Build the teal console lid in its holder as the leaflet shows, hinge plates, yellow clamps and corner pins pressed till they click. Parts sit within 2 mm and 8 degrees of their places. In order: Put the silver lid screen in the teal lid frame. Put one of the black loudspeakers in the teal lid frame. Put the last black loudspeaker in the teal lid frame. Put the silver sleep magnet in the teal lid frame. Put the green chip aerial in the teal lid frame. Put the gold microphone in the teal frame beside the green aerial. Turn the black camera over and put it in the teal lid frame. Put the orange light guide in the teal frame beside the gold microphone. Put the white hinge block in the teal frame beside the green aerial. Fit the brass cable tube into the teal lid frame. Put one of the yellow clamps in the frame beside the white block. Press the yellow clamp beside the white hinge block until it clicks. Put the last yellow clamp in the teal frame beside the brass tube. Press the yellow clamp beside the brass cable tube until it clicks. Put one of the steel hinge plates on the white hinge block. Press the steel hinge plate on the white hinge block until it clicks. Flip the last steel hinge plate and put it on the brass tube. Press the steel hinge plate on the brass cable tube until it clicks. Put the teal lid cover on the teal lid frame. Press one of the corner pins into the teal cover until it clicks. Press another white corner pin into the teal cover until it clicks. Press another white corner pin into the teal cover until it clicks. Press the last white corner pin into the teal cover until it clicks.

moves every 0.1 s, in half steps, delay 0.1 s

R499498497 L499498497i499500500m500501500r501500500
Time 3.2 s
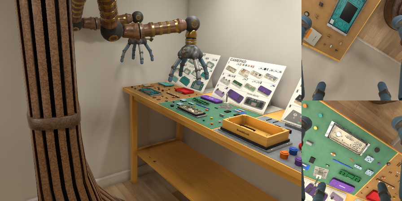C516 R551572610500600500471500596196t500390679i609500679m500609679r391500679e451509583 L479564725500600500529500404196t500610679i610500679m500390679r390500679e379503694

R498498495 Lt500494500i494500500m500506500r506500500
R498498490 Lt500488500i488500500m500512500r512500500
R496498471 Lt500489500i488500500m500511500r511500500
R496498449 Lt500491500i489500500m500511500r511500500
R494496424e492520480 Lt500494500i489500500m500511500r511500500
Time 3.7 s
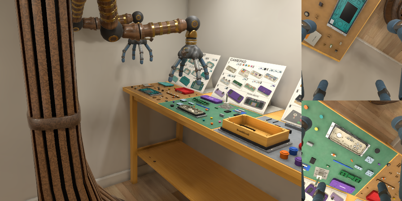C516 R551572607500600500470500596196t500390679i609500679m500609679r391500679e450510582 L479565725500600500529500404178t500599679i598500679m500401679r401500679e379503694

R493494403e489524477 Lt500495500i489500500m500511500r511500500
R493494390e492530470 Lt500494500i489500500m500511500r511500500
R494494384e494516486 Lt500493500i489500500m500511500r511500500
R493494381e495480520 Lt500492500i489500500m500511500r511500500
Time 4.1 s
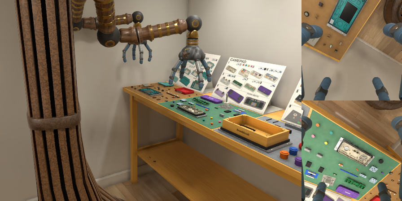C516 R550571588501600500470500595196t500390679i609500679m500609679r391500679e447516576 L479565725500600500529500404158t500591679i585500679m500414679r414500679e379503694

R492494383e500472529 Lt500492500i489500500m500511500r511500500
R492494383e510474525 Lt500491500i488500500m500512500r512500500
R493496381e521474526 Lt500491500i488500500m500512500r512500500
R493494381e529482518 Lt500491500i488500500m500512500r512500500
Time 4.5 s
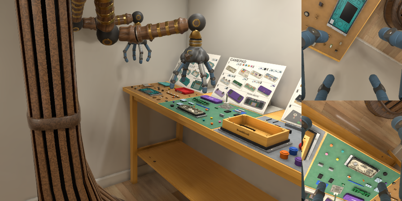C516 R549570562500600501470499595196t500390679i609500679m500609679r391500679e447513580 L479565725500600500529500404134t500581679i572500679m500428679r428500679e379503694

R491494380e531506495 Lt500491500i488500500m500512500r512500500
R491494380e535526477 Lt500490500i495500500m500510500r510500500
R494496379e540534468 Lt500488500i495500500m500506500r505500500
R493496381e544534464 Lt500488500i496500500m500504500r504500500
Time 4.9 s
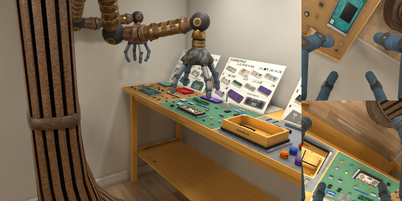C516 R547569536500600501470500595196t500390679i609500679m500609679r391500679e454514579 L479565725500600500529500404108t500569679i559500679m500442679r442500679e379503694

R492494383e546534460 Lt500499499i497500499m500503499r503500499
R492494383e548536455 Lt500493498i486500497m500513497r513500497
R493494381e552536447 Lt500496500i499500500m500500499r501500500
R492496383e552536443 Lt500496501m500497501r498500501
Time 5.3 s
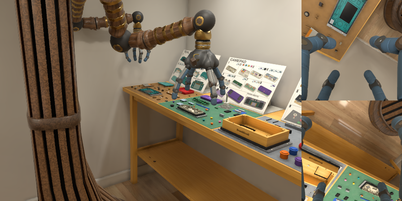C516 R546568510500600500470500595196t500390679i609500679m500609679r391500679e465522570 L479565725500600500529500404093t500561678i554500678m500448678r448500678e379503694

R490496387e551534440 Lt500499500i500500501m500499500r499500500
R492496401e543530443 Lt500499500i502500500m500497501r497500500
R495496422e532522451 Lr498500500
R496498447e520514467
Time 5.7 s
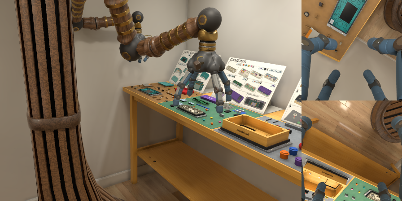C516 R545567486500600500470500595196t500390679i609500679m500609679r391500679e476529556 L479564725500600500529500404089t500556678i552500679m500448678r448500678e379503694

R496498471
R497498488
hold
hold
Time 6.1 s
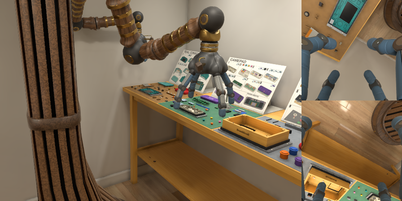C516 R544566479500600500470500596196t500390679i609500679m500609679r391500679e479532551 L479565725500600500529500404090t500555679i554500679m500445679r446500679e379503694

hold
hold
hold
R497500496 L498496495
L496494494
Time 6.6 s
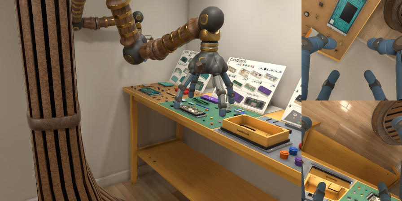C516 R544566479500600500470500596196t500390679i609500679m500609679r391500679e479532551 L479564725500600500529500404090t500555679i554500679m500445679r446500679e379503694

hold
hold
hold
B503499501
B511495502
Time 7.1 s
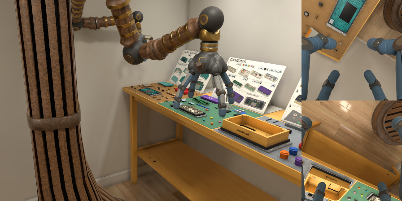C516 R544566479500600500470500596196t500390679i609500679m500609679r391500679e479532551 L478564725500600500529500404090t500555679i554500679m500445679r446500679e379503694

B522490504
B532486507
L509500495 B540482509
R506504496 B545480509
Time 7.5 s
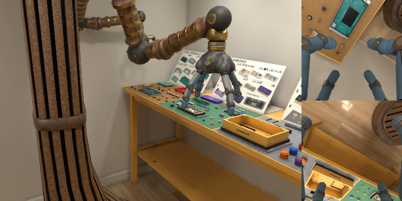C516 R553566479500600500469500595196t500390679i609500679m500609679r391500679e489532551 L484564724500600500531500405090t500555679i554500679m500445679r446500679e387503693

B545480509
B541482509
B534485507
B525489505
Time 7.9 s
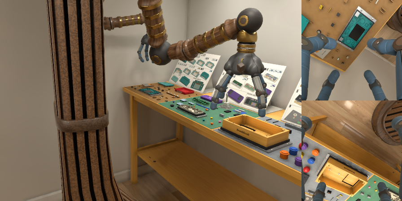C516 R578567481499600500467500594196t500390679i609500679m500609679r391500679e510532550 L503564724499600500533500406090t500555679i554500679m500445679r446500679e404503689

B514494503
hold
hold
hold
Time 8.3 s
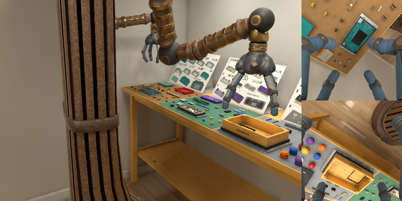C516 R586567482500600500466500594196t500390679i609500679m500609679r391500679e517532551 L508564724500600500534500406090t500555679i554500679m500445679r446500679e409503688

hold
hold
hold
hold
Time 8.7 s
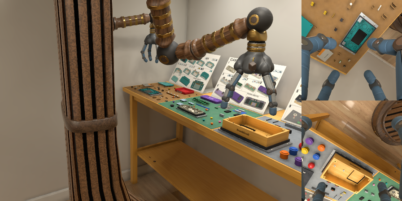C516 R585566482500600500466500594196t500390679i609500679m500609679r391500679e517532551 L507564724500600500534500406090t500555679i554500679m500445679r446500679e410503688

hold
hold
L497500496500502500500
L499504497500508500500
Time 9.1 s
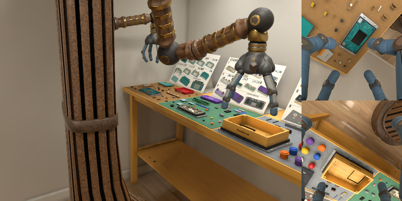C516 R586566481500600500466500594196t500390679i609500679m500609679r391500679e517532551 L508564724500600500534500406090t500555679i554500679m500445679r446500679e410503688

L500512496500520500500
L498520495500532500500
L494532495500546500500
L492540494501560498500e496510489
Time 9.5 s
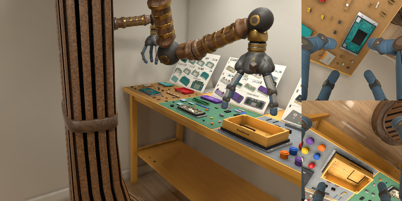C516 R586567482500600500466500594196t500390679i609500679m500609679r391500679e517532551 L508567724500600500520500402090t500555679i554500679m500445679r446500679e410502689

L492544494501568498500e501524480
L493548492500570500500e502524481
L495550493500572500500e502516486
L493550492501572498500e502516486
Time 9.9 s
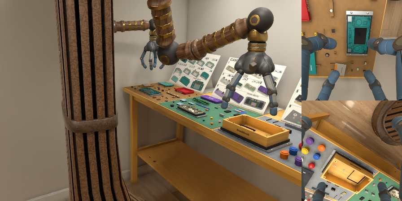C516 R586566482500600500466500594196t500390679i609500679m500609679r391500679e517532551 L506578723500600500470500404090t500555679i554500679m500445679r446500679e409505686

L492546494501568498500e497502496
L493542492500564500500e500502500
L494534495502552501500e504512491
L496526494501538498500e503510493
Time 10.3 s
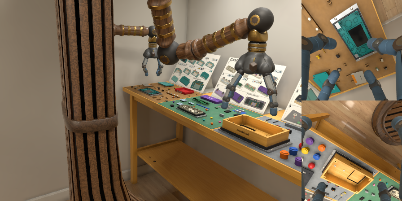C516 R586566482500600500466500594196t500390679i609500679m500609679r391500679e517532551 L505589722500600499426499433090t500555679i554500679m500445679r446500679e408506684

L497512496501522498500e502500501
L497504496500510500500
hold
hold
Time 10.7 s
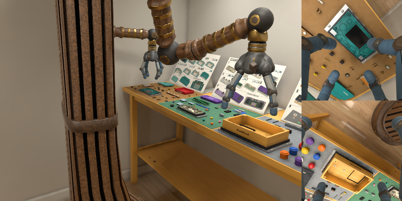C516 R586566482500600500466500594196t500390679i609500679m500609679r391500679e517532551 L504593721500600499414500449090t500555679i554500679m500445679r446500679e408507683

hold
hold
R499498497e508504506 L499496497e501506503
Re521504517 Le499512506
Re530504525 Le498518508
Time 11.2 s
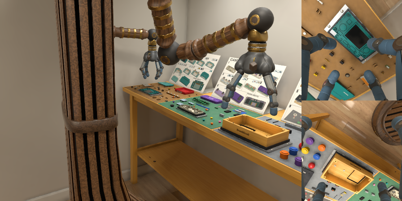C516 R586566482500600500466500594196t500390679i609500679m500609679r391500679e518532551 L504593721500600499414500449090t500555679i554500679m500445679r446500679e408507684

Re536502531 Le498520508
Re538502532 Le498524508
Re537504529 Le497524510
Re534504525 Le499522511
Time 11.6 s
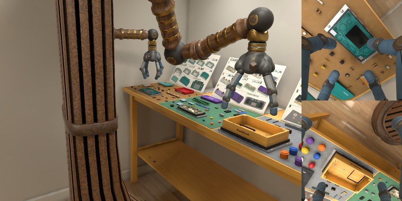C516 R586566482500600500466500594196t500390679i609500679m500609679r391500679e526533557 L504593721500600499414500449090t500555679i554500679m500445679r446500679e407512685

R498500495e528504520 Le500520509
R499502497e520502514 L499498497e501516507
Re511502510 L499500497e502510505
Le503504504
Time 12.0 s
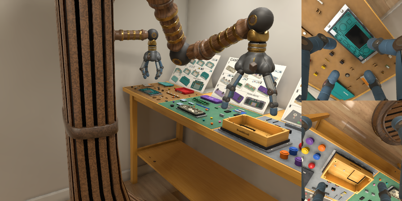C516 R586567482500600500466500594196t500390679i609500679m500609679r391500679e532534561 L505593721500600499414500449090t500555679i554500679m500445679r446500679e406516686

hold
hold
L499498497e502490510
Le500472522
Le498458532
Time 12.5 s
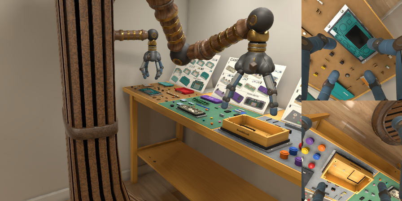C516 R586567482500600500466500594196t500390679i609500679m500609679r391500679e533534562 L504593721500600499414500449090t500555679i554500679m500445679r446500679e406516687

Le497452534
Le500450533
Le502450532
Le503454530
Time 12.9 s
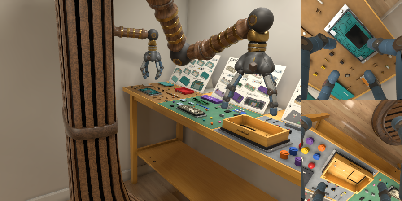C516 R586567482500600500466500594196t500390679i609500679m500609679r391500679e533534562 L505593721500600500414500449090t500555679i554500679m500445679r446500679e405506694

hold
hold
hold
hold
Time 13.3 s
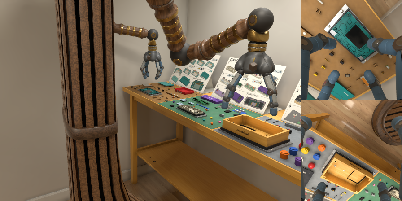C516 R586567482500600500466500594196t500390679i609500679m500609679r391500679e533534562 L505593721500600499414500449090t500555679i554500679m500445679r446500679e405500698

R499498497
Re509496509 Le502502505
R499502497
Re505504507 Le501510503
hold
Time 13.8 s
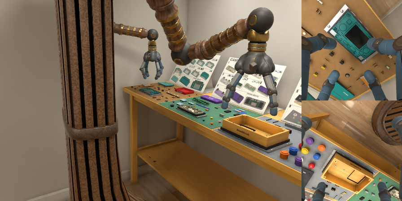C516 R586567482500600500466500594196t500390679i609500679m500609679r391500679e534534563 L505593721500600499414500449090t500555679i554500679m500445679r446500679e405500698

hold
hold
hold
L499498497502496501500e503514495
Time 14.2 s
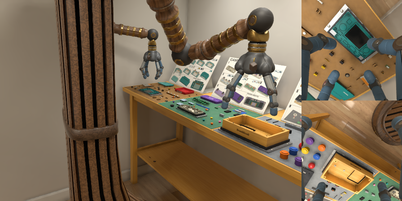C516 R586567482500600500466500594196t500390679i609500679m500609679r391500679e535534563 L504593721500600499414500449090t500555679i554500679m500445679r446500679e405501698

L499498497502490501500e502532483
L497496496500474500500e501558465
L497496496500456500500e505580449
L494498495502442501500
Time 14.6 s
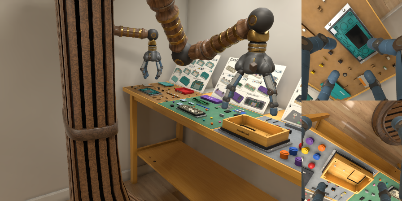C516 R586567482500600500466500594196t500390679i609500679m500609679r391500679e535534563 L504592721500600499420500440090t500555679i554500679m500445679r446500679e404508694

L494500495502434501500
L491498496502430501500
L490498493502430501500
L490498493502430501500
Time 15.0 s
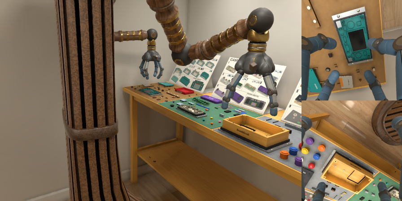C516 R586567482500600500466500594196t500390679i609500679m500609679r391500679e535534563 L503592721500600500457500410090t500555679i554500679m500445679r446500679e405521684

L490500493500430500500e508530475
L492506494500432500500e509528477
L494512495502432501500e516538468
L495526496502438501500
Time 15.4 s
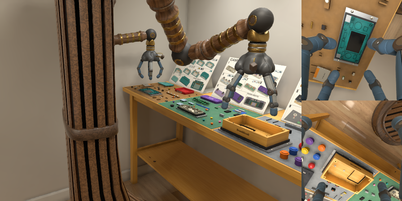C516 R586567482500600500466500594196t500390679i609500679m500609679r391500679e535534563 L501593720500600500510500401090t500555679i554500679m500445679r446500679e406529677

L495536496499450502500
L495540496500468500500
L497536496502484501500
L499524497502494501500
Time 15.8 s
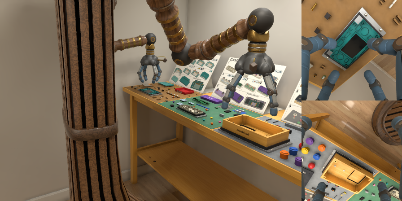C516 R586567482500600500466500594196t500390679i609500679m500609679r391500679e535534563 L500601720500600499547499412090t500555679i554500679m500445679r446500679e410537669

L499510497
hold
hold
L499498497
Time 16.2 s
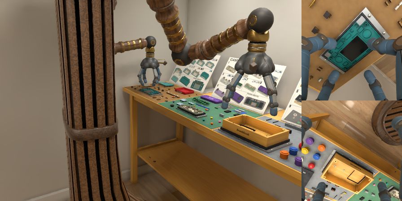C516 R586567482500600500466500594196t500390679i609500679m500609679r391500679e534534563 L500604720499600500549500413090t500555679i554500679m500445679r446500679e411539667

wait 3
L499492502t500495500i495500500m500506500r505500500
L497486512t500489500i489500500m500511500r511500500
L494484535500502500500t500497499i495500499m500505499r505500499
L491486560500506500500t500489497i484500496m500517495r516500496e509474542
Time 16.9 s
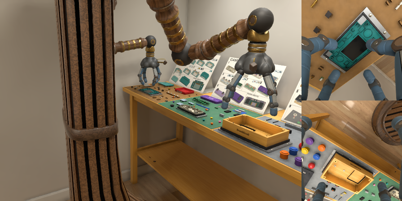C516 R586567482500600500466500594196t500390679i609500679m500609679r391500679e535534563 L500603721499600500549500413081t500550679i550500679m500450679r450500679e411538668

L491492584500508500500t500497500i498500500m500503500r502500500e512464554
L487496605501510498500t500498501i498500501m500501501r501500501e520458561
L486496613501512498500t500501501i500500501m500500501r501500501
L485498615503512499500t500490497i484500495m500516495r516500495
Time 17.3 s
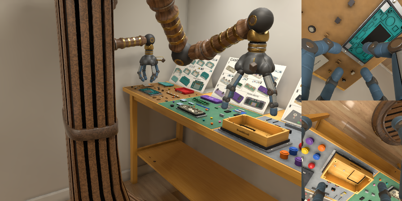C516 R586567482500600500466500594196t500390679i609500679m500609679r391500679e534534563 L498602739499600499544500410067t500544678i543500678m500458678r457500678e414531679

L488508603503510499500t500498500i498500500m500503500r502500500
L489518588504508497500t500501501i505500502m500495502r495500502
L491526560t500505502
L495530533503502499500
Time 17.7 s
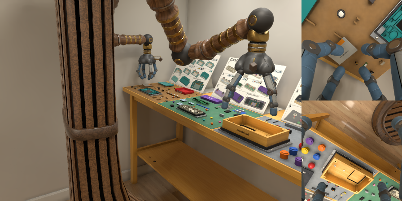C516 R586567482500600500466500594196t500390679i609500679m500609679r391500679e535534563 L496604763499600499537499407059t500541678i538500677m500463677r462500677e421522691

L497524512
L497512501
L499504497
hold
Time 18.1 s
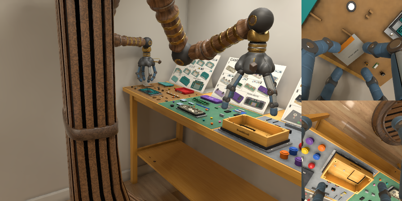C516 R586567482500600500466500594196t500390679i609500679m500609679r391500679e535534563 L495609768500600499536499407067t500543679i544500679m500457679r457500679e424522693

hold
L499508497503502499500
L501516498
L504520497501502498500
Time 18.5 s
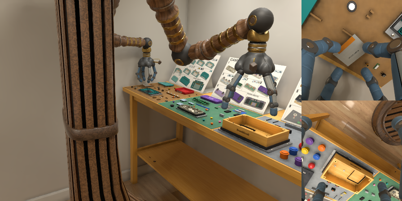C516 R586567482500600500466500594196t500390679i609500679m500609679r391500679e535534563 L495611768500600500536500407067t500543679i544500679m500457679r457500679e424522692

L504518497501504498500
L501516498503502499500
L499510497
L499506497
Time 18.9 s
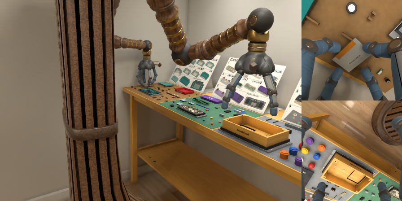C516 R586567482500600500466500594196t500390679i609500679m500609679r391500679e535534563 L496615768501600501534501406067t500543679i544500679m500457679r457500679e426524692

L498502499
hold
hold
Li497500500m500503500r503500500
Li495500500m500505500r505500500
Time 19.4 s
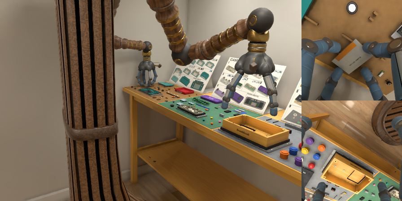C516 R586567482500600500466500594196t500390679i609500679m500609679r391500679e535534563 L496617768501600502534501406067t500543679i544500679m500457679r457500679e426524692

Li495500500m500505500r505500500
Li495500500m500500499r505500500
Lt500499500i498500499m500503499r502500499
Lt500495498i494500497m500507497r506500497
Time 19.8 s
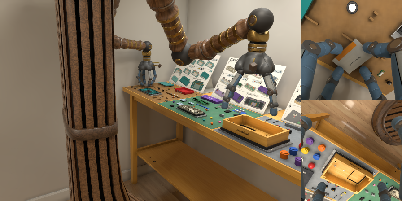C516 R586567482500600500466500594196t500390679i609500679m500609679r391500679e535534563 L496616768501600502534501406064t500544679i538500679m500460679r462500679e426524692

Li494500497m500508497r506500497
Lt500495498m500508497
Lt500497500i496500499m500507498r504500499
Lt500496499i496500499m500508498r504500499
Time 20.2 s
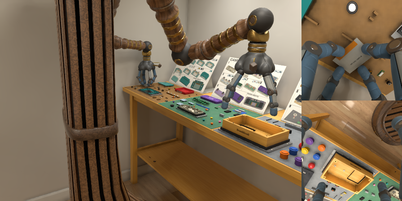C516 R586567482500600500466500594196t500390679i609500679m500609679r391500679e535534563 L496616768501600502534501406057t500540677i532500676m500463677r468500676e426524692

Lt500495499i496500499m500509497r504500499
Lt500494498i496500498m500511496r504500498
L499496497i496500499r505500498
L500488496
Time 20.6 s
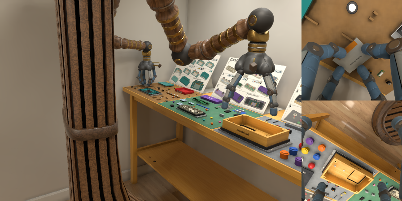C516 R586567482500600500466500594196t500390679i609500679m500609679r391500679e535534563 L496616768501600501534501406057t500540678i528500675m500463678r471500675e426524692

L499470493i499500500
L499454484
L499446460500496500500
L502450436498494499500
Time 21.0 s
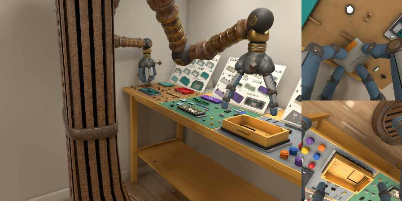C516 R586567482500600500466500594196t500390679i609500679m500609679r391500679e535534563 L496610766501600502535502406057t500540678i526500674m500464678r475500674e423523691

L504464409497492501500
L505480387497488501500
L508492377497486501500
L508498377496486503500
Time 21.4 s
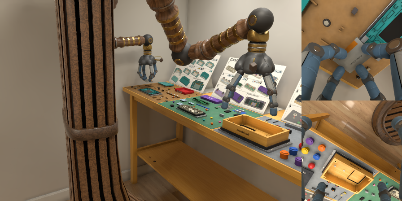C516 R586567482500600500466500594196t500390679i609500679m500609679r391500679e535534563 L497603745501600502542501409057t500540678i526500674m500464678r475500674e414529682

L505508387496488503500
L505518402497490501500
L503528428497494501500
L502534454e501516480
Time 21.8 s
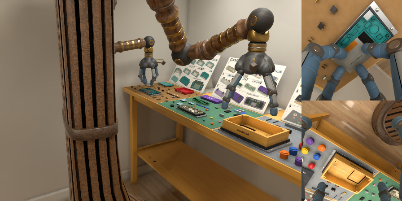C516 R586567482500600500466500594196t500390679i609500679m500609679r391500679e534534563 L499605722500600501549501413057t500540678i526500674m500464678r475500674e410538668

L500526478497498501500
L499514493
L499504497
hold
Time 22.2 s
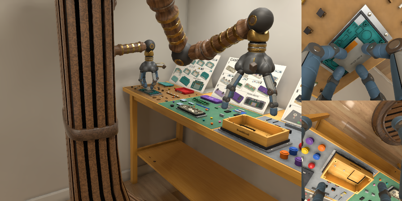C516 R586567482500600500466500594196t500390679i609500679m500609679r391500679e535534563 L499611718500600500550500414057t500540678i526500674m500464678r475500674e410541664

hold
L497508501499500497500
L496518503498500495500
L496518503
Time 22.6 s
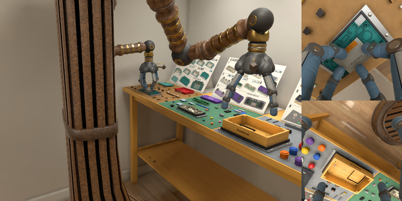C516 R586567482500600500466500594196t500390679i609500679m500609679r391500679e535534563 L499612719501600500550499414057t500540678i526500674m500464678r475500674e410541664

L498510499
L500506496
L500504496
hold
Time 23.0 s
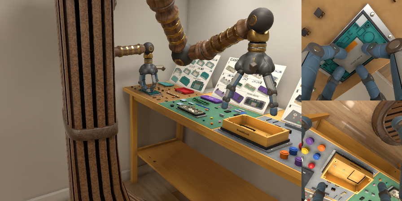C516 R586567482500600500466500594196t500390679i609500679m500609679r391500679e535534563 L499615719502600499550498414057t500540678i526500674m500464678r475500674e410542663

L498500499
hold
L498498499
L496498498
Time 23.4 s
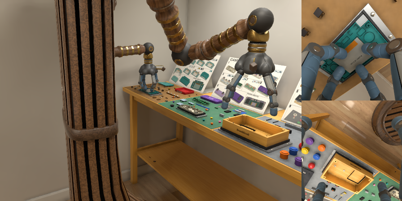C516 R586567482500600500466500594196t500390679i609500679m500609679r391500679e535534563 L499615719502600499550498414057t500541678i526500674m500464678r475500674e410542662

hold
L497498496
L498498495
L500500496
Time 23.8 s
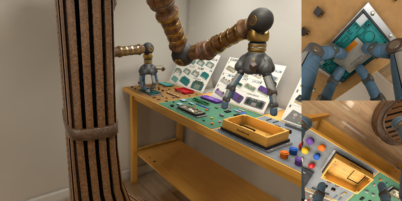C516 R586567482500600500466500594196t500390679i609500679m500609679r391500679e535534563 L498615719502600499550498414057t500541678i526500674m500464678r475500674e410542662

L502500496
L501498498
hold
hold
Lr499500500
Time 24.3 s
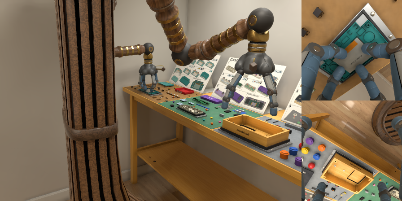C516 R586567482500600500466500594196t500390679i609500679m500609679r391500679e535534563 L498616719502600499550498414057t500540678i526500674m500464678r475500674e410542662

Lt500495498i504500501m500507497r496500501
Lt500499500i511500503m500499500r488500504
Lt500502501i515500504m500494501r484500505
Lt500503501i513500504m500493501
Li508500502r492500502
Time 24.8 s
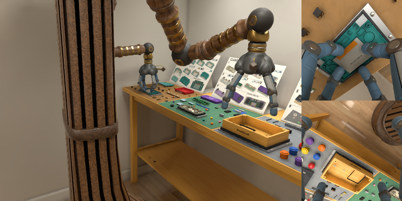C516 R586567482500600500466500594196t500390679i609500679m500609679r391500679e535534563 L499615719502600499550498414060t500541678i538500678m500461678r462500678e410542662

hold
hold
L498496499
L498492499
L499486497
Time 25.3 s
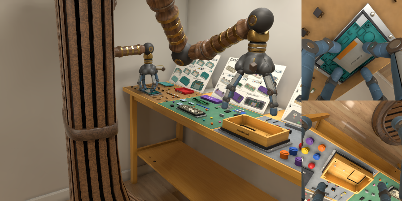C516 R586567482500600500466500594196t500390679i609500679m500609679r391500679e535534563 L499615719502600499550498414067t500543679i543500679m500457679r457500679e410542662

L499478497
L499472497
L499476497
L498484499
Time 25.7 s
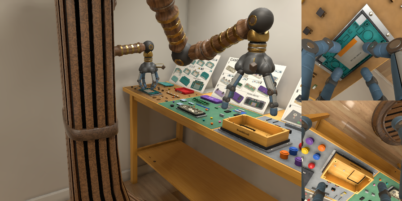C516 R586567482500600500466500594196t500390679i609500679m500609679r391500679e535534563 L499611719502600499550498414067t500543679i543500679m500457679r457500679e409541663

hold
hold
hold
Lt500503501i505500502m500497501r495500502
Lt500519505i521500505m500481505r479500504
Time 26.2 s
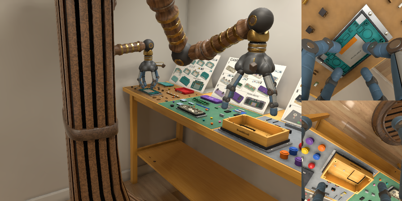C516 R586567482500600500466500594196t500390679i609500679m500609679r391500679e535534563 L499610719502600499550498414067t500543679i543500679m500457679r457500679e409541663

Lt500539505i558500503m500457505r442500502
Lt500553500i581500488m500448500r419500488
Lt500546495i570500480m500452495r428500480
Li541500481
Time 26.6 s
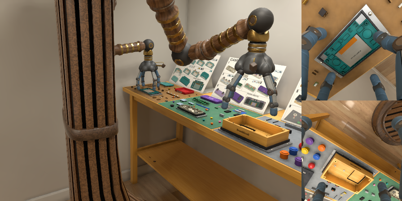C516 R586567482500600500466500594196t500390679i609500679m500609679r391500679e535534563 L499610719502600499550498414142t500581684i596500684m500420685r405500683e409541663

Lr482500489
Lt500505499i513500491r487500490
Li510500492r490500492
Lt500501500i508500493
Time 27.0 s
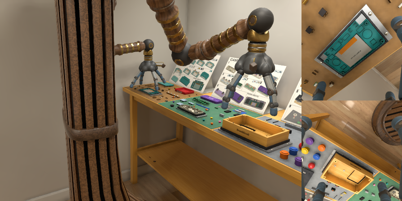C516 R586567482500600500466500594196t500390679i609500679m500609679r391500679e535534563 L499610719502600499550498414196t500609679i638500664m500391679r361500663e409541663

L499496497t500489500m500505500
L499490497t500487500m500511500
L499486497t500489500m500511500
L500486500t500493499m500510499e499492511
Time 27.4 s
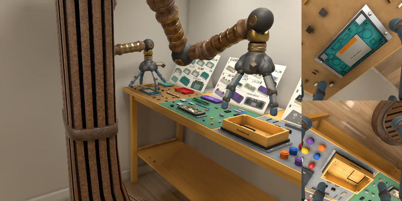C516 R586567482500600500466500594196t500390679i609500679m500609679r391500679e535535563 L499609719502600499550498414185t500601679i641500662m500397679r354500658e409541663

L501490503t500495500m500510500
L503494504500502500500t500495500m500511500
L504496506500504500500t500494500m500512500
L504498511500504500500t500493500i505500495m500511500
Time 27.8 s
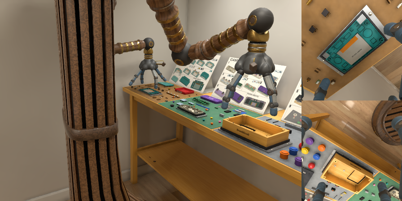C516 R586567482500600500466500594196t500390679i609500679m500609679r391500679e535534563 L499607720502600499550498413164t500593679i641500662m500410679r354500658e409540665

L506498514500506500500t500492500m500511500
L510498516502508501500t500492500m500512500
L511498519502508501500t500492500m500512500
L511496523500510500500t500492500m500512500
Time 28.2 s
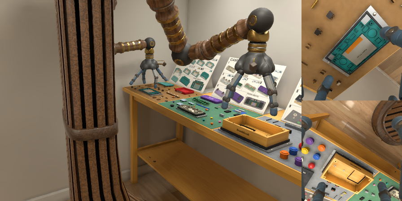C516 R586567482500600500466500594196t500390679i609500679m500609679r391500679e535534563 L501607724501600499546499411140t500583679i641500662m500424679r354500658e411538669

L509496527499512502500t500492500m500512500
L513498528501512503500t500492500m500512500
L517498530502512501500t500492500m500512500
L516498532500514500500t500489500m500512500
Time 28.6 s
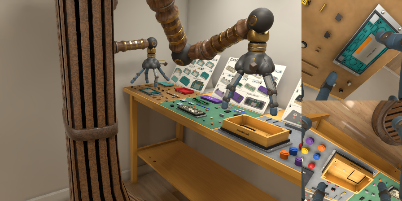C516 R586567482500600500466500594196t500390679i609500679m500609679r391500679e535534563 L504607730500600499538499407116t500573679i641500662m500438679r354500658e415535676

L517496535500514500500t500488500m500513499
L518496533502514501500t500488500m500513495
L517496535502516501500t500488500m500512490
L516498532502516501500t500488500m500511487
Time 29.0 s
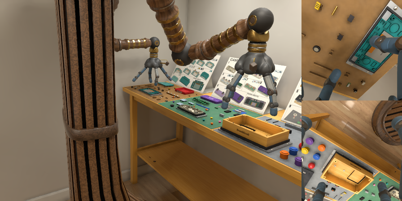C516 R586567482500600500466500594196t500390679i609500679m500609679r391500679e535534563 L508607738498600498528499404087t500559679i640500662m500454678r354500658e420531683

L515496534502514501500t500488497m500512489
L516496532502514501500t500487491m500511493
L516498532502514501500t500489489m500511497
L515498529502512501500t500489488m500510499
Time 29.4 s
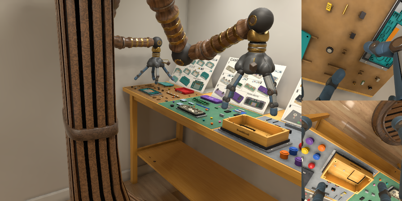C516 R586567482500600500466500594196t500390679i609500679m500609679r391500679e535534563 L511607746497600499516499401056t500543675i640500662m500469664r354500658e426526690

L514496527502512501500t500488492m500512500
L513496524500510500500m500505500
L510496520500508500500t500494498m500506499
L507496517503508499500t500496499
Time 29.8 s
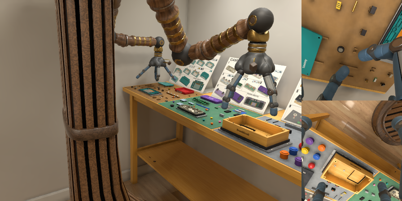C516 R586567482500600500466500594196t500390679i609500679m500609679r391500679e535534563 L515607752496600499507499400029t500529663i640500662m500481663r354500658e432522695

L506498514503506499500t500496500m500503500
L506498512502504501500t500495500
L503498508500504500500t500495500
L503502504500504500500t500495500
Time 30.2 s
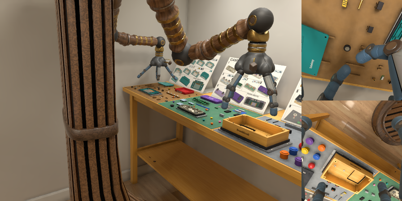C516 R586567482500600500466500594196t500390679i609500679m500609679r391500679e535534563 L517607756496600500502500400021t500524663i640500662m500483663r354500658e435520697

L501510503t500495500
L500522500t500499500m500502499
L499524497t500497498i503500497m500506496r504500503
L499516497t500498500m500499500r500500499
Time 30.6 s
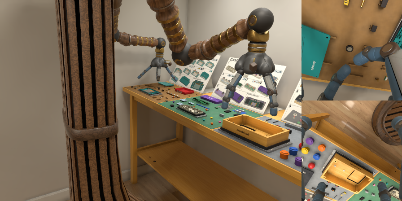C516 R586567482500600500466500594196t500390679i609500679m500609679r391500679e535534563 L517610758495600500500500400015t500518663i640500662m500484663r354500658e437520698

L498506499i506500495m500498501r499500499
L499500497
hold
hold
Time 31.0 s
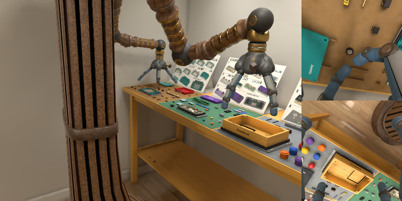C516 R586567482500600500466500594196t500390679i609500679m500609679r391500679e535534563 L517613758495600500500500400013t500516663i643500660m500484663r354500657e437521697

hold
L501510498
L504524497
L506530496
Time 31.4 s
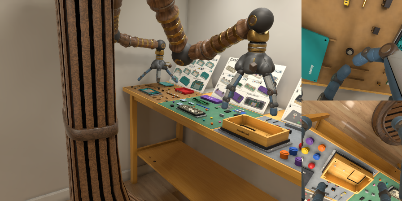C516 R586567482500600500466500594196t500390679i609500679m500609679r391500679e535534563 L517614758496600500500500400013t500516663i646500658m500484663r354500657e438521697

L506528496
L502520496
L500512496
L499508497
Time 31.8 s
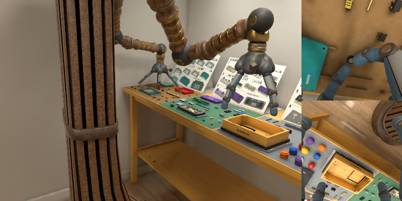C516 R586567482500600500466500594196t500390679i609500679m500609679r391500679e535534563 L519620757495600500500500400013t500516663i646500658m500484663r354500657e441523696

hold
hold
L499498497
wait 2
Lt500497500m500503500
Lt500495500m500505500
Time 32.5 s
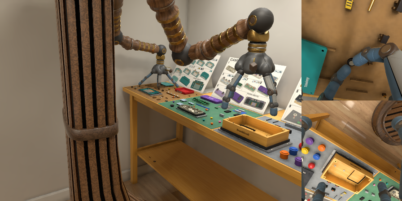C516 R586567482500600500466500594196t500390679i609500679m500609679r391500679e535534563 L519622757495600500500500400013t500516663i646500658m500484663r354500657e442523696

Lm500505500
Lt500495500m500505500
Lt500500499m500501499
Lt500499498i498500501m500503497r503500503
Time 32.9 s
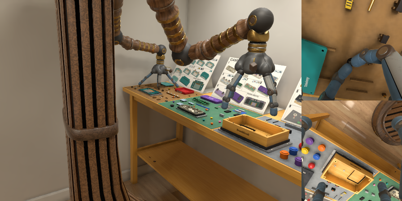C516 R586567482500600500466500594196t500390679i609500679m500609679r391500679e535534563 L519622757495600500500500400005t500512664i646500658m500488664r354500657e442523696

Li497500503r506500505
Lt500497499i497500503r507500506
Li494500505
Li497500502m500503499r504500503
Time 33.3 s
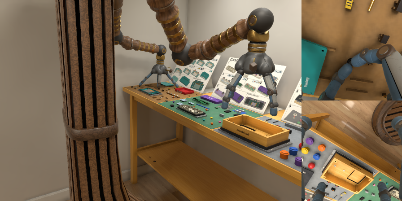C516 R586567482500600500466500594196t500390679i609500679m500609679r391500679e535534563 L519622758495600500500500400005t500512663i643500660m500488663r360500662e442523696

hold
L497498496
L497494496
L497488496
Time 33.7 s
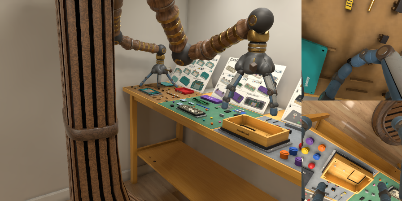C516 R586567482500600500466500594196t500390679i609500679m500609679r391500679e535534563 L519622757496600500500500400005t500511663i638500664m500487664r363500665e441524696

L495474496
L493462492
L480454477
L464454460
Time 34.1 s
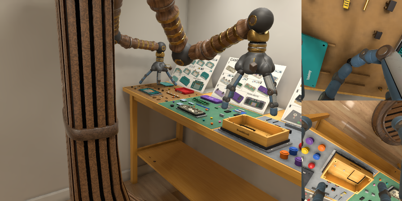C516 R586567482500600500466500594196t500390679i609500679m500609679r391500679e535534563 L517616756496600500500500400005t500511663i636500666m500487664r363500665e439523696

L445468443
L433482428
L429492422
L432498425i505500496m500504497r501500501
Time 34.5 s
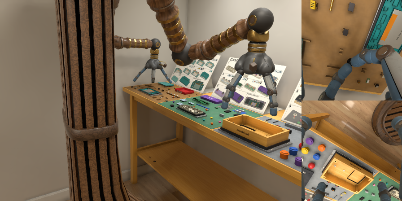C516 R586567482500600500466500594196t500390679i609500679m500609679r391500679e535534563 L505610743496600501500501400005t500511663i635500666m500487664r363500665e422526689

L446506441
L463510458
L478512476
L490510489
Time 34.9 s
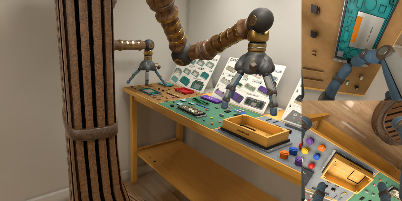C516 R586567481500600500466500594196t500390679i609500679m500609679r391500679e535534563 L495611732496600501500501400005t500511663i637500665m500487664r364500665e409530678

hold
L497500496
hold
hold
L499506497e502496505
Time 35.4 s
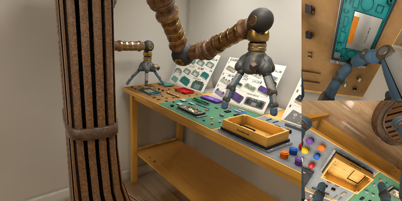C516 R586567482500600500466500594196t500390679i609500679m500609679r391500679e535534563 L494612731495600500500500400005t500511663i637500665m500487664r364500665e409530677

L499516497
L498520499
L499518497
L499512497
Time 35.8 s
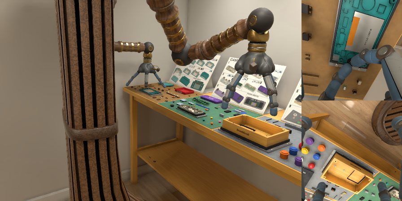C516 R586567482500600500466500594196t500390679i609500679m500609679r391500679e535534563 L494616731495600500500500400005t500511663i637500665m500487664r364500665e409530677

L499508497
L499506497
L500504496
L501500498
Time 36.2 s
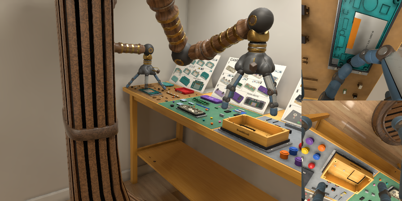C516 R586567482500600500466500594196t500390679i609500679m500609679r391500679e535534563 L494619731495600500500500400005t500511663i637500665m500487664r364500665e410531677

L500498500
L497498501
hold
L496498498
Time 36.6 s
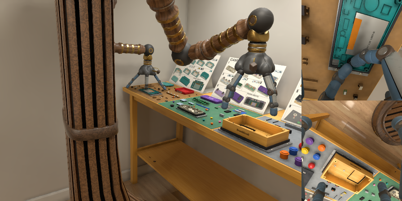C516 R586567482500600500466500594196t500390679i609500679m500609679r391500679e535534563 L494619731495600500500500400005t500511663i637500665m500487664r364500665e410531677

hold
L497500496
L498500495
L500500496
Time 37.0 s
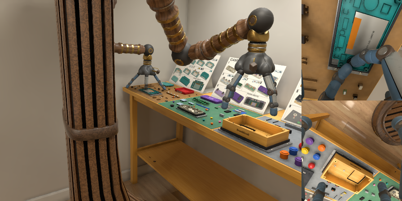C516 R586567482500600500466500594196t500390679i609500679m500609679r391500679e535534563 L494619731495600500500500400005t500512664i637500665m500487664r364500665e410531677

L502498496
L501498498
L498498499
hold
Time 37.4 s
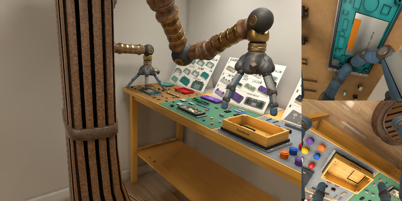C516 R586567482500600500466500594196t500390679i609500679m500609679r391500679e535534563 L494619731495600500500500400005t500512664i637500665m500487664r364500665e410531677

hold
Lt500499499i502500499m500502498
Lt500501500i501500500m500501500
Lm500499500
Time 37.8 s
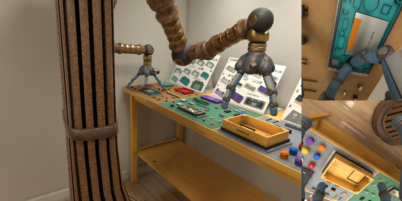C516 R586567482500600500466500594196t500390679i609500679m500609679r391500679e535534563 L494619731495600500500500400005t500512664i638500665m500487664r364500665e410531677

Lt500502500m500498500
Lt500503500i501500499m500496500r498500498
Li505500496m500497500r494500495
Li506500495m500499499r493500494
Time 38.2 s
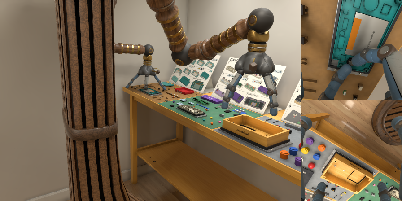C516 R586567482500600500466500594196t500390679i609500679m500609679r391500679e535534563 L494619731495600500500500400010t500514664i637500665m500485664r363500665e410531677

Lt500500499i505500496r493500495
Li505500495r495500496
L499496497i504500496
L499494497i504500496
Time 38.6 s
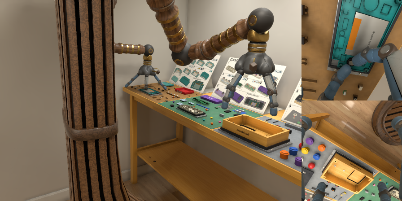C516 R586567482500600500466500594196t500390679i609500679m500609679r391500679e535534563 L494619731495600500500500400010t500515663i642500661m500485663r355500658e410531677

L499492497
L498486499
L496476498
L491470496
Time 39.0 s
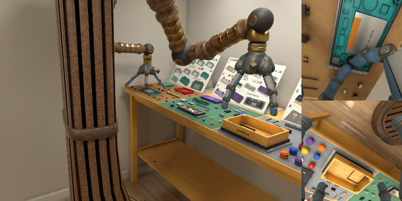C516 R586567482500600500466500594196t500390679i609500679m500609679r391500679e535534563 L494617731495600500500500400010t500515663i641500662m500485663r354500658e410531677

L486468498
L487474498
L492484498
L497490496
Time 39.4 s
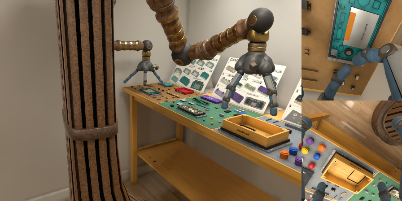C516 R586567482500600500466500594196t500390679i609500679m500609679r391500679e535534563 L492612731496600500500500400010t500515663i641500662m500485663r354500658e407529677

hold
hold
hold
L501492494t500502500m500499500
L504486487
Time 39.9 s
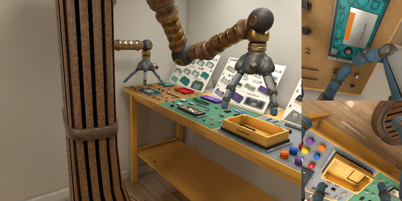C516 R586567482500600500466500594196t500390679i609500679m500609679r391500679e535534563 L492611731495600500500500400010t500515663i641500662m500485663r354500658e406529677

L513480468500496500500t500501500
L526478446501490498500
L537484422501486498500e510524478
L545492406500482500500e517532473
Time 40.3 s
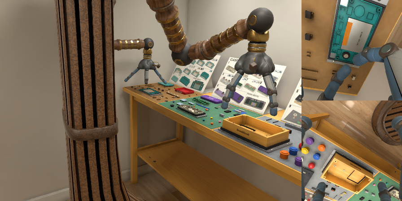C516 R586567482500600500466500594196t500390679i609500679m500609679r391500679e535534563 L495607725496600500504500400013t500516663i641500662m500484663r354500658e406531675

L552496396501476498500e526542464
L554500393499472497500e531548455
L551500394499472497500e535548450
L551498394501470498500e538546449
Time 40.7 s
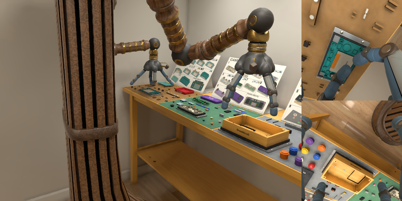C516 R586567482500600500466500594196t500390679i609500679m500609679r391500679e535534563 L506607703498600500522500402013t500516663i642500662m500484663r354500658e410540666

L551498394501472498500e541544451
L550500395498476499500e542540454
L548504405498480499500e541534460
L542510416501484498500e536528466
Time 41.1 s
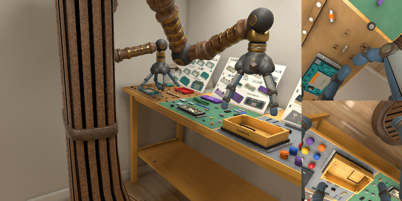C516 R586567482500600500466500594196t500390679i609500679m500609679r391500679e534534563 L518607680499600500542500409013t500516663i642500662m500484663r354500658e418549654

L528520438500490500500e525518476
L516526461500496500500
L508520479
L502512492
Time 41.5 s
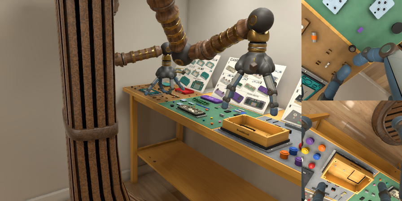C516 R586567482500600500466500594196t500390679i609500679m500609679r391500679e534534563 L525611666500600500550501413013t500516663i642500662m500484663r354500658e423553649

hold
L498500499
hold
hold
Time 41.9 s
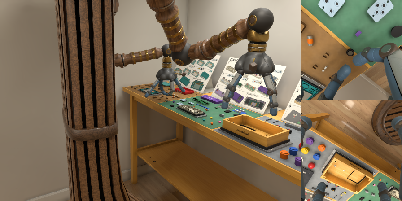C516 R586567482500600500466500594196t500390679i609500679m500609679r391500679e534534563 L526613666500600500550500413013t500516663i642500662m500484663r354500658e423554648

L501512498
L502526501
L502530501
L502528501e504502502
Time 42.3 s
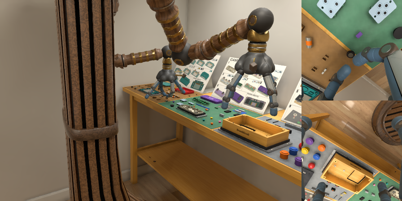C516 R586567482500600500466500594196t500390679i609500679m500609679r391500679e534534563 L526616666500600500550500413013t500516663i642500662m500484663r354500658e424554648

L502522501e503500504
L501512498
L499506497
L499504497
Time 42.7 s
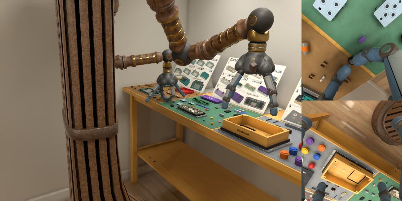C516 R586567482500600500466500594196t500390679i609500679m500609679r391500679e534534563 L527621666500600500550500413013t500516663i642500662m500484663r354500658e424554648

hold
hold
hold
Lt500495500m500505500
hold
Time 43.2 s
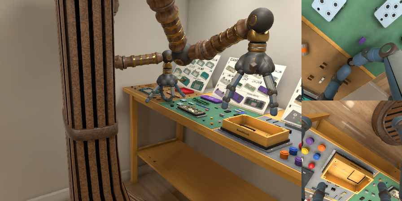C516 R586567482500600500466500594196t500390679i609500679m500609679r391500679e534534563 L527622666500600500550500413013t500516663i642500662m500484663r354500658e424554648

Lt500495500m500505500
Lt500495500m500505500
Lt500499499i503500497m500503498r501500501
Li502500498r504500504
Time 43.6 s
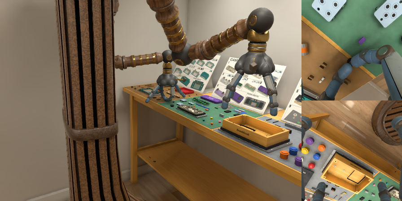C516 R586567482500600500466500594196t500390679i609500679m500609679r391500679e534534563 L527622666500600500550500413005t500511664i641500662m500487665r354500658e424554648

Li501500499r506500505
Li501500499r504500504
hold
Lm500502498r503500502
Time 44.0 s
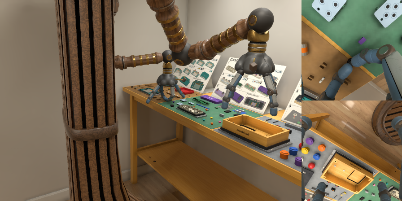C516 R586567482500600500466500594196t500390679i609500679m500609679r391500679e534534563 L527622666500600500550500413005t500513663i639500664m500488663r359500662e424554648

Li502500498r502500501
L498496499
L498492499r502500501
L498484499
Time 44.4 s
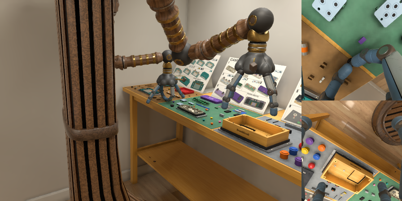C516 R586567482500600500466500594196t500390679i609500679m500609679r391500679e534534563 L527621666500600500550500413005t500512663i636500666m500488663r362500664e424554648

L497470501
L492458512e501498507
L484452528e496494513
L474460550e492492516
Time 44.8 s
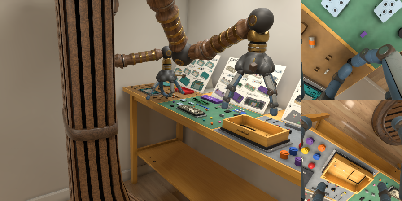C516 R586567482500600500466500594196t500390679i609500679m500609679r391500679e534534563 L526614669500600500550500413005t500512663i636500666m500488663r364500665e424554649

L465472572e486488520
L458484588e482484523
L454494596e481480526
L456498596e483480527
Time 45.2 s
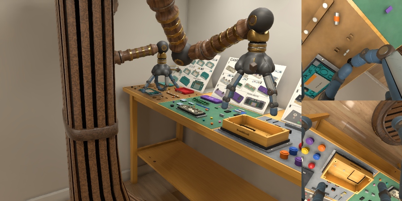C516 R586567482500600500466500594196t500390679i609500679m500609679r391500679e534534563 L518609686500600500550500413005t500512663i636500666m500488663r364500665e420551653

L458498588e487482527
L465502572e489484523
L475508552
L483512532
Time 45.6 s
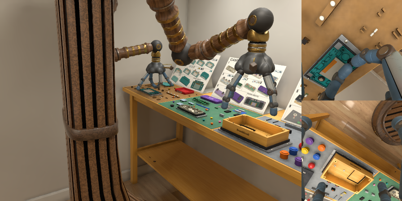C516 R586567482500600500466500594196t500390679i609500679m500609679r391500679e534534563 L509610704500600499550500413005t500512663i636500666m500488663r364500665e416547658

L492512512
L497506501t500498498m499501499
L499500497
hold
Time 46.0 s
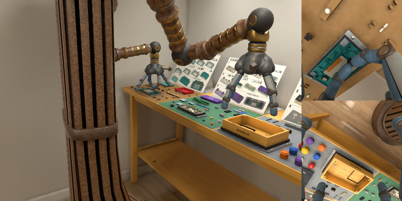C516 R586567482500600500466500594196t500390679i609500679m500609679r391500679e535534563 L508612708500600500550500413005t500512663i636500666m500487663r364500665e416546659

hold
L499508497
L499516497
L499520497
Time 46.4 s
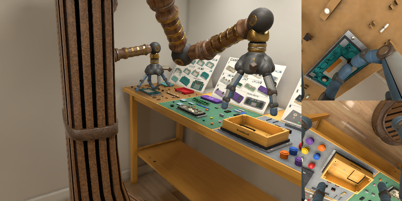C516 R586567482500600500466500594196t500390679i609500679m500609679r391500679e534534563 L508614708500600500550500413005t500512662i636500666m500487663r364500665e416546659

L496518498
L496514498
L499508497
L500506496
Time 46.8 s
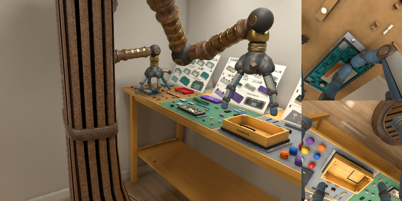C516 R586567482500600500466500594196t500390679i609500679m500609679r391500679e534534563 L508618708500600500550500413005t500512662i636500666m500487663r364500665e416547658

L500504496
hold
L500500500
hold
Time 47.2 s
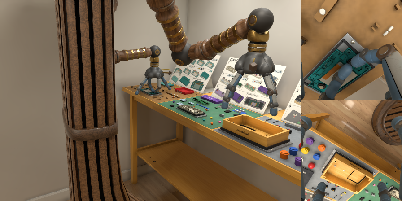C516 R586567482500600500466500594196t500390679i609500679m500609679r391500679e534534563 L508619707500600500550500413005t500512662i636500666m500487663r364500665e416547657

L498498499m500503498
L496498498
L495498497
L495500496
L498500495
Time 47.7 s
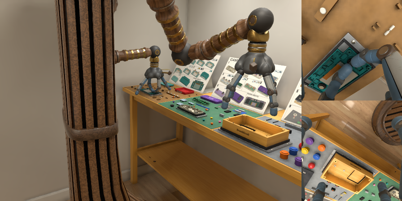C516 R586567482500600500466500594196t500390679i609500679m500609679r391500679e534534563 L508619708500600500550500413005t500512662i636500666m500487663r364500665e416547657

L503500495
hold
Le503496508
L498498499
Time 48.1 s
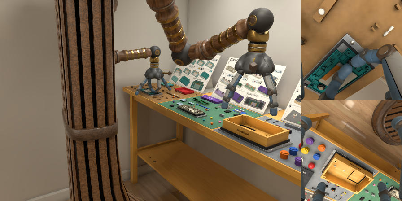C516 R586567482500600500466500594196t500390679i609500679m500609679r391500679e534534563 L508619707500600500550500413005t500512662i636500666m500487663r364500665e416547657

hold
L498498499
hold
hold
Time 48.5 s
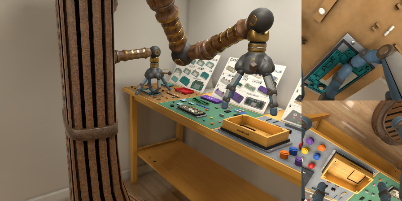C516 R586567482500600500466500594196t500390679i609500679m500609679r391500679e534534563 L508620708500600500550500413005t500512662i636500666m500487663r364500665e416547658

Lt500499500i504500497m500502499
Lt500499500i501500499m500501500
Lt500501500i500500501m500499500
Lt500502500m500498500
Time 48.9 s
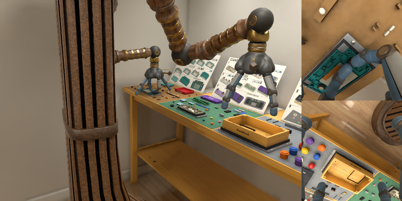C516 R586567482500600500466500594196t500390679i609500679m500609679r391500679e534534563 L508620708500600500550500413005t500512663i637500666m500487663r364500665e416547658

Lt500503500m500497500
Li504500497r496500497
Li506500495r494500496
Li506500495m500499500
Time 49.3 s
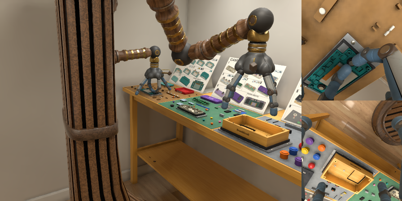C516 R586567482500600500466500594196t500390679i609500679m500609679r391500679e534534563 L508620708500600500550500413010t500515663i638500665m500485663r362500664e416547658

Lr497500498
L499496497
L499494497
L499490497i504500497r499500499
L497484496i505500496r498500498
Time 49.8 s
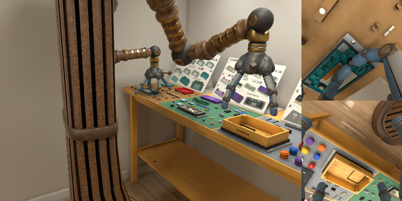C516 R586567482500600500466500594196t500390679i609500679m500609679r391500679e534534563 L508619708500600500550500413011t500515663i640500663m500485663r357500660e416547658

L492472494
L488462492i503500497r498500498
L488468492
L492480494i503500497r499500499
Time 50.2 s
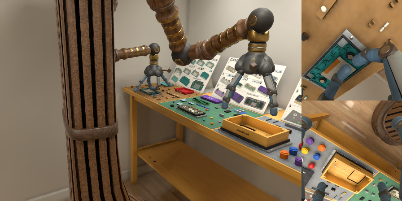C516 R586567482500600500466500594196t500390679i609500679m500609679r391500679e534534563 L507614707500600500550500413011t500515663i643500660m500485663r355500659e414546658

L495490496i504500496r499500499
L499496497
hold
Li503500497
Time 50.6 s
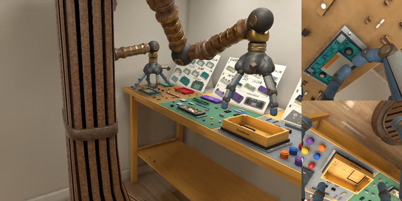C516 R586567482500600500466500594196t500390679i609500679m500609679r391500679e534534563 L506611706500600500550500413011t500515663i643500660m500485663r354500658e413546657

Lt500503500m500498500
L496492500
L490488506i503500497
L476484522e489488514
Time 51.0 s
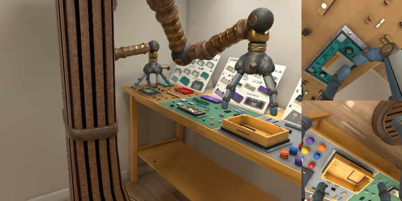C516 R586567482500600500466500594196t500390679i609500679m500609679r391500679e534534563 L505610707500600500550500413015t500518663i642500661m500483663r354500657e413546657

L461484539e481482517
L445490558i503500497e476478517
L433496570e472476517
L424498579i503500497e471474519
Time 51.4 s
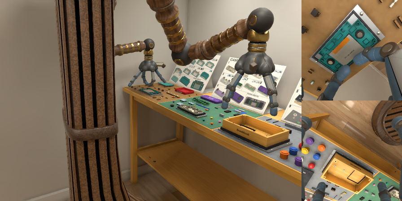C516 R586567482500600500466500594196t500390679i609500679m500609679r391500679e534534563 L496608717500600500550500413016t500518663i640500663m500483663r354500657e409542660

L424498579i503500497e474472521
L428496576i506500494e476472522
L433498570e481476522
L448504553e490482517
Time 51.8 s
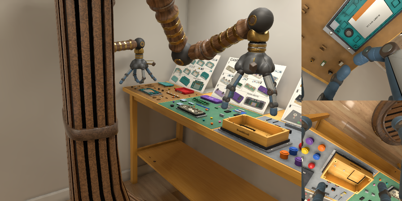C516 R586567482500600500466500594196t500390679i609500679m500609679r391500679e535534563 L480608735500600500550500413016t500518663i639500664m500483663r354500657e403536665

L464510534
L481512517
L493508505
L498502499
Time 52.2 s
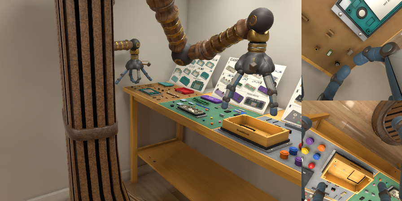C516 R586567482500600500466500594196t500390679i609500679m500609679r391500679e535534563 L473611742500600500550500413016t500518663i640500663m500483663r354500657e401534667

hold
hold
L501512498500498500500
L503526499500496500500
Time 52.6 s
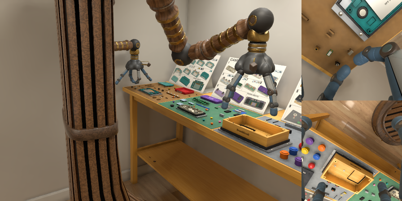C516 R586567482500600500466500594196t500390679i609500679m500609679r391500679e535534563 L473612742500600500550500413016t500518663i640500663m500483663r354500657e401534667

L504530500500496500500
L504528500
L501520498
L499512497
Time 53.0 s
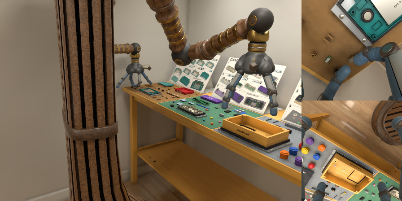C516 R586567482500600500466500594196t500390679i609500679m500609679r391500679e535534563 L474619743500600499552500415016t500518663i640500663m500483663r354500657e404536667

L499506497
L499504497
hold
hold
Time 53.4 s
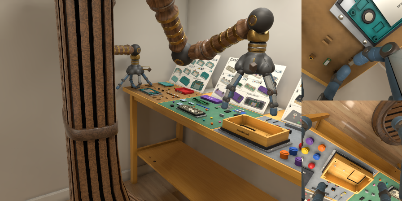C516 R586567482500600500466500594196t500390679i609500679m500609679r391500679e535534563 L474620743500600500552500414016t500518663i640500663m500483663r354500657e404536666

hold
Lt500495500m500505500
hold
Lt500495500m500506500
Lt500495500m500506499
Lt500499499m500502498
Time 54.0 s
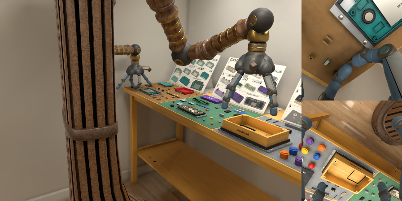C516 R586567482500600500466500594196t500390679i609500679m500609679r391500679e535534563 L474620743500600500552500414007t500513663i640500663m500487664r354500657e404536666

L499498497500498500500i504500497m500503497r504500503
Lt500499497i503500498r505500505
Li501500499r505500504
Lm500502498r506500505
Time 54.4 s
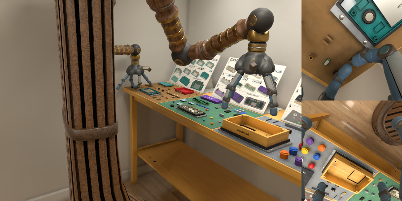C516 R586567482500600500466500594196t500390679i609500679m500609679r391500679e535534563 L474620743500600500553500415007t500514663i642500661m500487663r357500660e405536666

Lr504500503
Lt500498499i501500499r503500502
hold
L499494497
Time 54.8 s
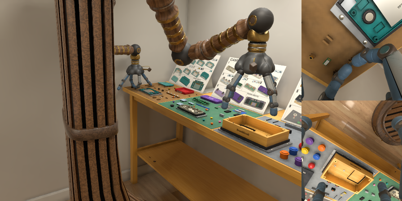C516 R586567482500600500466500594196t500390679i609500679m500609679r391500679e535534563 L474620743500600500553500415008t500514663i638500664m500487663r362500664e405536666

L499482497
L501470494
L510464485
L524462474500502500500
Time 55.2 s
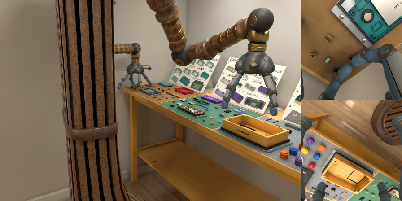C516 R586567482500600500466500594196t500390679i609500679m500609679r391500679e535534563 L474617742500600500553500415008t500514663i637500665m500487663r363500665e404536666

L537470460
L548484450500502500500
L548494450500502500500
L541502456500502500500e516510499
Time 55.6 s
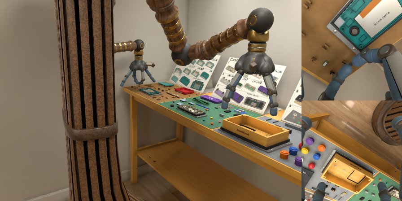C516 R586567482500600500466500594196t500390679i609500679m500609679r391500679e535534563 L482611735500600500551500414008t500514663i637500665m500487663r363500665e405537665

L528506469
L514506485498502499500
L504504491
hold
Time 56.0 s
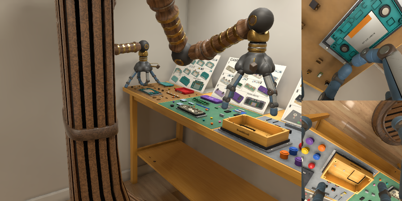C516 R586567482500600500466500594196t500390679i609500679m500609679r391500679e534534563 L489612728500600500550500414008t500514663i637500665m500487663r363500665e407539664

hold
hold
L499506497
L497516496
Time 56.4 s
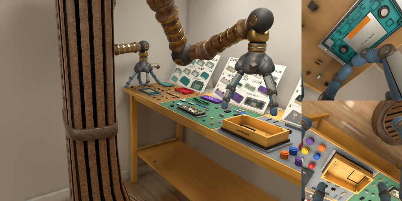C516 R586567482500600500466500594196t500390679i609500679m500609679r391500679e535534563 L489613728500600500550500413008t500514663i637500665m500487663r363500665e407539664

L497520496
L499518497
L499512497
L499508497
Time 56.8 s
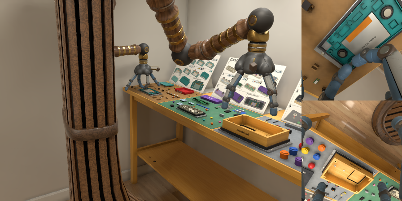C516 R586567482500600500466500594196t500390679i609500679m500609679r391500679e535534563 L489618728500600499550499413008t500514663i637500665m500487663r363500665e408540663

L499506497
L499504497
hold
L500498500
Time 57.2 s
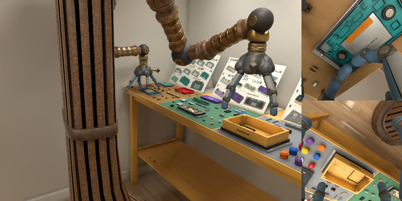C516 R586567482500600500466500594196t500390679i609500679m500609679r391500679e535534563 L489619728500600499550500413008t500514663i637500665m500487663r363500665e408541662

L500498500
L498498499
L496498498t500498498m500502499
L495498497
L495498496
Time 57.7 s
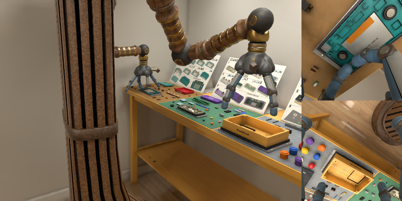C516 R586567482500600500466500594196t500390679i609500679m500609679r391500679e535534563 L489619728500600499550500413008t500514663i637500665m500487663r363500665e408541662

L498500495
L503500495
hold
hold
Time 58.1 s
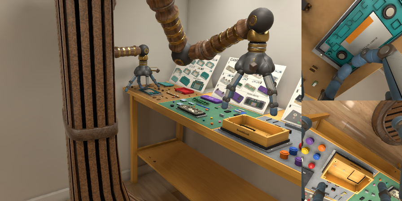C516 R586567482500600500466500594196t500390679i609500679m500609679r391500679e535534563 L489619727500600500550500413008t500513662i637500665m500486664r363500665e408541662

L498498499
hold
hold
hold
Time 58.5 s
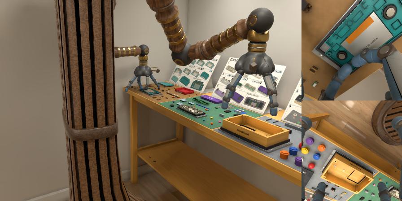C516 R586567482500600500466500594196t500390679i609500679m500609679r391500679e535534563 L489620728500600499550500413007t500513662i637500665m500486664r363500665e408541662

Lt500499500i502500499m500501499
Lt500501500i501500500m500501500
Lm500499500
Lt500502500m500498500
Lt500502500m500496500r499500499
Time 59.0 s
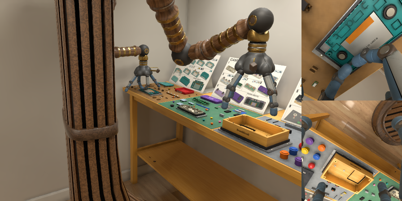C516 R586567482500600500466500594196t500390679i609500679m500609679r391500679e535534563 L489620728500600500550500413008t500514662i638500664m500487664r363500665e408541662

Li504500496m500497499r495500496
Li506500495m500499499r493500495
Li505500496r493500495
Li505500496r496500496
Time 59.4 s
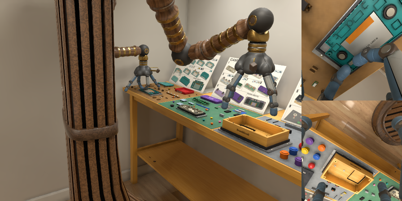C516 R586567482500600500466500594196t500390679i609500679m500609679r391500679e535534563 L489620728500600500550500413013t500516662i638500665m500483663r359500662e408541662

L499496497i505500495r498500498
L499492497i504500496
L499486497i504500496
L497478496
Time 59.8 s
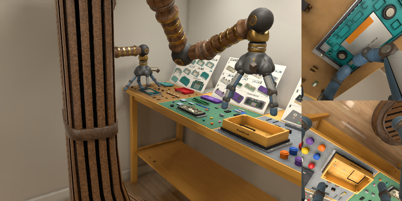C516 R586567482500600500466500594196t500390679i609500679m500609679r391500679e535534563 L489619728500600500550500413013t500516662i642500661m500483663r355500658e408541662

L495466497
L495464497
L495472496
L497486496
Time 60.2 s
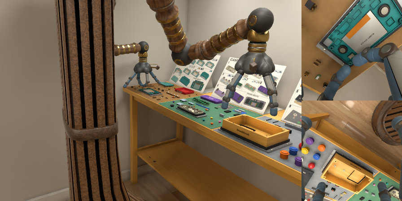C516 R586567482500600500466500594196t500390679i609500679m500609679r391500679e535534563 L488613727500600500550500413013t500516662i642500661m500483663r354500657e407540662

L499494497
hold
hold
L497494501
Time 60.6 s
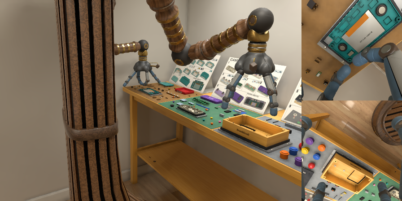C516 R586567482500600500466500594196t500390679i609500679m500609679r391500679e535534563 L488611727500600500550500413013t500516662i642500661m500483663r354500657e406540663

L493490505
L480488519
L466488535e487482518
L452492554502498501500e484476524
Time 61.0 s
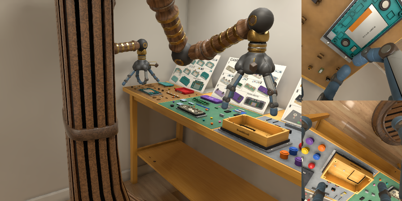C516 R586567482500600500466500594196t500390679i609500679m500609679r391500679e535534563 L485610731500600499550500413013t500516662i642500661m500484663r354500657e406539664

L442496565e486474524
L440498569
L442498565501500498500
L453502553
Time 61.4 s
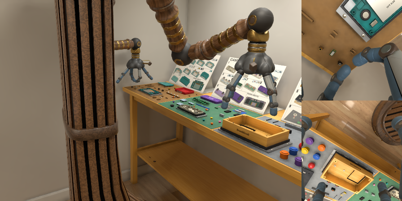C516 R586567482500600500466500594196t500390679i609500679m500609679r391500679e535534563 L473609745500600500551500414013t500516662i642500661m500484663r354500657e402533669

L466504535
L481506517
L490504506
hold
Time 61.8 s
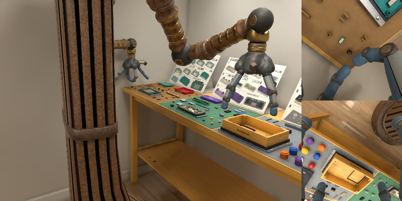C516 R586567482500600500466500594196t500390679i609500679m500609679r391500679e535534563 L467611753500600500551500414013t500516662i642500661m500484663r354500657e401530672

hold
hold
L503512499
L504526502500502500500
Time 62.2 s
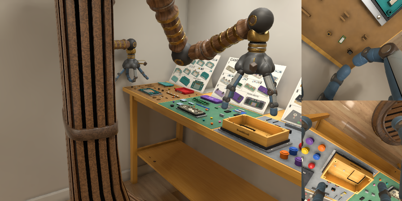C516 R586567482500600500466500594196t500390679i609500679m500609679r391500679e535534563 L467611753500600500551500414013t500516662i642500661m500484663r354500657e401530671

L504530502
L502528501
L503520499
L501512498
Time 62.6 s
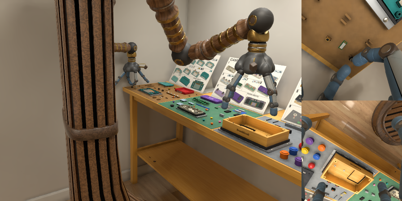C516 R586567482500600500466500594196t500390679i609500679m500609679r391500679e535534563 L468618754500600500550500413013t500516662i642500661m500484663r354500657e404532672

L499506497
L499504497
hold
L499498497
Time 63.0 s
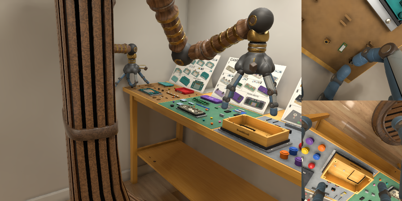C516 R586567482500600500466500594196t500390679i609500679m500609679r391500679e535534563 L468620754500600500550500413013t500516662i642500661m500484663r354500657e405532672

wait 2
Lt500496500i504500496m500505500
hold
Lt500496500m500505500
Lt500496501m500505500
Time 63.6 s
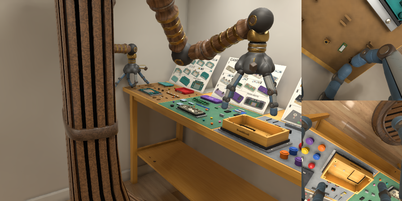C516 R586567482500600500466500594196t500390679i609500679m500609679r391500679e535534563 L468620754500600500550500413006t500512662i641500662m500487663r354500657e405532672

Lt500496501m500505500
Lt500496500m500505500
Lt500500499i504500497m500503497r502500502
Lt500500498i502500498r505500504
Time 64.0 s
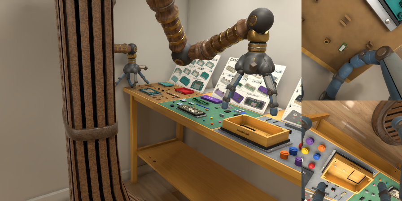C516 R586567482500600500466500594196t500390679i609500679m500609679r391500679e535534563 L468620754500600500550500413001t500510664i641500662m500489666r354500658e405532672

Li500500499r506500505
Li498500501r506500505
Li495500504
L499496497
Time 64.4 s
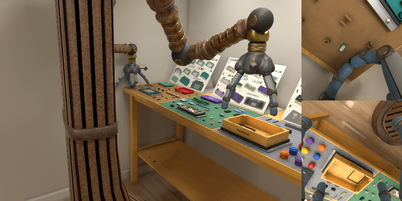C516 R586567482500600500466500594196t500390679i609500679m500609679r391500679e535534563 L468620754500600500550500413002t500511663i641500661m500489664r360500663e405532672

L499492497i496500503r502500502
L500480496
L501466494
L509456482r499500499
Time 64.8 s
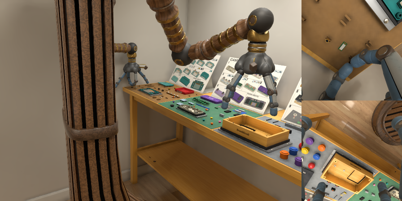C516 R586567482500600500466500594196t500390679i609500679m500609679r391500679e535534563 L468617754500600500550500413002t500511663i637500665m500489663r362500665e404532672

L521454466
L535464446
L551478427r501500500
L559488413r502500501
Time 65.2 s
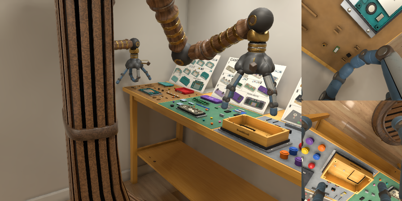C516 R586567482500600500466500594196t500390679i609500679m500609679r391500679e535534563 L474609745500600501550500413000t500510662i637500665m500491662r361500664e402533669

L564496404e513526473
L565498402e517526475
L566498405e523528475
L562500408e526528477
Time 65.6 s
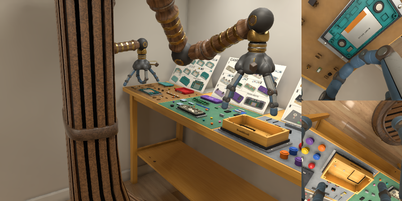C516 R586567482500600500466500594196t500390679i609500679m500609679r391500679e535534563 L488608724500600501550501413000t500510662i637500665m500491662r363500665e404539662

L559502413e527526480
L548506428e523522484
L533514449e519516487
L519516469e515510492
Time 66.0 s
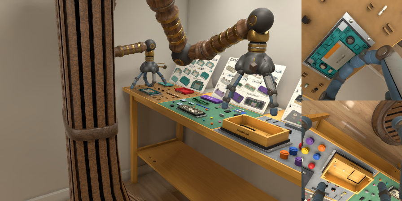C516 R586567482500600500466500594196t500390679i609500679m500609679r391500679e534534563 L500610707500600501550501413000t500510662i637500665m500491662r363500665e409544657

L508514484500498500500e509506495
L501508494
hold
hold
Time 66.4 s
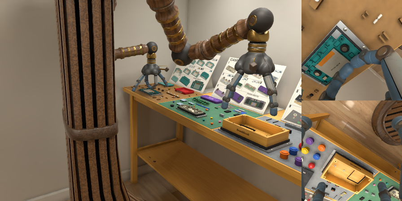C516 R586567482500600500466500594196t500390679i609500679m500609679r391500679e534534563 L502613705500600501551501414000t500510662i637500665m500491662r363500665e410546655

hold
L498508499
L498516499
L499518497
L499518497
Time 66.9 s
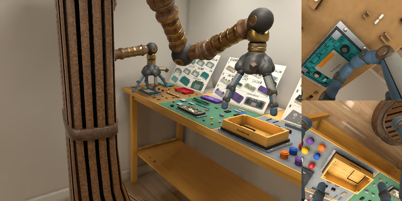C516 R586567482500600500466500594196t500390679i609500679m500609679r391500679e534534563 L502615705500600500551501414000t500510662i637500665m500491662r363500665e411546655

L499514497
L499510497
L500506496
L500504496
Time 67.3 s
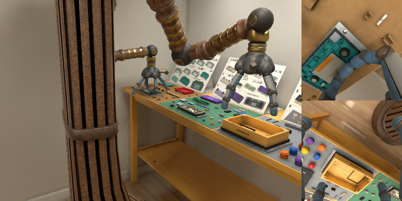C516 R586567482500600500466500594196t500390679i609500679m500609679r391500679e534534563 L502618705500600500551500414000t500510662i637500665m500491662r363500665e411547654

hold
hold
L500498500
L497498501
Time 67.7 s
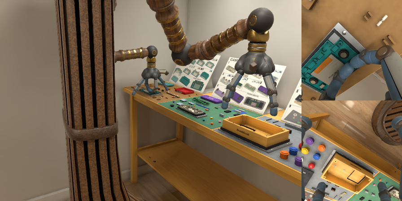C516 R586567482500600500466500594196t500390679i609500679m500609679r391500679e534534563 L503619705500600500551501414000t500510662i637500665m500491662r363500665e411547654

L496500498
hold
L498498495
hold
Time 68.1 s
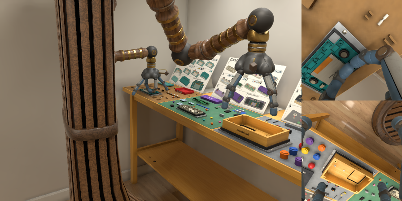C516 R586567482500600500466500594196t500390679i609500679m500609679r391500679e534534563 L502619705500600500551500414000t500510662i637500665m500491662r363500665e411547654

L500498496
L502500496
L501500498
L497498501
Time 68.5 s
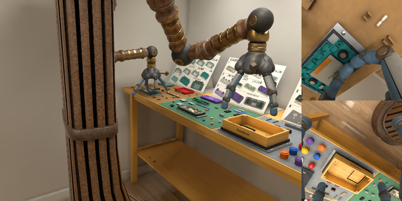C516 R586567482500600500466500594196t500390679i609500679m500609679r391500679e534534563 L503620704500600500551500414000t500510662i637500665m500491662r363500665e411547653

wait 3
Li501500500r499500500
Lt500501500i504500497m500499500r496500497
Lt500502501i507500494m500497501r493500494
Lt500503501i508500494m500496501r492500493
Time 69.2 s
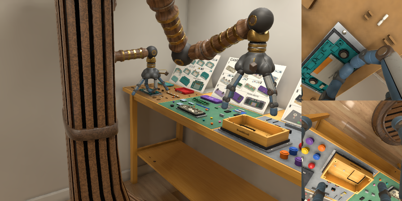C516 R586567482500600500466500594196t500390679i609500679m500609679r391500679e534534563 L502619705500600500551501414000t500510662i638500664m500491662r362500664e411547654

Lr494500495
L499496497t500501500
L499492497
L499488497
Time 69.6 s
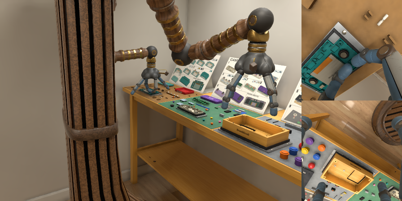C516 R586567482500600500466500594196t500390679i609500679m500609679r391500679e534534563 L502619705500600500551501414006t500513663i646500657m500488663r354500657e411547654

L497478496e497494510
L495466496
L494464495498500499500
L495474496
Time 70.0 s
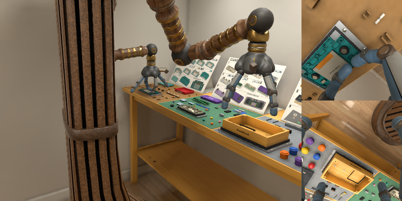C516 R586567482500600500466500594196t500390679i609500679m500609679r391500679e534534563 L502615705500600501551501414006t500513663i646500657m500487663r354500657e410546655

L495486496
hold
L498496499
hold
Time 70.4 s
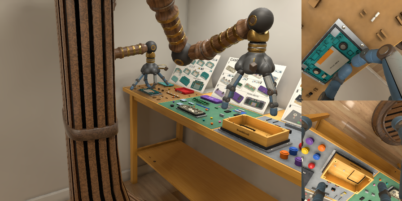C516 R586567482500600500466500594196t500390679i609500679m500609679r391500679e534534563 L501611704500600500551500414006t500513663i646500657m500487663r354500657e410546654

hold
hold
L497494501t500503500m500497500
L494488508t500505500m500495500
L484482524
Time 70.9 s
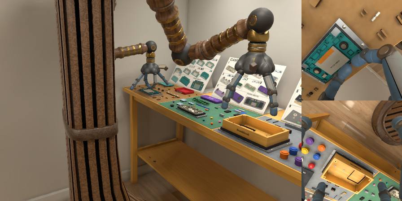C516 R586567482500600500466500594196t500390679i609500679m500609679r391500679e534534563 L501611705500600500551500414007t500513663i646500657m500487663r354500657e410546655

L475482543e493484523
L463488567500498500500e492478531
L455494585e491478533
L448498595502498501500e492476536
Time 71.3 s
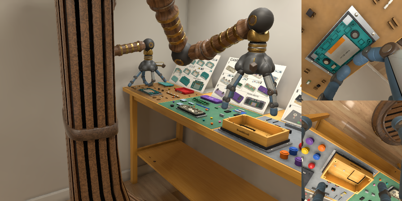C516 R586567482500600500466500594196t500390679i609500679m500609679r391500679e534534563 L496608714500600499551500414015t500518663i646500657m500483663r354500657e408542659

L447498597503496499500e493472537
L447496597503496499500
L448496595503496499500
L452502586
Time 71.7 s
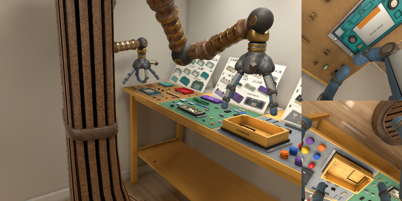C516 R586567482500600500466500594196t500390679i609500679m500609679r391500679e535534563 L485608736500600500553500415016t500518663i646500657m500483663r354500657e406536668

L459506576
L470514554502498501500
L480522533
L489520513
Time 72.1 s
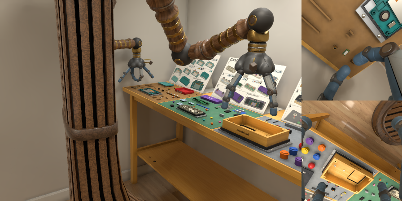C516 R586567482500600500466500594196t500390679i609500679m500609679r391500679e535534563 L476610753500600499555499416016t500518663i646500657m500483663r354500657e408531675

L497510501503500499500
hold
hold
hold
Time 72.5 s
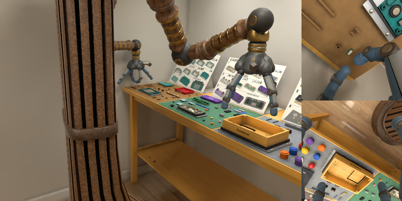C516 R586567482500600500466500594196t500390679i609500679m500609679r391500679e535534563 L475613755500600500555500416016t500518663i646500657m500483663r354500657e408531675

hold
hold
L500512500500496500500
L504526502500494500500
L506530501500492500500
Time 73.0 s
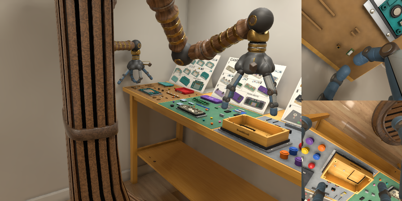C516 R586567482500600500466500594196t500390679i609500679m500609679r391500679e535534563 L475614756500600500556500417016t500518663i646500657m500483663r354500657e409532675

L504526502502492501500
L502520501
L499514497
L499506497
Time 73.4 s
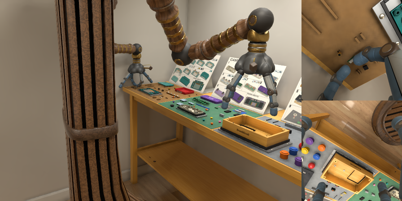C516 R586567482500600500466500594196t500390679i609500679m500609679r391500679e535534563 L476621757499600500560500420016t500518663i646500657m500483663r354500657e412533676

L499502497
hold
hold
hold
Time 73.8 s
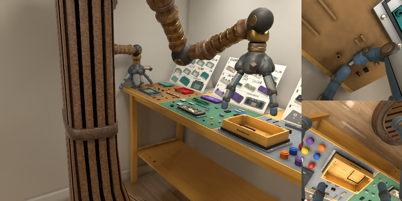C516 R586567482500600500466500594196t500390679i609500679m500609679r391500679e535534563 L476622756500600500560500420016t500518663i646500657m500483663r354500657e413534675

Lt500495500m500505500
hold
Lt500495500m500505500
Lt500495500m500505500
Lt500499499m500502498
Li496500503m500503497r504500503
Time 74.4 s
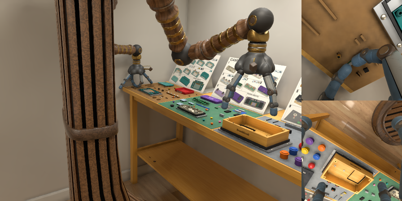C516 R586567482500600500466500594196t500390679i609500679m500609679r391500679e535534563 L476622756500600500560500420007t500513664i646500657m500486664r354500657e413534675

Li494500505r506500505
Li493500505r507500505
Li495500504r505500504
hold
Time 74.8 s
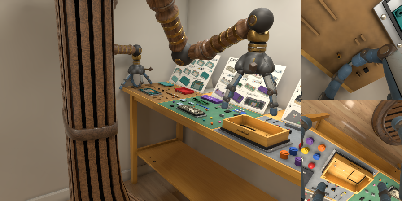C516 R586567482500600500466500594196t500390679i609500679m500609679r391500679e535534563 L476622757500600500560500420007t500514663i641500662m500487663r359500662e413534675

hold
L499494497
L499486497i498500502m500502499r501500501
L501470494
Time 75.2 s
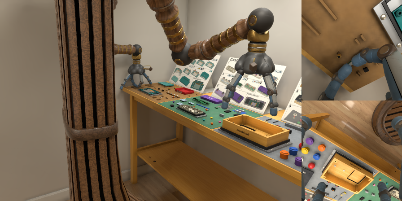C516 R586567482500600500466500594196t500390679i609500679m500609679r391500679e535534563 L476622756500600500560500420007t500514663i638500664m500487663r362500664e412534675

L509456486
L525452470500504500500
L542456454500506500500
L562470435500506500500
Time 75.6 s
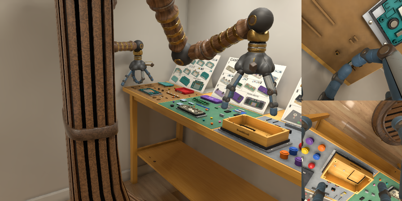C516 R586567482500600500466500594196t500390679i609500679m500609679r391500679e535534563 L480613752500600501558501419007t500513663i637500665m500487663r363500665e410533675

L576484421498508499500
L580494416497510501500
L577500419499510502500e529518496
L561504434e524514496
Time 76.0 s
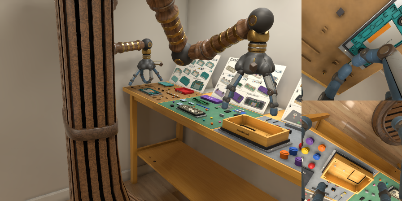C516 R586567482500600500466500594196t500390679i609500679m500609679r391500679e535534563 L497610735500600500553501415007t500513663i637500665m500487663r363500665e414537671

L542508454500504500500
L524512474498504499500
L508510488
L501504494
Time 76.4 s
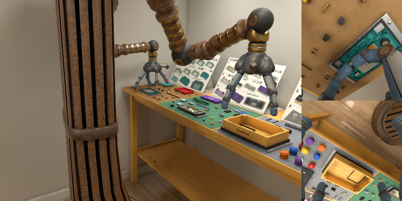C516 R586567482500600500466500594196t500390679i609500679m500609679r391500679e534534563 L505612727499600500550501414007t500513663i637500665m500487663r363500665e418540670

L499500497
hold
hold
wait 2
L499506497
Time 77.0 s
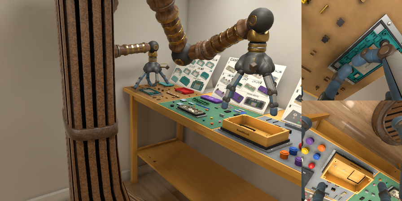C516 R586567482500600500466500594196t500390679i609500679m500609679r391500679e534534563 L505613727499600500550500414007t500513663i637500665m500487663r363500665e418540670

L499516497
L499520497
L499518497
L500514496
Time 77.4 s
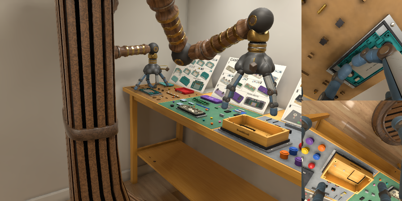C516 R586567482500600500466500594196t500390679i609500679m500609679r391500679e534534563 L505617727499600500550500414007t500513663i637500665m500487663r363500665e419541669

L499510497
L499506497
L500502496
L501500498
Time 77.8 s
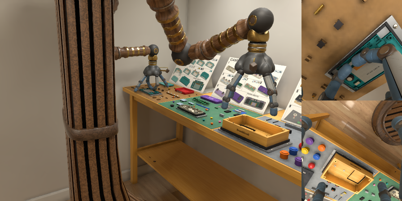C516 R586567482500600500466500594196t500390679i609500679m500609679r391500679e534534563 L505619727499600500550500414007t500513663i637500665m500487663r363500665e419542669

hold
L497498501
hold
L496498498
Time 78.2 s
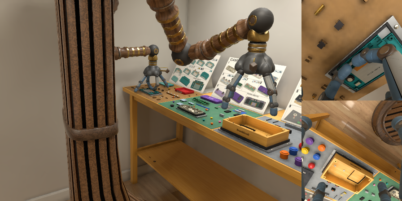C516 R586567482500600500466500594196t500390679i609500679m500609679r391500679e534534563 L505619727499600500550500414007t500513663i637500665m500487663r363500665e419542669

L495498496
hold
L500500496
hold
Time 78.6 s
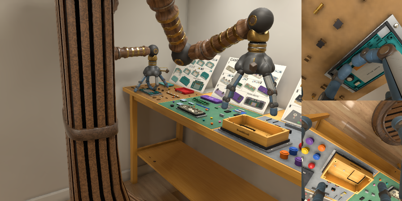C516 R586567482500600500466500594196t500390679i609500679m500609679r391500679e534534563 L505619727499600500550500414007t500513663i637500665m500487663r363500665e419542668

L502500496
L501498498
hold
L498498499
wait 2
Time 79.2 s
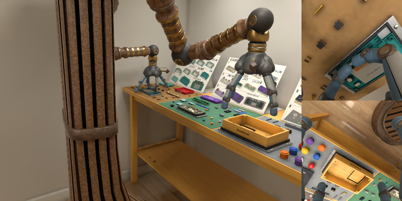C516 R586567482500600500466500594196t500390679i609500679m500609679r391500679e534534563 L505620727499600500550500414007t500513663i637500665m500487663r363500665e419542669

hold
Lm500501499
Lt500499500m500501500
Lt500501500m500499500
Lt500502500m500498500
Lt500503500m500497500
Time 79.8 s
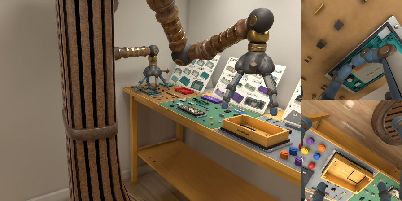C516 R586567482500600500466500594196t500390679i609500679m500609679r391500679e534534563 L505620727499600500550500414008t500514663i637500665m500487663r363500665e419542669

Lt500502500
hold
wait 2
L499496497
L499492497
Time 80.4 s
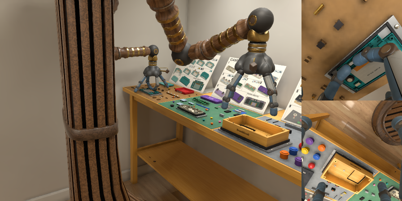C516 R586567482500600500466500594196t500390679i609500679m500609679r391500679e534534563 L505620727499600500550500414013t500516663i637500665m500484663r363500665e419542669

L499486497i503500498r497500498
L497478496i506500495r494500496
L495466496i506500495r494500495
L494464495i504500496r495500496
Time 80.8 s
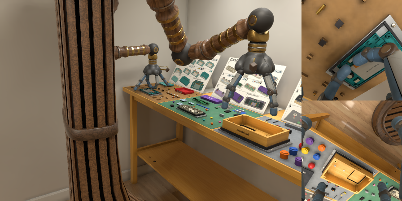C516 R586567482500600500466500594196t500390679i609500679m500609679r391500679e534534563 L505616727499600500550501414013t500516663i641500662m500484663r358500661e419542669

L495474496i505500496r496500496
L497486496
hold
Li504500496r497500497
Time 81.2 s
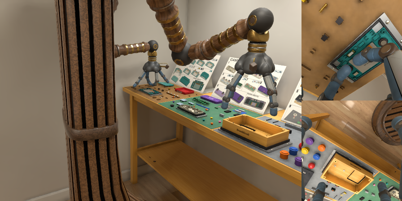C516 R586567482500600500466500594196t500390679i609500679m500609679r391500679e534534563 L505612727500600500550500414013t500516663i643500661m500484663r358500661e417541669

hold
Li503500497r497500497
L496494498
L494488504i503500497r497500497
L484486519500504500500r497500497
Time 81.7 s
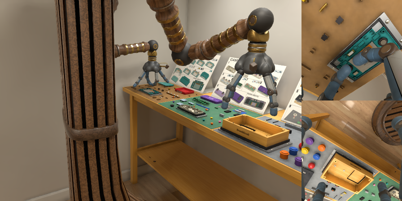C516 R586567482500600500466500594196t500390679i609500679m500609679r391500679e534534563 L504611727499600500550500414013t500516663i642500661m500484663r359500662e417541669

L469486541500510500500r497500497
L454488564501514498500i503500497r497500497e479466534
L441492581501518498500r497500497
L434496590500520500500i503500497r497500497
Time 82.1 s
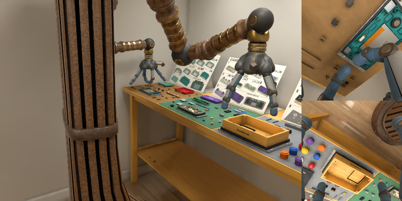C516 R586567482500600500466500594196t500390679i609500679m500609679r391500679e534534563 L497609738500600500543500410013t500516663i641500662m500484663r362500664e414536674

L435496593500520500500i503500497
L443498581501518498500i503500497r495500496
L455502561501514498500i503500497r494500495
L471506537503508499500i503500497
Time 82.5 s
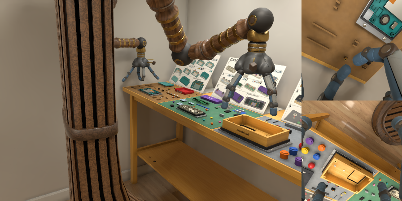C516 R586567482500600500466500594196t500390679i609500679m500609679r391500679e535534563 L483609757500600499529499404013t500516663i638500664m500484663r362500665e411527682

L485508517i504500496r495500496
L494506504r495500496
Li506500495r495500496
L499500497500502500500r496500496
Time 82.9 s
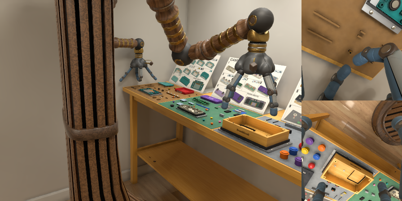C516 R586567482500600500466500594196t500390679i609500679m500609679r391500679e535534563 L481611761500600500527500404013t500516663i637500665m500484663r357500661e411525684

hold
Li505500496r497500497
L499504497i505500496r495500496
L504516497i505500496
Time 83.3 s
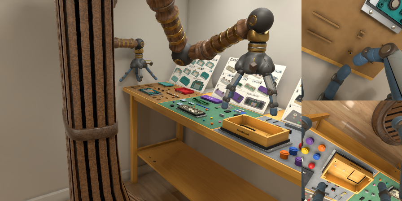C516 R586567482500600500466500594196t500390679i609500679m500609679r391500679e535534563 L481612762500600500526500403013t500516663i641500662m500484663r358500661e412525684

L505526498i504500496r497500497
L505530498i503500497
L504524497
L501516498
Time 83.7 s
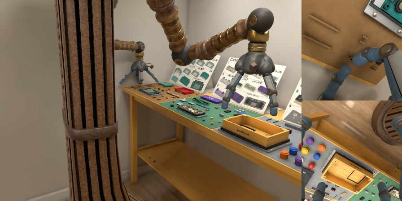C516 R586567482500600500466500594196t500390679i609500679m500609679r391500679e535534563 L482618762500600499526499403013t500516663i645500658m500484663r354500657e414527684

L499508497
L497504496
hold
L498500499
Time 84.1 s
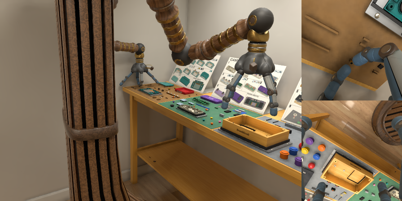C516 R586567482500600500466500594196t500390679i609500679m500609679r391500679e535534563 L482620762500600500526500403013t500516663i646500658m500484663r354500657e415527684

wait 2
L499496497
hold
Lt500497500m500503500
Lt500495500m500505500
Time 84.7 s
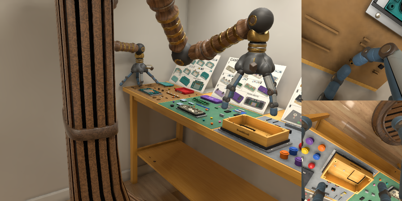C516 R586567482500600500466500594196t500390679i609500679m500609679r391500679e535534563 L482620762500600500526500403013t500516663i646500658m500484663r354500657e415527684

Lt500495500m500506500
Lt500495500m500506500
Lt500495500m500506500
Lt500499499m500502499
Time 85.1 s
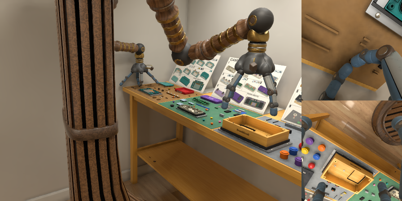C516 R586567482500600500466500594196t500390679i609500679m500609679r391500679e535534563 L482620762500600500526500403002t500511663i646500658m500489664r354500657e415527684

Lt500499498i497500503m500503497r503500503
Li495500505r506500505
Lt500497499i494500505m500503498r506500505
Li497500502
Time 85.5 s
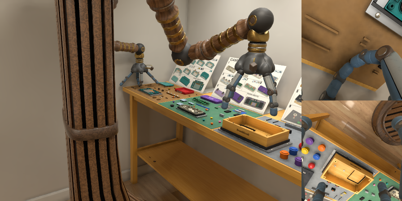C516 R586567482500600500466500594196t500390679i609500679m500609679r391500679e535534563 L482620762500600500526500403000t500510663i644500660m500491663r356500659e415527684

Li499500501r504500503
Lt500497498i497500502m500504498
L499494497
L499488497i498500501
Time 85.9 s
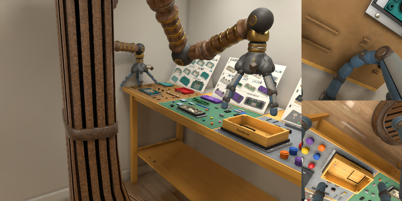C516 R586567482500600500466500594196t500390679i609500679m500609679r391500679e535534563 L482620762500600500526500403000t500509664i640500663m500490664r362500664e415527684

L500474496i499500501
L503462490
L514456476
L527460458
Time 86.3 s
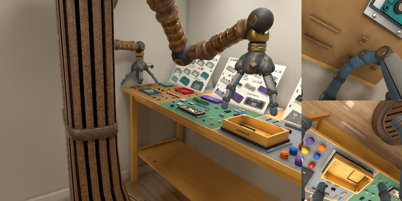C516 R586567482500600500466500594196t500390679i609500679m500609679r391500679e535534563 L482615761500600500526500403000t500509664i637500665m500490664r363500665e413526684

L541472438
L552486419
L559494409
L561498405
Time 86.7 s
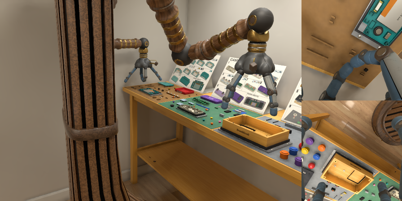C516 R586567482500600500466500594196t500390679i609500679m500609679r391500679e535534563 L491609748500600501526500403000t500509664i637500665m500490664r363500665e412529680

L559500411
L552502420
L540506439
L527512458e514510494
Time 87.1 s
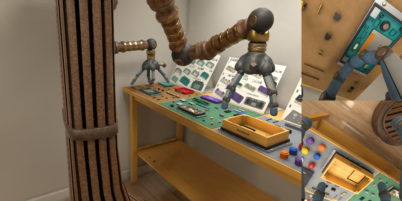C516 R586567482500600500466500594196t500390679i609500679m500609679r391500679e535534563 L504610729500600500526500403000t500509664i637500665m500490664r363500665e415536674

L514514476
L503510488
L500504496
hold
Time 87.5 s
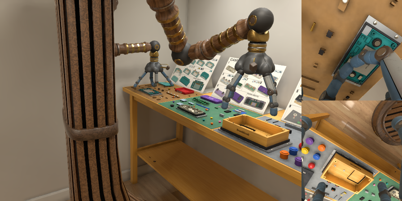C516 R586567482500600500466500594196t500390679i609500679m500609679r391500679e534534563 L508612723500600500526500403000t500509664i637500665m500490664r363500665e417538673

hold
hold
L498508499
L498516499
L499518497
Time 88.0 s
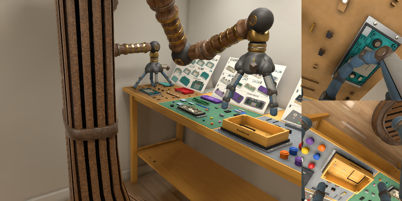C516 R586567482500600500466500594196t500390679i609500679m500609679r391500679e534534563 L508614724500600500526500403000t500509664i637500665m500490664r363500665e417538672

L499516497
L497514496
L500510496
L500506496
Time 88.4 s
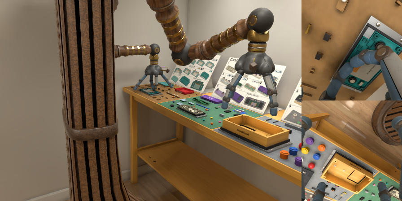C516 R586567482500600500466500594196t500390679i609500679m500609679r391500679e534534563 L508618724500600500526500403000t500509664i637500665m500490664r363500665e418539672

L500504496
hold
L501498498
L500498500
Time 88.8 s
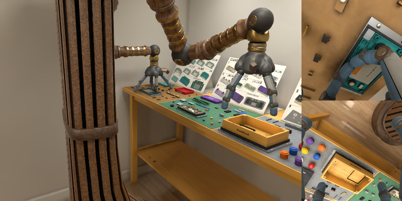C516 R586567482500600500466500594196t500390679i609500679m500609679r391500679e534534563 L508619723500600500526500403000t500509664i637500665m500490664r363500665e418539671

L497498501
L496500498
hold
L497500496
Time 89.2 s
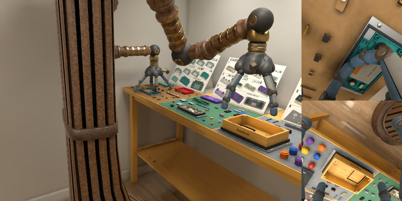C516 R586567482500600500466500594196t500390679i609500679m500609679r391500679e534534563 L508619724500600500526500403000t500510664i637500665m500491664r363500665e418539671

L498500495
hold
L502500496
L501500498
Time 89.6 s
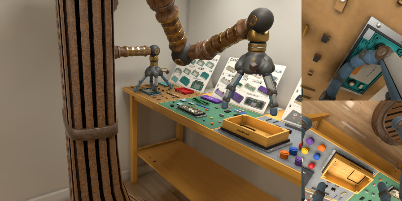C516 R586567482500600500466500594196t500390679i609500679m500609679r391500679e534534563 L508619723500600500526500403000t500510664i637500665m500491664r363500665e418539671

hold
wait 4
Lt500498498m500503498
Lt500499499m500501499
Lt500501500m500499500
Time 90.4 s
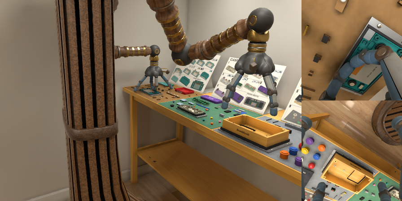C516 R586567482500600500466500594196t500390679i609500679m500609679r391500679e534534563 L508619723500600500526500403000t500510664i637500665m500491664r363500665e418540671

hold
Lt500502500m500497500
Lt500503500m500496500
Lm500496501
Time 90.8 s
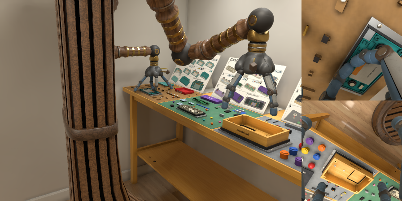C516 R586567482500600500466500594196t500390679i609500679m500609679r391500679e534534563 L508620723500600500526500403001t500511664i637500665m500490663r363500665e418540671

Lm500496501
hold
L498496499
L498494499m500498502
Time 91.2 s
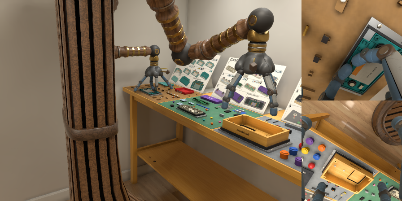C516 R586567482500600500466500594196t500390679i609500679m500609679r391500679e534534563 L508620723500600500526500403007t500513664i637500665m500487663r363500665e418540671

L499490497i501500499m500499501r499500499
L499486497i505500496m500501499r495500496
L497474496t500500499i507500494r493500495
L495462496i507500494m500502499r494500495
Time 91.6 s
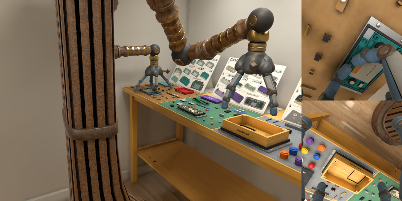C516 R586567482500600500466500594196t500390679i609500679m500609679r391500679e534534563 L508618724500600500526500403009t500513664i638500664m500485664r362500664e418539671

L495466497t500499499i505500496r496500497
L496478498r498500498
L496490498i501500499
hold
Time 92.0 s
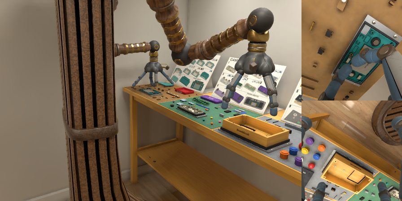C516 R586567482500600500466500594196t500390679i609500679m500609679r391500679e534534563 L507612723500600500526500403006t500513663i646500658m500487663r355500658e416538672

Li500500499r499500499
L499496497i504500497
hold
Li504500496
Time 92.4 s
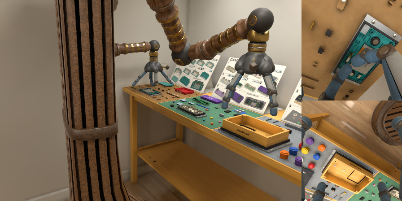C516 R586567482500600500466500594196t500390679i609500679m500609679r391500679e534534563 L507611723500600500526500403006t500512663i642500661m500487663r354500658e416538672

L498496499i501500499
L498492504
L496486513502500496500
L492478531503500493500e489486513
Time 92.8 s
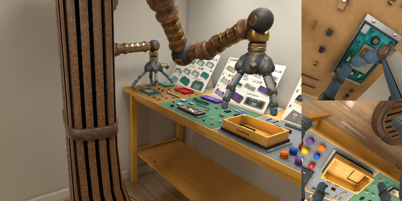C516 R586567482500600500466500594196t500390679i609500679m500609679r391500679e534534563 L507611724500600500526500403006t500512663i646500657m500487663r354500658e416538672

L487478549503500490500
L484486570502502486500
L481492582503502484500
L480496584506502483500
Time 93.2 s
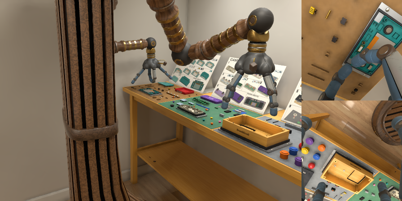C516 R586567482500600500466500594196t500390679i609500679m500609679r391500679e534534563 L505607735508600502525500403006t500512663i646500657m500487663r354500658e414535675

L483500572505502485500
L487504554503500488500
L492506536504500491500
L494506517
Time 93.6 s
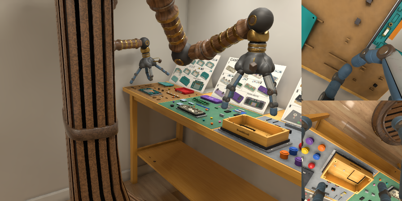C516 R586567482500600500466500594196t500390679i609500679m500609679r391500679e535534563 L502608751518598503524499403006t500512663i646500658m500487663r354500658e413532678

L496502503
L499500497
hold
hold
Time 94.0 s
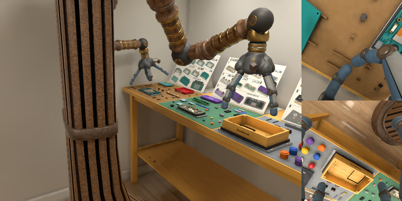C516 R586567482500600500466500594196t500390679i609500679m500609679r391500679e535534563 L502609754520598505524500403006t500512663i646500658m500487663r354500658e413532678

hold
L498508504
L498520508
L497524510
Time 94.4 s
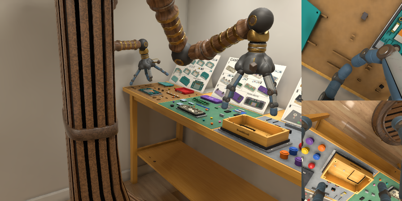C516 R586567482500600500466500594196t500390679i609500679m500609679r391500679e535534563 L502610755520598505524500403006t500512663i646500658m500487663r354500658e413532678

L496522509
L496518505
L498512499
L498506495
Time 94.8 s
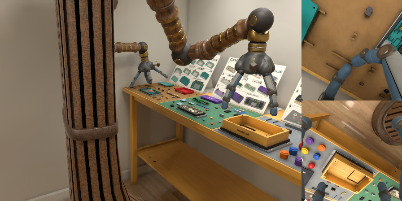C516 R586567482500600500466500594196t500390679i609500679m500609679r391500679e535534563 L501616757520598505524500403006t500512663i646500658m500487663r354500658e415533678

L500502496
L503500499
L506498501
L513498502
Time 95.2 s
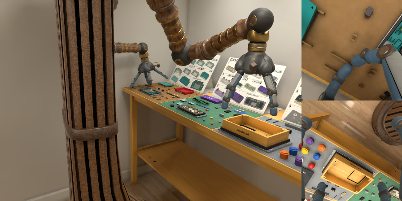C516 R586567482500600500466500594196t500390679i609500679m500609679r391500679e535534563 L502617757520598505524500403006t500512663i646500658m500487663r354500658e416533678

L517498502
L519496502
L521496503
L520496505
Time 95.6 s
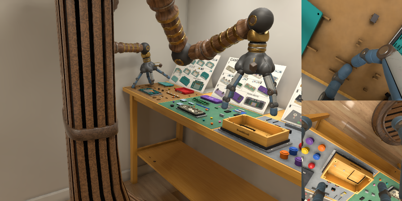C516 R586567482500600500466500594196t500390679i609500679m500609679r391500679e535534563 L506617758520598505524500403006t500512663i646500658m500487663r354500657e419533680

L518496504
L513498502
L507498499
L501492498
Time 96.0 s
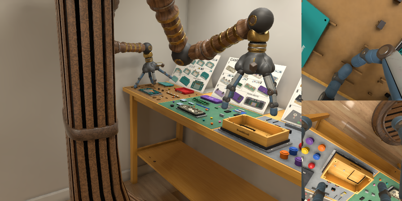C516 R586567482500600500466500594196t500390679i609500679m500609679r391500679e535534563 L509617759520598505524500403006t500512663i646500658m500487663r354500657e422532683

L495486496
L494486495
L497484496
L502474492
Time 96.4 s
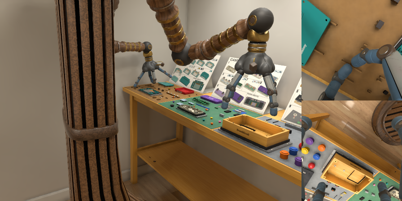C516 R586567482500600500466500594196t500390679i609500679m500609679r391500679e535534563 L509615759520598505524500403006t500512663i646500658m500487663r354500657e421532682

L502466486
L502472483
L500482487
L500492491
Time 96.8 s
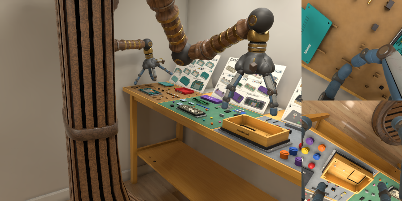C516 R586567482500600500466500594196t500390679i609500679m500609679r391500679e535534563 L510609757520598505524500403006t500512663i646500658m500487663r354500657e419531682

hold
hold
hold
L495494497t500503500m500498499
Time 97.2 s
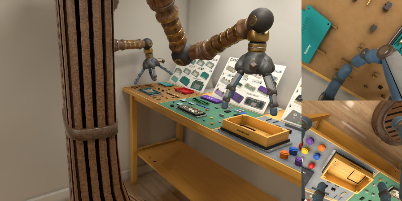C516 R586567482500600500466500594196t500390679i609500679m500609679r391500679e535534563 L510609756520598505524500403006t500512663i646500658m500487663r354500657e419531682

L487490496499498502500m500497499
L466486492499492506500t500503500m500497500
L443488490497486510500
L417492487496482513500
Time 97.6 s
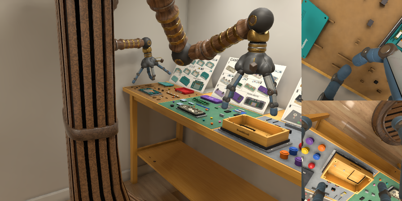C516 R586567482500600500466500594196t500390679i609500679m500609679r391500679e535534563 L504607755517598505528500404011t500515663i646500658m500485663r354500657e417531681

L402496486494478517500
L402504486492478516500
L413512487493480514500
L438522490494486513500
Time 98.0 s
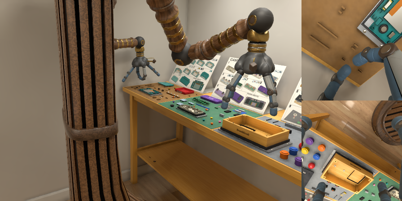C516 R586567482500600500466500594196t500390679i609500679m500609679r391500679e535534563 L484607753505600503543500410012t500516663i646500658m500484663r354500657e408531676

L461528493496492509500
L480522495498496504500
L493512497499498502500
L499504497
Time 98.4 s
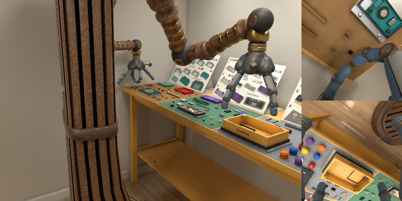C516 R586567482500600500466500594196t500390679i609500679m500609679r391500679e535534563 L476613752500600500548500412012t500516663i646500658m500484663r354500657e406532674

hold
hold
L500510500
L502524501
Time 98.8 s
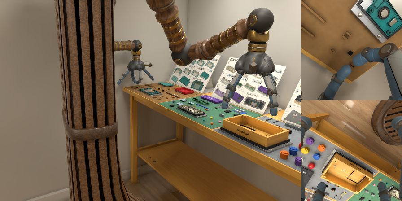C516 R586567482500600500466500594196t500390679i609500679m500609679r391500679e535534563 L476614752500600500548500412012t500516663i646500658m500484663r354500657e407532674

L504530500500498500500
L504526500
L503520499
L499512497
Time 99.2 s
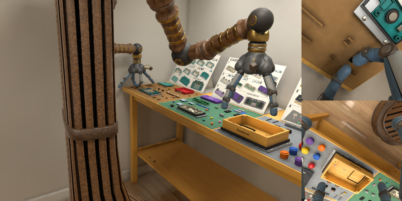C516 R586567482500600500466500594196t500390679i609500679m500609679r391500679e535534563 L477620752500600500549500413012t500516663i646500658m500484663r354500657e410533674

L497508496
hold
L499500497
hold
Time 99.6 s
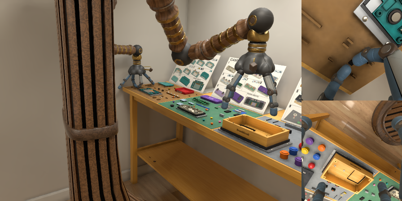C516 R586567482500600500466500594196t500390679i609500679m500609679r391500679e535534563 L477622752500600500549500413012t500516663i646500658m500484663r354500657e410534674

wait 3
Lt500497500m500503500
Lt500495500m500505500
Lt500495500m500505500
Lt500495500m500505500
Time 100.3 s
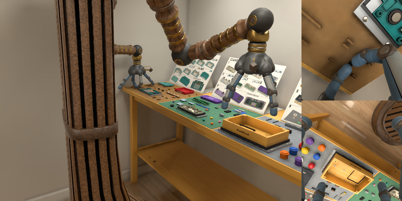C516 R586567482500600500466500594196t500390679i609500679m500609679r391500679e535534563 L477622752500600500549500413006t500512663i646500658m500487663r354500657e410534674

Lt500499499m500502498
Li496500503r504500503
Li494500505m500502497r506500505
Li494500505r506500505
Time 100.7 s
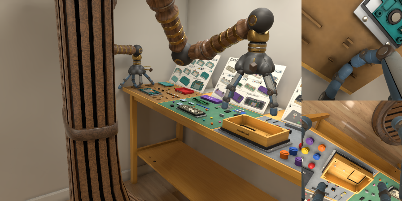C516 R586567482500600500466500594196t500390679i609500679m500609679r391500679e535534563 L477622752500600500549500413004t500511663i644500659m500488663r356500659e410534674

Li495500504m500501499r504500504
Lr504500503
hold
hold
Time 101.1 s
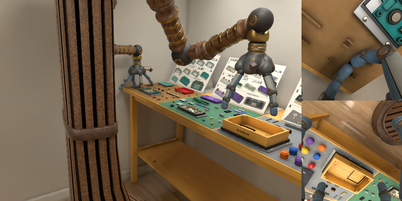C516 R586567482500600500466500594196t500390679i609500679m500609679r391500679e535534563 L477622752500600500549500413004t500511662i638500664m500488662r363500665e410534674

L499492497
L499488497i499500501
L498482499
L498478499
L499478497
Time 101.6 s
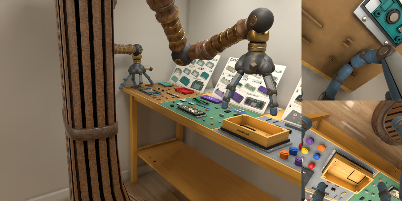C516 R586567482500600500466500594196t500390679i609500679m500609679r391500679e535534563 L477620752500600500549500413004t500511662i637500664m500488662r363500665e410533674

L499478497
L499480497
L498486499
L499492497
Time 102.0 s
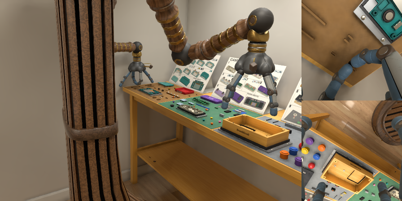C516 R586567482500600500466500594196t500390679i609500679m500609679r391500679e535534563 L477616752500600500549500413004t500511662i637500665m500488662r363500665e408532674

L499496497
hold
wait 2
Ri506500498r494500498
Ri516500493r484500493
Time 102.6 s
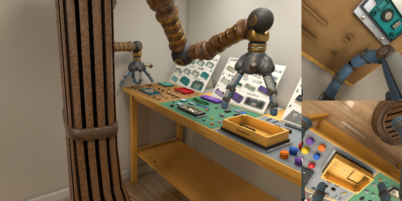C516 R586567482500600500466500594196t500390679i610500679m500609679r390500679e535534563 L477615752500600500549500413004t500511662i637500665m500488662r363500665e408532675

Ri524500488r476500488
Ri528500482r472500482
Ri519500487r481500487
Ri513500490r487500490
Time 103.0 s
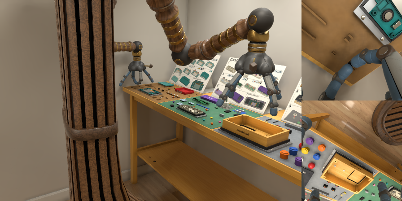C516 R586567482500600500466500594196t500390679i637500665m500609679r363500665e535534563 L477615752500600500549500413004t500511662i637500665m500488662r363500665e408532675

hold
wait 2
Ri501500499r499500499
R501498498
R504496497498502499500
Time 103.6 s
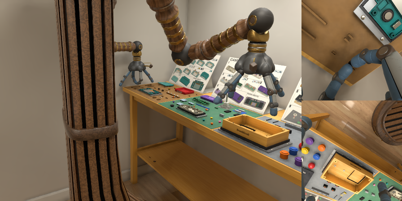C516 R586567482500600500466500594196t500390679i646500658m500609679r354500658e535534563 L477615752500600500549500413004t500511662i637500665m500488662r363500665e408532675

R504494497
R505492498498504499500e496504500
R507490499496504500500e495504497
R509490500496504500500e496504500
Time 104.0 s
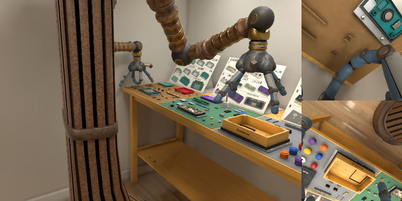C516 R587565482500600498468502595196t500390679i646500657m500609679r354500657e535534563 L477615752500600500549500413004t500511662i637500665m500488662r363500665e408532675

R511488501496506498500e496502500
R512486499495506497500e496502498
R513484500494506499500e496502498
R514482502495508497500e496504498
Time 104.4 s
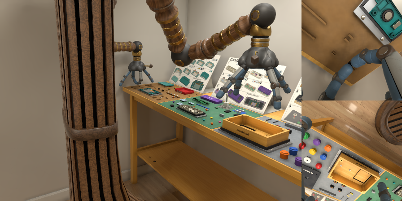C516 R590562482501600494472506596196t500390679i646500657m500609679r354500657e534535562 L477615752500600500549500413004t500511662i637500665m500488662r363500665e408532675

R516480503493508497500e495504497
R516478503493508497500e495504497
R518476504493510497500e495504497
R519474507491512496500e495504497
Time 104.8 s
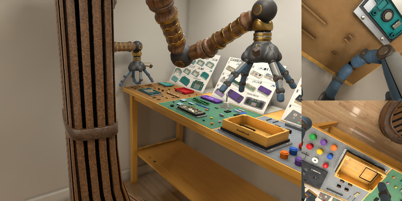C516 R594558483502599488479512597196t500390679i646500657m500609679r354500657e533536561 L477615752500600500549500413004t500511662i637500665m500488662r363500665e408532675

R521472508489512495500e493506497
R522470510489512495500e493506497
R521470512490512493500e493506497
R520468514491512491500e493508497
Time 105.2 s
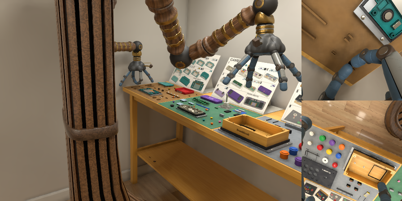C516 R599551486504598479489521597196t500390679i646500657m500609679r354500657e532537560 L477615752500600500549500413004t500511662i637500665m500488662r363500665e408532675

R519466516489514490500e492508494
R520464518487514489500e491508496
R520462523487514489500e491508496
R518460527488514488500e490508493
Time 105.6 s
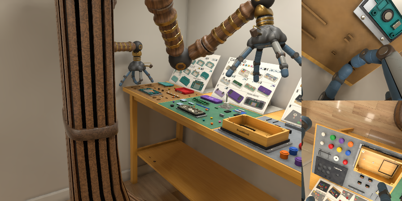C516 R604543490509595470502530595196t500390679i646500657m500609679r354500657e531539559 L477615752500600500549500413004t500511662i637500665m500488662r363500665e408532675

R517460528487514485500e490508493
R517460530488516483500e490510493
R515458534488516483500e490508493
R513458537487516481500e488508492
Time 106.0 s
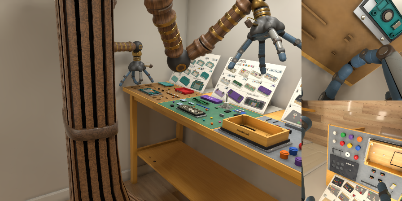C516 R608534497515590459517538591196t500390679i646500657m500609679r354500657e529541558 L477615752500600500549500413004t500511662i637500665m500488662r363500665e408532675

R511460541488514479500e486512491
R513466551491512478500e486514487
R519480562493508479500e484518481
R525502572494502480500e481522475
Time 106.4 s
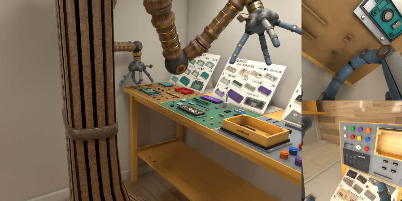C516 R612525508524583449534542584196t500390679i646500657m500609679r354500657e526543555 L477615752500600500549500413004t500511662i637500665m500488662r363500665e408532675

R528524585497494483500e478526467
R525546596502488487500e477528460
R519568604504486491500e475530455
R507586605505486494500e472530451
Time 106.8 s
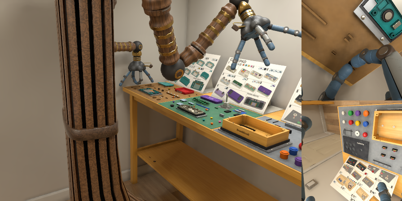C516 R618532529536578448535540585196t500390679i646500657m500609679r354500657e522549548 L477615752500600500549500413004t500511662i637500665m500488662r363500665e408532675

R492600605507484499500e471530449
R473614602509486504500e472528447
R460622598511488505500e475526446
R451620594514488507500e478524449
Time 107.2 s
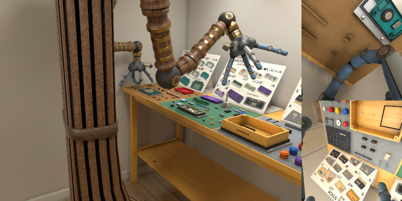C516 R615555552540579454528537589196t500390679i646500657m500609679r354500657e515556537 L477615752500600500549500413004t500511662i637500665m500488662r363500665e408532674

R451602594521488508500e488516461
R462566597531490506500e501508476
R480524597539492503500e513500491
R493492594541492502500e521496501
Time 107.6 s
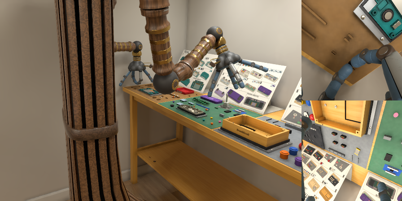C516 R606574575541586470521523595196t500390679i646500657m500609679r354500657e512559528 L477615752500600500549500413004t500511662i637500665m500488662r363500665e408532675

R497474590541492502500e527494504
R495468589541490502500e528494502
R490464586541492502500e527494500
R483460585540492504500e529494500
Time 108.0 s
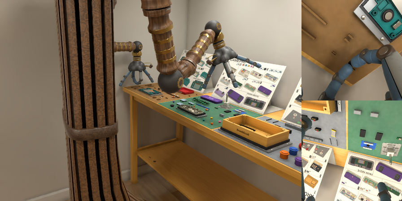C516 R605570596541591498516495599196t500390679i646500657m500609679r354500657e518558528 L477615752500600500549500413004t500511662i637500665m500488662r363500665e408532675

R479458581539492507500e529494499
R474458576538490509500e530492497
R467458573537490511500e530494492
R461456568534490512500e530494492
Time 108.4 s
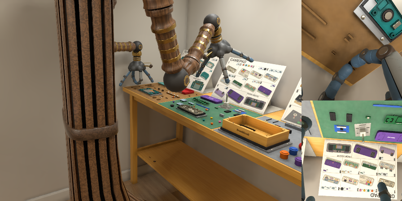C516 R599562616536590524512469594196t500390679i646500657m500609679r354500657e523557528 L477615752500600500549500413004t500511662i637500665m500488662r363500665e408532675

R455456561532490516500e531494491
R451458556532490517500e532492489
R445460549529490518500e531494486
R442462543526490519500e532492484
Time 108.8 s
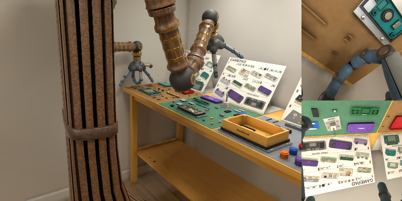C516 R588553631524585546512450586196t500390679i646500657m500609679r354500657e530556526 L477615752500600500549500413004t500511662i637500665m500488662r363500665e408532675

R438464537525490523500e532492484
R433466528521488526500e531492482
R433468523519486525500e534492481
R438466519516484521500e538488481
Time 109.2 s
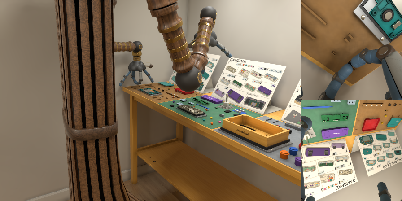C516 R573546639507580560516440578196t500390679i646500657m500609679r354500657e535555522 L477615752500600500549500413004t500511662i637500665m500488662r363500665e408532675

R446464516516480517500e545484480
R457464515514474511500e552480479
R468466511514470507500e560474478
R476468504513470504500e563470475
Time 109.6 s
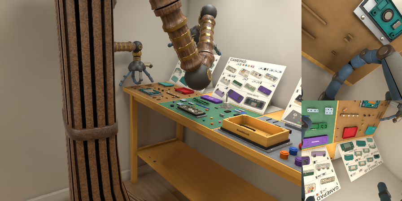C516 R561540644489573567511434574196t500390679i646500657m500609679r354500657e544552517 L477615752500600500549500413004t500511662i637500665m500488662r363500665e408532675

R479474497512472503500e563470470
R483482490511472505500e563468466
R484488483508474506500e558466461
R487492476506478505500e556464458
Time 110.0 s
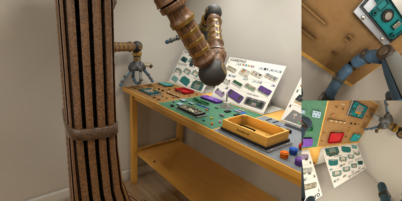C516 R556536644473567569498428570196t500390679i646500657m500609679r354500657e557546511 L477615752500600500549500413004t500511662i637500665m500488662r363500665e408532675

R490498471505480507500e553464454
R492504465504482511500e550464451
R497508461503484512500e547464449
R500510458501486512500e542462449
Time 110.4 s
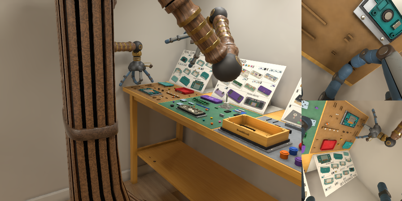C516 R553537638460563566494426567196t500390679i646500657m500609679r354500657e567539500 L477615752500600500549500413004t500511662i637500665m500488662r363500665e408532674

R502512454500488513500e539462448
R501514452499492515500e533464445
R501516452498496519500e526468446
R500514453497498525500e519470447
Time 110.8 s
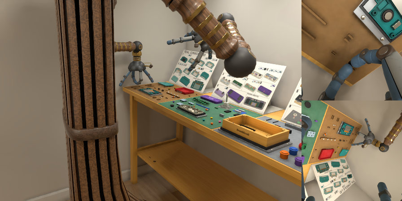C516 R552540629449559563498426567196t500390679i646500657m500609679r354500657e574532487 L477615752500600500549500413004t500511662i637500665m500488662r363500665e408532675

R499510455497502530500e513476449
R499506460497508534500e506482450
R499504464495512538500e500488453
R500500469495512538500e496490458
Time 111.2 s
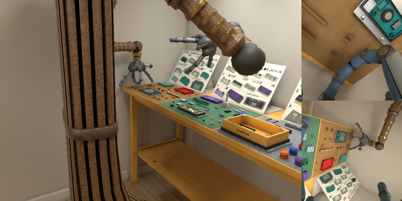C516 R552542620439547564519430569196t500390679i646500657m500609679r354500657e576528475 L477615752500600500549500413004t500511662i637500665m500488662r363500665e408532675

R500498471495514538500e491494463
R506498474495516538500e490496464
R509500476495516538500e490496466
R513500477494516535500e489498468
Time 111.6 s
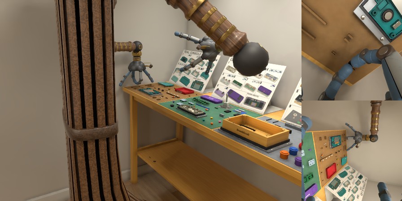C516 R552542615436531570546443568196t500390679i646500657m500609679r354500657e574526465 L477615752500600500549500413004t500511662i637500665m500488662r363500665e408532675

R515502478495516533500e488498470
R517504479495516533500e487498472
R518504480496516531500e487500472
R521506479494516531500e486500473
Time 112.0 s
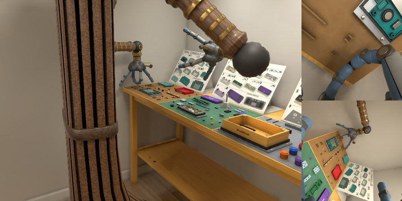C516 R556542611439518577567461563196t500390679i646500657m500609679r354500657e572525457 L477615752500600500549500413004t500511662i637500665m500488662r363500665e408532675

R523506480495516529500e486498473
R523506480496516527500e487498476
R520510481495516524500e486500478
R522510482495514524500e487500481
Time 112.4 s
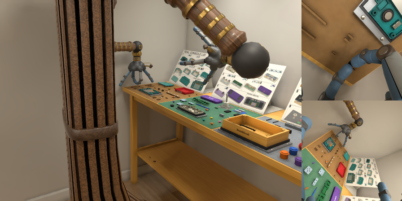C516 R562544608446509584581480554196t500390679i646500657m500609679r354500657e568525450 L477615752500600500549500413004t500511662i637500665m500488662r363500665e408532675

R522510482496514522500e488500483
R519512483495514520500e488500483
R519510484496512518500e490500484
R519510484496510518500e491500487
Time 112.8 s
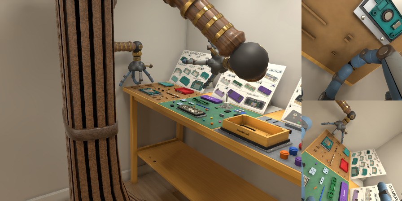C516 R567546604454504589589496546196t500390679i646500657m500609679r354500657e565525445 L477615752500600500549500413004t500511662i637500665m500488662r363500665e408532675

R517510484497510516500e491500487
R514510485498510514500e490498489
R513510486497508512500e492500489
R510508489497506510500e495500493
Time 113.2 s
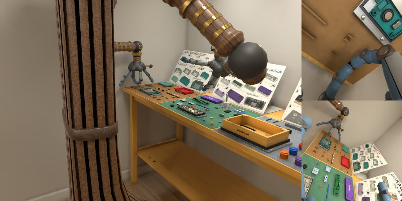C516 R571549602461501592592509539196t500390679i646500657m500609679r354500657e563524442 L477615752500600500549500413004t500511662i637500665m500488662r363500665e408532675

R509506491498506508500e496500494
R509504491499506506500e496498494
R504504491498504504500
R502502492498502504500
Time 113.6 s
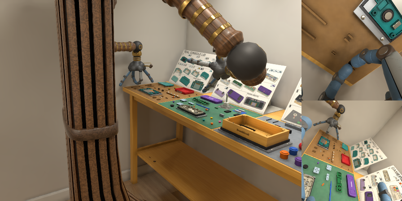C516 R574550600465500594593515535196t500390679i646500657m500609679r354500657e562524440 L477615752500600500549500413004t500511662i637500665m500488662r363500665e408532675

hold
R499500497
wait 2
Rt500501500
Rt500507500m500494500 L499494497
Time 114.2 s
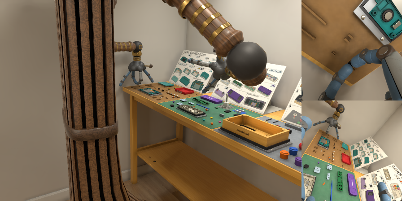C516 R574551600465500594593516534196t500390679i646500657m500609679r354500657e561524440 L477615752500600500549500413004t500511662i637500665m500488662r363500665e408532675

Rt500512500m500488500 L500492496
Rt500511500m500489500 L501484494
Rt500509500m500489500 L502476492
Rt500506500m500489500 L505464489
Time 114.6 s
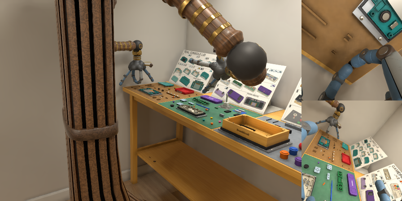C516 R574551600465500594593516534175t500403679i646500657m500598679r354500657e561524440 L477613752500600500549500413004t500511662i637500665m500488662r363500665e408532675

Rt500505500m500489500 L510452485
Rt500505500m500489500 L512444479
Rt500507500m500489500 L517442475
Rt500507500m500489500 L521444470t500499499m500501500
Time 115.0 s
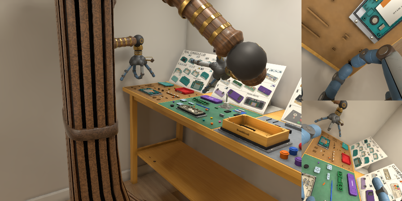C516 R574551600465500594593516534155t500410679i646500657m500584679r354500657e561524440 L480603748500600501549501413004t500511662i637500665m500488662r363500665e406531675

Rt500508500m500489500 L525444467
Rt500508500m500489500 L527446466498500499500
Rt500508500m500489500 L528448465496500498500e505492513
Rt500508500m500488500 L530452461494500499500
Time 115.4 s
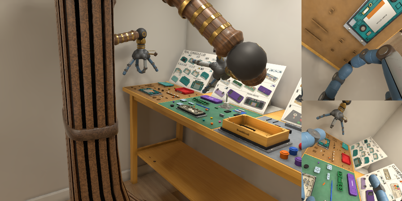C516 R574551600465500594593516534131t500420679i646500657m500571679r354500657e561524440 L486591741500600500549500413004t500511662i637500665m500488663r363500665e405530675

Rt500508500m500488500 L532454462490500497500
Rt500508500m500488500 L532458460487500496500e504476529
Rt500510500m500487500 L533460458485500495500e501468534
Rt500512500m500487500 L534460457481500493500e513484524
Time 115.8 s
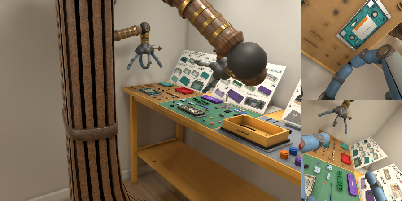C516 R574551600465500594593516534107t500430679i646500657m500557679r354500657e561524440 L493581733502600493549493413004t500511662i637500665m500488663r363500665e406527679

Rt500512500m500487495 L535462455479500492500e521496517
Rt500513500m500487489 L537466456477500491500e513484524
Rt500513500m500488487 L537470456477500491500e509480527
Rt500513496m500489489 L535470455477500491500e518492518
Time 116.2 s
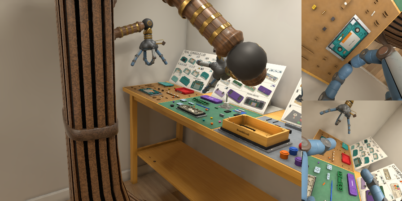C516 R574551600465500594593516534074t500446679i646500657m500540672r354500657e561524440 L502573723508597478548477416004t500511662i637500665m500488663r363500665e408524684

Rt500513490m500489493 L536472453476500491500e516490517
Rt500511488m500490497 L537474451476500491500e512482521
Rt500512488m500490499 L537476451476500491500e517494515
Rt500511493m500489500 L537476451476500491500
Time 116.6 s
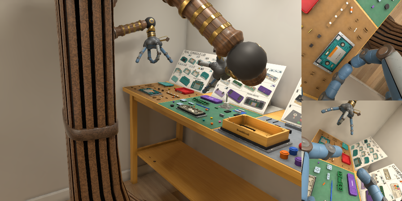C516 R574551600465500594593516534045t500463668i646500657m500527663r354500657e561524440 L510567712514591462546460421004t500511662i637500665m500488663r363500665e411521688

Rt500508496m500495499 L538478449477500491500
Rt500505499m500495500 L538480449477500491500e521512501
Rt500504500m500498500 L539482448476500491500e513496511
Rt500504500m500498500 L537482447476500491500e514498509
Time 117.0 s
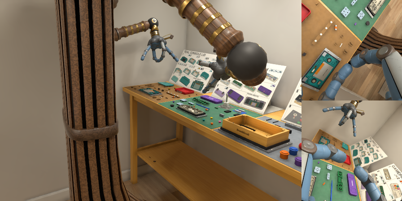C516 R574551600465500594593516534027t500473663i646500657m500519663r354500657e561524440 L519563701519582447543444429004t500511662i637500665m500488663r363500665e415523688

Rt500506500 L534482448477500491500
Rt500506500 L535484446477500491500m500502499
Rt500505500 L538486445477500491500
Rt500501499i499500501m500497499r501500501 L535488446477498491500e521522488
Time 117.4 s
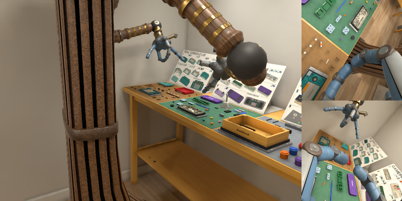C516 R574551600465500594593516534019t500480663i646500657m500518663r354500657e561524440 L528559689524571433539430440004t500511662i637500665m500488663r363500665e419525688

Rt500503497i495500504m500494496r505500504 L535488446476498491500e512506499
Rt500501500i500500501m500501500r500500501 L536488444476500491500e514508498
Ri501500499m500502501r499500499 L534488443477500491500
L534490443477500491500
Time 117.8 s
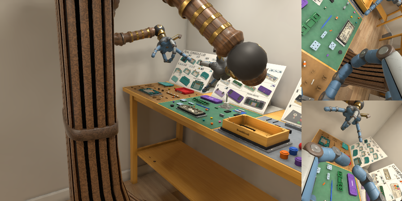C516 R574551600465500594593516534014t500482662i644500659m500516661r356500659e561524440 L536556677528556422535419454004t500511662i637500665m500488663r363500665e423528687

L534490443478500490500
L532492442478500490500
L532494442477498491500
L533494440477498491500
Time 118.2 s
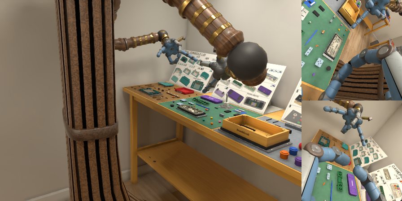C516 R574551600465500594593516534016t500482663i645500658m500517663r355500658e561524440 L544554664531541414529410468004t500511662i637500665m500488663r363500665e428535681

L531494440477500491500
L531494440477500491500
L531494440477500491500e530538457
L529496441479500492500e529536454
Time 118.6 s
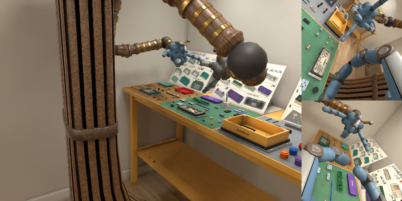C516 R574551600465500594593516534016t500482663i645500658m500517663r355500658e561524440 L552552651533523409523404484004t500511662i637500665m500488663r363500665e433543674

L529496441479500492500
L528496438481500493500
L528498438485500495500
L528498438488498497500
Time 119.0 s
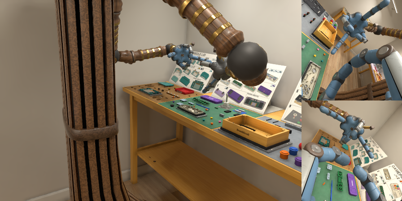C516 R574551600465500594593516534016t500482663i645500658m500517663r355500658e561524440 L559551638534507406518402499004t500511662i637500665m500488663r363500665e438550664

L526498437491498496500
L523496438493500497500
L522496440
L521498443
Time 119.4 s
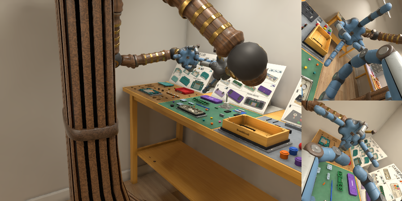C516 R574551600465500594593516534016t500482663i645500658m500517663r355500658e561524440 L565550624534500406516401505004t500511662i637500665m500488663r363500665e442555656

L517498451
L512498461
L506500474
L502498486
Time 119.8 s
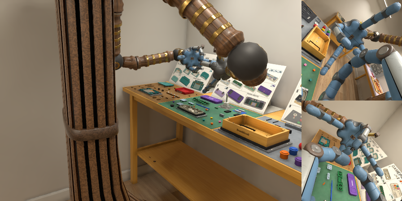C516 R574551600465500594593516534016t500482663i645500658m500517663r355500658e561524440 L569550615534501406516401505004t500511662i637500665m500488663r363500665e445557652

L500498491
hold
hold
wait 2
Lt500500501m500503498
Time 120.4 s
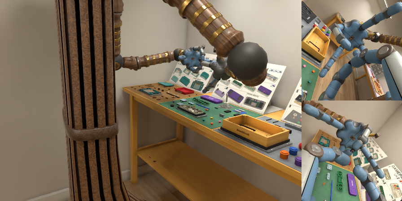C516 R574551600465500594593516534016t500482663i645500658m500517663r355500658e561524440 L569550613534501406516401505004t500511662i637500665m500488663r363500665e445557651

R497498501 L496500503
hold
R497498501 Lt500498499
hold
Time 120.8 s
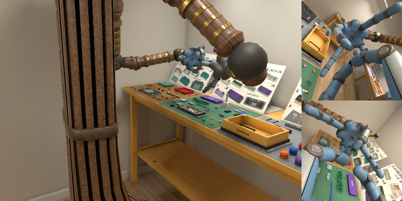C516 R574551600465500594593516534016t500482663i645500658m500517663r355500658e561524440 L569551614534501406516401505003t500512664i637500665m500489662r363500665e445557651

hold
R499498502502502501500
R499498506e489518510
R495498511e489522514
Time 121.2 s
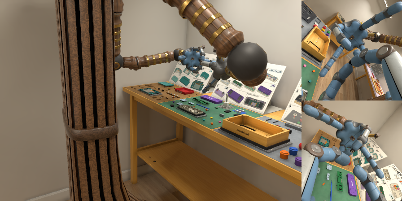C516 R574551600466500594593516534016t500482663i645500658m500517663r355500658e561525440 L569551614534501406516401505003t500512664i637500665m500489662r363500665e445557651

R490498515e492520516
R491498518e496516518 Lt500498498m500501499
R490498520e495516520
R490498520e495518520
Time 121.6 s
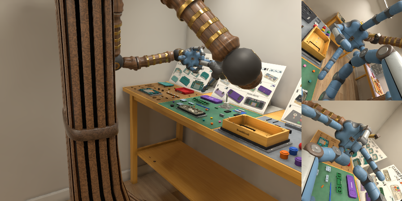C516 R573550603466499594593517534016t500482663i645500658m500517663r355500658e559529443 L569550614534501406516401505003t500512664i637500665m500489662r363500665e445557651

R491498518e494518517
R492498512e493516514
R494498508e492514512
Re490514511
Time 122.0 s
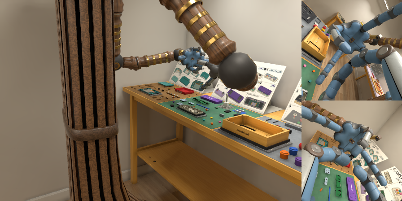C516 R572550608466499594593516534016t500482663i645500658m500517663r355500658e557532446 L569551614534501406516401505004t500511663i637500665m500489663r363500665e445557651

R497500501
hold
hold
R497498501
hold
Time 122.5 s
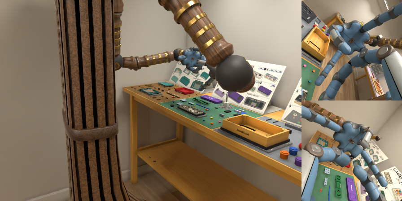C516 R571550608466499594593517533016t500482663i645500658m500517663r355500658e556534447 L569551614534501406516401505004t500511663i637500665m500489663r363500665e445557651

hold
R496500505
R493502510
R493500514
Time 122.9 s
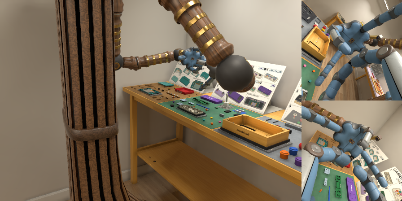C516 R571550609466499594593517534016t500482663i645500658m500517663r355500658e556534447 L569551614534501406516401505004t500511663i637500665m500489663r363500665e445557651

R494498513
R495498511
R494498508
R496498505
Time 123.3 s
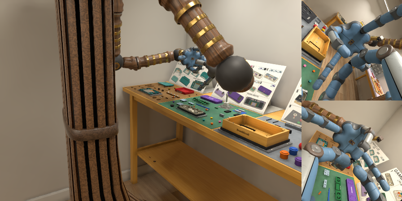C516 R570551612466499594593517534016t500482663i645500658m500517663r355500658e556535450 L569551614534501406516401505004t500511663i637500665m500489663r363500665e445557651

R496498503
hold
hold
hold
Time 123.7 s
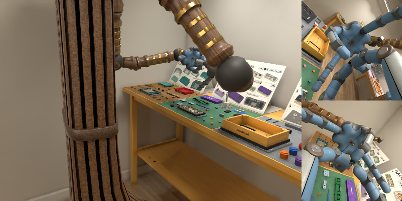C516 R570551613466499594593517533016t500482663i645500658m500517663r355500658e557535450 L569551614534501406516401505004t500511663i637500665m500489663r363500665e445557651

Rt500505500m500495500
hold
Rt500505500m500495500
Rt500505500m500495500
Rt500505500m500495500
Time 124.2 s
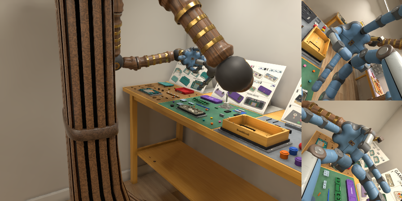C516 R570551613466499594593517533006t500487663i645500658m500513663r355500658e557535450 L569551614534501406516401505004t500511663i637500665m500489663r363500665e445557651

Rt500505500m500495500
Rt500500499m500499499
Rt500501498i497500502m500498497r503500502
Ri495500504r505500504
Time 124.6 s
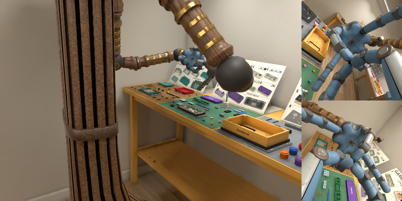C516 R570551613466499594593517533000t500490663i645500658m500510664r355500658e557535450 L569551614534501406516401505004t500511663i637500665m500488663r363500665e445557651

Rt500503499i495500504m500496498
Rr503500503
Ri497500503r503500503
Ri497500503r504500503
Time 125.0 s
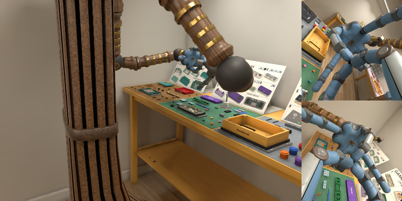C516 R570551613466499594593517533000t500490663i640500662m500510664r359500662e557535450 L569551614534501406516401505004t500511663i637500665m500488663r363500665e445557651

Lm500501500
Lt500499500m500501500
Lt500501500m500499500
Lt500502500m500498500
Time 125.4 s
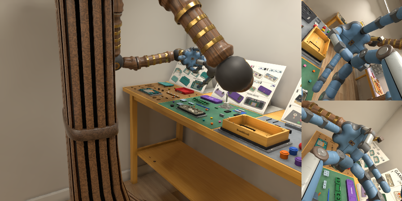C516 R570551613466499594593517533000t500490664i638500664m500510664r363500665e557535450 L569551614534501406516401505004t500511663i637500665m500488663r363500665e445557651

Lt500503500m500497500
Lt500505500i503500498m500495500r497500498
Li506500495r494500496
Li506500495r493500495
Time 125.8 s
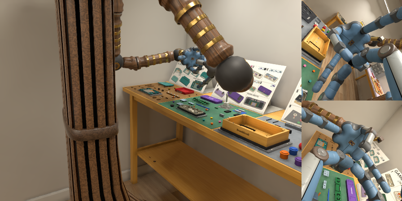C516 R570551613466499594593517533000t500490664i638500664m500510664r363500665e557535450 L569551614534501406516401505011t500516663i639500664m500485663r362500664e445557651

Li505500495r495500496
Li504500497r497500497
hold
hold
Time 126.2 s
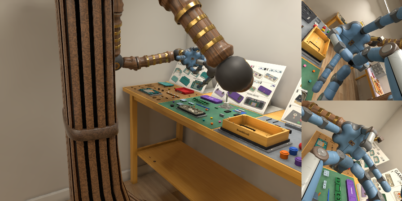C516 R570551613466499594593517533000t500490664i638500664m500510664r363500665e557535450 L569551614534501406516401505015t500517663i645500658m500483663r356500659e445557651

L497500501r496500496
L496500505
L493498510
L490498515
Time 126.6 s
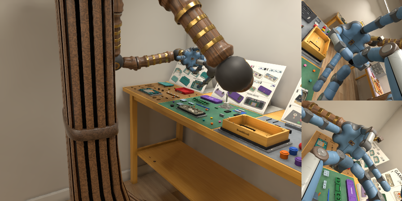C516 R570551613466499594593517533000t500490664i638500664m500510664r363500665e557535450 L569551615534501406516401505015t500517663i646500658m500483663r357500660e445557651

L489498519
L490498522
L490498520
L493500514
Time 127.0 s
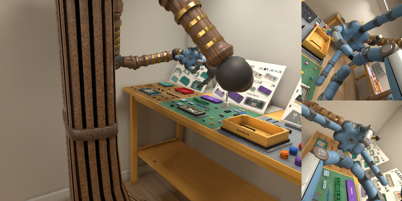C516 R570551613466499594593517533000t500490664i638500664m500510664r363500665e557535450 L567550619534500406516401505015t500517663i646500658m500483663r357500660e444556652

L495500506
hold
hold
L498498499
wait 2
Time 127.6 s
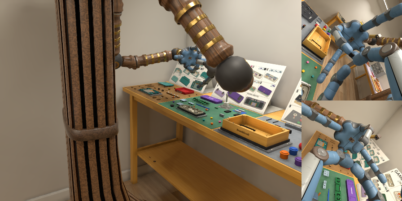C516 R570551613466499594593517533000t500490664i638500664m500510664r363500665e557535450 L567551621534501406516401505015t500517663i646500658m500483663r357500660e444556653

L497500501
L494500508
L489498519
L484498532
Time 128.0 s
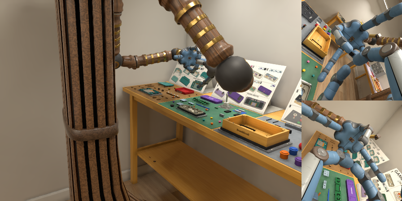C516 R570551613466499594593517533000t500490664i638500664m500510664r363500665e557535450 L566551622534501406516401505015t500517663i646500658m500483663r357500660e443556654

L478498545
L470500557505500503500
R497500501 L465502563512500503500
R494500504501498498500 L462502566515500505500
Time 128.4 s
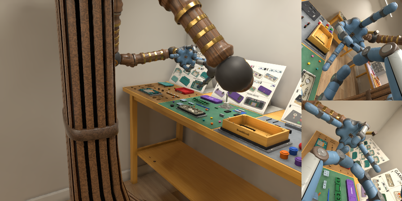C516 R570551613466499594593517533000t500490664i638500664m500510664r363500665e557535450 L561551633535504406517402502015t500517663i646500658m500483663r357500660e441553658

R490498506500496496500 L461502568523500509500e477468547
R488498512499494493500 L458502564528500511500e473464551
R484500519498490490500 L456504563530500512500
R480502524496486485500 L454506560532500513500
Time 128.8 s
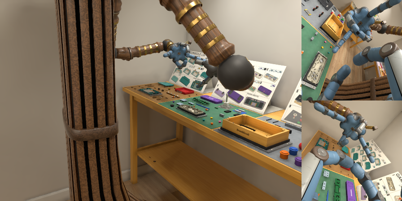C516 R568551616463501593592513537000t500490664i638500664m500510664r363500664e559535452 L552553648534523409524404485015t500517663i646500658m500483663r357500660e434547668

R476504526496484480500 L454506560534500512500
R475506528497482479500 L453508557534500512500
R475506528496480476500 L452510554532500513500
R474506525495478473500 L448512553532500513500
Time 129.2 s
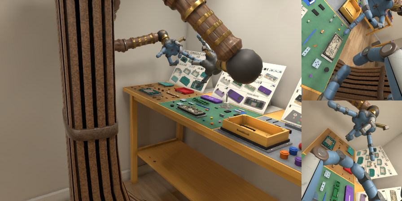C516 R562553622451510587587501549000t500490664i638500664m500510664r363500664e568531460 L542556662531548418533413462015t500517663i646500658m500483663r357500660e426537679

R474508525495476473500e562454552 L448514553533500514500
R474510525493476472500 L447516550533500514500
R476510526493478472500 L448518548532500511500
R476512526495478473500 L447520546532500511500
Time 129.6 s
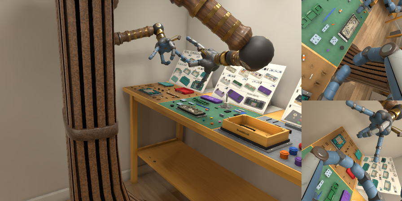C516 R557555628440525576575486564000t500490664i638500664m500510664r363500664e581521471 L530560675526569432541429443015t500517663i646500658m500483663r357500660e417528685

R475512524495476473500 L445520545533498514500e469470509
R475512524493476472500 L446522543533498514500
R475514524494476471500 L446526543533500514500
R475516524496478471500 L447530541533500514500
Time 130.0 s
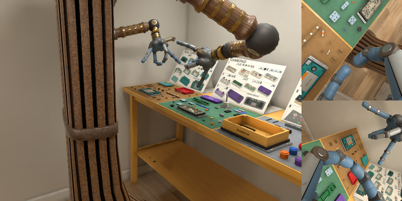C516 R551559634434541563558474577000t500490664i638500664m500510664r363500664e590512485 L518566686519585452548449428015t500517663i646500658m500483663r357500660e408521686

R475518524495478473500e531448575 L448530539534500512500
R475518524493476472500e528446580 L449532537534500512500e477494489
R476518522494476471500e519450580 L449536537533500514500e484514477
R476520522494478471500e513452579 L451540537532500513500e484512479
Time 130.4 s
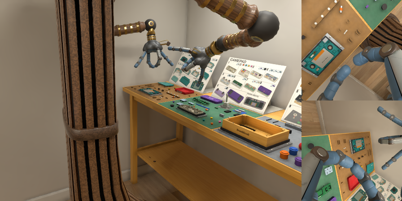C516 R546564639434557549537467587000t500490664i638500664m500510664r363500664e597501501 L507575697511596475551473419015t500517663i646500658m500483663r357500660e401517685

R476520522495478473500e508454581 L452544535530498512500
R477522520495476473500 L456548532526498510500
R477524520494476471500 L458552533521500508500e489520472
R477524520494476471500 L463552531513500506500e496536462
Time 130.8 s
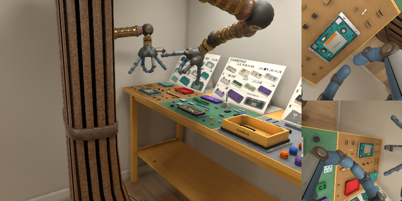C516 R541570644440572535513465593000t500490664i638500664m500510664r363500664e598491518 L496585706502600495553494416015t500517663i646500658m500483663r357500660e395518680

R478524518496478471500 L470550526507500503500
R479526516496478471500 L479542521
R479526516493476472500 L487532514
R479528516493476472500 L493520505502500501500
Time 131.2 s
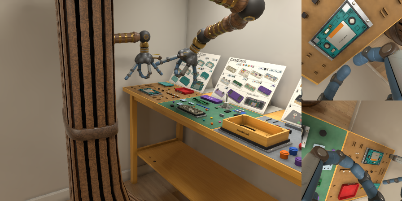C516 R537577648451585522489469594000t500490664i638500664m500510664r363500664e596483535 L491596712500600499553499415015t500517663i646500658m500483663r357500660e394523673

R480528515496478471500e470466581 L495510502
R480528515496478471500
R482530514494476471500 L499498497
R481532511494476471500
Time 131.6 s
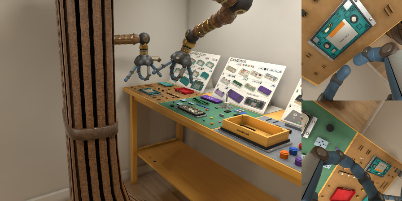C516 R534584652467594511466477591000t500490664i638500664m500510664r363500664e590476552 L490598713500600499553500415015t500517663i646500658m500483663r357500660e394523673

R481532511496478471500
R482534509495478473500
R487532509496480476500e450494563
R488534507497482479500e452498554
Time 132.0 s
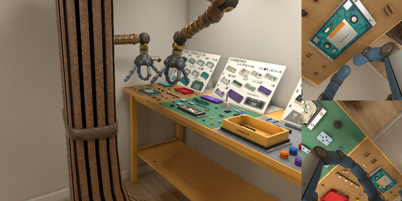C516 R531592655486599503447490584000t500490664i638500664m500510664r363500664e580474566 L490599713500600500553500415015t500517663i646500658m500483663r357500660e394523673

R488534507498486481500e453510546
R487536505498490486500e458516537
R489536504500492491500e467520526
R491538505501496494500e471526519
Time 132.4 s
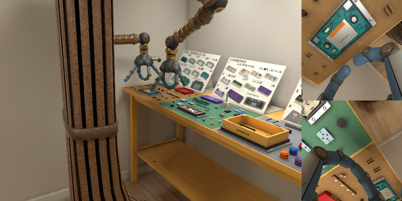C516 R529600657497600500438499578000t500490664i638500664m500510664r363500664e571475576 L490599713500600500553500415015t500517663i646500658m500483663r357500660e394523673

R493538501500498496500e473528516
R493536501e478528509
R496536500e478532509
R496536500e480530506
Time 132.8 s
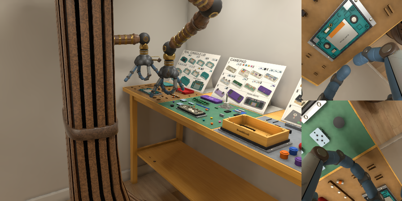C516 R528609658500600499437500577000t500490664i638500664m500510664r363500664e566480579 L490599713500600500553500415015t500517663i646500658m500483663r357500660e394524673

R497532501e482526505
R497528496e485524504
R499518497
R499510497
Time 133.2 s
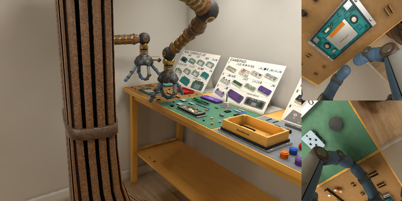C516 R527616658500600499437500577000t500490664i638500664m500510664r363500664e563486580 L490598713500600500553500415015t500517663i646500658m500483663r357500660e394524673

R497504496
hold
R499500497
hold
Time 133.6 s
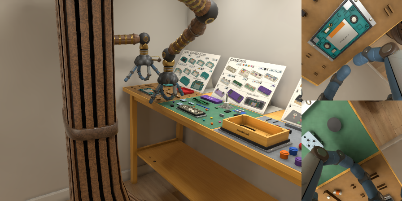C516 R527617658500600500437500577000t500490664i638500664m500510664r363500664e562487580 L490599713500600500553500415015t500517663i646500658m500483663r357500660e394524673

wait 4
R500496496 L500496496
hold
L500498496
hold
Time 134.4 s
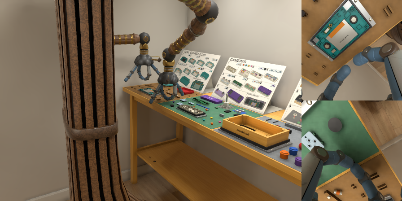C516 R527617658500600500437500577000t500490664i638500664m500510664r363500664e562487580 L490598713500600500553500415015t500517663i646500658m500483663r357500660e394524673

hold
R499506497
R499514497
R497514496
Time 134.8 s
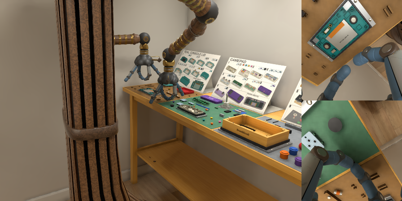C516 R528618658500600500437500577000t500490664i638500664m500510664r363500664e562487580 L490598713500600500553500415015t500517663i646500658m500483663r357500660e394524673

R498508499
R499506497
R499504497
R499502497
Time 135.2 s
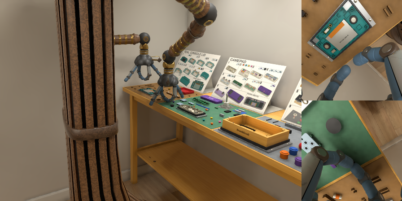C516 R527621658500600500437500577000t500490664i638500664m500510664r363500664e561490580 L490598713500600500553500415015t500517663i646500658m500483663r357500660e394524673

hold
hold
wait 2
Rt500501499m500498498
Rt500499500m500499500
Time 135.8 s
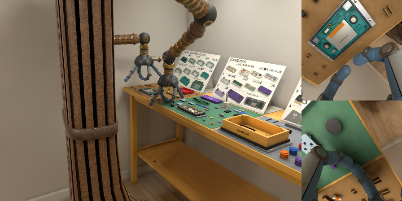C516 R528621658500600500437500577000t500490664i638500664m500510664r363500664e561490580 L490598713500600500553500415015t500517663i646500658m500483663r357500660e394524673

Rm500501500
Rt500498500m500502500
Rt500497500i501500499m500504500r498500499
Rt500495500i505500496m500506500r495500496
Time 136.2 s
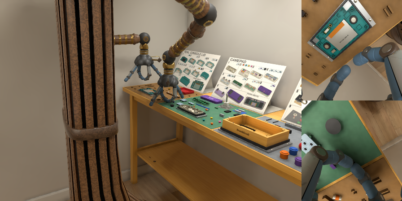C516 R528621658500600500437500577003t500489664i638500664m500511664r363500664e561490580 L490598713500600500553500415015t500517663i646500658m500483663r357500660e394524673

Ri506500495m500504499r494500495
Ri506500495r494500495
Rt500499499
Ri503500498r497500498
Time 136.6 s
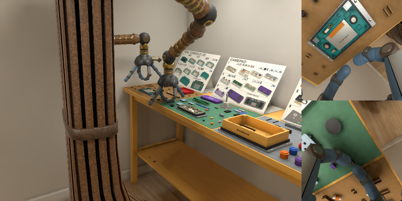C516 R528621658500600500437500577011t500484663i644500659m500515663r356500659e561490580 L490598713500600500553500415015t500517663i646500658m500483663r357500660e394524673

hold
hold
hold
R497494496i502500498
R497488496
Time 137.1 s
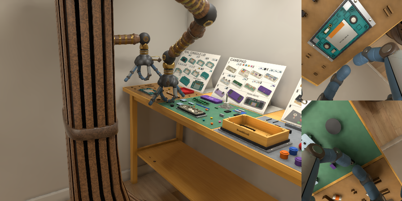C516 R528621658500600500437500577012t500484663i644500659m500515663r354500658e561490580 L490598713500600500553500415015t500517663i646500658m500483663r357500660e394524673

R499480497
R501472498e505480504
R499466497e506476505
R499466497e509478500
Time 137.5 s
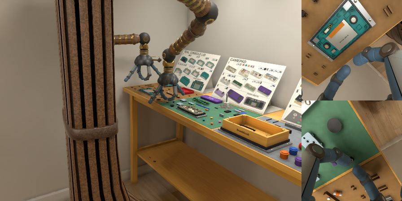C516 R527618658500600500437500577012t500484663i644500659m500515663r354500658e562487580 L490598713500600500553500415015t500517663i646500658m500483663r357500660e394524673

R499470497e507484499
R501478498e501492503
hold
hold
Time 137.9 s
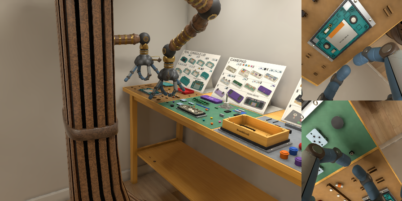C516 R528611658500600500437500577012t500484663i644500659m500515663r354500658e565482579 L490598713500600500553500415015t500517663i646500658m500483663r357500660e394524673

hold
hold
R497496496
R500490496
R502478492
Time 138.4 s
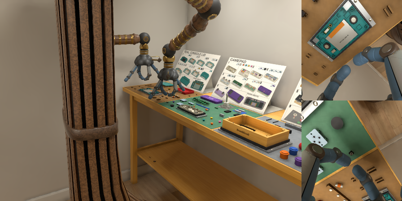C516 R527611658500600500437500577012t500484663i644500659m500515663r354500658e565482579 L490598713500600500553500415015t500517663i646500658m500483663r357500660e394524673

R503466488
R506450478e526462488
R510436465e536450480
R514430447e546446469
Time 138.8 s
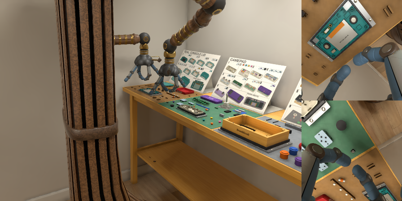C516 R529602655500600500437500577012t500484663i644500659m500515663r354500658e569477577 L490598713500600499553500415015t500517663i646500658m500483663r357500660e394524673

R519432434e550446460
R521440424499498502500e551448454
R522446417499496502500e549452448
R523454411497494501500e547458443 L499498497
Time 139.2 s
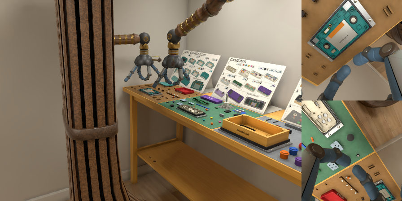C516 R533588640500600501436499577012t500484663i644500659m500515663r354500658e581463568 L490598713500600499553500415015t500517663i646500658m500483663r357500660e394524673

R524460407497494501500e544456441 L501498494
R525468406497492501500e543462438 L504498487
R528472405498492499500e537464436 L510496480500498500500
R528476405498492499500e534466434 L515498469
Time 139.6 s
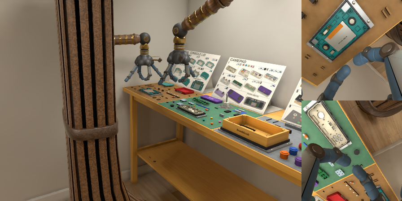C516 R539580620500600501432499573012t500484663i644500659m500515663r354500658e592453554 L491598711500600499554499416015t500517663i646500658m500483663r357500660e394524672

R526478404497492501500e534468430 L522498459502496501500e512512497
R527480402497492501500e531468426 L527498453e518510495
R529482403498492499500e527466426 L530498448500498500500e520514494
R529488403497492501500e523470424 L530502446500496500500e522522495
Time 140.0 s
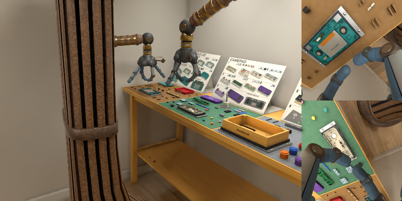C516 R545575599500600501427500569012t500484663i644500659m500515663r354500658e600445537 L497598703500600500556500417015t500517663i646500658m500483663r357500660e396527671

R531488404499492502500e520468421 L531500449e524522496
R531488404500492500500e517468419 L532500447500498500500e527524495
R531490404498492499500e512468419 L530502446500496500500e527524495
R531492404497492501500e508470419 L532502447e528524493
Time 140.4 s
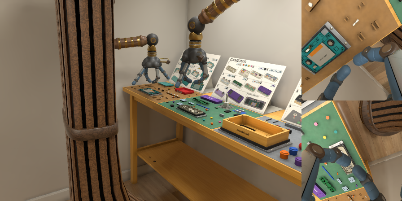C516 R552573578500600501423499564012t500484663i644500659m500515663r354500658e604438519 L504599691500600500558500418015t500517663i646500658m500483663r357500660e401531670

R532492405498492499500e504466418 L532504447500498500500e530522492
R532494405500494500500e499466415 L532506447500496500500e532522493
R533496403500494500500e494466415 L531506449e532524493
R535496404498492499500 L531508449500498500500e533526491
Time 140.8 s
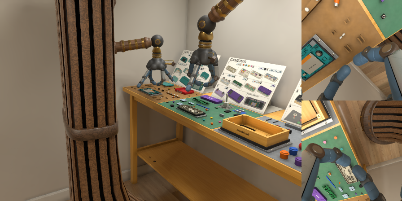C516 R560572558500600501420499559012t500484663i644500659m500515663r354500658e605430499 L511600680500600500560500420015t500517663i646500658m500483663r357500660e407536668

R538496407498492499500 L533510449501496498500e534526490
R537496409500492500500e483490388 L532512451e535524488
R536498411500492500500e477520354 L531516450500498500500e536522486
R540498408500494500500e467532347 L528520451500496500500e534522485
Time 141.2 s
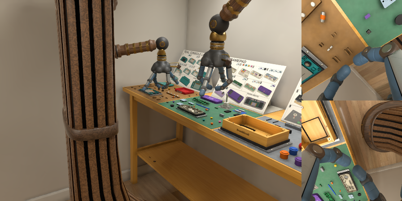C516 R568571538500600501416500554012t500484663i644500659m500515663r354500658e602424477 L519603669500600501562500421015t500517663i646500658m500483663r357500660e414542665

R541500409500494500500e454532351 L527524453e532522484
R539500419500496500500e448532368 L524526458e528520487
R534500430498498499500e447532388 L517528468e523516489
R526498446498498499500e456528417 L512526479e516510490
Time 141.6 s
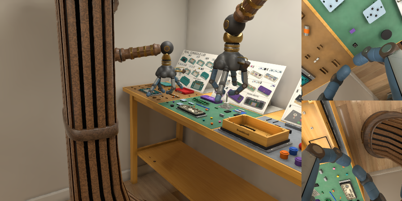C516 R577571519499600501414499550012t500484663i644500659m500515663r354500658e592431445 L525609660500600501563501422015t500517663i646500658m500483663r357500660e420546662

R519498465e471512450 L506520487e511506492
R510500478e487500481 L501514494e506504496
R504500491 Le503504499
L499502502
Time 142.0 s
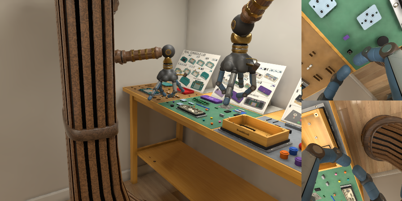C516 R581571511499600500413499549012t500484663i644500659m500515663r354500658e585434432 L526613657500600501563501422015t500517663i646500658m500483663r357500660e422548661

hold
L498498499500498500500
hold
hold
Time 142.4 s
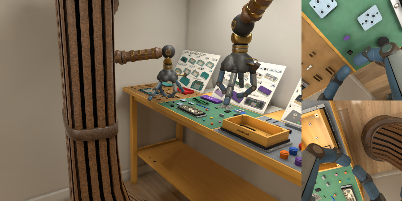C516 R582571511499600500413499550012t500484663i644500659m500515663r354500658e585433431 L526613657500600501564500423015t500517663i646500658m500483663r357500660e422548660

hold
hold
L497500501
R496500503 L496500503
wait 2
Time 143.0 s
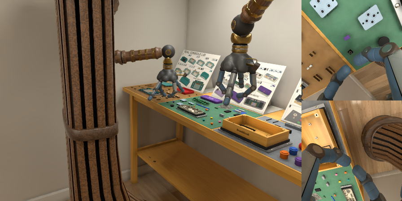C516 R582571512499600500413499550012t500484663i644500659m500515663r354500658e585434432 L526613657500600501564500423015t500517663i646500658m500483663r357500660e422548660

L498500499
hold
L500506500
L501518503
L503528504e507502499
L505530503498498499500e507502499
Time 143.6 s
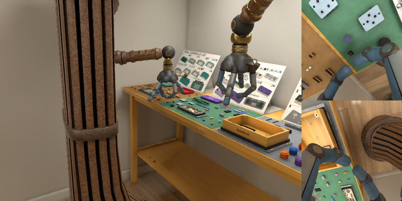C516 R582571512500600500413499550012t500484663i644500659m500515663r354500658e585434432 L527615657500600501564501423015t500517663i646500658m500483663r357500660e422548660

L504526502
L499520502
L497512501
L497506501
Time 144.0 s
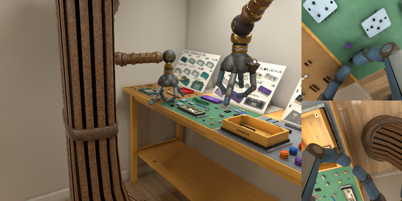C516 R582571512499600500413499550012t500484663i644500659m500515663r354500658e585434432 L528621658500600500564500423015t500517663i646500658m500483663r357500660e423549659

L498504499
hold
hold
hold
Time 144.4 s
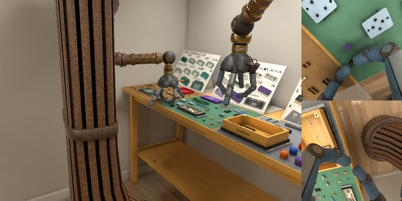C516 R582571512499600500413499550012t500484663i644500659m500515663r354500658e585434432 L528622658500600500564500423015t500517663i646500658m500483663r357500660e423549659

Lt500495500m500505500r497500497
hold
Lt500495500m500505500
Lt500495500m500505500r497500497
Lt500495500m500505500
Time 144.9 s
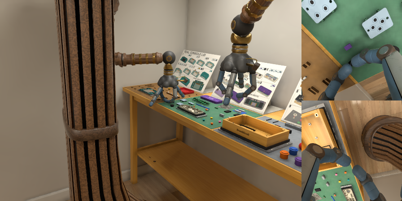C516 R582571512500600500413499550012t500484663i644500659m500515663r354500658e585434432 L528622658500600500564500423005t500512663i646500658m500488663r358500661e423549659

Lt500500499m500501500
Lt500499498i499500501m500503497r498500498
Li497500502r499500499
Li496500503
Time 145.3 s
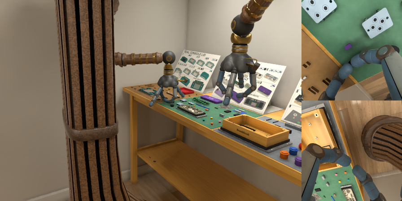C516 R582571512499600500413499550012t500484663i644500659m500515663r354500658e585434432 L528622658500600500564500423003t500511663i645500658m500489663r359500662e423549659

Li497500503m500502498r499500499
Li495500504r499500499
hold
hold
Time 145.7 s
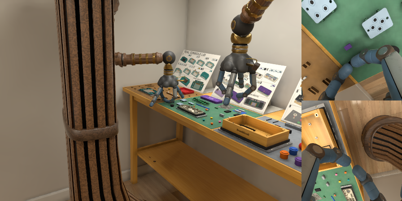C516 R582571512500600500413499550012t500484663i644500659m500515663r354500658e585434432 L528622658500600500564500423004t500511663i640500663m500488663r362500664e423549659

L497494501
L497488501
L498484499
L498480499
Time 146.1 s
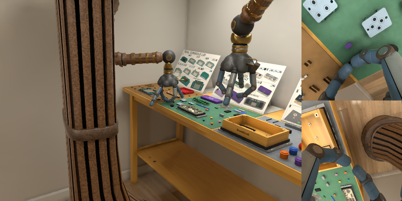C516 R582571512499600500413499550012t500484663i644500659m500515663r354500658e585434432 L528621658500600500564500423004t500511663i638500664m500488663r362500665e423549659

L497478501e505498507
L497480501e505496509
L498484499
L498488499
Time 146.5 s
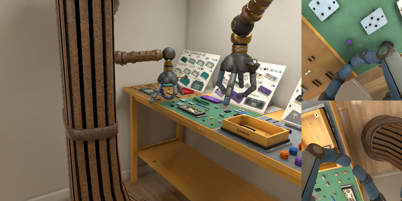C516 R582571512500600500413499550012t500484663i644500659m500515663r354500658e585434432 L528616658500600500564500423004t500511663i638500664m500488663r362500665e423548660

hold
hold
hold
L498492499
L497486501
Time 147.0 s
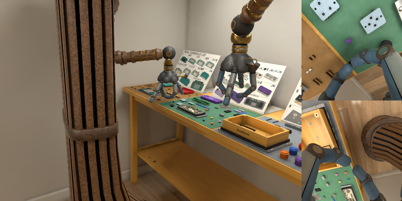C516 R582571512500600500413499550012t500484663i644500659m500515663r354500658e585434432 L528615658500600500564500423004t500511663i638500664m500488663r362500665e423548660

L496476505
L491468514
L482474533500504500500e489486519
L469486556500506500500e475476528
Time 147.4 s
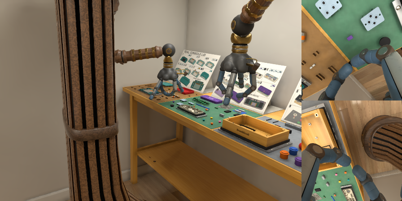C516 R582571512499600500413499550012t500484663i644500659m500515663r354500658e585434432 L527610659500600500564500423004t500511663i638500664m500488663r362500665e422548660

L455494580500508500500e462468528
L447498597500510500500e455462529
L441500605500512500500e454458531
L441500605500512500500e457458530
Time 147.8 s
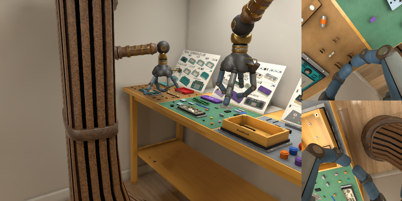C516 R582571512499600500413499550012t500484663i644500659m500515663r354500658e585434432 L518609676500600500559500419004t500511663i638500664m500488663r362500665e414541666

L443498601500510500500e460460527
L450502591500508500500e469464523
L462510570501506498500e480476515
L473518547501504498500e489488508
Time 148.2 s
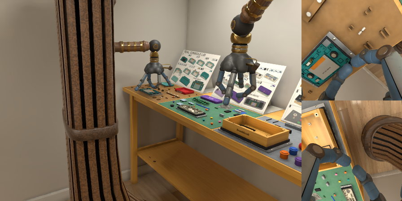C516 R581571512500600500413499550012t500484663i644500659m500515663r354500658e585434432 L506609698500600500552500415004t500511663i638500664m500488663r362500665e405532672

L485518522
L492512507
hold
Lt500498498i499500501m500501499r497500498
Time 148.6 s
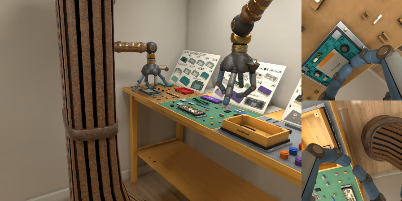C516 R581571512500600500413500550012t500484663i644500659m500515663r354500658e585434432 L502613705501600500551499414004t500511663i638500664m500488663r362500665e403531673

hold
hold
hold
hold
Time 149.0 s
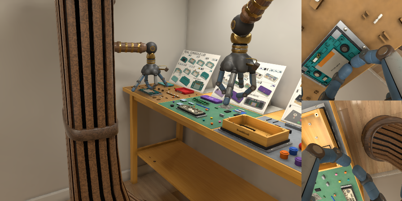C516 R581571512500600500413500550012t500484663i644500659m500515663r354500658e585434432 L502613705501600500551500414004t500511662i637500665m500488663r360500663e403531673

hold
L499498497
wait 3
L498508499
L498518499
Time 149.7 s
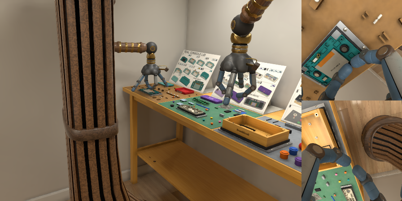C516 R581571512500600500413500550012t500484663i644500659m500515663r354500658e585434432 L502613705501600500551500414004t500511662i637500665m500488663r359500662e403531673

L498520499
L501518498500502500500
L501514498
L498510499
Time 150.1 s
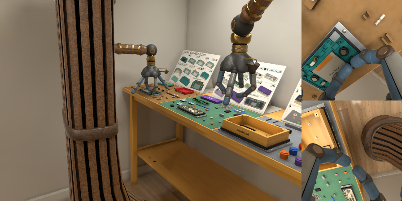C516 R581571512500600500413500550012t500484663i644500659m500515663r354500658e585434432 L502617705500600500550499413004t500511662i637500665m500488663r359500662e404532672

L498506499
L499504497
L499502497
L500500500
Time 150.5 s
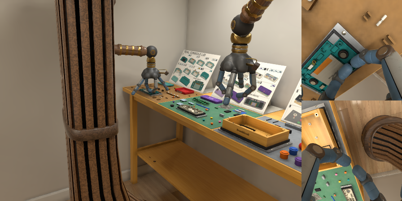C516 R581571512500600500413500550012t500484663i644500659m500515663r354500658e585434432 L503619705500600500550500413004t500511662i637500665m500488663r359500662e405533672

hold
L497498501
L496500500
hold
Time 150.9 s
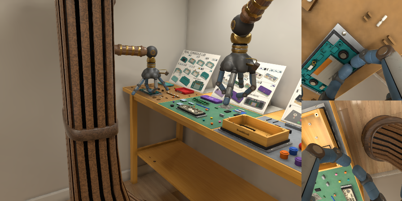C516 R581571512500600500413500550012t500484663i644500659m500515663r354500658e585434432 L503619705500600500550500413004t500511662i637500665m500488663r359500662e405533672

L497498496
hold
L499500497t500499500m500503499
L501500498
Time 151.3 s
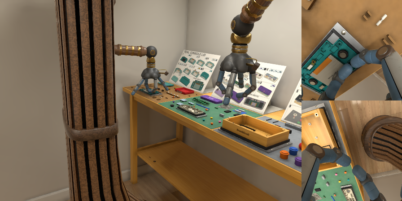C516 R581571512500600500413500550012t500484663i644500659m500515663r354500658e585434432 L502619705500600500550500413004t500511662i637500665m500488663r359500662e404533671

hold
hold
L498500499
hold
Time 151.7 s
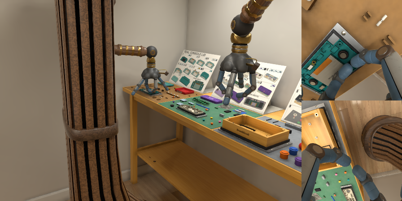C516 R581571512500600500413500550012t500484663i644500659m500515663r354500658e585434432 L502620705500600500550500413003t500511663i637500665m500488664r359500662e405533671

hold
hold
Lm500501499
Lt500500501m500501500
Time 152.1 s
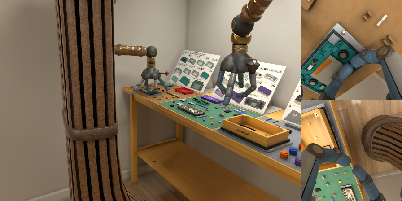C516 R581571512500600500413500550012t500484663i644500659m500515663r354500658e585434432 L502620705500600500550500413003t500511663i637500665m500488664r359500662e405533671

Lt500501500m500499500
Lt500502500m500498500
Lt500503500m500497500
Lt500503500m500496500
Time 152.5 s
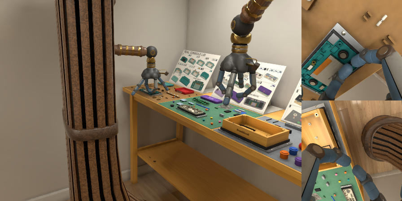C516 R581571512500600500413500550012t500484663i644500659m500515663r354500658e585434432 L502620705500600500550500413005t500512663i637500665m500488663r359500662e405533671

Lm500496501
hold
L498498499m500497502
L498496499
L498494499
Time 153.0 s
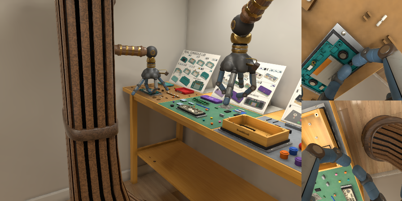C516 R581571512500600500413500550012t500484663i644500659m500515663r354500658e585434432 L503620705500600500550500413010t500515663i637500665m500485663r359500662e405533671

L498490499m500498501e503494508
L496478498i503500498m500500499r498500498e499490511
L495466497i506500495m500502499r497500497e494490508
L493464497i507500494r496500496e496492505
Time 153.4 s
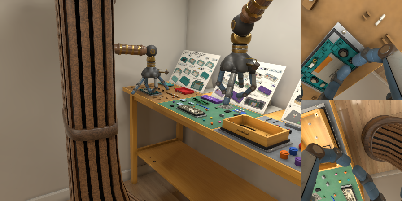C516 R582571512500600500413500550012t500484663i644500659m500515663r354500658e585434432 L502617705500600500550500413013t500515663i638500665m500483664r359500662e404531672

L495474497r496500497e498494504
L496486498
Li505500496
L499498497
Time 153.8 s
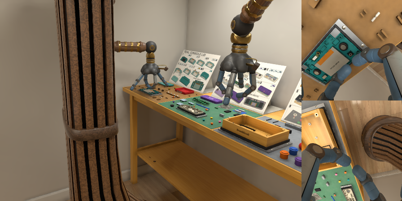C516 R581571512500600500413500550012t500484663i644500659m500515663r354500658e585434432 L501611704501600500550500413011t500515663i641500662m500485663r354500658e402530673

Li505500496
Lr500500499
Le506510492
Lr499500499e513530473
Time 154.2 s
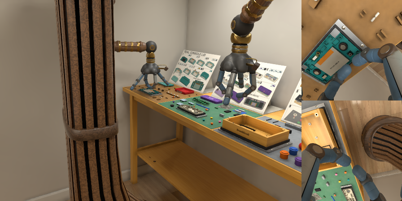C516 R582571512500600500413500550012t500484663i644500659m500515663r354500658e585434432 L502611704500600500550500413010t500515663i645500658m500485663r355500658e402530673

Le517542459
Le520544454
Le523542456
Le526540455
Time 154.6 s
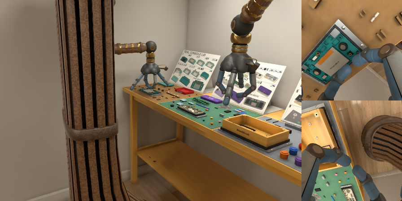C516 R581571512500600500413500550012t500484663i644500659m500515663r354500658e585434432 L502611704501600499550499413010t500515663i644500659m500485663r354500657e405538664

Le528540456
L498500499e530538457
Le532536457
Le534532457
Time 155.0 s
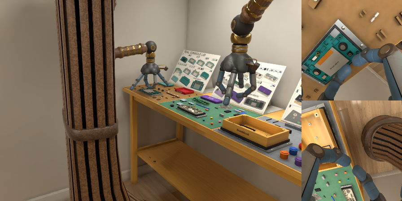C516 R581571512500600500413500550012t500484663i644500659m500515663r354500658e585434432 L501611704501600499550499413010t500515663i644500659m500485663r354500657e410546654

Le536532457
Le538530458
Le539528461
Le541526462
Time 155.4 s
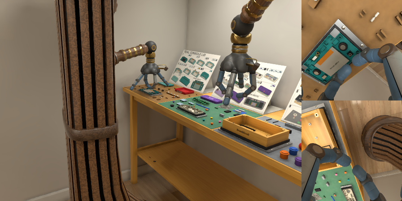C516 R582571512500600500413500550012t500484663i644500659m500515663r354500658e585434432 L502611704501600499550499413010t500515663i644500659m500485663r354500657e417553644

Le542524463
L499496497t500503500m500497500e533516474
L503492495e512504497
L511484486e504498511
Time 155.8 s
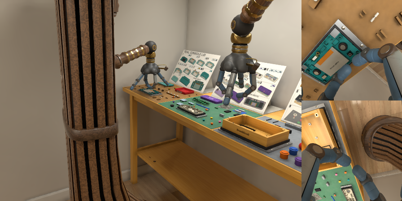C516 R582571512500600500413500550012t500484663i644500659m500515663r354500658e585434432 L502611704501600499550499413011t500515663i644500659m500485663r354500657e424558636

L525472472499502502500e512502508
L542466454499508502500e526506501
L560470436500510500500e535510497
L572478424500514500500e540510495
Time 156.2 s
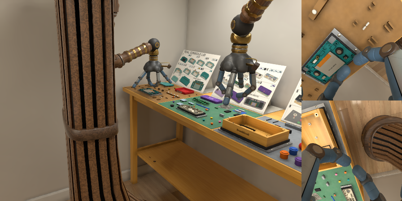C516 R581571512500600500413500550012t500484663i644500659m500515663r354500658e585434432 L507606698500600500548500412016t500518663i644500659m500482663r354500657e426558637

L577488419499518502500e546512496
L577496417499522502500e550512493
L577500419499524502500e554512488
L577500417500524500500e560512482
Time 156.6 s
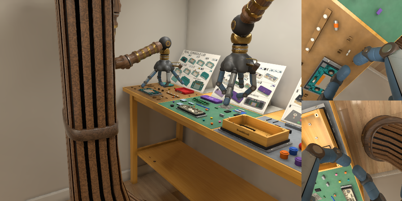C516 R582571512499600500413499550012t500484663i644500659m500515663r354500658e585434432 L524603680499600500535500407016t500518663i644500659m500482663r354500657e435561636

L577500417500524500500e567514472
L574500420500524500500e572514461
L569498426500522500500e573512444
L563498433500518500500e577510424
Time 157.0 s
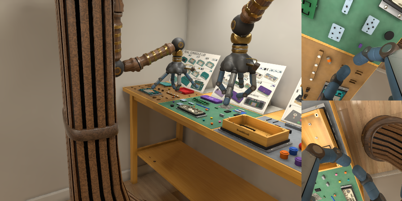C516 R582571512500600500413500550012t500484663i644500659m500515663r354500658e585434432 L542603662498600500517500402016t500518663i644500659m500482663r354500657e449563630

L552502443500514500500
L540504455500508500500
L534504461500506500500
L537506460503506499500
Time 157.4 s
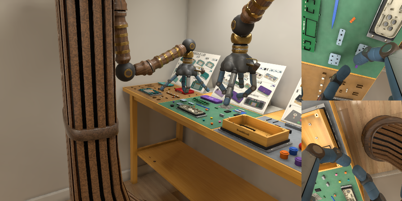C516 R582571512500600500413500550012t500484663i644500659m500515663r354500658e585434432 L554603649497600499506499400016t500518663i644500659m500482663r354500657e466565609

L540518459503506499500
L539530461501506498500
L526536473501504498500
L511534486
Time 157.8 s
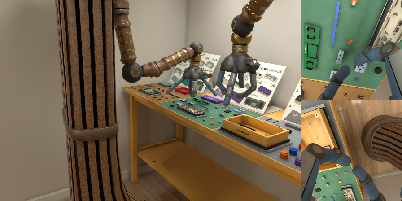C516 R582571512500600500413499550012t500484663i644500659m500515663r354500658e585434432 L564608640497600500501500400016t500518663i644500659m500482663r354500657e474563598

L503522495
L497510501
hold
hold
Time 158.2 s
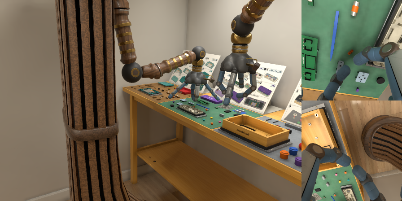C516 R582571512499600500413499550012t500484663i644500659m500515663r354500658e585434432 L566613638497600500501500400016t500518663i644500659m500482663r354500657e473563598

hold
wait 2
L496500503
hold
hold
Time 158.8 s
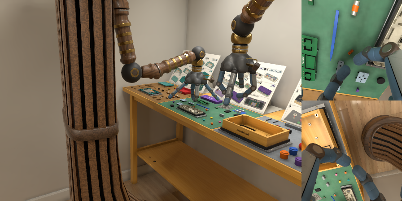C516 R582571512499600500413499550012t500484663i644500659m500515663r354500658e585434432 L566613638497600500501500400016t500518663i644500659m500482663r354500657e473563599

L496502500
L498512499500494500500
L500524500500488500500
L503530499501484498500
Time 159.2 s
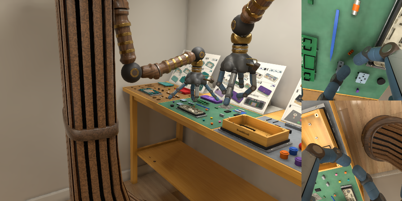C516 R582571512499600500413499550012t500484663i644500659m500515663r354500658e585434432 L565614638497600500503500400016t500518663i644500659m500482663r354500657e473563599

L501530498501486498500
L499522502499492497500
L497514501
L497508501
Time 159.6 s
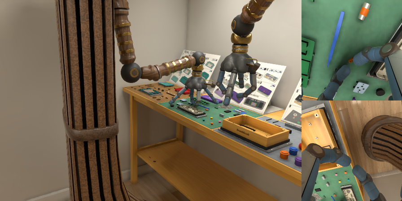C516 R582571512499600500413499550012t500484663i644500659m500515663r354500658e585434432 L566621638498600500512500401016t500518663i644500659m500482663r354500657e472563599

L497504501500500500500
hold
Lm501499500
hold
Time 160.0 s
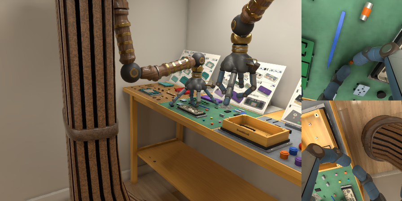C516 R582571512500600500413499550012t500484663i644500659m500515663r354500658e585434432 L566622638498600500513500401016t500518663i644500659m500483663r354500657e472563599

hold
L496500500t500495500m500504501
hold
Lt500495500m500504501
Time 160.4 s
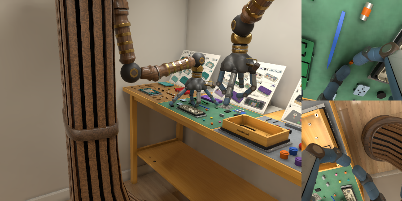C516 R582571512499600500413499550012t500484663i644500659m500515663r354500658e585434432 L566622638498600500513500401014t500517663i644500659m500483662r354500657e472563599

Lt500495500m500505500
Lt500497500m500503500
Lt500499498i500500499m500503497r503500502
Lt500499497i499500501r505500505
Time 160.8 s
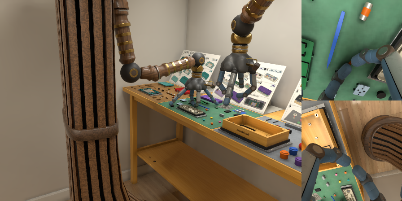C516 R582571512499600500413499550012t500484663i644500659m500515663r354500658e585434432 L566622638498600500513500401007t500512665i644500659m500486665r354500657e472563599

Li498500501r506500505
Lr506500505
hold
Li496500503m500502499r503500502
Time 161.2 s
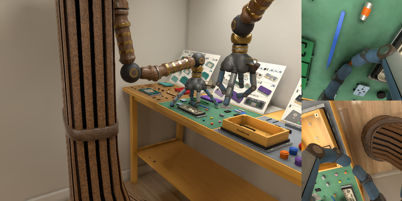C516 R582571512499600500413499550012t500484663i644500659m500515663r354500658e585434432 L566622638498600500513500401007t500513663i641500662m500486663r360500663e472563599

L497498501
L497494501
L495482502e509496486
L494466504
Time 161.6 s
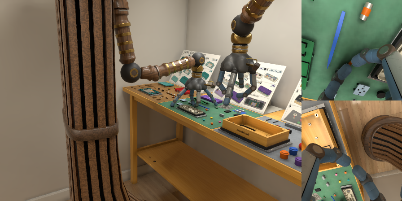C516 R582571512499600500413499550012t500484663i644500659m500515663r354500658e585434432 L567621638498600500513500401007t500513663i637500664m500486663r363500665e472563599

L485450517
L470438539500498500500
L454438560500494500500
L440448580500492500500
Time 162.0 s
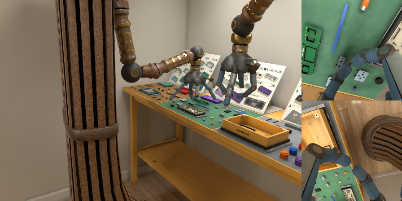C516 R582571511499600500413499550012t500484663i644500659m500515663r354500658e585434432 L564611642499600500513500401007t500513663i637500665m500486663r363500665e472563599

L431464593500490500500e493504523
L426480600499486502500e493504523
L426492600499482502500e491502527
L425498601500480500500e494500522
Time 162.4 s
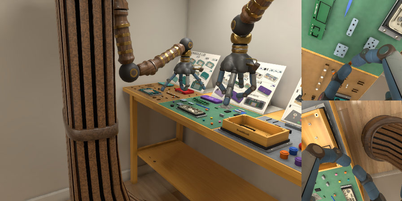C516 R581571512499600500413499550012t500484663i644500659m500515663r354500658e585434432 L550602662499600499521500402007t500513663i637500665m500486663r363500665e469564606

L430500595501482498500e519498498
L434502586502484501500e552492474
L440500580502484501500e577484468
L442500579502484501500e588478478
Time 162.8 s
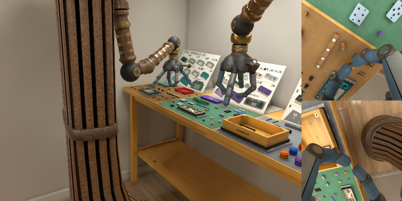C516 R581571512500600500413499550012t500484663i644500659m500515663r354500658e585434432 L535602683500600499534499406007t500513663i637500665m500486663r363500665e473564607

L444500580504484502500e595474492
L443500581504486502500e598468505
L440502582504490502500e599462521
L441508581504492502500e597458533
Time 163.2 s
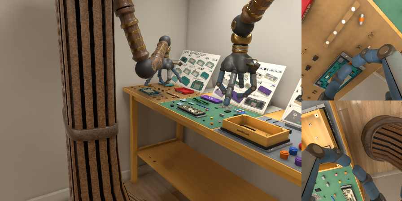C516 R582571511499600500413499550012t500484663i644500659m500515663r354500658e585434432 L523602700500600498545498411007t500513663i637500665m500486663r363500665e494558605

L446520576504492502500e566468543
L455532565504494502500e525486545
L468538543e500498529
L482536523
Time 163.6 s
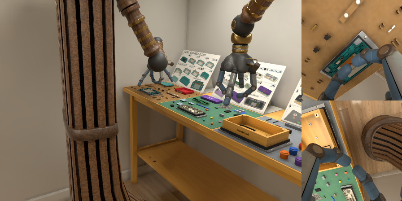C516 R582571512499600500413499550012t500484663i644500659m500515663r354500658e585434432 L511607717500600498550498413007t500513663i637500665m500486663r363500665e508551615

L494526508
L499514502
hold
hold
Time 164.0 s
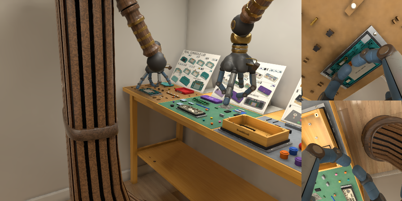C516 R581571512500600500413500550012t500484663i644500659m500515663r354500658e585434432 L509612720500600499550500413007t500513663i637500665m500486663r363500665e506552617

hold
hold
L497508501
L498518499
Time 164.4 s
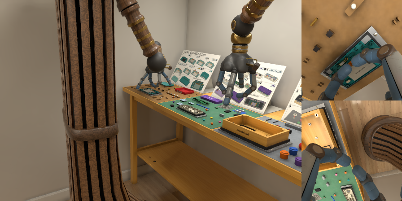C516 R582571512499600500413499550012t500484663i644500659m500515663r354500658e585434432 L509613720500600500550500413007t500513663i637500665m500486663r363500665e506552616

L498522499500498500500
L497520501
L499514502
L497510501
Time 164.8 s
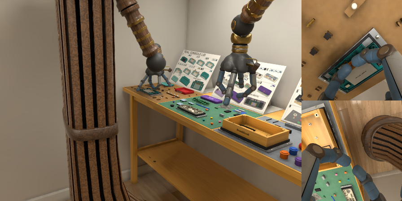C516 R582571512499600500413499550012t500484663i644500659m500515663r354500658e585434432 L509617720500600500551500414007t500513663i637500665m500486663r363500665e505552616

L498508499
L499506497
L500502500m500503497
L499500502
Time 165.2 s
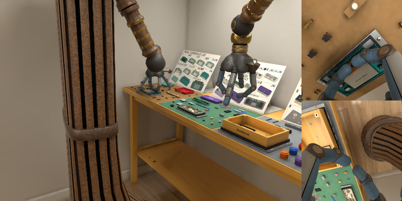C516 R582571512500600500413499550012t500484663i644500659m500515663r354500658e585434432 L510619720500600500551500414007t500513663i637500665m500486663r363500665e505553616

hold
L496500503
L495500502
hold
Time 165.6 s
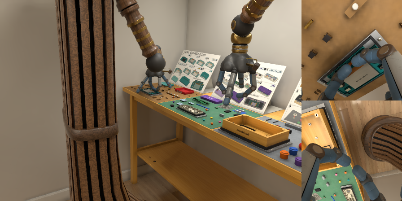C516 R582571512499600500413499550012t500484663i644500659m500515663r354500658e585434432 L510619720500600500551500414008t500513663i637500665m500486663r363500665e505553616

L496500498
L497500496
L499500497
L501500498
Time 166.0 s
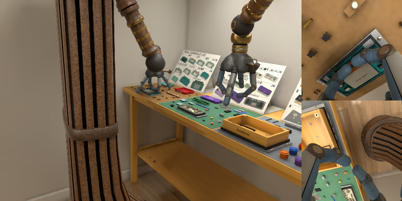C516 R582571512499600500413499550012t500484663i644500659m500515663r354500658e585434432 L509619720500600500551500414008t500513663i637500665m500486663r363500665e505553616

L500500500
L499500502
L496500503
hold
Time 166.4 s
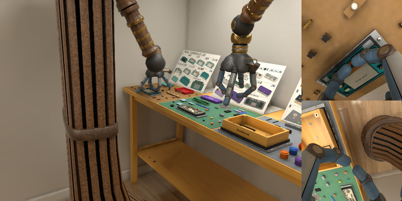C516 R582571512499600500413499550012t500484663i644500659m500515663r354500658e585434432 L510619720500600500551500414008t500513663i637500665m500486663r363500665e505553616

hold
hold
Lt500499499m500501499
Lt500499500m500501500
Lt500501500m500499500
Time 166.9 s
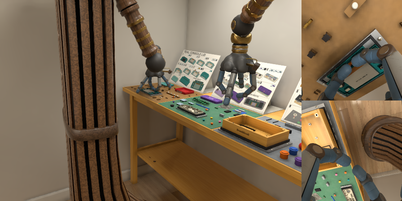C516 R582571512499600500413499550012t500484663i644500659m500515663r354500658e585434432 L509619720500600500551500414008t500513663i637500665m500486663r363500665e505553616

Lt500502500m500498500
Lt500503500m500497500
Lt500503500i504500497m500498500r496500497
Li506500495r494500495
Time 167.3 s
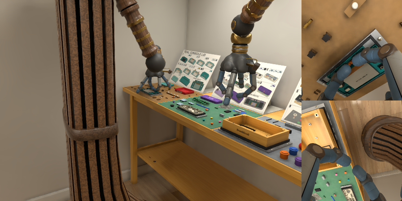C516 R582571512499600500413499550012t500484663i644500659m500515663r354500658e585434432 L509619720500600500551500414012t500515663i637500665m500484663r363500665e505553616

Li507500494r493500495
L498498499i505500496r495500496
Li504500497r497500497
L497494501
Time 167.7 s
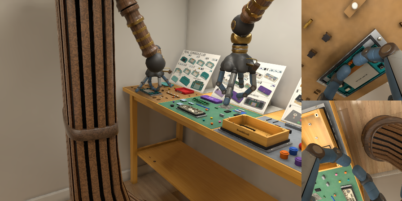C516 R582571512499600500413499550012t500484663i644500659m500515663r354500658e585434432 L509619720500600500551500414014t500517663i644500659m500484663r355500659e505553616

L497488501
L498480499r497500497
L496468498r497500498
L496466498r494500495
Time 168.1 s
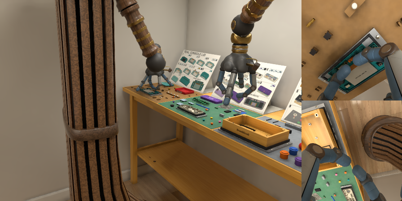C516 R582571512499600500413499550012t500484663i644500659m500515663r354500658e585434432 L509616720500600500551500414014t500517663i646500658m500484663r360500663e505553616

L496474500r495500496
L496486500r497500497
hold
hold
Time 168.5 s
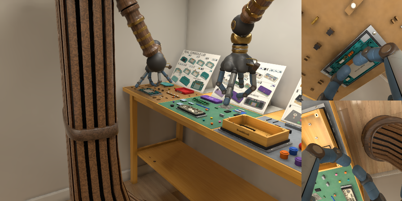C516 R582571512499600500413499550012t500484663i644500659m500515663r354500658e585434432 L509611719500600500551500414014t500517663i646500658m500484663r355500659e506552616

Lr499500499
hold
L499502502t500495500m500505500
L499506502
L499514502t500495500m500505500
L498524504t500495500m500505500
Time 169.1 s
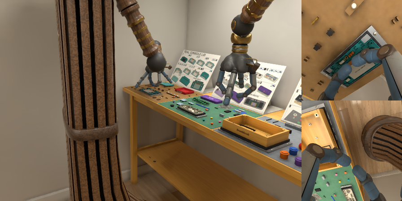C516 R582571512499600500413499550012t500484663i644500659m500515663r354500658e585434432 L509612720500600500551500414006t500512663i646500658m500487663r354500658e506552617

L498524504t500495500m500505500
L497516501t500495500m500505500
L498508499t500499499i499500501m500502499r501500501
Lt500499498i498500502m500502498r502500502
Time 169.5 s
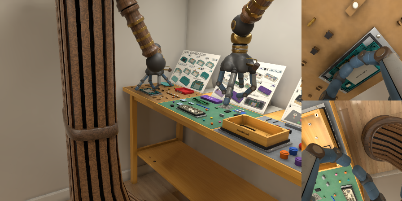C516 R582571512499600500413499550012t500484663i644500659m500515663r354500658e585434432 L509616720500600500551500414000t500508664i646500658m500491664r354500658e505553617

Lt500498498m500503498r503500503
L497500501t500498499
Li499500501
L497502501r501500500
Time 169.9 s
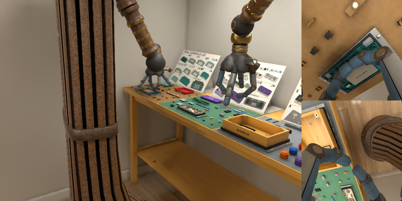C516 R582571512499600500413499550012t500484663i644500659m500515663r354500658e585434432 L509617720500600500551500414000t500508663i644500659m500492664r357500660e505553617

L499508502r500500499
L498512499r499500499
L498508499r500500501
L498504499
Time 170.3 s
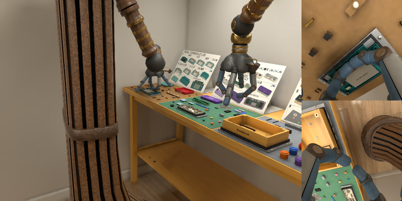C516 R582571512499600500413499550012t500484663i644500659m500515663r354500658e585434432 L509619720499600500551500414000t500508663i644500660m500492664r357500660e505553617

L501502498
Lr499500499
L499502497
Lr497500497
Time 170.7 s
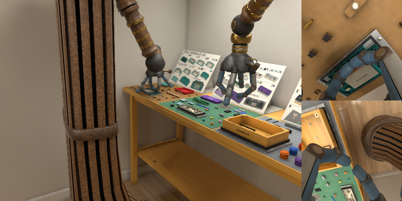C516 R582571512499600500413499550012t500484663i644500659m500515663r354500658e585434432 L509619720500600500551500414000t500508663i644500660m500492664r360500662e504553616

L499500497
L499496497
L498492499m500502498
L497488501t500499499
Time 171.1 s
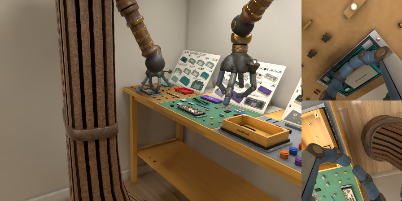C516 R582571512499600500413499550012t500484663i644500659m500515663r354500658e585434432 L510619719500600500551500414000t500508663i644500660m500492664r361500664e504553616

L496486500
L494482499
L491474500
L494472499
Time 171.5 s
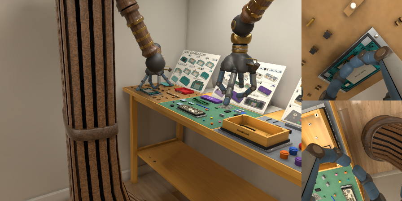C516 R582571512499600500413499550012t500484663i644500659m500515663r354500658e585434432 L509615719500600500551500414000t500508663i644500660m500492663r361500664e505553616

L496480500
L497490501
hold
hold
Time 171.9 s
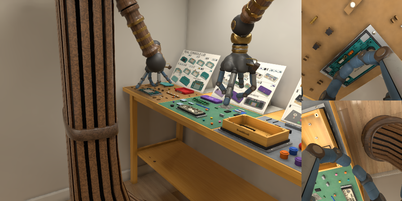C516 R582571512499600500413499550012t500484663i644500659m500515663r354500658e585434432 L509611719500600500551500414000t500508663i644500660m500492663r361500664e505553616

hold
L498496495t500500499m500500499r497500497
L500492487t500506500i501500499m500495500
L506490469500496500500t500511500i502500498m500489500r497500497e507498472
L513490451500494500500t500512500m500488500r495500496e514496453
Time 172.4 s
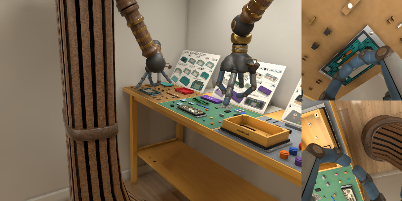C516 R582571512500600500413499550012t500484663i644500659m500515663r354500658e585434432 L509610717500600500551500414003t500511663i644500660m500489663r363500665e505553615

L519492429500492500500i503500497e541478429
L522496413500490500500e571454412
L525500406498488499500r495500496e560452407
L522504408497488501500i504500496r495500496e531464413
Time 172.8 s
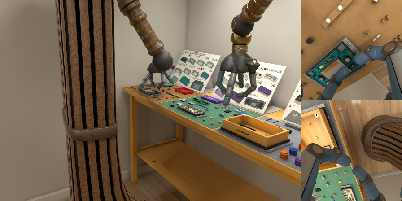C516 R582571512499600500413499550012t500484663i644500659m500515663r354500658e585434432 L513609701501600501557500418023t500521663i643500660m500479663r360500663e513548599

L515510427496492503500r495500496
L512518452497494501500r497500497
L505518476
L502514492
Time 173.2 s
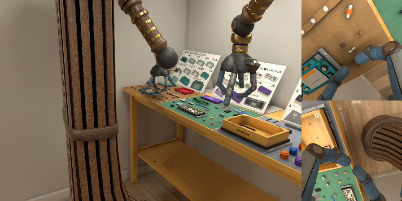C516 R582571511499600500413499550012t500484663i644500659m500515663r354500658e585434432 L517612687501600501562500421023t500521663i643500660m500479663r355500659e517542583

hold
L497502501
hold
hold
L499512502500502500500
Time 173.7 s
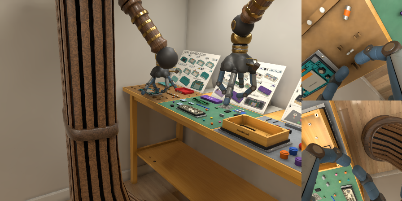C516 R582571512499600500413499550012t500484663i644500659m500515663r354500658e585434432 L517613686500600500562500421023t500521663i643500660m500479663r354500658e517542582

L503526504500504500500
L505532504500506500500
L502530505500506500500
L501524503
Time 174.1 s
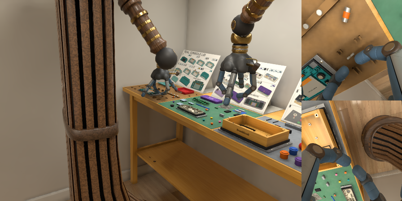C516 R582571512499600500413499550012t500484663i644500659m500515663r354500658e585434432 L518618687500600500560500420023t500521663i643500660m500479663r354500658e516543583

L499516502
L497508501
L497504501
hold
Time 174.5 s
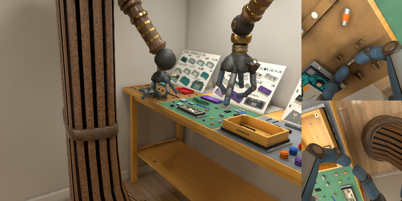C516 R582571512499600500413499550012t500484663i644500659m500515663r354500658e585434432 L518622687500600500558500419023t500521663i643500660m500479663r354500658e515544584

hold
L497500501
hold
Lt500497500i503500497m500503500
Lt500495500m500505500
Lt500495500m500505500
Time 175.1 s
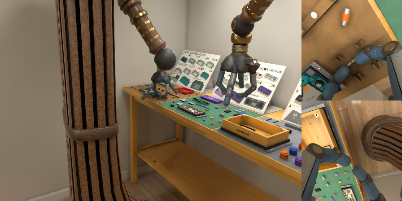C516 R582571512499600500413499550012t500484663i644500659m500515663r354500658e585434432 L518622687500600500558500419023t500521663i643500660m500479663r354500658e515544583

Lt500495500i503500497m500505500
Lt500495500m500505500
Lt500499499i503500497m500503498r501500501
Li501500499r504500504
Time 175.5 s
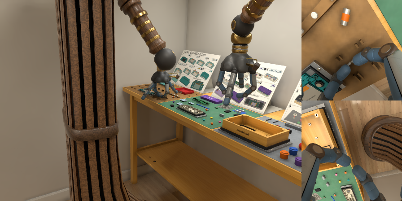C516 R582571512499600500413499550012t500484663i644500659m500515663r354500658e585434432 L518622687500600500558500419014t500516664i642500661m500483664r354500658e515544583

Lt500499497i501500499r506500505
Li500500499
hold
Li502500499r503500502
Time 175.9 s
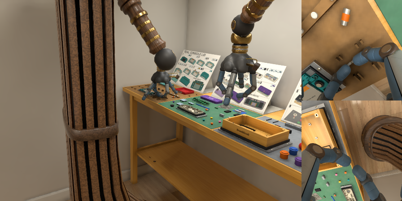C516 R582571512499600500413499550012t500484663i644500659m500515663r354500658e585434432 L518622687500600500558500419014t500517663i639500663m500483664r360500663e515544583

hold
L497496501
L497490501i501500499r501500501
L496476503i498500502
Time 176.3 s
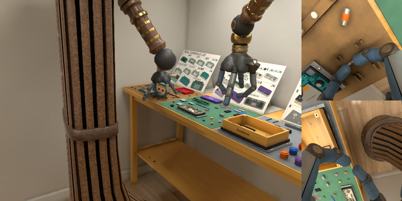C516 R582571512499600500413499550012t500484663i644500659m500515663r354500658e585434432 L518622687500600500558500419014t500517663i640500663m500483664r362500664e515544583

L495462511
L489456528500502500500
L481456549i501500499
L473468574498504499500
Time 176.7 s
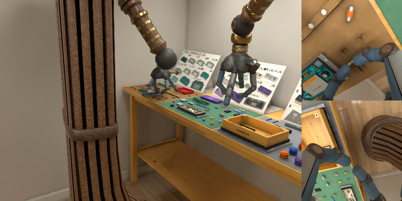C516 R582571511499600500413499550012t500484663i644500659m500515663r354500658e585434432 L518614690500600501558500418014t500517663i639500664m500483664r363500665e516543586

L467482593498506499500
L464492598500506500500e482522598
L467498593503506499500e472522591
L467500586501506498500
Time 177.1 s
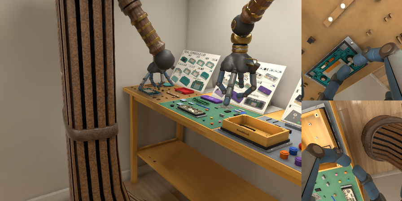C516 R582571512500600500413499550012t500484663i644500659m500515663r354500658e585434432 L511609708499600499555500416014t500517663i637500665m500483664r363500665e515547605

L468500585503506499500
L473502580504504497500e515482574
L479510563504504497500e516480559
L486514542
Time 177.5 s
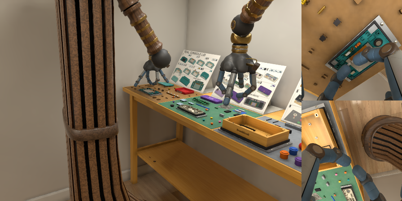C516 R581571512500600500413499550012t500484663i644500659m500515663r354500658e585434432 L505610727500600499551499414014t500517663i637500665m500483664r363500665e514547624

L492514521
L497510507
L500504500
hold
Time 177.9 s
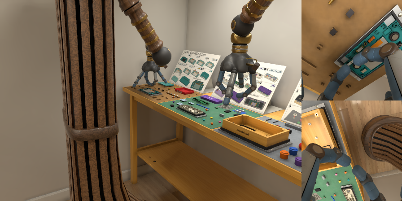C516 R582571512500600500413499550012t500484663i644500659m500515663r354500658e585434432 L503613733500600499550499414014t500517663i637500665m500483664r363500665e514546630

hold
hold
L497500501
hold
L497506501
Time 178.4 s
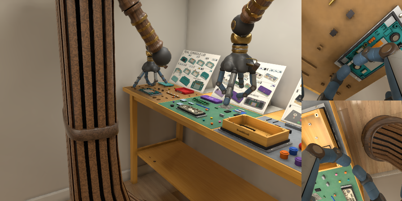C516 R582571512499600500413499550012t500484663i644500659m500515663r354500658e585434432 L503613733500600500550500414014t500517663i637500665m500483664r363500665e514546629

L498516499
L498520499
L498520499
L497518501
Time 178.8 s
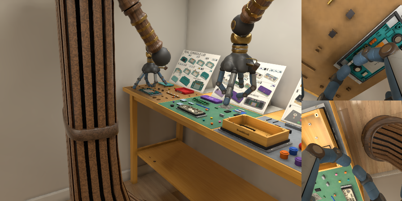C516 R582571512500600500413499550012t500484663i644500659m500515663r354500658e585434432 L503616733500600500550500414014t500517663i637500665m500483664r363500665e513546629

L497512501
L498508499
L499506497
hold
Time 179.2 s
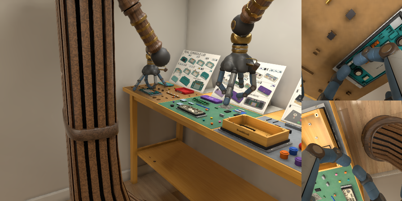C516 R582571512500600500413499550012t500484663i644500659m500515663r354500658e585434432 L503619733500600500550500414014t500517663i637500665m500483664r363500665e512547629

L500500500
L499500502
L496500503
L495500502
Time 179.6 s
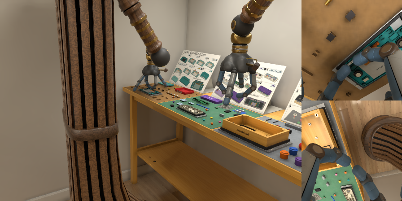C516 R582571512500600500413499550012t500484663i644500659m500515663r354500658e585434432 L503619733500600500550500414014t500517663i637500665m500483664r363500665e512547629

L496500500
L496500498
L497500496
L499500497
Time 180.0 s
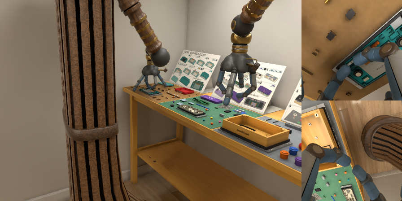C516 R582571512500600500413499550012t500484663i644500659m500515663r354500658e585434432 L503619733500600500550500414014t500517663i637500665m500483663r363500665e512547629

L501500498
L500500500
L499500502
hold
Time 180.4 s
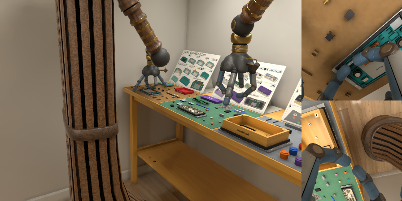C516 R582571512500600500413499550012t500484663i644500659m500515663r354500658e585434432 L503619732500600500550500414014t500517663i637500665m500483663r363500665e512547629

L497500501
hold
hold
Lt500499500i502500498m500502498
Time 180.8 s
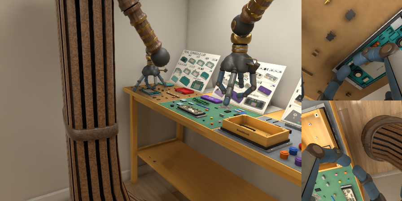C516 R582571512500600500413499550012t500484663i644500659m500515663r354500658e585434432 L503619733500600500550500414014t500517663i637500665m500483663r363500665e512547629

Lt500499500i501500500m500501500
Lt500501500m500499500
Lt500502500i501500499m500498500
Lt500503500m500497500
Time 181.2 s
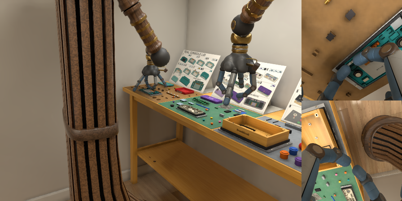C516 R582571512500600500413499550012t500484663i644500659m500515663r354500658e585434432 L503619733500600500550500414015t500517663i637500665m500483663r363500665e512547629

hold
Lt500502500
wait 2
L498498499
L498494499
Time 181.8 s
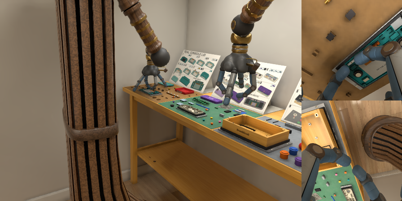C516 R582571512500600500413499550012t500484663i644500659m500515663r354500658e585434432 L503620733500600500550500414020t500520663i637500665m500480663r363500665e512547629

L498490499i503500498r497500498
L498482499i506500496r494500495
L496468498i506500495r494500495
L496464500i505500496m500500499r495500495
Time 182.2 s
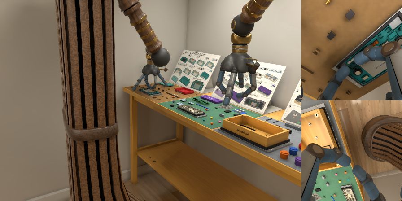C516 R582571512500600500413499550012t500484663i644500659m500515663r354500658e585434432 L503617733500600500550500414021t500520663i640500663m500480663r360500663e512547629

L496474500r496500497
L496484500i503500497
hold
L500498500
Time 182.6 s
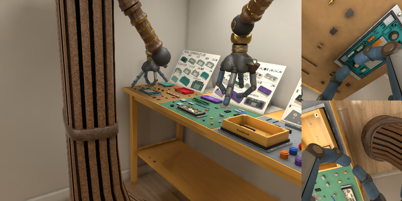C516 R582571512500600500413499550012t500484663i644500659m500515663r354500658e585434432 L502611732500600500550500414020t500520663i645500659m500480663r354500658e513546629

hold
hold
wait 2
L498500499r500500499
hold
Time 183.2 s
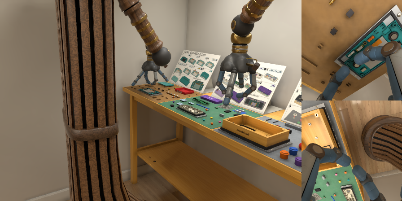C516 R582571512500600500413499550012t500484663i644500659m500515663r354500658e585434432 L503611732500600500550500414021t500520663i646500658m500480663r354500658e513546629

Lr499500499
hold
hold
L500496500500496500500t500496500m500504500
L503492499500488500500t500497498i499500501m500505497r502500502
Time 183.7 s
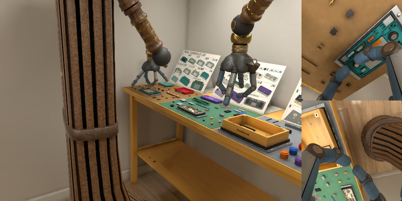C516 R582571512500600500413499550012t500484663i644500659m500515663r354500658e585434432 L503611732500600500550500414021t500520663i646500658m500480663r354500657e513546629

L512490499500472500500t500498500i501500500m500501500r501500500
L521492499500456500500t500498499i499500500m500503498r501500501e542470505
L533496500500442500500t500493496i495500504m500510494r505500504e554460504
L547498500500434500500t500499500i499500500m500501500r499500499
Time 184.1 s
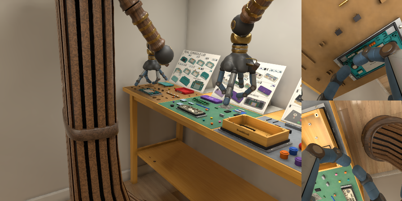C516 R581571512500600500413500550012t500484663i644500659m500515663r354500658e585434432 L505610732500600500567500426014t500517662i646500657m500483661r355500658e519542629

L555498500500430500500t500496498i501500499m500506497r504500503
L563498499500430500500t500503503i503500497m500495504r497500497
L565498498499430502500m500496504
L563498499499430502500
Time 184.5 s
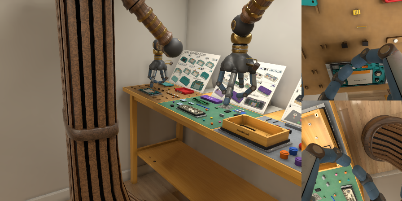C516 R582571512499600500413499550012t500484663i644500659m500515663r354500658e585434432 L518610732501600500596499471005t500513660i639500664m500489659r357500660e531532630

L553498501502432501500i505500495
L542500500502434501500
L529506500500446500500
L518514500501460498500e515478510
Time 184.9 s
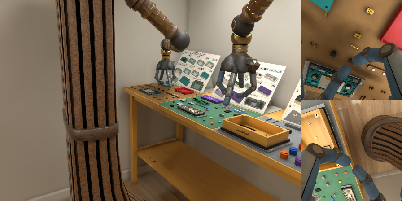C516 R582571512499600500413499550012t500484663i644500659m500515663r354500658e585434432 L530610732500600500597500523012t500516662i636500666m500484663r354500657e539523630

L506516501501476498500
L502512501
hold
L498502499500500500500
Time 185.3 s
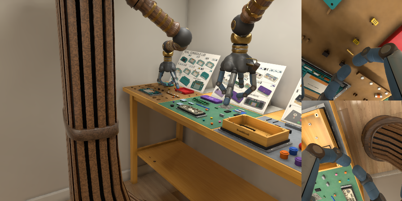C516 R582571512500600500413499550012t500484663i644500659m500515663r354500658e585434432 L533613732500600500590500543012t500516663i636500666m500484663r354500657e541520631

hold
hold
L496512503
L494526504
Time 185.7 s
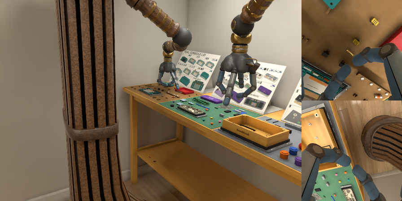C516 R582571512499600500413499550012t500484663i644500659m500515663r354500658e585434432 L533613732500600500590500543012t500516663i636500666m500484663r354500657e541520631

L494532504
L495528502
L495522502
L496514500502500501500
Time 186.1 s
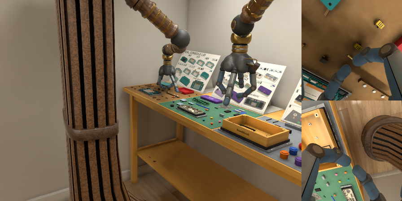C516 R582571512500600500413499550012t500484663i644500659m500515663r354500658e585434432 L532620733500600499590500543012t500516663i636500666m500484663r354500657e539522633

L498508499
L498508499
hold
hold
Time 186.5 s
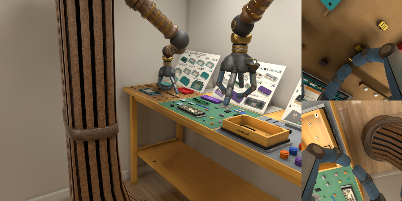C516 R582571511500600500413499550012t500484663i644500659m500515663r354500658e585434432 L532621733499600500590501543010t500516663i636500666m501486661r354500657e538523633

Lm499497503
Lm499496503
Lm499496504
Lt500503500m499492504
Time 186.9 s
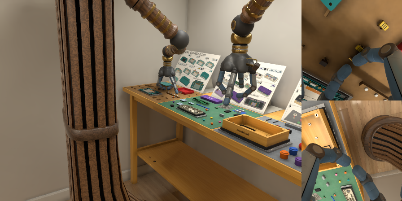C516 R582571512499600500413499550012t500484663i644500659m500515663r354500658e585434432 L532621733499600500590501543010t500516663i636500666m501486661r354500657e538523633

L498502499t500506500m498489504
L498496499m498487504
L498482499m498489504
L498468499501502498500m500495501
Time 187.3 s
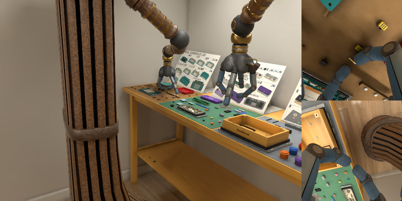C516 R582571512499600500413499550012t500484663i644500659m500515663r354500658e585434432 L532621733499600500590501543023t500521663i636500666m499479663r354500657e538523633

L498462499501512498500m501502499
L498468499498524499500m501505498
L498480499497538501500
L496492500498552499500
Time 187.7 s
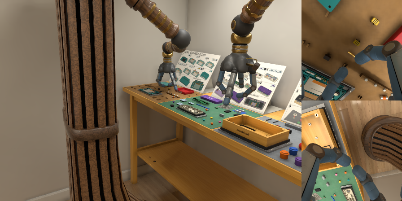C516 R582571512500600500413499550012t500484663i644500659m500515663r354500658e585434432 L532614733500600500594500534026t500521663i636500666m500476664r354500657e540522631

L497498501498562499500e483518503
L497500501498566499500
L497500501498566499500
L496500500497566501500
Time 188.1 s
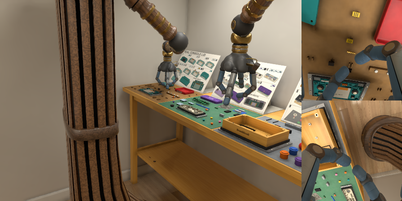C516 R582571512500600500413499550012t500484663i644500659m500515663r354500658e585434432 L532613733500600499599500489024t500521662i636500666m500478663r354500657e536527631

L496500500497564501500
L496500498498564499500
L498500499498566499500e481520502
L497500501497564501500
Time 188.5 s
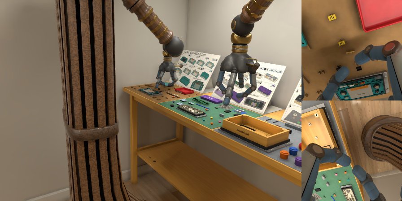C516 R582571512499600500413499550012t500484663i644500659m500515663r354500658e585434432 L532613733498600498581500441024t500521662i636500666m500478663r354500657e530533631

L497500501497556501500
L496500500500544500500
L496500498500528500500
L498500499500512500500
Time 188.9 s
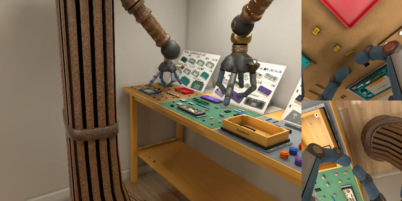C516 R582571512499600500413499550012t500484663i644500659m500515663r354500658e585434432 L532613733496600498549500413024t500521662i636500666m500478663r354500657e525537631

hold
hold
hold
L499512502498502499500
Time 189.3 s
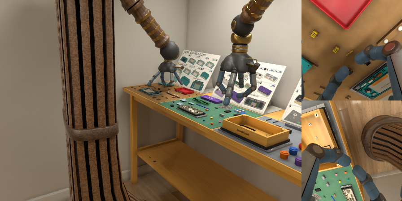C516 R582571512499600500413499550012t500484663i644500659m500515663r354500658e585434432 L532613733496600498544500410024t500521662i636500666m500478663r354500657e524538630

L501526503
L502532505501504498500
L503530504
L500522500
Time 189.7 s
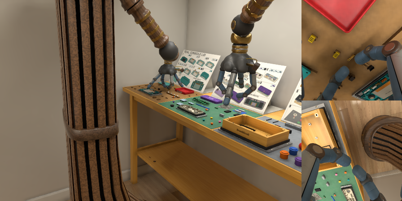C516 R582571512500600500413499550012t500484663i644500659m500515663r354500658e585434432 L532619734497600498541500409024t500521662i636500666m500478663r354500657e523538632

L497514501
L497508501
L498504499i507500494
Li508500494
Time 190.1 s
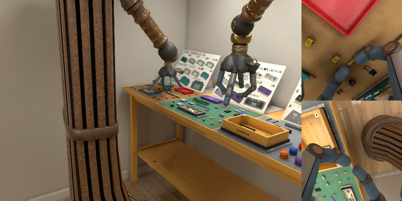C516 R582571512500600500413499550012t500484663i644500659m500515663r354500658e585434432 L532622734497600499541500409024t500521662i637500665m500478663r354500657e522539632

L500502500499500502500i508500493
Li507500493
Li504500496
Lt500498501i502500498m500503500
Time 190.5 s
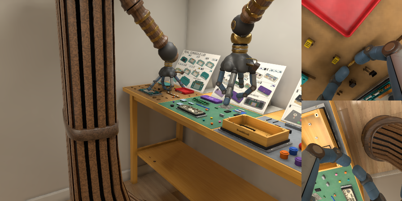C516 R582571512499600500413499550012t500484663i644500659m500515663r354500658e585434432 L533622734496600498541500409024t500521663i645500658m500478663r354500657e522539632

Lt500495501m500505500
Lt500495500m500505500
Lt500494499i500500501m500506499
Lt500494500m500506500
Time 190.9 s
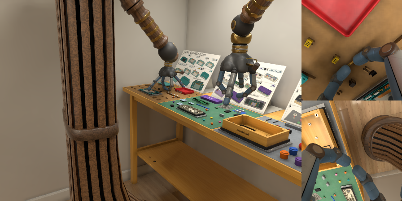C516 R582571512500600500413499550012t500484663i644500659m500515663r354500658e585434432 L532622734496600498541500409015t500517663i646500657m500483663r354500657e522539632

Lt500499499i499500501m500502498r500500501
Lt500499498i495500504m500503497r502500502
Lt500499497i494500505r505500504
Li494500505r507500506
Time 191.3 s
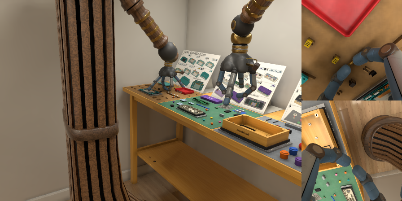C516 R582571512499600500413499550012t500484663i644500659m500515663r354500658e585434432 L533622734496600498541500409014t500517664i644500659m500483664r355500658e522539632

Li495500504r506500505
hold
hold
Li497500503r505500504
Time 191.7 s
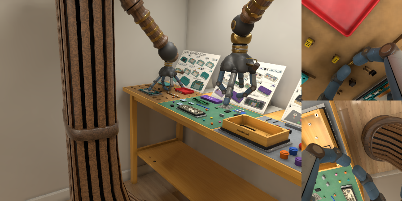C516 R582571512500600500413499550012t500484663i644500659m500515663r354500658e585434432 L532622734496600498541500409014t500517663i640500662m500483663r358500661e522539632

hold
hold
Li500500499
hold
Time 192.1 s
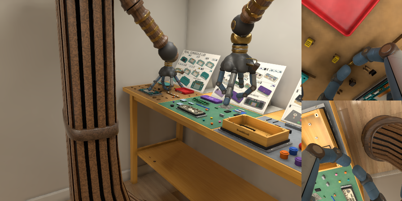C516 R582571512500600500413499550012t500484663i644500659m500515663r354500658e585434432 L532622734496600498541500409014t500517663i639500663m500483663r359500662e522539632

hold
Li497500503
hold
hold
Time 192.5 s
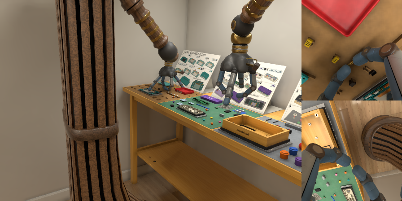C516 R582571512499600500413499550012t500484663i644500659m500515663r354500658e585434432 L532622734496600498541500409014t500517663i640500662m500483663r359500662e522539632

L497498501i500500499
L496490498
L495474496
L487460489i498500502e511494487
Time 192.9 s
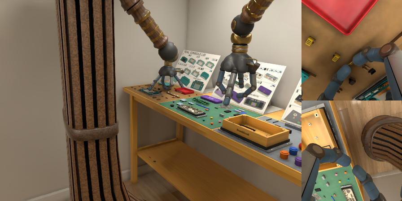C516 R582571512499600500413499550012t500484663i644500659m500515663r354500658e585434432 L532620733496600498541500409014t500517663i639500663m500483663r362500664e522539632

L471454473500496500500
L455462456500492500500
L442476441500490500500
L435490436497490501500i500500499
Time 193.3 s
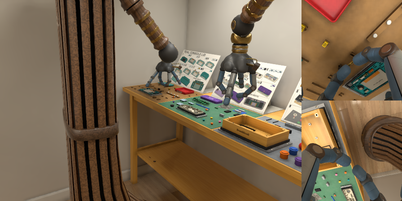C516 R582571512499600500413499550012t500484663i644500659m500515663r354500658e585434432 L525611726497600499545501411014t500517663i637500665m500483663r363500665e522541625

L442502445497492501500
L457510460497494501500i500500499e485512466
L474512476
L487508489
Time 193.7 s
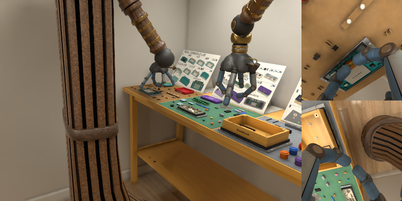C516 R581571511500600500413499550012t500484663i644500659m500515663r354500658e585434432 L515611715497600499550501413014t500517663i636500665m500483663r363500665e517546613

hold
L498502499
hold
hold
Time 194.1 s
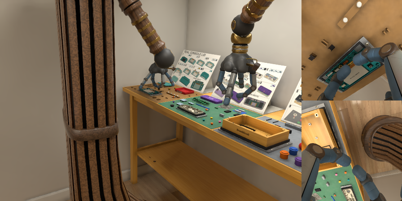C516 R582571512499600500413499550012t500484663i644500659m500515663r354500658e585434432 L514612715496600498550500413014t500517663i636500665m500483663r363500665e516546612

L497508501
L497518501
L498522499500498500500
L498520499
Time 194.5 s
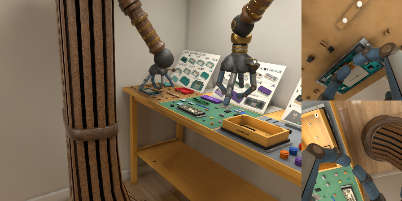C516 R582571512499600500413499550012t500484663i644500659m500515663r354500658e585434432 L514615715496600498550500413014t500517663i636500665m500483663r363500665e516547612

L497516501
L497512501
L498508499
L498504499
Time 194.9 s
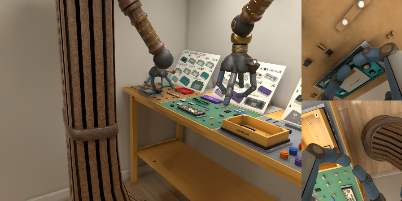C516 R582571512499600500413499550012t500484663i644500659m500515663r354500658e585434432 L514618714496600498550500414014t500517663i636500665m500483663r363500665e515547612

L499502502
hold
hold
L496500503
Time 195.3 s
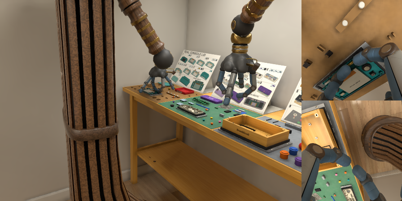C516 R582571512499600500413499550012t500484663i644500659m500515663r354500658e585434432 L514619715496600498550500414014t500517663i636500665m500483663r363500665e515547612

L495500502
hold
L496500498
L497500496
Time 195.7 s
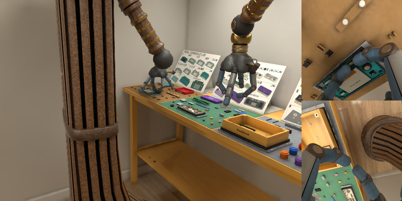C516 R582571512499600500413499550012t500484663i644500659m500515663r354500658e585434432 L514619715496600498550500414014t500517663i636500665m500483663r363500665e515547612

L499500497
L500500500
L499500502
hold
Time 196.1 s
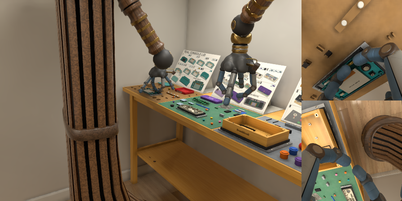C516 R582571512499600500413499550012t500484663i644500659m500515663r354500658e585434432 L514619714496600498550500414014t500517663i636500665m500483663r363500665e514547612

hold
L497500501
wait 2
Lt500499499m500501499
Lt500500501m500501500
Lt500501500m500499500
Lt500502500m500498500
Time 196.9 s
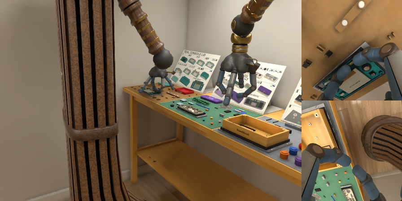C516 R582571512499600500413499550012t500484663i644500659m500515663r354500658e585434432 L514619714496600498550500414015t500517663i636500665m500483663r363500665e514547612

Lt500503500m500497500
Lt500502500i504500497m500498500r496500497
Li506500495r494500495
Li506500496r493500494
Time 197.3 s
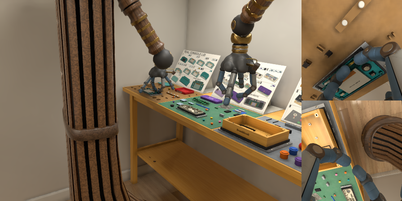C516 R582571512499600500413499550012t500484663i644500659m500515663r354500658e585434432 L514619714496600498550500414019t500519664i637500664m500481664r362500664e514547612

L497498501i505500497
Li503500498m500500499r497500497
L497494501i502500498r498500498
L497488501
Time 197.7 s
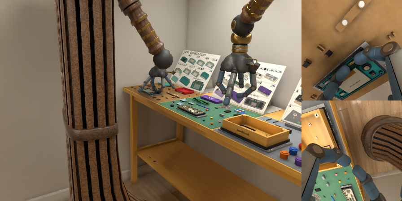C516 R582571512499600500413499550012t500484663i644500659m500515663r354500658e585434432 L514619714496600498550500414020t500520663i645500658m500481663r356500659e514547612

L498478499
L498466499i503500497
L496466498i503500497
L496476500i503500497
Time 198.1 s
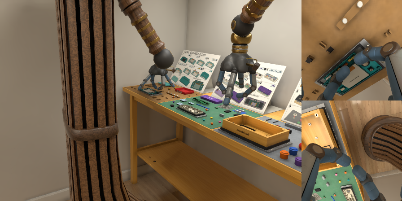C516 R582571512499600500413499550012t500484663i644500659m500515663r354500658e585434432 L514614714496600498550500414020t500520663i641500662m500481663r355500658e515547612

L497488501i503500497
Li503500497
Li503500497
hold
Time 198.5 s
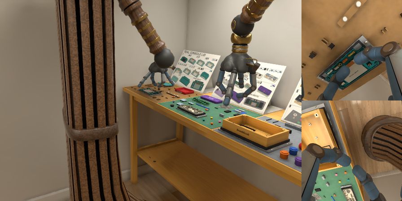C516 R582571512499600500413499550012t500484663i644500659m500515663r354500658e585434432 L514611714496600498550500414020t500520663i638500664m500481663r355500658e516546612

hold
L498504499t500494499i509500492m500505500
L498510499i509500492
L498520499
L498526499t500495500m500505500
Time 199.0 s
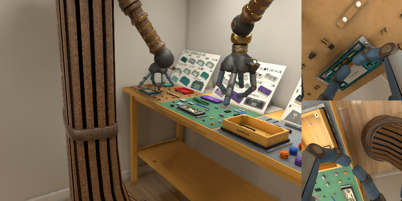C516 R582571512499600500413499550012t500484663i644500659m500515663r354500658e585434432 L514612714496600498550500414012t500515663i640500663m500484663r355500658e516547612

L498522499t500495500m500505500
L497514501m500505500
Lt500495500m500505500
Lm500505500
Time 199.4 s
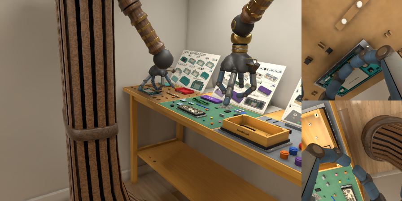C516 R582571512499600500413499550012t500484663i644500659m500515663r354500658e585434432 L514617714496600498550500414001t500509663i641500662m500489663r355500658e515547612

Lt500500499i504500496m500501499r501500501
Lt500499499i503500497m500502498r502500502
Lm500502498r503500503
L497506501i503500497
L497512501r502500502
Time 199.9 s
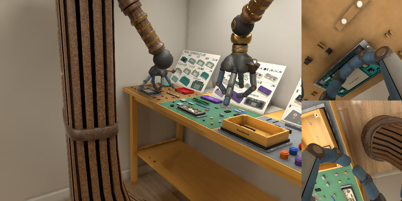C516 R582571512499600500413499550012t500484663i644500659m500515663r354500658e585434432 L514617714496600498550500414000t500508663i640500663m500491663r356500659e515547612

L497510501
L497506501r501500501
L497504501i505500496
L496502503
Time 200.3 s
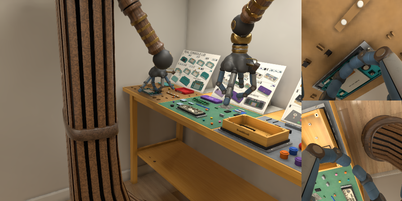C516 R582571512499600500413499550012t500484663i644500659m500515663r354500658e585434432 L514619714496600498550500414000t500507663i638500664m500491663r358500661e514548612

hold
L496502503
L496502503
L496502503
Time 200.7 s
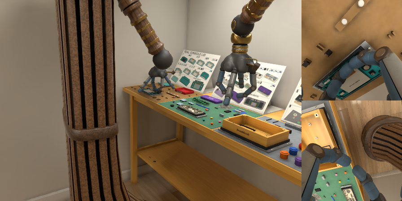C516 R582571512499600500413499550012t500484663i644500659m500515663r354500658e585434432 L514619714496600498550500414000t500507662i643500660m500491663r358500661e514548612

L496496503
L497492501
L496488498
L495486497
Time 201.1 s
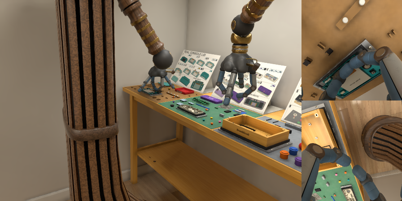C516 R582571512499600500413499550012t500484663i644500659m500515663r354500658e585434432 L513618715496600498550500414000t500507663i643500660m500491663r358500661e514548612

L494476495
L494470495
L496474498
L498486499
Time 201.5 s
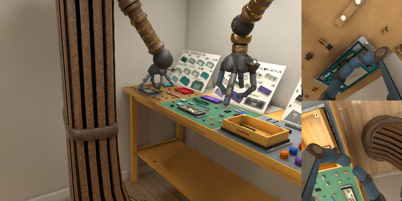C516 R582571512499600500413499550012t500484663i644500659m500515663r354500658e585434432 L513613714496600498550500414000t500507663i643500660m500491663r358500661e515547611

L497494501
hold
hold
hold
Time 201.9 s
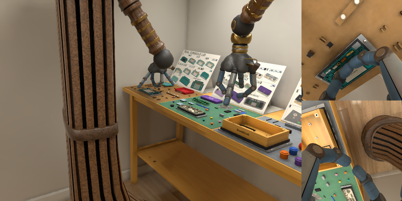C516 R582571512499600500413499550012t500484663i644500659m500515663r354500658e585434432 L513611714496600498550500414000t500507663i643500660m500491663r358500661e515547611

L499504502
L499510502
L499518502
L497524501
L497520501
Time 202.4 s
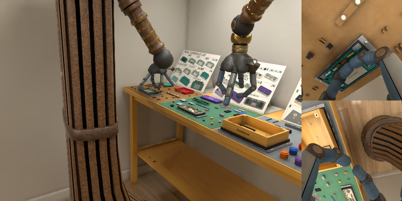C516 R582571512499600500413499550012t500484663i644500659m500515663r354500658e585434432 L513613714496600498550500414000t500507663i643500660m500491663r358500661e515547612

L497512501e505498503
L497512501
L497512501
L497510501
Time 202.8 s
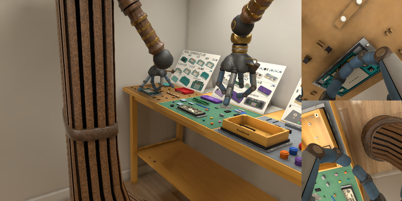C516 R582571512499600500413499550012t500484663i644500659m500515663r354500658e585434432 L513617714496600498550500414000t500507663i643500660m500491663r358500661e515548612

L497506501
L497504501
L499502502
L501500503
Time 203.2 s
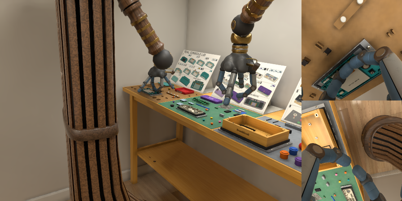C516 R582571512500600500413499550012t500484663i644500659m500515663r354500658e585434432 L513619714496600498550500414000t500507663i643500660m500491663r358500661e514548612

L502500501
L502500501
L501500503
L499494502
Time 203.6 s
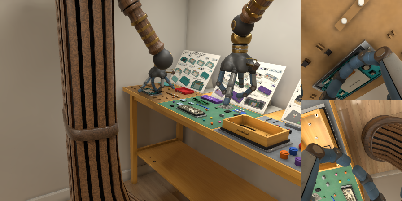C516 R582571512499600500413499550012t500484663i644500659m500515663r354500658e585434432 L514619714496600498550500414000t500507663i643500660m500491663r358500661e514548612

L497488501
L496486498
L495486497
L493478497
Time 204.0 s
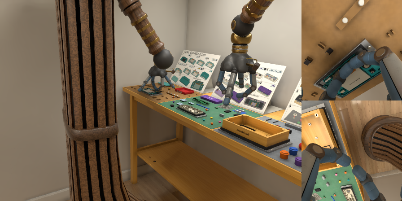C516 R582571512499600500413499550012t500484663i644500659m500515663r354500658e585434432 L513617715496600498550500414000t500507663i643500660m500491663r358500661e515547612

L493470497
L494474499
L496486500
L497494501
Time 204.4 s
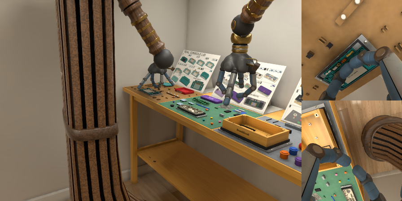C516 R582571512499600500413499550012t500484663i644500659m500515663r354500658e585434432 L512612714496600498550500414000t500507663i643500660m500491663r358500661e515547611

hold
hold
hold
L499496502500506500500
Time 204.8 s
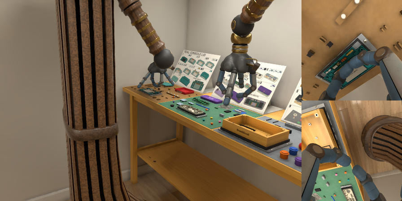C516 R582571512499600500413499550012t500484663i644500659m500515663r354500658e585434432 L512611714496600498550500414000t500507663i643500660m500491663r358500661e515547612

L502492505500512500500t500503500i501500499m500498499r498500498
L508490511501528498500t500507500i502500498m500495500r496500497
L516490519500546496500t500508500i503500497m500494500r496500496
L524494529500560496500
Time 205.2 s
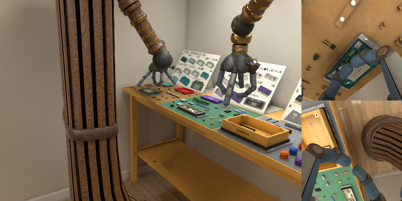C516 R582571512499600500413499550012t500484663i644500659m500515663r354500658e585434432 L514609716497600499535500406005t500512663i643500661m500488663r356500659e514548613

L534498541500570496500i504500496e485504540
L543502549500572496500e498496550
L551500556500572496500i504500496e505488558
L554500559501572494500e510484562
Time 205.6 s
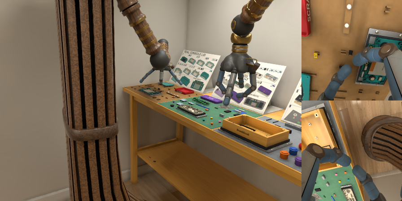C516 R582571512500600500413499550012t500484663i644500659m500515663r354500658e585434432 L523609725499600499483499401012t500516663i643500660m500485663r354500657e511549621

L553498556499572493500i505500496e513480562
L545498550500572496500e510480558
L537498542500570496500i503500497e507482550
L526502530500560496500e502486538
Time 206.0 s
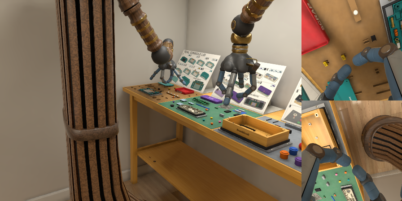C516 R582571512500600500413499550012t500484663i644500659m500515663r354500658e585434432 L534609737500600497433498426012t500516663i646500657m500485663r354500657e513545635

L517506519500546496500
L509508509500528496500
L503508504501512498500
L499504502
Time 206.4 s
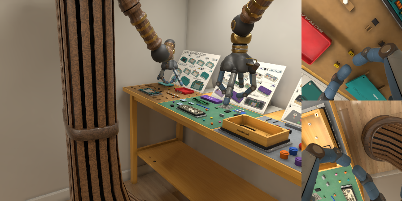C516 R582571512500600500413499550012t500484663i644500659m500515663r354500658e585434432 L538611740502600496414499449012t500516663i646500657m500485663r354500657e512543642

L498500499501500498500
hold
hold
L498512499
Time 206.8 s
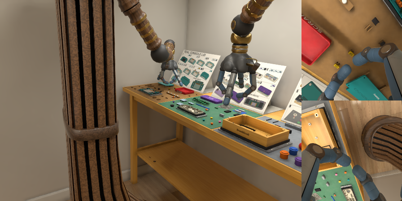C516 R582571512500600500413499550012t500484663i644500659m500515663r354500658e585434432 L538611740502600496413500450012t500516663i646500657m500485663r354500657e512543642

L499526497
L500532496
L499528497500502500500
L499522497
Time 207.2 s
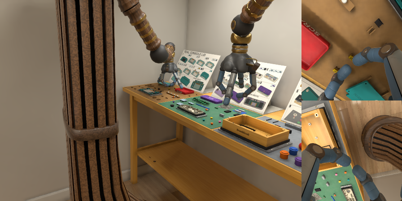C516 R582571512500600500413499550012t500484663i644500659m500515663r354500658e585434432 L538617740502600496413500450012t500516663i646500657m500485663r354500657e511544642

L498514499
L498508499
L498504499
L498502499
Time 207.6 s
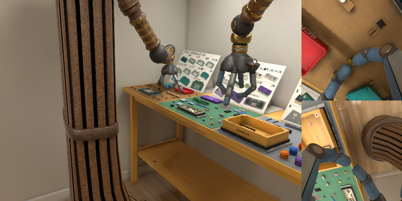C516 R582571512500600500413499550012t500484663i644500659m500515663r354500658e585434432 L538620740502600496413499451012t500516663i646500657m500485663r354500657e510544642

hold
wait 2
Lt500495500m500505500
hold
Lt500495500m500506500
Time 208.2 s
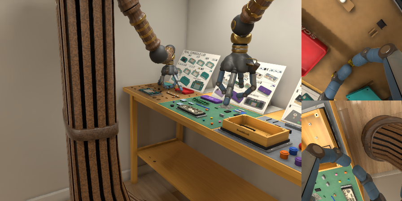C516 R582571512500600500413499550012t500484663i644500659m500515663r354500658e585434432 L538620740502600496413500451008t500514663i646500657m500487663r354500657e510544642

Lt500495500m500506500
Lt500495500
Lt500499498i498500502m500503497r501500501
Li495500504r503500503
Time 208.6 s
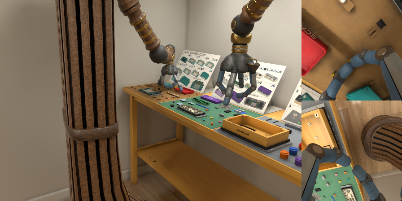C516 R582571512500600500413499550012t500484663i644500659m500515663r354500658e585434432 L538620740502600496413500451001t500510665i646500657m500490665r354500657e510544642

Lt500499497i493500506r504500504
Li494500505r505500505
L498496499i495500504m500502499r506500505
L496492498r504500503
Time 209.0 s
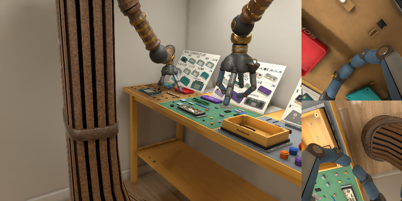C516 R582571512499600500413499550012t500484663i644500659m500515663r354500658e585434432 L538620740502600496413500451002t500511663i640500663m500490663r358500661e510544642

L494480499r501500500
L492466498r502500501
L478458496
L453460491
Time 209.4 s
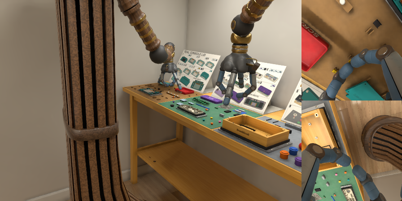C516 R582571512500600500413499550012t500484663i644500659m500515663r354500658e585434432 L537615739502600496413500451001t500511663i637500664m500490663r362500664e510545641

L426472489e478518485
L403486485e467526482
L390496480e453530482
L387500481497498501500e448528484
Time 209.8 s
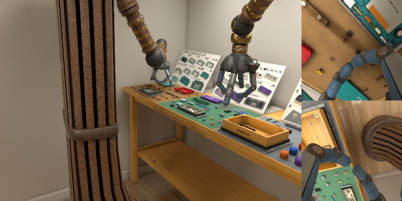C516 R582571512499600500413499550012t500484663i644500659m500515663r354500658e585434432 L520610736502600497413500451001t500511663i637500664m500490663r363500665e505549637

L401504484e455522487
L426510489e467518491
L452512493e478510494
L476512495
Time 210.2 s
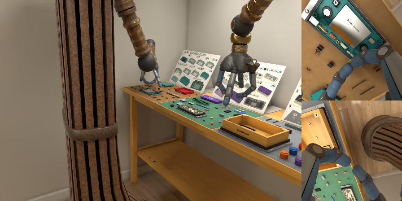C516 R581571512500600500413499550012t500484663i644500659m500515663r354500658e585434432 L501611733502600496413500450001t500511663i637500664m500490663r363500665e494555634

L490510497
hold
hold
hold
L498508499
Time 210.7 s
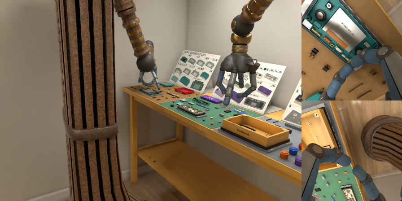C516 R582571512499600500413499550012t500484663i644500659m500515663r354500658e585434432 L499613733502600495413499450001t500511663i637500664m500490663r363500665e492556633

L498518499
L498520499
L497518501
L497516501
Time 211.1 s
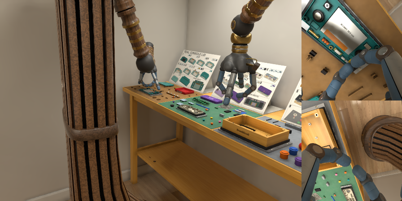C516 R582571512500600500413499550012t500484663i644500659m500515663r354500658e585434432 L499616733502600495413499450001t500511663i637500664m500490663r363500665e491556633

L498512499
L499506497
L499504497
L500502500
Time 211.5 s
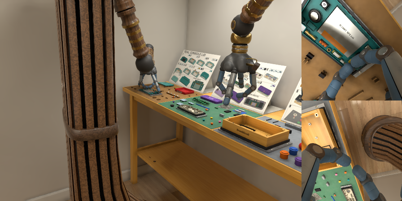C516 R582571512500600500413499550012t500484663i644500659m500515663r354500658e585434432 L499619733502600495413499450001t500511663i637500664m500490663r363500665e490556633

L499500502
hold
L496500503
L496500500
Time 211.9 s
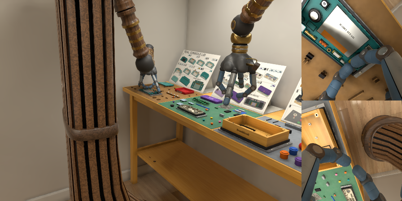C516 R582571512500600500413499550012t500484663i644500659m500515663r354500658e585434432 L499619733502600495413499450001t500511663i637500664m500490663r363500665e491556633

hold
L496500498
L497500496
L499500497
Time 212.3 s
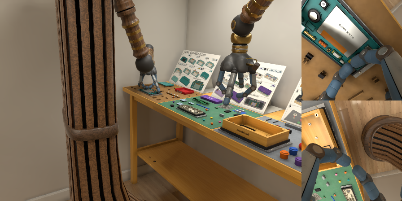C516 R582571512500600500413499550012t500484663i644500659m500515663r354500658e585434432 L499619733502600496413499450001t500511663i637500664m500490664r363500665e490557633

hold
hold
L497500501
hold
hold
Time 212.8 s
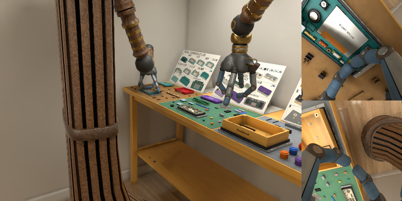C516 R582571512500600500413499550012t500484663i644500659m500515663r354500658e585434432 L499619733502600496413499450001t500511663i637500664m500490664r363500665e490557633

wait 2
Lt500499499
Lt500499500m500501500
Lt500501500m500499500
Lt500502500m500498500
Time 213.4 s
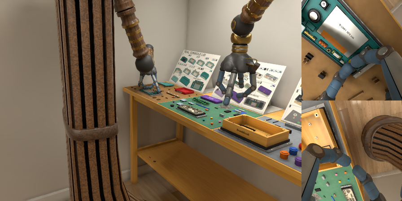C516 R582571512500600500413499550012t500484663i644500659m500515663r354500658e585434432 L499619733502600496413499450001t500511663i637500664m500490664r363500665e490557633

Lt500503500m500497500
Lm500497500
Lt500501500
Lm500498501
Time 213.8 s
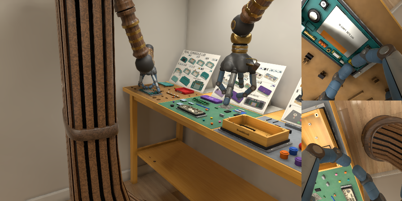C516 R582571512500600500413499550012t500484663i644500659m500515663r354500658e585434432 L499619733502600496413499450006t500513663i637500664m500488663r363500665e490557633

Lm500498501
L498498499m500498501
L500496500
L500492500
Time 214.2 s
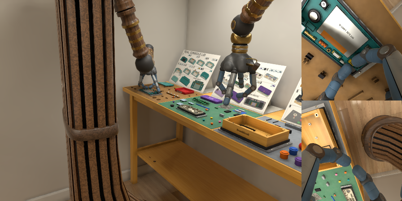C516 R582571512500600500413499550012t500484663i644500659m500515663r354500658e585434432 L499619733502600495413499450008t500513663i637500664m500486663r363500665e490557633

L497484501i504500497r496500497
L494472504i506500495m500500499r493500495
L495464506i507500495r493500494
L495470506i505500496m500501499r495500496
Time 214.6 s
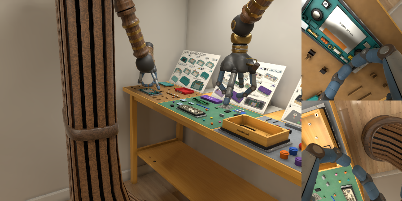C516 R582571512500600500413499550012t500484663i644500659m500515663r354500658e585434432 L498615733502600496413499450008t500513663i641500661m500486663r358500661e491556633

L496482505
Li501500499
hold
L498498499
hold
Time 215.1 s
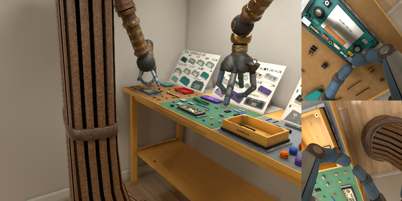C516 R582571512500600500413499550012t500484663i644500659m500515663r354500658e585434432 L498611734502600495413499450007t500513663i645500658m500487663r354500658e492555635

hold
L496502498
L493508492499500506500r500500499
L485516484498500514500
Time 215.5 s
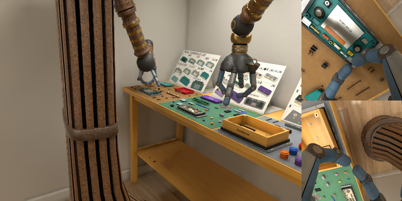C516 R582571512500600500413499550012t500484663i644500659m500515663r354500658e585434432 L498611734502600495413499450007t500513663i646500658m500487663r354500658e492555635

L484518481498500519500r499500499e501502489
L484518483498500519500
L490518489
L495518496
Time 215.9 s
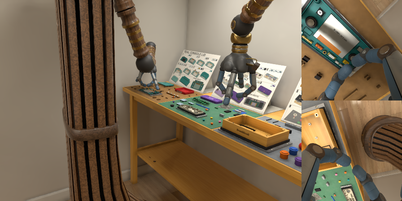C516 R582571512500600500413500550012t500484663i644500659m500515663r354500658e585434432 L495615731489599494414488450007t500513663i646500658m500487663r353500657e491556632

L498516499
L497514501
L497514501
L498514499m500499501
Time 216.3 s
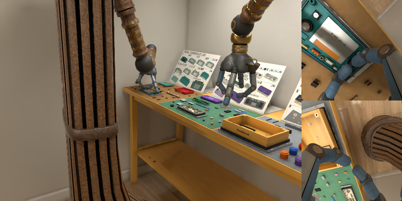C516 R582571512500600500413499550012t500484663i644500659m500515663r354500658e585434432 L494619730488599493414486450007t500513663i646500658m500487662r354500657e490557632

L496516498
L495518497m500496504
L492518498m501495506
L492518498t500501502m501494507
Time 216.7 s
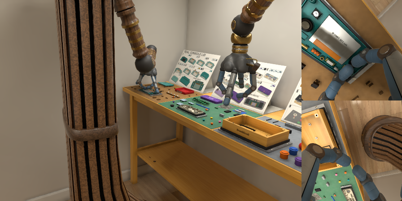C516 R582571511499600500413499550012t500484663i644500659m500515663r354500658e585434432 L495620730489599494414487450003t500513661i646500658m499490658r354500657e490557632

Lm501493508
Lm501492509
Lt500503504m501491509
Lm501490510
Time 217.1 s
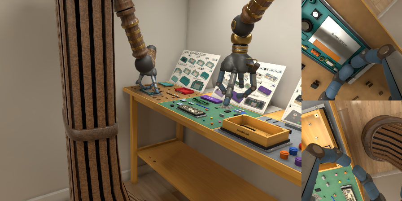C516 R582571511499600500413499550012t500484663i644500659m500515663r354500658e585434432 L495620730489599494414487450002t500512661i646500658m500491659r354500657e490557632

L494516499t500504504m501489510
L497508501t500504505m501488511
L499498502m501487511
L499488502t500504504m501486511
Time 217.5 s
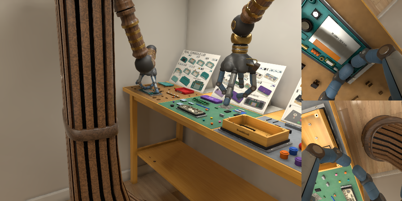C516 R582571511499600500413499550012t500484663i644500659m500515663r354500658e585434432 L495620730489599494414487450003t500513662i646500658m500491660r354500657e490557632

L501478503498500499500t500500499
L505468513501500489500t500498497m500489506
L507466521504500482500m500498499
L508474520504500482500m499507494
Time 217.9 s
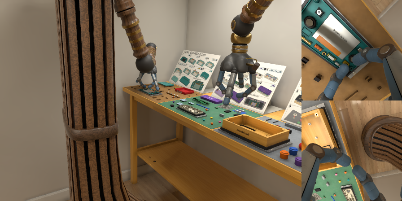C516 R582571512499600500413499550012t500484663i644500659m500515663r354500658e585434432 L496615732492599494414490450017t500515664i646500658m501478671r354500657e491556633

L505484513502500487500m499509493
L501492507501500494500
hold
hold
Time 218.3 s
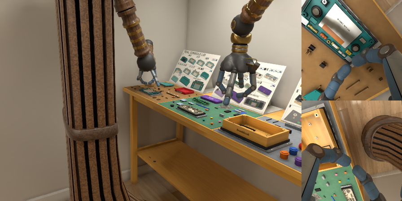C516 R581571512500600500413500550012t500484663i644500659m500515663r354500658e585434432 L497611735501600496413499450009t500514663i646500658m500485664r354500657e492555635

hold
L503494499t500502500m500498499
L512488503
L534484508m500498500e531486510
L558486512e542480514
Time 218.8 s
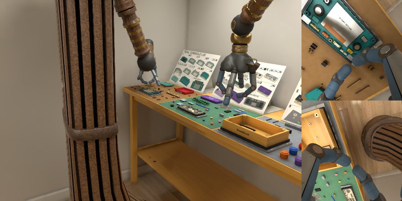C516 R582571512500600500413500550012t500484663i644500659m500515663r354500658e585434432 L499610736501600496413499450011t500515663i646500658m500485662r354500657e493555636

L586490519502500501500e549472517
L603496525504500502500e555466520
L611498527e558462523
L612498525504498500500e557460525
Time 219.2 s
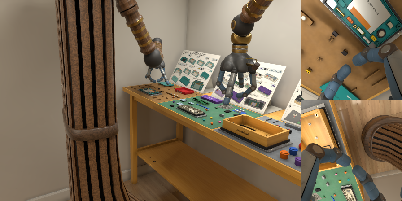C516 R582571512500600500413500550012t500484663i644500659m500515663r354500658e585434432 L517608740501600497413499450012t500516663i646500658m500484663r354500657e504549639

L610498524
L602498523504500500500
L580504518
L554510513
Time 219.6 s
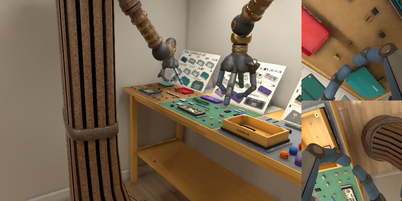C516 R582571512500600500413500550012t500484663i644500659m500515663r354500658e585434432 L541608745500600499414499449012t500516663i646500658m500484663r354500657e515540646

L528514507
L508512502
L500506500503500499500
hold
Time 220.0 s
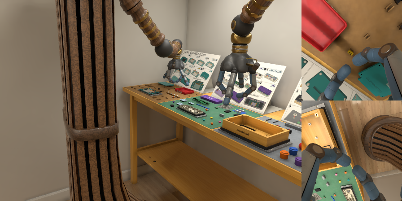C516 R582571512500600500413499550012t500484663i644500659m500515663r354500658e585434432 L550611747500600499414499449012t500516663i646500658m500484663r354500657e518536649

hold
hold
L499512497
L500526496
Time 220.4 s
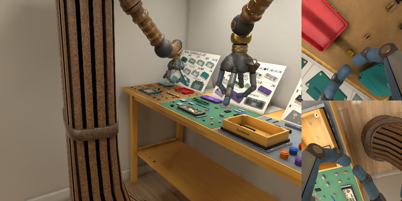C516 R582571512500600500413499550012t500484663i644500659m500515663r354500658e585434432 L550611747500600500414500449012t500516663i646500658m500484663r354500657e518537648

L498530495
L498528495
L499522497
L498514499
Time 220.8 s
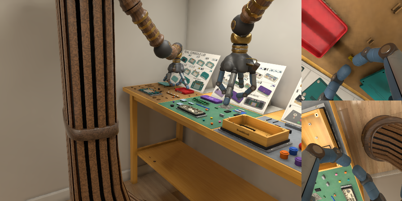C516 R582571512500600500413499550012t500484663i644500659m500515663r354500658e585434432 L550618747500600500414500449012t500516663i646500658m500484663r354500657e516538648

L498508499
L498504499
hold
L498500499
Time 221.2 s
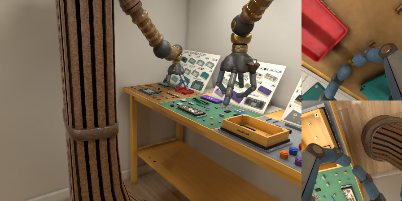C516 R582571512500600500413499550012t500484663i644500659m500515663r354500658e585434432 L550620747500600500414500449012t500516663i646500658m500484663r354500657e516538649

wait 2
Lt500497500m500503500
Lt500495500m500505500
Lt500495500m500505500
Lt500495500m500505500
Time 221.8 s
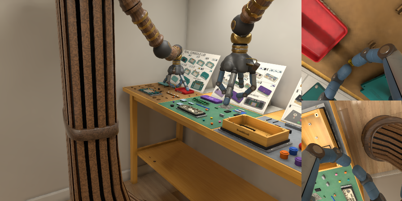C516 R582571512500600500413499550012t500484663i644500659m500515663r354500658e585434432 L550620747500600500414500449007t500513663i646500658m500486663r354500657e516538648

Lt500495500m500505500
Lt500500499m500501499
Lt500499498i497500503m500503497r504500503
Li495500505r505500505
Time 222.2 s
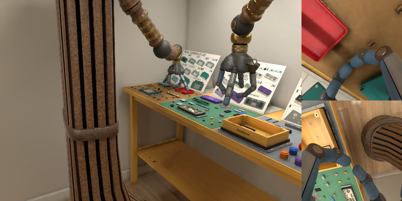C516 R582571512500600500413499550012t500484663i644500659m500515663r354500658e585434432 L550620746500600500414500449001t500510664i646500658m500489664r354500657e516538648

Lt500497498m500503498r506500505
Li498500502r505500504
hold
L498498499t500498499r503500502
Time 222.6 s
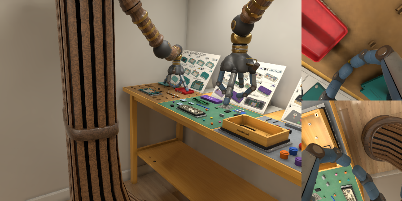C516 R582571512499600500413499550012t500484663i644500659m500515663r354500658e585434432 L550620747500600500414500449001t500510663i641500662m500489663r360500663e516538649

L498494499
L496488498
L495472496e512496494
L489460490e511498487
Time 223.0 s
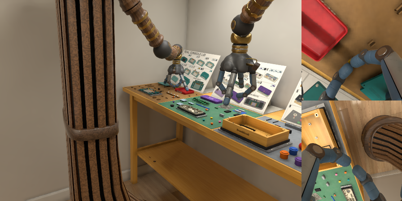C516 R582571512500600500413499550012t500484663i644500659m500515663r354500658e585434432 L550619746500600500414500449001t500510663i641500662m500489663r363500664e516538648

L474456476
L455462460
L435474442
L419488428
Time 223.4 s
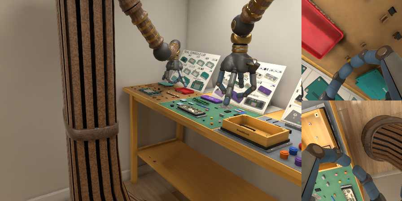C516 R582571512499600500413499550012t500484663i644500659m500515663r354500658e585434432 L545610741500600501414500449001t500510663i641500662m500489663r363500664e515542641

L410498419e431556431
L408502418e418554434
L412504420e405550443
L419506428e397542455
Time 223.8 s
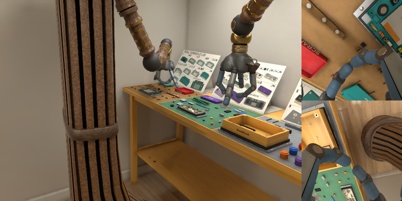C516 R581571512499600500413499550012t500484663i644500659m500515663r354500658e585434432 L527609725500600502414501449001t500510663i641500662m500489663r363500664e498555625

L436512445
L454518462
L473520478
L486516491
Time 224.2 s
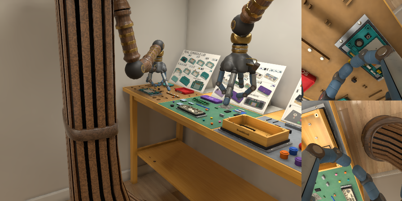C516 R581571512500600500413499550012t500484663i644500659m500515663r354500658e585434432 L513610712500600502414501449001t500510663i641500662m500490663r363500664e475563617

hold
L498502499
hold
hold
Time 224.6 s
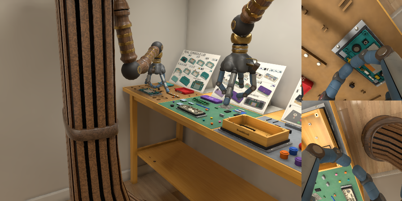C516 R582571512499600500413499550012t500484663i644500659m500515663r354500658e585434432 L512613711500600500414500449001t500510663i641500662m500490663r363500664e472564617

L496510498
L496518498
L498522499
L500520500
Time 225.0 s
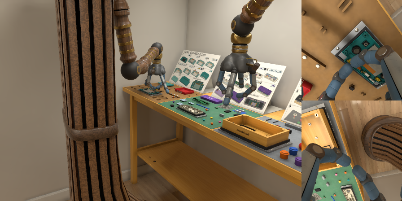C516 R582571512500600500413499550012t500484663i644500659m500515663r354500658e585434432 L512615711500600500414500449001t500510663i641500662m500490663r363500664e470564617

L498516499
L496510498
L498506499
L498504499
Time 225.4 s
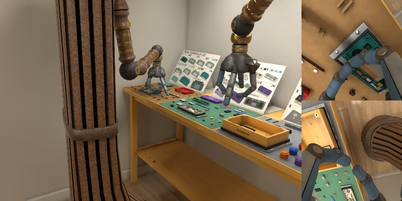C516 R582571512499600500413499550012t500484663i644500659m500515663r354500658e585434432 L512618711500600500414500449001t500510663i641500662m500490663r363500664e469564617

L500504500
L499502502
hold
L496500503
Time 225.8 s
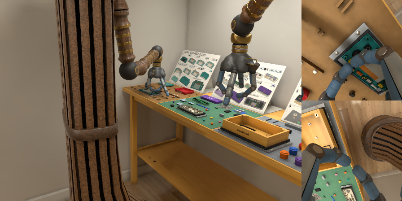C516 R582571512500600500413499550012t500484663i644500659m500515663r354500658e585434432 L512619711500600500414500449001t500510664i641500662m500490663r363500664e469564617

hold
L496500500
L496500498
hold
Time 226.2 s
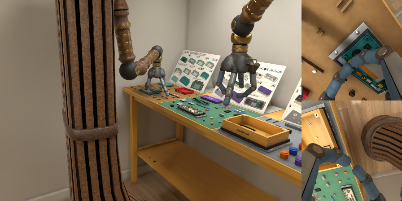C516 R582571512499600500413499550012t500484663i644500659m500515663r354500658e585434432 L512619711500600500414500449001t500510664i641500662m500490663r363500664e469564617

L499502497
hold
L500500500t500497498i499500500m500502499
hold
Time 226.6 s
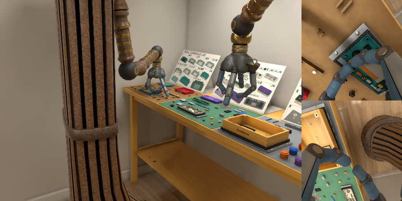C516 R582571512500600500413499550012t500484663i644500659m500515663r354500658e585434432 L512619711500600500414500449001t500510663i641500662m500490663r363500664e468564617

L497500501
hold
hold
Lt500498498i505500496
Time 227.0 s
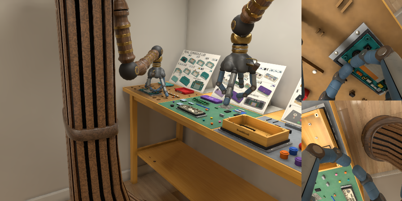C516 R582571512499600500413499550012t500484663i644500659m500515663r354500658e585434432 L512619711500600500414500449001t500510664i634500667m500490663r363500664e468564617

Lt500499500i502500499m500501500
Lt500501500i501500500m500499500
Lt500502500m500498500
Lt500503500m500497500
Lt500503500m500497500
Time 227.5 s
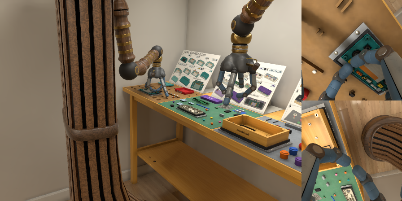C516 R582571512499600500413499550012t500484663i644500659m500515663r354500658e585434432 L512619711500600500414500449002t500511663i635500667m500489663r363500664e468564617

Lm500497500
Lt500502500
hold
hold
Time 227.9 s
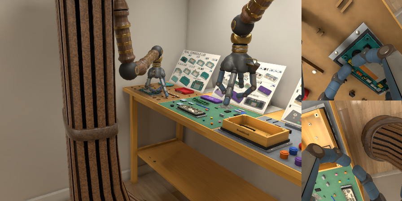C516 R582571512500600500413499550012t500484663i644500659m500515663r354500658e585434432 L512619711500600500414500449008t500514663i634500667m500486663r363500664e468564617

L498498499t500501501
L498492499
L497484501i504500497m500501500r498500498
L496472505t500499500i508500494r495500496
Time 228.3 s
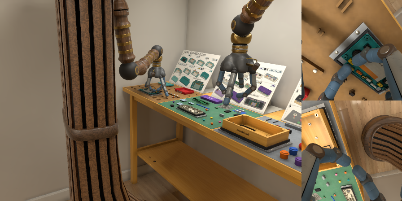C516 R582571512499600500413499550012t500484663i644500659m500515663r354500658e585434432 L512618711500600500414500449010t500515664i634500667m500486663r363500664e469564617

L495464506t500499499i507500495r493500495
L495470506i506500495r494500495
L496482505i506500495
Lr499500499
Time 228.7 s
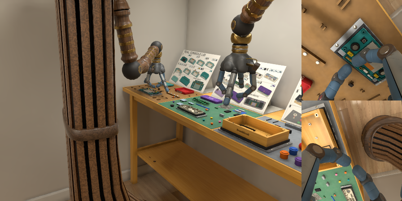C516 R582571512500600500413499550012t500484663i644500659m500515663r354500658e585434432 L511612712500600500414500449008t500513663i642500662m500486663r356500659e473563618

L497498501i503500497r497500497
Lr497500497
Li502500498r495500496
L496502498499500502500i504500496
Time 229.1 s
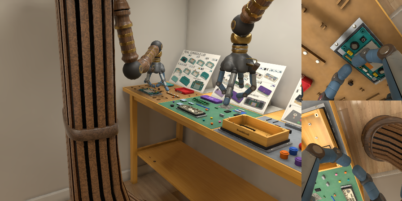C516 R582571512500600500413499550012t500484663i644500659m500515663r354500658e585434432 L511611712500600500414500449008t500513663i643500661m500486663r359500662e474563618

L491508491497500507500r495500496
L485514484492500512500r496500496
L482518482491500514500r498500498
L484520483491500514500r499500499e523496498
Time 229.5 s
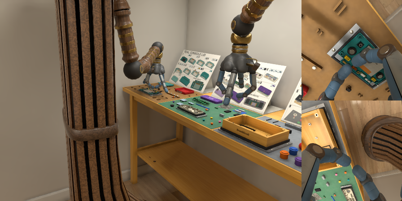C516 R582571512500600500413499550012t500484663i644500659m500515663r354500658e585434432 L509613710494600496414493450008t500513663i643500660m500486663r355500658e474563618

L487520489493500510500
L495516496
L498516499
L497516501
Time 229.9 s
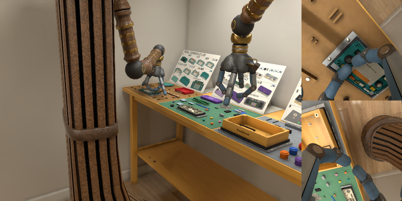C516 R582571512499600500413499550012t500484663i644500659m500515663r354500658e585434432 L507618708488599493415486450008t500513663i643500660m500486663r354500657e477563618

L497514501
L496514500
L496516500
L496516500500500500500m500496504
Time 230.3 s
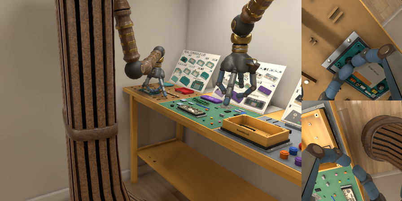C516 R582571511500600500413499550012t500484663i644500659m500515663r354500658e585434432 L507620708488599493414486450004t500513663i643500660m500490659r354500657e476563618

L494516499m500494506
L494514499m500492507
Lm501491508
Lt500500501m501490509
Lm501489510
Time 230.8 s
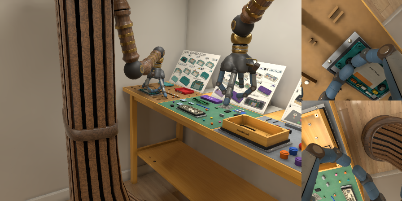C516 R582571511499600500413499550012t500484663i644500659m500515663r354500658e585434432 L508620708489599494414487450002t500513662i643500660m500492658r354500657e475563618

Lm501488511
Lm501487512
L494516499t500501501m501486512
L496510500m501485513
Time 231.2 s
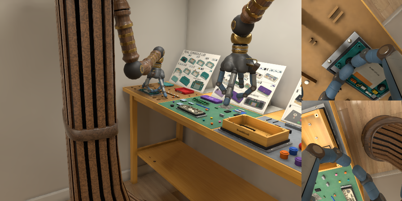C516 R582571511499600500413499550012t500484663i644500659m500515663r354500658e585434432 L507620708489599494414487450002t500513662i643500660m500491659r354500657e475563618

L496502503t500501501m501484513
L498492504m501483513
L501482503m500483512
L505474507502500496500
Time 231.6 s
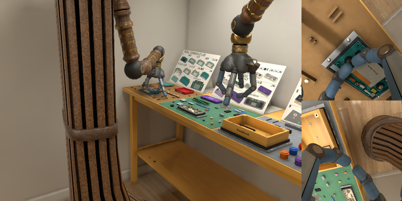C516 R582571512500600500413499550012t500484663i644500659m500515663r354500658e585434432 L507619708489599493414487450006t500513663i643500660m501488664r354500657e476563618

L510466516508500488500m499490505
L510468520510500485500m499503496
L507478519509500486500m499510492
L501490512505500489500m500511492
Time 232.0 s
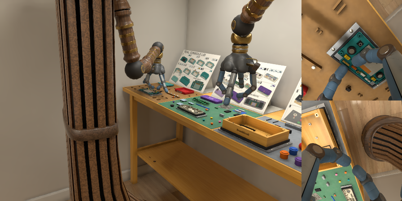C516 R582571512499600500413499550012t500484663i644500659m500515663r354500658e585434432 L510612712495600498414495450019t500514663i643500660m500475671r354500657e476563618

L500496504m500508495
Lm500504497
hold
hold
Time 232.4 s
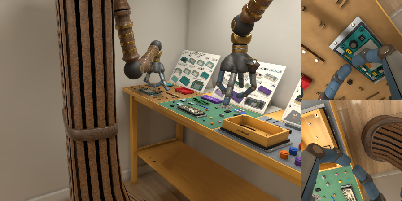C516 R582571512500600500413499550012t500484663i644500659m500515663r354500658e585434432 L511611713500600500414500450008t500514663i643500660m500486664r354500657e475563618

hold
L498498504t500502499m500498500
L500494513
L508494535m500498500
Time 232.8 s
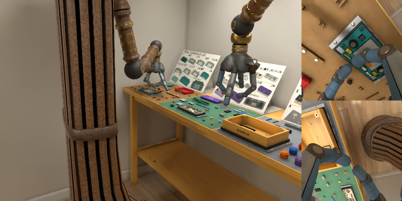C516 R582571512500600500413499550012t500484663i644500659m500515663r354500658e585434432 L511611714500600500414500450009t500515663i643500660m500486663r354500657e476563618

L517494557t500501500
L524496576
L524498585
L519500580e571458561
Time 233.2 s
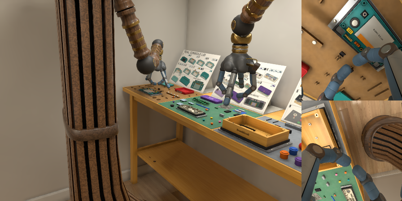C516 R582571512499600500413499550012t500484663i644500659m500515663r354500658e585434432 L515610727500600499414500450012t500516663i643500660m500485663r354500657e492557625

L514502562
L510504536
L501504516
L498502504
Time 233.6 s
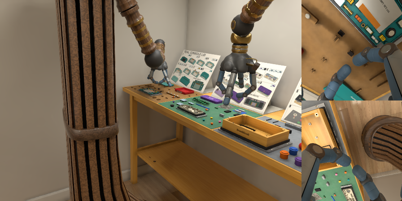C516 R582571512500600500413500550012t500484663i644500659m500515663r354500658e585434432 L518611739500600499414500450012t500516663i643500660m500485663r354500657e503550637

hold
hold
hold
L499514497
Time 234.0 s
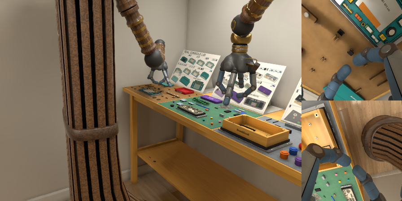C516 R582571512500600500413499550012t500484663i644500659m500515663r354500658e585434432 L518611739500600500414500450012t500516663i643500660m500485663r354500657e503550637

L500528496
L500532496
L500528496
L499522497
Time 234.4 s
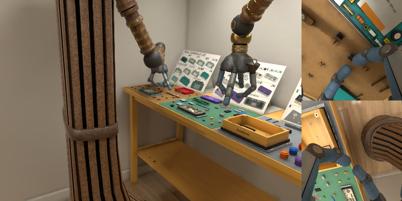C516 R582571512500600500413499550012t500484663i644500659m500515663r354500658e585434432 L518617739500600500414500449012t500516663i643500660m500485663r354500657e502551636

L500516500
L500508500
L498502499
hold
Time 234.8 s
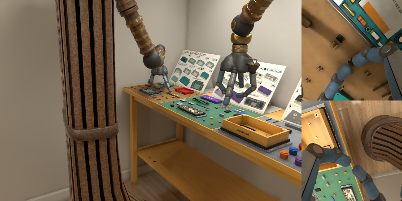C516 R582571512500600500413499550012t500484663i644500659m500515663r354500658e585434432 L519620738500600500414500450012t500516663i643500660m500485663r354500657e501551636

L498500499
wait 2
Lt500497500i503500497m500503500
Lt500495500m500505500
hold
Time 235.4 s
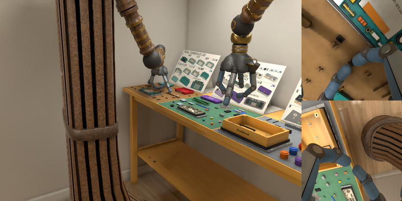C516 R582571512500600500413499550012t500484663i644500659m500515663r354500658e585434432 L519620738500600500414500450009t500514663i643500661m500486663r354500657e501552636

Lt500495500m500505500
Lt500495500m500505500
Lt500499499i503500498m500502498r502500502
Li501500499r505500504
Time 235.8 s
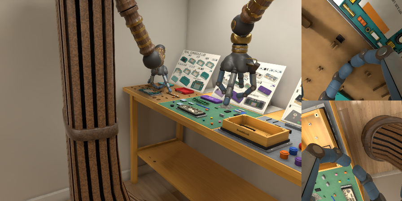C516 R582571512500600500413499550012t500484663i644500659m500515663r354500658e585434432 L519620738500600500414500449003t500511664i642500661m500489665r354500657e501552636

Li499500500
Li497500502
Li495500504r504500503
hold
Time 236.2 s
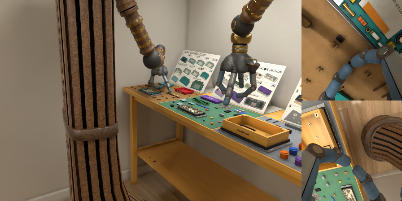C516 R582571512499600500413499550012t500484663i644500659m500515663r354500658e585434432 L519620738500600500414500450004t500511663i641500661m500488663r359500662e501552636

hold
L497494501i498500502r502500502
L497488501
L493474497
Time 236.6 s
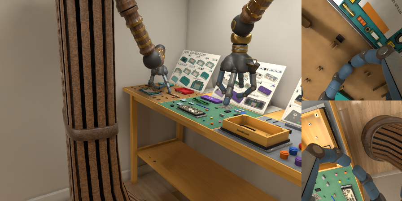C516 R582571512500600500413499550012t500484663i644500659m500515663r354500658e585434432 L519619738500600500414500450004t500512663i638500664m500488663r362500664e501552636

L485464495i501500499
L464464487
L445472480e479512483
L438488477i499500501e474516481
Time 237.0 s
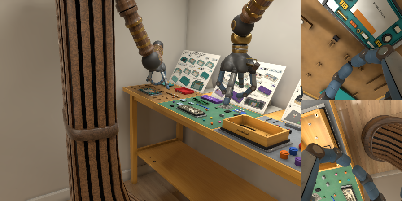C516 R582571512499600500413499550012t500484663i644500659m500515663r354500658e585434432 L513612736500600501414500450004t500512663i638500664m500488663r363500665e499553634

L442500479
L460506487
L480508495i501500499
hold
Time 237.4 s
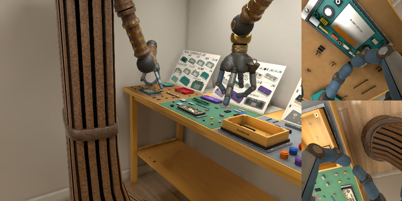C516 R581571512500600500413500550012t500484663i644500659m500515663r354500658e585434432 L503612733500600501414501450004t500512663i637500665m500488663r363500665e492556630

L496502498
Li499500500
hold
hold
L498508499
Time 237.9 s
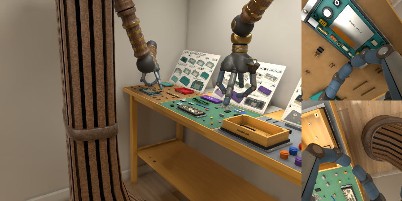C516 R582571512499600500413499550012t500484663i644500659m500515663r354500658e585434432 L503613733500600500414500450004t500512663i637500665m500488663r363500665e492557630

L498516499
L498518499
L497518501
L498514499
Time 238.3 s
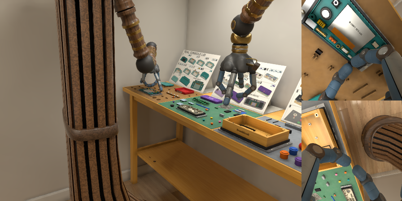C516 R582571512500600500413499550012t500484663i644500659m500515663r354500658e585434432 L503616732500600500414500449004t500512663i637500665m500488663r363500665e491557630

L498510499
L498508499
L499506497
L500502500
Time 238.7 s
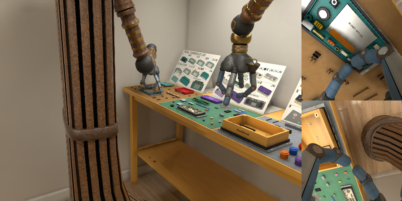C516 R582571512500600500413499550012t500484663i644500659m500515663r354500658e585434432 L503618732500600500414500449004t500512663i637500665m500488663r363500665e490557630

hold
L499500502i500500501
L497500501
hold
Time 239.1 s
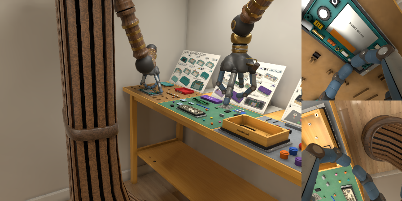C516 R582571512500600500413499550012t500484663i644500659m500515663r354500658e585434432 L503619733500600500414500450004t500511663i637500664m500488663r363500665e490557630

L496500500i502500499
L496500498
hold
L499500497
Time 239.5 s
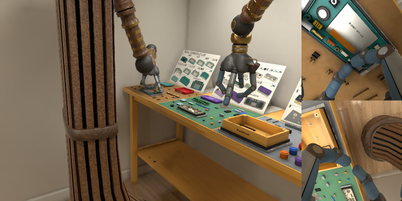C516 R582571512500600500413499550012t500484663i644500659m500515663r354500658e585434432 L503619732500600500414500450004t500511663i638500664m500488663r363500665e490557629

hold
L498500499
L497500501
hold
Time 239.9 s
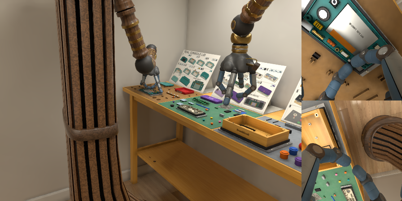C516 R582571512500600500413499550012t500484663i644500659m500515663r354500658e585434432 L503619732500600500414500450004t500511663i638500664m500488663r363500665e490557629

hold
hold
hold
hold
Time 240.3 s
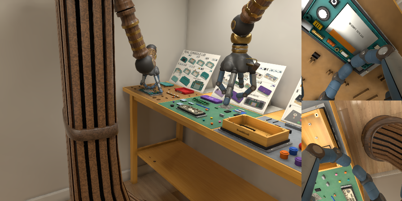C516 R582571512500600500413499550012t500484663i644500659m500515663r354500658e585434432 L503619732500600500414500450004t500511663i638500664m500488663r363500665e490557629

hold
Lm500501499
Lt500500499i501500500m500501500
Lt500501500m500499500
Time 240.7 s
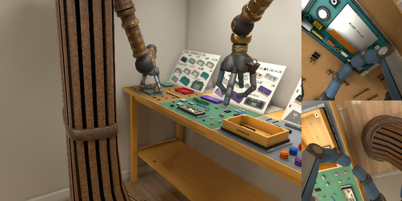C516 R582571512500600500413499550012t500484663i644500659m500515663r354500658e585434432 L503619732500600500414500450004t500511663i638500664m500488663r363500665e490557629

Lt500502500m500498500
Lt500503501m500497500
Li503500498r496500497
Li505500496r494500495
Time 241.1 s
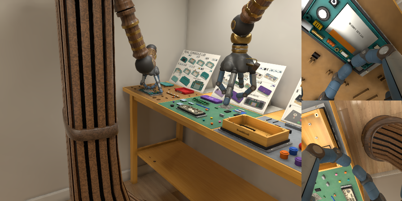C516 R582571512500600500413499550012t500484663i644500659m500515663r354500658e585434432 L503619732500600500414500450007t500513663i639500664m500487663r363500665e490557629

Lt500501500
hold
L498498499
L498494499
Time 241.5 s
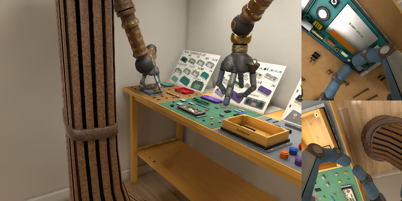C516 R582571512500600500413499550012t500484663i644500659m500515663r354500658e585434432 L503619732500600500414500450010t500515663i643500660m500485663r357500661e490557629

L498490499i501500499r499500499
L498480504i502500498r498500498
L495468506
L495464506i503500497r498500498
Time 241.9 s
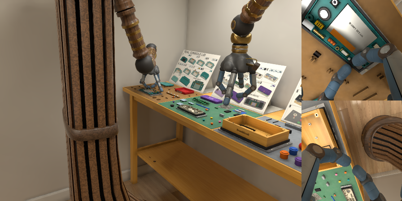C516 R582571512500600500413499550012t500484663i644500659m500515663r354500658e585434432 L503617733500600500414500450010t500515663i643500660m500485663r356500660e491557630

L495474506
L496486505i504500496
hold
L498498499
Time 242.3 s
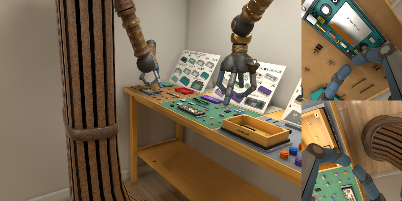C516 R582571512500600500413499550012t500484663i644500659m500515663r354500658e585434432 L502611734500600500414500450010t500515663i643500660m500485663r355500658e492556631

hold
hold
L490508493497500507500
L483516485493500514500
L480518482490500515500
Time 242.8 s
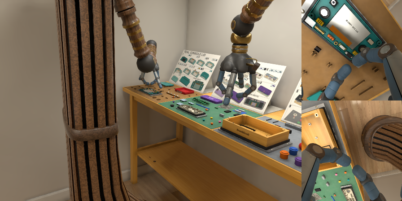C516 R582571512500600500413499550012t500484663i644500659m500515663r354500658e585434432 L501612733496600498414496450010t500515663i643500660m500485663r354500658e492556632

L483520481491500514500
L488518488494500508500e508496502
L495518496
L498516499
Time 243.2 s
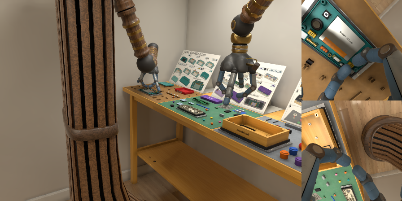C516 R582571512500600500413500550012t500484663i644500659m500515663r354500658e585434432 L498617729488599493414486450010t500515663i643500660m500485663r355500658e492556632

L497514501
L497514501
L498514499
L496516498
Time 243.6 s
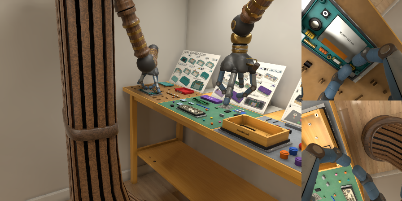C516 R582571512500600500413499550012t500484663i644500659m500515663r354500658e585434432 L498619730488599493414487450008t500515663i643500660m500488660r355500658e492556632

L495518497m500496504
L494518499499500502500
Lm500494506
L492516498m500493508
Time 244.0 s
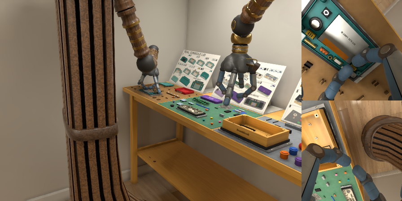C516 R582571511499600500413499550012t500484663i644500659m500515663r354500658e585434432 L499620730489599494414487450006t500514662i643500660m500489658r355500658e492556632

Lm500492509
Lm500491510
Lm501490510
Lm501488511
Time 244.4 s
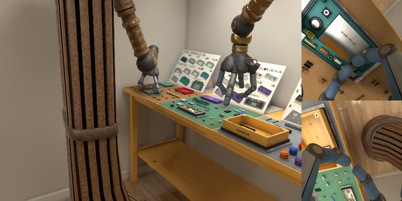C516 R582571511499600500413499550012t500484663i644500659m500515663r354500658e585434432 L499620730489599494414487450005t500514662i643500660m500490659r355500658e492556632

Lt500501501m501487511
L492512498m501486512
L496504500m501485513
L497492501
L499482502m500485512
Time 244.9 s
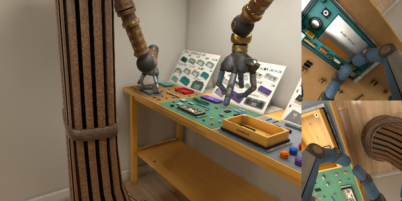C516 R582571512499600500413499550012t500484663i644500659m500515663r354500658e585434432 L498619730488599494415487450008t500515663i643500660m501488662r355500658e492556632

L505474507502500496500
L511468519508500488500t500499500m499490505
L510468520510500485500m499503496
L507478517507500486500m500510492
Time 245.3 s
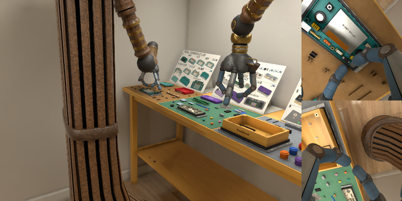C516 R582571512499600500413499550012t500484663i644500659m500515663r354500658e585434432 L500613733494600497414493450022t500515663i643500660m500474672r354500658e493556632

L506488512505500489500m500510492
hold
hold
hold
L498496499500496500500t500503499m500498499
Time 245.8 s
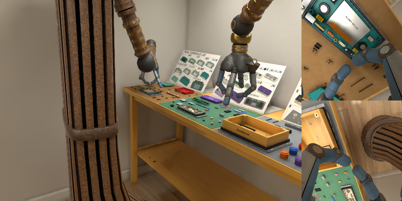C516 R582571512500600500413500550012t500484663i644500659m500515663r354500658e585434432 L502611735500600500414500449011t500514663i643500660m500484664r354500658e493556632

L501494498500488500500
L506494496500470500500t500503500e524492496
L511494492500452500500
L519496487500438500500
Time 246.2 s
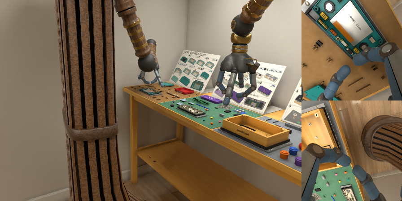C516 R581571512500600500413500550012t500484663i644500659m500515663r354500658e585434432 L502610734500600500420500440015t500517663i643500660m500483663r354500658e495555632

L526498483500430500500
L532500480500428500500e549480481
L536500480500428500500
L539500479500428500500
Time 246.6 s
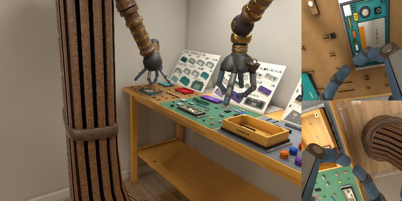C516 R582571512500600500413500550012t500484663i644500659m500515663r354500658e585434432 L508610731500600500461500408016t500518663i643500660m500482663r354500658e503552628

L537498478499428502500
L534498481500428500500e557468483
L527500484498432499500
L518506491500442500500
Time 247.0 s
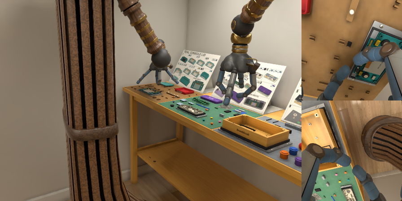C516 R582571512500600500413500550012t500484663i644500659m500515663r354500658e585434432 L517610726500600500516500401016t500518663i643500660m500482663r354500658e514547623

L510512494500454500500
L504514497500474500500
L500512500500490500500
hold
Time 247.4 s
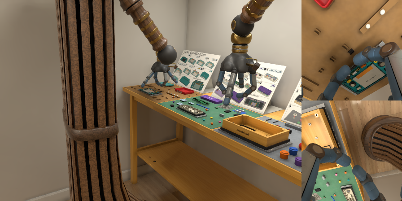C516 R582571512499600500413499550012t500484663i644500659m500515663r354500658e585434432 L520612725500600500549500413016t500518663i643500660m500482663r354500658e520543621

hold
L498500499
hold
L498502499
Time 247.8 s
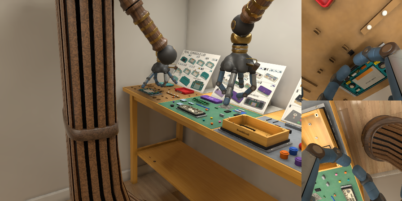C516 R582571512500600500413499550012t500484663i644500659m500515663r354500658e585434432 L520613725500600500550500414016t500518663i643500660m500482663r354500658e520543621

L499512502
L499524502
L500530500
L502530501
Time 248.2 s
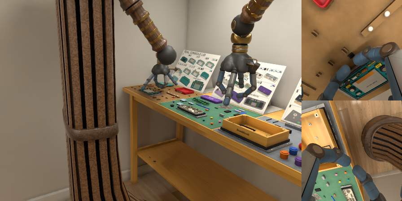C516 R582571512499600500413499550012t500484663i644500659m500515663r354500658e585434432 L520617725500600500550500414016t500518663i643500660m500482663r354500658e520543621

L500524500500502500500
L497516501
L497508501
L500504500
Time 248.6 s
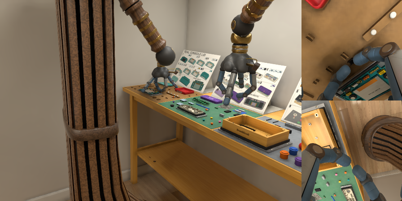C516 R582571512499600500413499550012t500484663i644500659m500515663r354500658e585434432 L521621725500600500550500413016t500518663i643500660m500482663r354500658e518544621

hold
L497500501
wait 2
Lt500497500i503500497m500503500
Lt500495500m500505500
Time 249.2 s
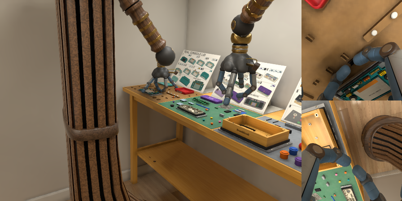C516 R582571512499600500413499550012t500484663i644500659m500515663r354500658e585434432 L521622725500600500550500413016t500518663i643500660m500482663r354500658e518544621

Lt500495500
Lt500495500m500505500
Lt500495500m500505500
Lt500499498i503500497m500502498r502500502
Li501500499r504500504
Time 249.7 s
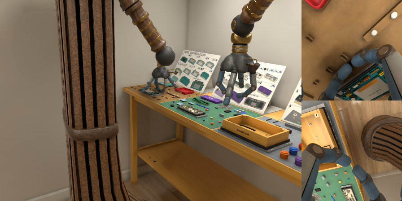C516 R582571512499600500413499550012t500484663i644500659m500515663r354500658e585434432 L521622725500600500550500413007t500512664i642500661m500486665r354500658e518544621

Li500500499m500503496r505500505
Lt500499499i500500499r506500505
Li501500499m500502498r502500502
hold
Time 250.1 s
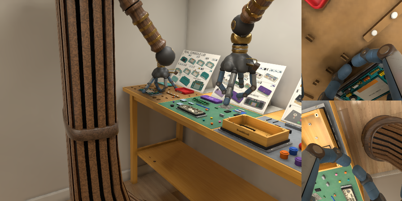C516 R582571512499600500413499550012t500484663i644500659m500515663r354500658e585434432 L521622725500600500550500413008t500513663i638500665m500486663r359500662e518544621

Lr501500500
L498496499m500502499r500500499
L498492499r501500500
L498486499r502500502
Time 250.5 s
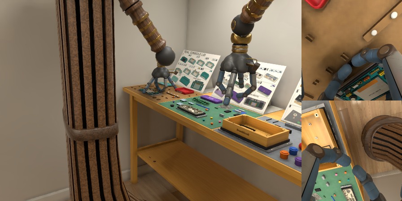C516 R582571512499600500413499550012t500484663i644500659m500515663r354500658e585434432 L521622725500600500550500413008t500513663i637500665m500486663r361500664e518544621

L497482501
L499480502
L499478502
L498480499r500500499e514490502
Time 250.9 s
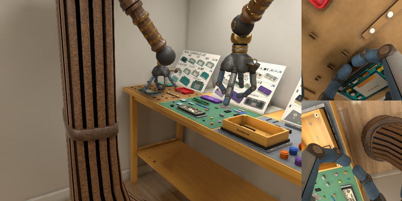C516 R582571512499600500413499550012t500484663i644500659m500515663r354500658e585434432 L521618725500600500550500413008t500513663i637500665m500486663r363500665e519544621

L498486499e512492503
L497492501r500500499
hold
hold
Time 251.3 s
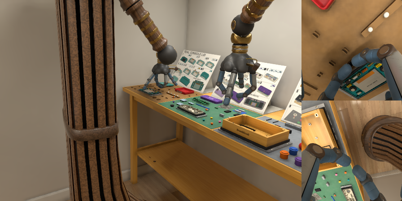C516 R582571512499600500413499550012t500484663i644500659m500515663r354500658e585434432 L521615725500600500550500413008t500513663i637500665m500486663r363500665e520543621

hold
R497496501t500499500m500502500 L498496499
R496494503499502502500 L501490498
R497490505500506504500t500499500e500504500 L502478496502500496500
R499484511500510509500e497510492 L504466495503500493500
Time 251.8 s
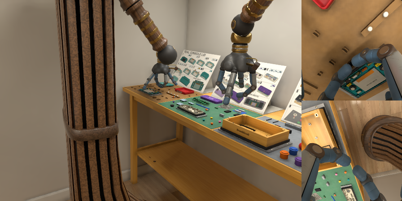C516 R581570512499600500414499550014t500484663i644500659m500517663r354500658e585433432 L521614725500600500550500413008t500513663i637500665m500486663r364500665e521543621

R499478515501514516500e496518494 L505456494508500484500
R501476521499518520500e503512499 L507448490511500477500
R499476526500520522500 L507446486513500473500
R500476527500520522500 L508446484514500471500
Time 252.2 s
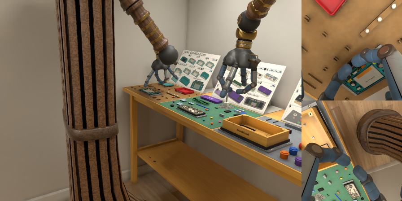C516 R582566515488599501420490559015t500483663i644500659m500517663r354500658e584435430 L523605724511599506549500413008t500513663i637500665m500486663r364500665e522542616

R502478528500522522500 L509448482514500471500
R501480529501522525500 L512450479512500470500
R501484529501522525500 L513452477510500469500
R501486529500522522500e512528512 L512452475510500469500
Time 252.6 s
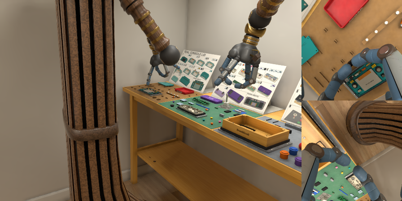C516 R582561521471596504434477571015t500483663i644500659m500517663r354500658e586438432 L526592720533593517550499413008t500513663i637500665m500486663r364500665e523541607

R501486529500522522500e512526512 L514454471508502469500
R500486531501522525500e512532512 L516456468506502469500
R500488531501522525500e511536510 L516456466503502470500
R500490531500522522500 L520456463501504470500
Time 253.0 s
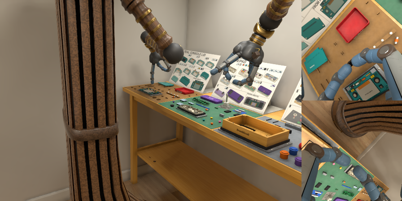C516 R582558528455589511452466581015t500483663i644500659m500517663r354500658e588443434 L531582713553581524548494413008t500513663i637500665m500486663r364500665e527538600

R500492531500522522500 L522458459499506471500
R499492530499522524500 L522460455495506473500
R500490533500522522500 L523460451492508476500
R498492532500520522500 L523462451488508479500
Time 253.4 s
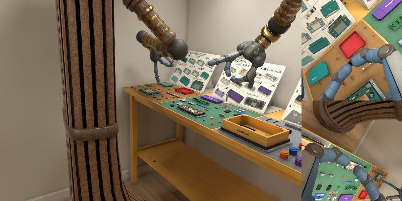C516 R582556535442579519474460588015t500483663i644500659m500517663r354500658e589451435 L537571704570568522543484411008t500513663i637500665m500486663r364500665e532532596

R497496525500516518500 L517472459487508485500
R498496519501512512500e504518506 L512484470488508492500
R498496514502510510500 L511486477489506495500
R498496514501510512500 L509486477489506495500e458540482
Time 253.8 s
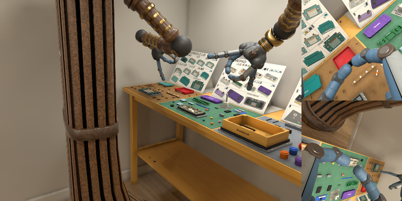C516 R582555541435571527491457590015t500483663i644500659m500517663r354500658e590457436 L542565694578561513536473411008t500513663i637500665m500486663r364500665e536528594

R498496517501512512500 L510486474487506494500e401584466
R497496521500514513500 L511484468486508493500e378594468
R496496522499514515500 L513482464483510494500e382580483
R497496525500516518500 L517482459480512495500e384572497
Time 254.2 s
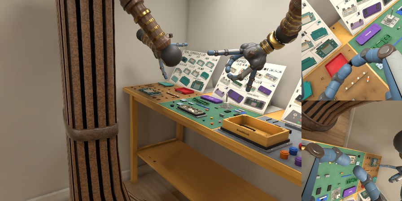C516 R582554545431564534503457590015t500483663i644500659m500517663r354500658e590461437 L545561688580559504532463412008t500513663i637500665m500486663r364500665e519542589

R499498530501520521500 L519484456476514495500e381566512
R499498535501522521500e495548502 L521484452472514498500e384558524
R496496536500522522500e487564498 L520484450471516500500e394546536
R494496535500522522500e480578495 L519486451471516500500e406538544
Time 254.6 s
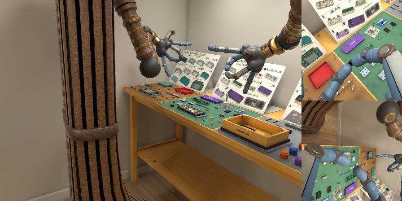C516 R582553551428554544522459588015t500483663i644500659m500517663r354500658e590469437 L549557677581558487524448418008t500513663i637500665m500486663r364500665e494556590

R495496533500522522500e474580494 L519486451471516500500e420528546
R494498535500522522500e477570498 L517488451471516501500e435522548
R496498536500522522500e478564500 L516490452470518503500e445516549
R495498538500522522500e472568502 L518492453470518503500e454510549
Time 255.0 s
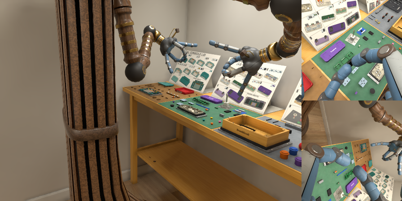C516 R582552559428541555544465583015t500483663i644500659m500517663r354500658e585485436 L554554665577554466516432428008t500513663i637500665m500486663r364500665e476563599

R493498539502522523500e472564502 L517494455469516505500e463506544
R491498538502522523500e472560502 L515494454469516505500e467506542
R493498539500522522500e465566503 L516494452469516505500e464506543
R493498539501522521500e464564505 L516496452469516505500
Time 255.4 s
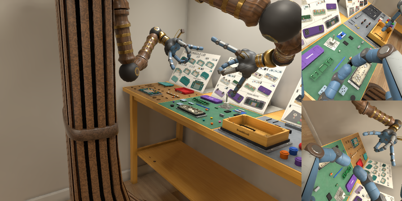C516 R581551568431528567562474574015t500483663i644500659m500517663r354500658e578498436 L558552653569547445512418444008t500513663i637500665m500486663r364500665e468564608

R490498540501522521500e464558505 L514498451471518504500
R488500539500522522500e459564507 L513498451471516504500
R487500540500520522500e460562510 L513500451469516505500
R489498541501520521500 L516500448469516505500e455494561
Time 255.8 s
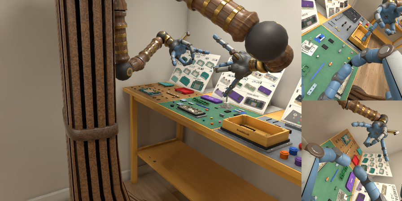C516 R580551577439517578577486563015t500483663i644500659m500517663r354500658e570512436 L562551642558537427510408462008t500513663i637500665m500486663r364500665e459565619

R488498543499522520500 L515500450471516506500e462492560
R487500545499522520500e467542509 L513502449471514506500e470490552
R485500544501520521500e455556514 L515502445471514506500e481490544
R484500543501520521500e456552517 L513502444471514504500e501496521
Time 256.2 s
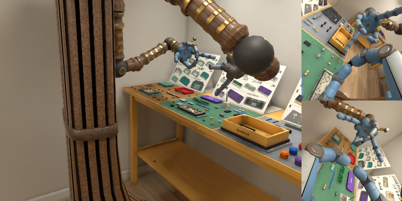C516 R578551587450508586587500550015t500483663i644500659m500517663r354500658e563521438 L565551630547521414511402482008t500513663i637500665m500486663r364500665e451563631

R484500543500520518500e467540513 L513502444473514505500e517502497
R484500539499516515500 L513502451478510505500e519504487
R485500531500512513500 L508502460483508503500
R488498521501508507500 L504502473488506501500
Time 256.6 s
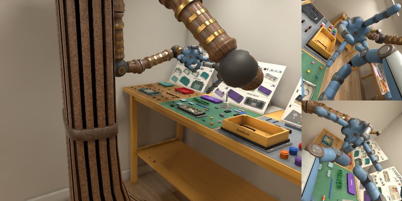C516 R575551597461502592592513538015t500483663i644500659m500517663r354500658e556530441 L569551618537505407515401500008t500513663i637500665m500486663r364500665e453563632

R492498512501506503500 L501502485
R496500505 L499500493498500499500
hold
L496498498
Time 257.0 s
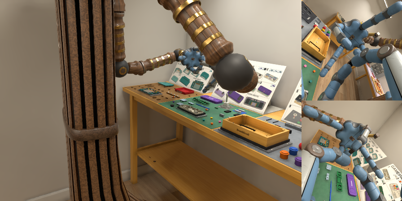C516 R574551600466500594593516534015t500483663i644500659m500517663r354500658e553532442 L570551614534500406515401505008t500513663i637500665m500486663r364500665e454563631

hold
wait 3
L494498499
hold
hold
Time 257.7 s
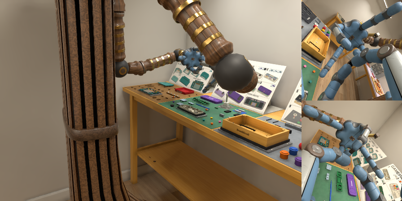C516 R574551600466500594593516534015t500483663i644500659m500517663r354500658e553532442 L569551614534500406515401505008t500513663i637500665m500486663r364500665e454563631

hold
R495498506
R492498516
R489498523
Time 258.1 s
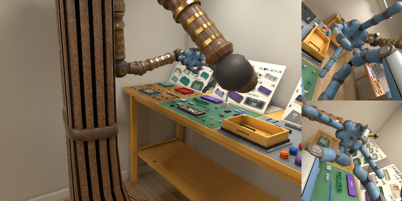C516 R574551601466500594593516534015t500483663i644500659m500517663r354500658e553532442 L569551614534500406515401505008t500513663i637500665m500486663r364500665e454563630

R487498527
R487498527
R490498522
R493500514
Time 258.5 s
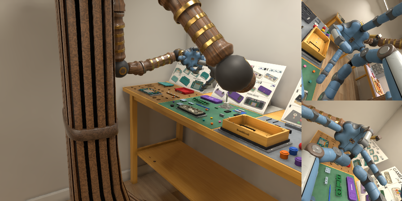C516 R572550607465500594593516534015t500483663i644500659m500517663r354500658e555534446 L569551614534500406515401505008t500513663i637500665m500486663r364500665e454563630

R495500506
R496498503
hold
hold
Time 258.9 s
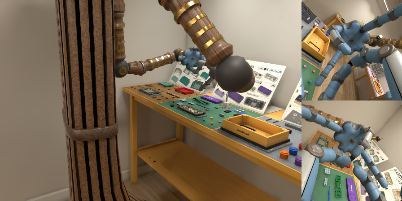C516 R571550609466500594593516534015t500483663i644500659m500517663r354500658e555534447 L569551614534500406515401505008t500513663i637500665m500486663r364500665e454563630

hold
R496500505
R492500512e514496509
R493500514e514496511
R494500513e508500511
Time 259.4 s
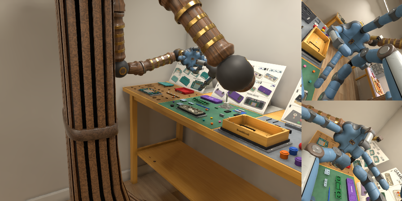C516 R570551610466500594593516534015t500483663i644500659m500517663r354500658e557534448 L569551614534500406515401505008t500513663i637500665m500486663r364500665e454563630

R493498510e504502511
R495498506e503502508
R496498505e504502506
Re502500505
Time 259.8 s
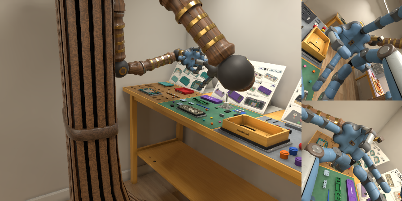C516 R570551613466500594593516534015t500483663i644500659m500517663r354500658e558534450 L569551614534500406515401505008t500513663i637500665m500486663r364500665e454563630

hold
hold
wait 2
Rt500505500i502500498m500495500
hold
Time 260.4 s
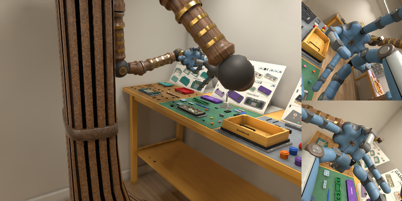C516 R570551613466500594593516534015t500483663i644500659m500517663r354500658e558534450 L569551614534500406515401505008t500513663i637500665m500486663r364500665e454563630

Rt500505500m500495500
Rt500505500m500495500
Rt500505500m500495500
Rt500505500m500498500
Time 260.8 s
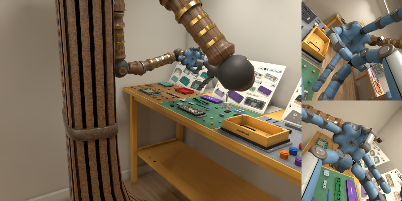C516 R570551613466500594593516534003t500489663i643500660m500512663r354500658e558534450 L569551614534500406515401505008t500513663i637500665m500486663r364500665e454563630

Rt500500499i502500498m500498498
Ri500500499r502500502
Rt500500499i499500500m500496498r504500503
Ri499500500m500496498r504500503
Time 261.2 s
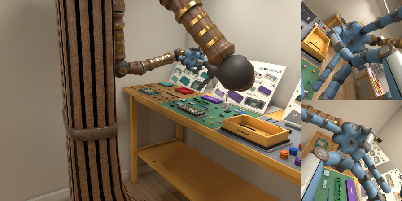C516 R570551613466500594593516534000t500492662i642500661m500510663r354500658e558534450 L569551614534500406515401505008t500513663i637500665m500486663r364500665e454563630

Rt500502500r503500502
Rr505500504
Ri505500496
Rt500500499i503500498m500498499r503500502
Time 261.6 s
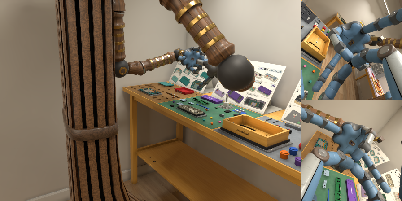C516 R570551613466500594593516534000t500492662i636500666m500509663r360500662e558534450 L569551614534500406515401505008t500513663i637500665m500486663r364500665e454563630

R497498496t500496500i507500494m500502499r497500498
R499498493t500491500i509500492m500507499r493500494
R500500491t500491501i509500492m500508500r492500494
R502500492i509500492
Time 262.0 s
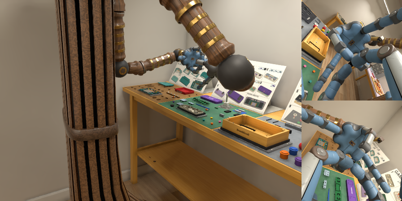C516 R570550612466500594593516534003t500488662i639500664m500511662r359500662e557534450 L569551614534500406515401505008t500513663i637500665m500486663r364500665e454563630

R501498494i505500496
R500498496i504500496m500501500
Ri501500499
hold
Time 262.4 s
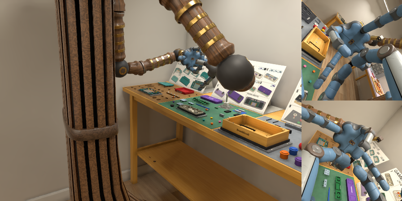C516 R570550611466500594593516534016t500482663i645500658m500518663r354500658e557534449 L569551614534500406515401505008t500513663i637500665m500486663r364500665e454563630

hold
R496498498498504499500
R494498499498508499500
R492498498498512499500
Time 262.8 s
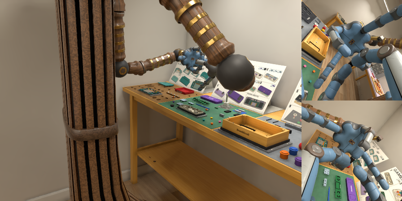C516 R570551611468501595593516532016t500482663i646500658m500517663r354500658e557534448 L569551614534500406515401505008t500513663i637500665m500486663r364500665e454563630

R492498498497516501500
R494498499498514499500
R494498499498512499500
R494498504
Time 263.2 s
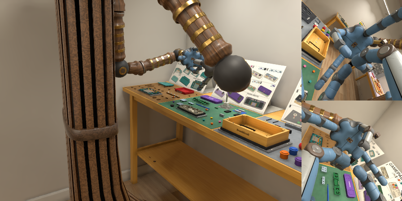C516 R570550611477502597596516522016t500482663i646500658m500517663r354500658e553534445 L569551614534500406515401505008t500513663i637500665m500486663r364500665e454563630

R497498507
R496500509
R497500507
R496498505
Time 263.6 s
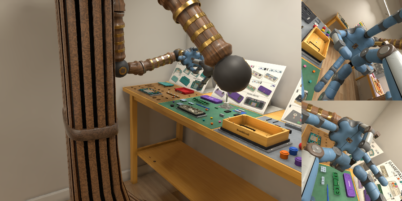C516 R569551612479502598597517520016t500482663i646500658m500517663r354500658e553534445 L569551614534500406515401505008t500513663i637500665m500486663r364500665e454563630

R496498503
hold
R497498501
hold
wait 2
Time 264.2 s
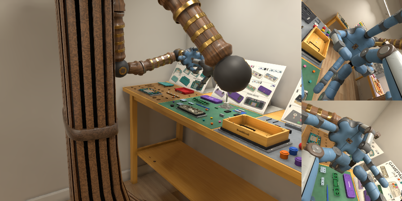C516 R569550613479502598597516520016t500482663i646500658m500517663r354500658e554534445 L569551614534500406515401505008t500513663i637500665m500486663r364500665e454563630

Rt500505500m500495500
hold
Rt500505500m500495500
Rt500505500m500495500
Rt500505500m500495500
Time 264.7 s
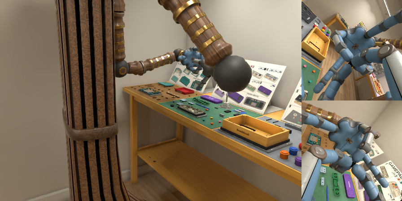C516 R569550613479502598597516520005t500488663i646500658m500513663r354500658e554534445 L569551614534500406515401505008t500513663i637500665m500486663r364500665e454563630

Rt500505500m500500499
Rt500502498i499500501m500497497r501500501
Ri497500503r503500503
Ri496500503r504500503
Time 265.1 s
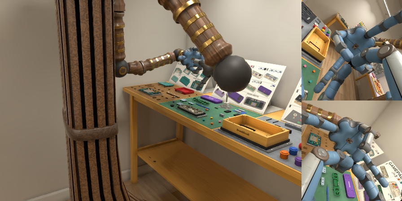C516 R569550613479502598597516520003t500490664i646500658m500513664r354500658e554534445 L569551614534500406515401505008t500513663i637500665m500486663r364500665e454563630

Rt500501498i496500503r504500503
hold
Ri496500503r505500503
hold
Lt500499499i502500499m501501499
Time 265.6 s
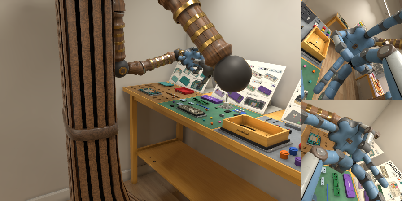C516 R569550613479502598597516520004t500489663i641500662m500512663r360500662e554534445 L569551614534500406515401505008t500513663i637500665m500486663r364500665e454563630

Lt500500501i501500500m500501500
Lt500501500m500499500
Lt500502500m500498500
Ri499500501r500500501 Lt500503500m500497500
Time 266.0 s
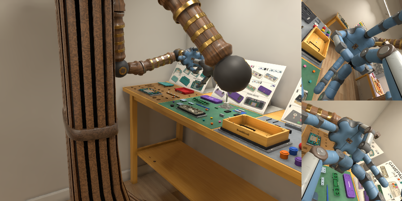C516 R569550613479502598597516520004t500489663i638500664m500512663r363500664e554534445 L569551614534500406515401505008t500513663i638500664m500486663r364500665e454563630

Lt500504500i503500497m500496500r496500498
Li506500495r494500496
Li505500495r493500495
Li509500493r495500496
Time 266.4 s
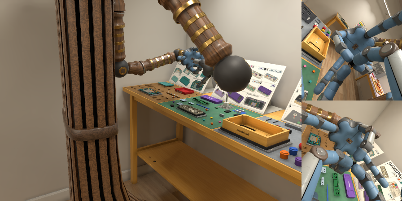C516 R569550613479502598597516520004t500489663i637500665m500512663r363500665e554534445 L569551614534500406515401505016t500518663i637500665m500483663r360500662e454563630

Li505500496
L496500500i508500493r499500499
L496500503i504500496
L494498508
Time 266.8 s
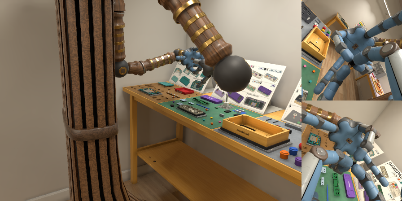C516 R569550613479502598597516520004t500489663i637500665m500512663r363500665e554534445 L569551614534500406515401505017t500518663i644500660m500482663r355500658e454563630

L490498515r498500498
L488500521
L487500523
L488498521r497500497
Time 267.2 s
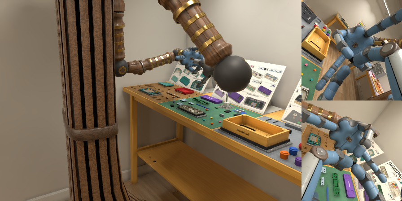C516 R569550613479502598597516520004t500489663i637500665m500512663r363500665e554534445 L568551617534500406515401505017t500518663i646500658m500482663r356500660e453563633

L491498514
L495500506
hold
hold
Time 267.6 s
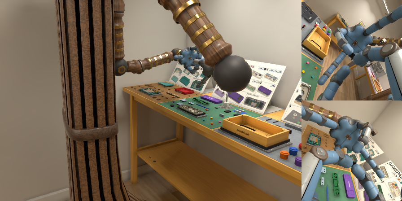C516 R569550613479502598597516520004t500489663i637500665m500512663r363500665e554534445 L567551621534500406515401505017t500518663i646500657m500482663r357500660e452562636

hold
L495498502
L494498508
R497500501 L489498519
R494500504499498497500 L484500534
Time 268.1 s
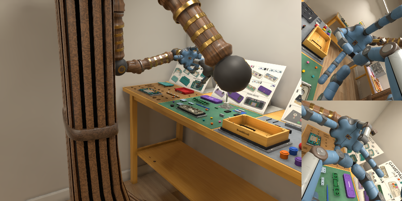C516 R569550613479502598597516520004t500489663i637500665m500512663r363500665e554534445 L566551622534500406515401505017t500518663i646500657m500482663r357500660e452562637

R489500508499494493500 L477500549504500502500
R486500515497490488500 L472500558507500503500e471478570
R480502524496486485500 L468500562511500505500e466472575
R475504528493482481500 L464500565515500505500
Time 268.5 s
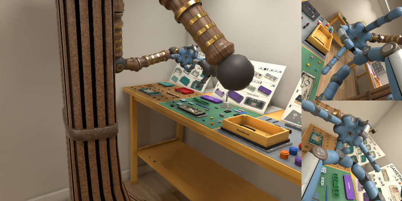C516 R567551615475505597596512524004t500489663i637500665m500512663r363500665e558533447 L562551631534503406517401503017t500518663i646500657m500482663r357500660e447559646

R475504528493480477500 L464502561517500506500
R474504525494478475500 L466502557518498509500e468468562
R476504526493476477500 L465502554519498507500e460460570
R476506526493476477500 L461502554519500507500
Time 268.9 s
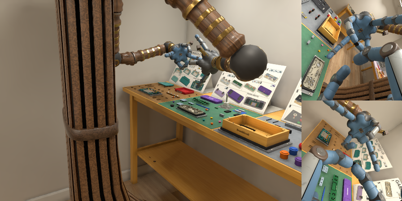C516 R562552621462514592592497538004t500489663i637500665m500512663r363500665e570526455 L555552646534517408522403491017t500518663i646500657m500482663r357500660e440552660

R477506525494478475500 L461504552521500508500
R478506523492478474500e562448556 L463504549523500509500
R478506523492476474500e562442561 L463504544522500510500e470464543
R478506523492476474500 L463506544522498510500e459448553
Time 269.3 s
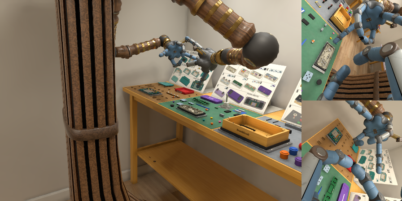C516 R556555627450527583582483555004t500489663i637500665m500512663r363500665e583516467 L547554658533533412528407476017t500518663i646500657m500482663r357500660e433545670

R479508521494476475500 L461506544523498509500e459448549
R479510521494476475500 L460508541523500509500
R477510520492478474500 L461508539523500509500
R479510521492478474500 L462508537524500509500
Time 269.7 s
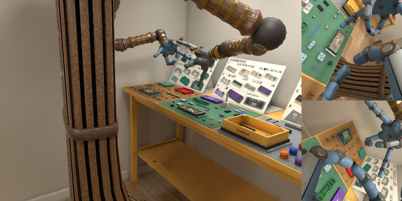C516 R551558633442541571566472570003t500489663i637500665m500512663r363500665e593506481 L538556669531549419535415461017t500518663i646500657m500482663r357500660e424535679

R482510520492476476500 L462510537524498509500
R480512519492476476500 L463512535524498509500
R480512519492478474500e521446577 L461512535526500510500
R478514518492478474500e516446581 L461512535525500512500
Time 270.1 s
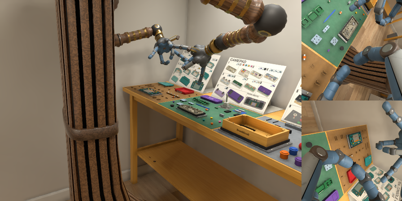C516 R547561637440556557546465582003t500489663i637500665m500512663r363500665e600494496 L530560678528565430541425447017t500518663i646500657m500482663r357500660e417529683

R480514519494476475500e509450582 L460514532523500511500
R480516519494476475500e503454581 L461516530524500509500
R480516519492476474500 L462518528526498510500
R480518519493478472500 L462518528526498510500
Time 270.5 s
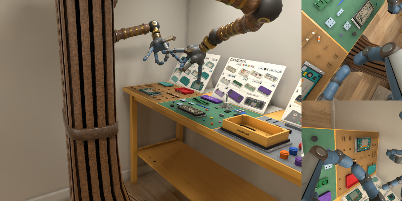C516 R543565642443569544523463590003t500489663i637500665m500512663r363500665e602483513 L522564686522579443546440435017t500518663i646500657m500482663r357500660e411524685

R479518516492478474500 L463520527526500510500e487498494
R481520517492476474500 L463522527526500510500e488502492
R481522517494476475500 L465524523523498511500
R481522517494478475500 L464526525525498512500
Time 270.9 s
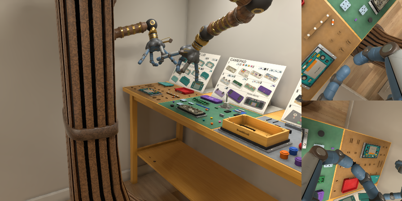C516 R539570646451582530499466594003t500489663i637500665m500512663r363500665e600475531 L513569694516590460551457425017t500518663i646500657m500482663r357500660e406522684

R481524516492478474500 L465528523526500510500
R481526516492478474500 L464532520524500509500
R479528516494478475500e461476581 L464534520524498509500
R480530515494478475500 L465536521524500509500
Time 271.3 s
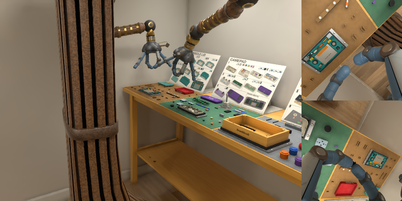C516 R535577650463591518477473593003t500489663i637500665m500512663r363500665e594470547 L505577700509597477554476420017t500518663i646500657m500482663r357500660e400520682

R482532514494478475500 L466540519524500509500
R482536514494478475500 L468546516523498509500
R482538514494478475500 L471550515517498506500e496528467
R483542512494480475500 L473550514513500506500e501538461
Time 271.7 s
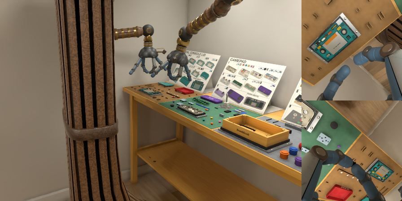C516 R532585653478597508457483588003t500489663i637500665m500512663r363500665e584467563 L498587706502600494556494418017t500518663i646500657m500482663r357500660e396519679

R483544512495480478500 L478546509e500524473
R484550510495482478500 L484538506e497510488
R487558509498484481500 L491522505
R488564507498488486500e449538537 L496510500
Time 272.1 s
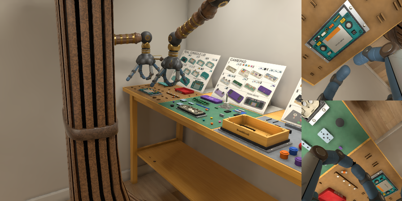C516 R529595656494600501441495581003t500489663i637500665m500512663r363500665e573469576 L493597709500600499556500417017t500518663i646500657m500482663r357500660e395525673

R491570505e453548528
R492572503e461554517
R496562500
R496544498
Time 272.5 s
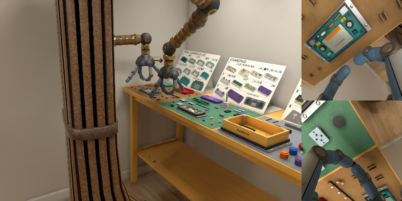C516 R528611658500600499437501578003t500489663i637500665m500512663r363500665e563479582 L492599709500600500556500417017t500518663i646500657m500482663r357500660e395525672

R497524496
R497512496
hold
hold
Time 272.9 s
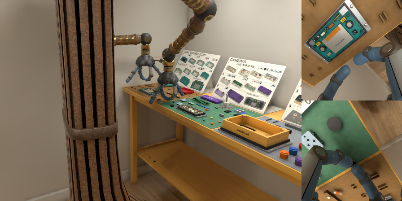C516 R527618658500600500437500578003t500489663i637500665m500512663r363500665e561484582 L492599709500600500556500417017t500518663i646500657m500482663r357500660e395525672

hold
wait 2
R500496496 L502496496
hold
R500498496
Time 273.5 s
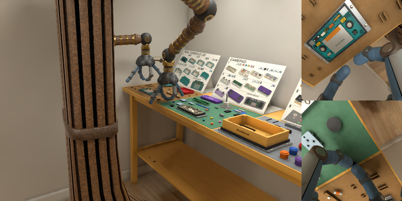C516 R527618658500600500437500578004t500489663i637500665m500512663r363500665e561484582 L493598709500600500556500417017t500518663i646500657m500482663r357500660e395525672

hold
hold
R499504497
R499508497
R499510497
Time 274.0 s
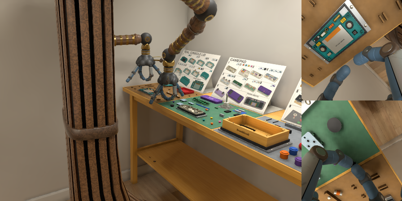C516 R528619658500600500437500578004t500489663i637500665m500512663r363500665e561485582 L493598709500600500556500417017t500518663i646500657m500482663r357500660e395525672

R499510497
R499510497
R499506497
R497502496
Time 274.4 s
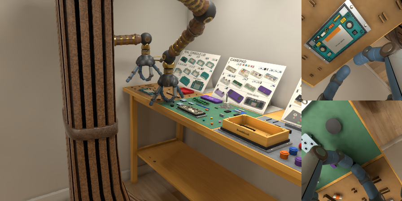C516 R528621658500600500437500578004t500489663i637500665m500512663r363500665e560487581 L493598709500600500556500417017t500518663i646500657m500482663r357500660e395525672

R497502496
R499500497
hold
hold
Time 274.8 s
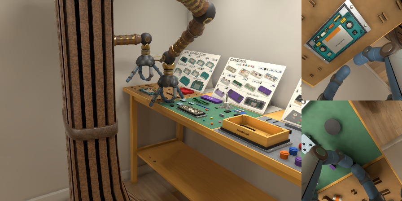C516 R528622658500600500437500578004t500489663i637500665m500512663r363500665e560487581 L493598709500600500556500417017t500518663i646500657m500482663r357500660e395525672

hold
Rt500501499m500498499
Rt500501500m500499500
Rt500499500m500501500
Rt500498500m500502500
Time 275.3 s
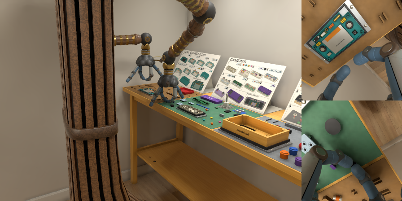C516 R528622658500600500437500578004t500489663i637500665m500512663r363500665e560487581 L493598709500600500556500417017t500518663i646500657m500482663r357500660e395525672

Rt500497500m500503500
Rt500496500i504500497m500503500r496500497
Ri506500495r493500495
Ri507500494r493500494
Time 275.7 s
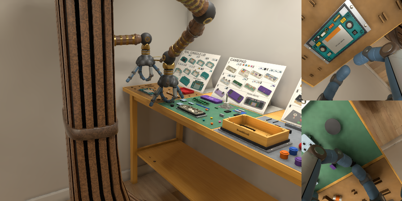C516 R528622658500600500437500578009t500486663i638500664m500515663r363500665e560487581 L493598709500600500556500417017t500518663i646500657m500482663r357500660e395525672

Rr495500496
Ri504500497r496500497
hold
R499496497
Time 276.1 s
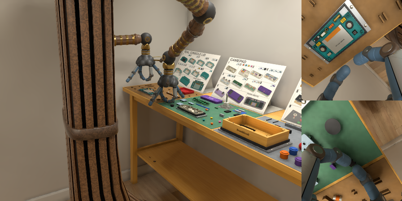C516 R528622658500600500437500578012t500484663i645500658m500516663r357500660e560487581 L493598709500600500556500417017t500518663i646500657m500482663r357500660e395525672

R499494497
R499492497e493494510
R497484496e498488508
R497472496
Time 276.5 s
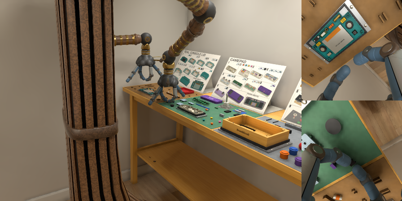C516 R528621658500600500437500578012t500484663i646500658m500516663r354500657e560486582 L493598709500600500556500417017t500518663i646500657m500482663r357500660e395525672

R501464498
R501462498
R499470497
R499480497
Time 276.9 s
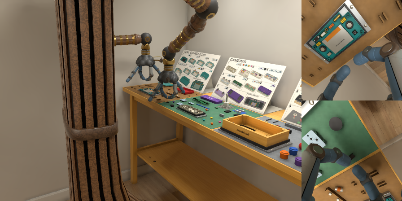C516 R528614658500600500437500578012t500484663i646500658m500516663r354500657e563481581 L493598709500600500556500417017t500518663i646500657m500482663r357500660e395525673

R497490496
hold
hold
hold
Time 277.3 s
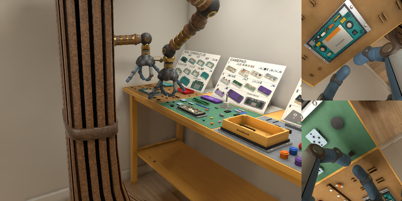C516 R527612658500600500437500578012t500484663i646500658m500516663r354500657e564480581 L493598709500600500556500417017t500518663i646500657m500482663r357500660e395525673

R499494497 Lt500498499m500502499r498500498
R501488494 Lt500495497i496500503m500507496r500500499
R502472486e509476500 Lt500498499i500500501m500502499r497500497
R506456474 Lt500496497i496500503m500506496r499500499
R511442454 Lt500501501i502500498m500498502r497500497
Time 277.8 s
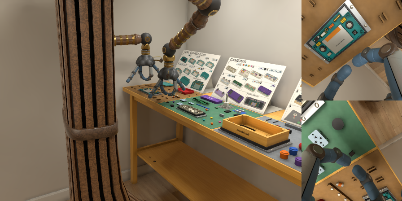C516 R528609657500600500437500578012t500484663i646500658m500516663r354500657e565477581 L493598709500600500556500417009t500515661i644500659m500486661r359500662e395525672

R515436432e552442465 Lr497500497
R520438416498496499500e557436454 Lt500502502r497500497
R524446407497494501500e556442447 Lr497500497
R525454401497494501500e551448445 L500498496r497500497
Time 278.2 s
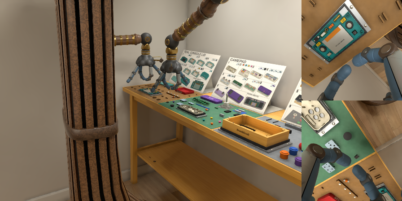C516 R531596644501600501436500577012t500484663i646500658m500516663r354500657e577463573 L493598709500600500556500417011t500515662i645500658m500485662r361500664e395525673

R528460400497492501500e549450439 L502498492e504498500
R526468399497492501500e546458438 L510500480r495500496e506510501
R528472396497492501500e543462434 L517498468r494500495e511516501
R530472397497492501500e542464427 L525496457500498500500e516516499
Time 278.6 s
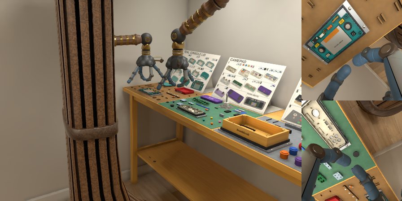C516 R537587622501600501432500573012t500484663i646500658m500516663r354500657e588451559 L494599707500600500556500417012t500516662i645500657m500484662r363500665e396526672

R531478395497492501500e549494408 L531500444r495500496e522520495
R532480396498492499500e547498403 L537502438500498500500r495500496e525524494
R532482396500492500500e535480413 L537502436r495500496e529524494
R531484398500492500500e526468419 L537502436500498500500r497500497e531526495
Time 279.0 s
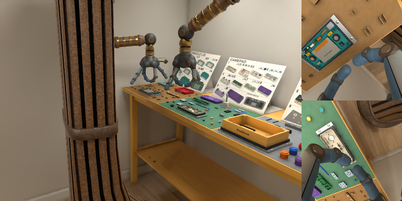C516 R544582600501600501428500569012t500484663i646500658m500516663r354500657e599447539 L501599696500600500557500418012t500516662i645500657m500484662r357500661e400530671

R531486398497492501500e521466419 L538504439500496500500e534526494
R533488398497492501500e517466417 L538506439e537530493
R534488397498492499500e512464415 L538508439500498500500e539528492
R536490397498492499500e508464413 L539510437500496500500e540530490
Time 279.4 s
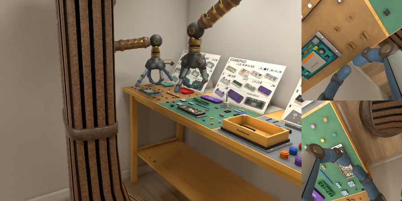C516 R552579577500600501423500564012t500484663i646500658m500516663r354500657e604439519 L510600683500600500559500419012t500516662i645500657m500484662r355500658e406535669

R539490397498492499500e504462413 L538514439e542528487
R537492396499492502500e498460412 L540518439500498500500e543528485
R538494398500494500500e493458412 L538522440500496500500e542528482
R540496399498494499500 L533526445e537528482
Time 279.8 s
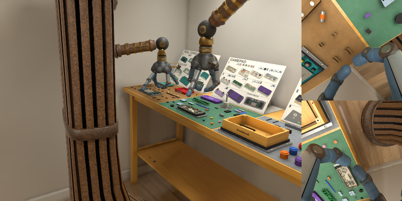C516 R561577555500600501419500559012t500484663i646500658m500516663r354500657e605431499 L519604669500600499561500421012t500516662i645500657m500484662r354500658e415542666

R541494400498494499500 L530530452501498498500e533524482
R544494404500494500500e479482386 L522530464501498498500e525518485
R541498411500494500500e475508362 L512526475e517512488
R534500425e474514383 L508516484e511508492
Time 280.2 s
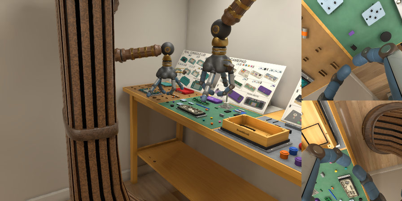C516 R570576533500600501416500555012t500484663i646500658m500516663r354500657e602424477 L526610659500600500563500422012t500516662i645500657m500484662r354500658e421547662

R527500444498498499500e477510418 L502506492e508504497
R517498470e485512448 L498502499e504502500
R505498489e492512470 Le504500500
R499500497500500500500e497508488
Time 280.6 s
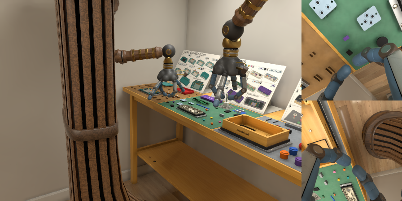C516 R577576521500600500415500553012t500484663i646500658m500516663r354500657e597426456 L527613657500600500563500422012t500516662i645500657m500484662r354500658e422548661

R498500499e499506497
hold
hold
hold
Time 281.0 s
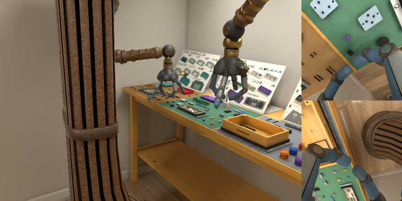C516 R577576520500600500415500553012t500484663i646500658m500516663r354500657e596427454 L527613657500600500563500422012t500516662i645500657m500484662r354500658e422547661

hold
R497500501 L497500501
hold
hold
hold
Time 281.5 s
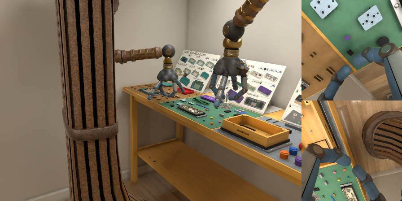C516 R577576520500600500415500553012t500484663i646500658m500516663r354500657e596428454 L527613657500600500563500422012t500516662i645500657m500484662r354500658e422547662

L500512500
L501526503
L503532504500498500500
L503528504e509502500
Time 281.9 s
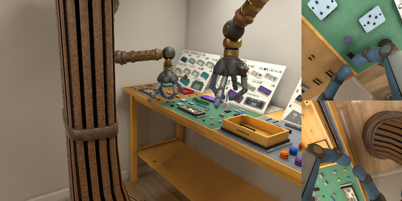C516 R577576520500600500415500553012t500484663i646500658m500516663r354500657e596428454 L527617658500600500563500422012t500516662i645500657m500484662r354500658e423548661

L501522503
L499514502
L498508499
L498504499
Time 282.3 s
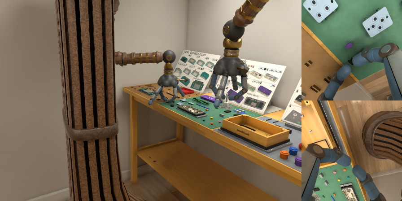C516 R577576520500600500415500553012t500484663i646500658m500516663r354500657e596428454 L528621658500600500564500423012t500516662i645500657m500484662r354500658e423548661

hold
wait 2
Lt500495500m500505500
hold
Lt500495500m500505500
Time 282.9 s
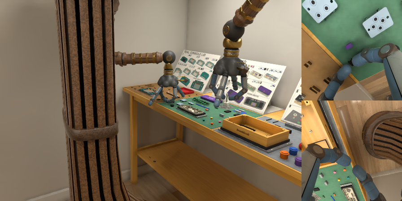C516 R577576520500600500415500553012t500484663i646500658m500516663r354500657e596428454 L528622658500600500564500423008t500513663i645500657m500486663r354500658e423548660

Lt500495500m500505500
Lt500500499i500500501m500502499
Lt500500498i498500502m500502497r504500503
Li495500504r506500505
R497498501 L498500499t500499499i494500505r506500505
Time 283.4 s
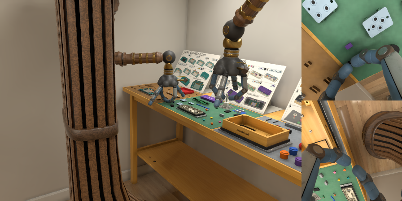C516 R577576520500600500415500553012t500484663i646500658m500516663r354500657e596428454 L528622658500600500564500423004t500512663i646500658m500489663r355500658e423548660

Li494500505m500501499r505500504
hold
hold
L498494499
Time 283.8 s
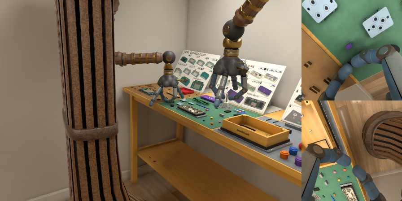C516 R577576521500600500415500553012t500484663i646500658m500516663r354500657e596427454 L528622658500600500564500423004t500512663i638500664m500488662r362500664e423548660

L498488499
L498484499
L498480499
L498478499
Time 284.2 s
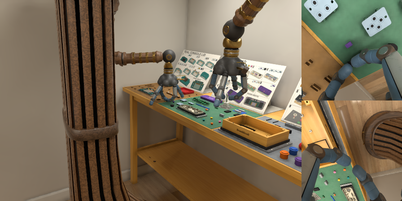C516 R577576520500600500415500553012t500484663i646500658m500516663r354500657e596427454 L528620658500600500564500423004t500512663i637500664m500488662r362500664e423548660

L497480501e505498507
L497484501
L498488499
hold
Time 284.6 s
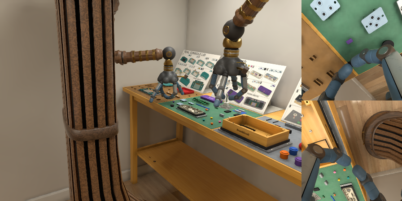C516 R577576520500600500415500553012t500484663i646500658m500516663r354500657e596427454 L527616659500600500564500423004t500512663i637500665m500488662r362500664e423548661

L498496499
L498498499
hold
L498498499
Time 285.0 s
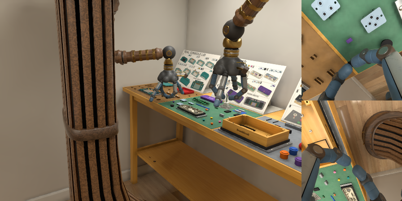C516 R577576520500600500415500553012t500484663i646500658m500516663r354500657e596427454 L527615658500600500564500423004t500512663i637500665m500488662r362500664e423548661

L498494499
L498488499500502500500
L499476502500504500500
L497468507500510500500e505492518
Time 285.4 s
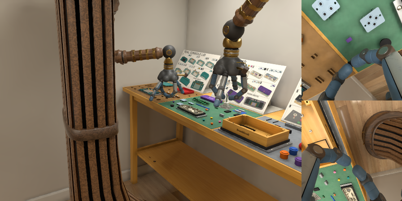C516 R577576520500600500415500553012t500484663i646500658m500516663r354500657e596427454 L528613658500600500563500422004t500512663i637500665m500488662r362500664e423548661

L492472521500526500500e500478538
L489482537500544500500e496466554
L484492557500558500500e489450568
L480498575500566500500e485436577
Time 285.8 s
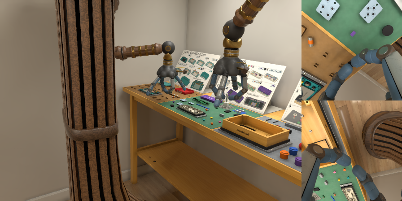C516 R577576520500600500415500553012t500484663i646500658m500516663r354500657e596427454 L526608664500600500541500409004t500512663i637500665m500488662r362500664e422543669

L477498589498570499500e482426580
L475498594498570499500e483422576
L474498596500568500500e484420570
L475498594500570500500e489420564
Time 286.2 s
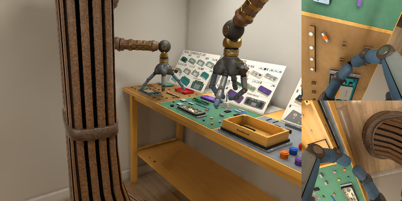C516 R577576521500600500415500553012t500484663i646500658m500516663r354500657e596427454 L521608684500600500488500401004t500512663i637500665m500488662r362500664e418527686

L475498594498570499500e493422556
L476498591500570500500e494434544
L479498581501568498500e492470516
L481502568501564498500e489508490
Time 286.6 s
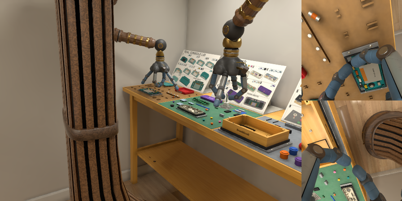C516 R577576521500600500415500553012t500484663i646500658m500516663r354500657e596427454 L516608705499600500438500421004t500512663i637500665m500488662r362500664e416510698

R497500496 L485512546500552500500e494528480
L491518527502538501500e503532479
L494518513502522501500e504528482
L496512503e503524484
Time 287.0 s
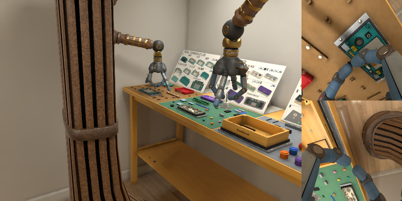C516 R577576521500600500415500553012t500484663i646500658m500516663r354500657e596428454 L514611715500600499414500448004t500512663i637500665m500488662r362500664e415514695

Le503516490
L500500496
hold
L499498497
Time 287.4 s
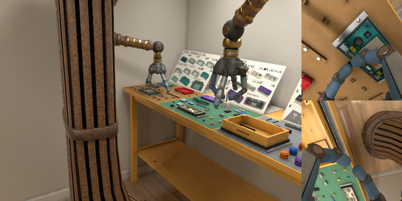C516 R577576521500600500415500553012t500484663i646500658m500516663r354500657e596428454 L514613715500600500414500449004t500512663i637500665m500488662r362500664e415517693

hold
hold
hold
L500498496
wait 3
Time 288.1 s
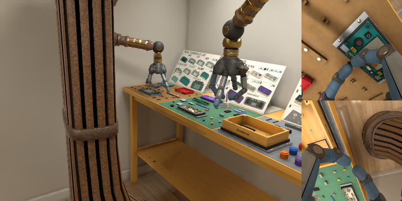C516 R577576521500600500415500553012t500484663i646500658m500516663r354500657e596428454 L514613715500600500414500449004t500512663i637500665m500488662r362500664e415517693

L498506499e503510493
L499514497e504524482
L498518495501502498500e506528478
L497518496e505526480
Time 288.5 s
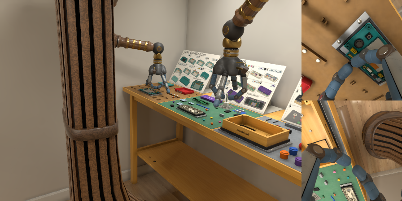C516 R577576521500600500415500553012t500484663i646500658m500516663r354500657e596428454 L514615714500600500414500449004t500512663i637500665m500488662r362500664e415520691

L497514496e506518487
L498508499
L499506497
L500504496
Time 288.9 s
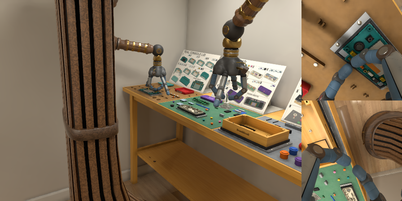C516 R577576521500600500415500553012t500484663i646500658m500516663r354500657e596428454 L514618715500600500414500450004t500512663i637500665m500488662r362500664e415523688

hold
L500500500
hold
L498498499
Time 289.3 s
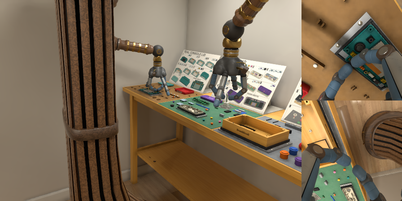C516 R577576521500600500415500553012t500484663i646500658m500516663r354500657e596428454 L514619715500600500414500450004t500512663i637500665m500488662r362500664e415524688

L496498498
hold
L497498496
L498498495
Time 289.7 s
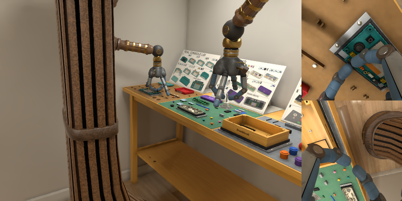C516 R577576521500600500415500553012t500484663i646500658m500516663r354500657e596428454 L513619715500600500414500450004t500512663i637500665m500488662r362500664e415524688

L500500496
hold
Li499500501m500502499r501500501
L498498499
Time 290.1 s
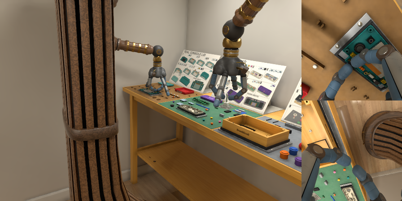C516 R577576521500600500415500553012t500484663i646500658m500516663r354500657e596428454 L514619714500600500414500450004t500511662i637500665m500488662r362500664e415524687

hold
hold
hold
Lm500501500
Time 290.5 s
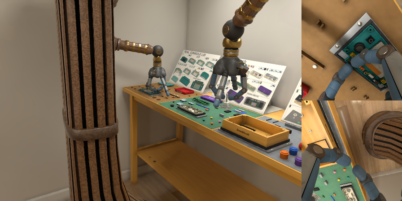C516 R577576521500600500415500553012t500484663i646500658m500516663r354500657e596428454 L513619714500600500414500450004t500511663i637500665m500488663r363500665e415524687

Lt500500499m500501500
Lt500501500m500499500
Lt500502500m500498499
hold
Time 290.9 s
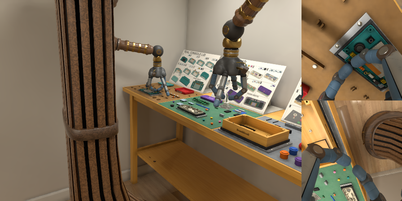C516 R577576521500600500415500553012t500484663i646500658m500516663r354500657e596428454 L513619714500600500414500450005t500512662i636500665m500488663r363500665e415524687

Lt500502500i505500496m500498500r496500497
Li507500494r493500495
L498496499i507500494r493500494
L498492499i505500495r495500496
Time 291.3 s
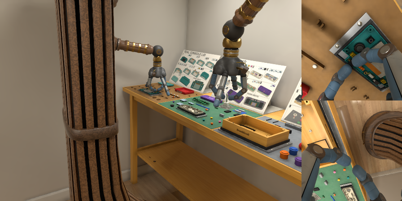C516 R577576521500600500415500553012t500484663i646500658m500516663r354500657e596428454 L513619714500600500414500450009t500514662i641500662m500486662r358500661e415524687

L499488497i503500497r497500497
L498478499i502500498e503502499
L496464503e501514489
L495464506r496500496e500516487
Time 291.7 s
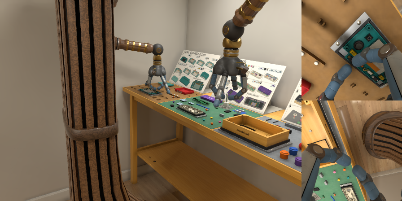C516 R577576521500600500415500553012t500484663i646500658m500516663r354500657e596428454 L513615715500600500414500450009t500514662i645500658m500486662r358500661e415523687

L496474505r495500496
L496486503i501500500
hold
L498498499r499500499
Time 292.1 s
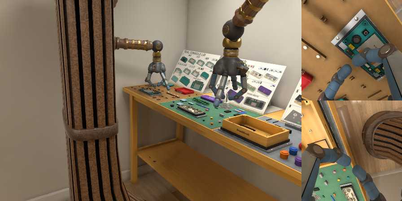C516 R577576521500600500415500553012t500484663i646500658m500516663r354500657e596428454 L513611716501600500414501450009t500514662i646500657m500486662r355500658e413525685

hold
hold
L492506489497500507500
L484514481491500514500
L483518481490500515500
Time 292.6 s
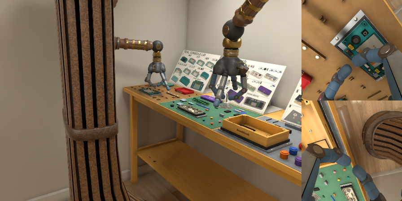C516 R577576521500600500415500553012t500484663i646500658m500516663r354500657e596428454 L512612715498600499414498450009t500514662i646500658m500486662r354500658e414525686

L484518481492500516500
L490518489
L496516494498500504500
L497516496
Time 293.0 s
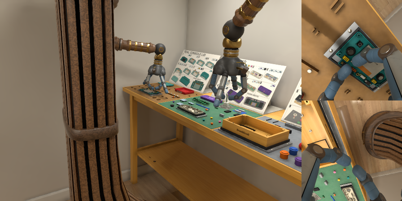C516 R577576521500600500415500553012t500484663i646500658m500516663r354500657e596428454 L509616712488599493414487450009t500514662i646500658m500486662r354500658e418525688

L499514497
L498512499
L499512497m500499502
L497514496m500498503
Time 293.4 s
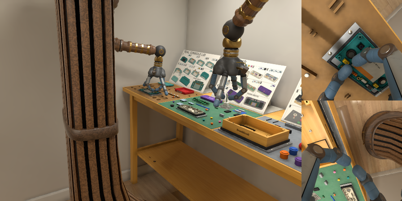C516 R577576521500600500415500553012t500484663i646500658m500516663r354500657e596428454 L509619712488599493414486450007t500514662i646500658m500488660r354500658e420526687

L495516497m501496505
L495516497
Lm501494507
Lt500500501m501493508
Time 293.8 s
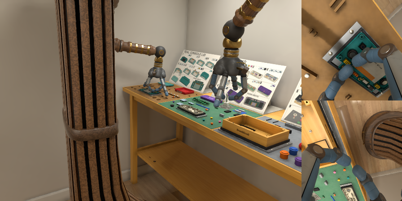C516 R577576520500600500415500553012t500484663i646500658m500516663r354500657e596428454 L509620712489599494414487450005t500514662i646500658m500490658r354500658e420527687

Lm501492509
Lm501491510
L493516497m501490511
Lm501489511
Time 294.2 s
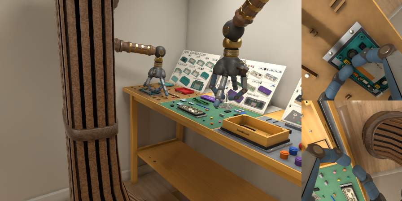C516 R577576520500600500415500553012t500484663i646500658m500516663r354500657e596428454 L509620712489599494414487450005t500514662i646500658m500490659r354500658e420527687

Lt500501501m501488512
L495510497m501487512
L496502498m501486513
L498492499m501485512
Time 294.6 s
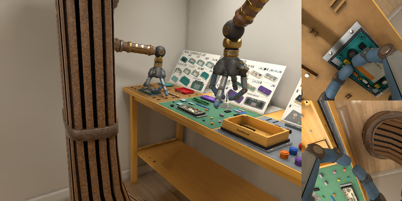C516 R577576520500600500415500553012t500484663i646500658m500516663r354500657e596428454 L509620712489599494414487450006t500514663i646500658m500489660r354500658e420527687

L498480499m501485512
L504470506503500495500m501486509
L509464518509500486500m500491505
L510468520510500485500m500505495
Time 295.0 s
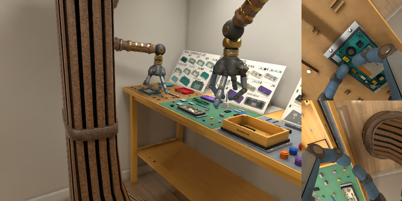C516 R577576521500600500415500553012t500484663i646500658m500516663r354500657e596428454 L510616713490599494414488450019t500515663i646500658m501477672r354500658e418526687

L508478515507500486500m499510492
L505488509504500491500m499510492
Lm499506495
hold
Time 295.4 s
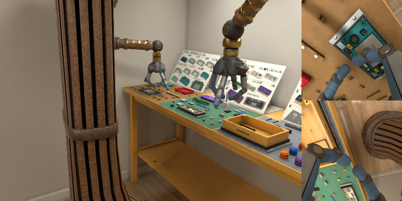C516 R577576521500600500415500553012t500484663i646500658m500516663r354500657e596427454 L512611717500600500414499450012t500515663i646500658m500483665r354500658e414525686

hold
L499498497
L496494494501498498500
L495490487501496498500
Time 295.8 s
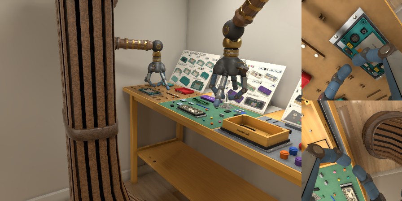C516 R577576521500600500415500553012t500484663i646500658m500516663r354500657e596428454 L512611717500600500414500450010t500515663i646500658m500486663r354500658e414525686

L489480472500490500500
L481472456500484500500
L475474441500480500500e473510474
L473482432499476502500
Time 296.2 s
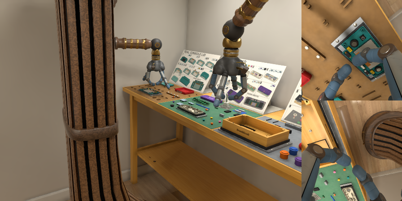C516 R577576521500600500415500553012t500484663i646500658m500516663r354500657e596428454 L510607711501600500418501443010t500515663i646500658m500486663r354500658e409526682

L474490439499478502500
L480496450500482500500
L487500467500488500500
L494500484
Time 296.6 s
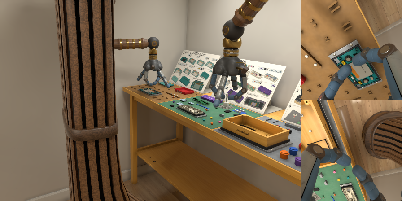C516 R577576520500600500415500553012t500484663i646500658m500516663r354500657e596428454 L505604698501600501428501431010t500515663i646500658m500486663r354500658e403530674

L498500495
hold
hold
L496498498
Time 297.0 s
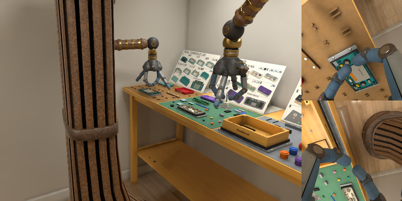C516 R577576521500600500415500553012t500484663i646500658m500516663r354500657e596428454 L504605696500600501429501429010t500515663i646500658m500486663r354500658e402531672

hold
L498498499e510520483
Le517540459
Le521548448
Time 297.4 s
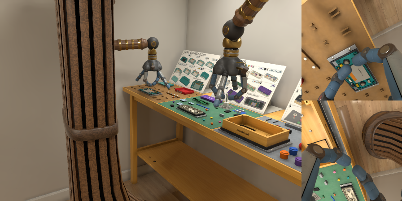C516 R577576521500600500415500553012t500484663i646500658m500516663r354500657e596428454 L504605696500600500429501429010t500515663i646500658m500486663r354500658e403532671

Le524546450
Le526544450
Le531542450
Le533542449
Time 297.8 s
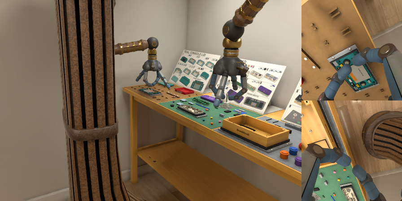C516 R577576521500600500415500553012t500484663i646500658m500516663r354500657e596428454 L504605696501600500429501429010t500515663i646500658m500486663r354500658e406542659

Le534538452
Le536536453
Le538534454
Le541532456
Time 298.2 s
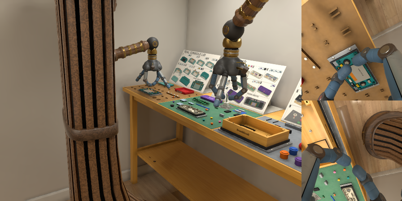C516 R577576521500600500415500553012t500484663i646500658m500516663r354500657e596428454 L504605696501600500429501429010t500515663i646500658m500486663r354500658e413550647

Le543528456
Le543526456
Le544524459
Le546522460
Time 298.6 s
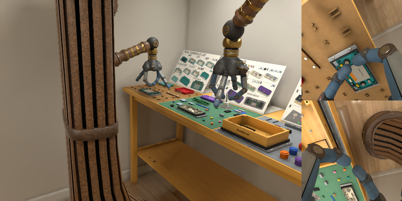C516 R577576520500600500415500553012t500484663i646500658m500516663r354500657e596428454 L504605696501600500429501429010t500515663i646500658m500486663r354500658e421557637

Le545520462
L496500498499498502500e543518465
Le544514468
Le542512469
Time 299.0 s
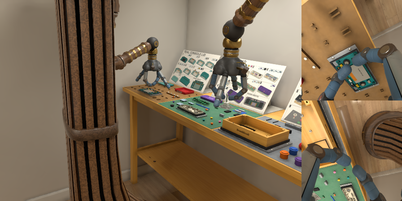C516 R577576520500600500415500553012t500484663i646500658m500516663r354500657e596428454 L504605696501600500430500429010t500515663i646500658m500486663r354500658e429561628

Le541512471
Le539510474
L500498500e535508477
Le532506480
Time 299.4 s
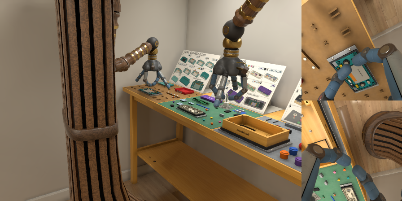C516 R577576520500600500415500553012t500484663i646500658m500516663r354500657e596428454 L504605696500600500430500429010t500515663i646500658m500486663r354500658e437563622

Le527506484
hold
hold
hold
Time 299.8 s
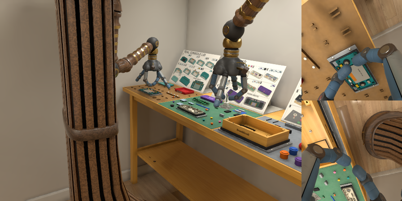C516 R577576520500600500415500553012t500484663i646500658m500516663r354500657e596428454 L504605696500600500430500429010t500515663i646500658m500486663r354500658e441564619

Lt500502501i499500500m500498501r501500500
Lt500518512i492500506m500481512r508500506
Lt500544519i480500514m500455519r520500514
Lt500573517i471500518m500431518r529500518
Lt500566506i472500515m500430505r528500515
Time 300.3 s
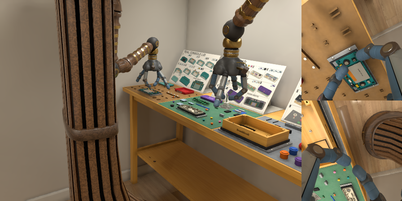C516 R577576520500600500415500553012t500484663i646500658m500516663r354500657e596428454 L504605696500600500430500429047t500534676i638500664m500468675r362500664e441564619

Lt500551496m500449497
Lt500525494m500470494
hold
hold
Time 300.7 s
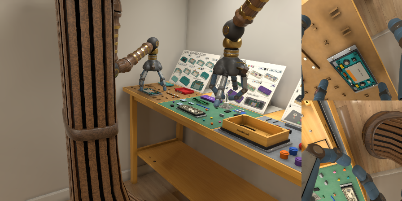C516 R577576520500600500415500553012t500484663i646500658m500516663r354500657e596428454 L504605696500600500430500429191t500607680i611500678m500397680r389500678e441564619

hold
Lm500499500
Le515502492
Le519502487
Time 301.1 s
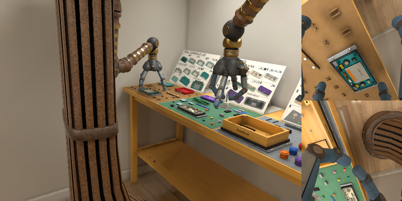C516 R577576520500600500415500553012t500484663i646500658m500516663r354500657e596428454 L504605696500600500430500429196t500610679i610500679m500391679r390500678e441564619

Le519502489
Le518502491
Le518502491
hold
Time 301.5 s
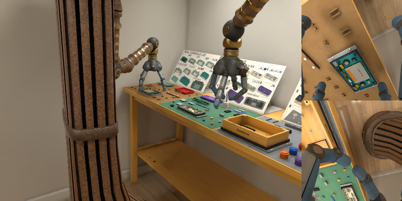C516 R577576520500600500415500553012t500484663i646500658m500516663r354500657e596428454 L504605696500600500430500429196t500610679i610500679m500390679r390500678e444565616

Le514502494
hold
Le514502494
hold
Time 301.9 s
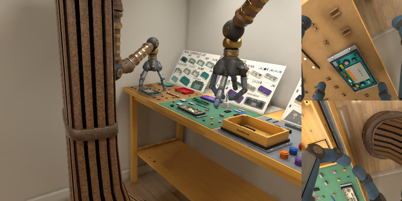C516 R577576520500600500415500553012t500484663i646500658m500516663r354500657e596428454 L504605696500600500430500429196t500610679i610500679m500390679r390500678e447565615

Le514502494
hold
hold
Le512500494
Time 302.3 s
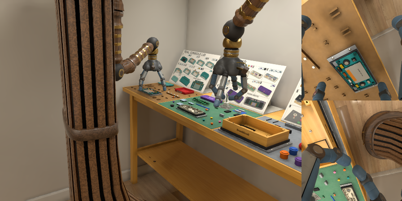C516 R577576520500600500415500553012t500484663i646500658m500516663r354500657e596428454 L504605696500600500430500429196t500610679i610500679m500390679r390500678e449565614

hold
hold
Le511502496
hold
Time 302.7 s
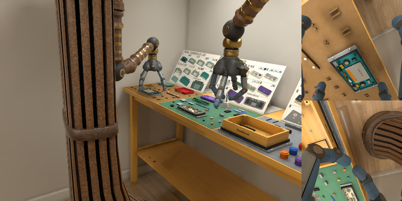C516 R577576520500600500415500553012t500484663i646500658m500516663r354500657e596428454 L504605696500600500430500429196t500610679i610500679m500390679r390500678e450565613

hold
Le511500496
hold
hold
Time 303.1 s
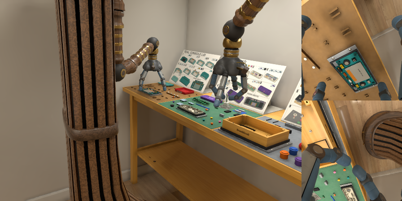C516 R577576520500600500415500553012t500484663i646500658m500516663r354500657e596428454 L504605696500600500430500429196t500610679i610500679m500390679r390500678e451565612

Le510500498
hold
hold
Le508502497
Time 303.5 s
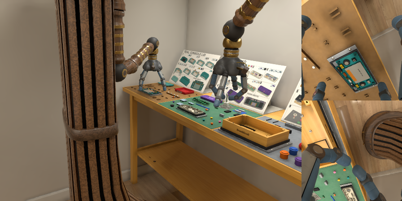C516 R577576520500600500415500553012t500484663i646500658m500516663r354500657e596428454 L504605696500600500430500429196t500610679i610500679m500390679r390500678e453565611

Lt500497500i497500500m500502500r503500500
L497494501t500492500i491500500m500508500r509500500
L501488503t500488500i488500500m500512500r513500500
L502480510t500490500i488500500m500511500r512500500
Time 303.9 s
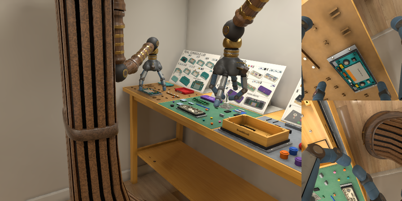C516 R577576520500600500415500553012t500484663i646500658m500516663r354500657e596428454 L504604696500600500430500429193t500606679i606500679m500394679r394500679e454565611

L506476520503500499500t500492500i488500500m500511500r512500500
L510484534503498499500t500495500i488500500m500511500r512500500
L513492542500496500500t500495500i488500500m500511500r512500500
L512496539500496500500t500494500i488500500m500511500r512500500
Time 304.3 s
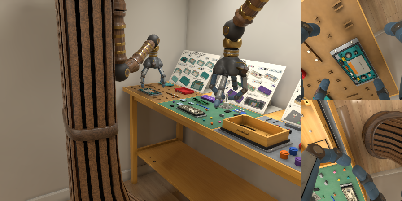C516 R577576520500600500415500553012t500484663i646500658m500516663r354500657e596428454 L506600701500600501430501428166t500594679i590500679m500409679r410500679e457565615

L509498533t500492500i488500500m500511500r512500500
L505496527500498500500t500491500i488500500m500511500r512500500
L506496525500496500500t500491500i489500500m500511500r510500500
L507498523t500491500i495500500m500504500r505500500e524496518
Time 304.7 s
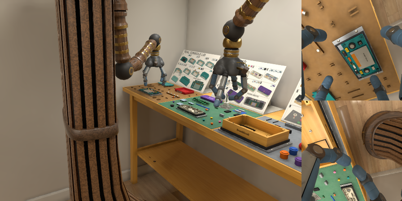C516 R577576520500600500415500553012t500484663i646500658m500516663r354500657e596428454 L508600709500600500432500427144t500585679i576500679m500422679r424500679e461564622

L512498535500496500500t500491500i496500500m500505500r503500500
L521496557500494500500t500491500m500504500r502500500
L525498572500490500500t500501500i495500500m500505500r505500500
L525498577500488500500t500492499i484500498m500518498r517500498
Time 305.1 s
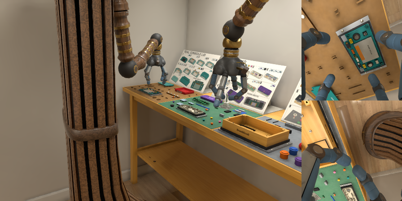C516 R577576520500600500415500553012t500484663i646500658m500516663r354500657e596428454 L512599717500600500435500424125t500574679i570500679m500429679r430500679e468563629

L524498576500488500500t500496500i501500500m500501500r499500500
L524498574503488499500t500489499i492500499m500509499r508500499
L524498574503486499500t500500501i508500501m500492500r491500501
L524496574503486499500t500502500m500494500
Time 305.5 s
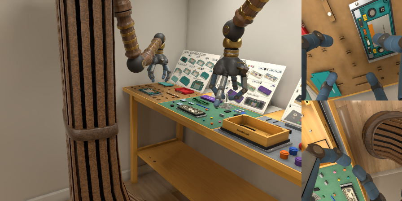C516 R577576521500600500415500553012t500484663i646500658m500516663r354500657e596428454 L518600734500600499442499419111t500567679i563500678m500437679r437500678e479558642

L524496574503488499500
L524498574502488501500r497500500
L524498574503488499500
L524496574504488500500i501500500
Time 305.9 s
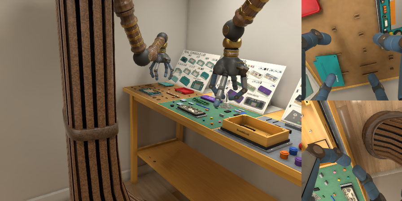C516 R577576520500600500415500553012t500484663i646500658m500516663r354500657e596428454 L524600751500600499450498413118t500569679i568500679m500432679r431500679e488549656

L523496573504490500500
L523496571503492499500
L522500564503494499500
L517504557503496499500
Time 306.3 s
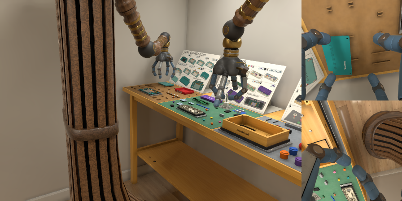C516 R577576521500600500415500553012t500484663i646500658m500516663r354500657e596428454 L530600767500600499457499410118t500569679i568500679m500431679r431500679e494538670

L511512545503496499500
L509524531
L505534518503498499500
L502536510
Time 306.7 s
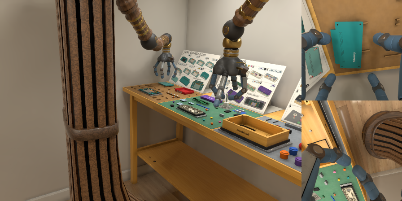C516 R577576521500600500415500553012t500484663i646500658m500516663r354500657e596428454 L533603778500600499460499408118t500569679i568500679m500431679r431500679e497528681

L499530502
L498516499
L497506496
hold
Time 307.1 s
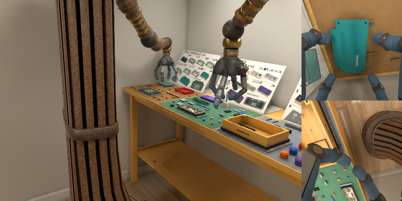C516 R577576521500600500415500553012t500484663i646500658m500516663r354500657e596428454 L534610780500600499460499408118t500569679i568500679m500431679r431500679e497526683

hold
hold
L503506499497500501500
L505516498494498504500
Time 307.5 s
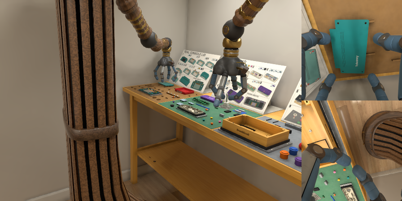C516 R577576521500600500415500553012t500484663i646500658m500516663r354500657e596428454 L534610780500600500460500408118t500569679i568500679m500431679r431500679e497526683

L508518497494498504500
L506518496495498502500
L502512496
L498508495
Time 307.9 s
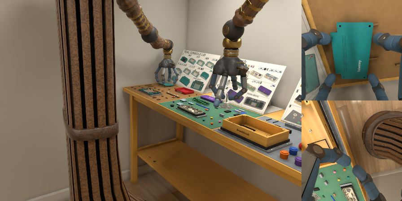C516 R577576521500600500415500553012t500484663i646500658m500516663r354500657e596428454 L536615780497600495462494408118t500569679i568500679m500431679r431500679e498518690

L498506495500500500500
hold
hold
L498498495
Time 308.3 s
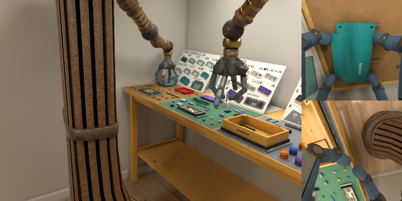C516 R577576521500600500415500553012t500484663i646500658m500516663r354500657e596428454 L536617780497600494462494408119t500569679i569500679m500431679r431500679e498515692

hold
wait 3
L498496495t500499500
L497496492
hold
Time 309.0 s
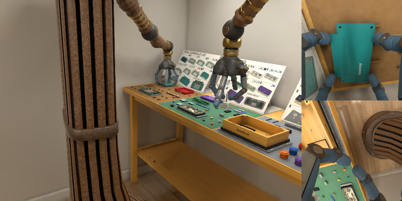C516 R577576521500600500415500553012t500484663i646500658m500516663r354500657e596428454 L536617780497600494462494408118t500569679i569500679m500431679r431500679e498516691

hold
L497496496
hold
Lt500494500i494500500m500506500r506500500
Lt500489500i489500500m500511500r511500500
Lt500488500i500501500m500512500r512500500
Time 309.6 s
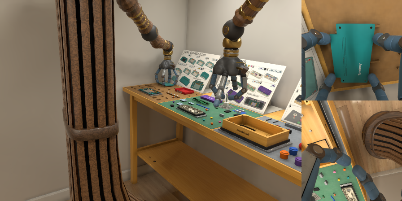C516 R577576521500600500415500553012t500484663i646500658m500516663r354500657e596428454 L535617779497600494462494408117t500568679i568500679m500432679r432500679e498517691

Lt500488500i503501500m500512500r512500500
Lt500499499i497501499m499502499r502499499
Lt500496498i489500498m498508498r507499498
Lt500493498i483500498m498513497r511498497
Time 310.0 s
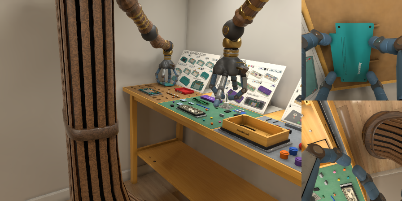C516 R577576521500600500415500553012t500484663i646500658m500516663r354500657e596428454 L535617779497600494462494408103t500559679i567500679m502436680r438502680e498517691

Lt500491498i482501497m498515497r514498497
hold
hold
L498494495
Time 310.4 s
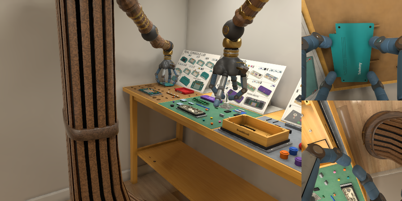C516 R577576521500600500415500553012t500484663i646500658m500516663r354500657e596428454 L535617779497600494462494408102t500560678i562496679m503438678r438503679e498517691

L498488495
L498474495
L494458490
L486452478
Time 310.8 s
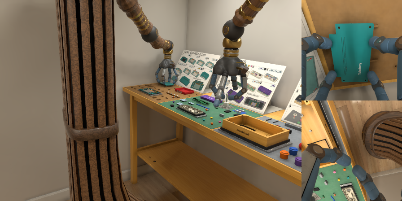C516 R577576521500600500415500553012t500484663i646500658m500516663r354500657e596428454 L535614779497600494462494408100t500559678i561494678m505440678r439504678e498519689

L480452464
L472458451500498500500
L463470438500496500500
L456480426500496500500
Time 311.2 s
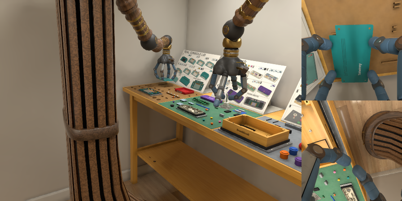C516 R577576521500600500415500553012t500484663i646500658m500516663r354500657e596428454 L532604772498600496462495408099t500559678i560493678m506441678r441506678e496532677

L450486414500494500500
L442494403502492501500
L439500395503492499500
L437502395501492498500
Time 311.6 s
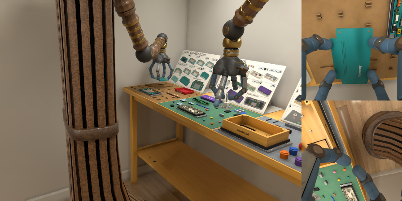C516 R577576521500600500415500553012t500484663i646500658m500516663r354500657e596428454 L521601754499600498466498406099t500559678i560493678m506441678r441506678e488548658

L438502397500494500500
L439504400500494500500
L446512410500494500500
L455522423
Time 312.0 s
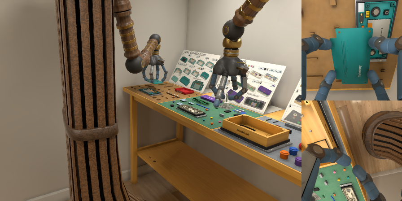C516 R577576520500600500415500553012t500484663i646500658m500516663r354500657e596428454 L508601732500600501471501404099t500559678i560493678m506441678r441506678e474560637

L468530447497498501500
L480534468497498501500
L489526486
L495516496
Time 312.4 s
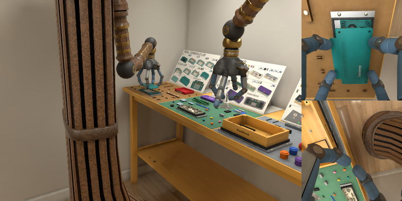C516 R577576520500600500415500553012t500484663i646500658m500516663r354500657e596428454 L501607719500600501473501404099t500559678i560493678m506441678r441506678e464564625

hold
hold
hold
hold
hold
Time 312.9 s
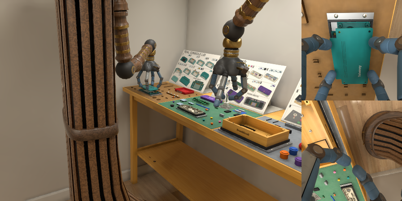C516 R577576520500600500415500553012t500484663i646500658m500516663r354500657e596428454 L500610719500600501473501404099t500559678i560493678m506441678r441506678e463564624

L498500504
L498502504
hold
hold
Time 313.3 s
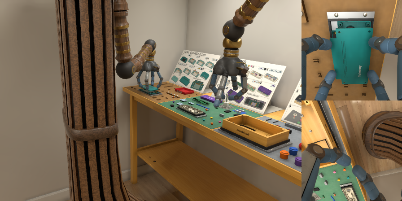C516 R577576520500600500415500553012t500484663i646500658m500516663r354500657e596428454 L500610719500600501473500404099t500559678i560493678m506441678r441506678e463564625

hold
L500502496
L503508493
L505512489500502500500
L503510490
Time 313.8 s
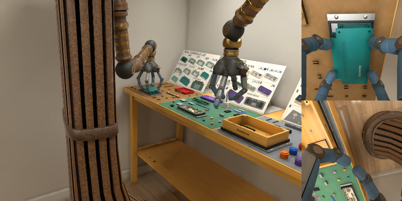C516 R577576520500600500415500553012t500484663i646500658m500516663r354500657e596428454 L501611718500600501473500404099t500559678i560493678m506441678r441506678e463564624

L501508494
L499506497
hold
hold
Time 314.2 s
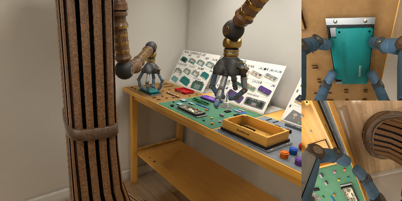C516 R577576520500600500415500553012t500484663i646500658m500516663r354500657e596428454 L502613717499600501473500404099t500559678i560493678m506441678r441506678e462564623

hold
L499500502
L499504502
L497504501
L498504499
L498504499
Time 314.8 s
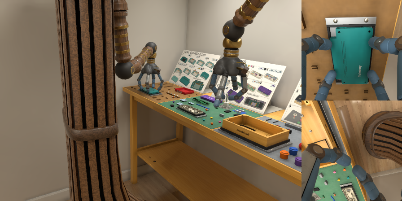C516 R577576520500600500415500553012t500484663i646500658m500516663r354500657e596428454 L502614718500600501473500404099t500559678i560493678m506441678r441506678e462564623

hold
L498500499
L498500499
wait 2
Lt500493499i490504499m496509499r509496499
Lt500499500i496504500m496503500r503496500
Lt500504501i503504501m496496501r496496501
Lt500506501i506507501m496494501r494496501
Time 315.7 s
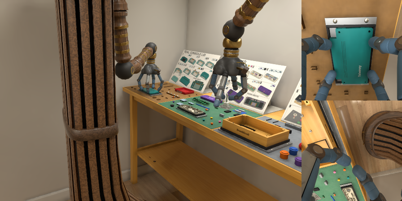C516 R577576520500600500415500553012t500484663i646500658m500516663r354500657e596428454 L502615717500600501473500404099t500559678i560493678m505441678r441506678e462564623

Lt500507500i506505500m495493500r493495500
Lt500505500i505506500m497496500r496496500
hold
Lt500499500i500502500r500499500
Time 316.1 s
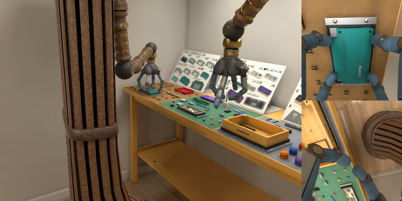C516 R577576520500600500415500553012t500484663i646500658m500516663r354500657e596428454 L502615717500600501473500404112t500566679i565499679m500435679r435501679e462564623

L498498499t500499500i499500500
Li499499500m500501500
L498494499
L498490499
L498484499
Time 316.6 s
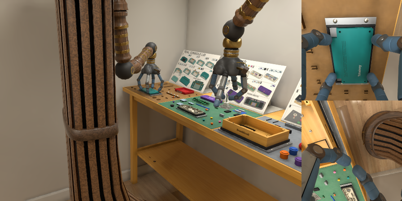C516 R577576520500600500415500553012t500484663i646500658m500516663r354500657e596428454 L502614717500600501473501404112t500566679i566500679m500435679r434500679e462564623

L498476499
L497474501
L497482501498500499500
L498490499
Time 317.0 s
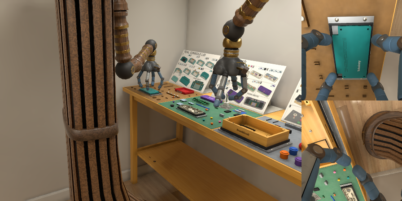C516 R577576520500600500415500553012t500484663i646500658m500516663r354500657e596428454 L502609717500600501473501404111t500566679i566500679m500435679r434500679e463564624

hold
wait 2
Lt500502501i504500501m500498501r496500501
Lt500513503i518500501m500487503r482500501
Lt500525503i554500495m500471503r446500495
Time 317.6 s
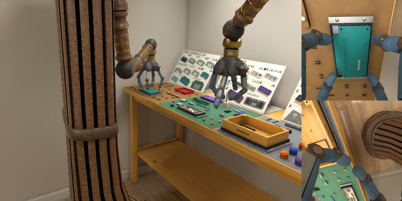C516 R577576520500600500415500553012t500484663i646500658m500516663r354500657e596428454 L502609717500600500473500404114t500567680i568500679m500434679r432500679e463564624

Lt500533500i563500486m500467500r437500486
Lt500530498i551500484m500469497r449500484
Lt500518497i527500486r473500486
Lt500508498i514500490m500490498r486500490
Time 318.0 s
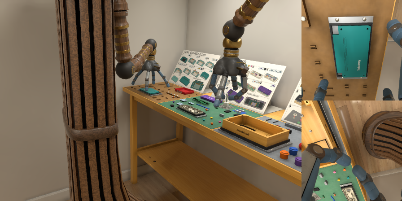C516 R577576520500600500415500553012t500484663i646500658m500516663r354500657e596428454 L502609717500600500473500404189t500605681i634500667m500396680r366500667e463564624

Lt500504499i507500494r493500494
Lt500502499i510500491r490500491
hold
L498498499t500489500i505500495m500505500r494500495
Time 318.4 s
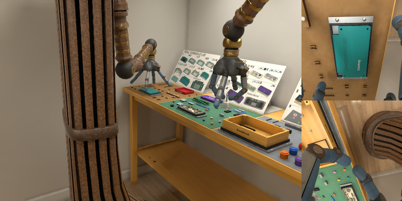C516 R577576520500600500415500553012t500484663i646500658m500516663r354500657e596428454 L502609717500600500473500404196t500610679i642500661m500390679r359500662e463564624

L498494499t500487500m500511500
L500490500500502500500t500488500i503500497m500511500
L500490500t500493499m500510499
L501494498t500495500m500510499
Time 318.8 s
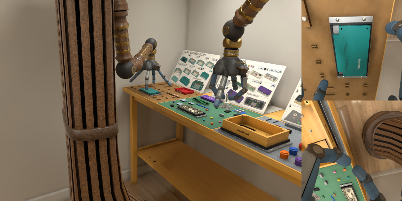C516 R577576520500600500415500553012t500484663i646500658m500516663r354500657e596428454 L502607717500600500472500404175t500596679i641500662m500402679r354500658e463564624

L503496499500502500500t500496500m500511500
L505498498500504500500t500495500m500512500
L508500497500504500500t500493500m500512500
L510500498500504500500t500492500m500512500
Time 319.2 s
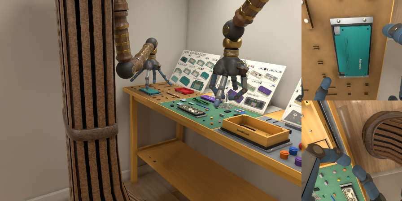C516 R577576520500600500415500553012t500484663i646500658m500516663r354500657e596428454 L503607717500600500470500405155t500590679i641500662m500415679r354500658e464564625

L512498497500506500500t500492500m500512500
L517498497500508500500t500493500m500512500
L520498496501510498500t500493500m500512500
L521498497501510498500t500492500m500512500
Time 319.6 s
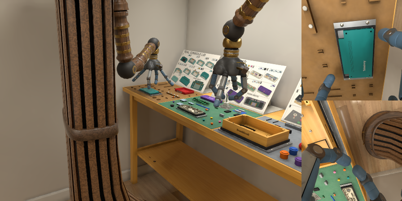C516 R577576520500600500415500553012t500484663i646500658m500516663r354500657e596428454 L507607717500600500465500406131t500580679i641500662m500430679r354500658e465564625

L522498495500512500500t500491500m500512500
L524498496500514500500t500492500m500512500
L527500495500512500500t500489500m500512500
L529500496500512500500t500488500m500512500
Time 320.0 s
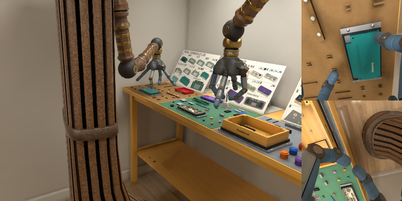C516 R577576520500600500415500553012t500484663i646500658m500516663r354500657e596428454 L512607716500600500456500410106t500569679i641500662m500444679r354500658e466563626

L529500494500514500500t500488500m500512495
L529498494500514500500t500488500m500512490
L529498494501514498500t500488500m500511488
L529498496501514498500t500488497m500512488
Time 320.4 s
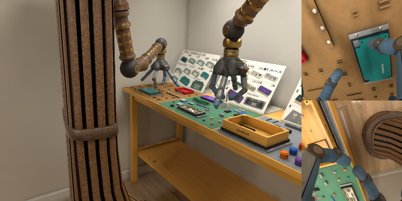C516 R577576520500600500415500553012t500484663i646500658m500516663r354500657e596428454 L519607715500600500447500415075t500554679i641500662m500460672r354500658e469563627

L527500495500514500500t500488492m500512493
L527500495500514500500t500489489m500511496
L524498496500512500500t500489488m500510499
L521498497498510499500t500488492m500512500
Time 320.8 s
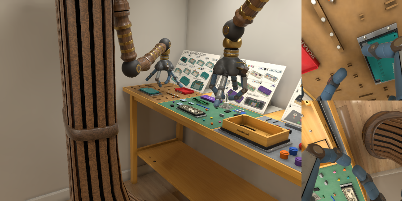C516 R577576520500600500415500553012t500484663i646500658m500516663r354500657e596428454 L526607714500600500438500421046t500538669i641500662m500473663r354500658e471562628

L520498496498510499500t500491495m500505500
L517498497501510498500t500493498m500505500
L515498496501508498500t500496499m500504499
L512500497500506500500t500496500m500503500
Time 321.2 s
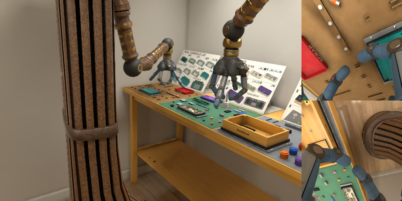C516 R577576520500600500415500553012t500484663i646500658m500516663r354500657e596428454 L530607713500600500432500426026t500527663i641500662m500481663r354500658e473562629

L510500498500504500500t500495500m500502500
L507498499500504500500t500495500
L503498499t500495500
L500506500t500495500
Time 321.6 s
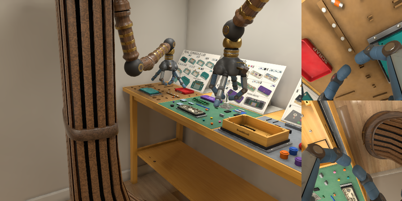C516 R577576520500600500415500553012t500484663i646500658m500516663r354500657e596428454 L533607713500600500430500429018t500521663i641500662m500484663r354500658e475562630

L500516500t500498500
L500520500t500498498i503500497m500505497r501500501
L498514499t500498500i505500496m500501500r501500500
L498508499t500498499i504500496m500503498r501500501
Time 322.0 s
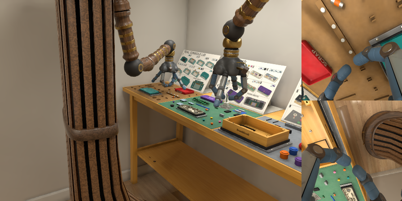C516 R577576520500600500415500553012t500484663i646500658m500516663r354500657e596428454 L533610713500600500430500429012t500517662i641500662m500486662r354500658e474562630

Lt500496498i501500499m500505496r504500503
Lt500500501i505500496m500498501r496500496
Li505500496r497500497
Li505500496
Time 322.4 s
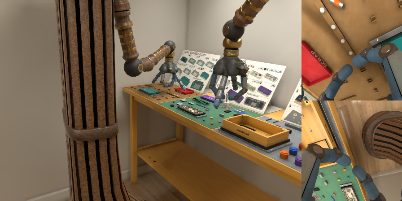C516 R577576520500600500415500553012t500484663i646500658m500516663r354500657e596428454 L533611713500600500430500429008t500515662i642500661m500488661r356500659e474562630

L498506499i503500497
L499520497
L500528496i502500498
L502530496501502498500
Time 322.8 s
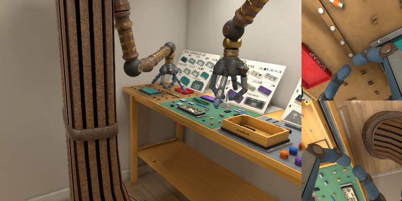C516 R577576520500600500415500553012t500484663i646500658m500516663r354500657e596428454 L533614713500600500430500429012t500516663i643500660m500485663r354500658e474562629

L502526496
L499518497
L498512499
Li503500497
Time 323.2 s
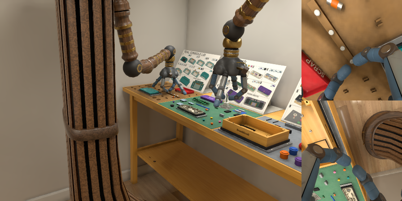C516 R577576520500600500415500553012t500484663i646500658m500516663r354500657e596428454 L534619712500600500429500429012t500516663i644500659m500485663r354500658e473562628

L498502499
hold
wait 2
Lt500495500i502500498m500505500
hold
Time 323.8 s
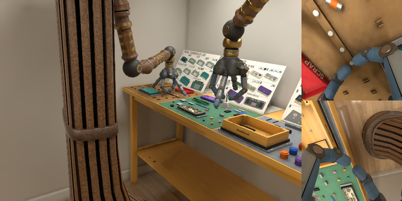C516 R577576520500600500415500553012t500484663i646500658m500516663r354500657e596428454 L534620712500600500429500429012t500516663i644500660m500485663r354500658e473562628

Lt500495500m500505500
Lt500495500i503500497m500505500
Lt500495500m500505500
Lt500499498i503500497m500502498r501500501
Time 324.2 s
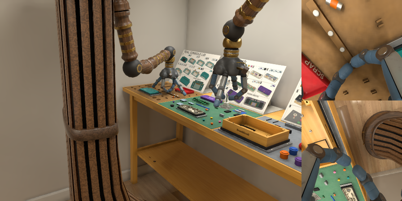C516 R577576520500600500415500553012t500484663i646500658m500516663r354500657e596428454 L534620712500600500429500429002t500511664i642500661m500489664r354500658e473562628

Li501500499m500503496r504500503
Lr506500505
Li500500499r506500505
Li501500499m500502499r505500504
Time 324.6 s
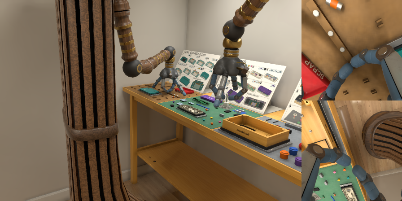C516 R577576520500600500415500553012t500484663i646500658m500516663r354500657e596428454 L534620712500600500429500429002t500511663i641500662m500490663r358500660e473562628

hold
hold
L497494501i503500498m500502498r501500501
L497484501
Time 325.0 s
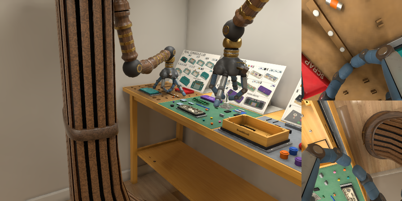C516 R577576520500600500415500553012t500484663i646500658m500516663r354500657e596428454 L534620712500600500429500429002t500511663i638500664m500489663r362500664e473562628

L495470502
L485460508
L472452517
L452456530
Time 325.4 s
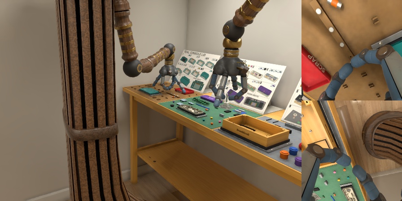C516 R577576520500600500415500553012t500484663i646500658m500516663r354500657e596428454 L533614713501600500429501429002t500511663i640500663m500489663r363500665e473562629

L433468543
L419482554
L410492559
L411498557
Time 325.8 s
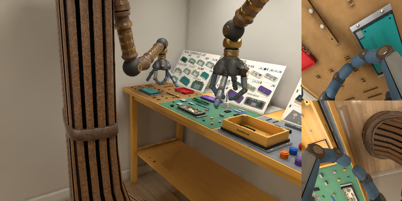C516 R577576520500600500415500553012t500484663i646500658m500516663r354500657e596428454 L519607722501600500429501429002t500511663i641500662m500489663r363500665e472562632

L416500555
L432502545
L450506531
L469510518
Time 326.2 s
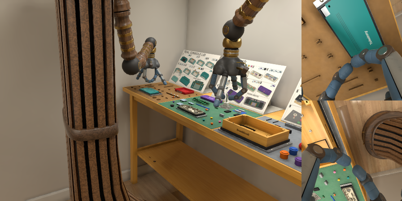C516 R577576521500600500415500553012t500484663i646500658m500516663r354500657e596428454 L501607734501600500429500429002t500511663i641500662m500489663r363500665e471561637

L485510508
L495506502
hold
hold
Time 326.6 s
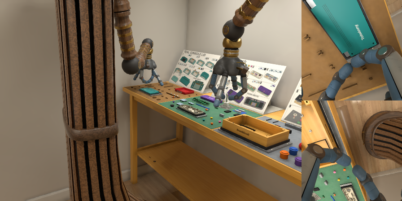C516 R577576521500600500415500553012t500484663i646500658m500516663r354500657e596428454 L497609737501600500429500429002t500511663i641500662m500489663r363500665e471560638

L498510499
L498520499
L498524499
L498522499
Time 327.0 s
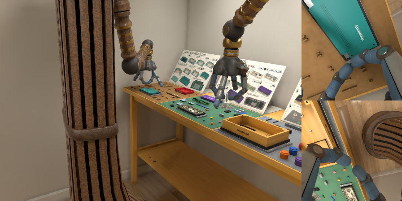C516 R577576520500600500415500553012t500484663i646500658m500516663r354500657e596428454 L497612737500600500429500429002t500511663i641500662m500489663r363500665e470560638

L498516499
L498510499
L498506499
hold
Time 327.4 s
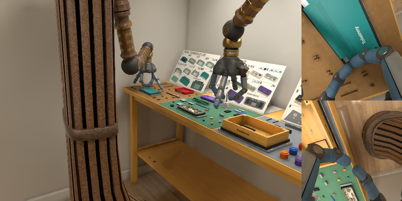C516 R577576521500600500415500553012t500484663i646500658m500516663r354500657e596428454 L497616737500600500429500429002t500511663i641500662m500489663r363500665e470561637

L499502497
L499504497
hold
L498502499
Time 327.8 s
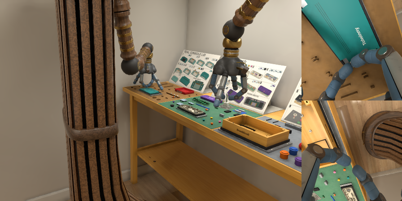C516 R577576520500600500415500553012t500484663i646500658m500516663r354500657e596428454 L497617737500600500429500429002t500511663i641500662m500489663r363500665e470561637

hold
L498500499
hold
L498500499
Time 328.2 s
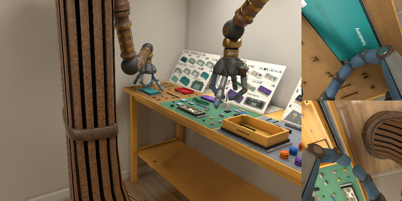C516 R577576520500600500415500553012t500484663i646500658m500516663r354500657e596428454 L497617737500600500429500429002t500511663i641500662m500489663r363500665e470561637

hold
hold
L498504499
L498508499
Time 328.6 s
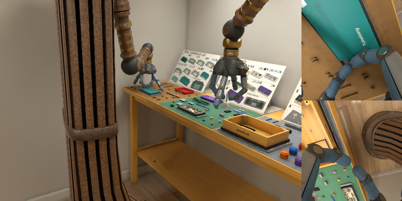C516 R577576520500600500415500553012t500484663i646500658m500516663r354500657e596428454 L497617737500600500429500429002t500511663i641500662m500489663r363500665e470561637

L498512499
L498514499
L498518499
L498520499
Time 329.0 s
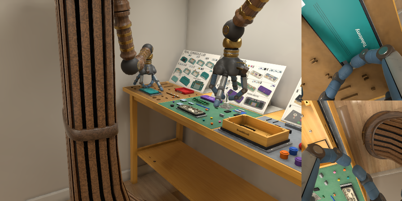C516 R577576520500600500415500553012t500484663i646500658m500516663r354500657e596428454 L497619737501600500429501429003t500511662i641500662m500489662r363500665e470561637

hold
hold
hold
L498510499
L498502499t500499500m500501500
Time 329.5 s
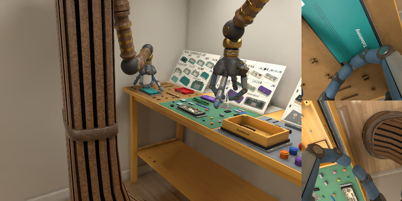C516 R577576520500600500415500553012t500484663i646500658m500516663r354500657e596428454 L497619737501600501429501429003t500511661i641500662m500489661r363500665e470561637

L497498501t500501500m500499500
L497494501t500502500
L498492499t500502500m500498500
L498488499t500502500i501500499m500497500r498500498
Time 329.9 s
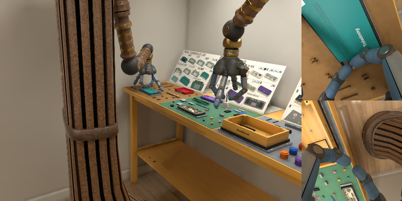C516 R577576521500600500415500553012t500484663i646500658m500516663r354500657e596428454 L497618737500600500429500429005t500513661i641500662m500488661r363500665e470561637

L498486499t500502501i503500497m500497501r495500496
L498484499t500502501i504500496r493500494
L499476497i504500496r494500495
L498466499m500499501r496500497
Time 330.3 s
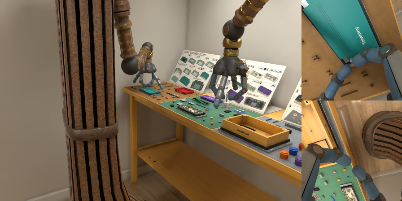C516 R577576520500600500415500553012t500484663i646500658m500516663r354500657e596428454 L497615737500600500429500429010t500515662i643500660m500485662r358500660e470561637

L498470499r497500498
L498482499i501500499
hold
hold
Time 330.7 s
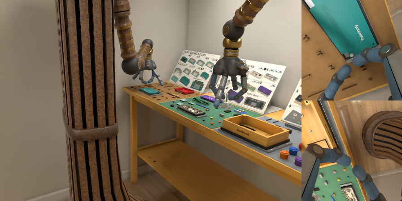C516 R577576520500600500415500553012t500484663i646500658m500516663r354500657e596428454 L497610737501600500429501429011t500515662i645500658m500485663r354500657e470560638

hold
L503492495
L510486489
L526484477
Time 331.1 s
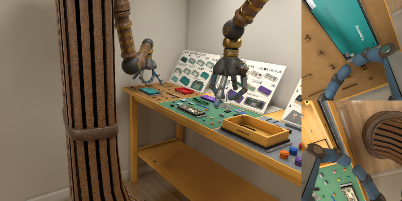C516 R577576521500600500415500553012t500484663i646500658m500516663r354500657e596428454 L498609736501600500429500429011t500515662i645500657m500485663r354500658e471560638

L547486463
L568490446
L581498433
L588500427
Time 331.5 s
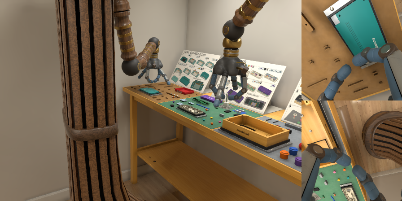C516 R577576521500600500415500553012t500484663i646500658m500516663r354500657e596428454 L510607727500600501429501429011t500515662i646500657m500485663r354500658e471561634

L593498427
L587500431
L577504437498500499500
L558510453
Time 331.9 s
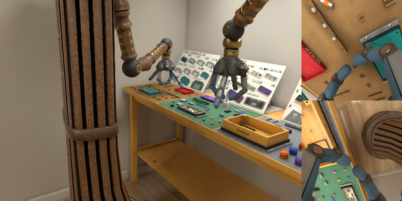C516 R577576520500600500415500553012t500484663i646500658m500516663r354500657e596428454 L530607711500600501429500429011t500515662i646500657m500485663r354500658e472562628

L539518470
L521518484
L505512494
L498506499
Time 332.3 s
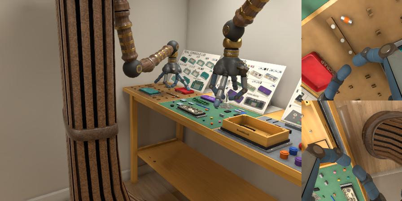C516 R577576520500600500415500553012t500484663i646500658m500516663r354500657e596428454 L538611705500600500429500429011t500515662i646500657m500485663r354500658e473562627

hold
hold
L499512497
L502526496
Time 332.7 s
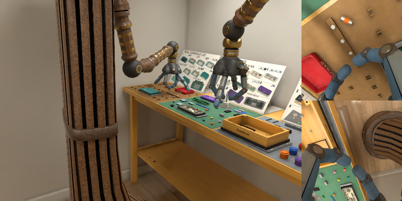C516 R577576520500600500415500553012t500484663i646500658m500516663r354500657e596428454 L538611705500600500429500429011t500515662i646500657m500485663r354500658e473563626

L502532496
L500528496
L499522497
L498514499
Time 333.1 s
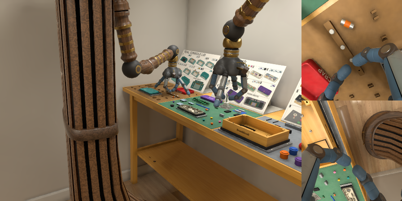C516 R577576520500600500415500553012t500484663i646500658m500516663r354500657e596428454 L538618704500600500429500429011t500515662i646500657m500485663r354500658e472563626

L498508499
L498504499
L497502501
L497500501
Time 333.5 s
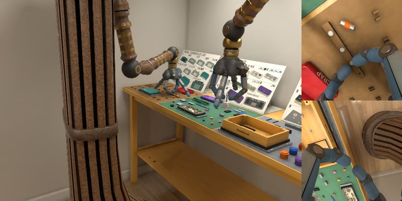C516 R577576520500600500415500553012t500484663i646500658m500516663r354500657e596428454 L538620704500600500429500429011t500515662i646500657m500485663r354500658e471563625

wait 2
Lt500496500m500505500
hold
Lt500495500m500505500
Lt500496500m500505500
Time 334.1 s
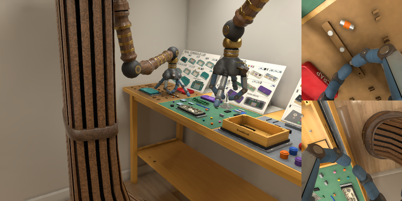C516 R577576520500600500415500553012t500484663i646500658m500516663r354500657e596428454 L538620704500600500429500429005t500512662i646500657m500488663r354500658e471563625

Lt500496500m500505500
Lt500500499i498500502m500503498r501500501
Li497500503r503500502
Li496500504r504500503
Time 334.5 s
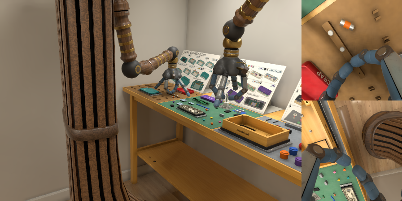C516 R577576520500600500415500553012t500484663i646500658m500516663r354500657e596428454 L538620704500600500429500429002t500511664i645500658m500490665r354500658e471563625

Lt500499498i495500504m500502497
Li494500505r505500504
hold
L498496499
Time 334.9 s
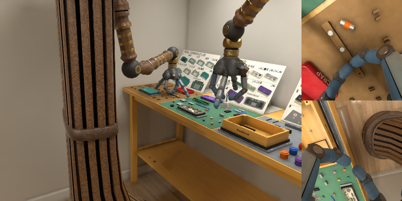C516 R577576520500600500415500553012t500484663i646500658m500516663r354500657e596428454 L538620704500600500429500429002t500512662i640500663m500490663r359500661e471563625

L498492499
L496482498
L492468498
L479458499
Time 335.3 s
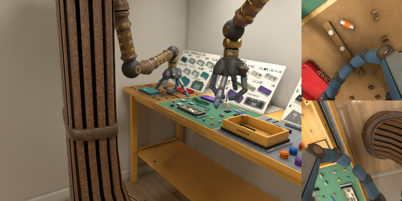C516 R577576520500600500415500553012t500484663i646500658m500516663r354500657e596428454 L538618704500600500429500429003t500512662i637500665m500490663r362500664e471563625

L460454496
L435460493
L409472490
L396486490i499500500m500501499r501500501
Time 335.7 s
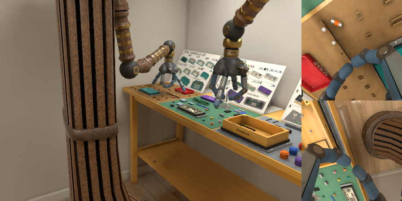C516 R577576520500600500415500553012t500484663i646500658m500516663r354500657e596428454 L530609703501600500429501429003t500512662i637500665m500490663r362500664e467564623

L394496489
L405504490
L428508492
L455510496
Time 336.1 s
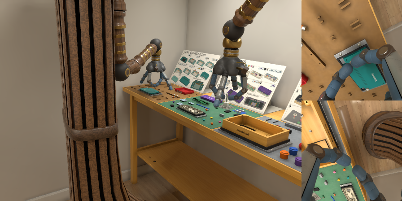C516 R577576520500600500415500553012t500484663i646500658m500516663r354500657e596428454 L508607701501600500429501429003t500511662i636500665m500489663r363500665e455565615

L477510498
L491506500
hold
L498500499
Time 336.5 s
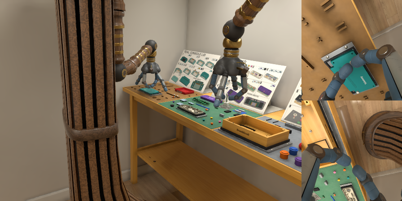C516 R577576520500600500415500553012t500484663i646500658m500516663r354500657e596428454 L502609700500600500429500429003t500511662i636500665m500489663r363500665e452565612

hold
hold
L498510499
L498522499
L498526499
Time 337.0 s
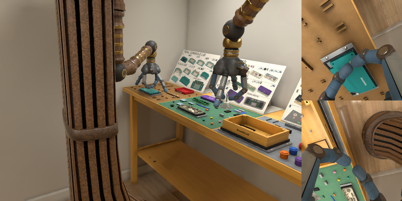C516 R577576520500600500415500553012t500484663i646500658m500516663r354500657e596428454 L502611700500600500429500429003t500511662i636500665m500489663r363500665e452565612

L498522499
L498516499
L497510501
L497506501
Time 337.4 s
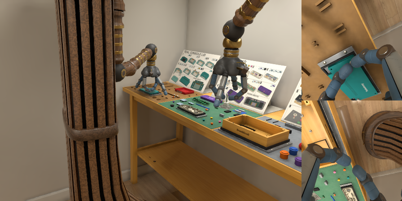C516 R577576520500600500415500553012t500484663i646500658m500516663r354500657e596428454 L502616700500600500429500429003t500511662i636500665m500489663r363500665e451565611

L498504499
L498504499
hold
L498502499
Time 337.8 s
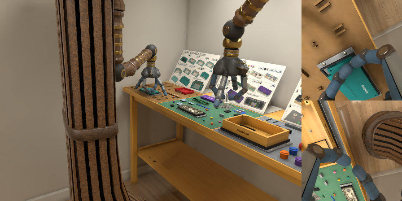C516 R577576520500600500415500553012t500484663i646500658m500516663r354500657e596428454 L502617700500600500429500429003t500511662i636500665m500489663r363500665e451565611

L498504499
hold
hold
L497500501
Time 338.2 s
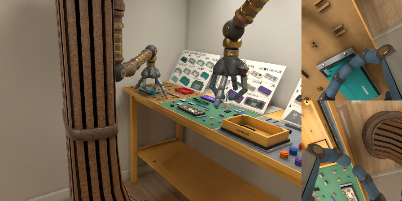C516 R577576520500600500415500553012t500484663i646500658m500516663r354500657e596428454 L502617700500600500429500429003t500511662i636500665m500489663r363500665e451565611

hold
hold
L498500499
hold
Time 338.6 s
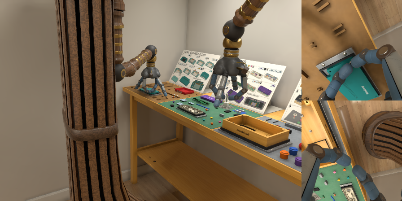C516 R577576520500600500415500553012t500484663i646500658m500516663r354500657e596428454 L502617700500600500429500429003t500511662i636500665m500489663r363500665e451565611

L498504499
L498508499
L498510499
L498514499
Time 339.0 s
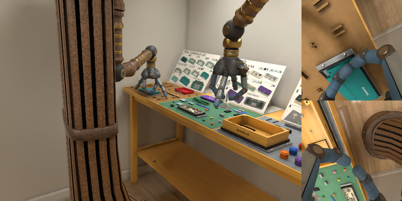C516 R577576520500600500415500553012t500484663i646500658m500516663r354500657e596428454 L502618700500600500429500429003t500512662i636500665m500489662r363500665e451565611

L498516499
L497518501
hold
hold
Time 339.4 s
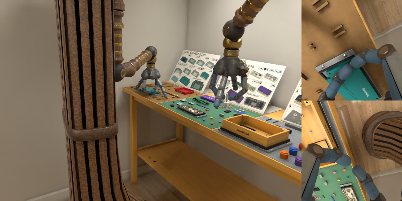C516 R577576520500600500415500553012t500484663i646500658m500516663r354500657e596428454 L502619700500600500429501429003t500512661i636500665m500489661r363500665e451565611

L496508498t500499501
L496500498m500501500
L497498501t500501500m500500499
L497494501t500502499m500499499
L498490499t500502499
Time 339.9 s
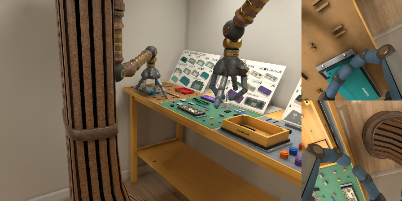C516 R577576520500600500415500553012t500484663i646500658m500516663r354500657e596428454 L502619700500600500429500429003t500512662i636500665m500489661r363500665e451565611

L498490499m500498500r499500500
L498488499t500502501i505500497m500497501r495500496
L497484501t500502502i507500495m500497502r494500495
L497476501i507500495
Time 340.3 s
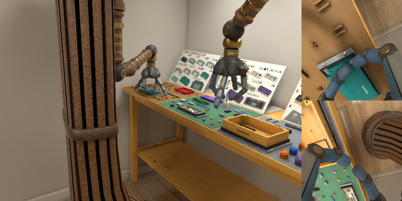C516 R577576520500600500415500553012t500484663i646500658m500516663r354500657e596428454 L502617700500600500429500429007t500514661i638500664m500487661r361500664e451565611

L498468499i504500496
L498472499i503500497m500499501r495500496
L498482499r495500496
Li503500497r496500496
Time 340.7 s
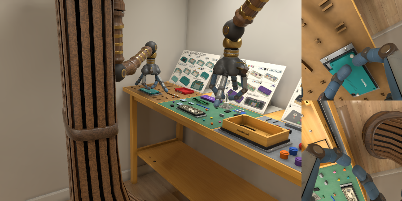C516 R577576520500600500415500553012t500484663i646500658m500516663r354500657e596428454 L502611700500600500429500429011t500515662i642500661m500485662r358500661e452565612

L497498501i503500497
Li503500497r497500498
Li503500497r495500496
L500498500i503500497r497500497
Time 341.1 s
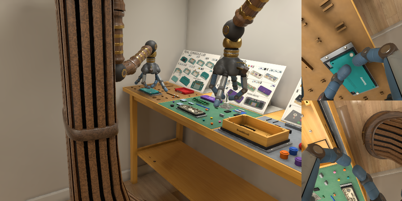C516 R577576520500600500415500553012t500484663i646500658m500516663r354500657e596428454 L502610700500600500429500429011t500515663i640500663m500485663r357500661e452565612

L504494500i503500497
L514490498i503500497r500500499
L535488497r497500497
L560490495i505500496r497500497
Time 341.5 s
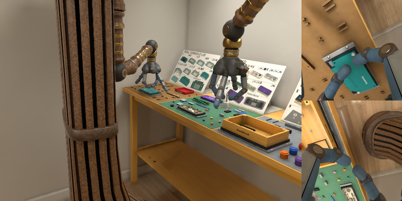C516 R577576520500600500415500553012t500484663i646500658m500516663r354500657e596428454 L503609700500600500429500429011t500515663i638500665m500485663r357500660e453565613

L588494493r497500497
L607498494r497500497
L613498492i505500496r497500497
L605500490i505500496r497500497
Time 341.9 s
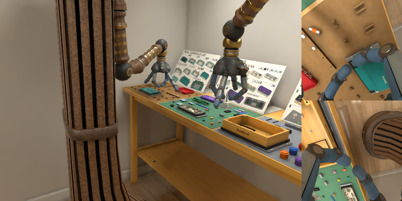C516 R577576520500600500415500553012t500484663i646500658m500516663r354500657e596428454 L522608699500600500430500429011t500515663i641500662m500485663r359500662e461565619

L581506492
L554514495r497500497
L528514498501500498500r497500497
L509510500i502500498r497500497
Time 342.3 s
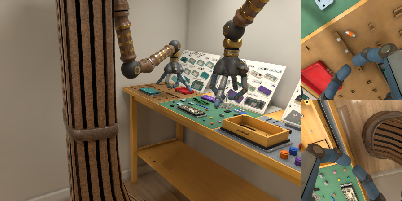C516 R577576520500600500415500553012t500484663i646500658m500516663r354500657e596428454 L541610697499600500430499429011t500515663i644500659m500485663r360500663e471563624

L500506500r497500497
hold
Lr495500496
Li503500497
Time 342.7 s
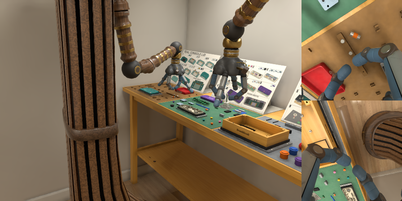C516 R577576520500600500415500553012t500484663i646500658m500516663r354500657e596428454 L542611697500600500430500429011t500515663i644500659m500485663r363500665e471563624

L498500499
L498512499r495500496
L501524498r495500496
L502530496
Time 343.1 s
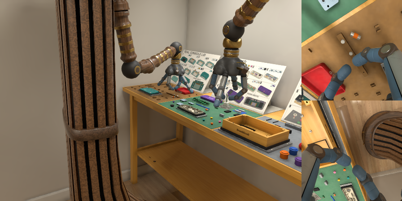C516 R577576520500600500415500553012t500484663i646500658m500516663r354500657e596428454 L542612697500600500430500429011t500515663i644500660m500485663r358500661e471563624

L500530496
L499522497
L498514499r498500498
L497508501
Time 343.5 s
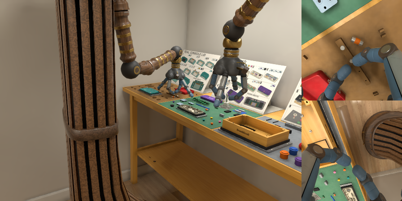C516 R577576520500600500415500553012t500484663i646500658m500516663r354500657e596428454 L543619696500600500430500429011t500515663i644500660m500485663r356500659e470563623

L496506500
Lr497500497
L498500499
hold
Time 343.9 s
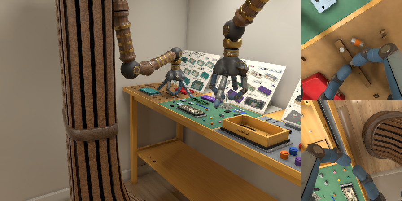C516 R577576520500600500415500553012t500484663i646500658m500516663r354500657e596428454 L543620696500600500430500429011t500515663i644500660m500485663r356500660e470563623

hold
Lt500498500i502500498m500503500r498500498
Lt500495500m500505500
Lm500505500
Lt500495500m500505500
Lt500495500m500505500
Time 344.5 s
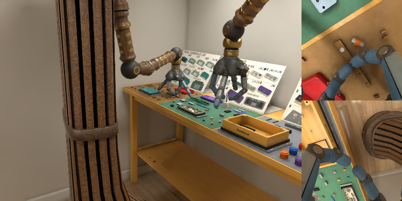C516 R577576520500600500415500553012t500484663i646500658m500516663r354500657e596428454 L543620696500600500430500429002t500511663i643500661m500489663r357500661e470563623

Lt500499499m500502498
Li501500499r499500499
Li499500500m500503496r501500500
hold
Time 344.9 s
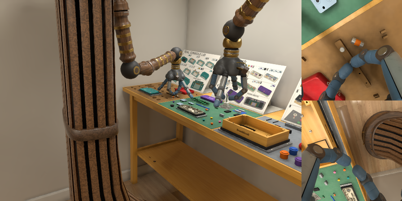C516 R577576520500600500415500553012t500484663i646500658m500516663r354500657e596428454 L543620696500600500430500429002t500511663i642500661m500489663r358500661e470563623

Li500500499m500502498r500500499
hold
hold
L497496501
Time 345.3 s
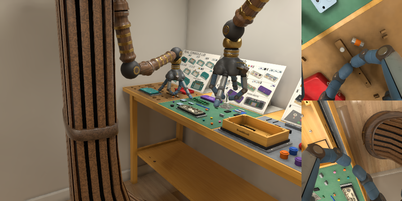C516 R577576520500600500415500553012t500484663i646500658m500516663r354500657e596428454 L543620696500600500430500429002t500511663i636500666m500489663r364500666e470563623

L497490501
L496478500
L492466503500502500500
L479458507500510500500
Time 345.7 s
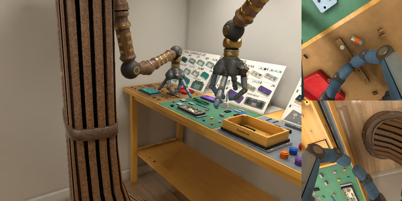C516 R577576520500600500415500553012t500484663i646500658m500516663r354500657e596428454 L542617697500600500429500429002t500511663i635500666m500489663r364500666e470563623

L460456514500520500500
L439466522500532500500
L423478527500540500500
L416488531499542502500
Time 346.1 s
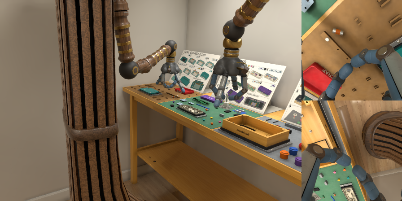C516 R577576520500600500415500553012t500484663i646500658m500516663r354500657e596428454 L532609700501600501417501444002t500511663i635500666m500489663r364500666e468564622

L418496532499540502500
L433504523499534502500
L452508517500524500500
L472508509502512501500
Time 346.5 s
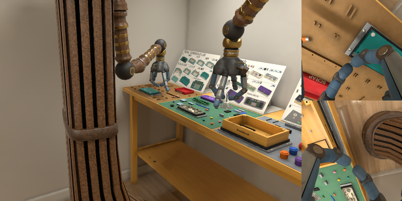C516 R577576520500600500415500553012t500484663i646500658m500516663r354500657e596428454 L516608706501600500405500470002t500511663i635500666m500489663r364500666e463564621

L488506503501506503500
Lt500498498i505500496m500501499r495500496
hold
hold
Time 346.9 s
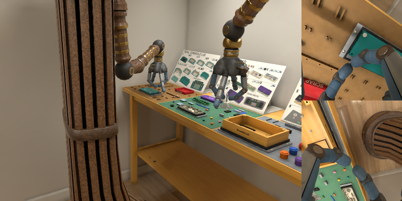C516 R577576520500600500415500553012t500484663i646500658m500516663r354500657e596428454 L514610707500600500403500474002t500511663i636500666m500489663r364500666e462565621

L498510499
L498520499
L497524501
L497524501
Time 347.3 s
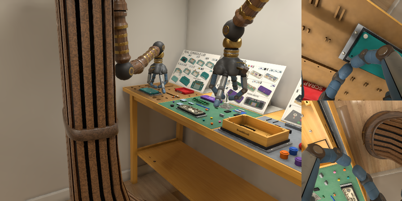C516 R577576520500600500415500553012t500484663i646500658m500516663r354500657e596428454 L514613707499600500404500474002t500511662i637500665m500489663r363500665e461565620

L498518499
L498510499
L498504499
L498502499
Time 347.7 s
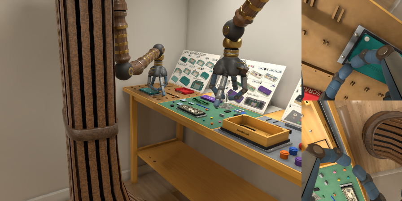C516 R577576520500600500415500553012t500484663i646500658m500516663r354500657e596428454 L514616707499600500404499474002t500511662i637500665m500489663r363500665e461565620

L498504499
hold
L497502501
L497502501
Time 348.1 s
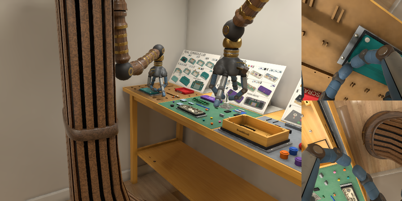C516 R577576520500600500415500553012t500484663i646500658m500516663r354500657e596428454 L514617707499600500404500474002t500511662i637500665m500489663r363500665e461565619

L498502499
hold
hold
hold
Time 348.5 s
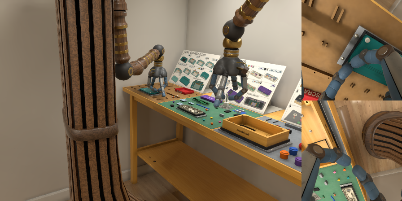C516 R577576520500600500415500553012t500484663i646500658m500516663r354500657e596428454 L514617707500600500404500474003t500510662i637500665m500489663r363500665e460565619

L497504501
L497508501
L498510499
L498514499
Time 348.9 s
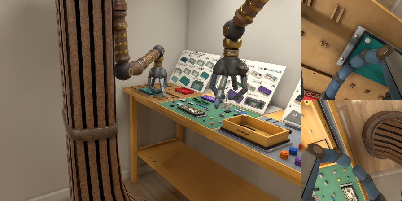C516 R577576520500600500415500553012t500484663i646500658m500516663r354500657e596428454 L514618707500600500404500474003t500511662i637500665m500489662r363500665e460565619

L498518499
L498520499
Lt500499501m500503500
hold
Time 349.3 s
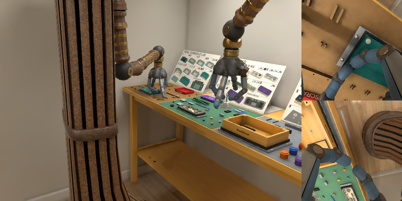C516 R577576520500600500415500553012t500484663i646500658m500516663r354500657e596428454 L514619707500600501404500474003t500511661i637500665m500489661r363500665e460565619

L498518499498500499500
hold
hold
L498510499t500499501m500502501r498500498
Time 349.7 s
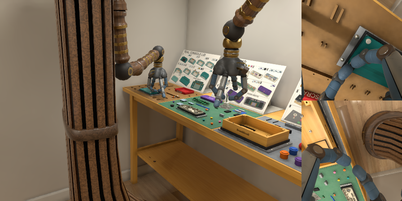C516 R577576520500600500415500553012t500484663i646500658m500516663r354500657e596428454 L514619707500600501404500474003t500511661i637500665m500489661r363500665e460565619

L498502499i501500499m500501500r499500499
L497498501t500501500i501500500m500499500r499500500
L496496498t500502499m500498499
L498492499i501500499
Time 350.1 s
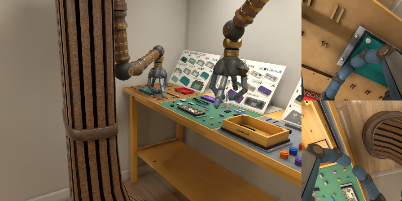C516 R577576520500600500415500553012t500484663i646500658m500516663r354500657e596428454 L514619707500600500404500474004t500512662i637500666m500489661r364500666e460565619

L498490499t500502500i504500497m500497500r496500497
L498488499t500502501i506500495m500497501r494500495
L498484499i506500495m500498502r494500495
L497474501i504500496r496500496
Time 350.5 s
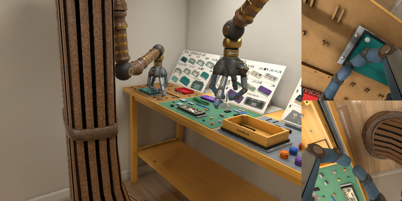C516 R577576520500600500415500553012t500484663i646500658m500516663r354500657e596427454 L514616707500600500404500474009t500514661i641500662m500486661r359500662e461565619

L497468501t500501501i505500496m500499501r495500496
L498472499
L498482499i505500496r495500496
Li502500498r496500496
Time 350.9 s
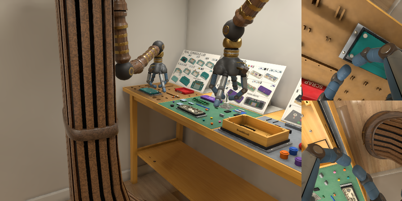C516 R577576520500600500415500553012t500484663i646500658m500516663r354500657e596428454 L514610707500600500404500474011t500515662i645500659m500485663r357500660e461565620

hold
Li501500499r499500499
hold
L500498500
L504494497500502500500
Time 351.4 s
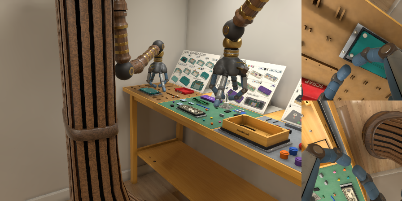C516 R577576520500600500415500553012t500484663i646500658m500516663r354500657e596428454 L514610707500600500404500474011t500515662i644500659m500484663r354500657e462565620

L510492494500508500500
L527490484500522500500
L551488473500536500500
L574492462500550500500
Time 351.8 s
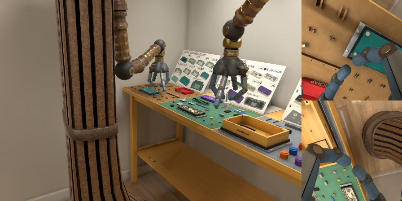C516 R577576520500600500415500553012t500484663i646500658m500516663r354500657e596428454 L517609705500600500402500482011t500515662i645500659m500484663r354500658e462565621

L591498455500558500500
L594500452500560500500
L588500456500558500500
L568506464499546497500
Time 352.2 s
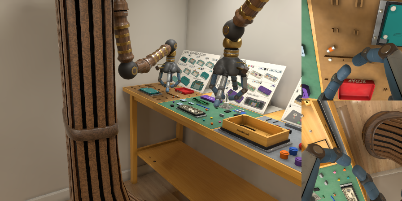C516 R577576520500600500415500553012t500484663i646500658m500516663r354500657e596428454 L536608696499600500403499524011t500515662i645500659m500484663r354500658e468564622

L546512473499532497500
L522514486499518497500
L509512495
L500506500500502500500
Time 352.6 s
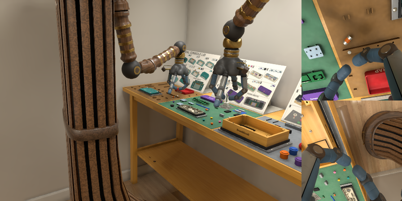C516 R577576520500600500415500553012t500484663i646500658m500516663r354500657e596428454 L548610690500600500413500549011t500515662i645500659m500484663r354500658e471563623

hold
hold
L496512498
L494526495
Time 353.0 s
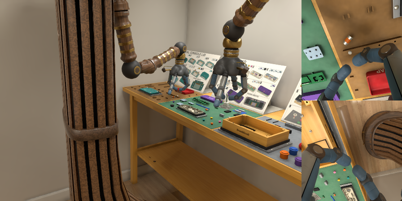C516 R577576520500600500415500553012t500484663i646500658m500516663r354500657e596428454 L548611690500600500413500550011t500515662i645500659m500484663r354500658e472563623

L494532495
L494530495
L495522497
L496514498
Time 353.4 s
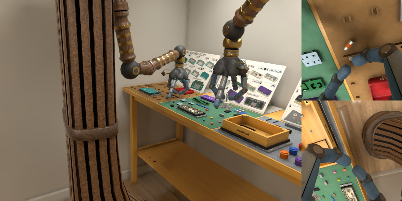C516 R577576520500600500415500553012t500484663i646500658m500516663r354500657e596428454 L547618689499600500413500550011t500515662i645500659m500484663r354500658e470564622

L497508501
L499504502
hold
L498500499
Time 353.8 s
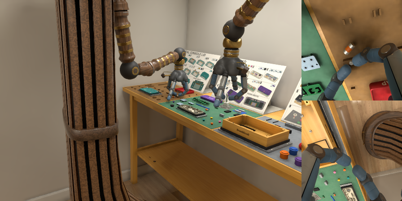C516 R577576520500600500415500553012t500484663i646500658m500516663r354500657e596428454 L547620689500600500413500550011t500515662i645500659m500484663r354500658e469564621

hold
hold
Lt500498500i501500499m500502500
Lt500495500m500505500
hold
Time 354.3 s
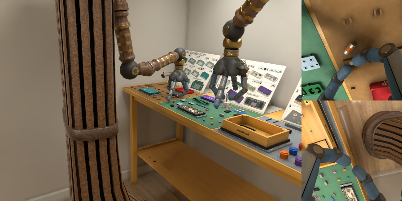C516 R577576520500600500415500553012t500484663i646500658m500516663r354500657e596428454 L547620689500600500413500550011t500515663i645500659m500485663r354500658e469564621

Lt500495500i502500498m500505500
Lt500496500m500505500
Lt500500499m500501499
Lt500499498i501500499m500502497r503500503
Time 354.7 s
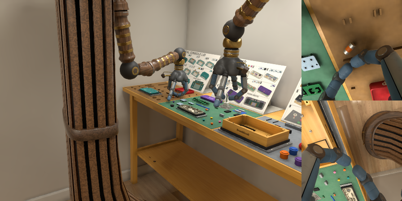C516 R577576520500600500415500553012t500484663i646500658m500516663r354500657e596428454 L547620689500600500413500550002t500510664i643500660m500489664r354500658e469564621

Li499500500r505500504
Li499500501m500502498
Lt500499499
Li501500499m500502499r504500503
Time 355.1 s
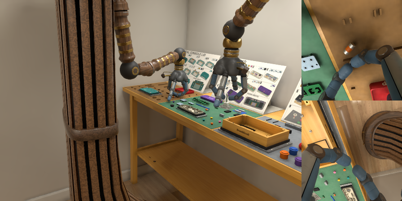C516 R577576520500600500415500553012t500484663i646500658m500516663r354500657e596428454 L547620689500600500413500550002t500511663i640500663m500489663r359500662e469564621

L497498501
L497494501
L497488501i499500501
L495474502i498500502r501500501
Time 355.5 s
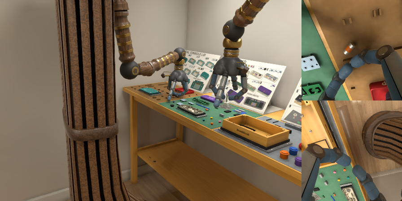C516 R577576520500600500415500553012t500484663i646500658m500516663r354500657e596428454 L547620689500600500413500550002t500511663i640500663m500489663r362500664e469564621

L490460506
L474450517i501500499
L453448528
L430458544
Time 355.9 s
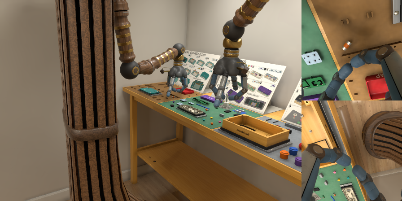C516 R577576520500600500415500553012t500484663i646500658m500516663r354500657e596428454 L545612691500600500413500550002t500511663i639500664m500489663r363500665e469564622

L413472556
L403486562
L401496563
L401500563
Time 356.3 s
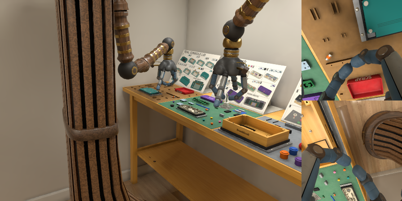C516 R577576520500600500415500553012t500484663i646500658m500516663r354500657e596428454 L527605702500600500413500550002t500511663i638500664m500489663r363500665e466564623

L401500563
L400500565
L401500563
L407500560
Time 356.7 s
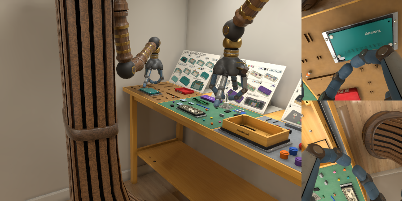C516 R577576520500600500415500553012t500484663i646500658m500516663r354500657e596428454 L505605716500600499413501550002t500511663i638500664m500489663r363500665e464564625

L417502553
L437512539
L459520525
L479518512
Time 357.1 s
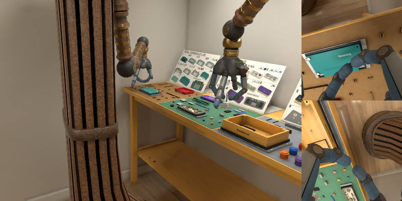C516 R577576521500600500415500553012t500484663i646500658m500516663r354500657e596428454 L487607728500600499413501550002t500511663i638500664m500489663r363500665e464563630

L489512504
hold
hold
hold
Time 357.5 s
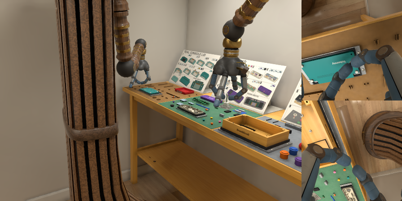C516 R577576520500600500415500553012t500484663i646500658m500516663r354500657e596428454 L484610730500600500413500550002t500511663i638500664m500489663r363500665e464563631

L498510499
L498522499
L499524497
L500522500
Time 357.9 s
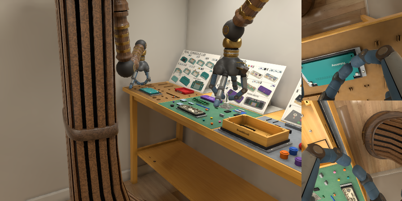C516 R577576520500600500415500553012t500484663i646500658m500516663r354500657e596428454 L484612730500600500413500550002t500511663i638500664m500489663r363500665e463563630

L498516499
L498510499
L498504499
L498502499
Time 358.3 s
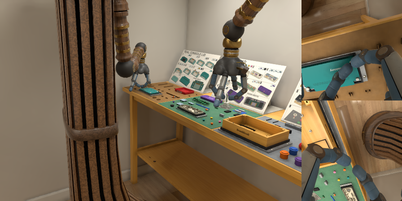C516 R577576520500600500415500553012t500484663i646500658m500516663r354500657e596428454 L484616730500600500413500550002t500511663i638500664m500489663r363500665e463563630

L498504499
hold
L498502499
L498502499
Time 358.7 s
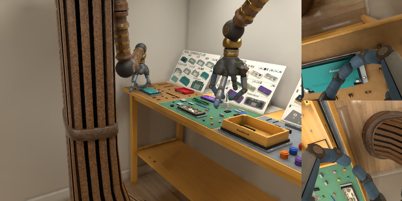C516 R577576520500600500415500553012t500484663i646500658m500516663r354500657e596428454 L484617730500600500413500550002t500511663i638500664m500489663r363500665e463563629

L498502499
hold
hold
L498506499
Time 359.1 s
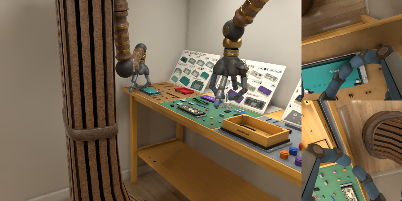C516 R577576520500600500415500553012t500484663i646500658m500516663r354500657e596428454 L484617730500600500413500550002t500511663i638500664m500489663r363500665e463563629

L498510499
L498512499
L498516499
L498518499
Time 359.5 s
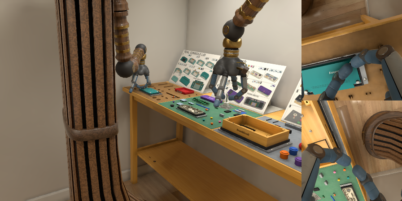C516 R577576520500600500415500553012t500484663i646500658m500516663r354500657e596428454 L484618730500600500413500550003t500511662i638500664m500489662r363500665e463563629

L498520499
hold
hold
L498510499i502500498m500502500
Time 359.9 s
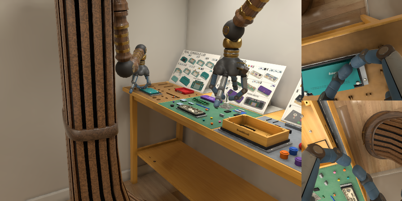C516 R577576520500600500415500553012t500484663i646500658m500516663r354500657e596428454 L485619730500600501413499549003t500511661i638500664m500489661r363500665e463563629

L498504499t500499500i501500499m500501500
L498500499t500501500i501500500m500499500
L498496499t500502500
L498492499t500503500m500498500
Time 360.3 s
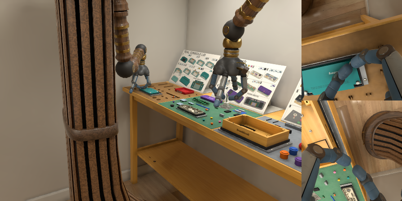C516 R577576521500600500415500553012t500484663i646500658m500516663r354500657e596428454 L485619730500600500413500549004t500511661i637500665m500488661r363500665e463563629

L496488498i503500497m500498500r498500498
L496488498t500502501i505500496m500497501r494500496
L498484499t500502501i506500495r493500494
L500474500i506500495m500498501r494500495
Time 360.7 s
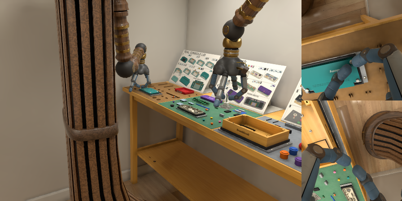C516 R577576520500600500415500553012t500484663i646500658m500516663r354500657e596427454 L484617730500600500413500550009t500514662i641500662m500486662r360500662e463563629

L500466500r496500496
L498472499
L498482499r498500499
hold
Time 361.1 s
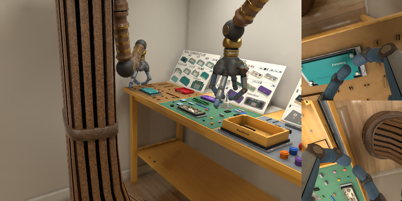C516 R577576520500600500415500553012t500484663i646500658m500516663r354500657e596428454 L484611730500600500413500550012t500516662i645500658m500485662r355500658e463563630

hold
hold
L498498499
hold
Le513498500
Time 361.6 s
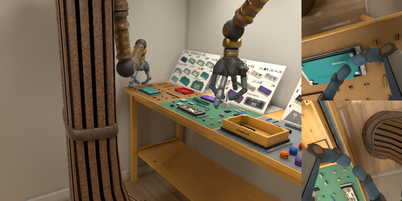C516 R577576520500600500415500553012t500484663i646500658m500516663r354500657e596428454 L484610730500600500413500550012t500516662i645500658m500485662r354500658e464563630

hold
Le516498499
hold
Le516498499
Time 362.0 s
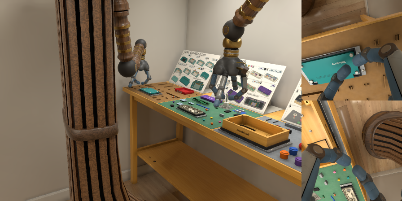C516 R577576520500600500415500553012t500484663i646500658m500516663r354500657e596428454 L485610730500600500413500550012t500516662i645500658m500485662r354500658e466563630

hold
Le518498500
hold
Le521498499
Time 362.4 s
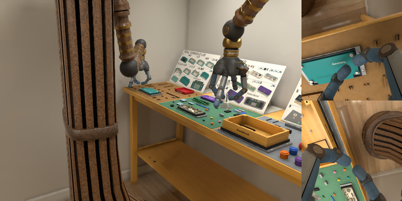C516 R577576520500600500415500553012t500484663i646500658m500516663r354500657e596428454 L485610730500600500413500550012t500516662i645500658m500485662r354500658e469562630

hold
Le523496498
Le528494498
Le528496498
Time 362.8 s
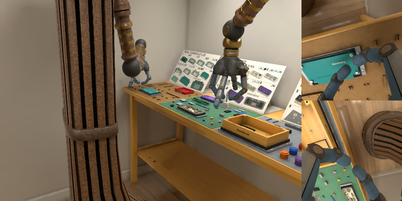C516 R577576520500600500415500553012t500484663i646500658m500516663r354500657e596428454 L484610730500600500413500550012t500516662i645500658m500485662r354500658e472562629

Le527496500
Le528494498
Le531492500
Le534492499
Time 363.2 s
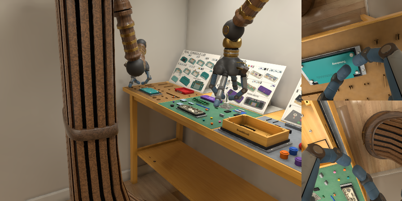C516 R577576520500600500415500553012t500484663i646500658m500516663r354500657e596428454 L485610730500600500413500550012t500516662i645500658m500485662r354500658e477561628

Le536492499
L498498499e540490499
Le542488500
Le544486501
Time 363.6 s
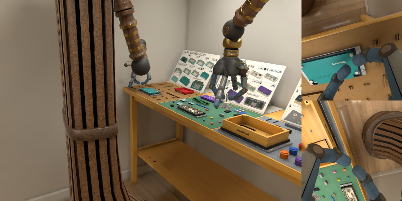C516 R577576520500600500415500553012t500484663i646500658m500516663r354500657e596428454 L484610730500600500413500550012t500516662i645500658m500485662r354500658e485560628

Le546484502
Le547482503
Le547480503
Le549478504
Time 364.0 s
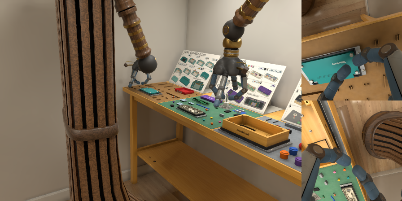C516 R577576520500600500415500553012t500484663i646500658m500516663r354500657e596428454 L484610730500600500413500550012t500516662i645500658m500485662r354500658e494556628

Le551476505
Le550474506
Le549472508
Le549470508
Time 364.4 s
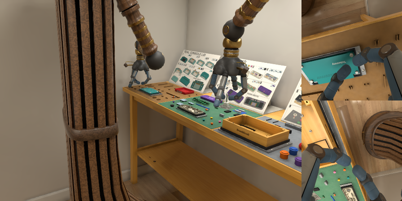C516 R577576520500600500415500553012t500484663i646500658m500516663r354500657e596428454 L484610730500600500413500550012t500516662i645500658m500485662r354500658e505551629

Le548470510
Le548468512
Le545466513
Le545462513
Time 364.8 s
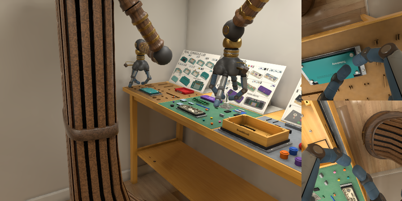C516 R577576520500600500415500553012t500484663i646500658m500516663r354500657e596428454 L484610730500600500413500550012t500516662i645500658m500485662r354500658e515545631

Le546462515
Lt500505501m500495501e538468514
L498496499t500511501m500489501
L498488499t500515500m500484500
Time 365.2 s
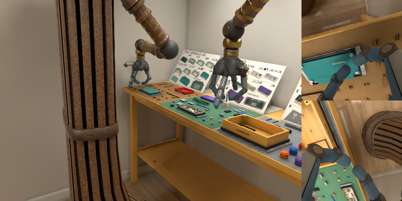C516 R577576520500600500415500553012t500484663i646500658m500516663r354500657e596428454 L484610730500600500413500550017t500518663i645500658m500482663r354500658e524537634

L497476496t500515503m500482505
L497462492t500514508m500485508e512488499
L495450482t500511508e517486493
L491444467t500507506e516492481
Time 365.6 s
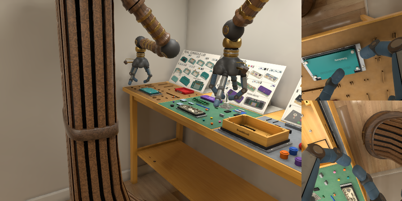C516 R577576520500600500415500553012t500484663i646500658m500516663r354500657e596428454 L484604729500600500413500550055t500537669i645500658m500463669r354500658e526535634

L483446447t500501501e512498466
L480454431e512500452
L476468415t500501500e509504440
L476482411t500499499e506506436
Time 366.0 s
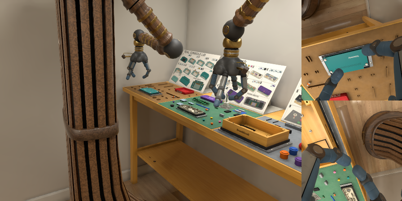C516 R577576520500600500415500553012t500484663i646500658m500516663r354500657e596428454 L481593716500600501413499550060t500540671i645500658m500461671r354500658e529535626

L477492418t500500499e504502440
L480502431t500499499
L485508448
L490510466
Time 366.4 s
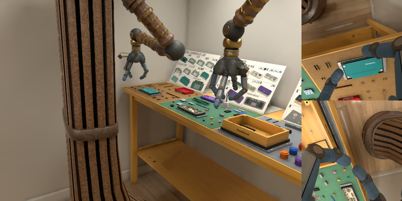C516 R577576520500600500415500553012t500484663i646500658m500516663r354500657e596428454 L477592699500600501413499550060t500540671i645500658m500461671r354500658e530536612

L494510484
L495508496
hold
hold
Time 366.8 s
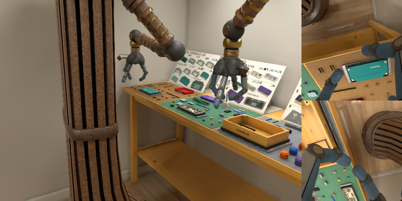C516 R577576520500600500415500553012t500484663i646500658m500516663r354500657e596428454 L476593696500600500413500550060t500540671i645500658m500461671r354500658e530536608

hold
hold
hold
hold
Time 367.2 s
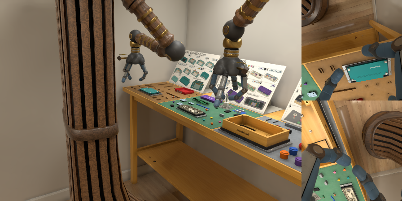C516 R577576520500600500415500553012t500484663i646500658m500516663r354500657e596428454 L476593696500600500413500550060t500540671i645500658m500461671r354500658e530536608

hold
hold
hold
hold
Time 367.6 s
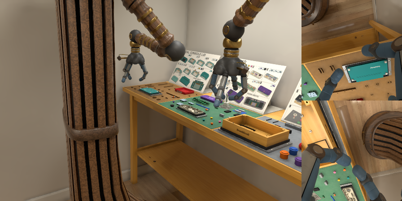C516 R577576520500600500415500553012t500484663i646500658m500516663r354500657e596428454 L476593696500600500413500550060t500540671i645500658m500461671r354500658e530536608

done
